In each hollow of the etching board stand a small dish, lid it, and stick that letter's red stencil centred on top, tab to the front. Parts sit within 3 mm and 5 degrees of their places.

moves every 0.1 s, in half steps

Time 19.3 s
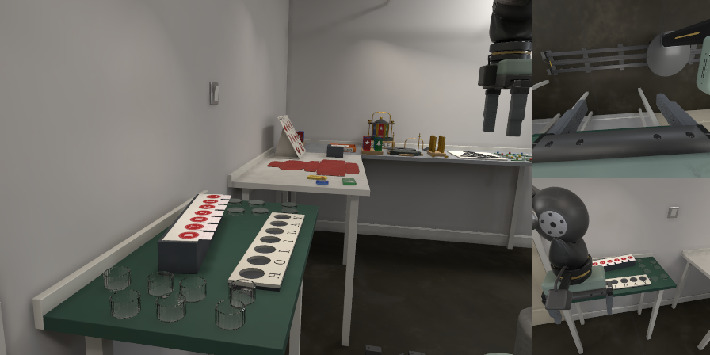C511 R613514439500600500482500402110e587440353

hold
B500497500
B500488500
B500476500
B500464500
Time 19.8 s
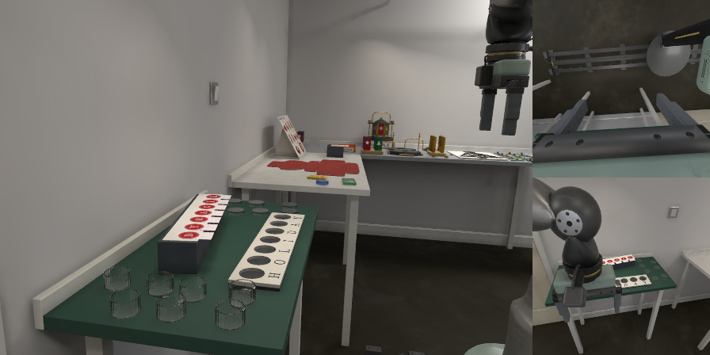C511 R614514446500600500482500402110e588440358

B499454499
B499446499
B500440500
B500436500
B499436499
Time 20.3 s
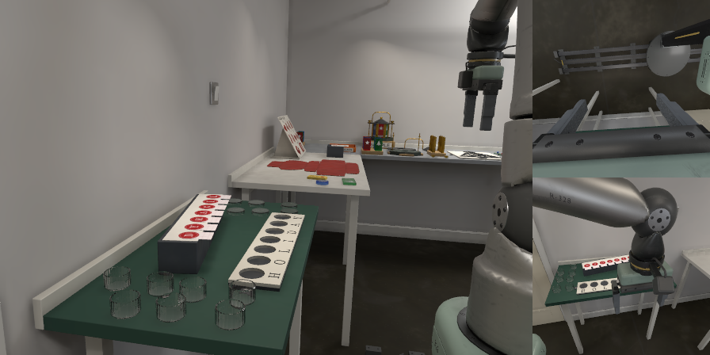C511 R620514473500600500482500402110e593440388

B499438499
B500442500
B500447500
B499455500
B499465500
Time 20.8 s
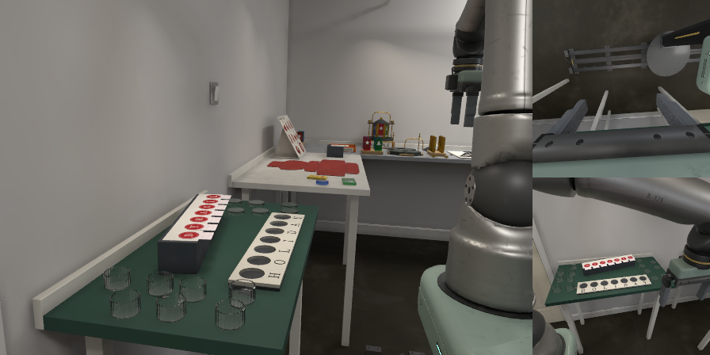C511 R627514506500600500482500402110e599440419

B500477500
B500489500
hold
hold
hold
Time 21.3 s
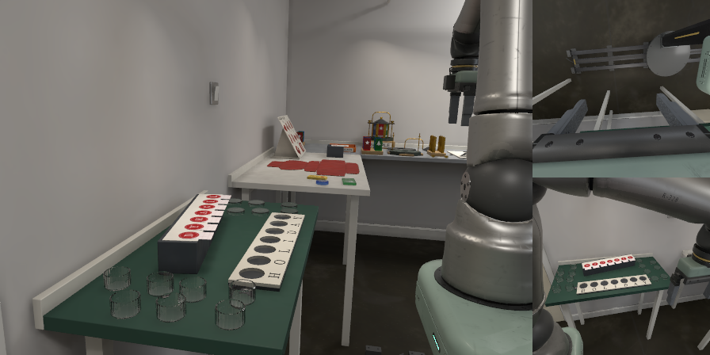C511 R627514510500600500482500402110e601440425

hold
R498500498500500500462
R487506491500504500500
R469512482500510500500
R446520468500518500500
R425528454500526500500
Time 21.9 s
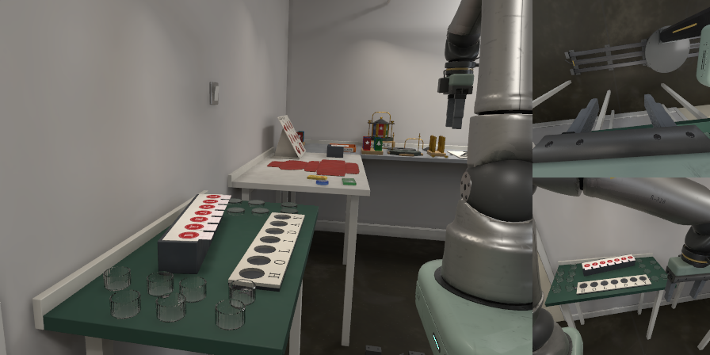C511 R621517506500600500474500403072e599439420

R414532447500530500500
R412532445500530500500
R414534445500530500500
R412534445500530500500
R412532445498530502500
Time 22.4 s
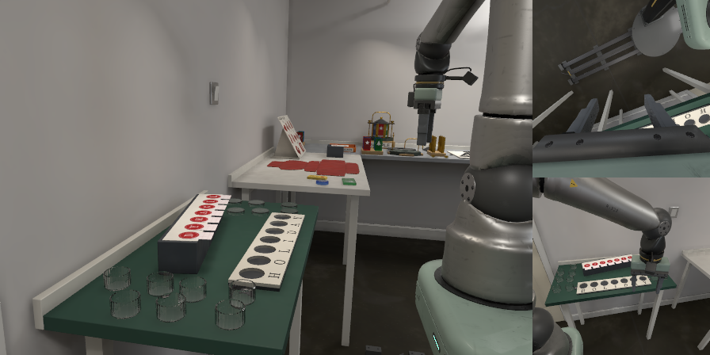C511 R599525492501600500450501413072e595437405

R412532445498530502500
R412534445500530500500
R412534445500528500500
R412534445500530502500
R412534445500530502500
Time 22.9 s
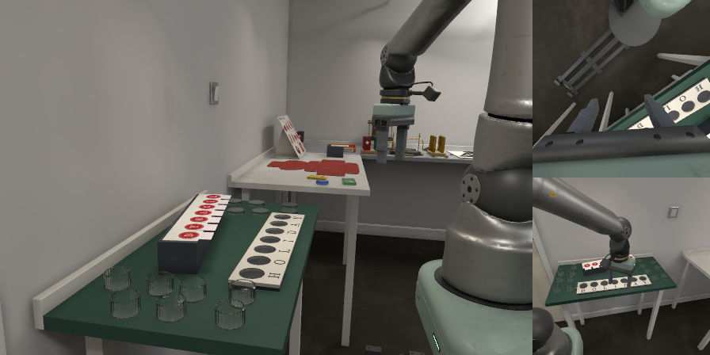C511 R572535476500600500426500433072e594437397

R412532445500530500500
R412532445500530500500
R412534445500530502500
R412534445500530502500
R412534445498530502500
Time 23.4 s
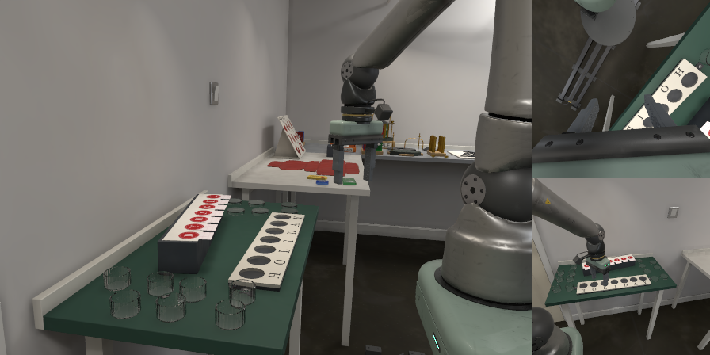C511 R550544462501600501411501454072e592437398

R412534447498530502500
R412532447500530502500
R412532445500530502500
R412534445500530500500
R412534447500530500500e459512567
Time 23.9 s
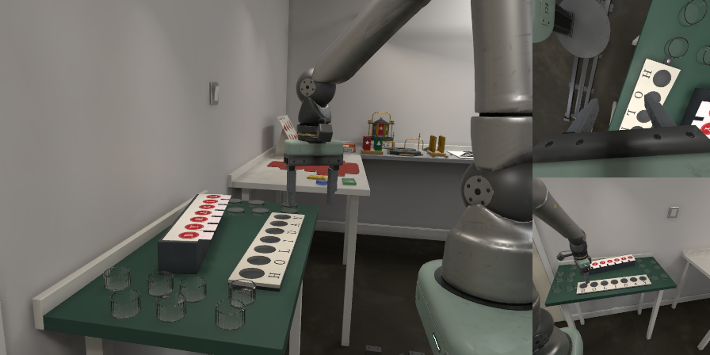C511 R524554445501600500401501483072e584438411

R412534447500532502500
R414534445500532502500
R412536445500530502500
R418542449500528502500
R435562461500524500500
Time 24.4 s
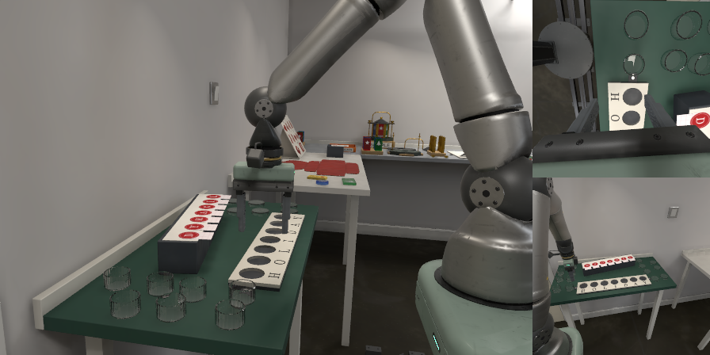C511 R500564431500600500401500511072e567445426

R454576472500516500500
R475566486500508502500
R492544495
R500522500
hold
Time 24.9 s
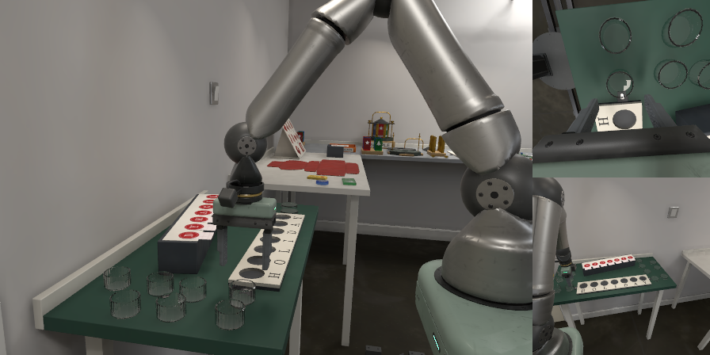C511 R493579427500600500402500519072e553452430

R502500500
hold
hold
R501500492
R499500482
R498500478
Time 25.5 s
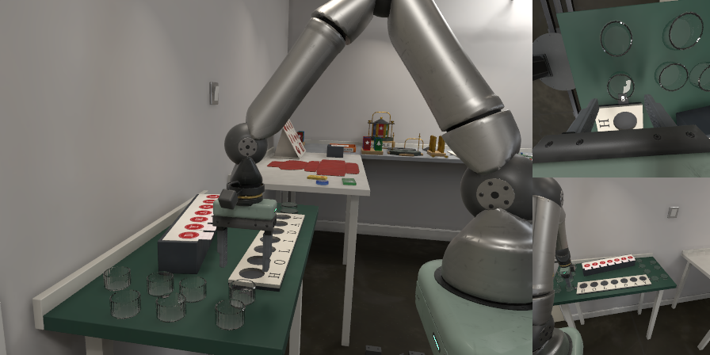C511 R493579425500600500402500519072e552452429

R498500480
R499500488e498502502
hold
R500500500
hold
hold
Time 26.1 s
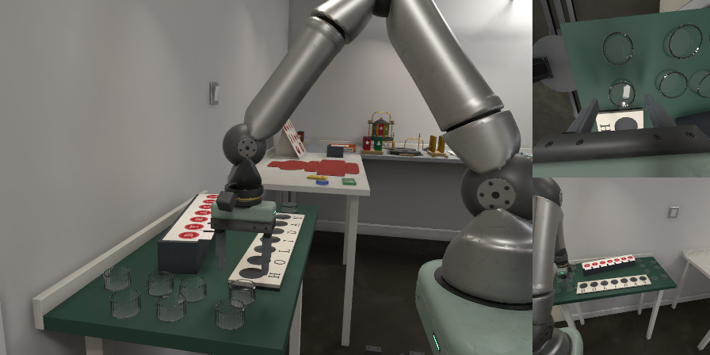C511 R493579422500600500402500519072e552452429

hold
R500510500
R500524500
R498540500
R500548502
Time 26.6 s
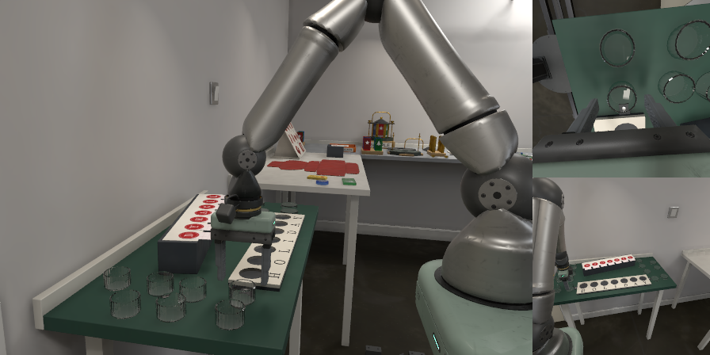C511 R493585422500600500402500519072e548454430

R500542502
R500530500
R500514500
hold
R500500500
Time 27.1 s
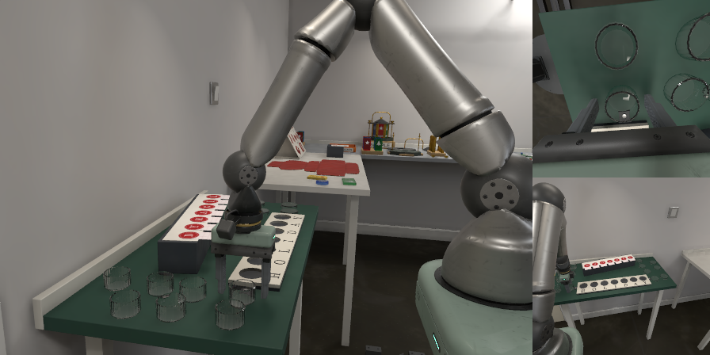C511 R493591422500600500402500519072e544458430

hold
hold
hold
R500500500500500500474
hold
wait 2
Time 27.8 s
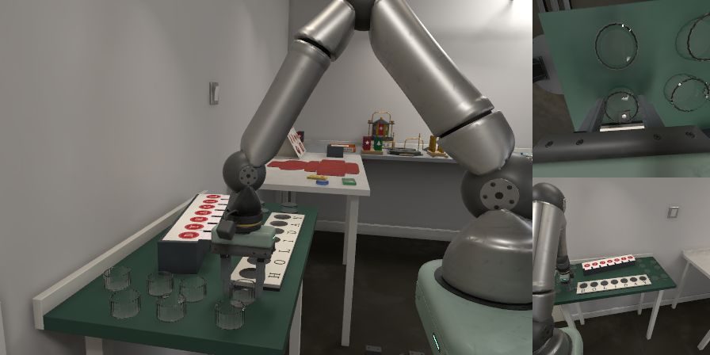C511 R493591422500600500402500519051e544458430

R500490500
R500474500500500500494
R501452510
R504432528e554472508
R510440555
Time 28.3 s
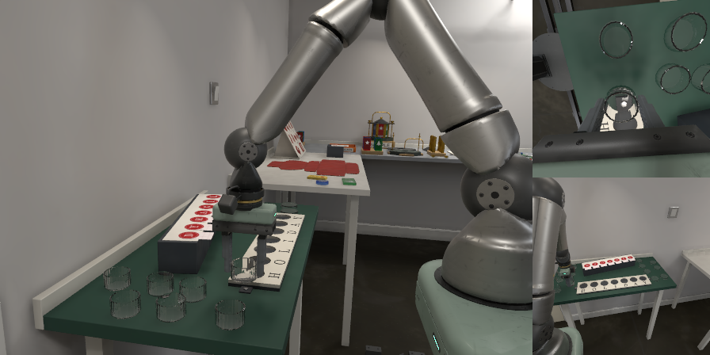C511 R493579427499600500402499519051e551453430

R517470586
R518492604
R519500610
R519500610e522512548
R519500610e522516550
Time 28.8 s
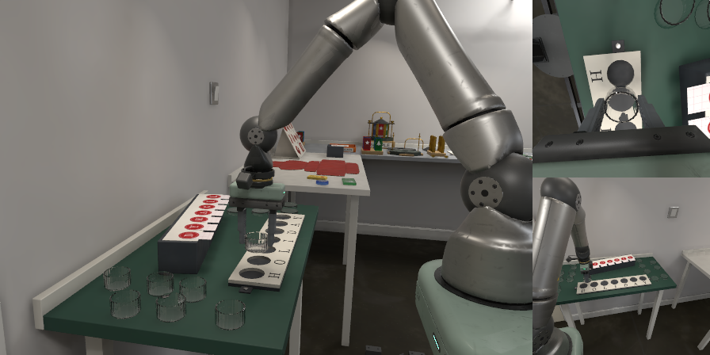C511 R499577455500600500402500519051e560453441

R519500610e520516548
R520500608e519518546
R519500610e519522546
R519500610e519526546
R519500610e517528545
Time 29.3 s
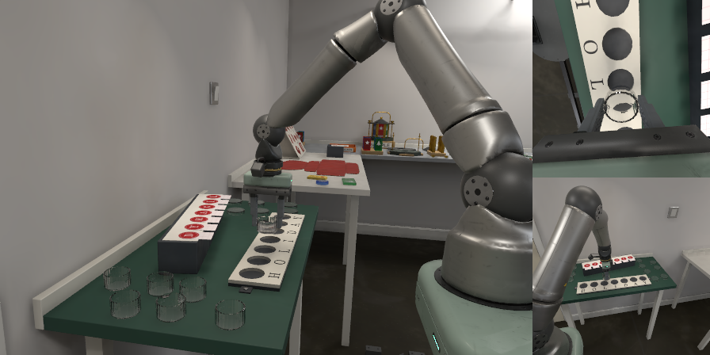C511 R504577485500600500402500519051e566459454

R519500610e514530547
R521500610e512532547
R520500608e512536547
R518500608
R519500610
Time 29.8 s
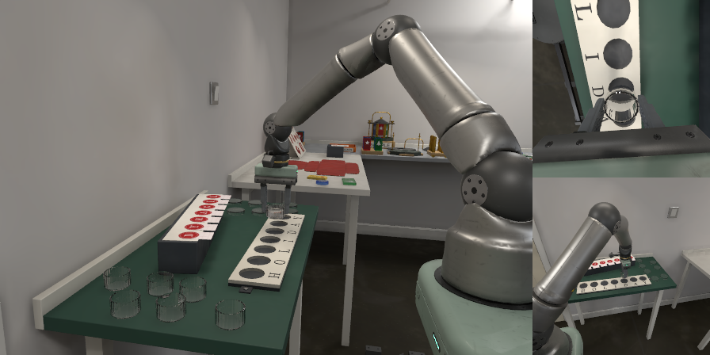C511 R510577516500600500402500519051e570469467

R519500610
R519500610
R520506608e502564548
R520514604e500572548
R517518588
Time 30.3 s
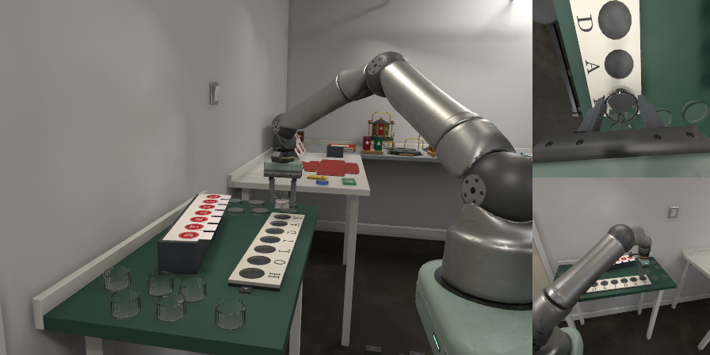C511 R516579545500600499402500519051e570485480

R509516561
R503510532
R501504512
R500500502
hold
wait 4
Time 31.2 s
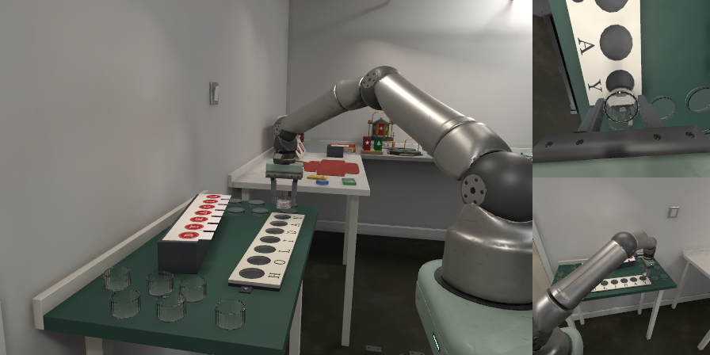C511 R517581551500600500402500519051e569493483

R498500498
hold
hold
hold
R500512500
R500524500
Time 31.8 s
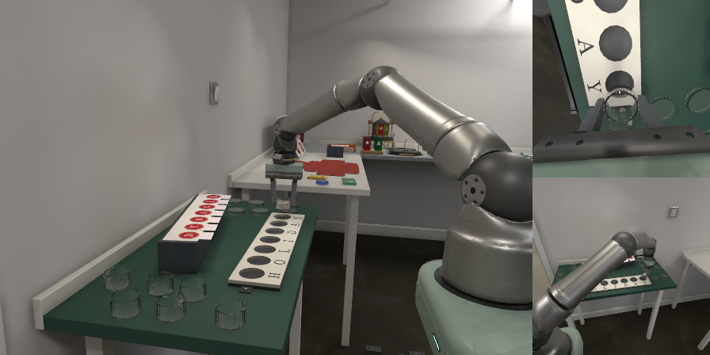C511 R516582551500600500402500519051e569493484

R500528500
R502526500
R502522502
R500518502
R500514500
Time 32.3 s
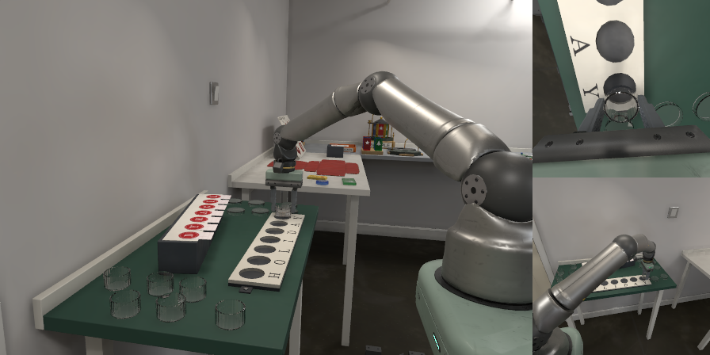C511 R516587551500600500402500519051e568496485

hold
hold
R500498500
R500482500
R500466500
R500462500
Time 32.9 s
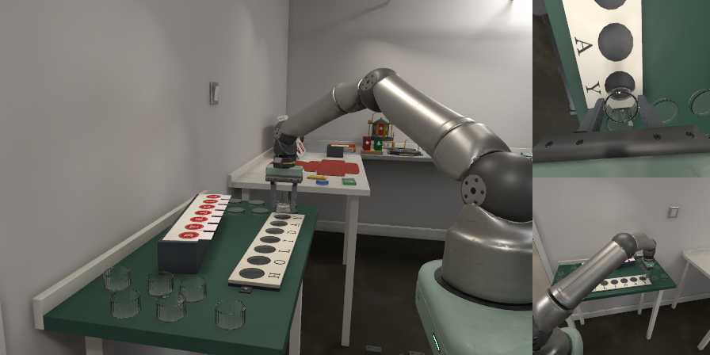C511 R516583551500600500402500519051e568494484

R500478500
R500492498
hold
hold
R500512502
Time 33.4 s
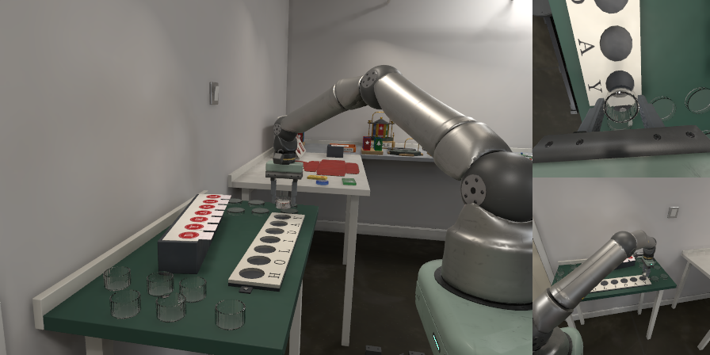C511 R516581551500600500402500519051e568492483

R500526502
R500530500e503516508
R500526498
R500522500
R498520500
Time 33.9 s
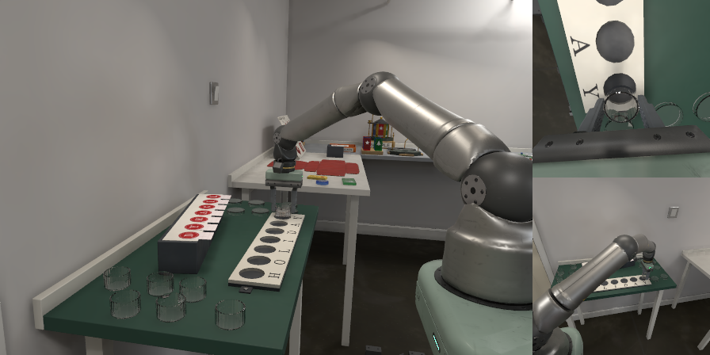C511 R516587551500600500402500519051e568496485

R500514500
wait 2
R500498500
R500482500
R500466500
R500462500
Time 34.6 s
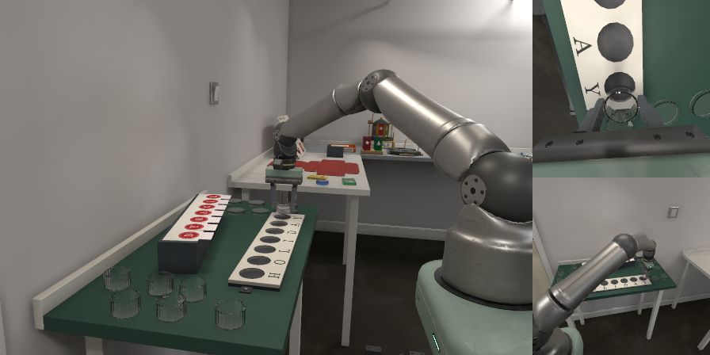C511 R516585551500600500402500519051e568494484

R500476500
hold
hold
hold
R500512500
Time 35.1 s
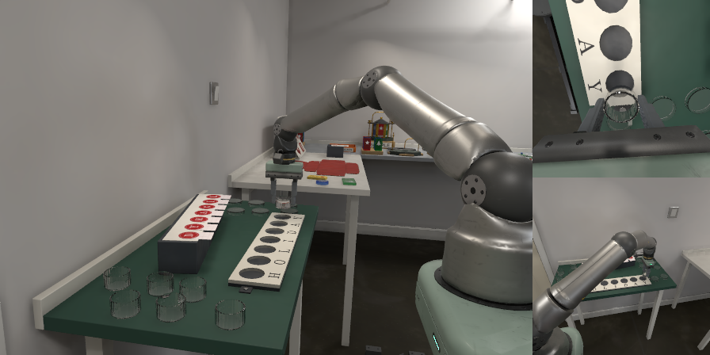C511 R516581551500600500402500519051e569493483

R500526500
R500530500
R500526500
R500522500
R500520500
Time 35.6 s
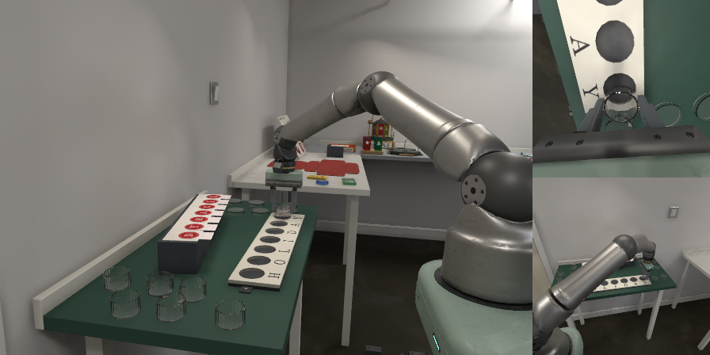C511 R516587551500600500402500519051e568496484

hold
R500514500
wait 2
R500498500
R500482500
R500466500
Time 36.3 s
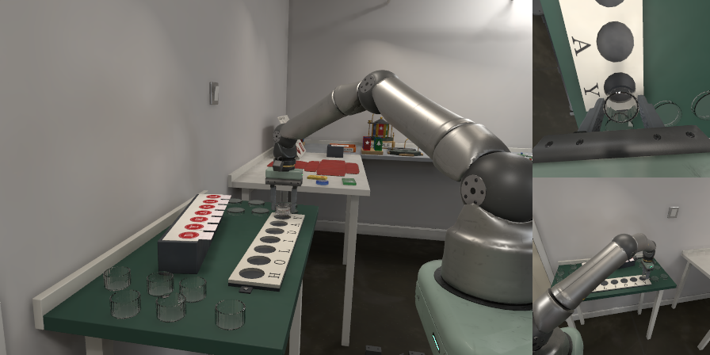C511 R516585551500600500402500519051e568495484

R500462500
R500476500
hold
hold
hold
R499510490e508500503
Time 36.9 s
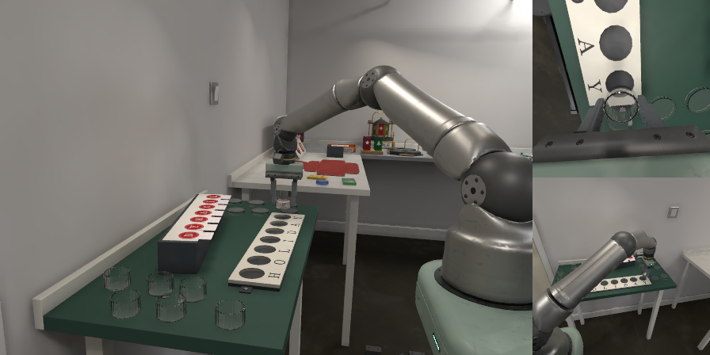C511 R516581551500600500402500519051e568492483

R498522480
R498528478
R497526482
R499524490
R500520498
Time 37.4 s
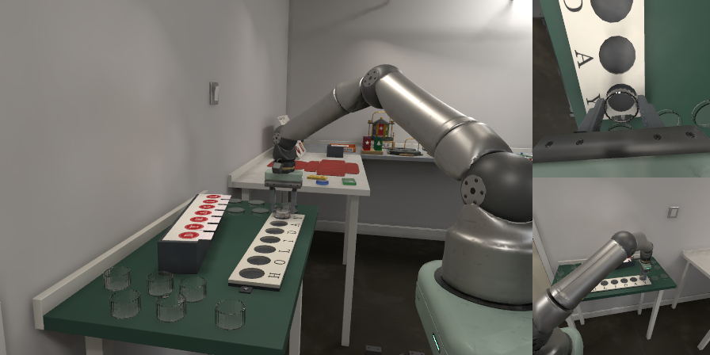C511 R516587547500600500402500519051e569492483

R500512500
R500504500
hold
hold
R500500500500500500510
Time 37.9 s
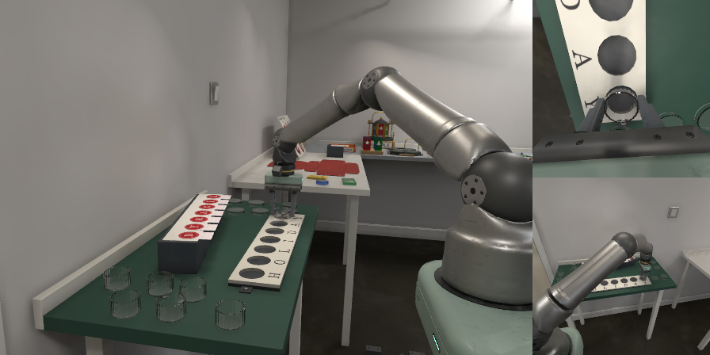C511 R516589547500600500402500519053e569493483

hold
hold
hold
R500492500
R500476500
R495454488500500500511
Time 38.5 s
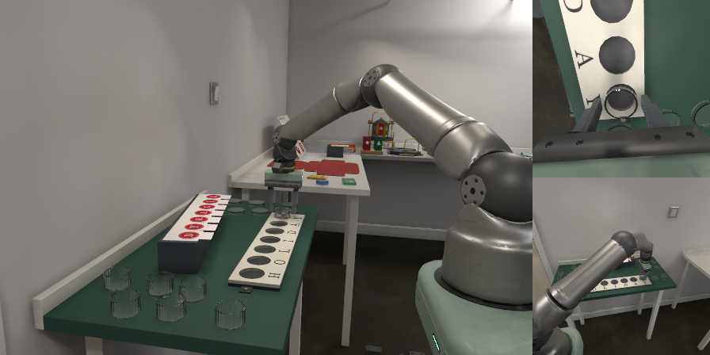C511 R516585547500600500402500519061e569492483

R489436467500496500500
R477442440500492500500
R468464417500490500500
R463480403498488500500e499448464
R462484399498486500500e497454464
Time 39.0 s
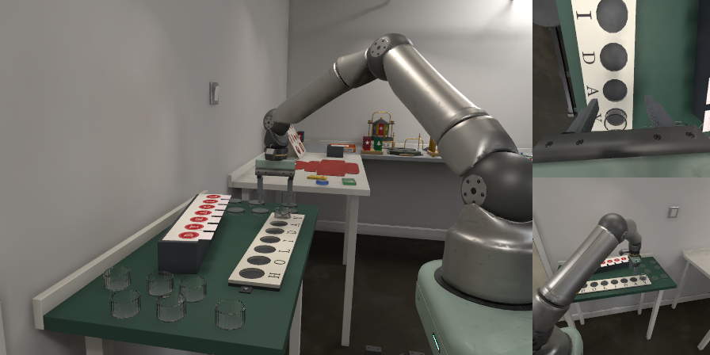C511 R509575529500600500401500512072e569477473

R462486399500486500500e491456461
R460484399500486500500e489460459
R462484401500486500500e487464459
R462486399498486500500e485468461
R462486399498486500500e485470461
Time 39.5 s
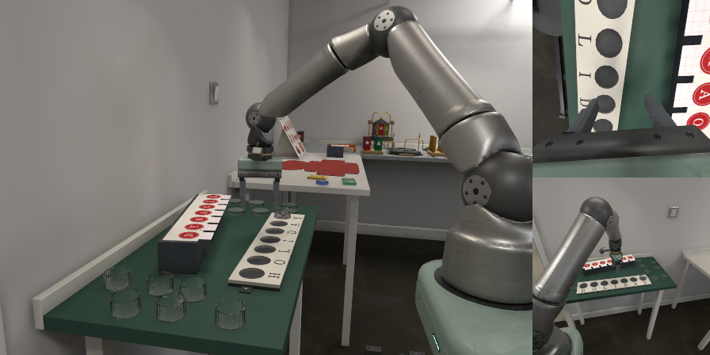C511 R498570501500600500400500498072e566465462

R462484401500486500500e483474461
R462486399500488500500e483478461
R462488399500488500500e481480464
R462492399498488500500
R462496401498488500500
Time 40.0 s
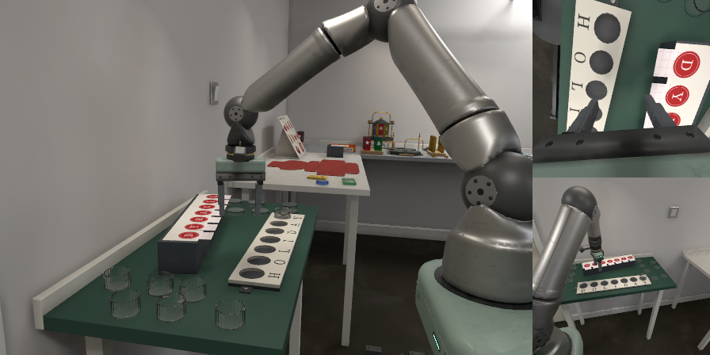C511 R488567473500600500401500486072e561459451

R462500399500488500500
R462500397500488500500
R462500399500488500500e470500472
R462500401500490500500e468504475
R462502399500490500500e466506471
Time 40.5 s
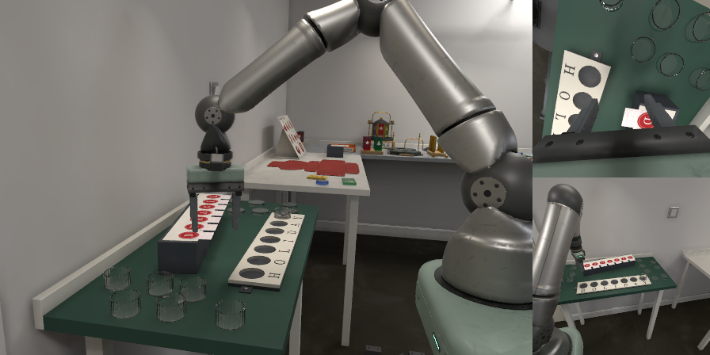C511 R477567445500600500403500475072e552458443

R460502399498488500500
R465520411498490500500
R475550434500494500500
R485562461500496500500
R495552484
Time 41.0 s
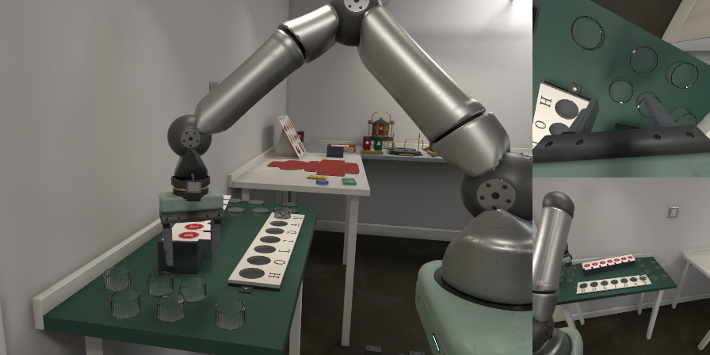C511 R469576424500600500405500468072e540463437

R500534498
hold
hold
hold
hold
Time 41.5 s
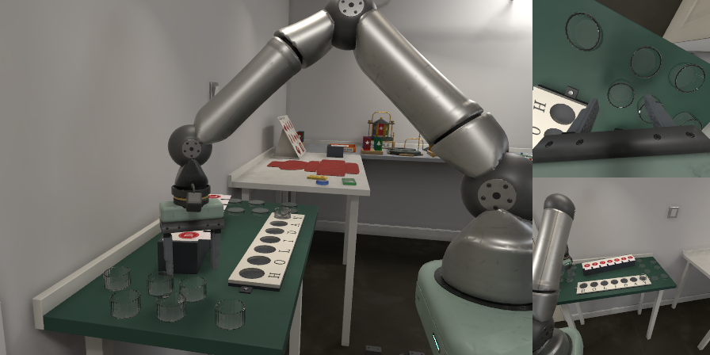C511 R469580424500600500405500467072e538465437

R500510500
R500522502
R500536502e485518511
R500544500e481522513
R500538500
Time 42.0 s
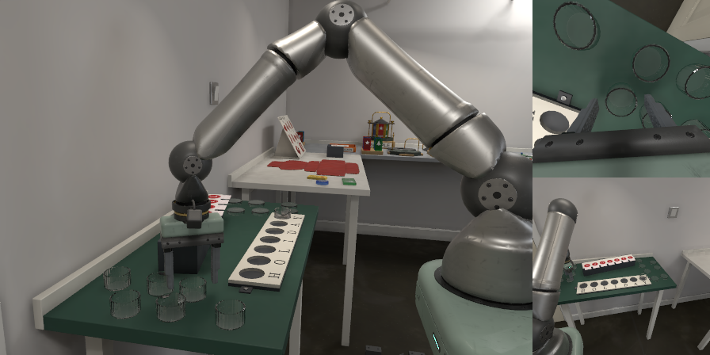C511 R469588424500600500405500467072e535469439

R500526500
R502514502
hold
hold
hold
R500500498500500500474
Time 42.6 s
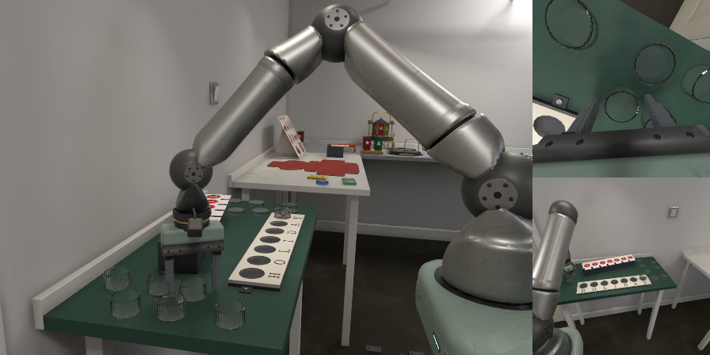C511 R469591424500600500405500467071e533470439

hold
hold
hold
R500490500
R500474502500500500495
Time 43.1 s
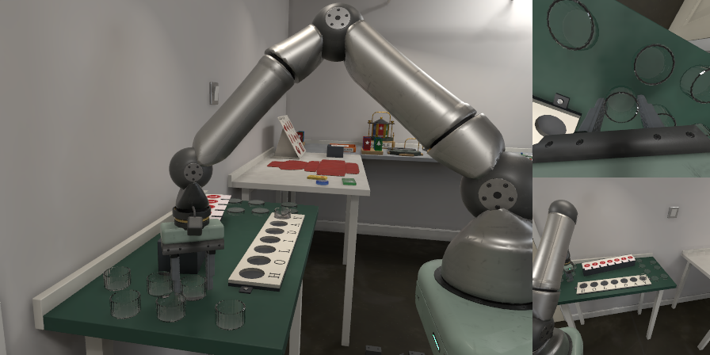C511 R469589424500600500405500467050e534470439

R500450502
R500420500
R503408510
R512416529500504500500e552464504
R522440554500508500500
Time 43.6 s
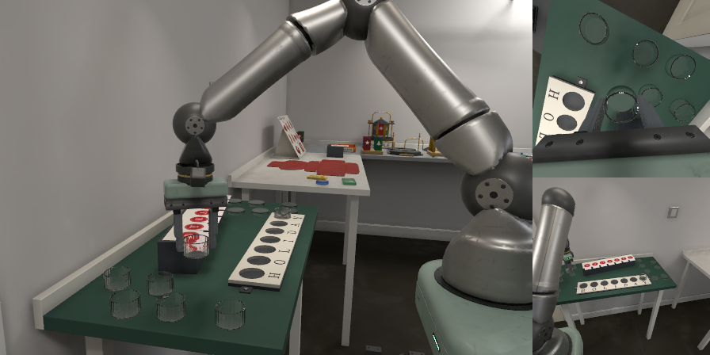C511 R471569429500600500405500469050e544461437

R532472579500512500500
R539494595500516500500
R540500599500516500500
R540500599500514500500e536498533
R540500599500516498500e533502537
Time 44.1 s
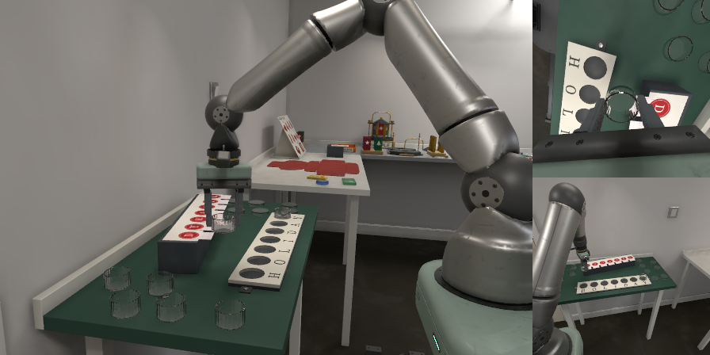C511 R481567455500600500401500483050e555457444

R542502600500516498500
R540502599500516500500
R540504599500516500500
R540510599502514500500
R541518597502514500500e521520540
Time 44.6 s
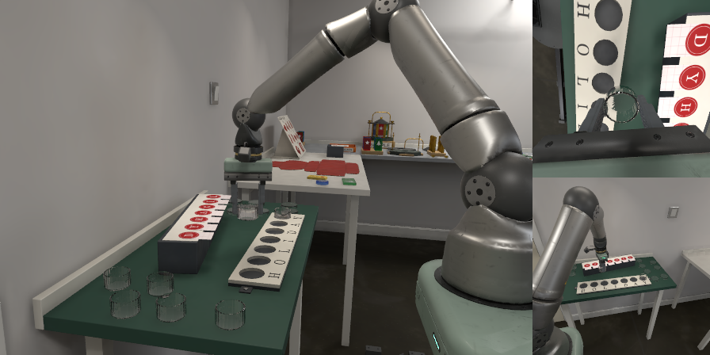C511 R492568479500600500400500496050e562459452

R539520597500516500500
R538522599500516500500
R541522595502516500500
R541522597502516500500
R539520597500514500500e517536545
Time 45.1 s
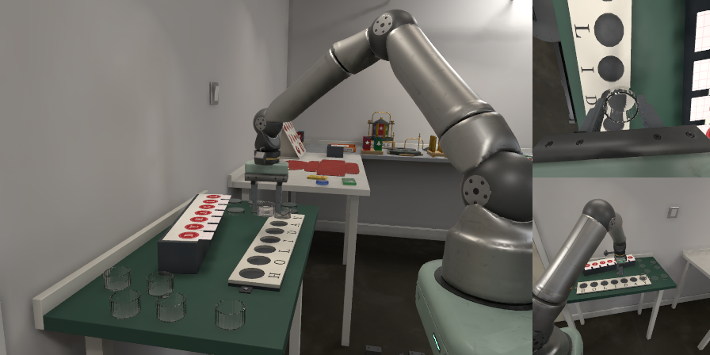C511 R504575509500600500401500513050e566467464

R539524595500512500500e518542548
R539526591500510500500
R532524575
R522520554502502500500
R512512529
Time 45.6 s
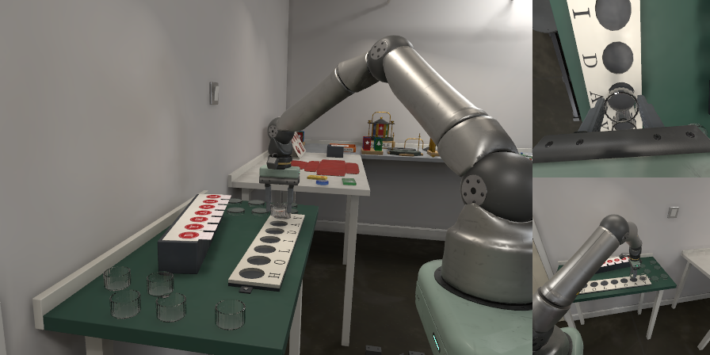C511 R512581529500600500402500519050e570477474

R503504510
hold
R500498500
hold
hold
R500512500
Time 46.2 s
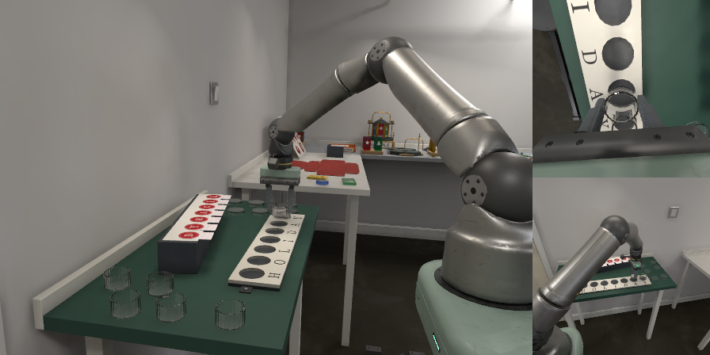C511 R513581530500600500402500519050e570478475

R498524500
R498530500
R500526500
R502524498
R500518500
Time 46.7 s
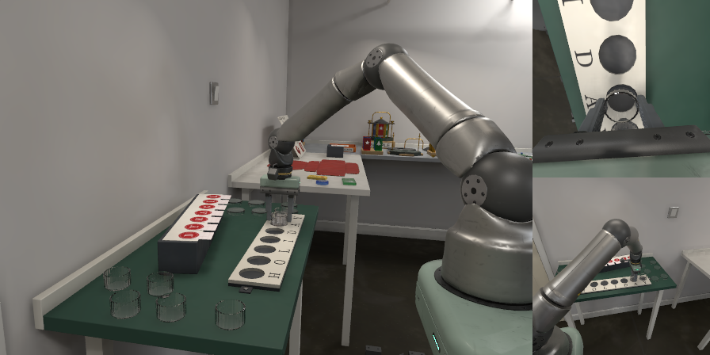C511 R513588530500600500402500519050e568481477

R498510500
hold
hold
R500502500500500500511
hold
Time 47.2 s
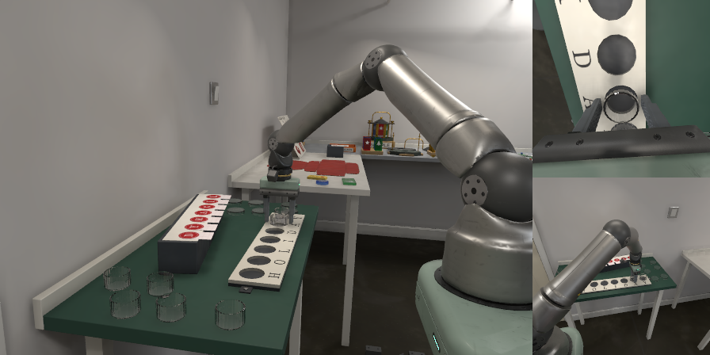C511 R513589530500600500402500519061e568482477

hold
hold
R500490500
R500474500
R499456488500500500511e513474487
R495442465
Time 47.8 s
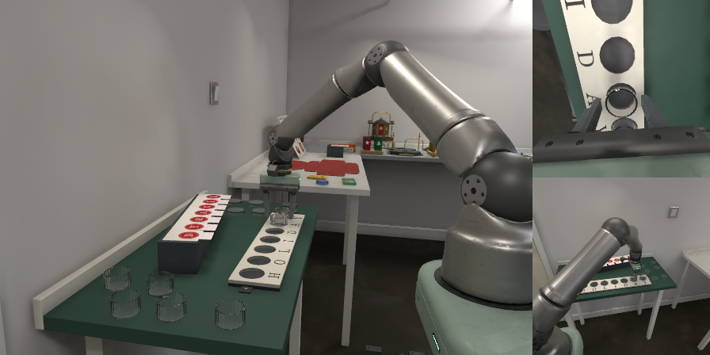C511 R512584529500600500402500519072e569479475

R489450437
R483474412
R480494398
R480500394e493460457
R480500392e493466459
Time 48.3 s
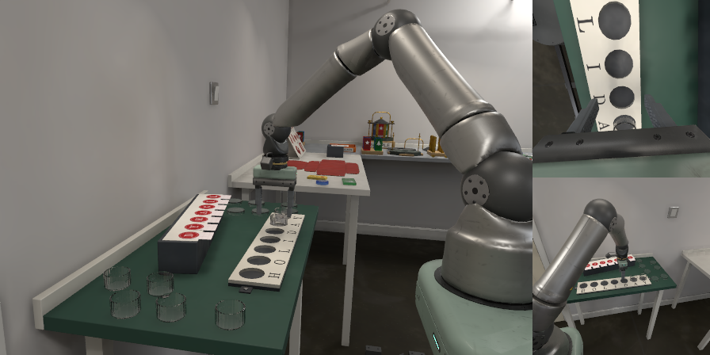C511 R508577508500600501402500519072e568465463

R482500394
R480498394
R480500394
R480500394
R480500392e485480459
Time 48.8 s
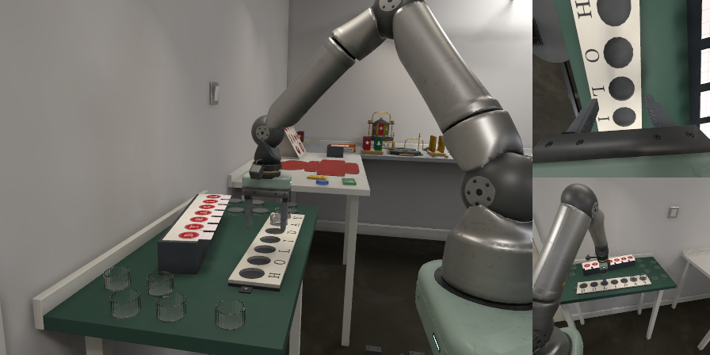C511 R502577476500600501402500519072e564457450

R480500392
R480500394
R478500394
R480500392
R480500394e481490462
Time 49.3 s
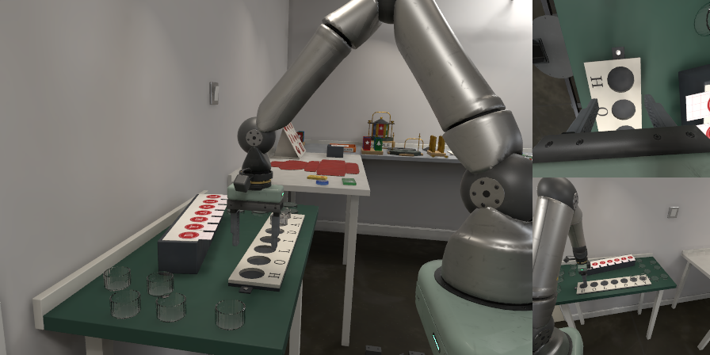C511 R497577446500600501402500519072e558453437

R480500394
R480500394
R480500392
R482504394
R482510398e468508467
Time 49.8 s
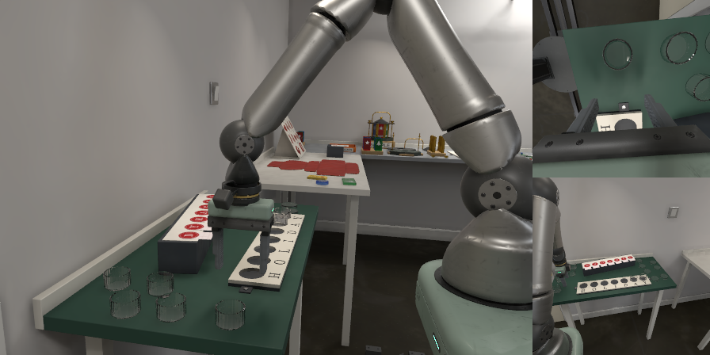C511 R491578417500600501402500519072e551451425

R483514414
R489512441
R495508467
R497504488
hold
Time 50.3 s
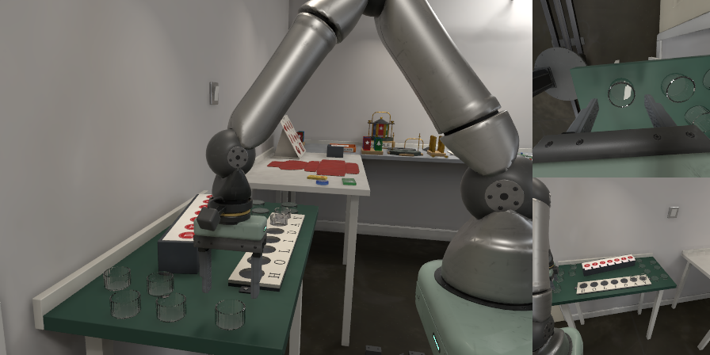C511 R489580403500600501402500519072e545454421

hold
hold
R500510500
R500520500
R500536500
R502544500
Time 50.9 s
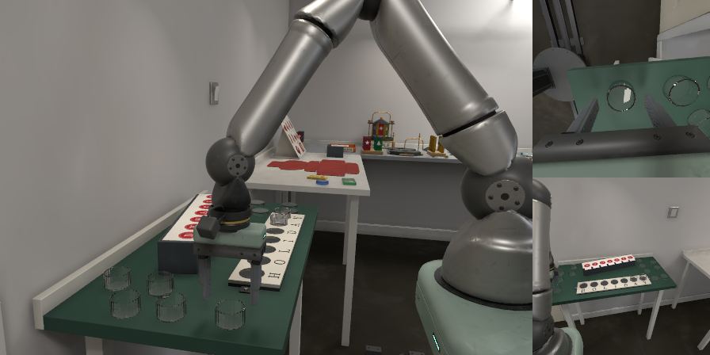C511 R488583402500600500402500519072e542456421

R502538500
R500526500
R500514500
hold
hold
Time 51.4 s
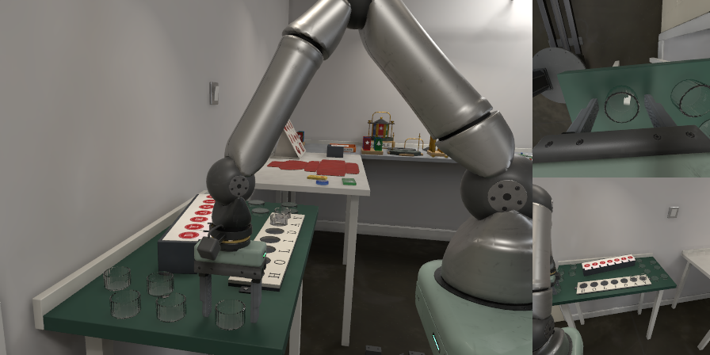C511 R489591402500600500402500519072e538459420

hold
R500500500500500500474
hold
hold
hold
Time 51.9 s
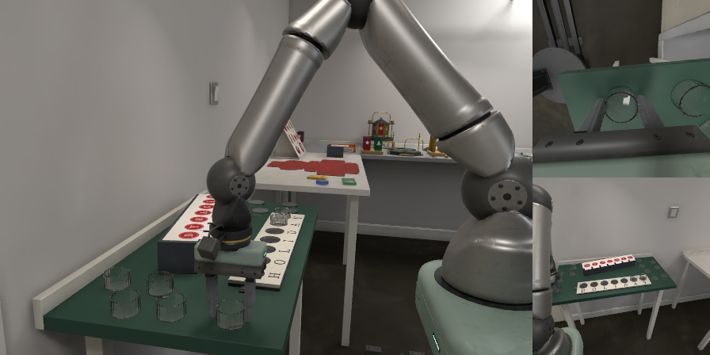C511 R489591403500600500402500519051e538459420

R500496500
R500484500500500500494
R500466502
R503444516e543474515
R505432535
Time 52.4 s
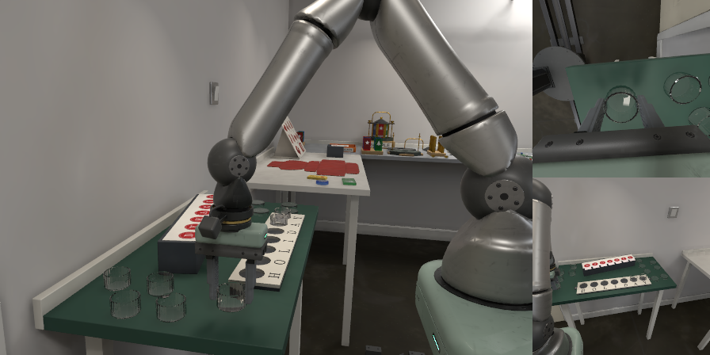C511 R489582405500600500402500519051e544455422

R511452563
R515480587
R518496602
R520500604
R520500604e526504546
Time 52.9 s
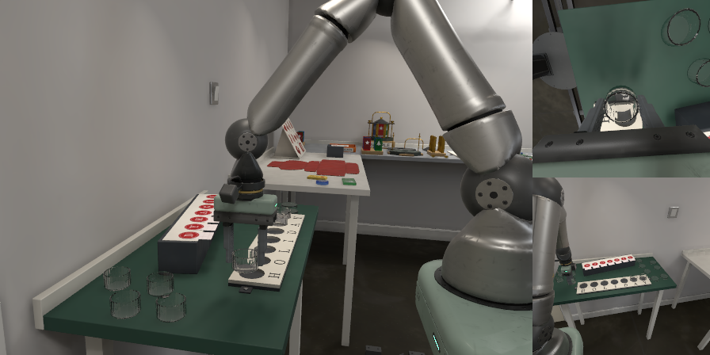C511 R494577430500600500402500519051e554451430

R518500606
R518500606
R518500604
R520500604500500500500
R520500604e522514546
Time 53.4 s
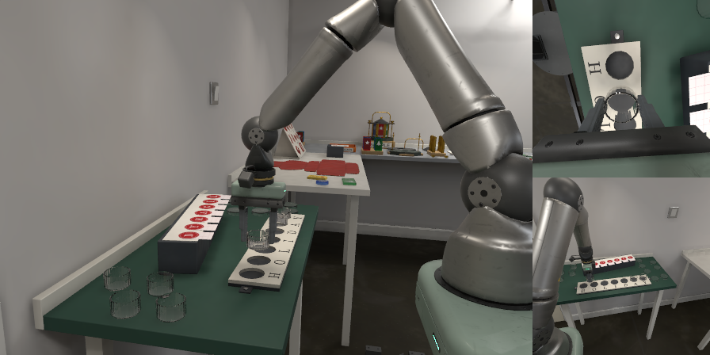C511 R499577459500600500402500519051e560454442

R520500604e522518548
R520500604e519520546
R518500604e517520543
R518500604e517524543
R520500604e517528545
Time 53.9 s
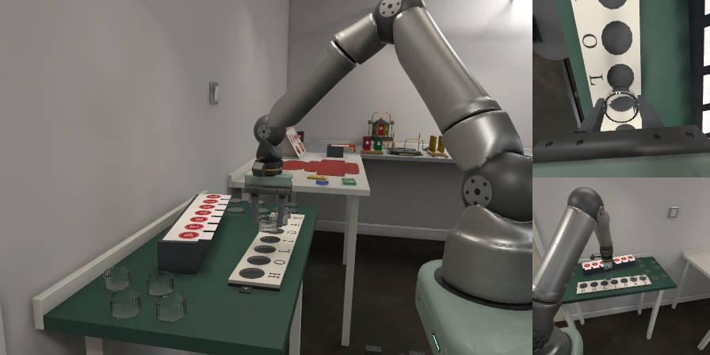C511 R505577488500600500402500519051e566460455

R520502604
R518508602
R517516594
R511516569
R509514543
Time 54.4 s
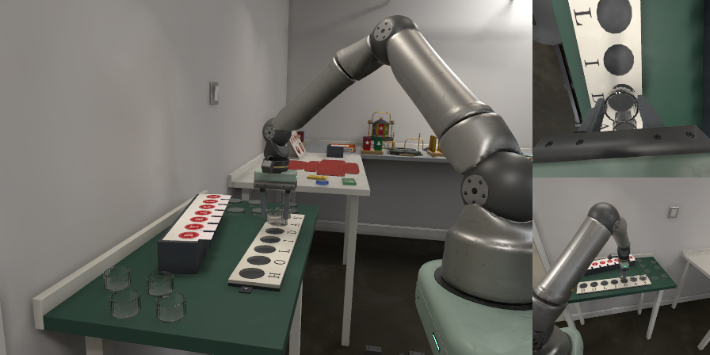C511 R509580511500600500402500519051e568469467

R503508518
R500502506
hold
hold
R500512498
R500524498
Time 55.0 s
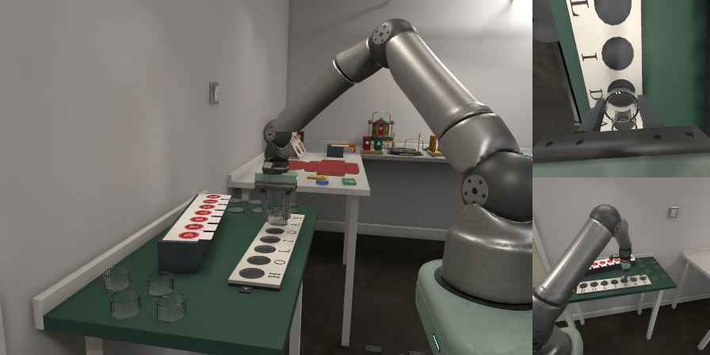C511 R509581513500600500402500519051e568471468

R500528498e499514514
R500526500
R500524500
R498520500
R500510500
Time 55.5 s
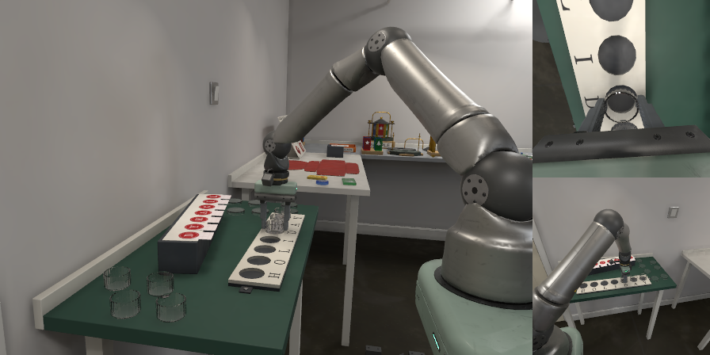C511 R509589513500600500402500519051e567474471

hold
hold
R500502500500500500510
hold
R500500500
hold
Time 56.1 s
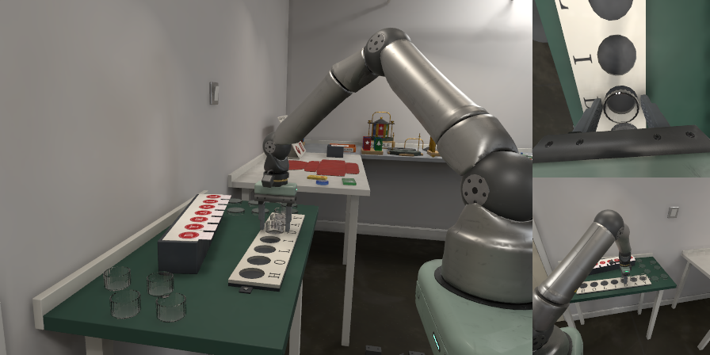C511 R509589513500600500402500519061e567474471

R500490500
R500476500
R495456492500500500511
R484434477
R469432455
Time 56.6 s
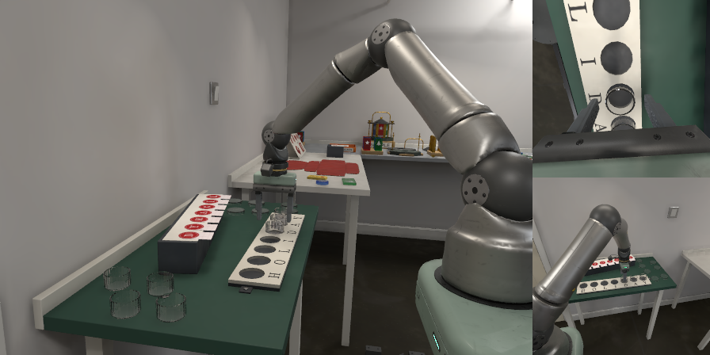C511 R508582511500600500402500519072e568469467

R455448432
R446464420e481476462
R444470417e479480464
R444474417e475482464
R440478415e471486466
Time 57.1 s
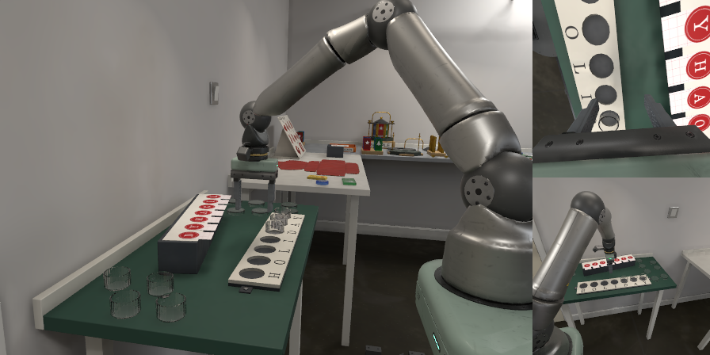C511 R494569490500600500402500519072e562462456

R441486413e468492467
R443494413e466498469
R443498413e462502471
R440500415e460504473
R440500415e458506473
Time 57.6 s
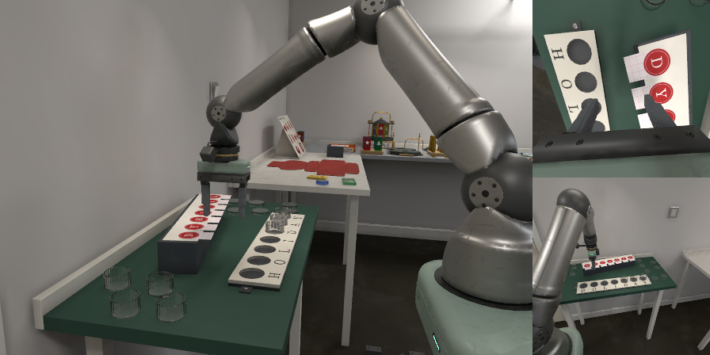C511 R479567468500600500402500519072e552461447

R441500413e458508473
R441500413e456512470
R441502413e456516470
R441502413
R442504415
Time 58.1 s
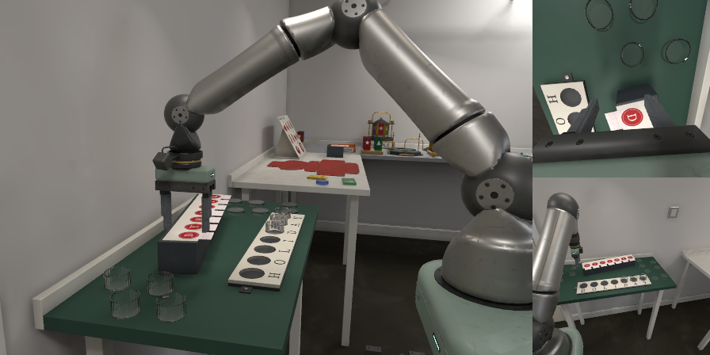C511 R461567442500600500402500519072e540465439

R451522428
R464552447
R478562468
R491550487
R498530498
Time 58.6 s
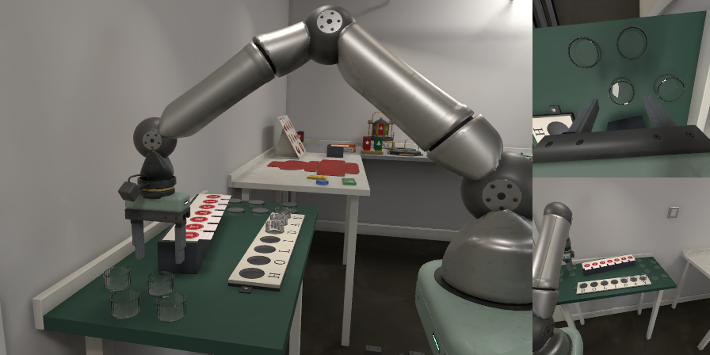C511 R452578429500600500402500519072e529472434

hold
hold
hold
hold
R500510500e497508508
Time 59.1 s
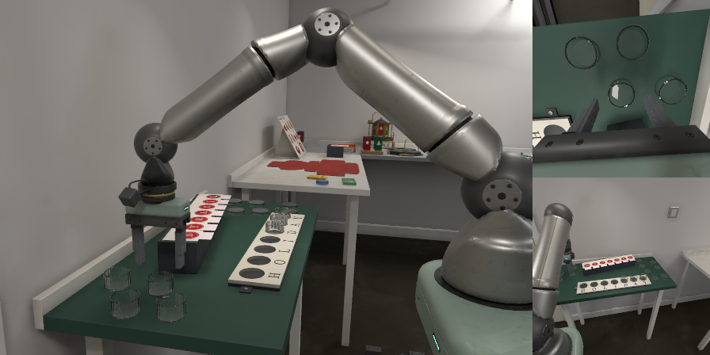C511 R452580429500600500402500519072e528473434

R500522500
R500538500
R500544500
R500540500
R500526500
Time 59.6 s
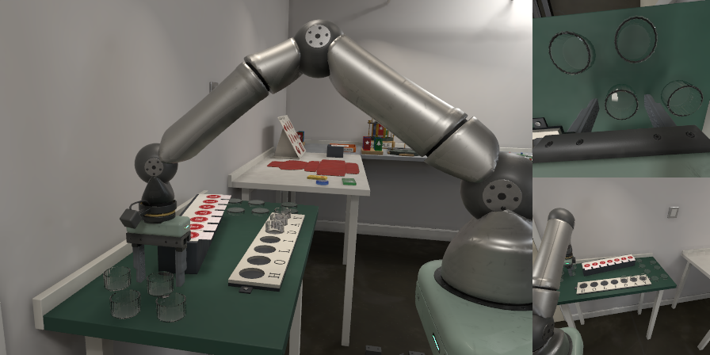C511 R452590429500600500402500519072e525478436

R500512500
hold
hold
R500500500
R500500500500500500474
hold
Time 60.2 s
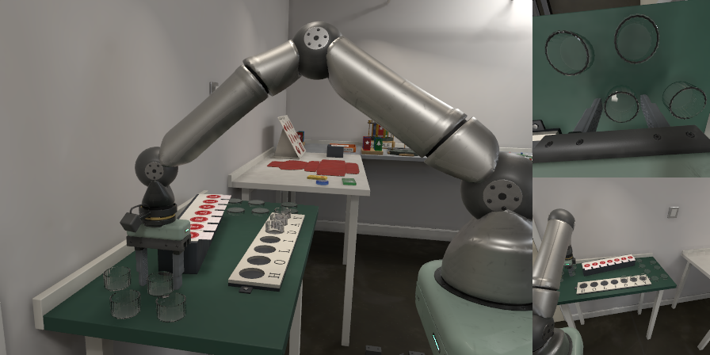C511 R452591429500600500402500519051e525478436

hold
hold
R500498500
R500484500500500500494
R500466500
R500436500
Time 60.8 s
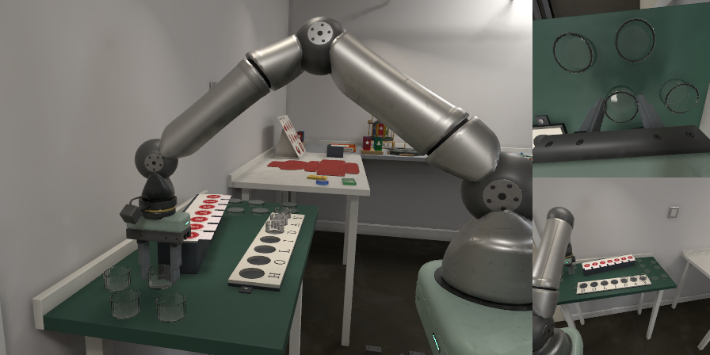C511 R452587429500600500402500519051e526476435

R502414502e532460499
R513410513e540458505
R524424530
R542454553
R557482571
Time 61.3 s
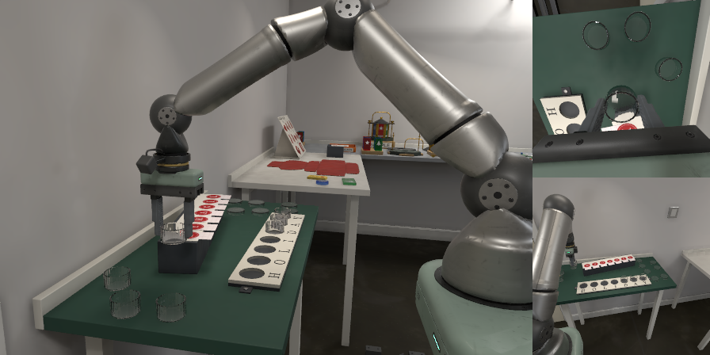C511 R459567438500600500402500519051e537465436

R564498581
R566500581e552480532
R566500581e552484532
R566500581e548486528
R566500581e546486524
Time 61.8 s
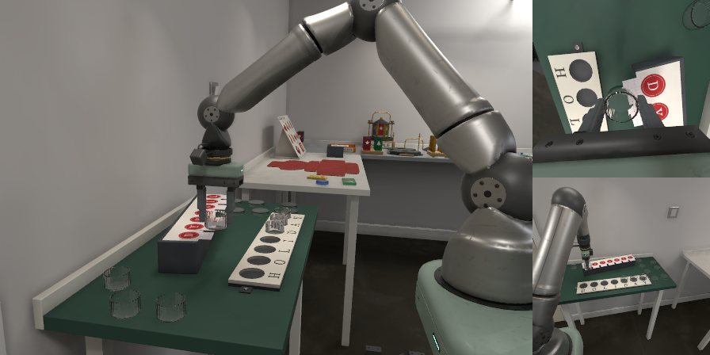C511 R476567458500600500402500519051e551460445

R566500581e544490524
R566508581e542494525
R564516579e536500529
R560532575
R559546573
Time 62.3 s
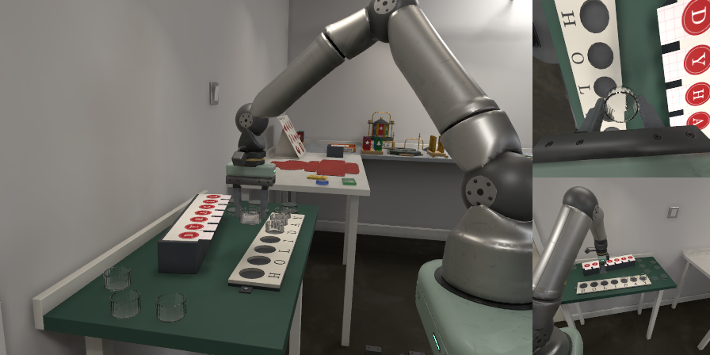C511 R495572482500600500402500519051e562459452

R555550568
R553542564
R540530549
R525516534
R513506515
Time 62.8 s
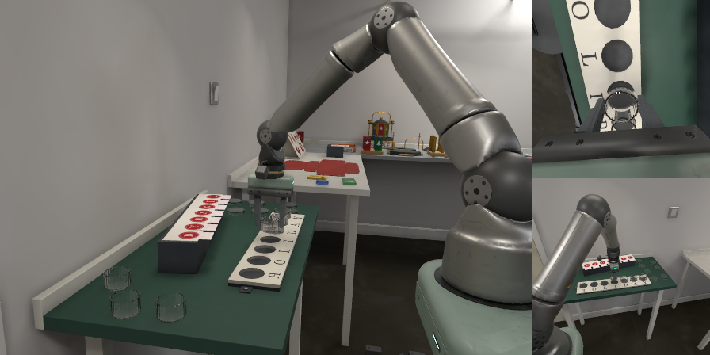C511 R506581495500600500402500519051e566464460

hold
R500500500
hold
R500502500
R498512498e501508508
R498524500
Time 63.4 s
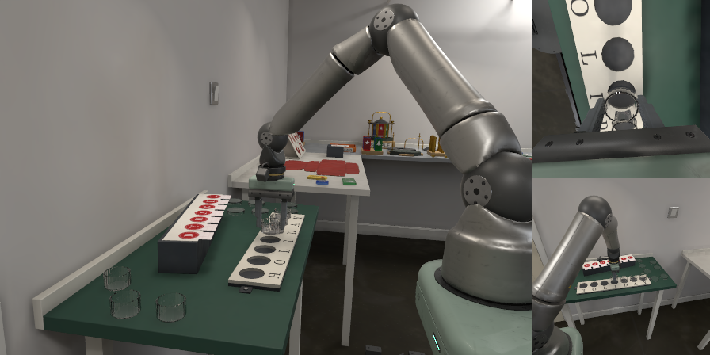C511 R506582495500600500402500519051e566465461

R500528500
R500526500
R500524500
R500518500
R500510500
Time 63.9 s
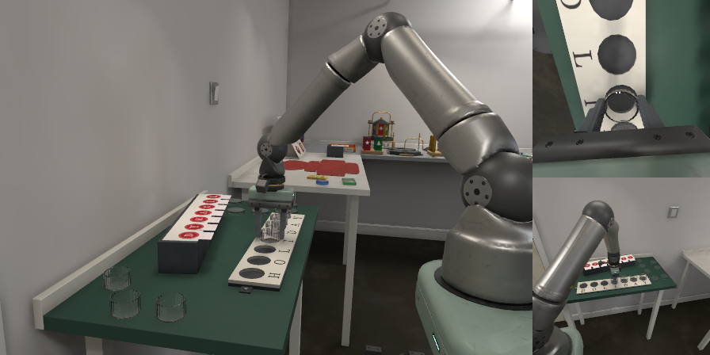C511 R506589496500600500402500519051e564468464

hold
hold
R500502500500500500510
hold
hold
hold
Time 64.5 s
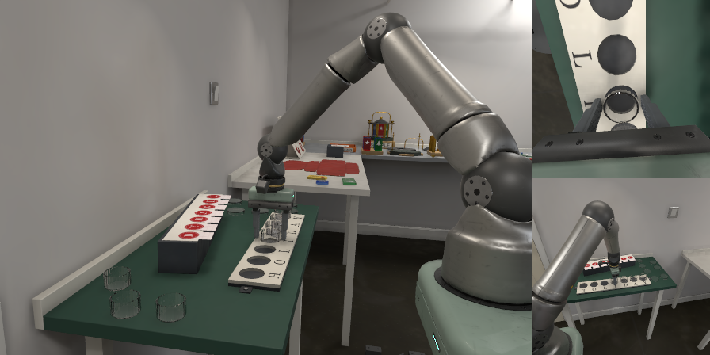C511 R506589496500600500402500519061e564468464

R500492500
R500476500
R497454490500500500511
R488434473
R476434450
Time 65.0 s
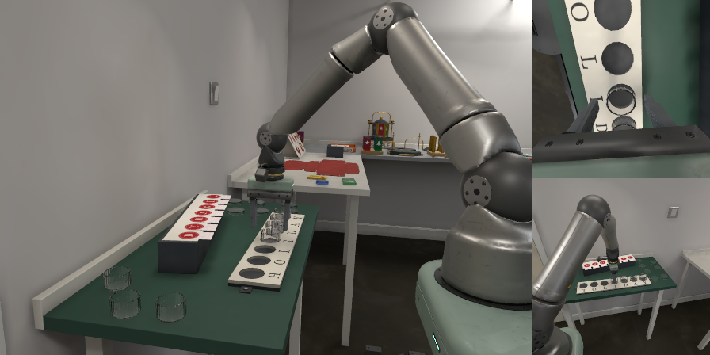C511 R506582494500600500402500519072e566463459

R464450427e495470459
R455466412e487476461
R455472408e481480458
R455474406e479482456
R455478406e477486460
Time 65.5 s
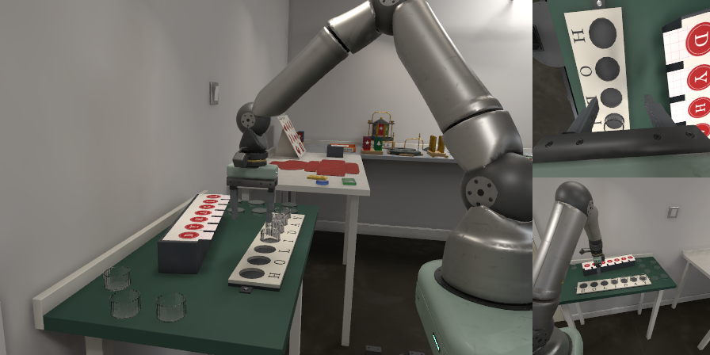C511 R495570472500600500402500519072e562456447

R453482408e475490464
R453490406e470496468
R453496404e468500469
R453500404e464504469
R455506406e460508471
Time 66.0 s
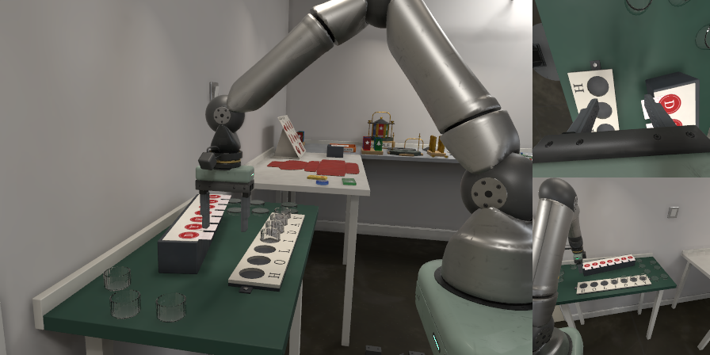C511 R480567444500600500402500519072e553455438

R455512408e456512472
R455524410e450520476
R457540412e444528478
R458546416e442532475
R460544419e444532472
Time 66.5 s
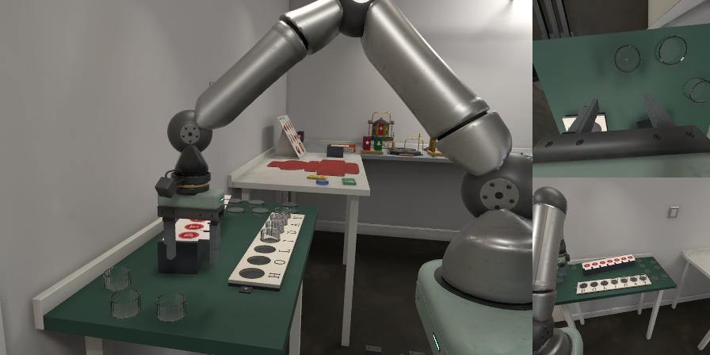C511 R468575419500600500402500519072e539461430

R467534429e454528472
R476520450
R486508473
hold
hold
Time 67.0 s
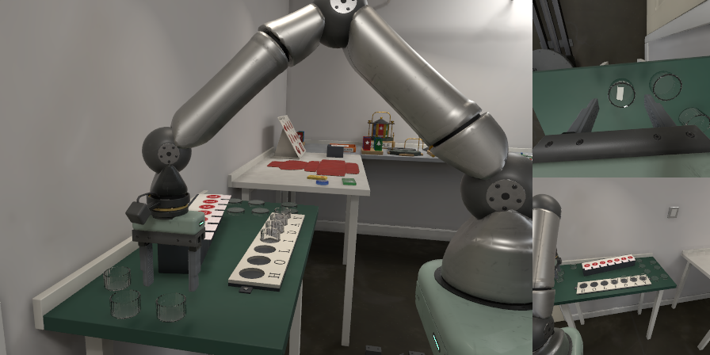C511 R463580407500600500402500519072e531466426

R500500500
hold
R500506500
R500514500
R500528500
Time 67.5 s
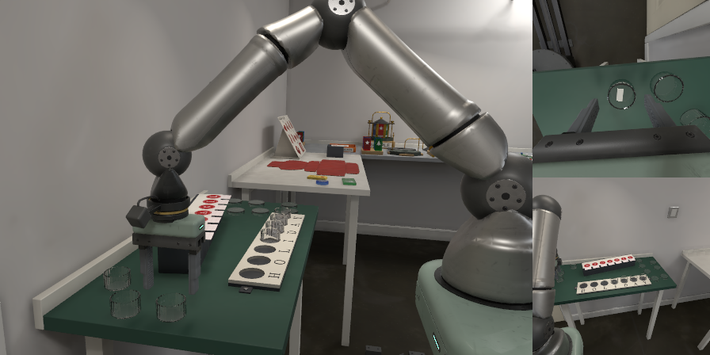C511 R462582407500600500402500519072e531466426

R500542500
R500544500
R500534500
R500518500
R500506500
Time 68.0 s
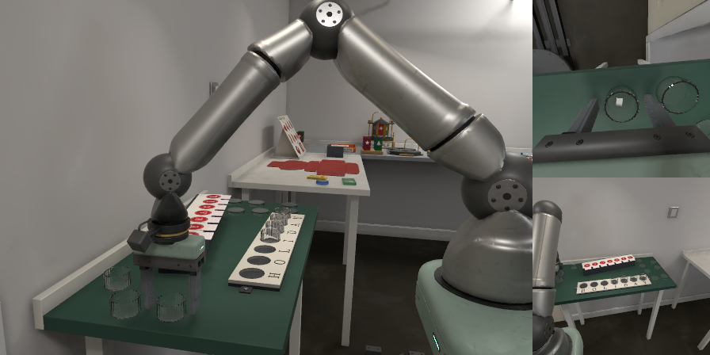C511 R462591407500600500402500519072e527471425

hold
R500500500
hold
R500500500500500500474
hold
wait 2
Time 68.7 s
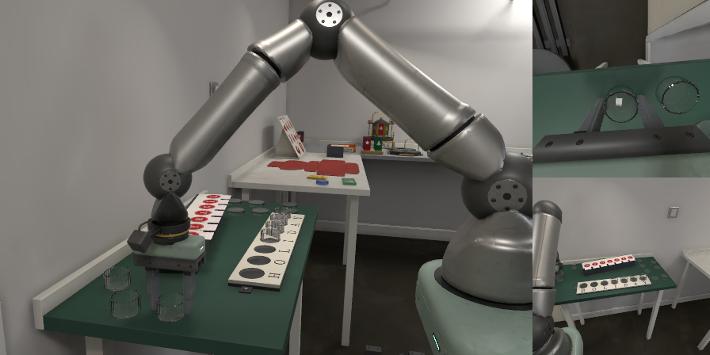C511 R462591407500600500402500519051e526471425

R500492500
R500478500500500500494
R504454504e523478508
R509428515
R521424538
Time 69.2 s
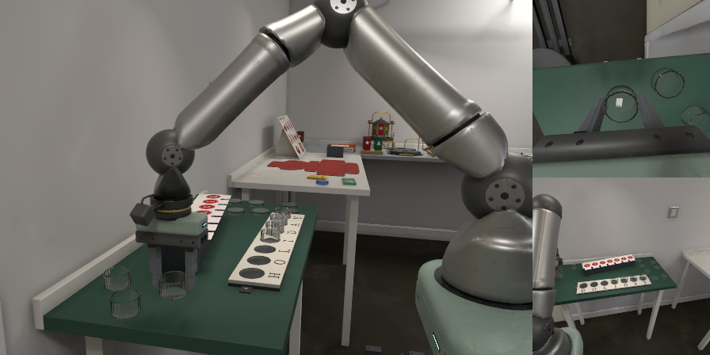C511 R464579410500600500402500518051e532466426

R535440563
R544456580
R548464584
R547472586e556476530
R549478588e552482530
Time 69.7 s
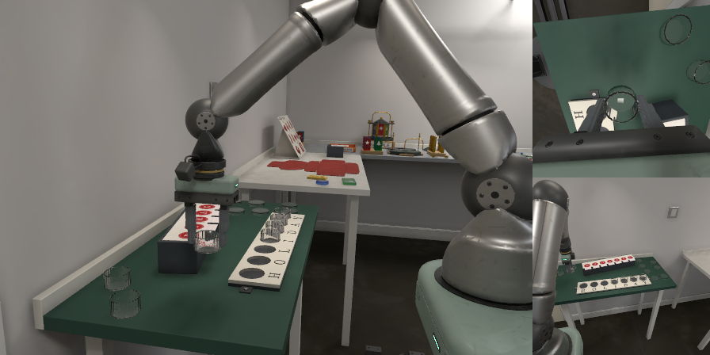C511 R475569429500600500402500519051e548456433

R549486590e548484528
R549494590e542490525
R549504590e536494527
R551514588e530500530
R549526586e523508534
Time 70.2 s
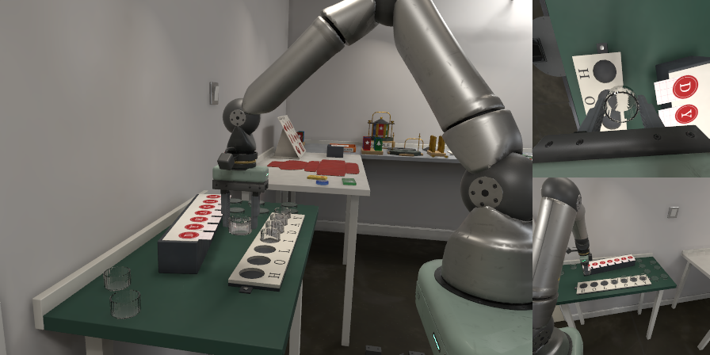C511 R491569456500600500402500519051e559454441

R546542582e513516539
R542548578e509520543
R542544578e511520543
R537534565e511518535
R526522546e510512525
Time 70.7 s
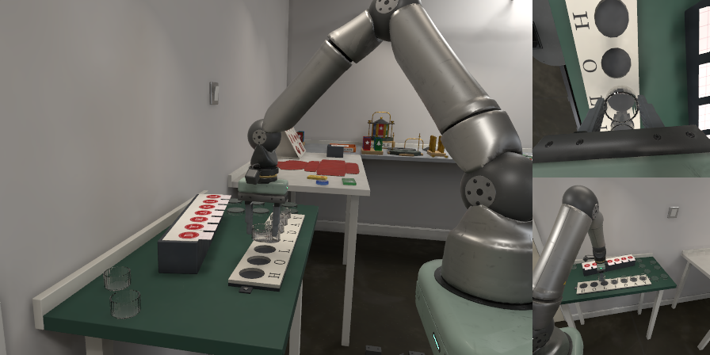C511 R502580476500600500402500519051e563459452

R514512525
R505504510
hold
hold
hold
R500512498
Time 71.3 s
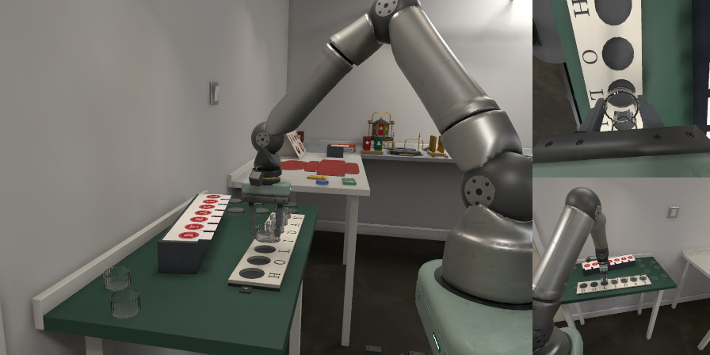C511 R503581478500600500402500519051e563460454

R500524498
R498528500
R500526500
R500522500
R500518500
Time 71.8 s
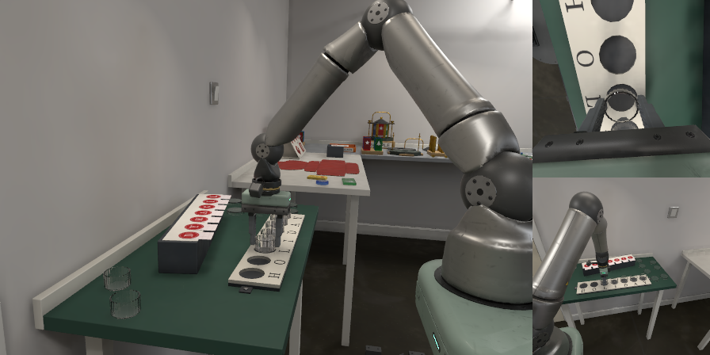C511 R503587478500600500402500519051e560463456

R500510500
hold
hold
R500502500500500500510
hold
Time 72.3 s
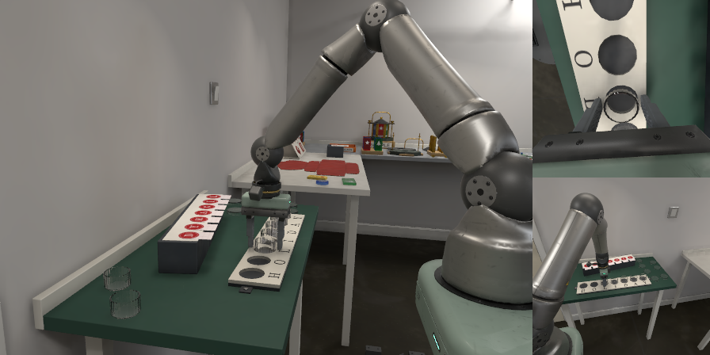C511 R503589478500600500402500519061e560463456

hold
hold
R500490500
R500472500
R492450493500500500511
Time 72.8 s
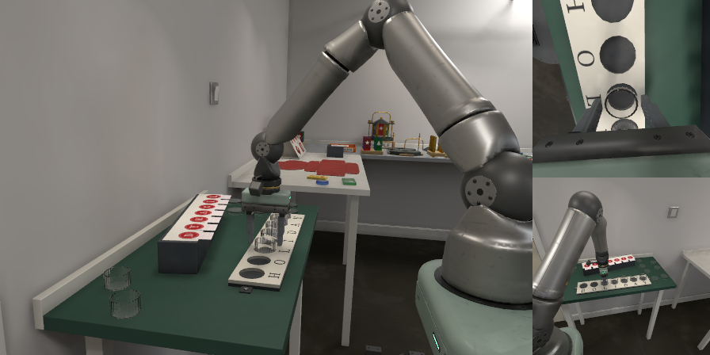C511 R503585478500600500402500519061e561462455

R480426478e521468468
R463422457e511470461
R447434438e493478459
R434454425e475488464
R430472420e464498469
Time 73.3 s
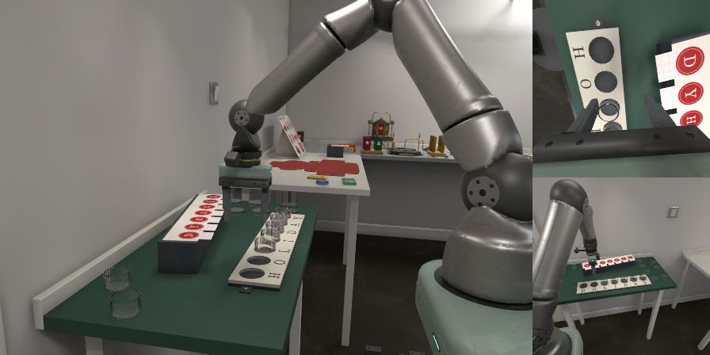C511 R489568463500600500402500519072e561455445

R428486418e458506475
R426494416e452514478
R426500414e448518478
R426502416e446520476
R426506416e444524476
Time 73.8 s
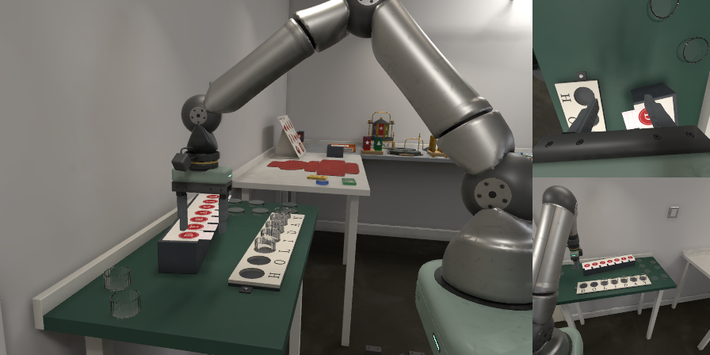C511 R471567442500600500402500519072e547459439

R428514418e440530475
R430526420e436538473
R432538422e434546473
R434544423e434550471
R434542425e437552465
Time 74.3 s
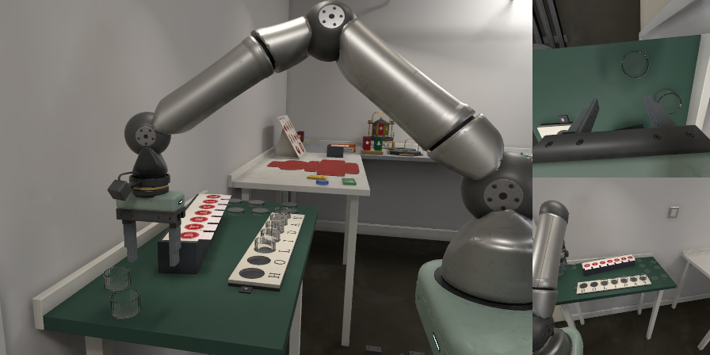C511 R450576418501600500402501519072e529471431

R445532436e448546468
R461522455
R478510476
R491504489
hold
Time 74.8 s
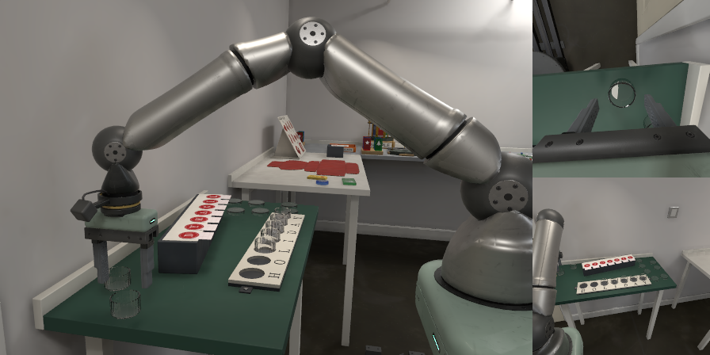C511 R442580409500600500402500519072e520479425

hold
hold
R500510500
R498522500
R498536500
R500544500
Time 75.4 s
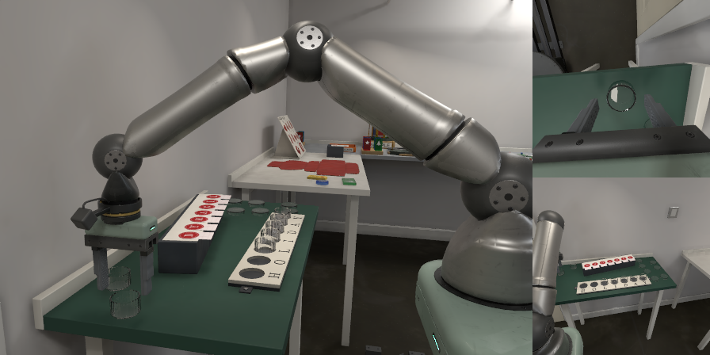C511 R442585409500600500402500519072e519481425

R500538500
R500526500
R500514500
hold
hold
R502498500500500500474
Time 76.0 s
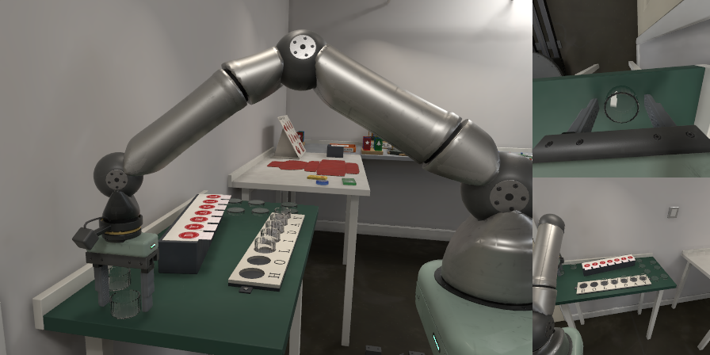C511 R442591409500600500402500519072e517484425

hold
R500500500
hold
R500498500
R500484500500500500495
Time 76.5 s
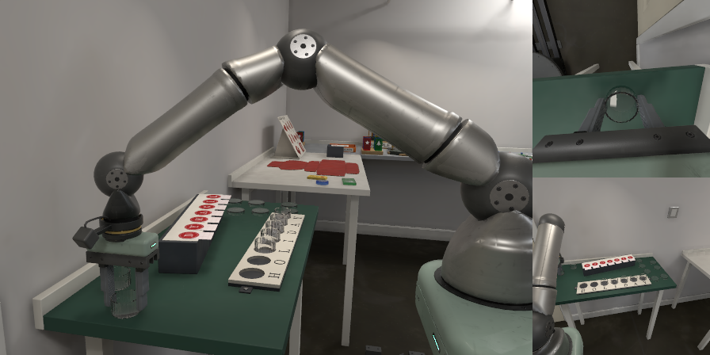C511 R442590409500600500402500519050e517483425

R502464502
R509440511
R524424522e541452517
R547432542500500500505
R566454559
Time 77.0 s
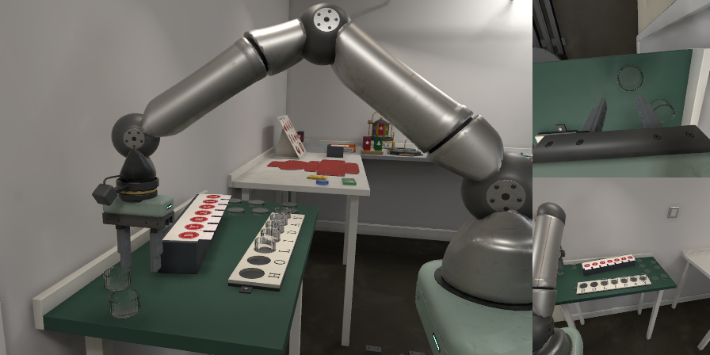C511 R448575414499600500402499518046e526473428

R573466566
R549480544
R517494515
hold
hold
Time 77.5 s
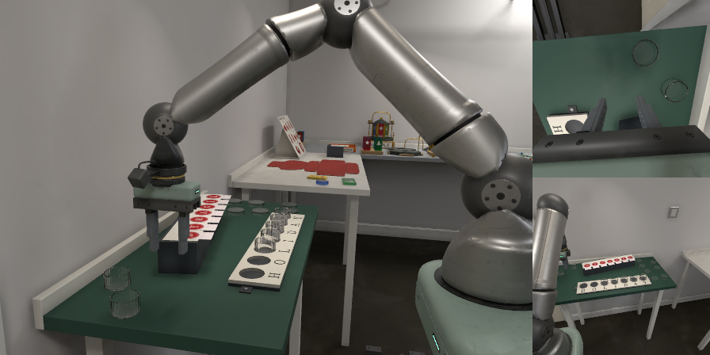C511 R458571424500600500402500518046e535465432

R500500500500500500526
R492506493
R483510483
R466520469
R453528458
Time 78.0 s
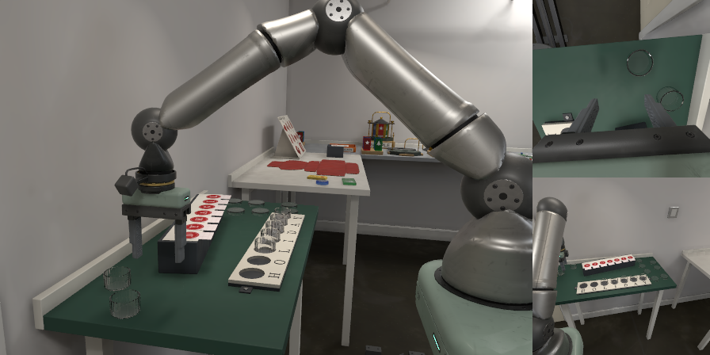C511 R453574419500600500402500518072e531468430

R446532452
R449530454
R463524465
R475514480
R489506491
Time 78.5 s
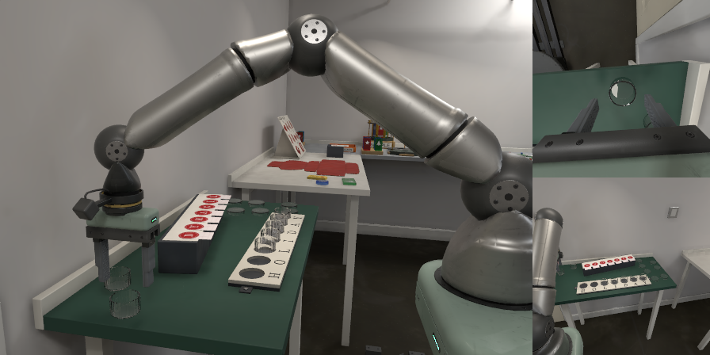C511 R442580410500600500402500518072e521478425

hold
hold
R500498502
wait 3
R500500502
hold
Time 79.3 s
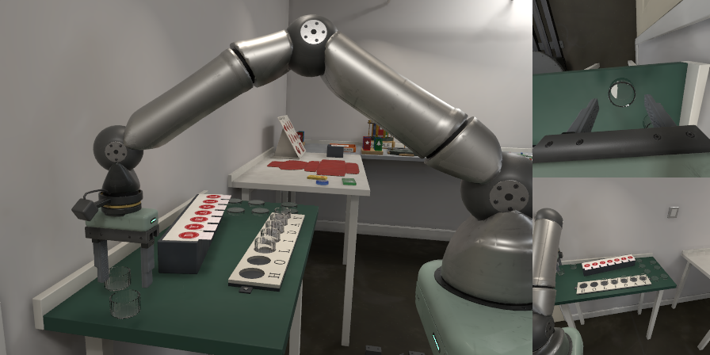C511 R442580410500600500402500518072e520478424

hold
hold
R500510500
R500522500
R500536498e488520505
R498544498e485526507
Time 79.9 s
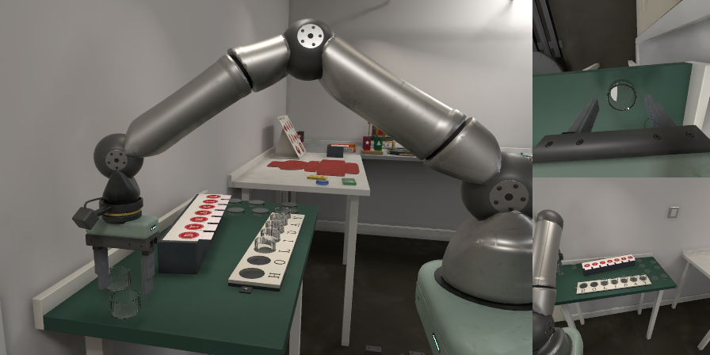C511 R442585410500600500402500518072e519480425

R498540498
R500526500
R500512500
R500504500
hold
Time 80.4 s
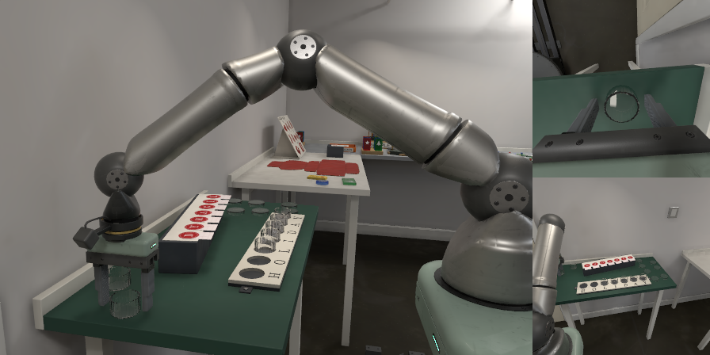C511 R442591409500600500402500518072e517484425

hold
R500500500500502500474
hold
hold
hold
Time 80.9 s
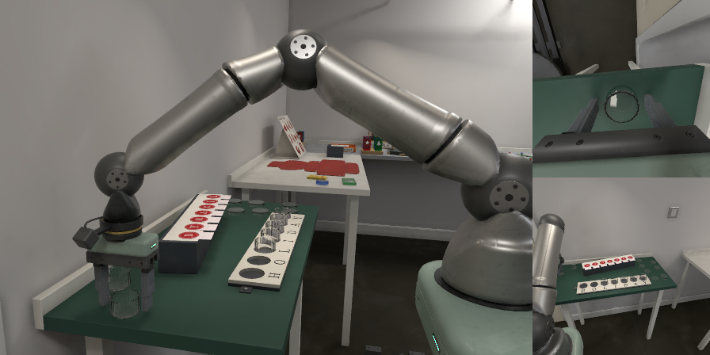C511 R442591409500600500402500519061e517484425

hold
hold
R500496500
R500484500500500500495
R502466502
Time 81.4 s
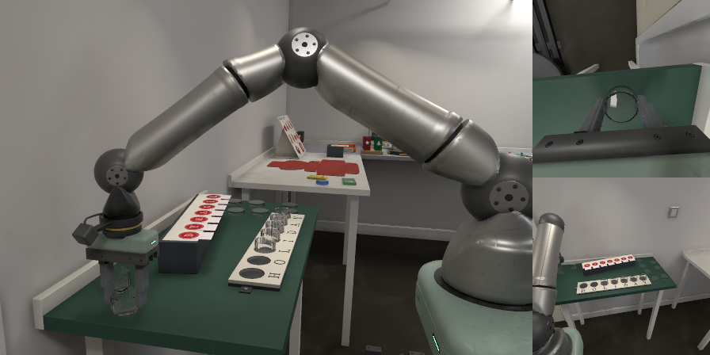C511 R442589409500600500402500519050e517483425

R511440509
R524422522
R547432542
R566454559e559446535
R573466568
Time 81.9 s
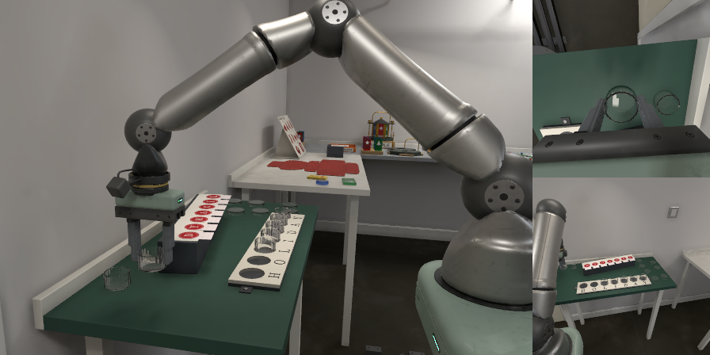C511 R454572420499600500402499519050e530469429

R575468570
R577472568
R577478568
R579488570500500498500
R579496572e558474523
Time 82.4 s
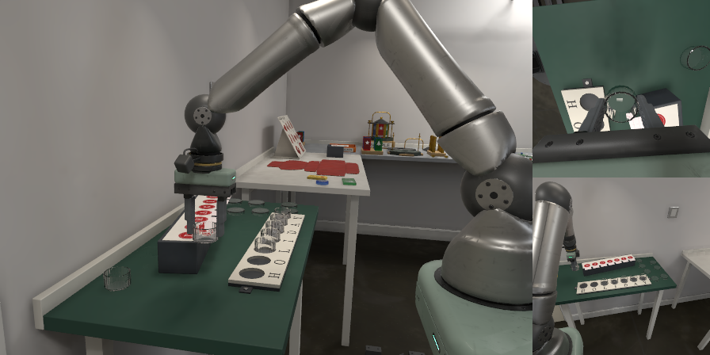C511 R475567439500600500402500519050e548457435

R579500572
R579500572
R579502570
R575510568
R556540553
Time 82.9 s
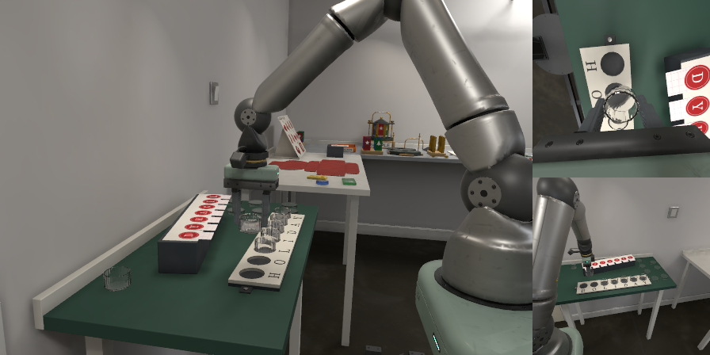C511 R495568457500600500402500519050e562452439

R536564533e495520536
R517562515
R506544504
R500522498
hold
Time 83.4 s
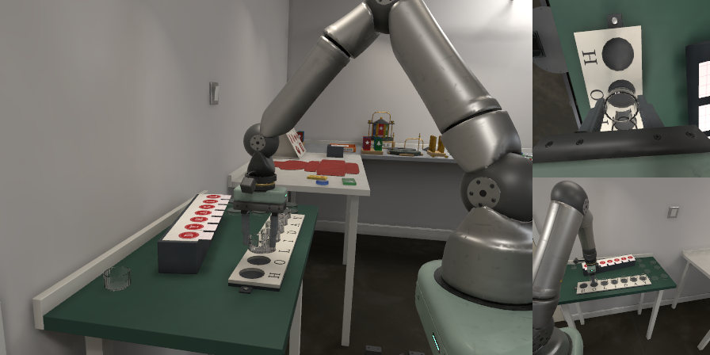C511 R500581461500600500402500519050e560456445

R500498500
hold
R500502500
R500512500
R500524500
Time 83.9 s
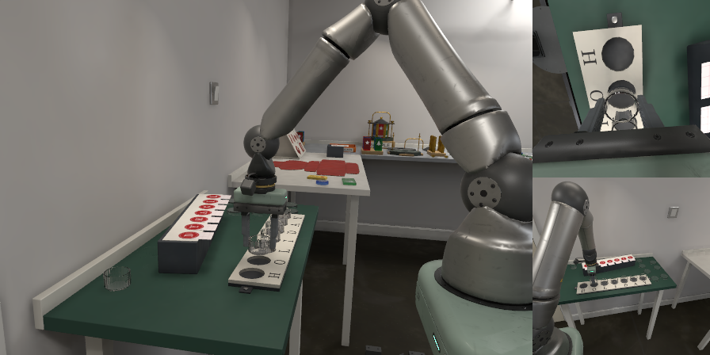C511 R500582461500600500402500519050e559457446

R500528500
R498526500
R500524500
R500518502
R500510500
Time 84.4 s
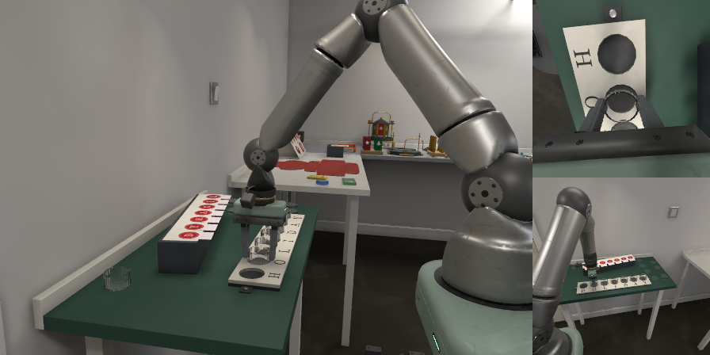C511 R500589461500600500402500519050e555460448

hold
hold
R500502500500500500511
hold
hold
hold
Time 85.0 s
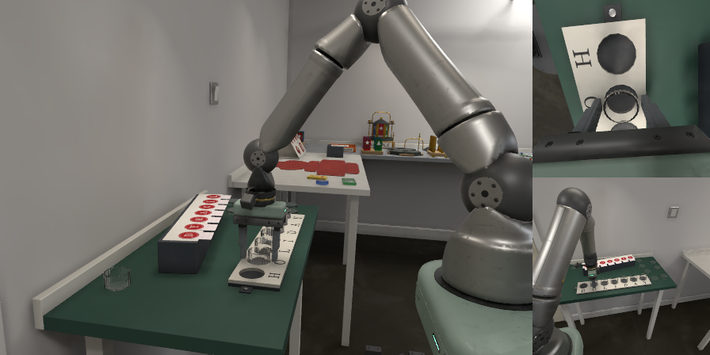C511 R499589461500600500402500519061e555460448

R500490498
R500474498
R500446500
R500418502e544464475
R484412495500500500511e536470475
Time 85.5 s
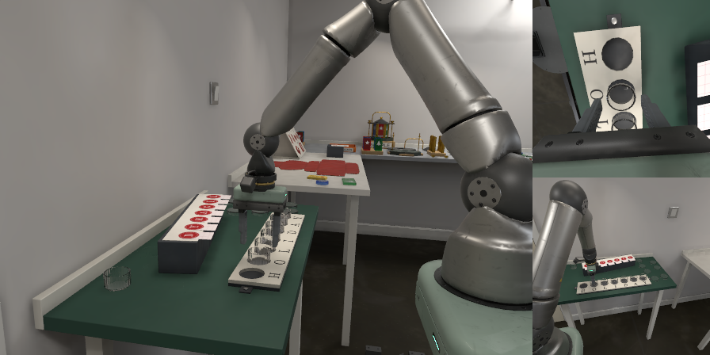C511 R499578461500600500402500519061e561455444

R457426485
R428454470
R409482463
R399498460
R397502460
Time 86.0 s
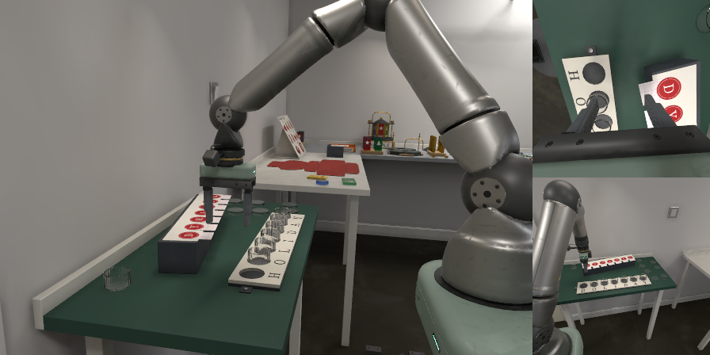C511 R482567455500600500402500519072e553457441

R397500460e430546503
R397500460
R397500460
R397500458
R397502460
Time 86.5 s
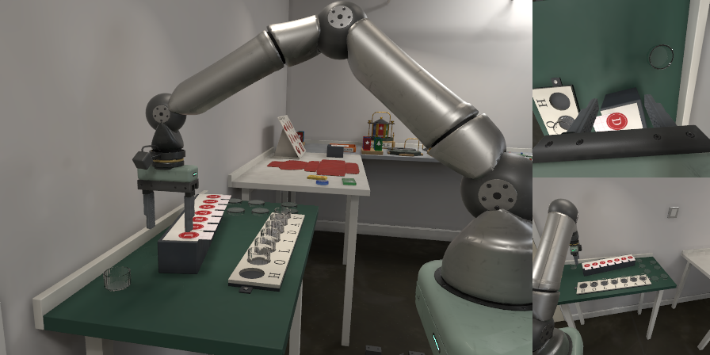C511 R451567442500600500402500519072e533471438

R397504462
R408520465
R432550473e443574486
R459562487
R482554497
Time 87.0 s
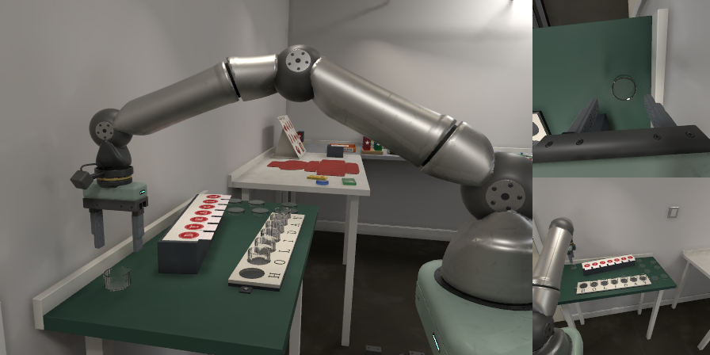C511 R430576434501600500402501519072e516490433

R496532498
R500514500
hold
hold
R500500500
R500506500
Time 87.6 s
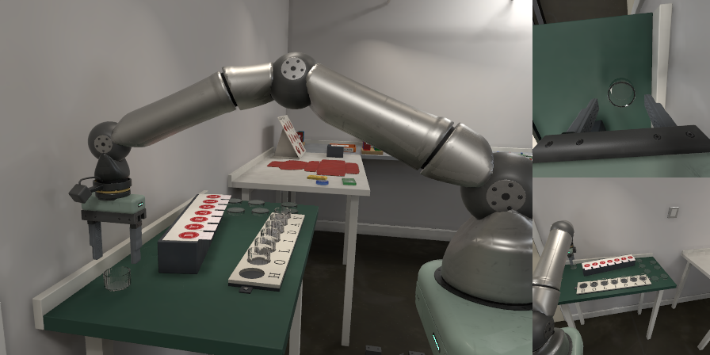C511 R429580434500600500402500519072e515492433

R500514500
R500528500
R500542498
R500544498
R500532500
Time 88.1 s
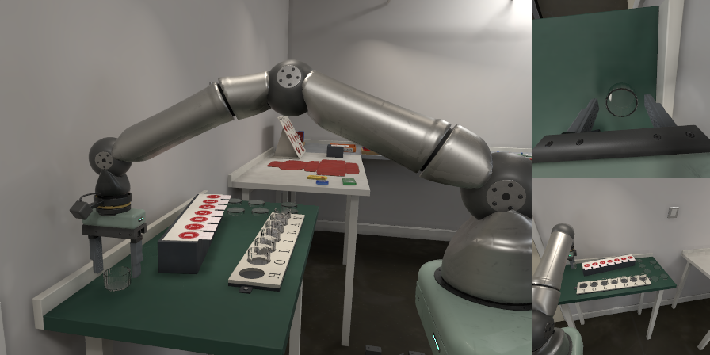C511 R429588434500600500402500519072e513496433

R502520500
R500508500
hold
hold
hold
R500500500500500500474
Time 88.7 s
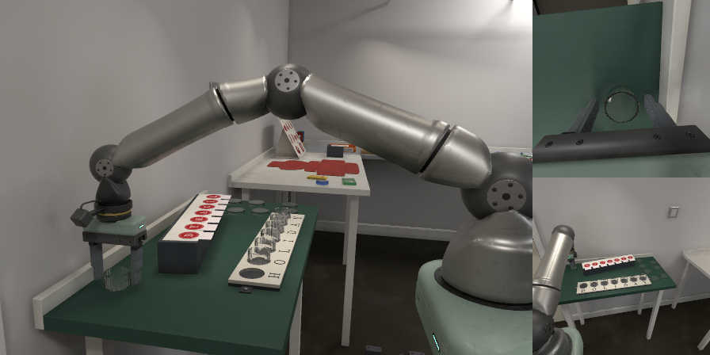C511 R429591434500600500402500519072e513497433

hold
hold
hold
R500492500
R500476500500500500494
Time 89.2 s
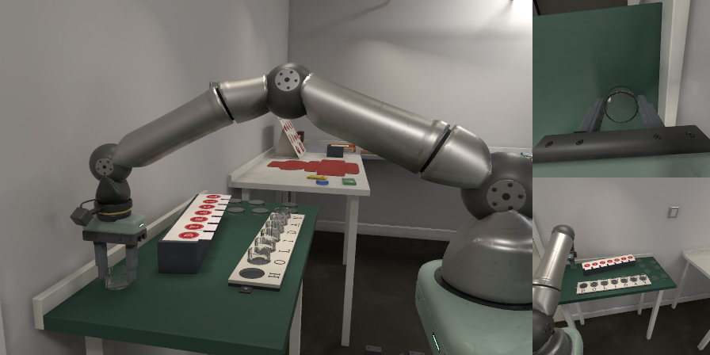C511 R429590434500600500402500519051e513496433

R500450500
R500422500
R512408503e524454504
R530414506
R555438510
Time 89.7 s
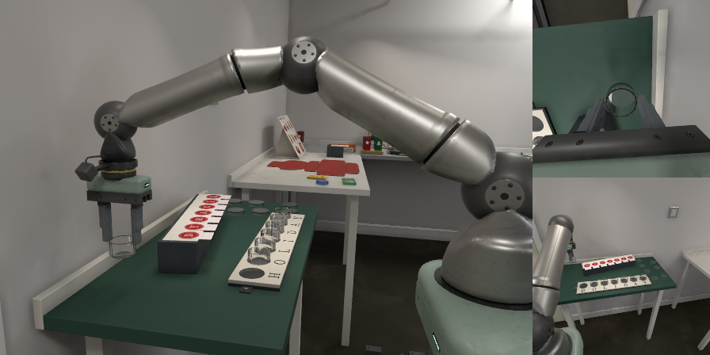C511 R434569435499600500402499519052e519485434

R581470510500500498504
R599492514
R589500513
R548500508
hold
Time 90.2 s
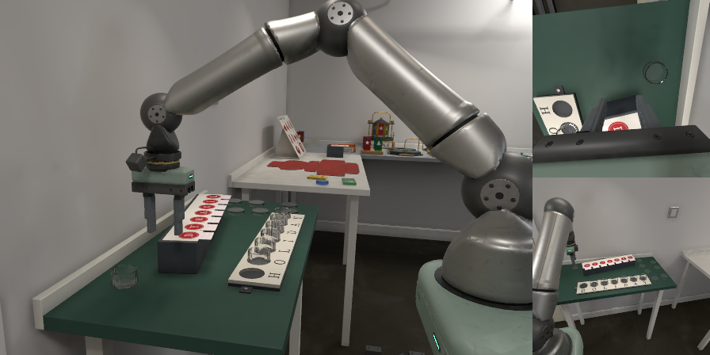C511 R453567438500600501402500519046e534468436

hold
hold
R484500499500500500526
R464500497
R434502495
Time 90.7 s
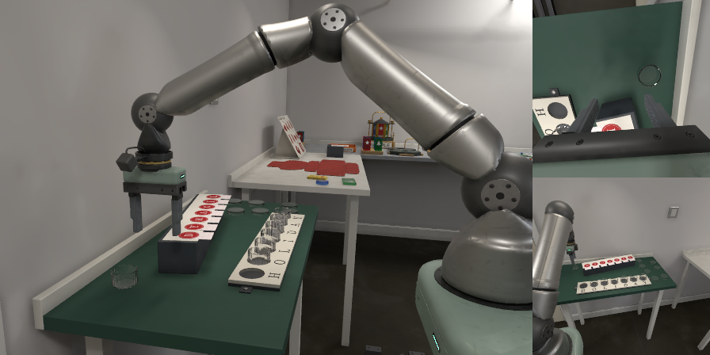C511 R447567437500600500402500519072e531471436

R414510495
R424538496
R448562498
R472560498500500502500
R490544499
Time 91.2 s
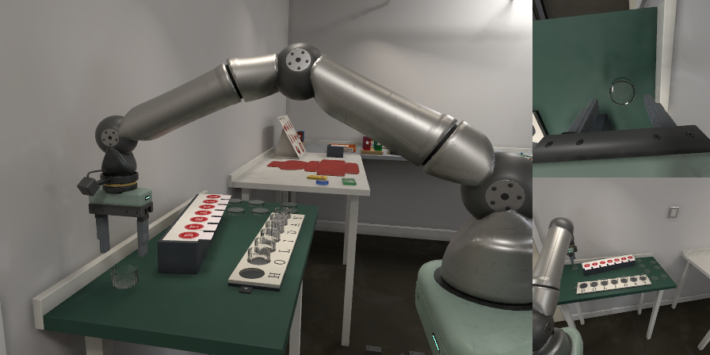C511 R432577436501600500402501519072e517488433

R500522502
hold
hold
hold
R500508500
R500520498e497512508
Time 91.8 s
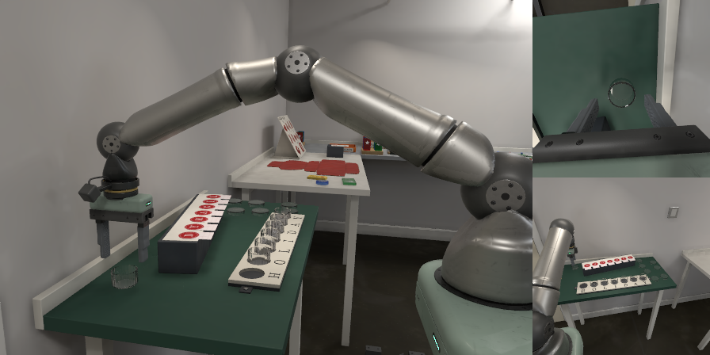C511 R432581436500600500402500519072e516489434

R500536498
R500544500
R500538500
R500526502
R500514500
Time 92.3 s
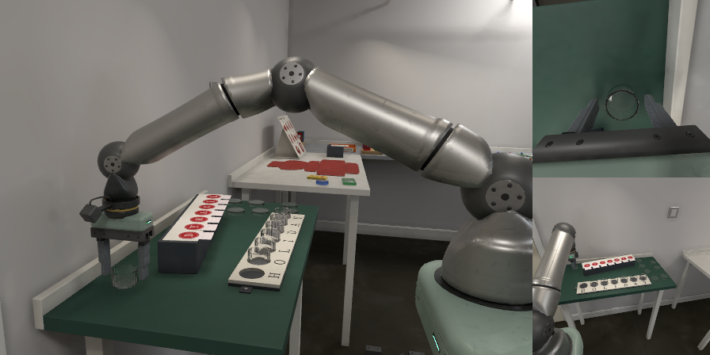C511 R432589436500600500402500519072e515494435

R500504500
hold
hold
R500500500500500500472
hold
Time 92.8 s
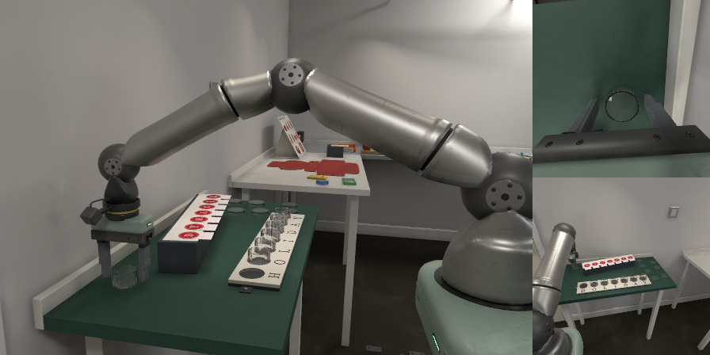C511 R432591436500600500402500519061e514494435

hold
hold
R500498500
R500486500
R500466500500500500490
R500438500
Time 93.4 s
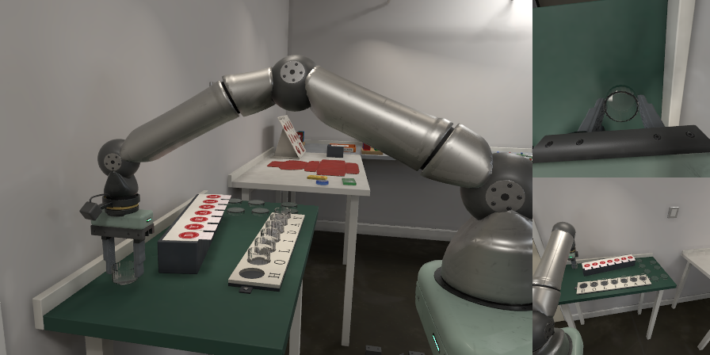C511 R432587436500600500402500519051e515492434

R502416500
R516410501
R536422505e541440509
R565452509
R587482511
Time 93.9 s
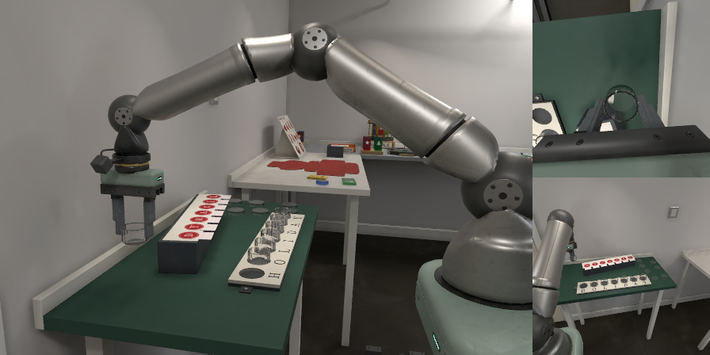C511 R440567437500600500402499519051e525477435

R599496512
R603498512
R603500512e572444508
R601500512
R603500514
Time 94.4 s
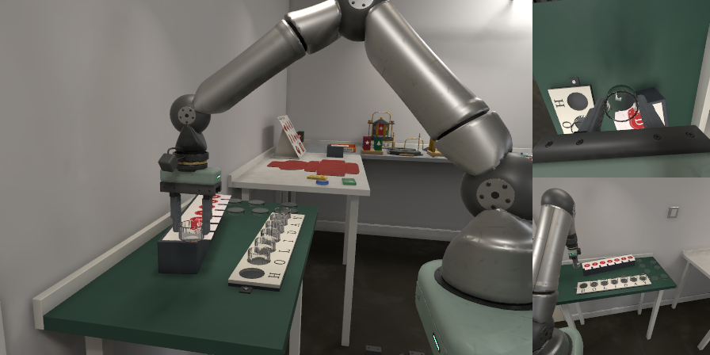C511 R468567441499600500402499519051e545460437

R603500512
R601502512
R593512511
R569540509e525492508
R544564507
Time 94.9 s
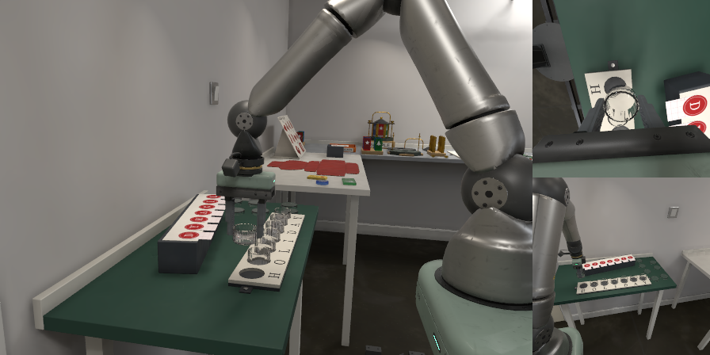C511 R492569443499600500402499519051e559451434

R520560504
R506542498
R500522500
hold
hold
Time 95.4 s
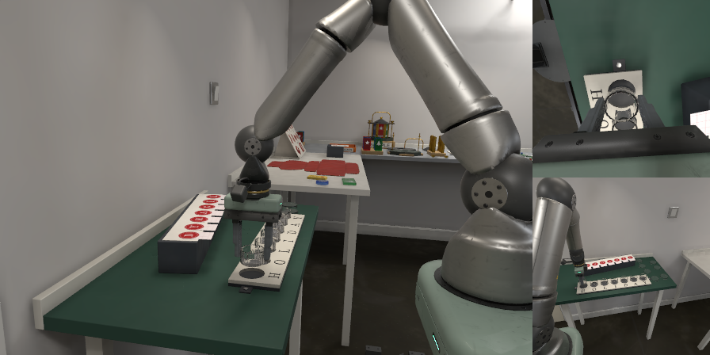C511 R496581444500600500402500519051e555454437

R500510500
R500524500
R500528502
R500526500
R500522500
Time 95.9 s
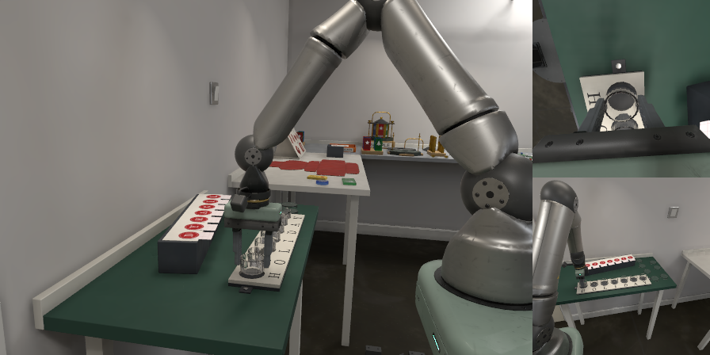C511 R496586444500600500402500519051e552456439

R500518500
R500510500
hold
hold
R500502500500500500510
hold
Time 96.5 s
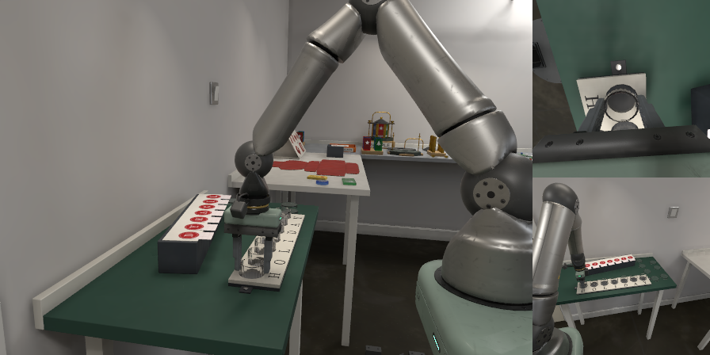C511 R496589444500600500402500519051e550458440

hold
hold
R500494500
R500484500
R500470500
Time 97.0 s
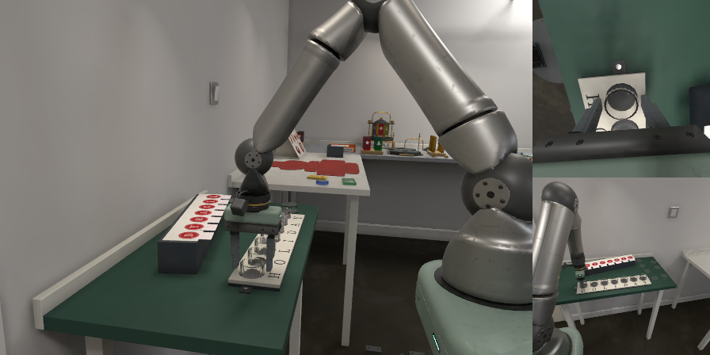C511 R496587444500600500402500519061e551457439

R500452500
R500450500
R500464500e524486496
R500480500
hold
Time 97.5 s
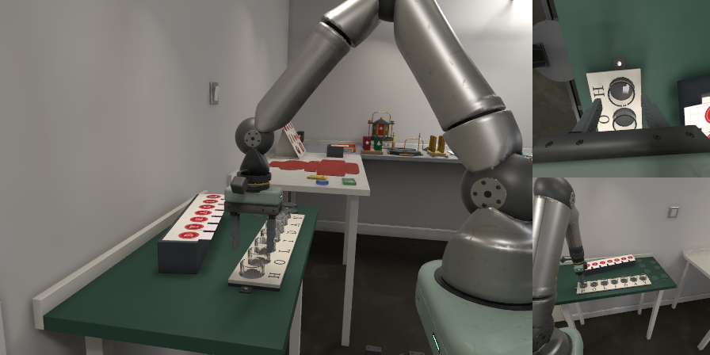C511 R496577444500600500402500519061e558452437

hold
hold
hold
B500498500
B500493500
B500485500
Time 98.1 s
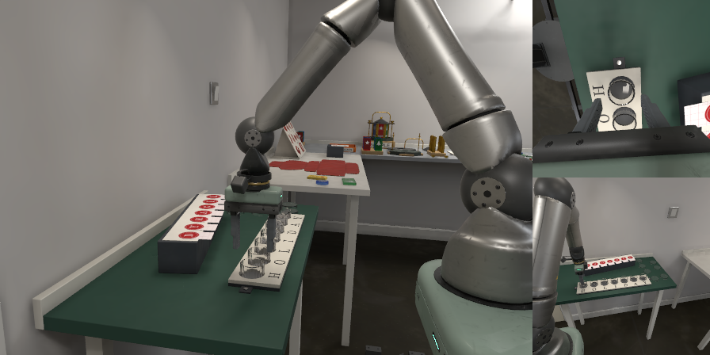C511 R496577445500600500402500519061e558452438

B500477500
B500469500
B500462501
B500456501
B500450501
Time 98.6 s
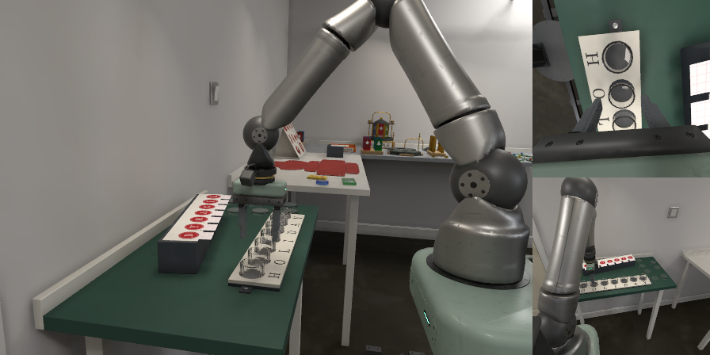C511 R500577463500600500402500519061e561452455

B499445500
B499440500
B500436501
B500434501
B499432501
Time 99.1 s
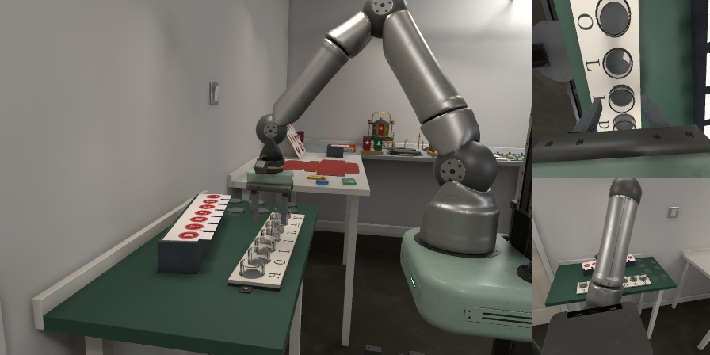C511 R506577496500600500402500519061e568452488

B499430501
B499429500
B499431500
B499433501
B499435501
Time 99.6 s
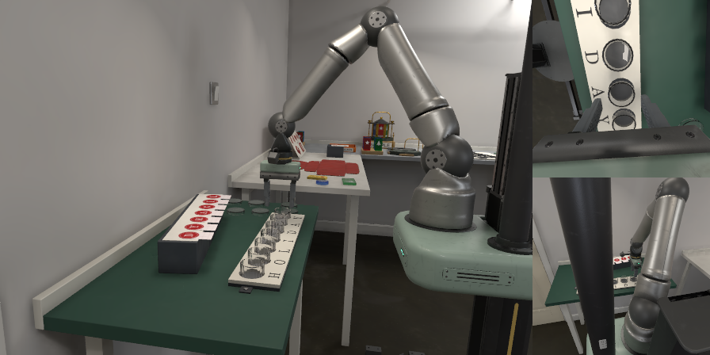C511 R513577530500600500402500519061e575452526

B500437501
B499442501
B499447500
B500452500
B499458500
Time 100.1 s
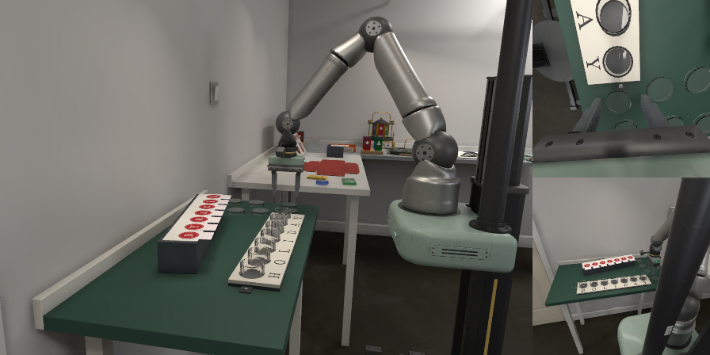C511 R519577561500600500402500518061e581452557

B499465501
B500473501
B500480500
B499488500
B500495500
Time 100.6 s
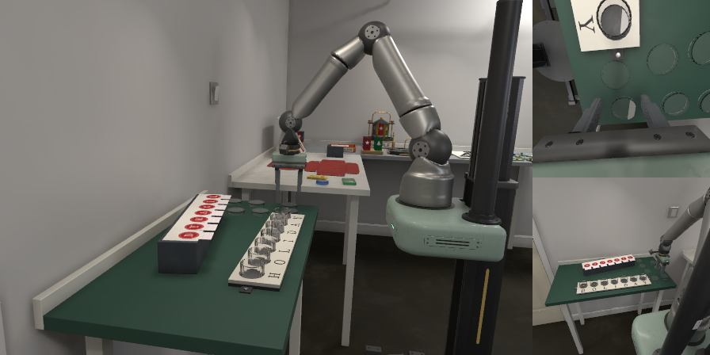C511 R522577577500600500402500518061e584452570

hold
hold
hold
hold
hold
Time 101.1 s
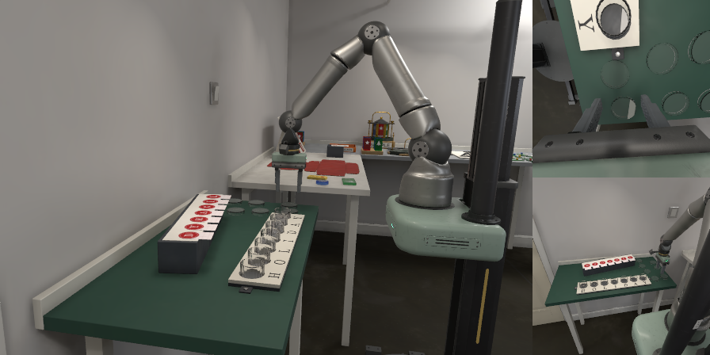C511 R522577577500600500402500518061e583452570

hold
R501510484500500500517
R504520468
R505524462500502500500
R505522464
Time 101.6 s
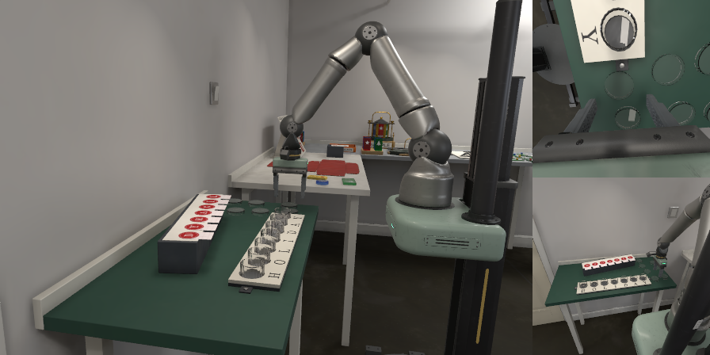C511 R523581571500600500402500519078e581453569

R502514478
hold
R500500500
hold
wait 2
R500510500
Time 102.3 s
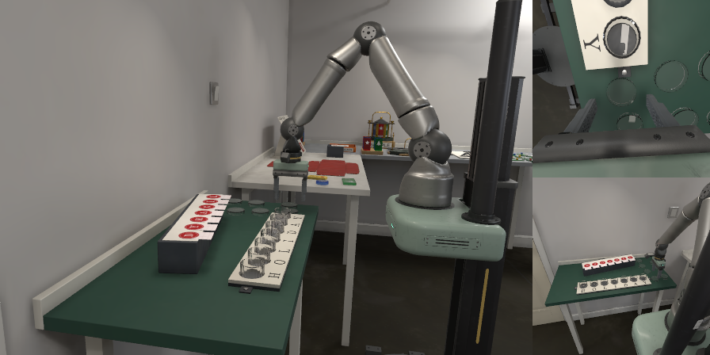C511 R523582569500600500402500519078e579453568

R500522500
R500536500
R502544500
R502538502
R500526500
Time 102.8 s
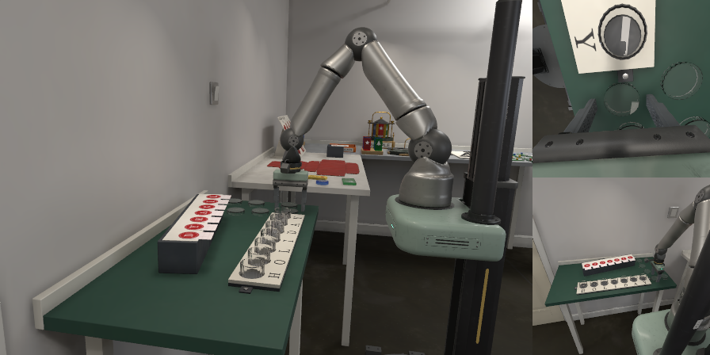C511 R523591569500600500402500519078e573457570

R500514500
hold
hold
hold
R500500500500500500474
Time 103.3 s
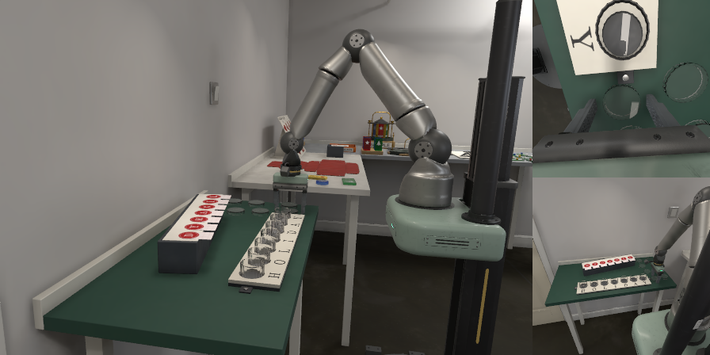C511 R523593569500600500402500519078e572458570

hold
hold
hold
R500490500
R500474500500500500492
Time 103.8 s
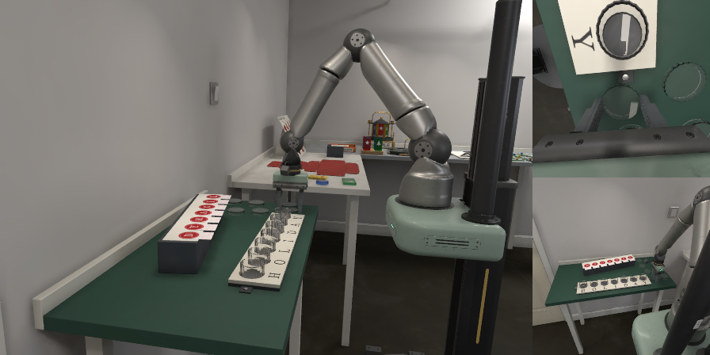C511 R523592569500600500402500519058e573458570

R498450494e535476493
R497426486e550464482
R493430461e539468469
R486458427e509480461
R480484402e485492459
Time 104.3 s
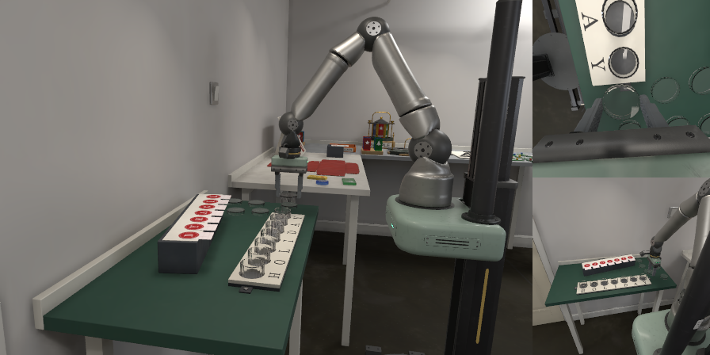C511 R520577557500600500402500519058e581451563

R478496394e475500460
R476500392e471506460
R476500392e469508457
R478500394e467508457
R478500392e467510457
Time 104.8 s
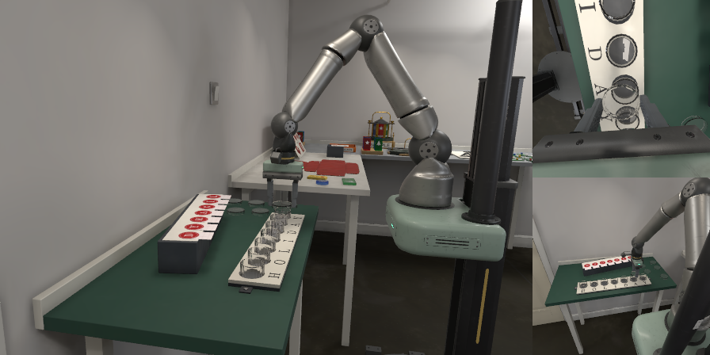C511 R515577531500600500402500519058e573452551

R476500392e465514457
R478500392e465518455
R476500394e466520453
R478500394e466522451
R478500394e466524449
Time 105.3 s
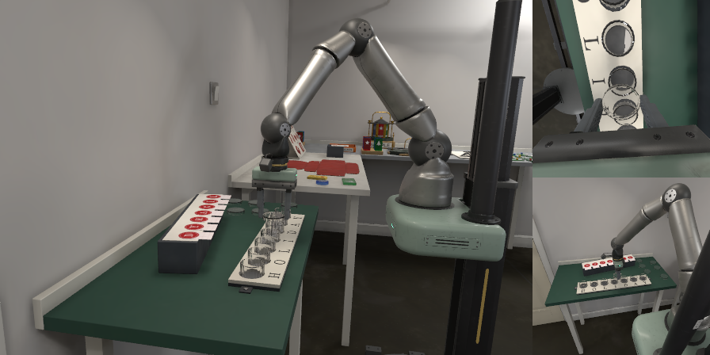C511 R508577498500600500402500519058e563457538

R478500392e466526447
R476500392e468530445
R476500394e470534444
R478502394e470536444
R478506396
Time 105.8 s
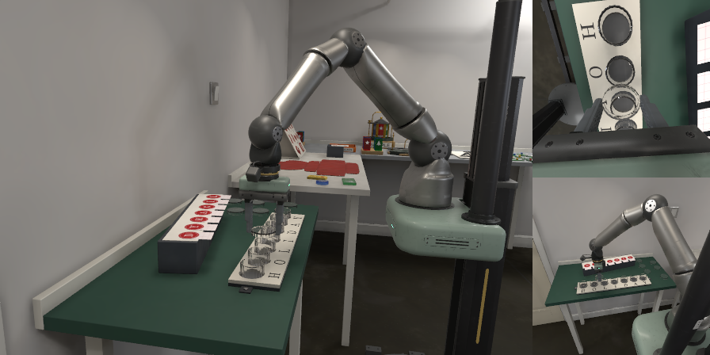C511 R501577468500600500402500519058e554466523

R481510414
R487510441
R493504467
R499502488
R500500498
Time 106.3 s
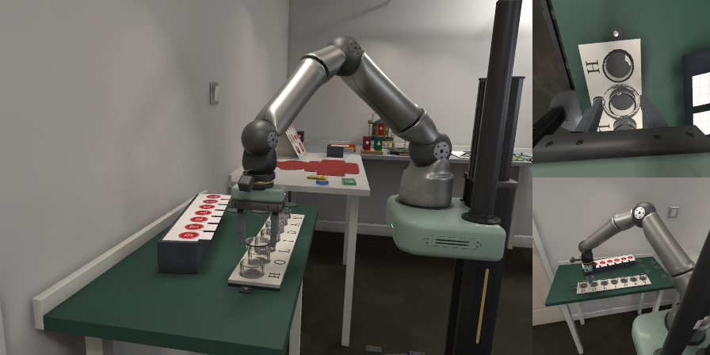C511 R499579457500600500402500519058e550472514

hold
hold
R496502476490500501500
R492506453482500503500
R492516447478500504500
R492522453478500504500e481520507
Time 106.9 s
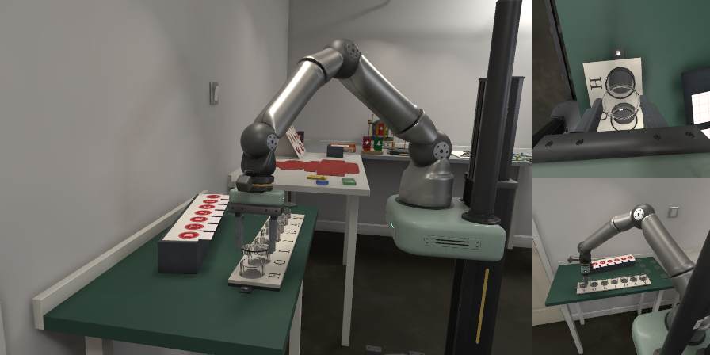C511 R498581449498599489402500519058e548474514

R494516469e486518501
R497510484500500500500e493514487
R499508492514500499500e498514470
R498510498522500496500
R500510500520500496500
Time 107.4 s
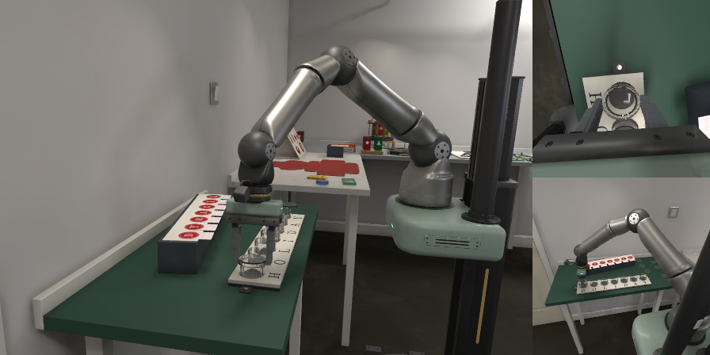C511 R497585444499600493402500519058e546479509

R500508502516500499500
hold
hold
R500500500500500498500
R500500500
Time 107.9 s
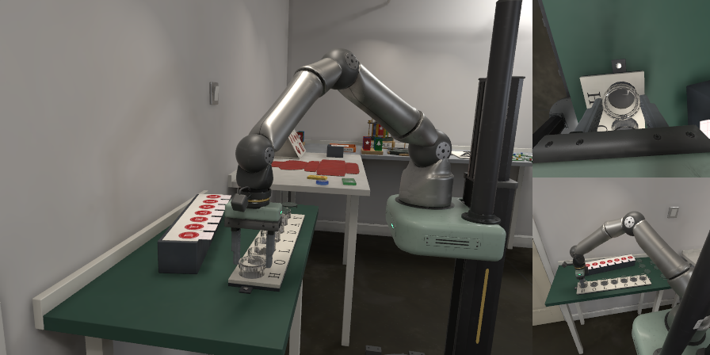C511 R497586444499600500402500519058e546481505

hold
R500500500500500500510
hold
hold
hold
R500498500
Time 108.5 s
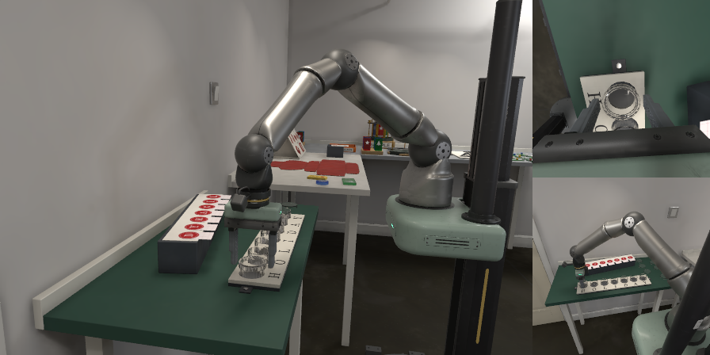C511 R497586444500600500402500519068e546481505

R500484502
R501468510500498500510
R501460540500492500500
R500464572500486500500
R500478596500482500500e511460569
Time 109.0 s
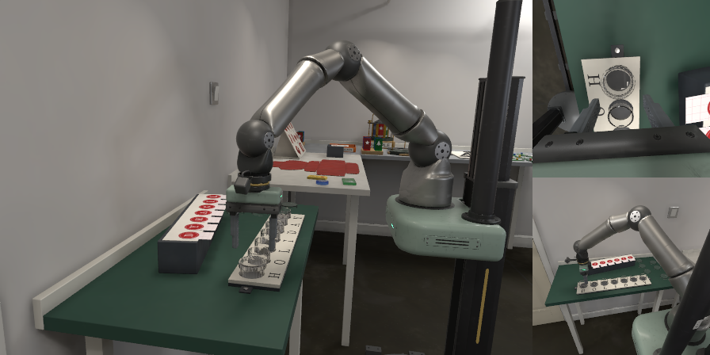C511 R497578453500600500401500514070e549474512

R502494604500478500500e508466575
R501500610500478500500e510470573
R501500610500478500500e514474571
R501500612500478500500
R501500612500478498500
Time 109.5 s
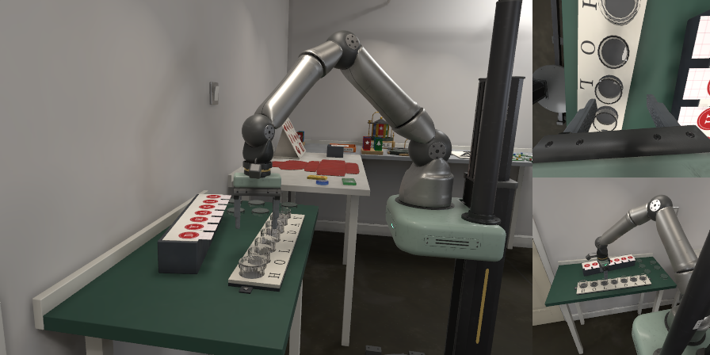C511 R497577480499600500400499495078e553466532

R501500610502478498500
R499500610502478500500e517486566
R501500610500478500500e519490570
R501500612500478500500e521492566
R501500610500478500500
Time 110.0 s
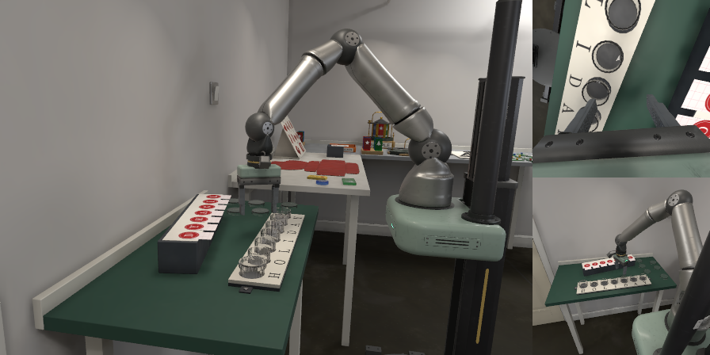C511 R498577514500600500404500471078e559462550

R501500610500480500500
R499500610500480500500
R501500610500478498500e521504560
R501500610502478498500e523508562
R501504610502478500500
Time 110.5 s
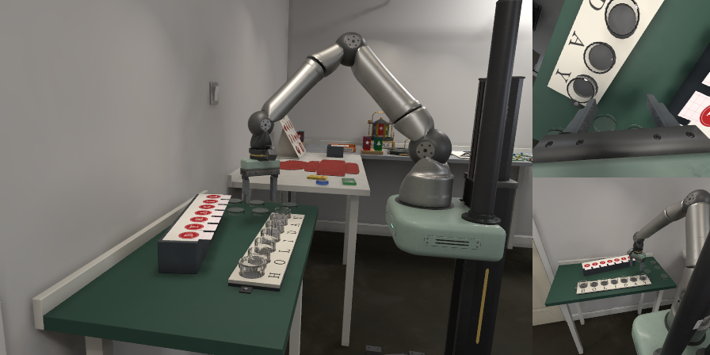C511 R498577544500600500412500452078e565462567

R502514606500484500500
R500522598500490500500
R498524574500494500500
R500520546
R500510520
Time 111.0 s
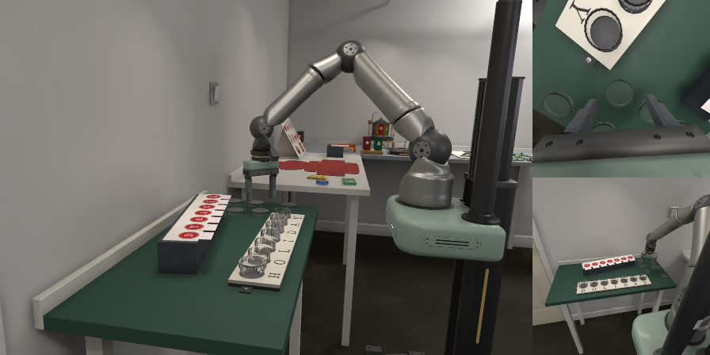C511 R499582567500600500417500444078e568466578

R500502506
hold
hold
hold
R500500498
hold
R500500498
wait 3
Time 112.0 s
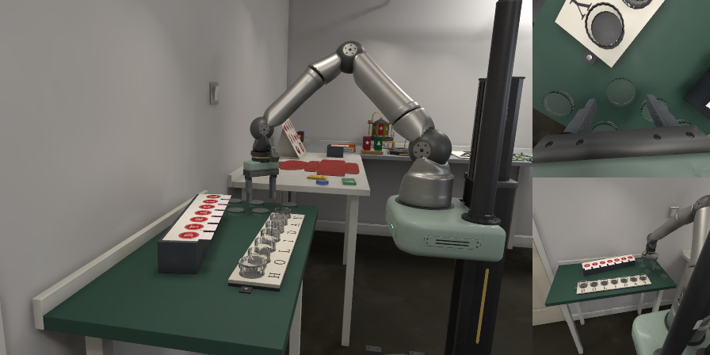C511 R499582568500600500417500444078e568466578

R500510500
R500522500e491512509
R500538500e483518511
R502546502e479522508
R500540500e484520505
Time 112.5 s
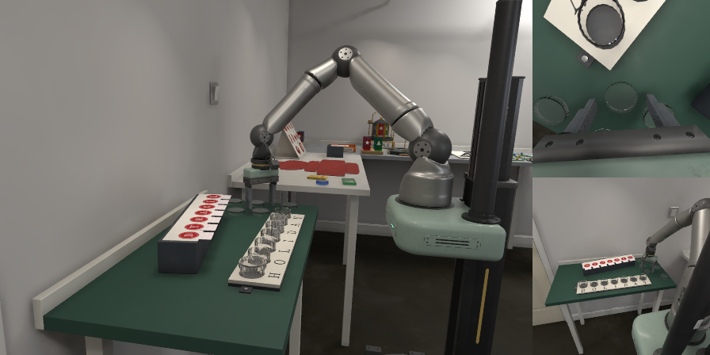C511 R499588568500600500417500444078e564470580

R500526500e488514503
R500512500
hold
hold
hold
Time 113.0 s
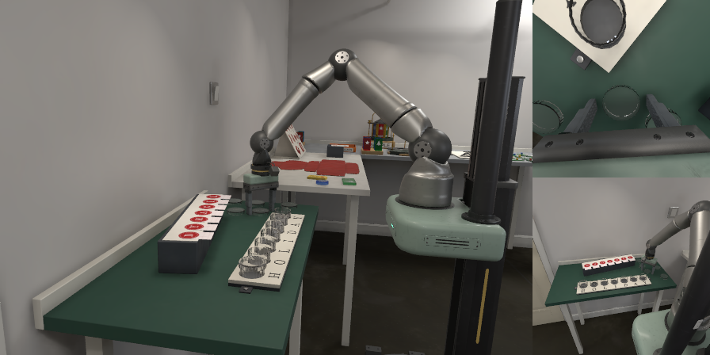C511 R499593568500600500417500444078e563472580

R500500500500500500474
hold
hold
hold
R500492500
R500478500500500500492
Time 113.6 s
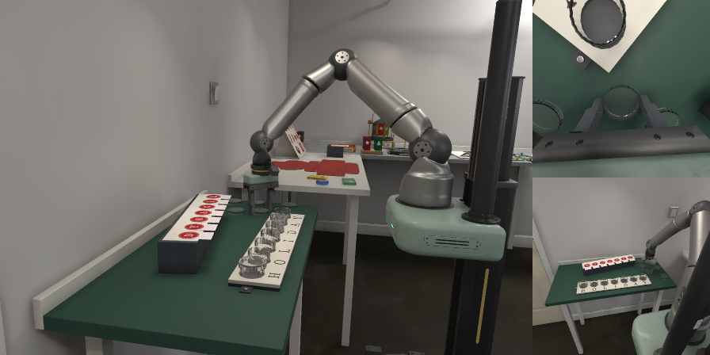C511 R499593568500600500417500444058e563471580

R500454498
R501430490500502500500
R502430468500508500500
R503454436500518500500e511470463
R503478412500524500500e494480453
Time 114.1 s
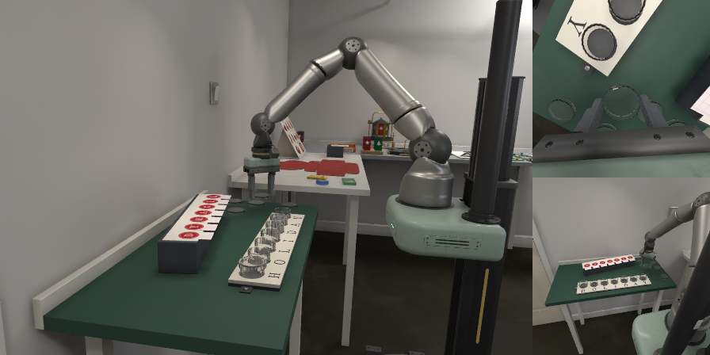C511 R499578560500600500413500450058e569463574

R504494402500526500500e484486447
R504498398500526500500e482490444
R504500398500528500500e480492444
R504500398500528500500e480494442
R504500398498528500500e482496442
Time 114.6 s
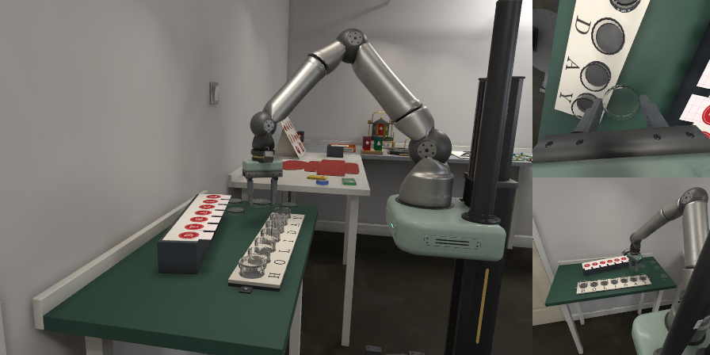C511 R500577533500600500403500474058e564460558

R504500396498526500500e482500442
R504500396500526500500e482502442
R504500398500528500500e482504442
R504500398500528500500e485506441
R506500398500528500500e485508439
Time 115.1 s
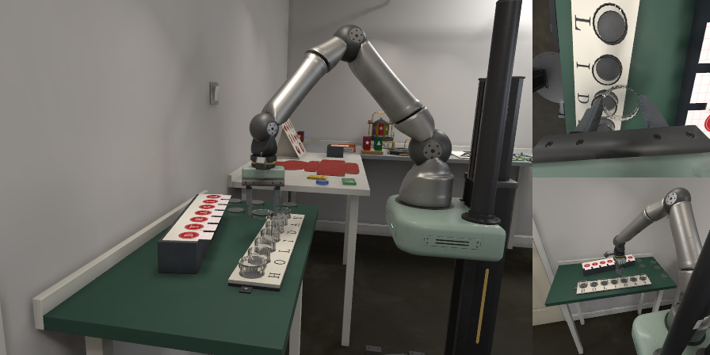C511 R501577504500600500400500500058e559460542

R506500398500528500500e485510439
R504502400500522500500e485512441
R502508404498516500500e482518442
R502510418498510502500e486518453
R504508444500504502500
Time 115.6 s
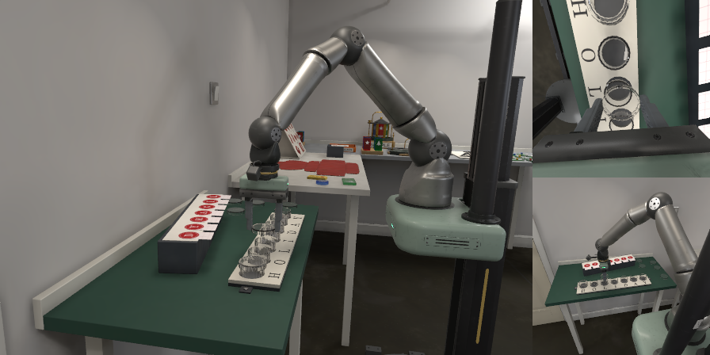C511 R502579478500600500402500519058e555464526

R502504470
hold
hold
R500500500
hold
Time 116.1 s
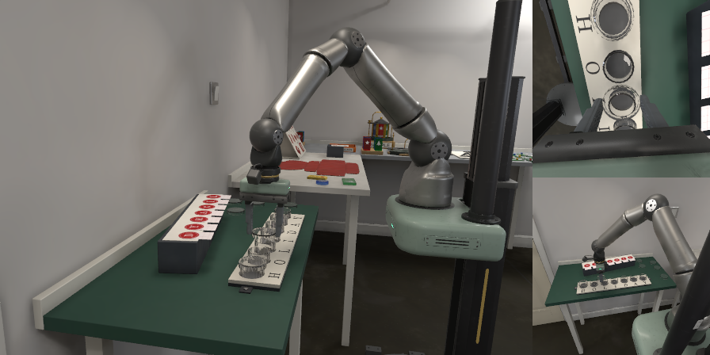C511 R502579474500600500402500519058e554465524

R499502488496500500500
R495504463486500501500
R492510449480500504500
R490518449478500504500
R493518459482500503500
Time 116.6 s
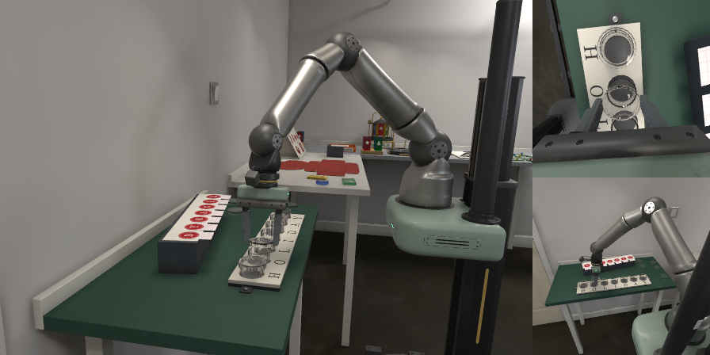C511 R501581464498599487402500519058e551468524

R496514476494500502500
R497508488508500501500
R498508496518500497500
R500510500522500496500e493518465
R500510502518500497500e492516471
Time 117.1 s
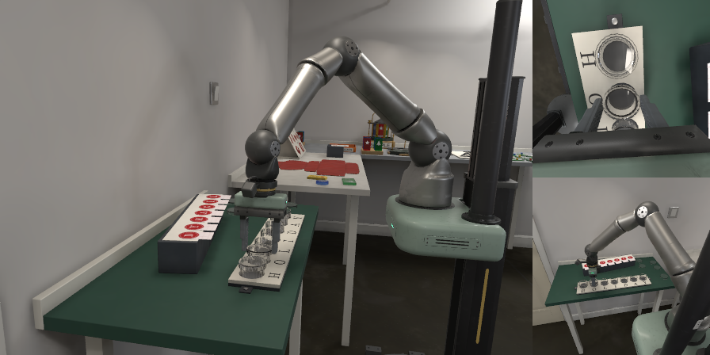C511 R500585461499600495402500519058e549472518

R500506500512500499500
hold
hold
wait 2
R500502500
R500502502500500498500
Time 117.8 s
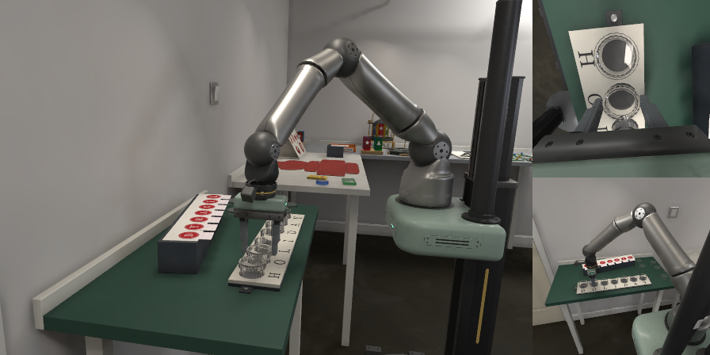C511 R500585461500600500402500519058e549473515

hold
hold
hold
hold
R502502500500500500510
hold
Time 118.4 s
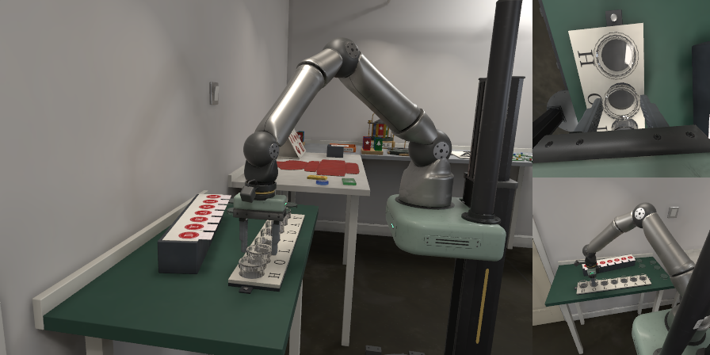C511 R500586461500600500402500519068e549473515

R500502500
hold
R500490500
R500474502
R504464520500500500510
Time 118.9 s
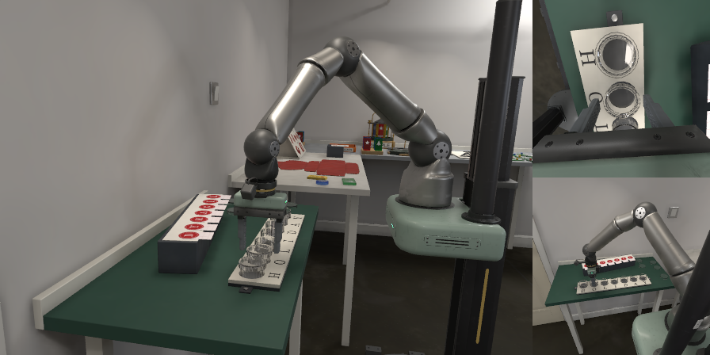C511 R500583461500600500402500519068e550472516

R508462551
R514470579
R517486596e527464560
R520498604
R520500606
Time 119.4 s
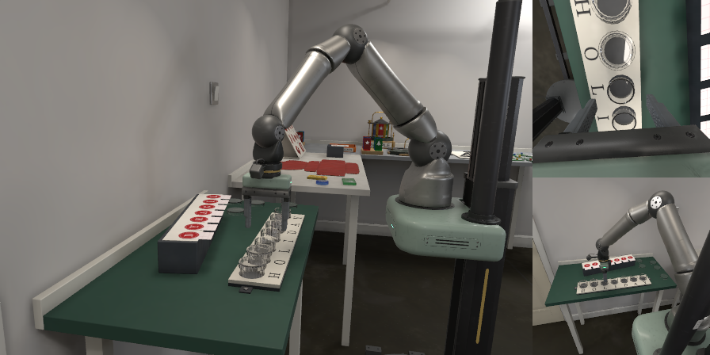C511 R503577480500600500402500519078e557462529

R518500606
R518500606
R520500606e528480554
R520500604e528482554
R518500606e530484549
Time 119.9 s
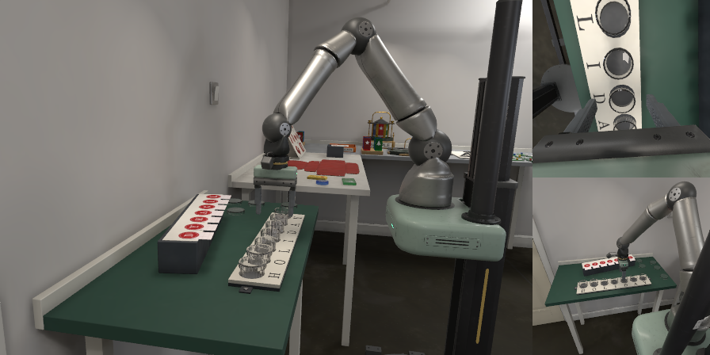C511 R509577512500600500402500519078e566455543

R518500606e531486545
R520500606e531488545
R518500606e529490544
R520500604e529494542
R520500604e527496540
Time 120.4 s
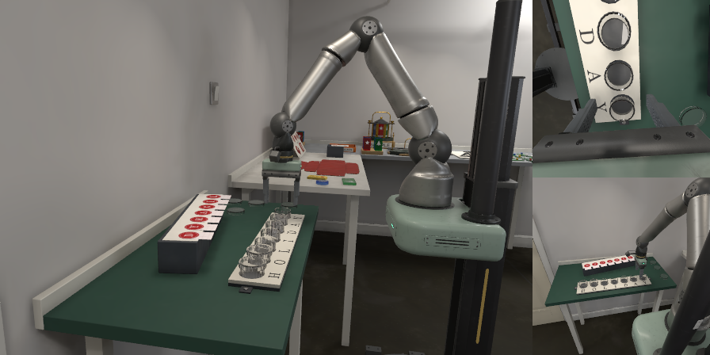C511 R515577541500600500402500519078e574452556

R518500606e527496540
R518500606e525500542
R520500606e525502542
R520500606e523504542
R518508604e517508543
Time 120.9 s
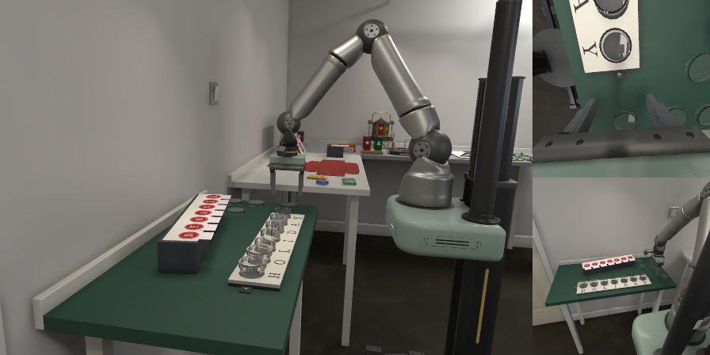C511 R520577567500600500402500519078e582452567

R516520598e509516545
R514524579e503518540
R510522555
R506514531
R501506512
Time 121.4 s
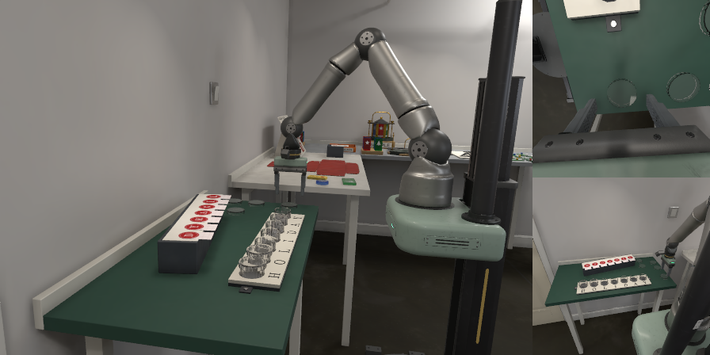C511 R524582589500600500402500519078e582456577

hold
hold
R500510498
R500520498
R500536500
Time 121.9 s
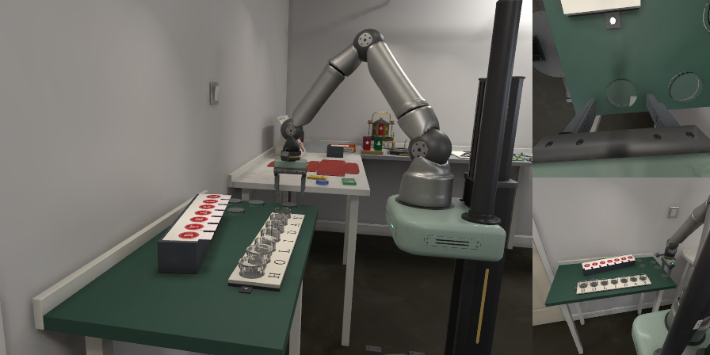C511 R524585589500600500402500519078e581457578

R500544500
R500540500
R502526500
R502512500
hold
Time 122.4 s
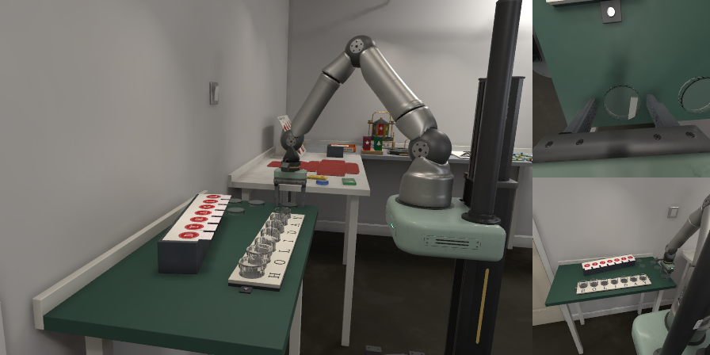C511 R524593589500600500402500519078e576461580

R500500500
hold
R500500500500500500474
hold
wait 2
R500498500
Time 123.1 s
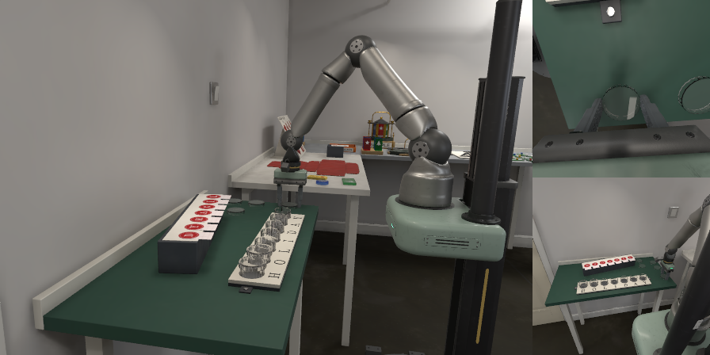C511 R524593589500600500402500519059e576461580

R500484500500500500492
R500464500
R499438492
R496424478e540462471
R490442447e523470464
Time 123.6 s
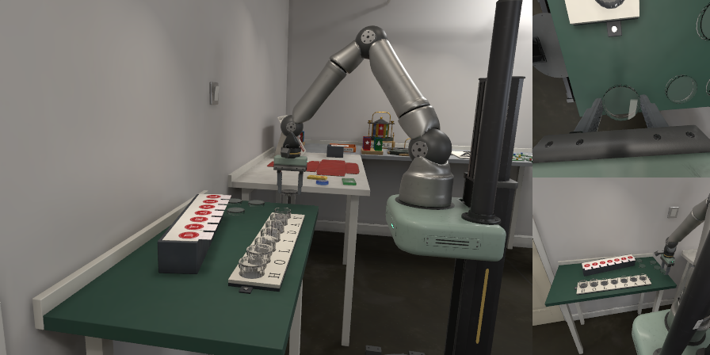C511 R523579586500600500402500519059e583455575

R484472417e499480458
R480490398e485488457
R480496394e479494458
R482500394
R480500394
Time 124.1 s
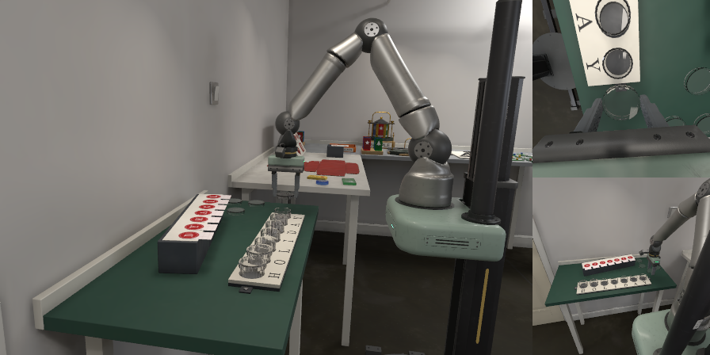C511 R519577561500600500402500519059e579451563

R480500394
R480502394
R480500394e471506464
R480500394e471508464
R480500396e471510460
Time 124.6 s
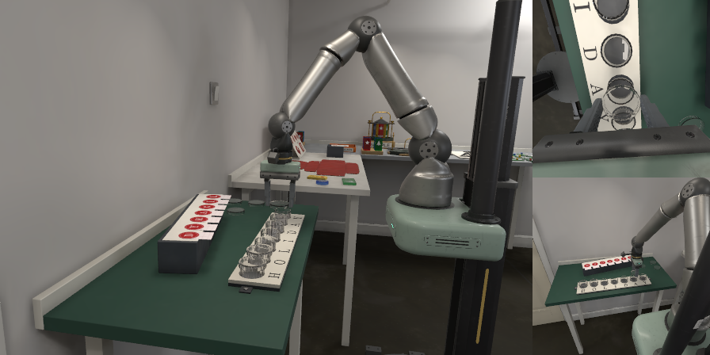C511 R512577528500600500402500519059e571452551

R482500394e469514455
R480500394e469514455
R480500394e468518453
R482504398e468520453
R483508406e468524453
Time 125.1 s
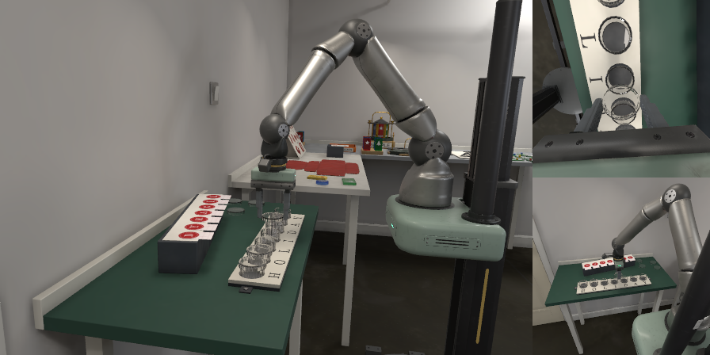C511 R507578500500600500402500519058e563457539

R486510429e475520464
R492508453e482514477
R496504480
R498502494
hold
hold
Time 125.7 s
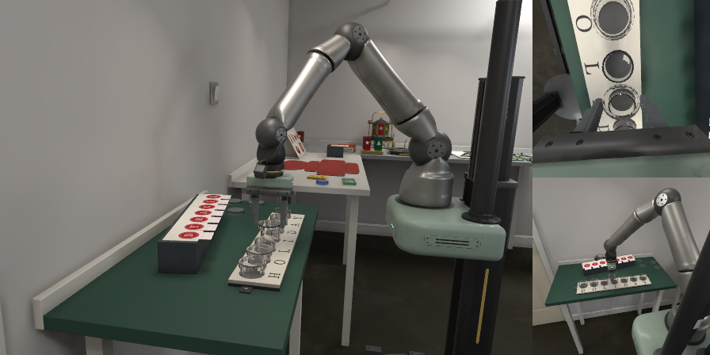C511 R505579491500600500402500519058e558460533

R498500476490500501500
R494504453482500503500
R490514447478500504500
R492520451478500504500
R495518467
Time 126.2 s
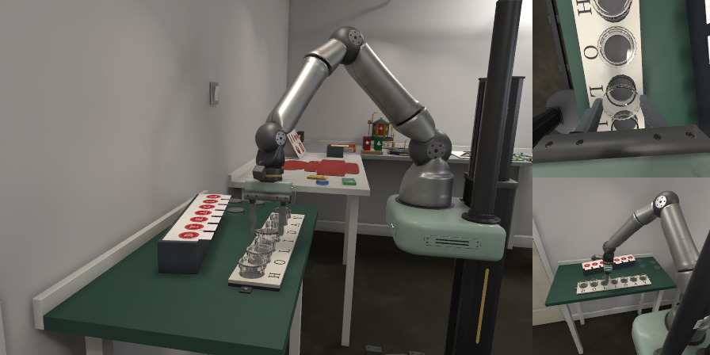C511 R504582480497599485402500519058e555463534

R497512484500500500500
R497508492514500499500
R498508498522500498500
R500510500522500496500
R500508502516500497500
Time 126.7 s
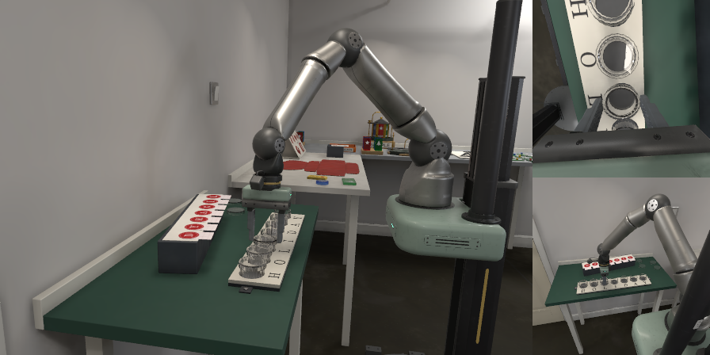C511 R503585478499600497402500519058e553466526

R500504502
hold
hold
hold
R500502500502500498510
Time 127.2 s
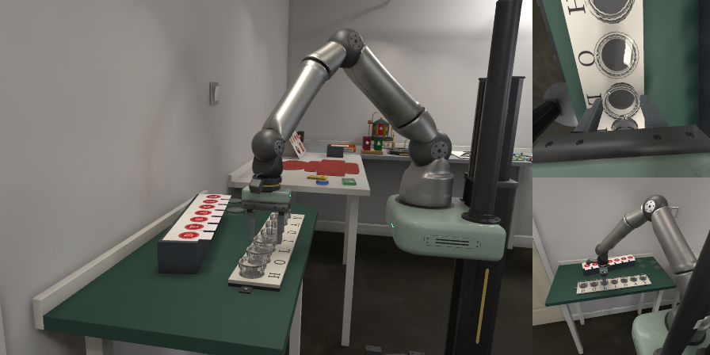C511 R503585478499600500402499519058e553466524

hold
R500502500500500500500
R500500500
R500492500
R500476502e507492513
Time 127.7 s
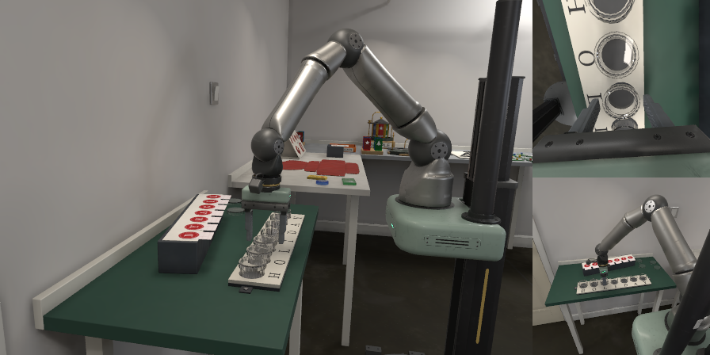C511 R503585478500600500402500519068e553466524

R496460520500500500510
R486450549
R478454573
R475466590
R472474598
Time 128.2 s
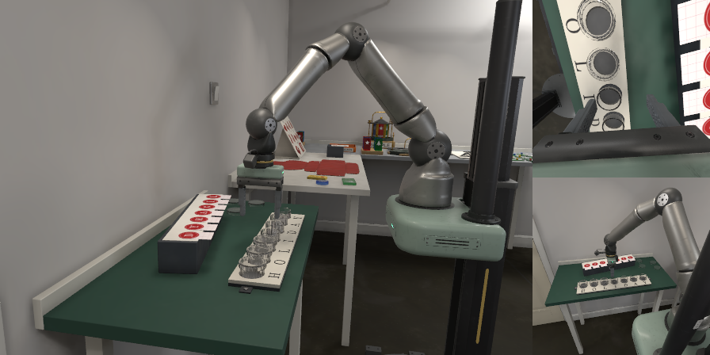C511 R499574493500600500402500519078e558460534

R470476600e512492555
R470478600
R472478602
R472482602
R470488602
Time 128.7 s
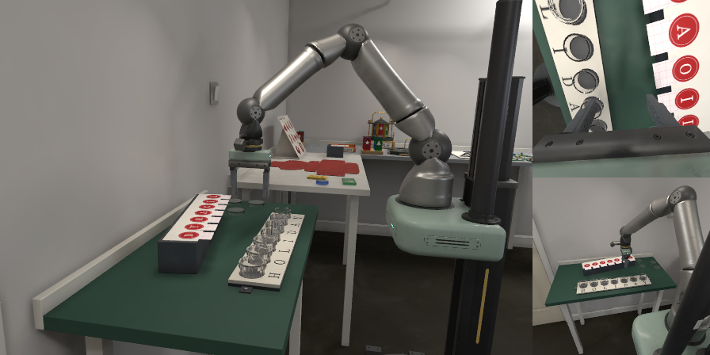C511 R491568521500600500402500519078e562459547

R470494602e498512548
R470498602
R472500604
R472500602
R470504600
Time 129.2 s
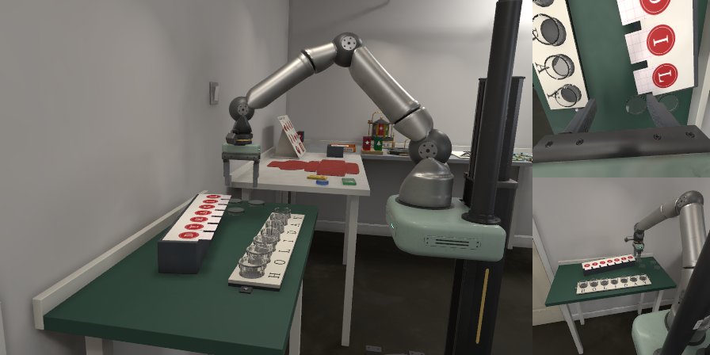C511 R483567552500600500402500519078e561463560

R470510600e486530547
R477530582
R486562553
R492572525
R495556510
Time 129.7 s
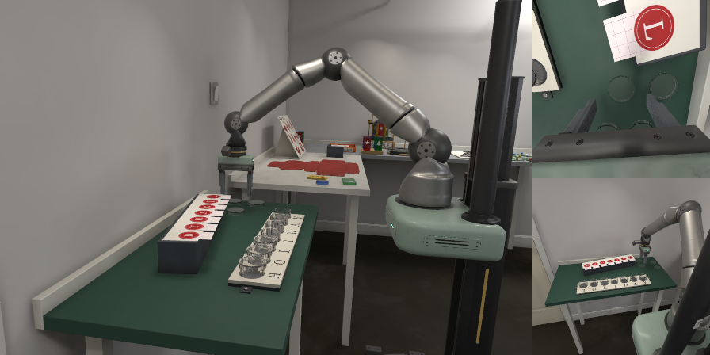C511 R478580568500600500402500519078e555472569

R500532502
hold
R500502498
hold
hold
R500508500
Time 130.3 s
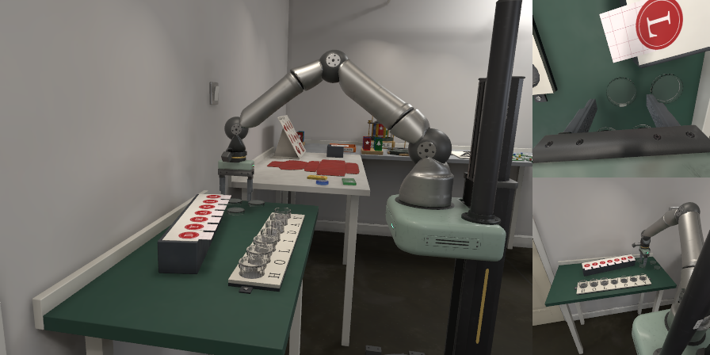C511 R478583568500600500402500519078e554474569

R500520500
R500536500
R500546500
R500540500e487522509
R500526500
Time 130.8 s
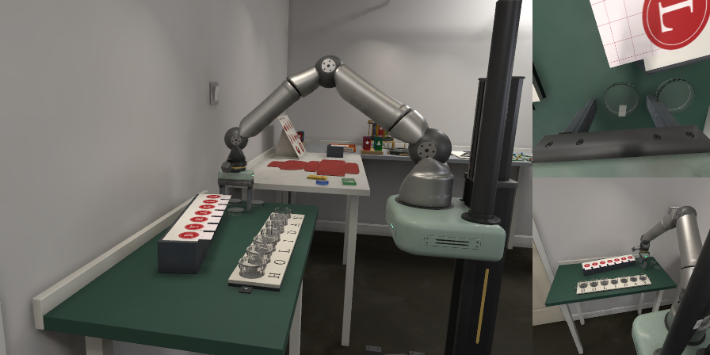C511 R478591568500600500402500519078e550479570

R502512500
R500504500
R500500500
hold
R500500500500500500474
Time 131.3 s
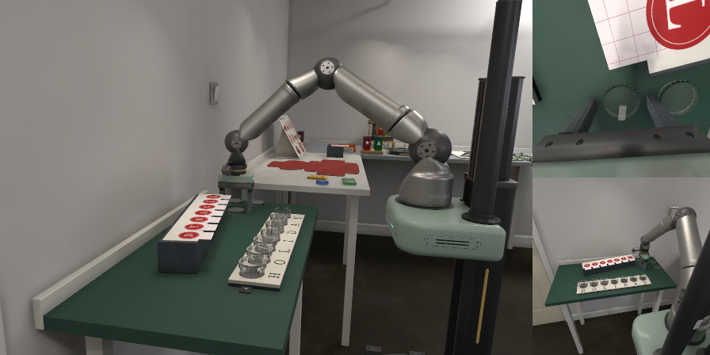C511 R478593568500600500402500519078e550479571

hold
R500500500
hold
R500496500
R500482500500500500492
R500462500
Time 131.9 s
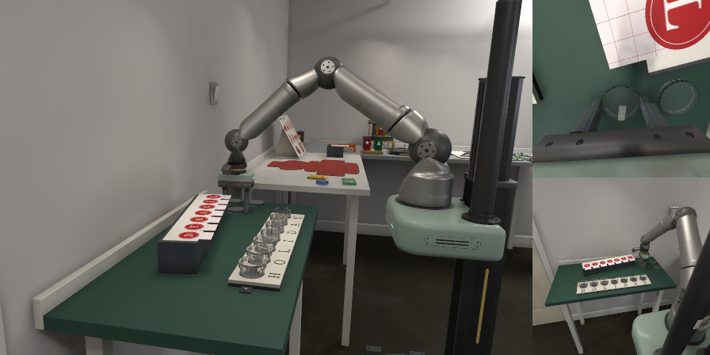C511 R478592568500600500402500519059e551479570

R500432500
R502408498
R507402485
R517414465e538454481
R531448438e532458474
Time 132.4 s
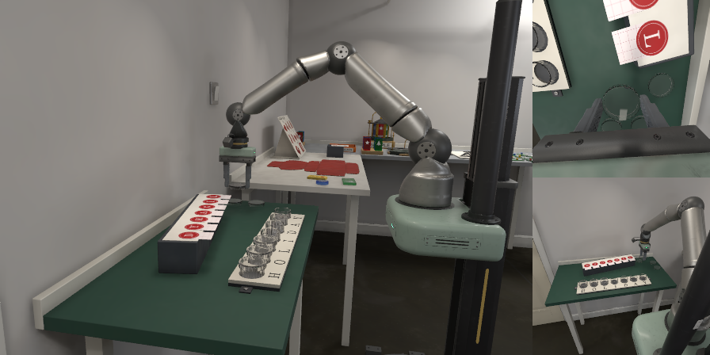C511 R480569564500600500402500519059e559467566

R545482417e527462464
R550500404e521466460
R550506402
R550516404
R550528406
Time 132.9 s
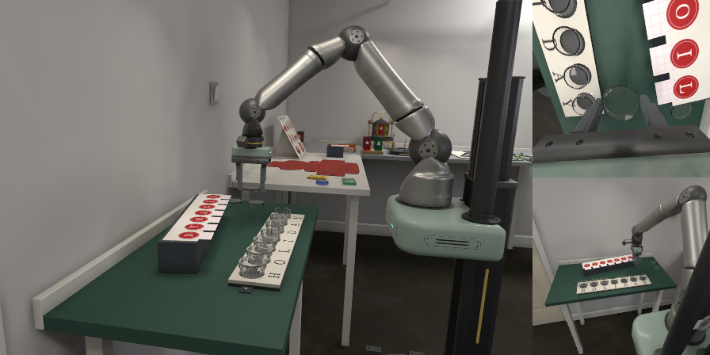C511 R493569539500600500402500519059e565458555

R547534407
R547536407
R547532407e493498461
R545528413e493500463
R533520434
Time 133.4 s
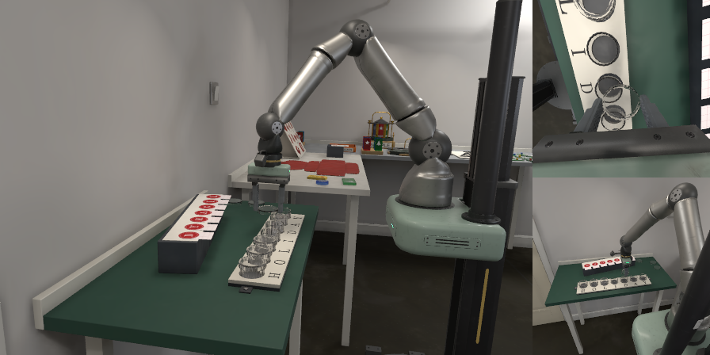C511 R506578514500600500402500519059e564456544

R521510458
R512504481
hold
R500500500
hold
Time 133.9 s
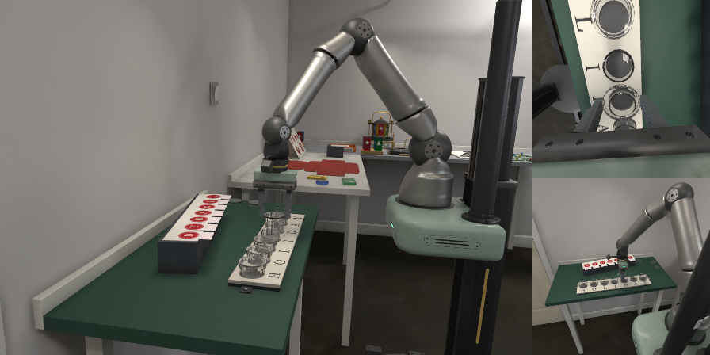C511 R509579508500600500402500519059e564456541

R498500496498500500500
R496502476490500501500
R492506453482500503500
R490514447480500504500
R490520453480500504500
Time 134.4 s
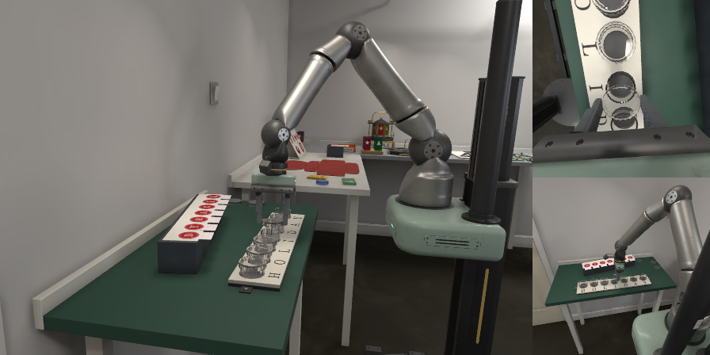C511 R507581500498599489402500519059e561458542

R495518467
R497512484500500500500
R501508492512500497500
R500508498520500496500
R500510500520500498500
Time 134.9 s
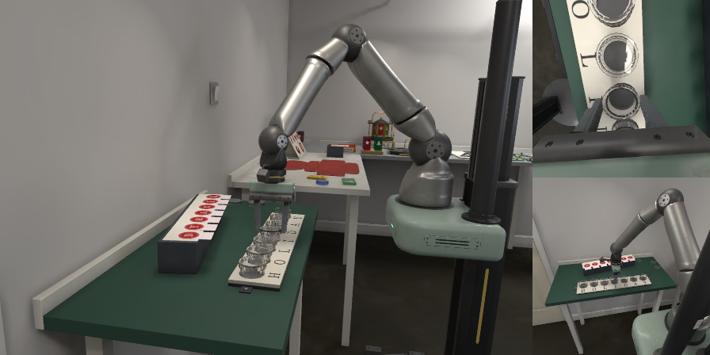C511 R506585495499600494402500519059e558461537

R498508502516500499500
R500504502510500499500
R500502500
hold
hold
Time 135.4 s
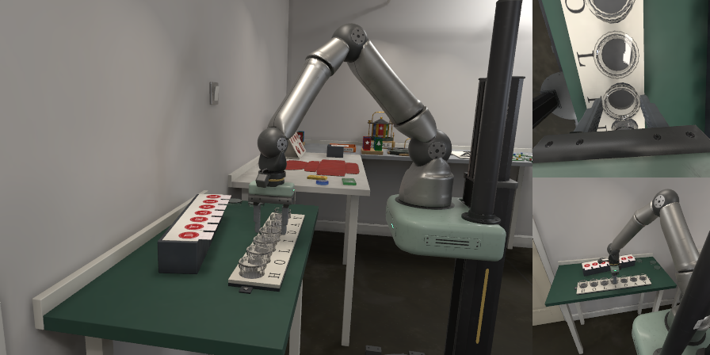C511 R506585495500600500402500519059e557461532

R500502500500500500510
hold
hold
hold
R500490502e503498510
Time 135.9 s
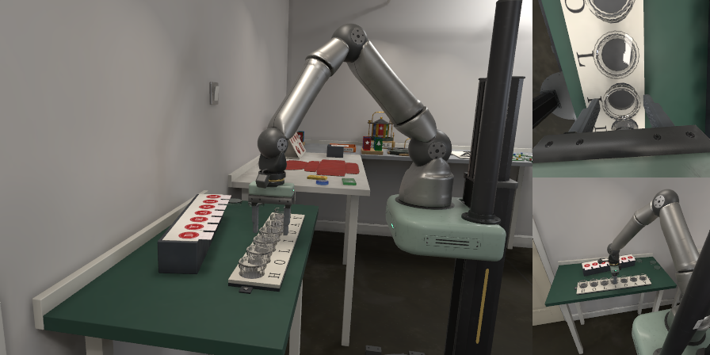C511 R506586495500600500402500519069e557461532

R500474504
R498462524500500500510
R494462556
R489472585
R486486601
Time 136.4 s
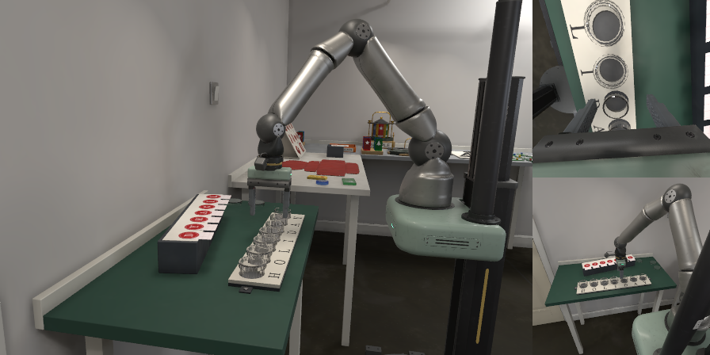C511 R505578507500600500402500519079e563457539

R485498609e512496557
R487502611
R487502611
R485500611
R485500611
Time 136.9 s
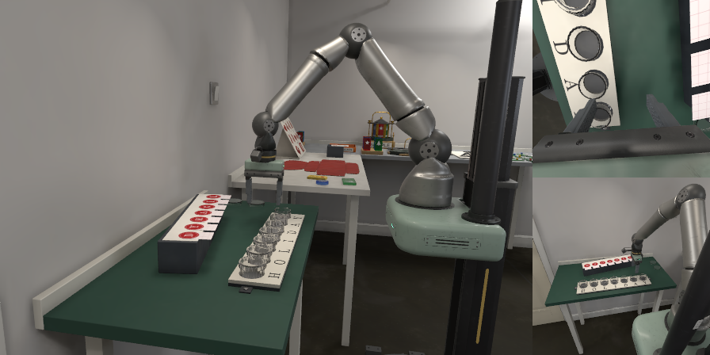C511 R501577540500600500402500519079e566457554

R485500611e508510555
R485500611e508514557
R487500611e506516553
R487500609
R485500609
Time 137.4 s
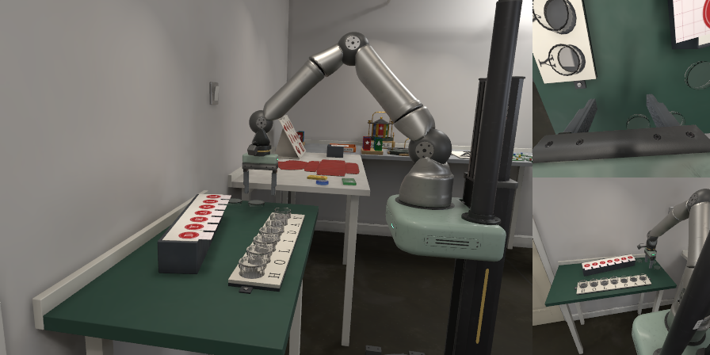C511 R497577571500600500402500519079e567461568

R486506607
R488518605
R489524587e492534548
R491524560
R496516532
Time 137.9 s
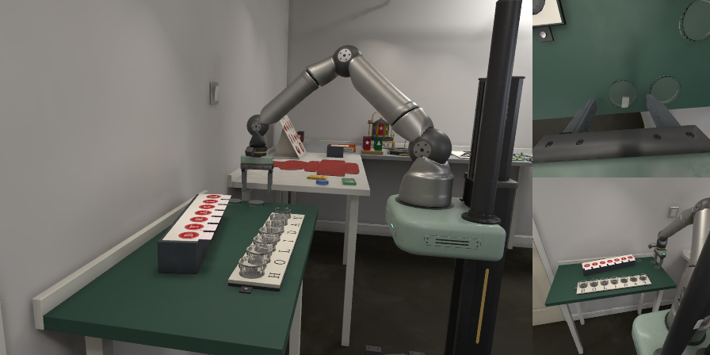C511 R495582593500600500402500519079e566469580

hold
R500500502
hold
hold
R500510500
R500522500
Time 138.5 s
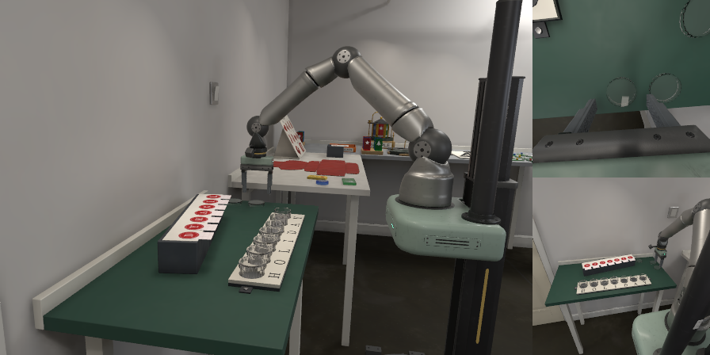C511 R495583595500600500402500519079e565470581

R500536500
R502544500
R500540500
R500526498
R500512500
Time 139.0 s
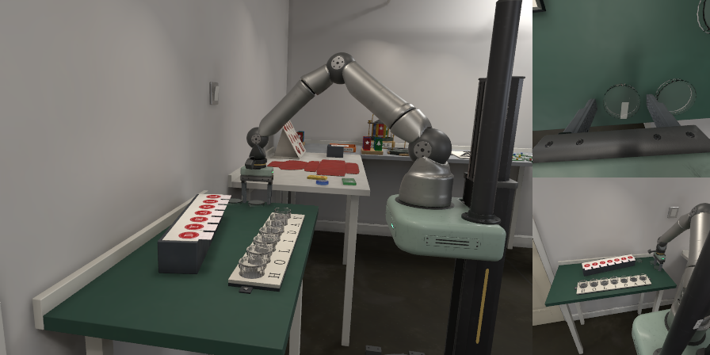C511 R495593594500600500402500519079e562474582

hold
hold
hold
R500500500500500500474
hold
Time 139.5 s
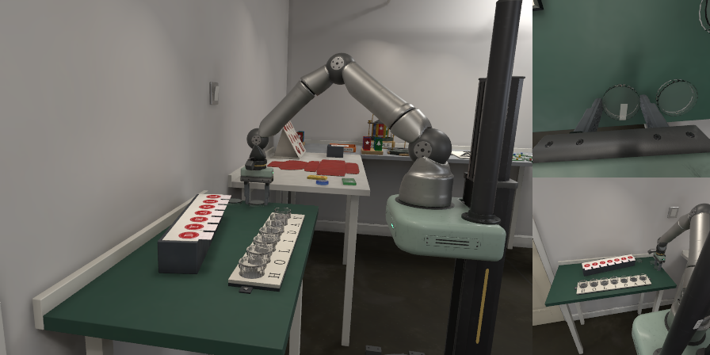C511 R495593594500600500402500519058e562475582

hold
hold
R500492500500500500492
R500478500
R500454498
R503430492e529466488
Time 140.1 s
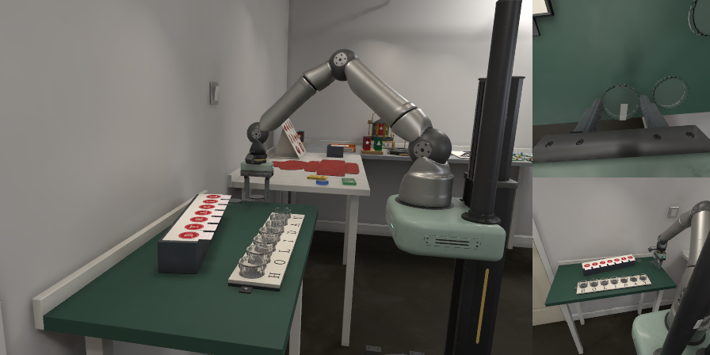C511 R495586594500600500402500519059e563472581

R508430469
R515454439
R521478413
R526492404
R526498402
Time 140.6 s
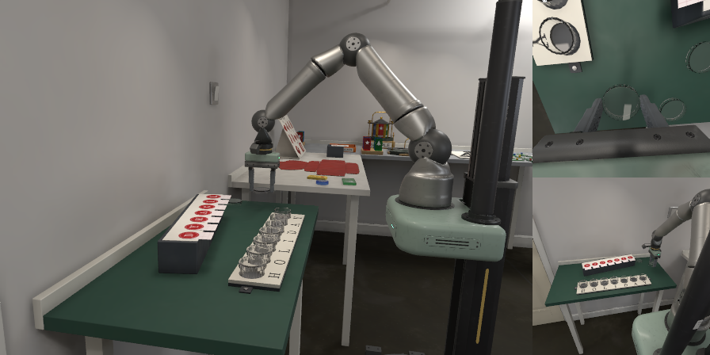C511 R499577577500600501402500519059e569461571

R524502400e505478460
R526502400e505480462
R526500402
R526498400
R526500402
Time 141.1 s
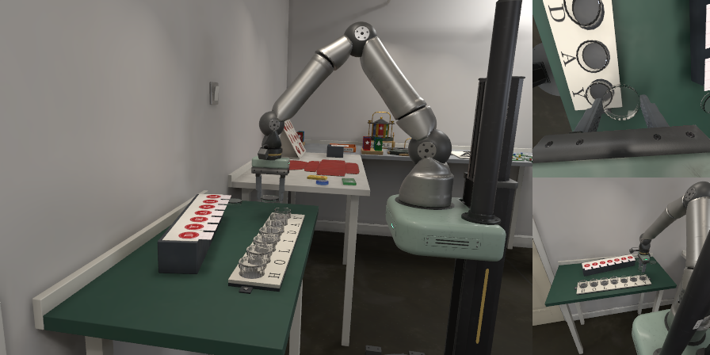C511 R507577546500600501402500519059e570455558

R524502404
R523508406
R520510421e494498471
R514508447
R508504471
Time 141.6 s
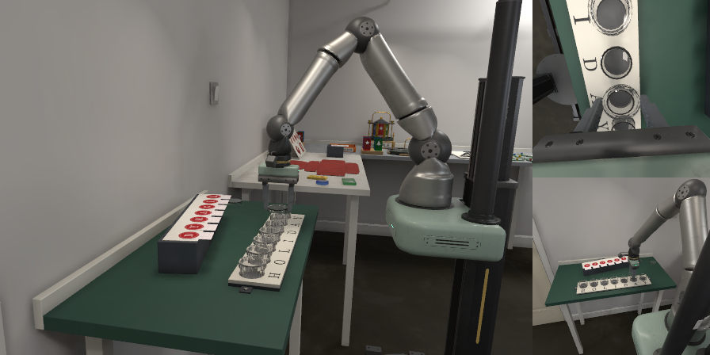C511 R512579526500600500402500519059e569454548

R503502488
hold
hold
hold
R496502476490500501500
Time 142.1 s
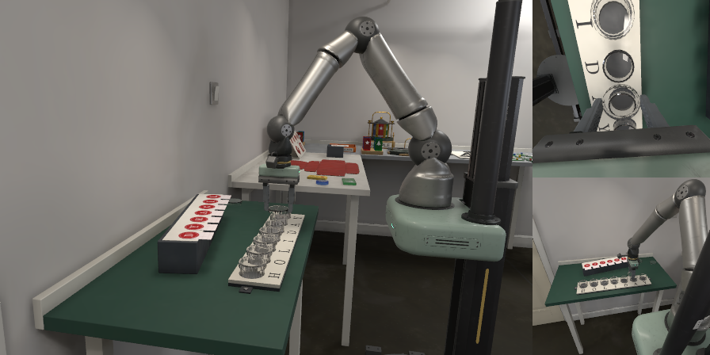C511 R512579525500600500402500519059e569454548

R492508453480500504500
R490516447478500504500
R492520453480500504500
R493516467
R497512482500500500500
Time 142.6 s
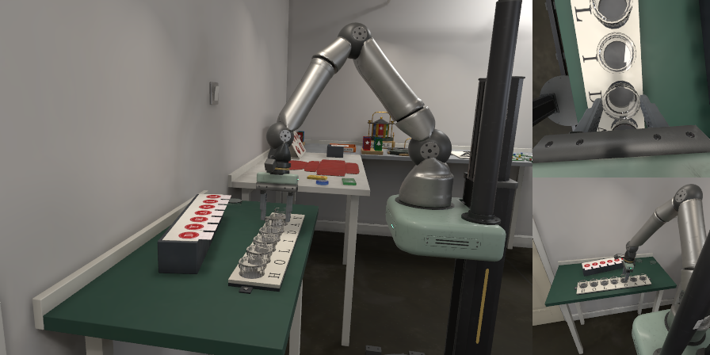C511 R510583513497599484402500519059e565457551

R499510492512500497500
R500510498522500496500
R500508500520500496500
R500506502516500497500
hold
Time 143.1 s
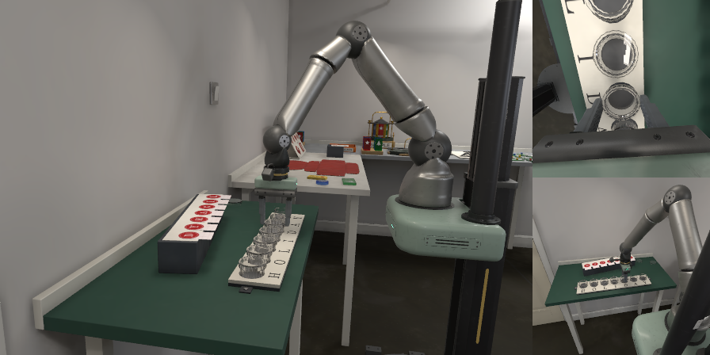C511 R510585513500600500402500519059e562458541

R500502500
hold
hold
R502502500500500500510
hold
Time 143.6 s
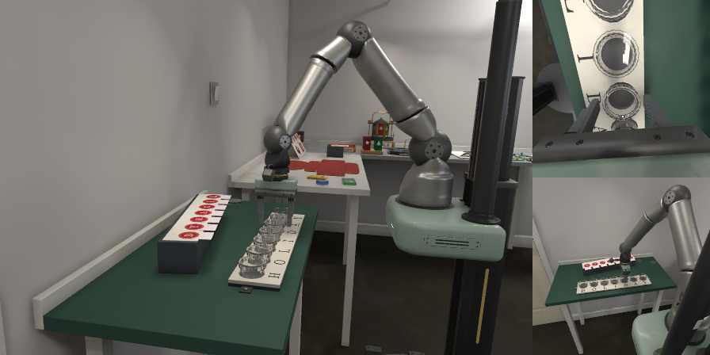C511 R510586513500600500402500519069e562458540

R500498500
R498484500
R494468506500500500509
R480450525e520486522
R463440543e520490532
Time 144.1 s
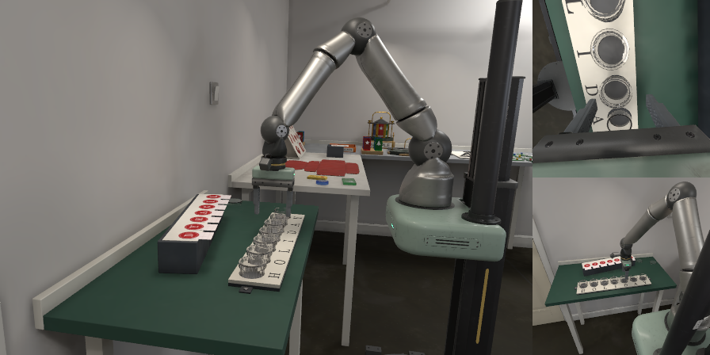C511 R506577516500600500402500519078e565456542

R447446560e507498533
R436458569e493508534
R432468575e485518535
R432474577e479524534
R432484577e471530534
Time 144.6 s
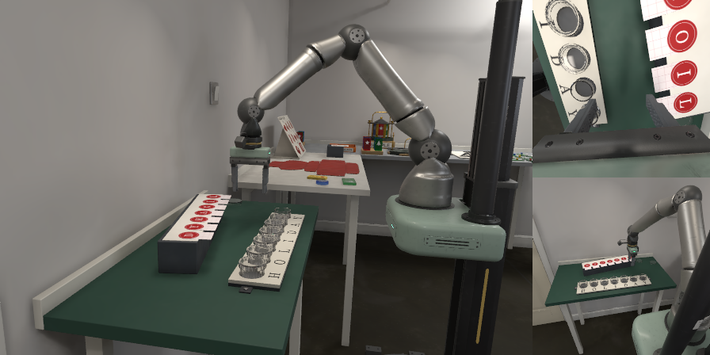C511 R489567536500600500402500519078e564458552

R429494581e465536533
R429500581e461542533
R430502579e459548533
R430502579e459552531
R430502579e458558529
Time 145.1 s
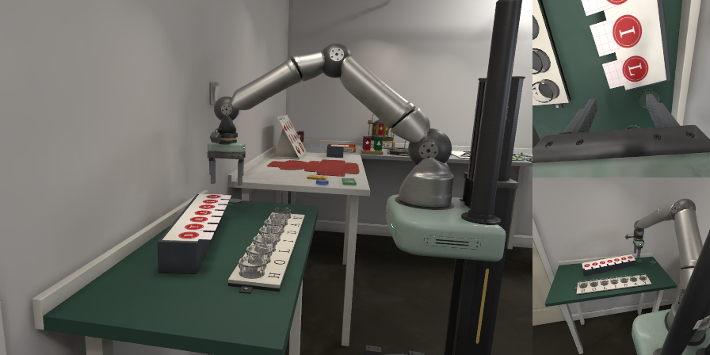C511 R469567558500600499402500519078e553470561

R430506577e456564527
R434516573e456570523
R454546553e461566517
R474572528e469558512
R489566511e479538506
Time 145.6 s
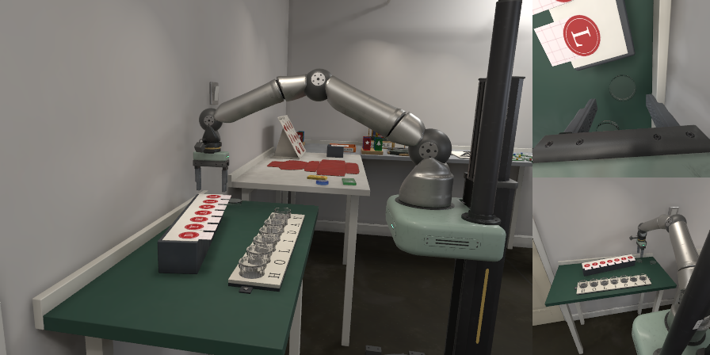C511 R457578573500600499402500519078e542488567

R498544504e490520503
R500520500e496508502
R500508498e498502500
hold
hold
hold
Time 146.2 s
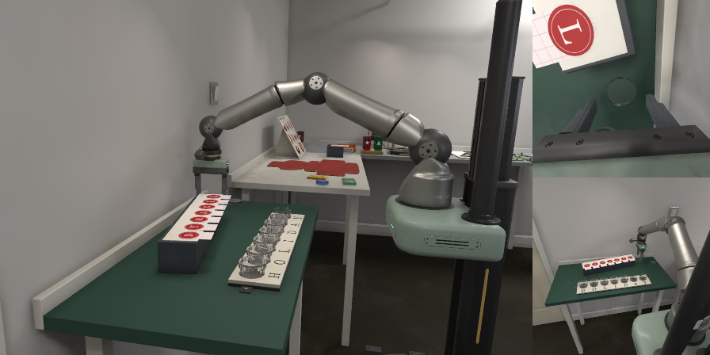C511 R457582573500600500402500519078e541491567

hold
R500510500
R500522500
R500536500
R500544500
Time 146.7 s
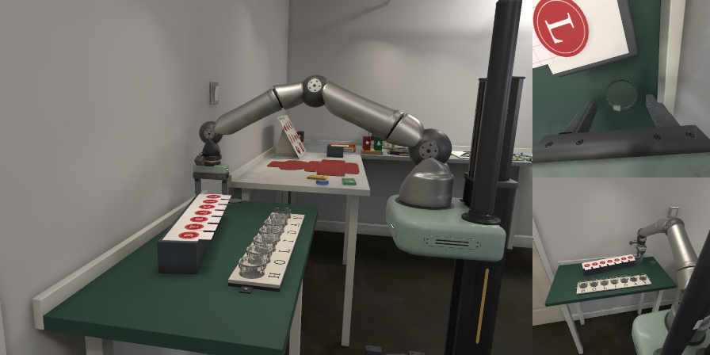C511 R457587573500600500402500519078e540493568

R500540500
R500526500
R498512500
hold
hold
hold
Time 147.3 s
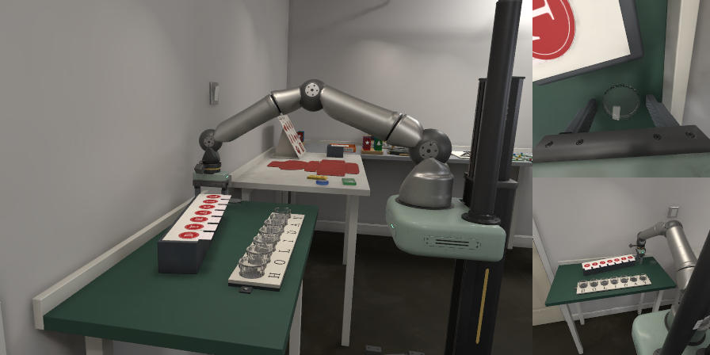C511 R456593573500600500402500519078e539496568

hold
R500500500500500500475
hold
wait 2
R500498500
R500482500500500500492
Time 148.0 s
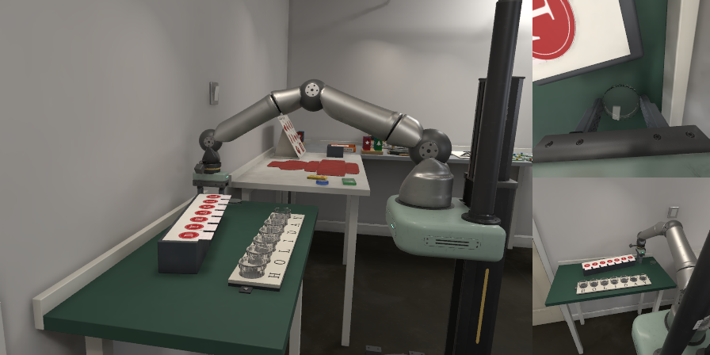C511 R456593573500600500402500519059e539496568

R500462500
R500432500
R502408498e520458500
R515402493
R533414485
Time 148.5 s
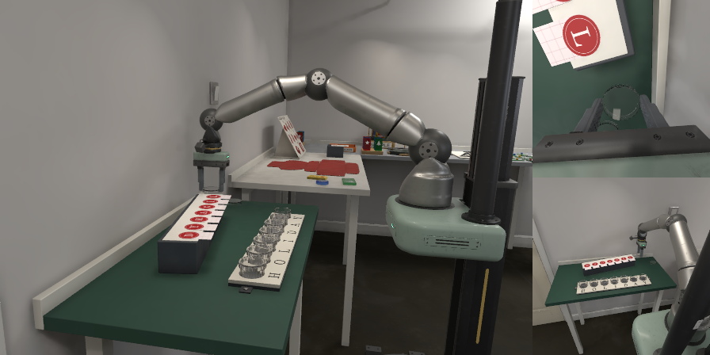C511 R458574572499600500402499519058e544486567

R561448469
R584480458
R596496453500500498500
R598498450e561432487
R598504450
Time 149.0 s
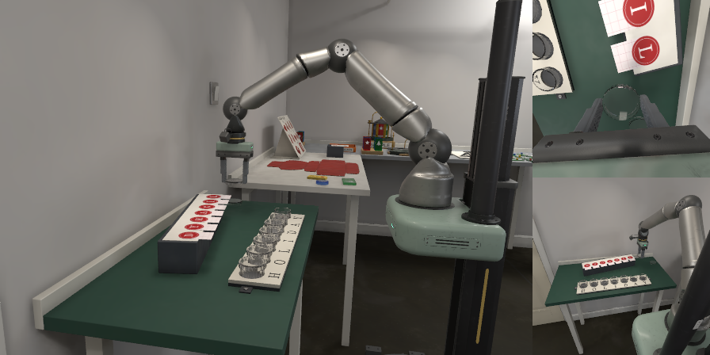C511 R477567562499600500402499519058e560465563

R596512451
R592528453
R588544455
R586546457
R582540458e521482484
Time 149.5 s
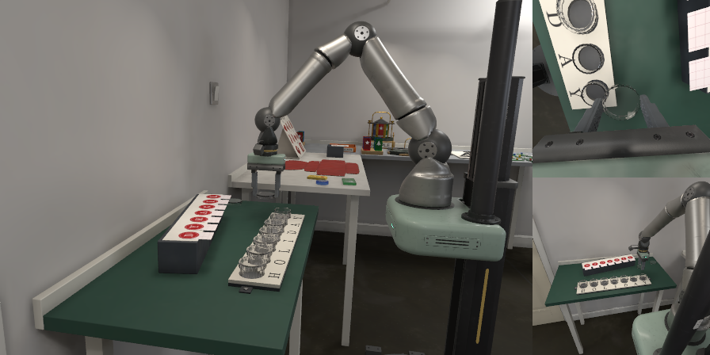C511 R505575548500600500402500519058e570454556

R565526467e517486489
R542514479
R521504490
hold
hold
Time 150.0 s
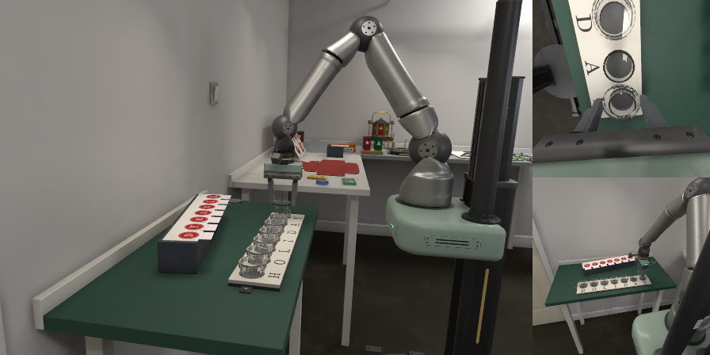C511 R515579543500600500402500519058e573452554

hold
R494504477490500501500
R492508453482500505500
R490514447478500504500
R492520451480500504500
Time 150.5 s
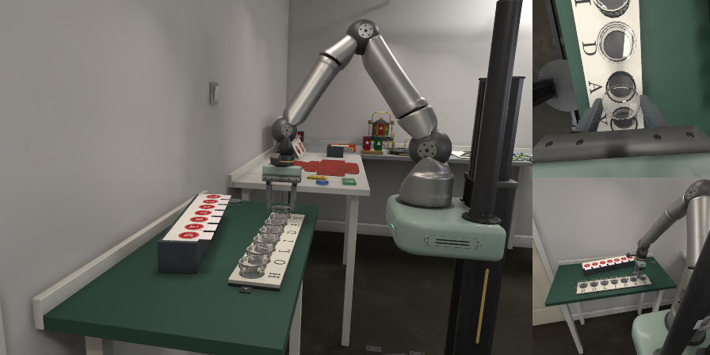C511 R514582533498599487402500519058e572454557

R492518469
R497510482500500500500
R499508492512500497500
R500510498520500496500
R500510500520500496500
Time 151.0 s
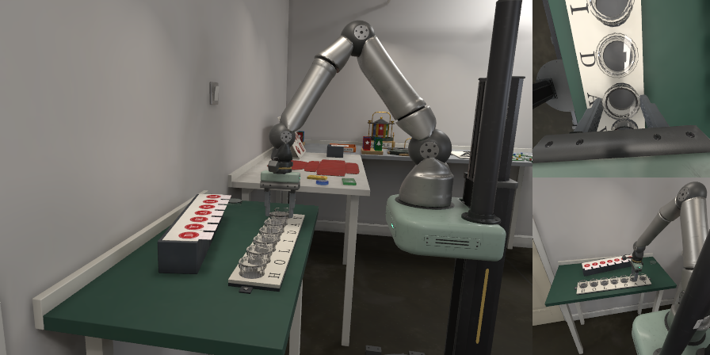C511 R513585530499600492402500519058e567455552

R500508502516500497500
R500504502510500499500
hold
hold
hold
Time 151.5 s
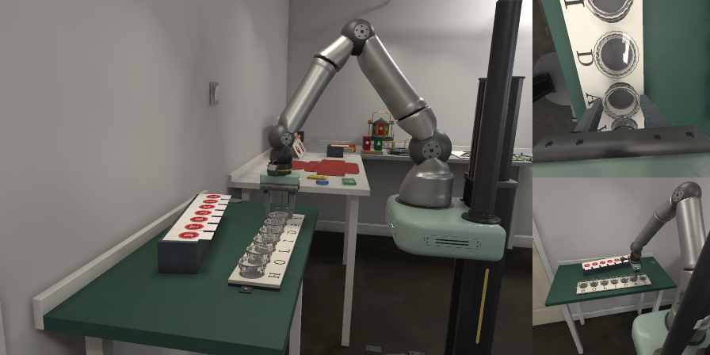C511 R513585530500600500402500519058e566455547

R500502500500500500510
hold
hold
hold
R502498500
R500486502
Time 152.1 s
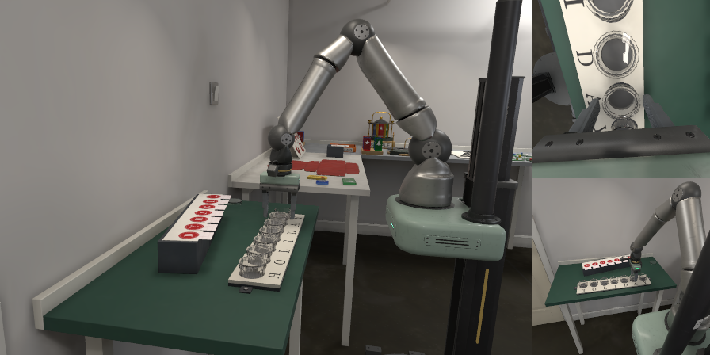C511 R513586530500600500402500519068e566455547

R495472508500500500510
R484462529
R470462552e515496533
R458474573
R451492584
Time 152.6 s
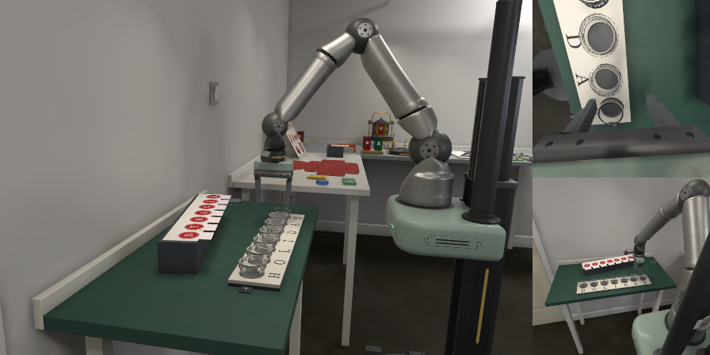C511 R507577541500600500402500519078e569454553

R449500588
R449502590
R449500590
R447500588
R449500588e478538546
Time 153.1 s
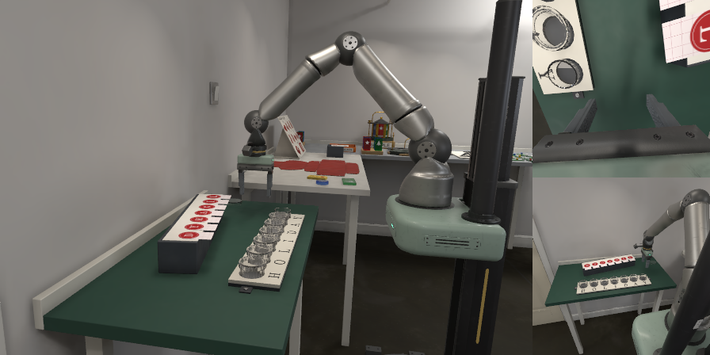C511 R493577565500600500402500519078e564462565

R449502590e478542548
R449502590
R449504588
R451514584
R456524577
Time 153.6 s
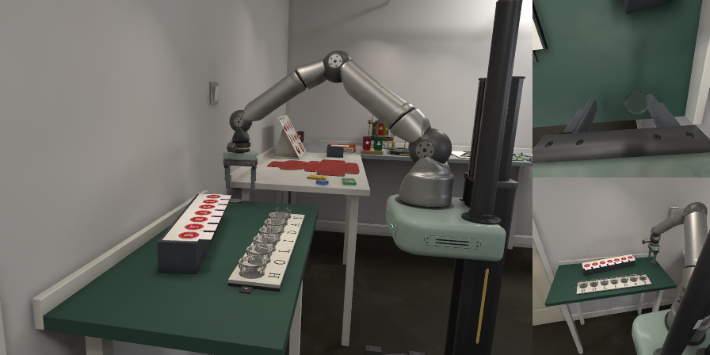C511 R479578590500600500402500519078e556475576

R468524556
R479518534
R491508515
hold
R500500500
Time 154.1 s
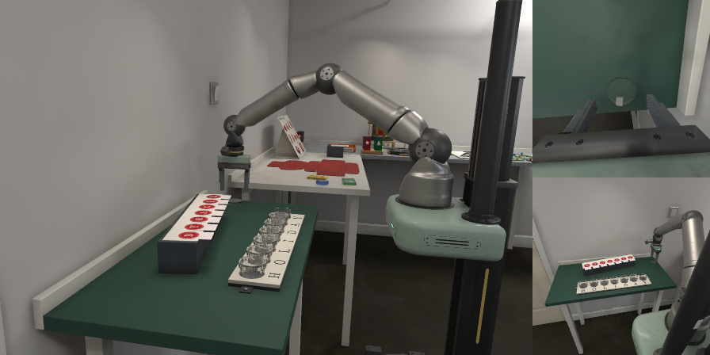C511 R474582599500600500402500519078e553483580

hold
R500502500
R500510498
R500520498
R500536500
R500544502
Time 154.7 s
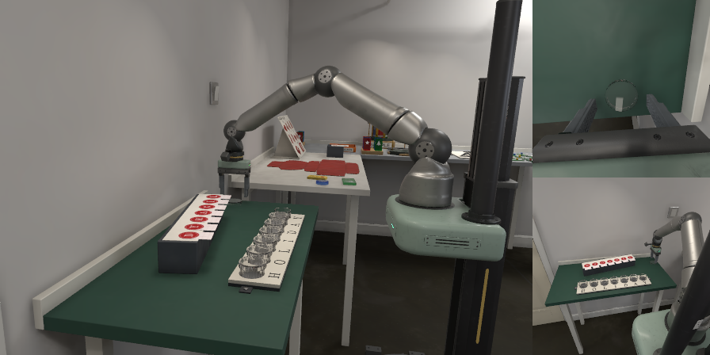C511 R474587598500600500402500519078e551485580

R500540500e493522510
R500526498
R500512500
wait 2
R500500500
R500500500500500500474
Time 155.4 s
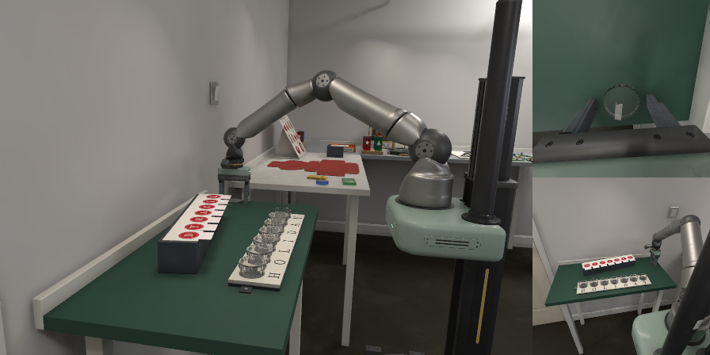C511 R474593598500600500402500519078e550489582

hold
hold
hold
R500498500
R500486500500500500492
R500468500
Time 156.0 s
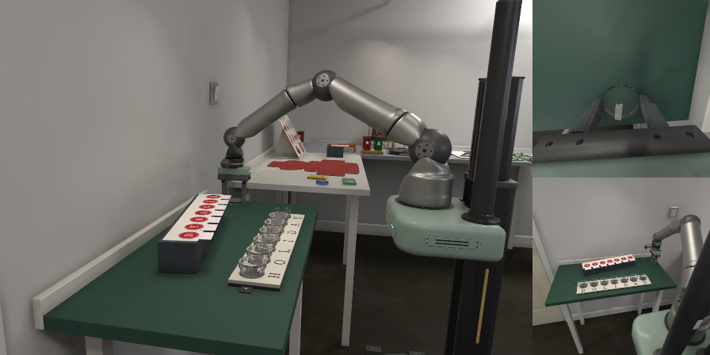C511 R474592598500600500402500519059e550488581

R504442496
R513426489
R535440469
R556466450
R571486439e546436480
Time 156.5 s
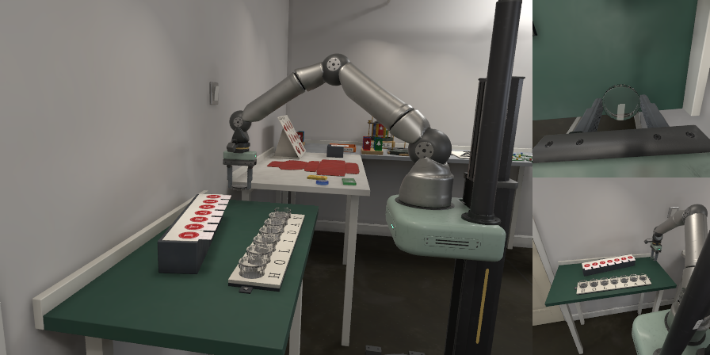C511 R479578594500600500402500519059e558474577

R575496436
R577500436
R578500432
R577498434
R575500434
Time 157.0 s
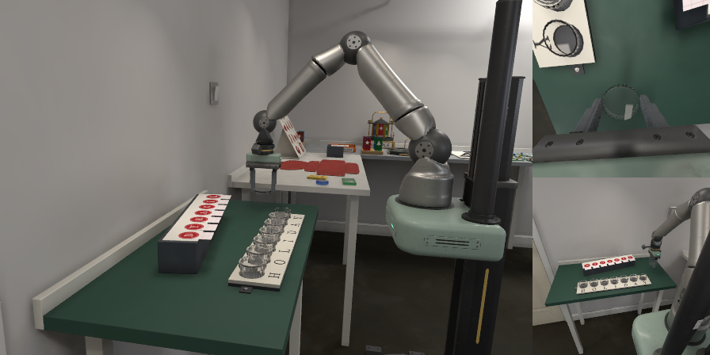C511 R502577574499600500402499519059e570459568

R573504436
R569508441e530472474
R552510456
R532508474
R513504487
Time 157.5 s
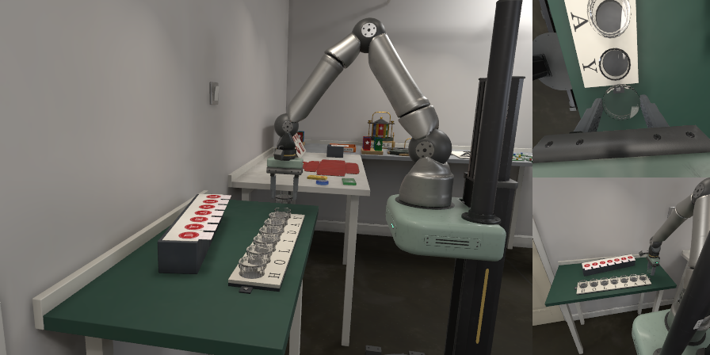C511 R518579560500600500402500519059e577452561

hold
R500500500
hold
R500500496498500500500
R496502476490500501500
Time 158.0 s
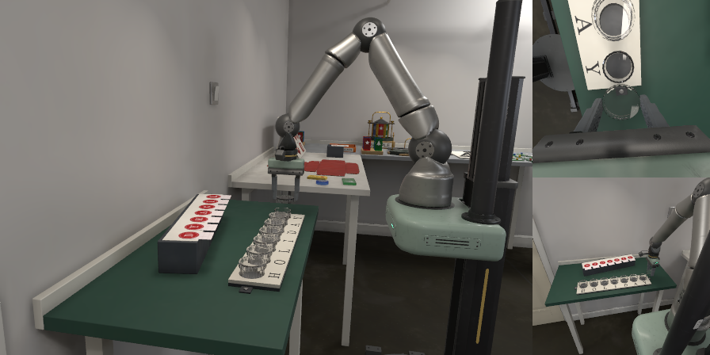C511 R518579559500600498402500519059e577452561

R493506455482500503500
R492514447478500504500
R492520451480500504500
R493518467
R497512484500500500500
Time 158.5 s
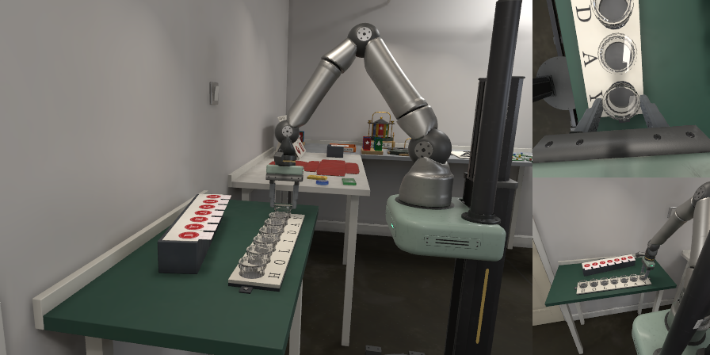C511 R516583547497599484402500519059e575455565

R499510492512500499500
R500510498522500496500
R500508500522500496500
R500506502516500497500
R500504502
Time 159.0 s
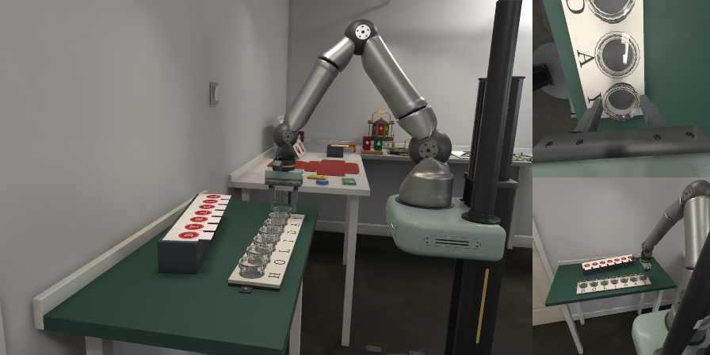C511 R516585547500600500402500519059e570454555

R500502500
hold
hold
R500502500500500500510
hold
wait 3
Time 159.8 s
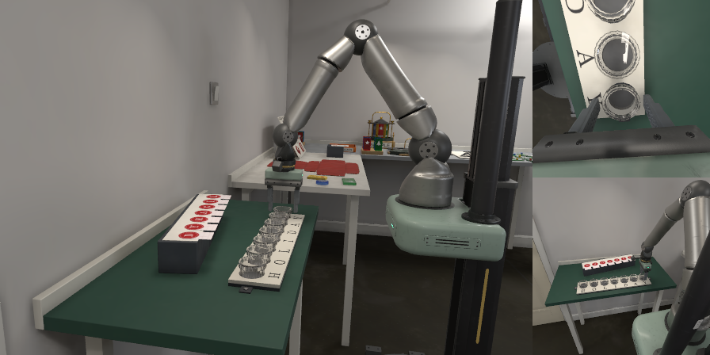C511 R516586547500600500402500519069e570454555

hold
R500498500
R500486500
R500470500
R500446500e538478499
R500424500e553470494
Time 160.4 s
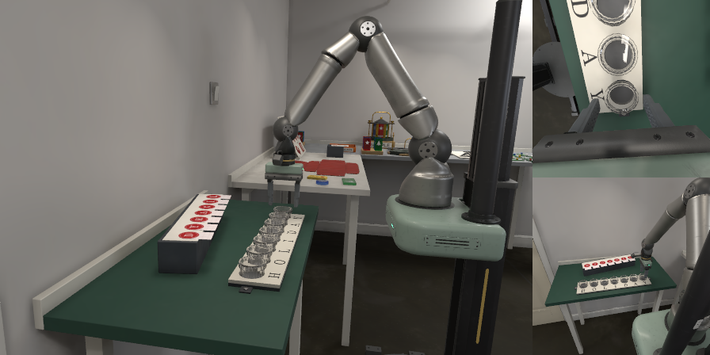C511 R516579547500600500402500519069e575451554

R500414500e557468486
R500418500
R500438500
R500462500
R498482500
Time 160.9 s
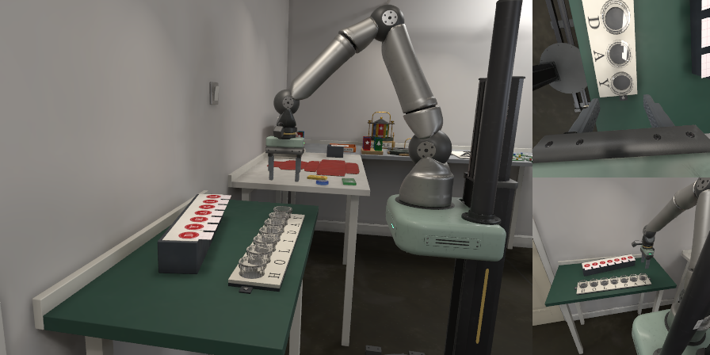C511 R516560547500600500402500519069e587445550

hold
R500500500
hold
hold
R498502498
R493508491498498504500
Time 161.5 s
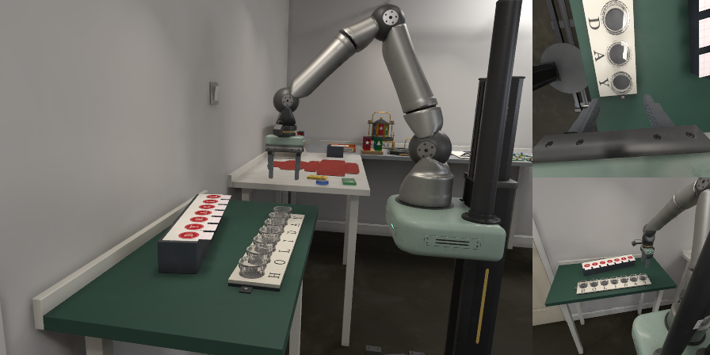C511 R516560547499600499402500519069e587445550

R483514483495496510500
R474518474493494513500
R465520463492492519500
R459524457490492523500e482506495
R456526450488492527500e478508494
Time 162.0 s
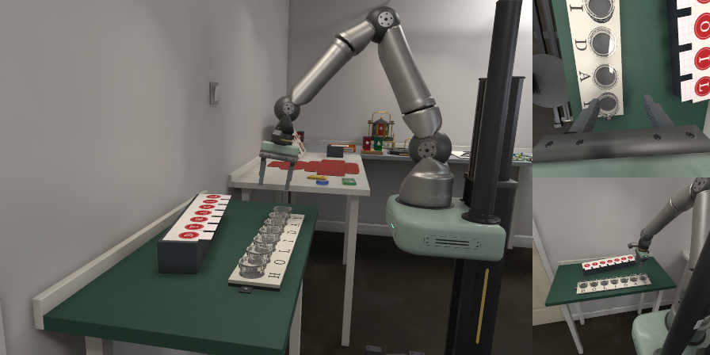C511 R507566537483598491402484513069e583446550

R450526446490492531500e476510496
R448524446489492533500e474512498
R448520446491494535500
R448516448493496540500
R452512452495498540500
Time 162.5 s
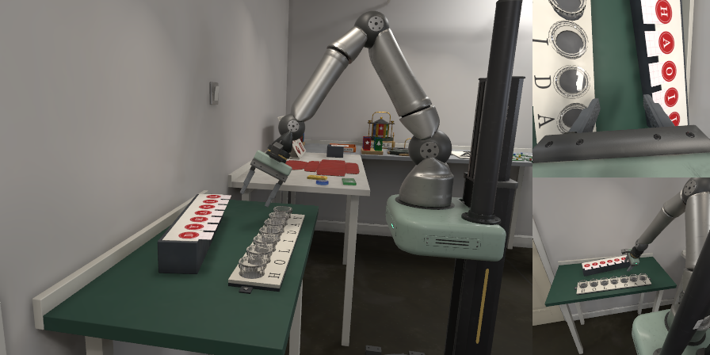C511 R493571523452586482412453510069e576450549

R455508458497500540500e469518492
R461504465499500540500
R468500477503502538500
R473494482507504537500e469516484
R481492488509506537500e471518486
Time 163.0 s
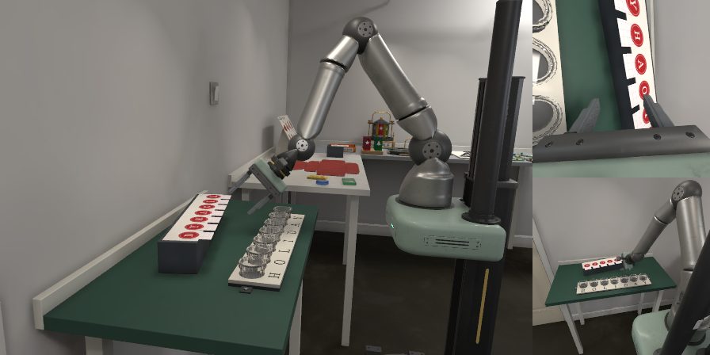C511 R483571515425564486434425509069e567454546

R486490497509508533500e473518486
R492488501512508529500e475516484
R496488504512508527500e477516484
R502490506512508523500e479516486
R504488506511506519500
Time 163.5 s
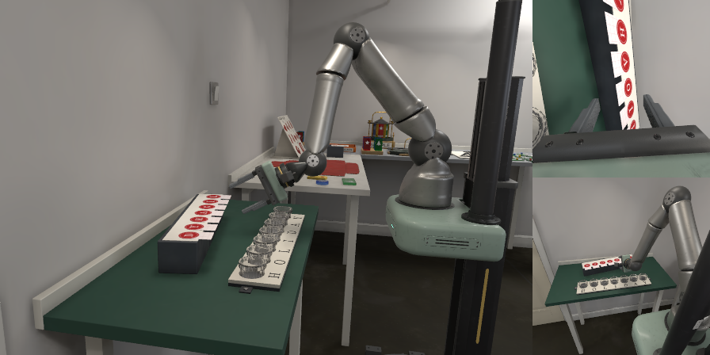C511 R482569516410544498456410504069e561459542

R504488504509504515500
R502492504507504511500
R502496502506504506500
R502498500502502504500
R500500500
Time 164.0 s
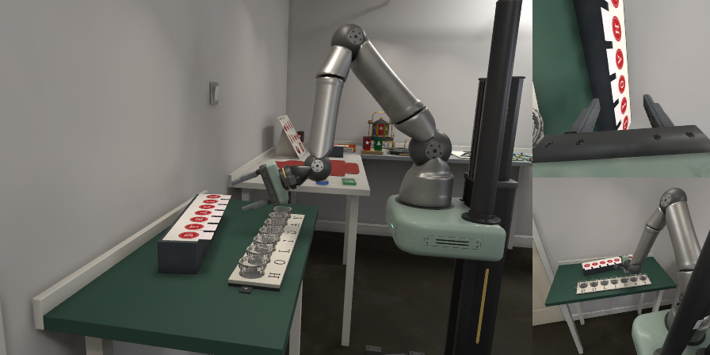C511 R483567517407537502463407501069e559460540

hold
hold
R498502500500500500464
R488510501
R476520500
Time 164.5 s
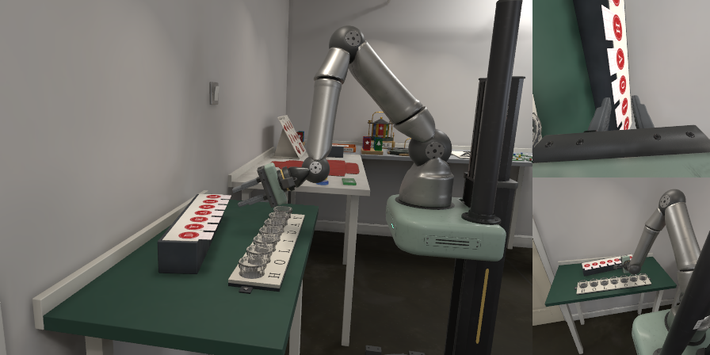C511 R481569517407537502463407501033e557461540

R462528501
R454532500
R456524501
R466512501
R482504501
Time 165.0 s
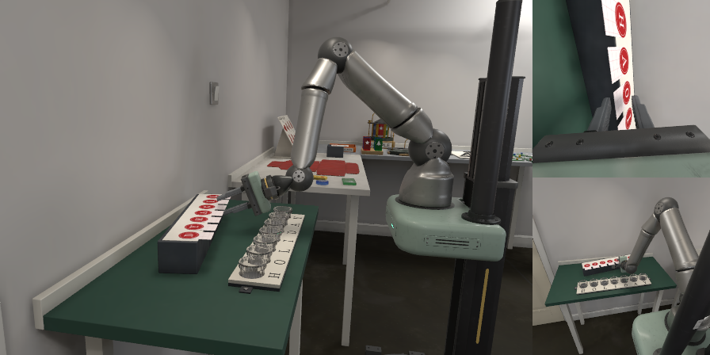C511 R470574517407537502463407501033e550469541

hold
hold
hold
hold
R500498500500500500468
hold
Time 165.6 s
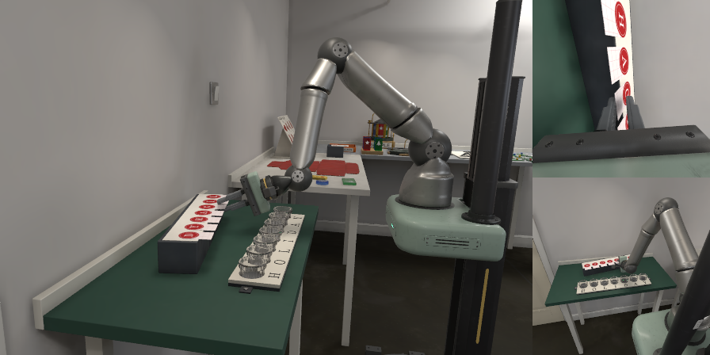C511 R470574517407537502463407501001e550469541

R500500500
hold
R500498500
R498488500
R498476500
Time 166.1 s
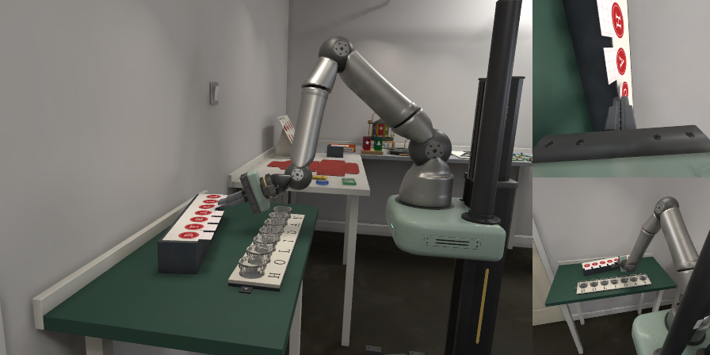C511 R470573517407537502463407501000e550468541

R500460496499500508500
R505452488501502514500
R517470465501504510500
R531492438500504506500
R542504419500506504500
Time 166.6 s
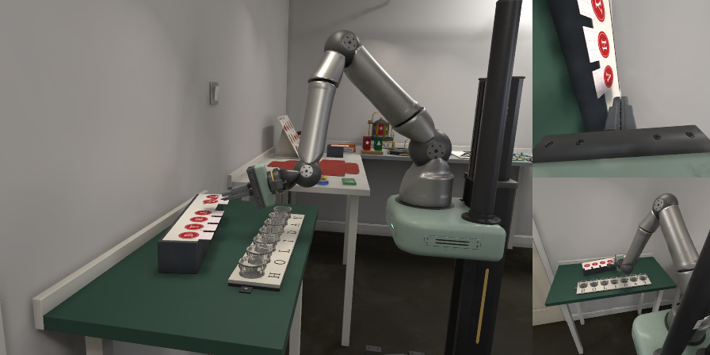C511 R474565509405530504470405502000e553465535

R549508410502508502500
R552510404502510502500
R552510406500510502500
R552510406500508502500
R552510406500508502500
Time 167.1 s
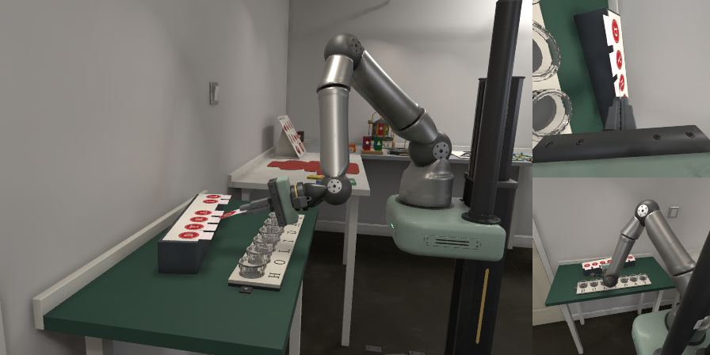C511 R488568484405528512472404503000e551470516

R552510406500508502500
R551510408500508504500
R556520422500506502500
R559530442502504502500
R549530468e493538459
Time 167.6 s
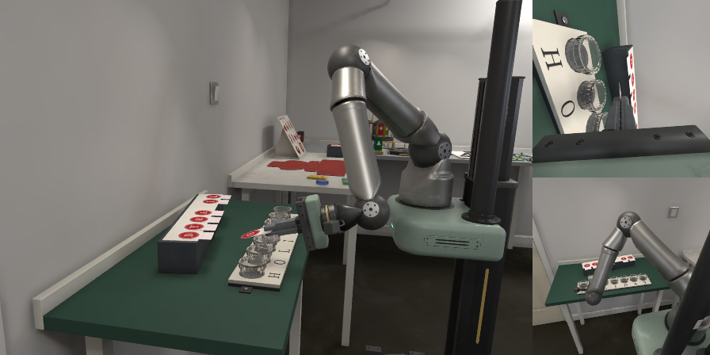C511 R504573460405526518475403504000e551480497

R533526487500502500500
R516514497
R506504498
hold
hold
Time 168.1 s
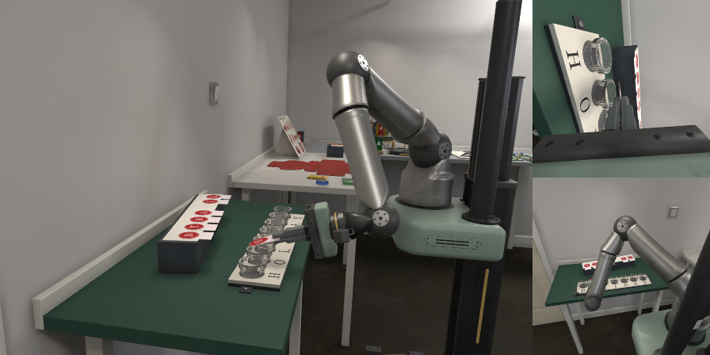C511 R507576460405526519475403505000e550484494

R498512500
R498522502
R502524500
R504520500500500500512
R502512500
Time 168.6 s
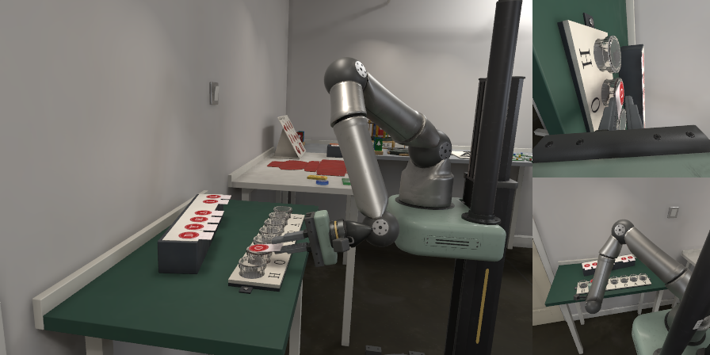C511 R508581460405526519475403505012e548487492

R500506500
hold
R500498500498500498500
R494492502497500488500
R490486501496500478522
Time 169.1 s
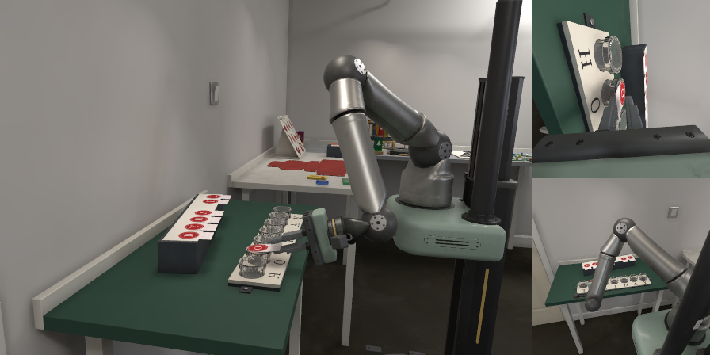C511 R507581460406530518471405506012e548486494

R494490502497500482500
hold
hold
hold
R500500500498500494500
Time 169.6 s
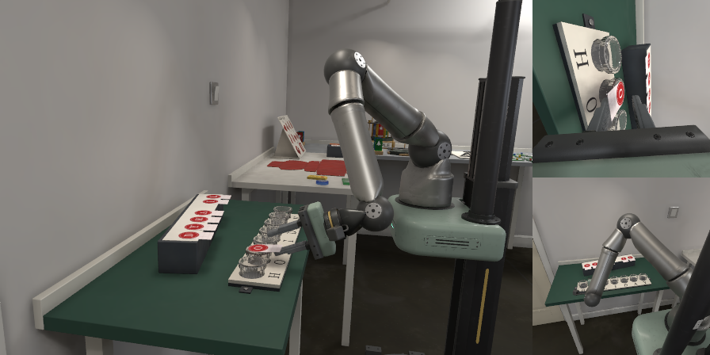C511 R506579460409537518463407507034e549482498

R498502500497500488500
R498504502496500480500
R498508500494500471500
R498508502495500467500
R498508502493500465500
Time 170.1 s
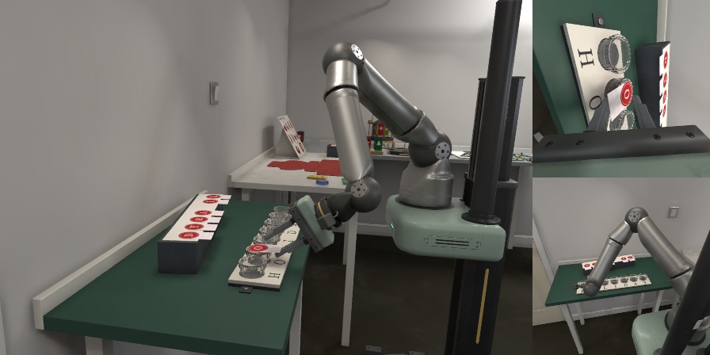C511 R506581460419557516444418511034e549477506

R500508500493500463500
R500508500493498463500
R500510498493498465500
R500510500493500465500e487502543
R502512500495500465500e483510543
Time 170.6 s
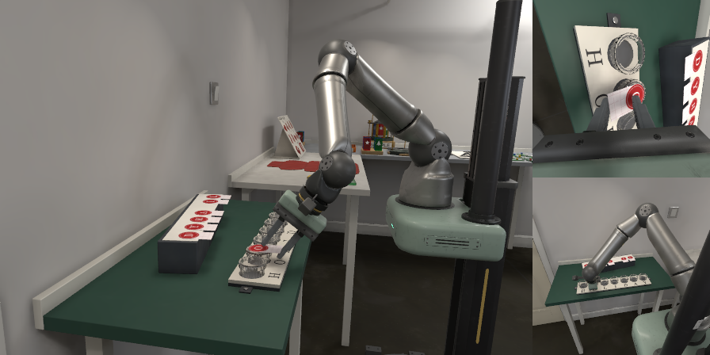C511 R506584460446583511418445516034e547473519

R502512500495500467500
R502508498494500475500
R502504498495500486500
R504506500499500492500
R508506499500500496508
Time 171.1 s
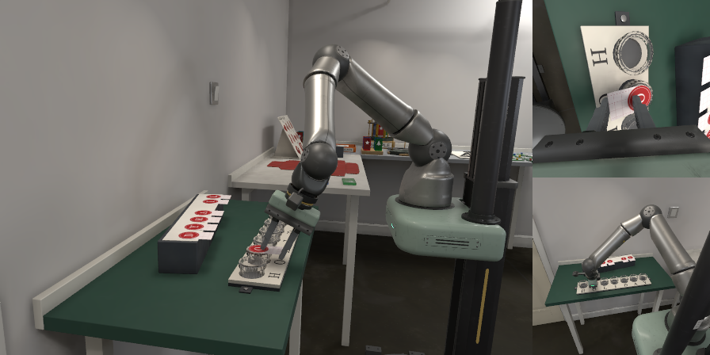C511 R507585460460591507410459517035e545476525

hold
R502504500
hold
hold
R508488499
R514472499500500500489
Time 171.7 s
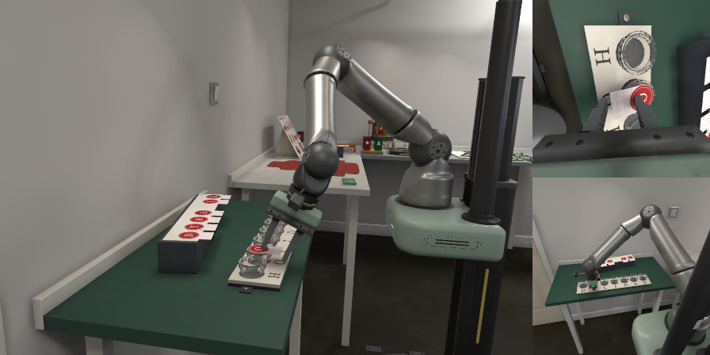C511 R508585460460592507410460517043e545475525

R510458507502498506500
R501456516503498514500
R482466529502496524500
R465480541504492530500
R454488551503492534500
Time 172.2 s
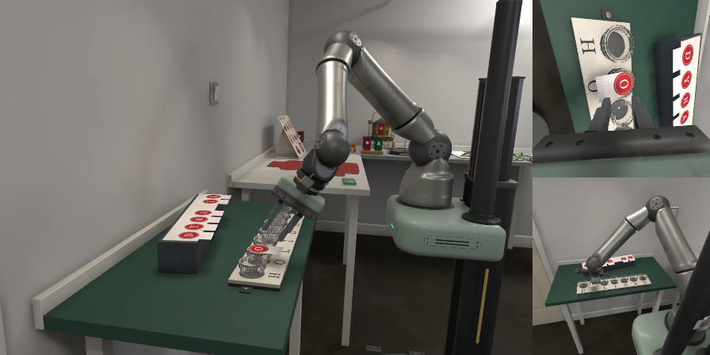C511 R506575466445583508418445513032e553466527

R454488551503492536500e509490513
R454486551503492536500e501496514
R454486551503492536500e497502514
R454486549505492539500e491508515
R452486548505492537500
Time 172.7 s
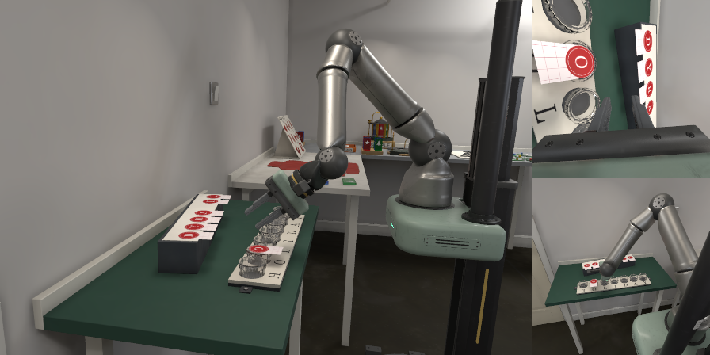C511 R494572478422562505438422506032e553465531

R442492544503492534500
R433502535501494532500
R428514520502496524500
R431518509501498514500
R446516502
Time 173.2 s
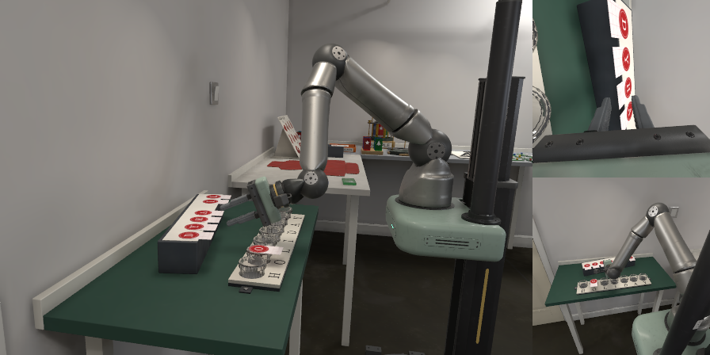C511 R475573488407538502462407501032e545475534

R462510501
R480504498
hold
hold
hold
hold
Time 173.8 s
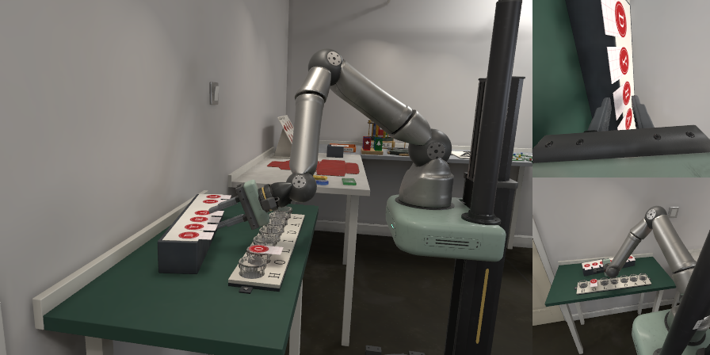C511 R470574488407537502463407501032e543478534

R500500500500500500468
hold
hold
hold
R500498500
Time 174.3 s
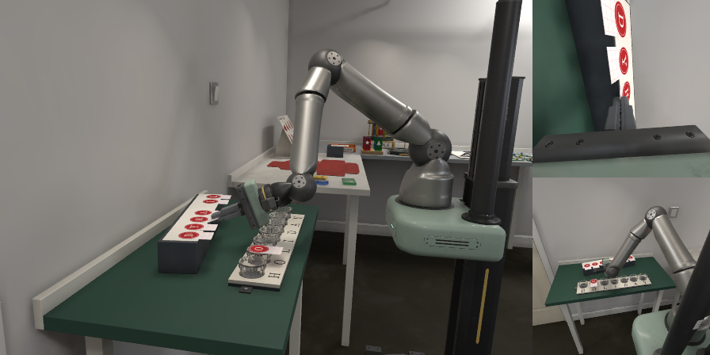C511 R470574488407537502463407501000e543478534

R498488500
R498474500500500502500
R500460496499502508500
R505454486501502512500
R523470462501504510500
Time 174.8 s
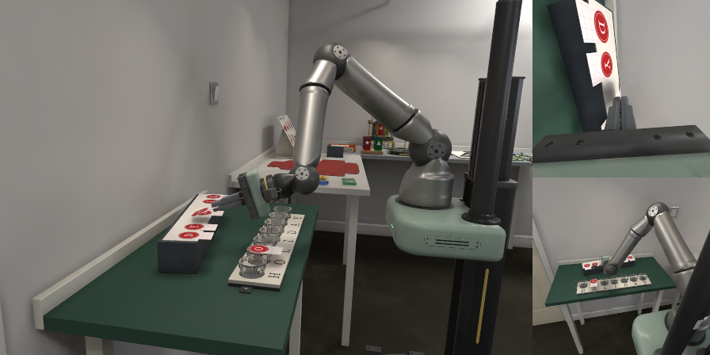C511 R470566485405532503468405501000e546473533

R541492439500506506500
R552504422500508504500
R557506414502510504500e488530427
R561506409502512504500e490534423
R561508409500512502500
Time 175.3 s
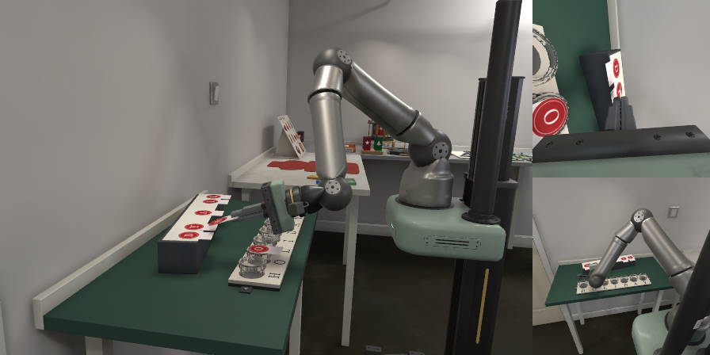C511 R486566463405528511472404503000e544479516

R561508409500510502500
R561510412500510504500
R560522428500508504500
R554536446
R540538471500502500500
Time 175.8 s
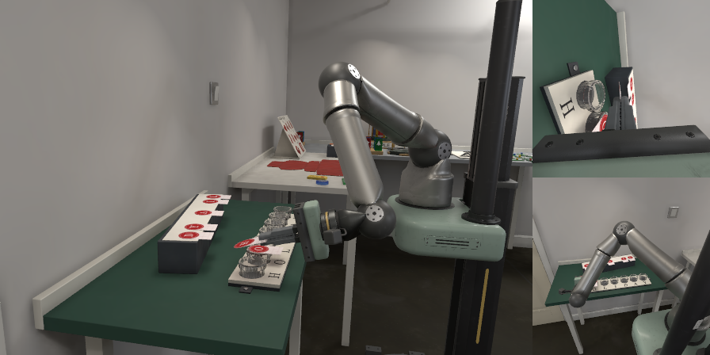C511 R501573443405526518474403505000e545490495

R527534488
R512520499
hold
hold
hold
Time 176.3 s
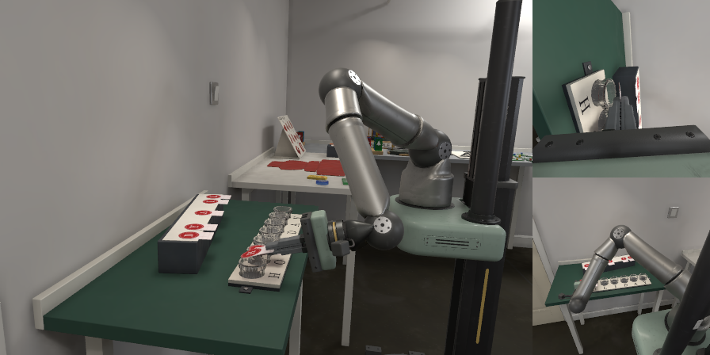C511 R504576443405526518474403505000e545494491

R500510500
R500522500
R502526498
R504522500500500500512
R504512500
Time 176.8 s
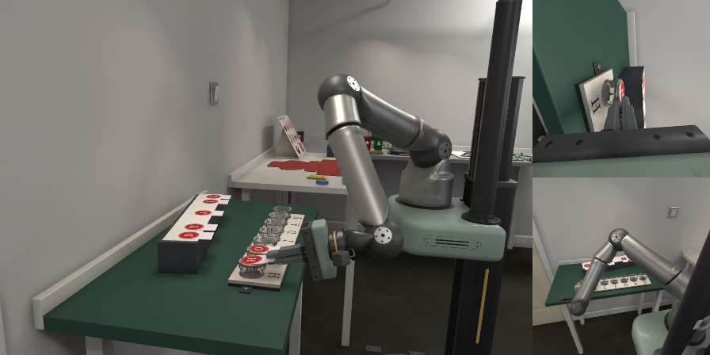C511 R504581443405526518474403505012e545497489

hold
R500500500
R498498500500500498500
R494492502499500488500
R492488503496500478522
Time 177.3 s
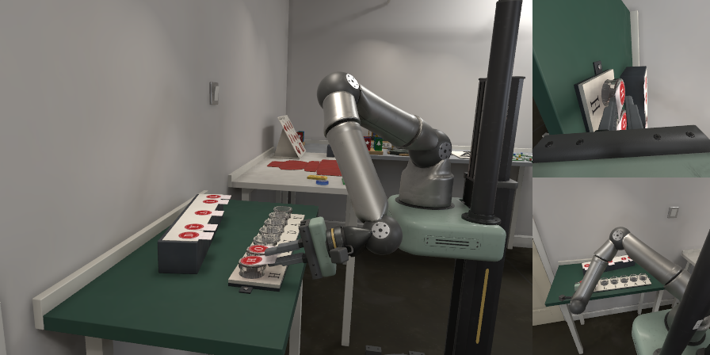C511 R504580443407532518468405506012e544496491

R494490502495500482500e491480533
R498496500
hold
R500500500
R498502500500500496500
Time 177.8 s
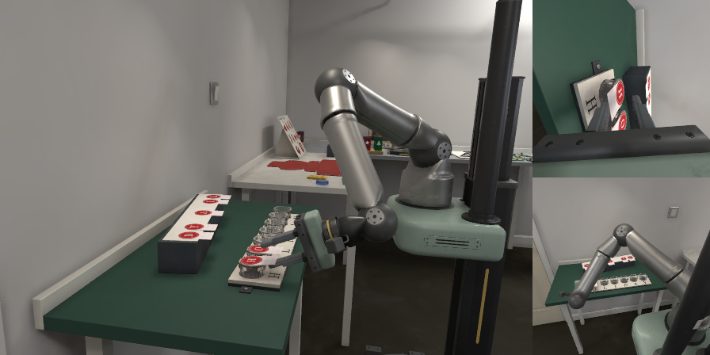C511 R503579443409538517463407507034e543493495

R498502500499500488500
R498504500496500480500
R498506500494500471500
R498510502495500465500
R500510502493500463500
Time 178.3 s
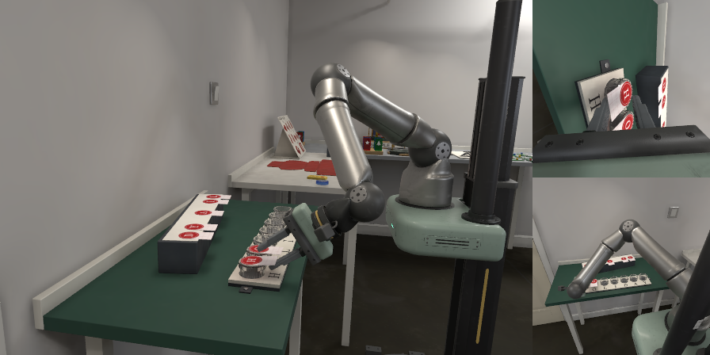C511 R503581443421560515441420511034e541490503

R500508500493500465500
R500508500493500465500
R500510500493500463500e483508543
R500510500493500465500e481514543
R502510500495500465500
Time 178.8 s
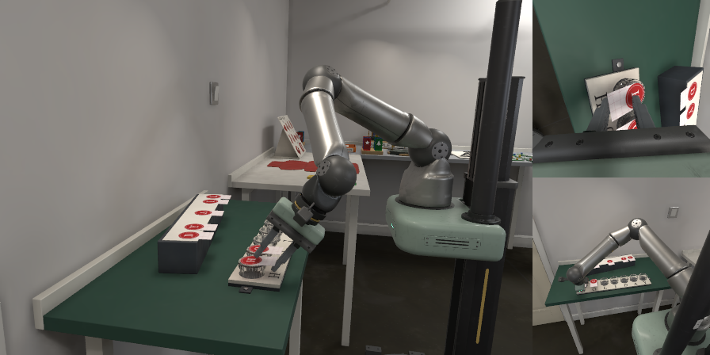C511 R503584443446583511418445516034e538490515

R502512498495500467500
R502510498494500475500
R502506500495500486500
R504506500498500494500
R508506501500500498508
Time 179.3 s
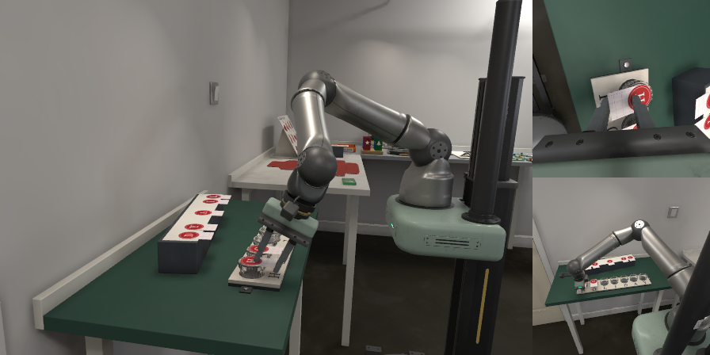C511 R504585443459591507411459518035e535493520

hold
hold
hold
hold
R500504498
hold
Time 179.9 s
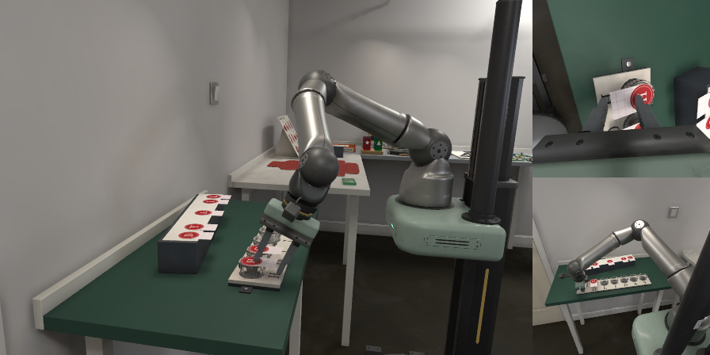C511 R504586443460591508411459518043e535493520

hold
R500504500
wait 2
R508486499
R516468497
R518458495
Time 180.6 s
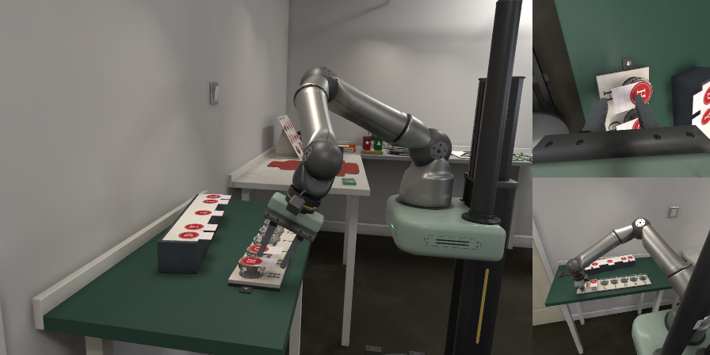C511 R507581442460591507410459517043e536491520

R516462497
R510476499
hold
hold
hold
hold
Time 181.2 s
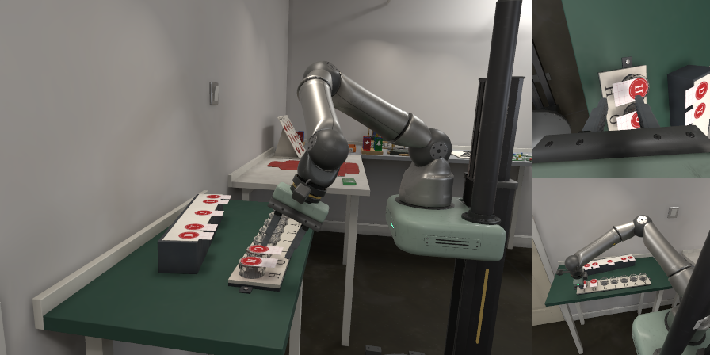C511 R508577442460591508410459518043e538487520

B499493500
B499481500
B500467500
B500455500
B499446500
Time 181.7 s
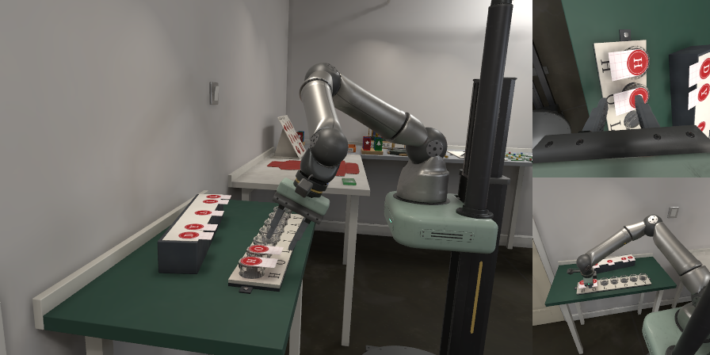C511 R511577457460591508410459518043e540487533

B498441500
B499439500
B500441500
B499446500
B499454500
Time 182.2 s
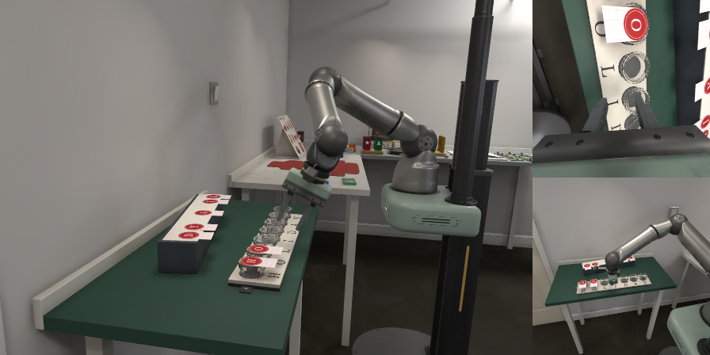C511 R517577486460591507410459518043e547487565

B499464500
B499477500
B500490500
hold
hold
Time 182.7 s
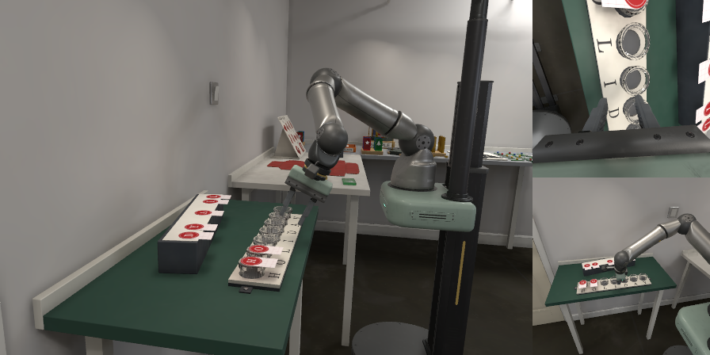C511 R519577497460591507410459518043e549487576

hold
hold
hold
R490500495500498504489
R477498488501498512500
R458498477502496520500
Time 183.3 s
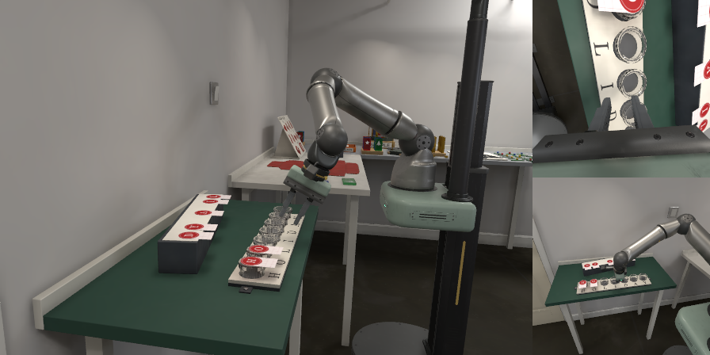C511 R518577497457590507411457517032e549487574

R442496467504494528500
R433496463503494532500
R431494462503492534500
R431494462503492536500
R431494462503492536500e499530460
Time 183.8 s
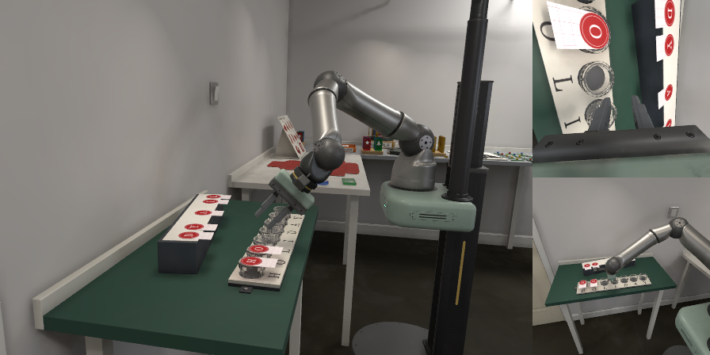C511 R499575487431572507428431509032e551491562

R431494460503492536500e499534458
R429494460503492536500
R433492461503492536500
R435494463501492534500
R438496469502494528500
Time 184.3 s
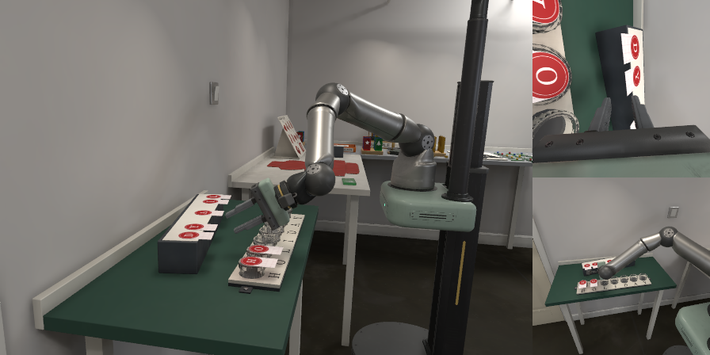C511 R482574477413549504452413503032e551501550

R446500478502496520500
R455502490501498512500
R466504497
R482506501
hold
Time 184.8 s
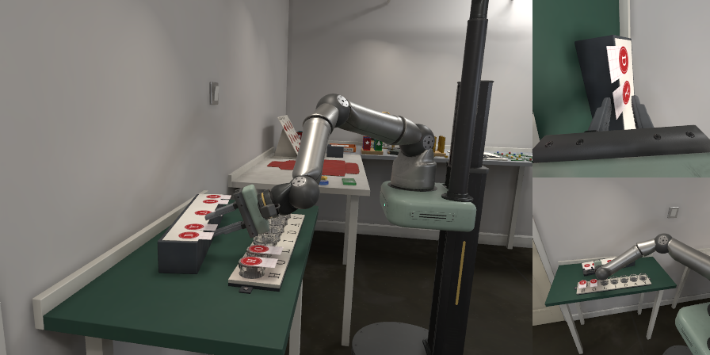C511 R470574473407537502463407501032e551508546

hold
hold
R498500500500500500468
hold
R500500500
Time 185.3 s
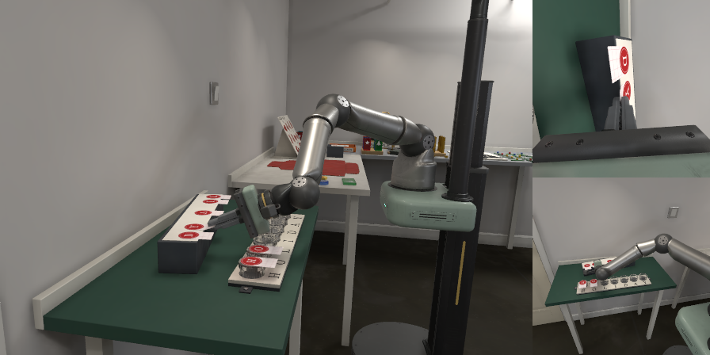C511 R470574473407537502463407501000e551508546

hold
R498500502
R498490502
R496476502500500502500
R500458502499500508500
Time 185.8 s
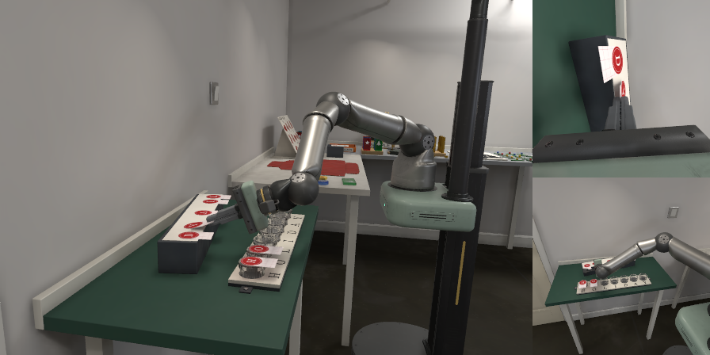C511 R469571473407536502464407501000e551506546

R505452510499500512500
R519468534501502510500
R536490559502504504500
R548502578500506502500e496458548
R555506589500506502500e496458552
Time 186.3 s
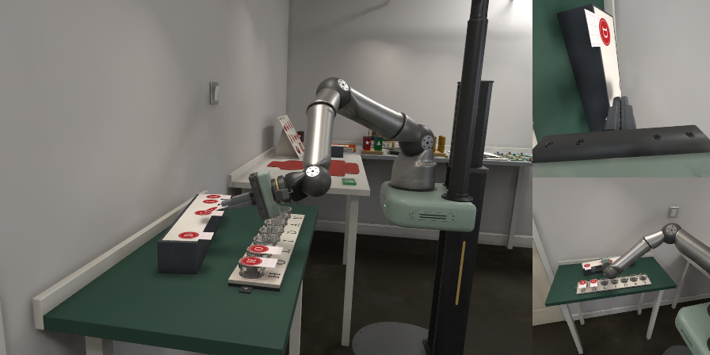C511 R478566487405530505470404502000e551496554

R559508593500506502500
R559506593500508502500
R559508595500508502500
R559508595502508502500
R559508595
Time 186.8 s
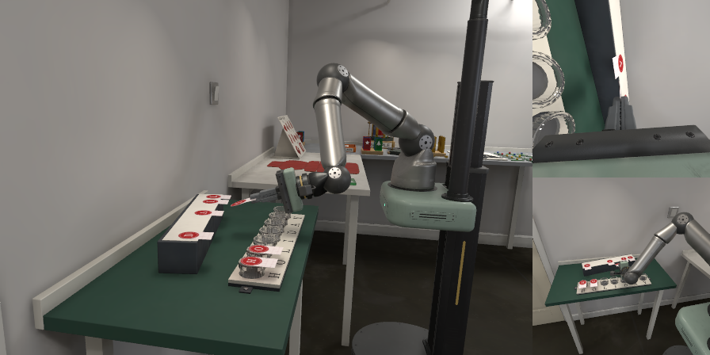C511 R494567513404527510473404503000e553484566

R559508593500506500500e505474541
R559508595500508502500e503480538
R559508593500508502500
R557506593500508502500
R557508589500508502500
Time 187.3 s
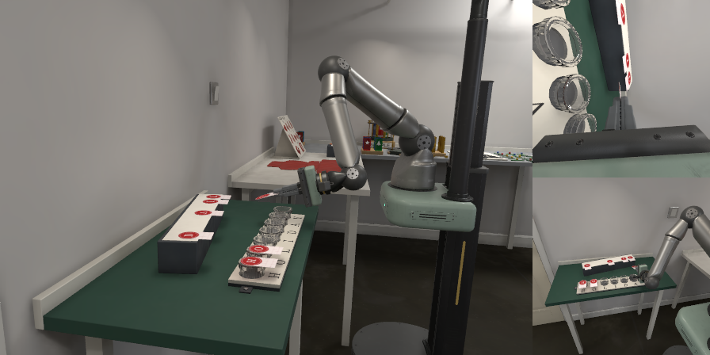C511 R511569539405526515475403505000e555478576

R561520567
R561530541500504500500
R549532518
R536526503e488528469
R518516497502502500500e496514474
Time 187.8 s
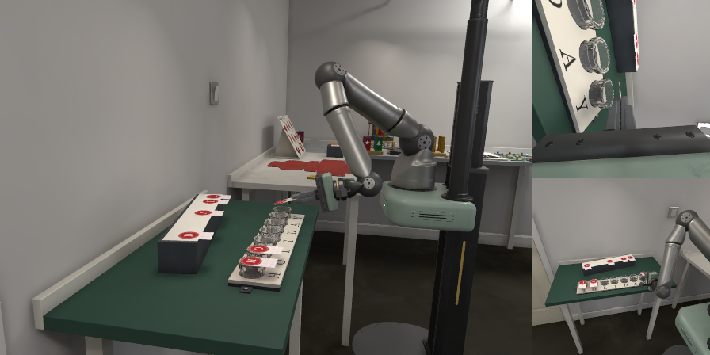C511 R524576546405526517475403505000e552482573

hold
R500500500
hold
hold
hold
R502512500e499508490
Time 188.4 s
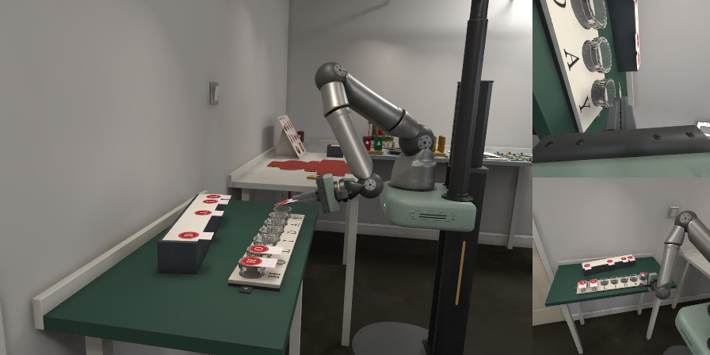C511 R524576546405526518475403505000e552483572

R504522500e498514478
R504524498e498516474
R504522500500500500512e498514476
Re499508484
hold
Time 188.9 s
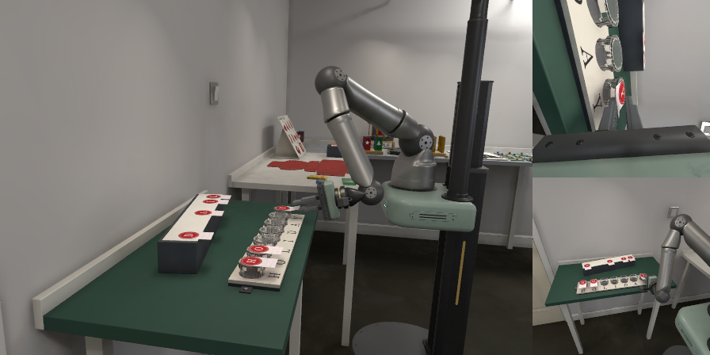C511 R525581546405525518475403505012e552486566

hold
R500500500498500498500
R494494502497500486500
R488488503496500478522
R490490501497500484500
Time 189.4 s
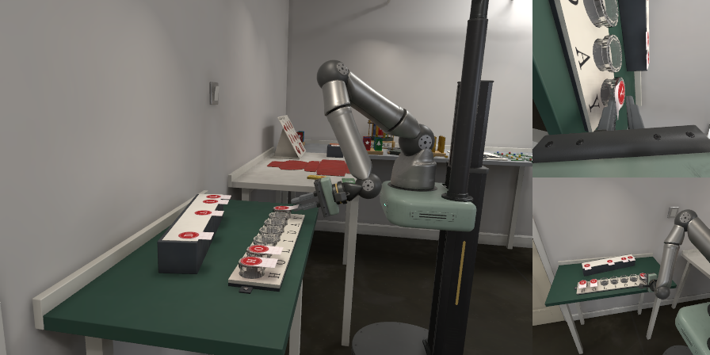C511 R524580546407532518469405506015e554480571

R496496500
R500500500500500498500
hold
R500500500498500494500
R498502500497500488500
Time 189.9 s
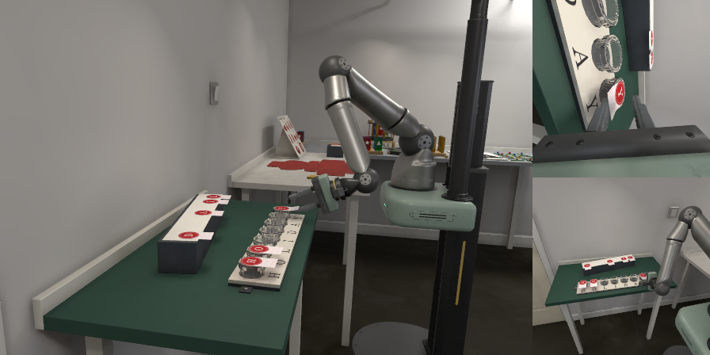C511 R523580546410539517462408507034e555477574

R498504500496500480500
R498508500494500471500
R498508500495500467500
R500508500495500463500
R500510500493500463500
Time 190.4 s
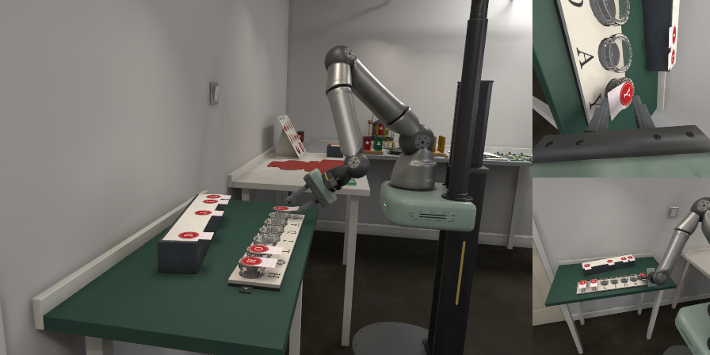C511 R523581546421559516442419511034e562468584

R500510500493500465500
R500510500493498465500
R502508500493500463500
R502510500493500465500e509494535
R502510498493500467500
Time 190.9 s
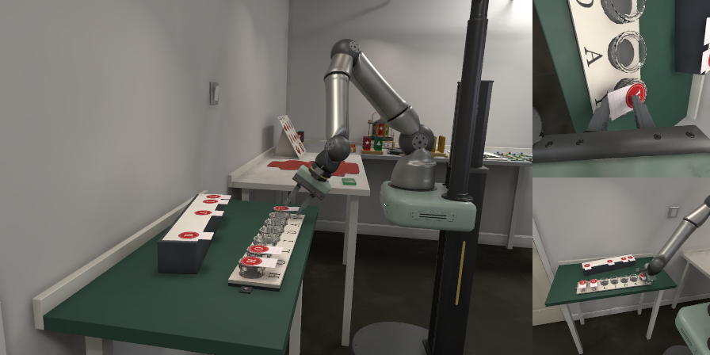C511 R523584546445583511418444516034e567463594

R502510500496500476500
R502506498497498486500
R504504498499500492500
R506506498498500496508
hold
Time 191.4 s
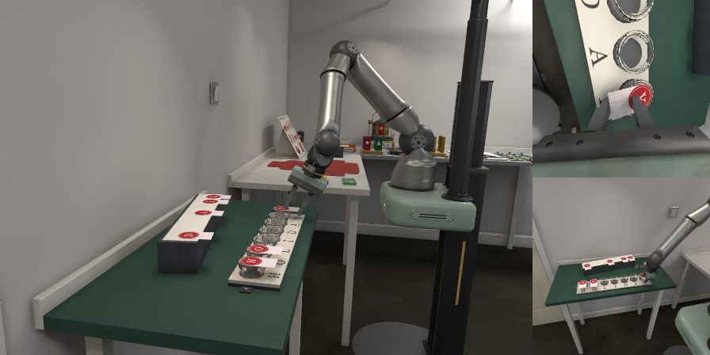C511 R524585546460591507411459518037e567463597

R504508500500500500500
R500504502
hold
hold
R508488501
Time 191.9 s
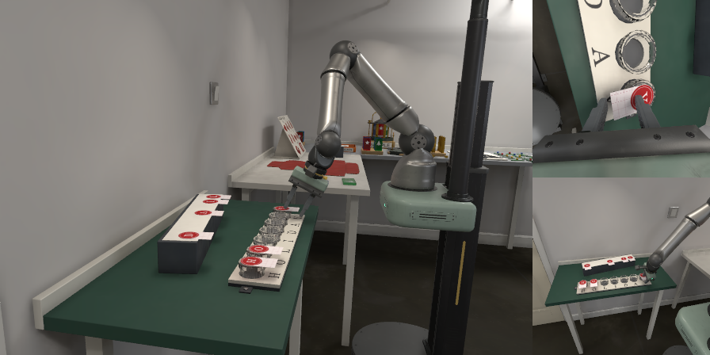C511 R524586546459591507411459518043e567463597

R512470497500500500489
R507458487502498506500
R494456473501498512500
R468468453502496520500
R441482435504494530500
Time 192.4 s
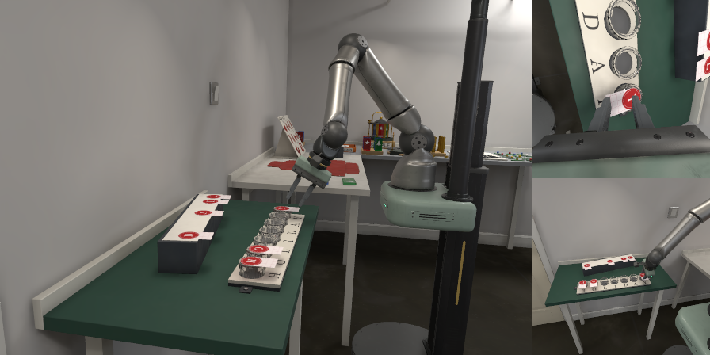C511 R524576541453588507413453516032e572458593

R426488424503492534500e458536447
R424486420503490538500e456542444
R424486422503492538500e461546441
R424486420505492539500e465550437
R424484422505492539500
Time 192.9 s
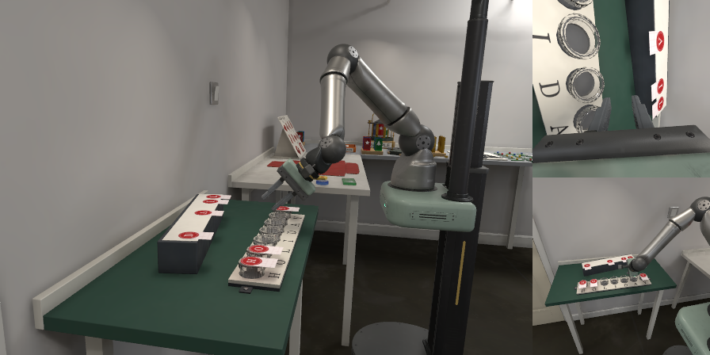C511 R502572518425565506435424507032e561470577

R424486422503490538500
R417492431503492538500
R412502445501494534500
R416514467500496524500
R424520492501498514500
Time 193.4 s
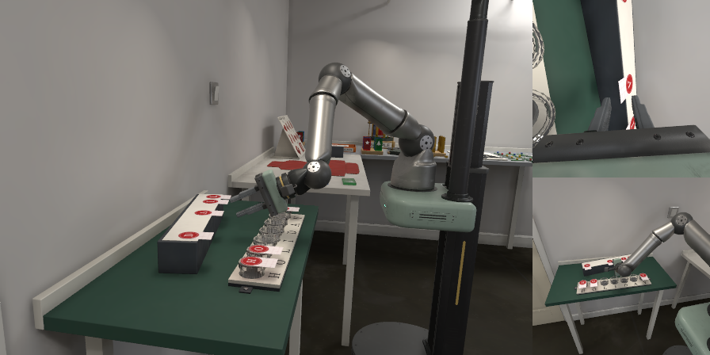C511 R480572502408540502460408502032e553485563

R440518501
R458512503
R480504502
hold
R500500500
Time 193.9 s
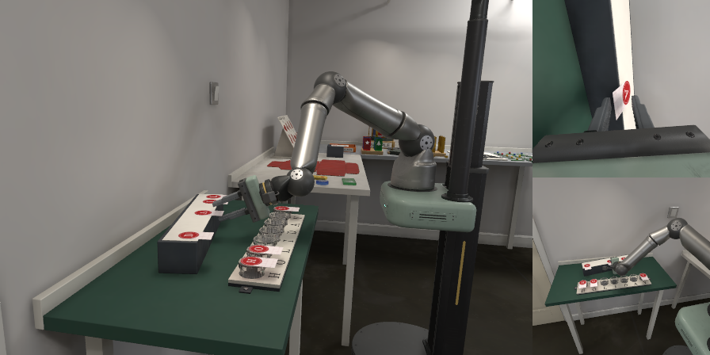C511 R470574502407537502463407501032e550491562

hold
R500500500500500500468
hold
hold
hold
R500498500
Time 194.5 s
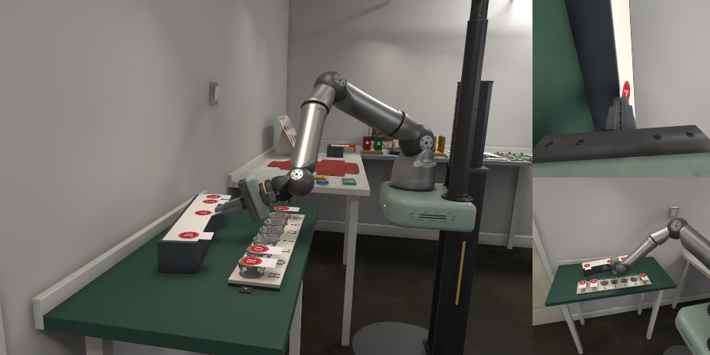C511 R470574502407537502463407501000e550491562

R498488500
R498476500500500502500
R500462502499500508500
R508456507501500512500
R530470520501504510500e509476511
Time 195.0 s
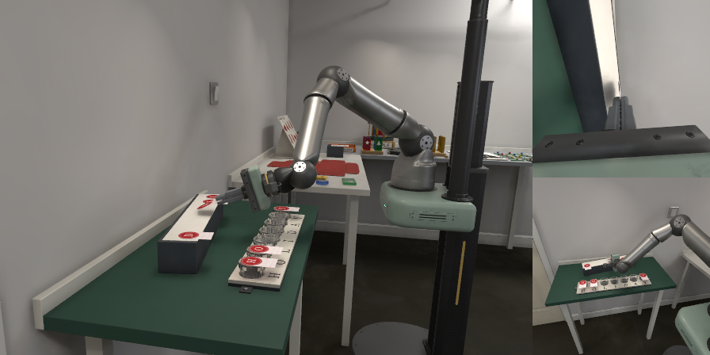C511 R471566504405531502469405501000e553486563

R557492537500508506500
R574506550500510504500
R586510557502510504500
R590512559502510504500
R592512559500512502500
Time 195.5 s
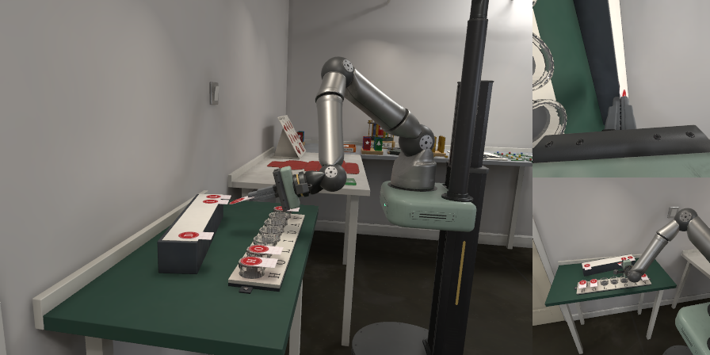C511 R491567516404528509472404503000e556479566

R592512559500512502500
R592514557500512504500
R587524543500510504500
R580532526
R561532511502504500500
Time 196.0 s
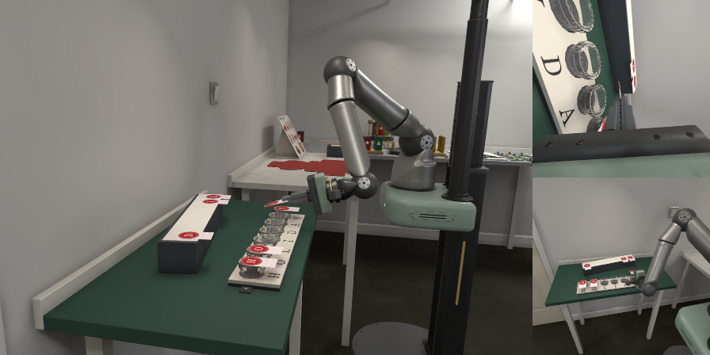C511 R517573529405526517475403505000e557479562

R538528501
R516516495
R506506498
hold
hold
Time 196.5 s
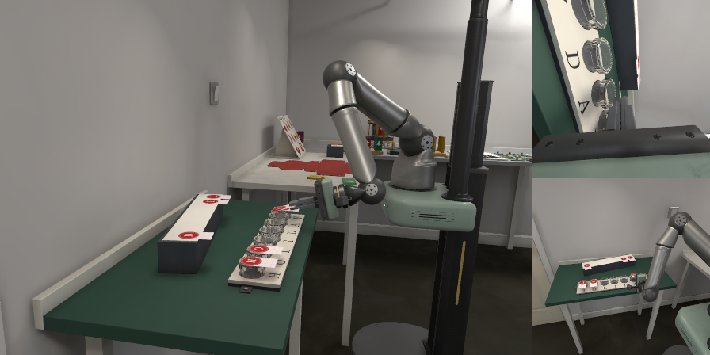C511 R520576528405525518475403505000e556483559

R502510500
R506520502
R506524500e486526495
R504522500500500500512
R502514500
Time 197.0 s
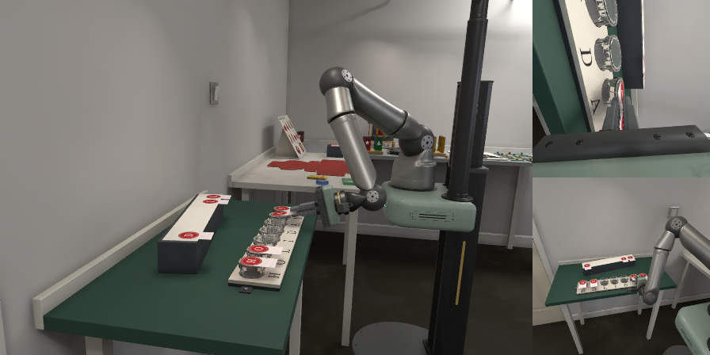C511 R522581529405526518475403505012e554488557

hold
hold
R498498500500500498500
R492492501497500486500
R486486503496500478522
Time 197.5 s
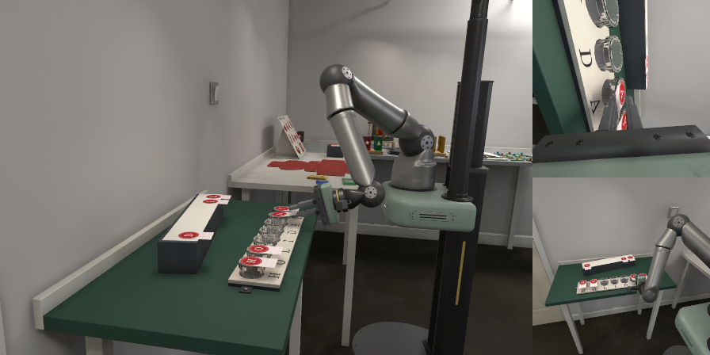C511 R521581529406530518471405506012e554486559

R490490503497500484500
hold
hold
R500500500498500498500
R500500500498500494500
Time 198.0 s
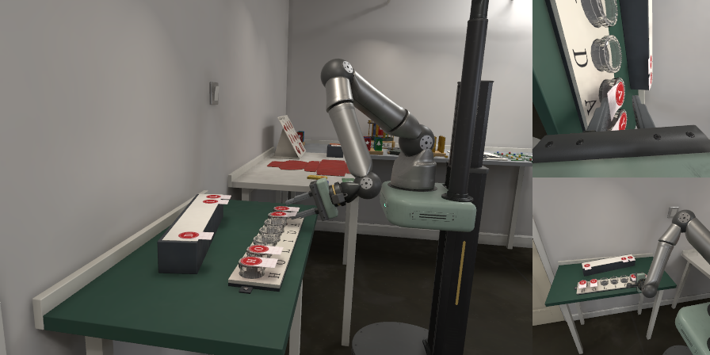C511 R520580529409538517463408508034e556481564

R500502500499500490500
R498506500496500480500
R496508502494500469500
R498508502495500465500
R498508500493500465500
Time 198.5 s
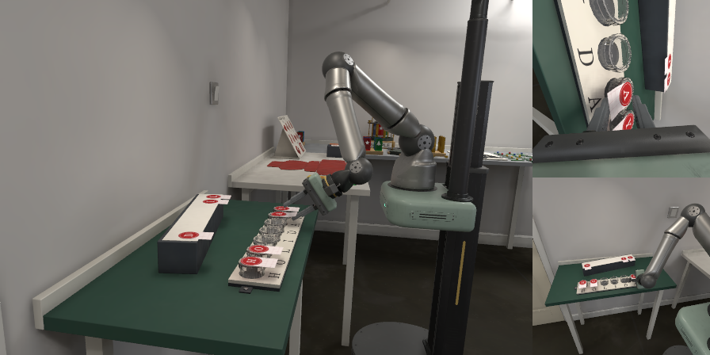C511 R519581529421560515441420511034e557475573

R498508500493500465500
R500510500493500465500
R502510500493500465500e500492548
R500510500493500463500
R500512500493500465500
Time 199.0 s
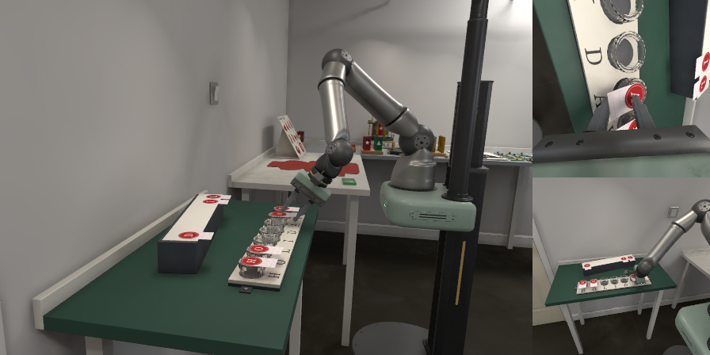C511 R520584529446583511418445516034e559471586

R502510500495500467500
R502508498496498476500
R500506498495500486500
R504504498498500494500
R506506498500500498509
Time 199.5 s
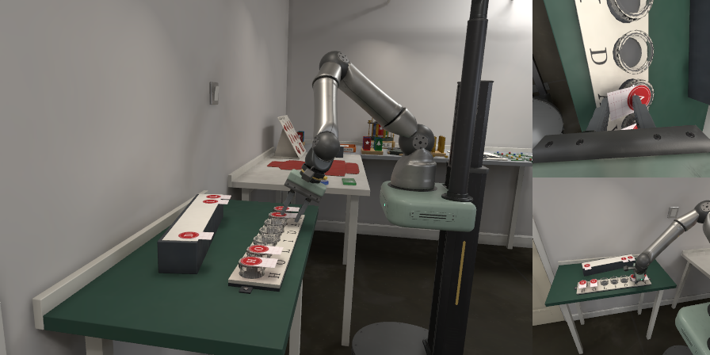C511 R520585529459591508411459518037e558472591

R506508500
hold
hold
R508490499
R512474497500500500488
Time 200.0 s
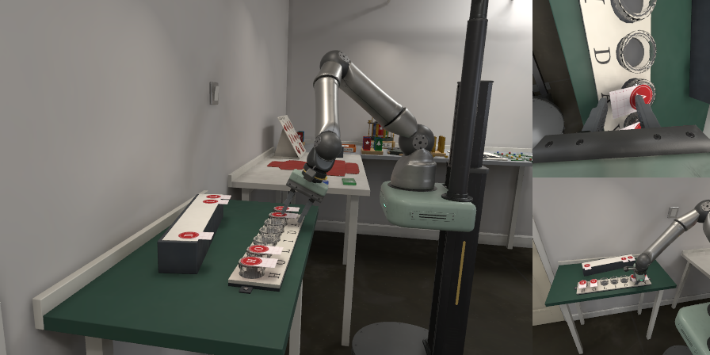C511 R522584528459591507411459518044e558472591

R511458487500500502500
R504454472502498506500
R484468447503496514500
R462484425502496522500e485522441
R451492412502494526500
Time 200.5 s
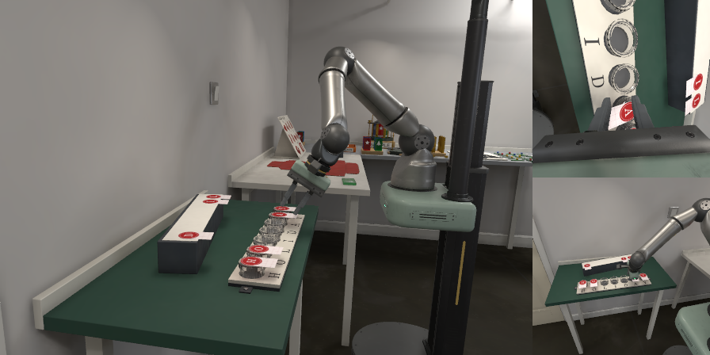C511 R517576515448585507416447514032e560470584

R447490408502494528500
R447490404504494528500
R445492403504494528500
R445490403502494530500e492548423
R447488406502492530500e494550425
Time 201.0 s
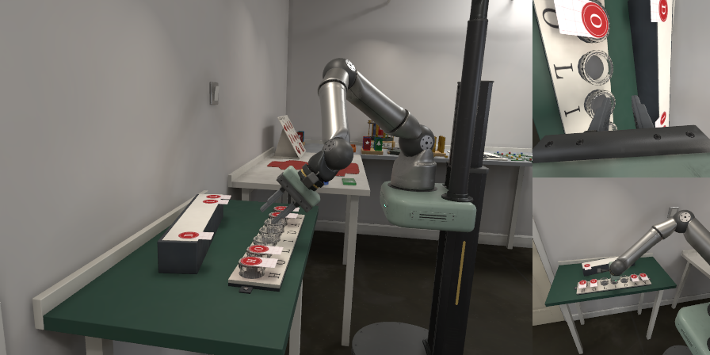C511 R503573489427568506432427508032e557481562

R447488404502492528500e500552424
R447488404502494528500
R447490404504494530500
R445490407504492530500
R438498425502494526500
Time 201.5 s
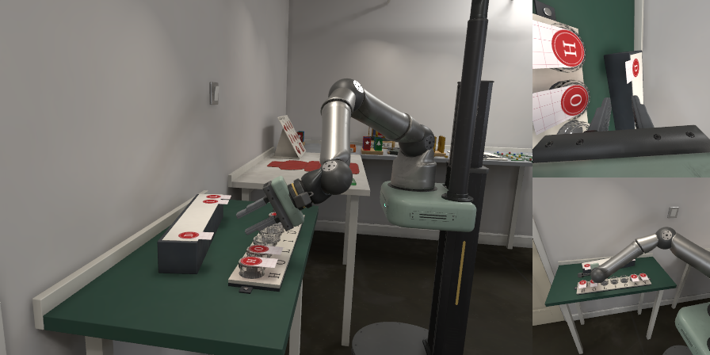C511 R488570463412547503453412502032e559497540

R428508446500496522500
R428516472501496516500
R432520493499498510500
R446514502500498506500
R462510503
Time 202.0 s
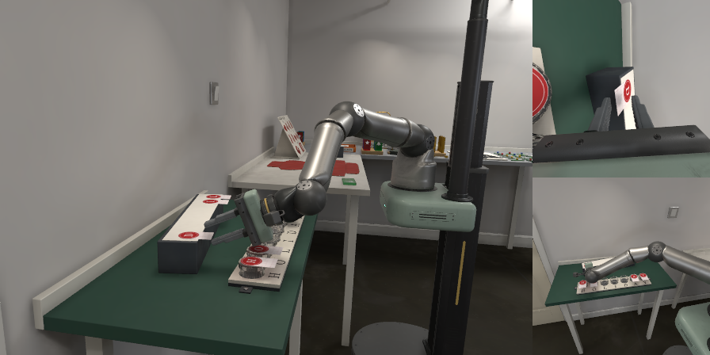C511 R471574458407537502463407501032e558513532

R480504502
hold
hold
hold
R500500500500500500468
hold
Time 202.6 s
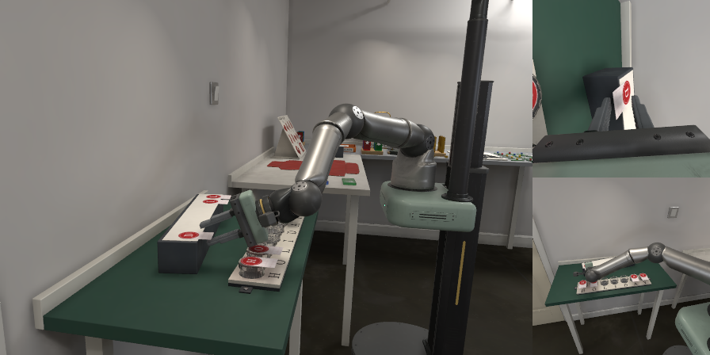C511 R469574458407537502463407501032e558514532

hold
hold
hold
R498490500
R496478500500500502500
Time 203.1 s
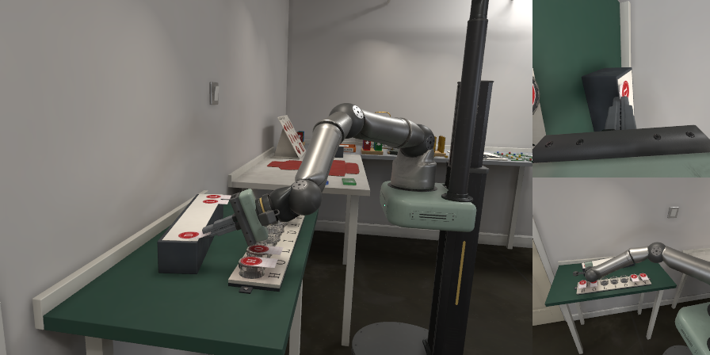C511 R469573458407537502463407501000e558514532

R498462502499500508500
R504454506499500512500
R518466525499502510500
R532488547502506506500
R547500564502506502500
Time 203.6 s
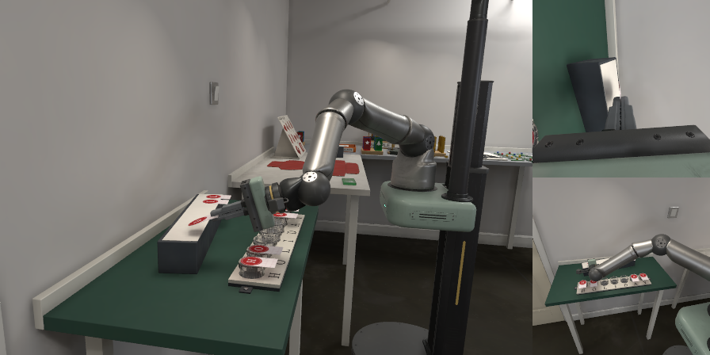C511 R473565464405530503470405501000e558505536

R556506577500508502500
R560508583500508502500e495450542
R560508583500508502500
R562508583500508502500
R562508583502510502500
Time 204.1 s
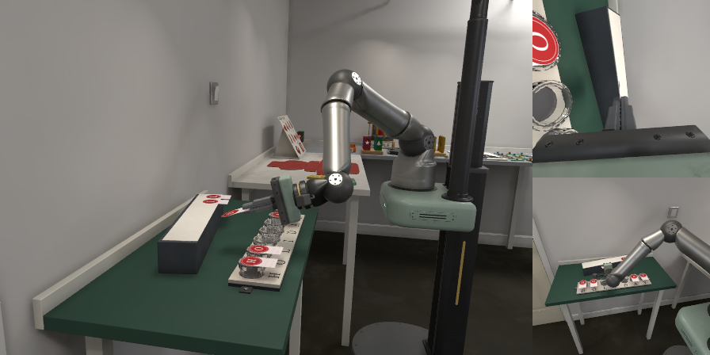C511 R489567485404528509472404503000e558490546

R562510583502510502500
R562510585500510502500
R560508583500508502500
R560510577500508502500
R562522557500508500500
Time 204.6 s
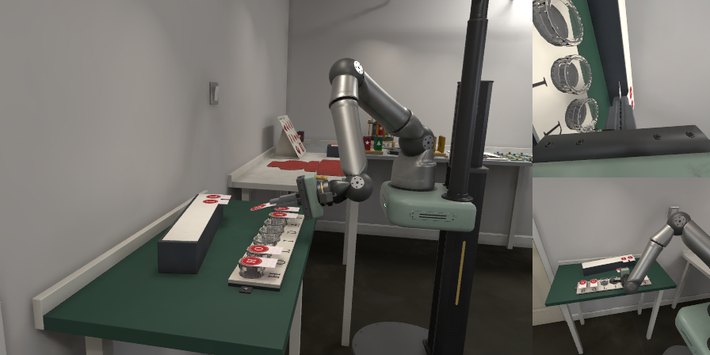C511 R508570509405526516475403505000e560482552

R562532531
R549532510
R532526501502502500500
R514514499
hold
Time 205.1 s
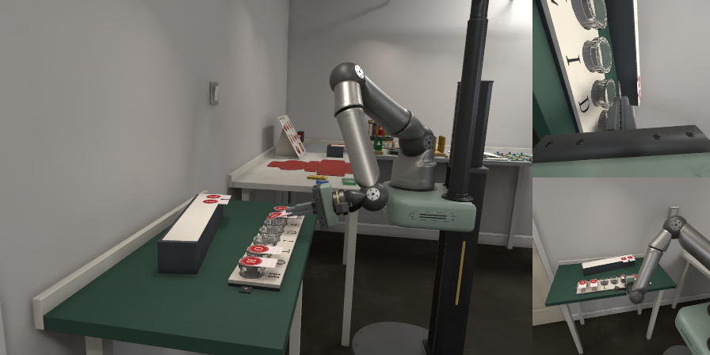C511 R517576511405526518475403505000e560485548

R500500500
hold
hold
hold
R502512502
R502522502
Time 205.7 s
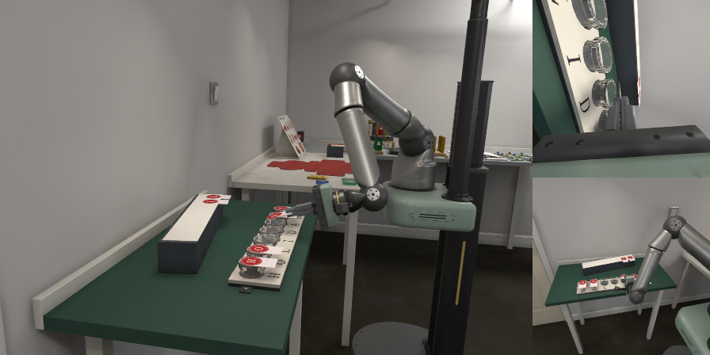C511 R517577512405526518475403505000e560486548

R502524500e488524495
R504520500500500500512
R504512500
R502504500
hold
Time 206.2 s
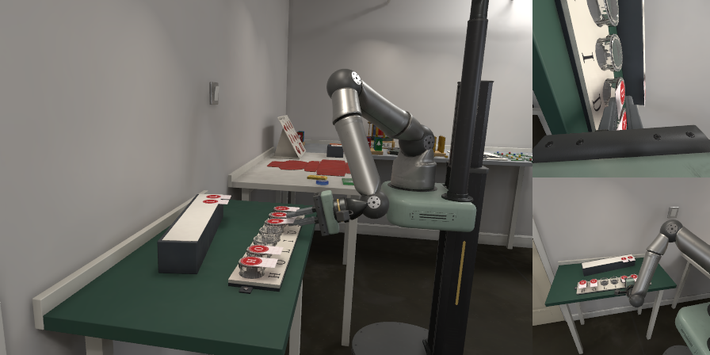C511 R518581512405526518475403505012e558490547

R498500500498500498500
R494494502497500488500
R490486503496500478522
R492488501497500482500
hold
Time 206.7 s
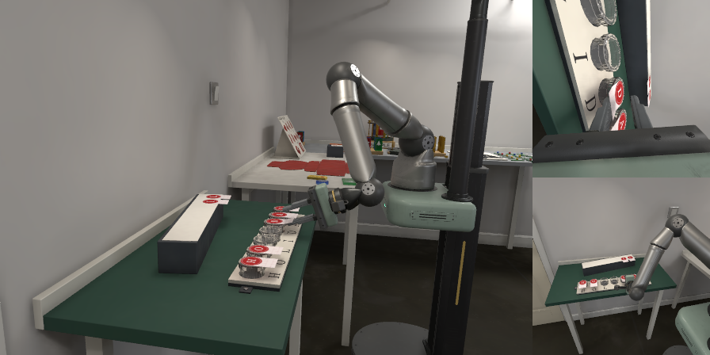C511 R517579512409537517464407507034e558484553

hold
hold
R498502500498500496500
R498502500497500488500
R498504502496500480500
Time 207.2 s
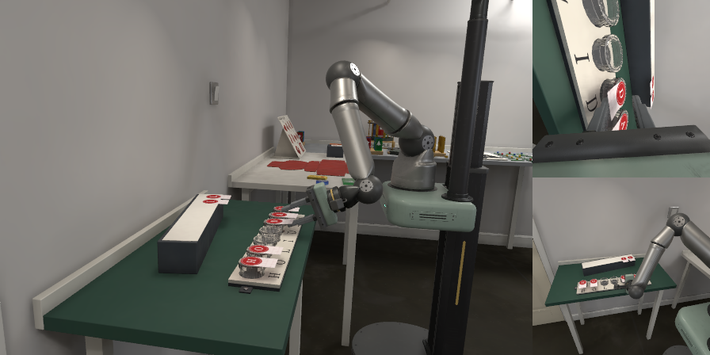C511 R516580512410540517461408508034e558483555

R498506502494500471500
R498508500495500465500
R500510500495500465500
R500510500493500465500
R500510500493500463500
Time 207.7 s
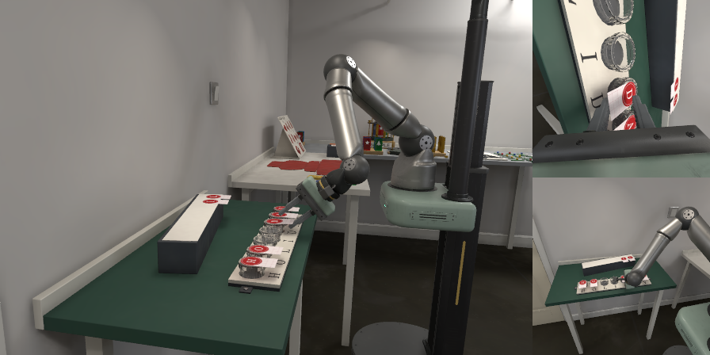C511 R516582512425565515437424512034e558477566

R500508500493500463500
R502508500493500465500e486502547
R502510500493500465500
R502512500495500467500
R500508500496500476500
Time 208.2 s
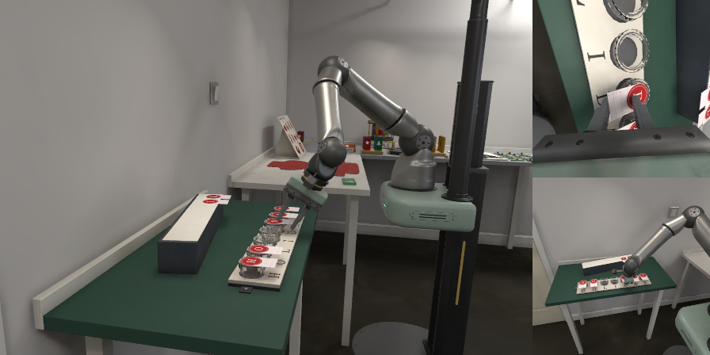C511 R517585512453588509414452517034e554478578

R502506498495500486500
R504506498498500494500
R506508498500500498508
R506508498
hold
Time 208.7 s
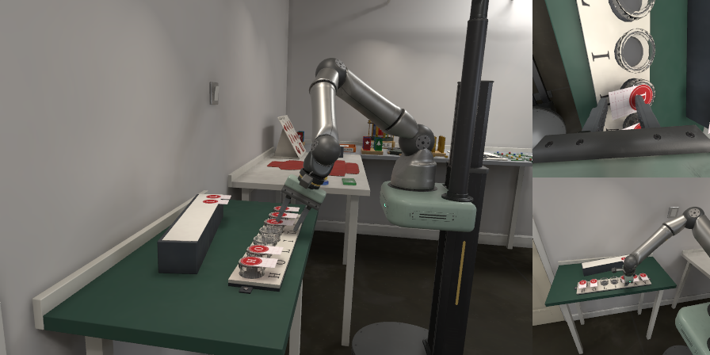C511 R517586512459591508411458518043e553479580

hold
R508488499
R514472499500498500489
R508456503500498506500
R495454512501498512500
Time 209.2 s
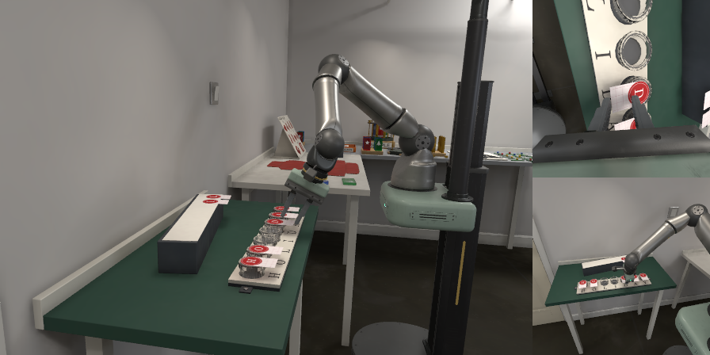C511 R519580512458590507411457517032e556475581

R470462522502496522500
R449474530504492530500e515480507
R439480535505492537500e510486507
R437482537505492539500e508490507
R437480537503492538500
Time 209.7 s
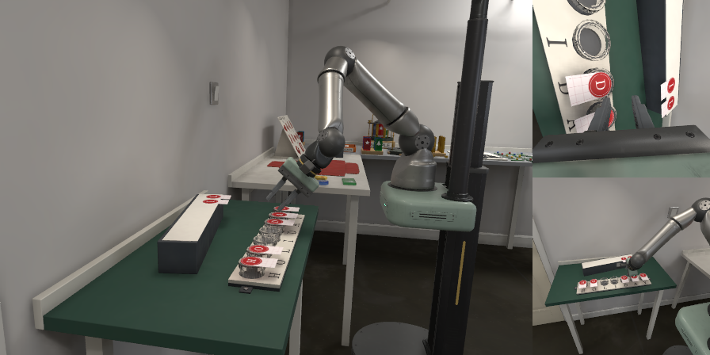C511 R506572520433574507426433510032e560469583

R437478537503492536500
R439478537503492536500
R435482537503492538500
R427496530503492534500
R420512524504494530500e459550509
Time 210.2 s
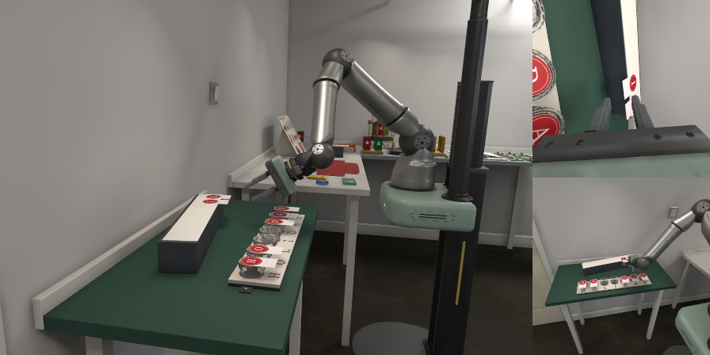C511 R488568530412547502453412503032e558472585

R423526514502496522500
R433534505501498512500
R448526500
R462514501500500502500
R480504500
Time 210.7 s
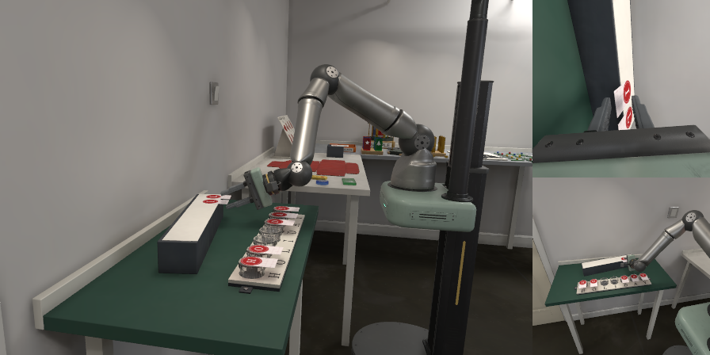C511 R471574532407537502463407501032e550484585

hold
hold
hold
R500500500500500500468
hold
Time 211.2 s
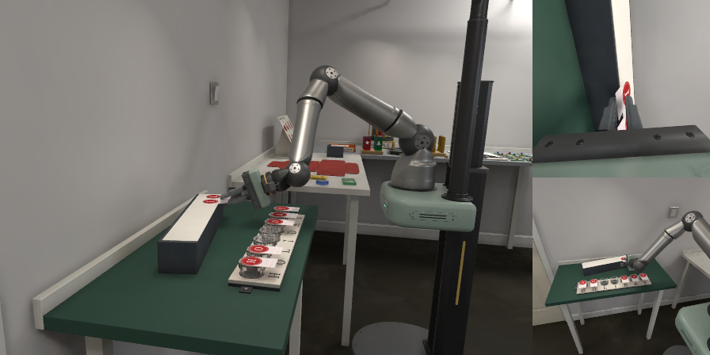C511 R470574532407537501463407501000e549484585

hold
hold
R500498500
R500488500
R498474500
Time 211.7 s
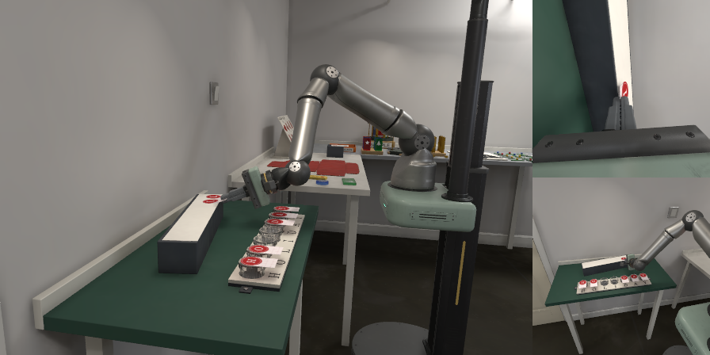C511 R470573532407537501463407501000e550484585

R500460498499500508500
R507452490501502514500
R526472470501504510500
R548494452500506506500
R565506437500508504500
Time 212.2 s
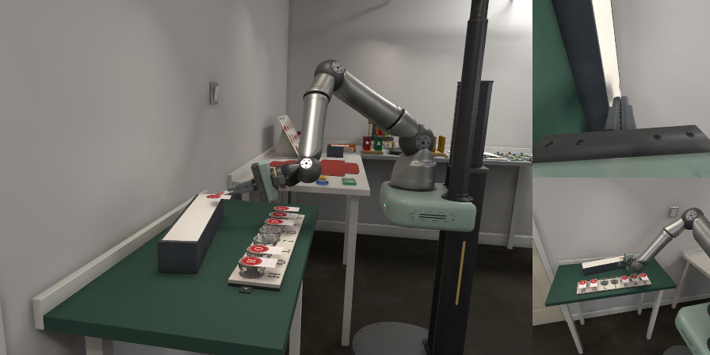C511 R478566524405529505471404502000e552480580

R572510427500510504500
R576512424502512502500e500528428
R576512426502512502500e502532428
R576510426500510504500
R576512426500510504500
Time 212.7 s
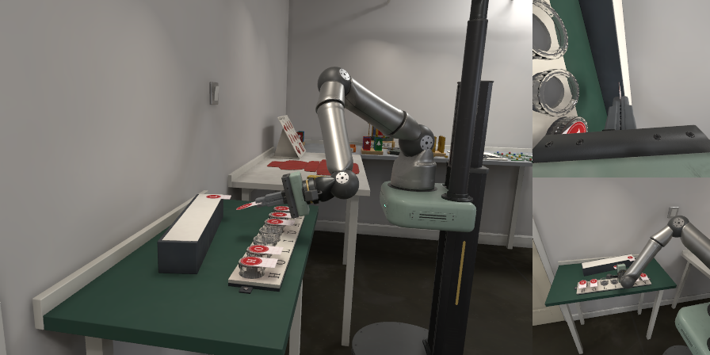C511 R497568505405527513473404504000e553487560

R575524438500508502500
R574532452500506502500
R556530472
R537526487
R516516497
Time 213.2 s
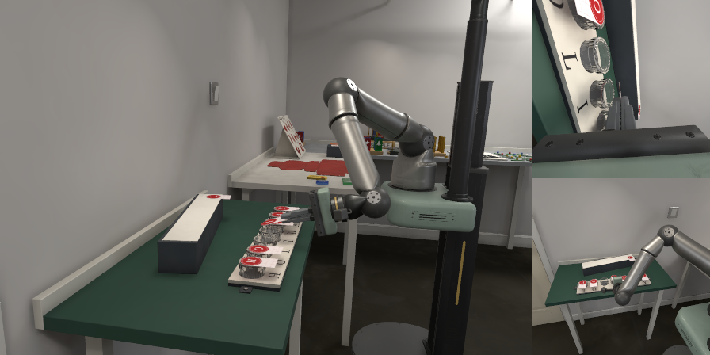C511 R513576494405525518475403505000e556496546

hold
hold
hold
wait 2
R500510500
R502522500
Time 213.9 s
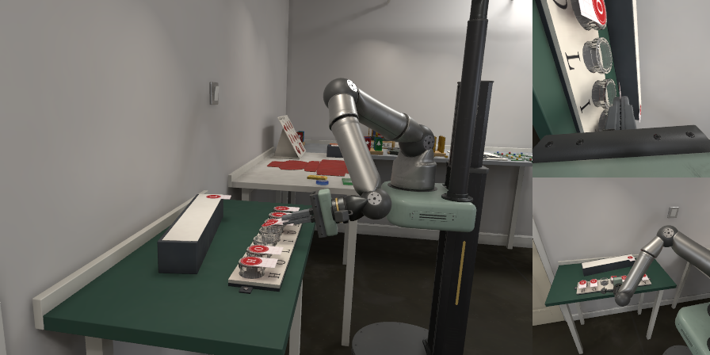C511 R514577494405525518475403505000e556497545

R502526500
R504522500500500500512
hold
hold
hold
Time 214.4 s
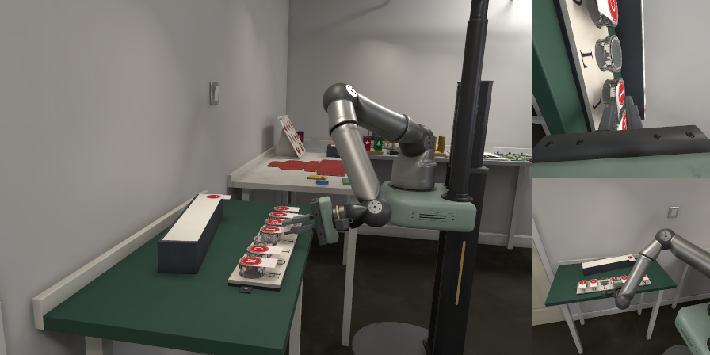C511 R515581494405525518475403505012e555500543

R500500500500500498500
R494494500499500486500
R490488501496500476522
R492488503495500482500
R498498502498500494500
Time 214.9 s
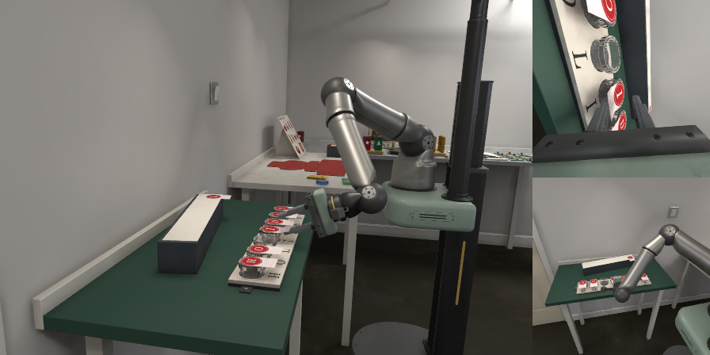C511 R513579494409537517464407507034e554495549

R500500498e496506502
R500500500500500500500
R498500500498500494500
R498502500499500488500
R498504502498500480500
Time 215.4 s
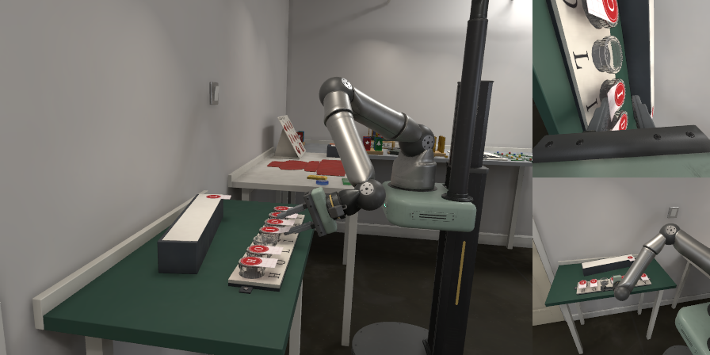C511 R513580494411541517459409508034e553495551

R500508500494500471500
R498508500493500467500
R498510500493500465500
R500510500493500463500
R502510500493500463500
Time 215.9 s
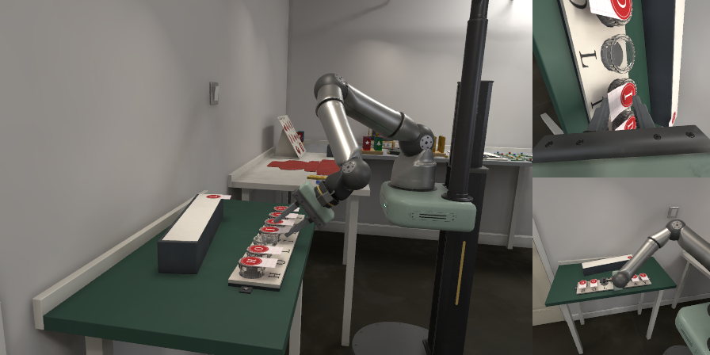C511 R513582494428568514434426513034e550492561

R500508500493500465500e483508543
R500510500495500465500
R502512500495500465500
R502510500493500467500
R502508500494500475500
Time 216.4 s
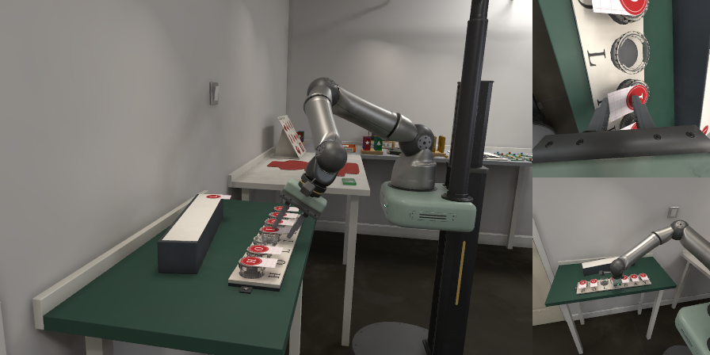C511 R513585494453588509414452517034e546495571

R502506498497500486500
R504504498498500494500
R506506498500500498508
R506508500
hold
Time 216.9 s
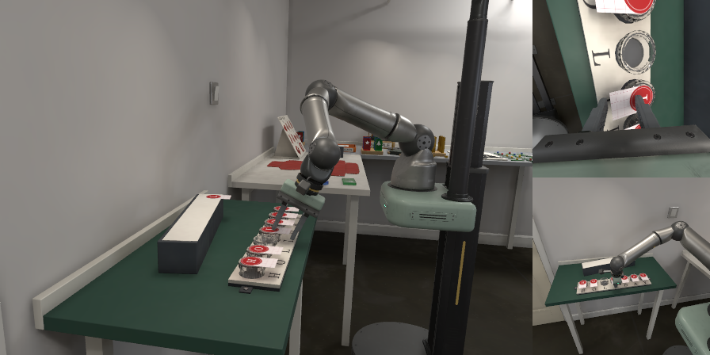C511 R514586494459591508411459518043e545496572

hold
R500504500
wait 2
R506490498
R512474501500500500489
R511456509500498504500
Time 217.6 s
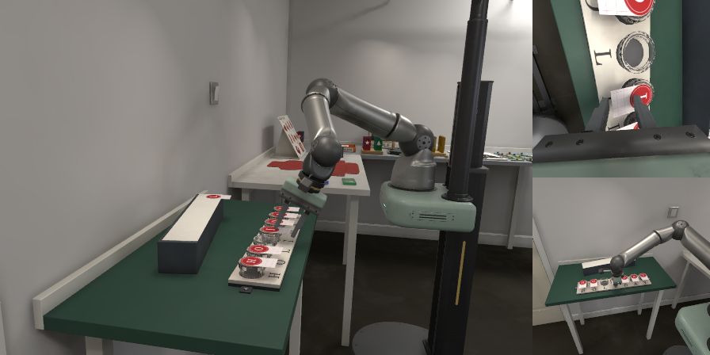C511 R516583494459591508411458518032e546495573

R506450523501496508500e512464525
R486460547503496518500e513460541
R464474571502494528500e516458551
R453478587503492532500e520456558
R451478590503492534500e522458558
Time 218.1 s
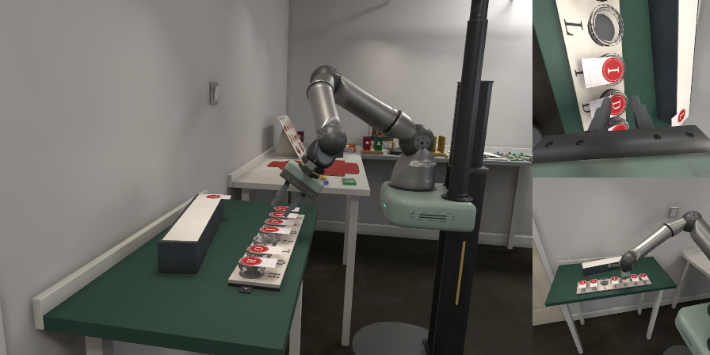C511 R510573509442581507420441512032e550483585

R451478590503492536500e522462556
R453476593503492536500e522468556
R453476593503492536500e522476556
R453476591505494535500e518484554
R451480586505494535500
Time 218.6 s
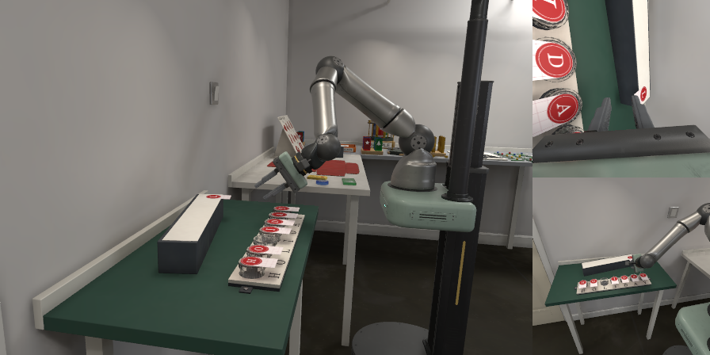C511 R497567534418557504444418504032e556475600

R446486578503494532500
R436512553502496524500
R426536524501498516500
R427542506499498510500
R438534503500500506500e468552501
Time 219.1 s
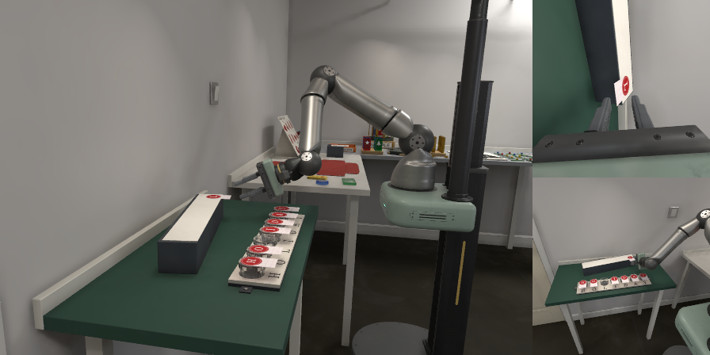C511 R481570546408539502461408501032e551484607

R450522500500500504500
R464514499
R482504499
R494500500
hold
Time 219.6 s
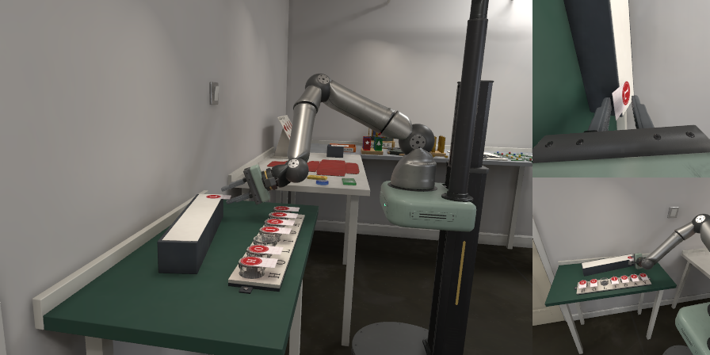C511 R471574547407537502463407501032e548490607

hold
R500500500500500500468
hold
hold
hold
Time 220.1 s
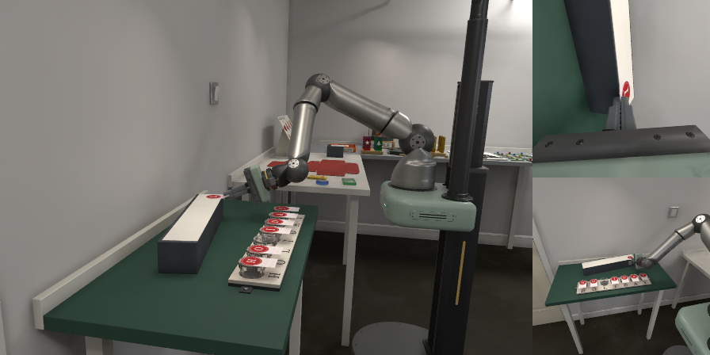C511 R471574547407537502463407501000e548490607

R500494500
R498482500
R498468496502500504500
R501454492501500510500
R510460475499502512500
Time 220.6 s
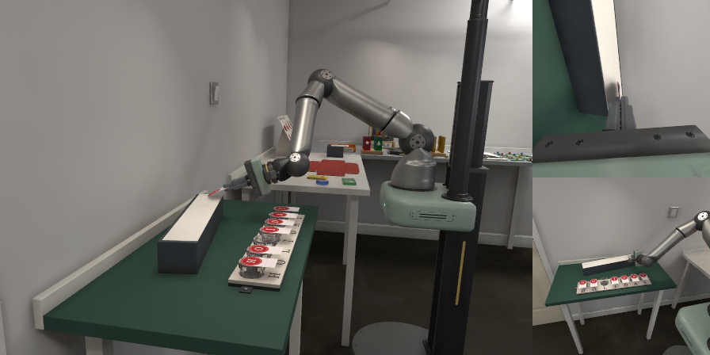C511 R471566545405532502468405501000e550486606

R524480450499504508500
R536500425502506504500
R543506411502506502500e482524428
R546508405500508502500e482532422
R546508403500508502500e485536415
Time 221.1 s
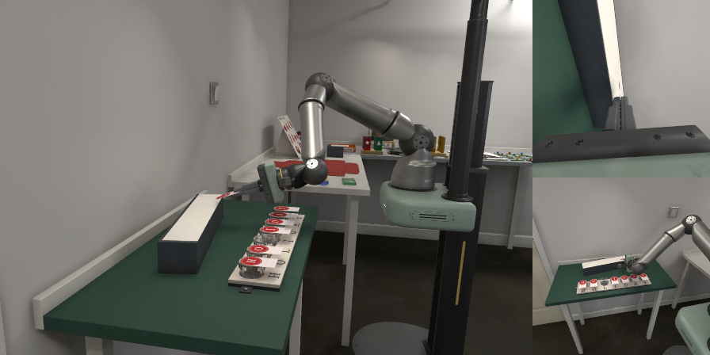C511 R482566523405529508471404503000e546490590

R548508401500506502500
R548508403500506502500
R548508403500508504500
R548508403500508504500
R548508403500506502500
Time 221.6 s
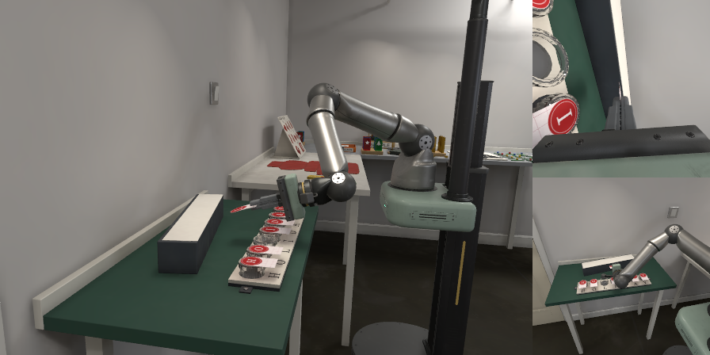C511 R493568499405527513474404504000e546499564

R548508403500506502500
R551514414502506502500
R555524432e522544429
R552530456500502500500
R540528477
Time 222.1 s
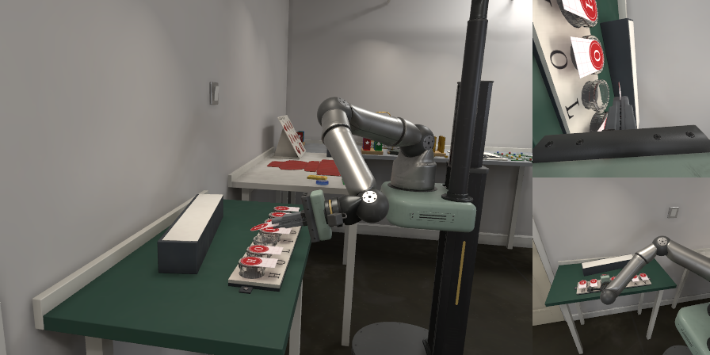C511 R508574477405526518475403505000e552510543

R525520492
R510510501
hold
hold
hold
R500510500
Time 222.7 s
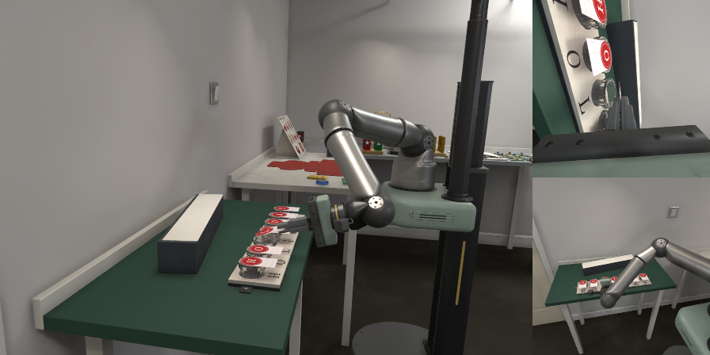C511 R511576477405526518475403505000e552512541

R502522500
R504526498
R504520498500500500512
R502512500
hold
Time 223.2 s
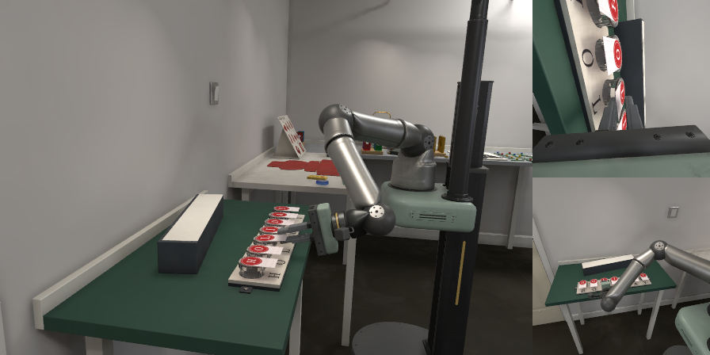C511 R511581477405526518475403505012e552515540

hold
R500498500500500498500
R494492502497500488500
R490486501496500478522
R492490501497500482500
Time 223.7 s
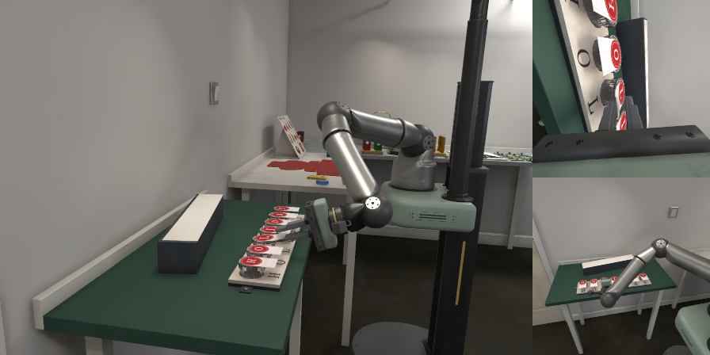C511 R510580477408534517466406507014e551512543

hold
R500500500
hold
R498500500498502496500
R498502500497500488500
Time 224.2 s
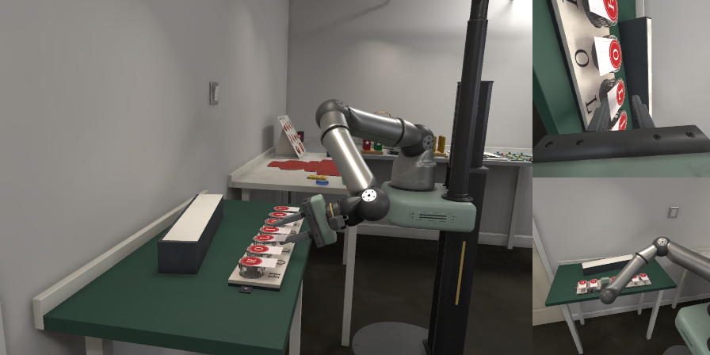C511 R510580477409538517463407507034e550512544

R498506502496500480500
R498508502494500471500
R498508500495500465500e481502535
R500508500493500465500
R500510500493500465500
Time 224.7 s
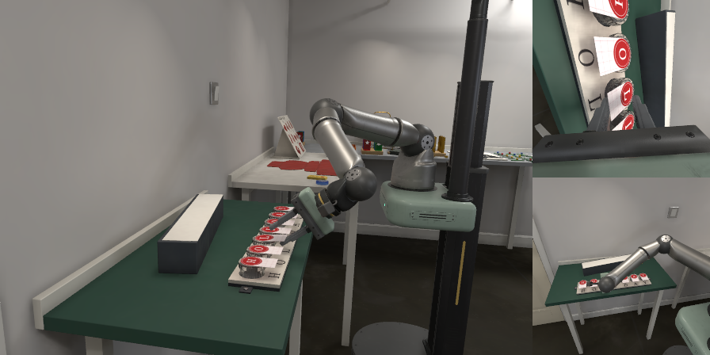C511 R510581477423562515439422512034e547511552

R500510500493500463500
R500510500493500463500
R502510500493500465500
R502510500493500467500
R502510500495498467500
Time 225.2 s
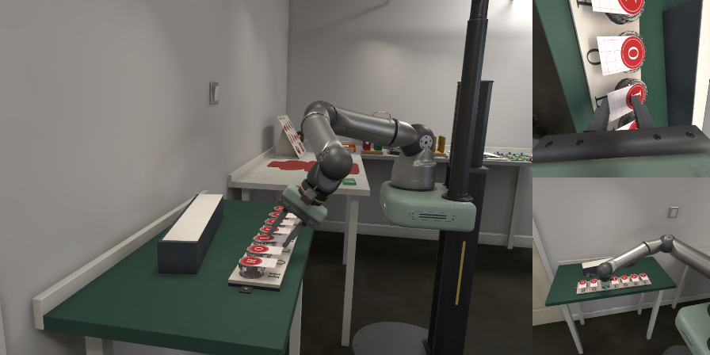C511 R510584477448585510417447517034e543513560

R502510500496498476500
R502506498497500486500
R504506498499500492500
R506508498500500496508
hold
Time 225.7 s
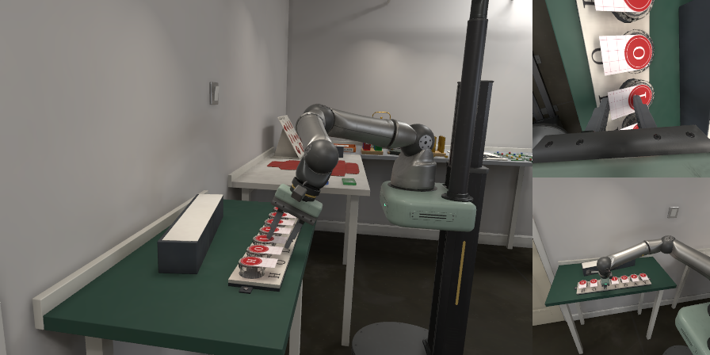C511 R511586477460591507410459517043e542515561

hold
hold
R508490499
R516470497500500500537e502488502
R531440494e506472502
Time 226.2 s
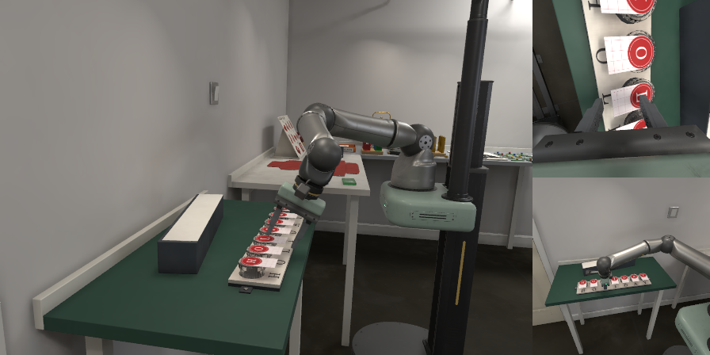C511 R513583477460591508410459517072e542514561

R543420491e512454499
R555412490e514452495
R555418490
R543440491
R529462494
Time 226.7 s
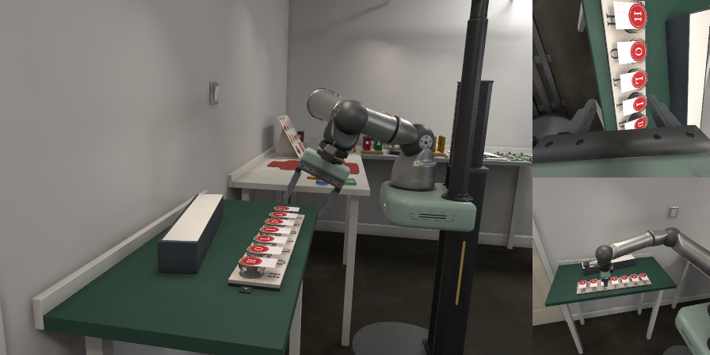C511 R526562474460591507410459517080e546502560

R512482497
R504494500
hold
hold
hold
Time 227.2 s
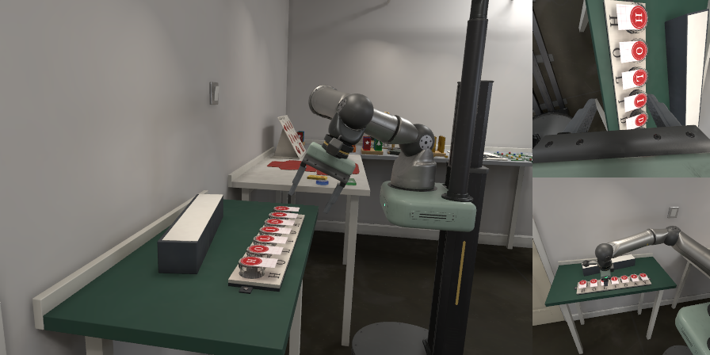C511 R528559474460591508410459517080e547501560

hold
hold
hold
hold
hold
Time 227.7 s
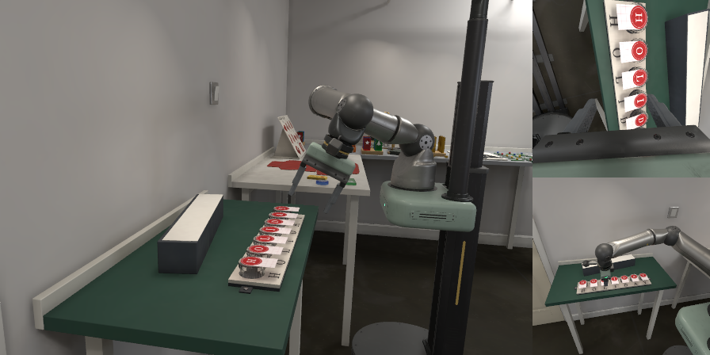C511 R527560474460591508410459517080e547501560

done
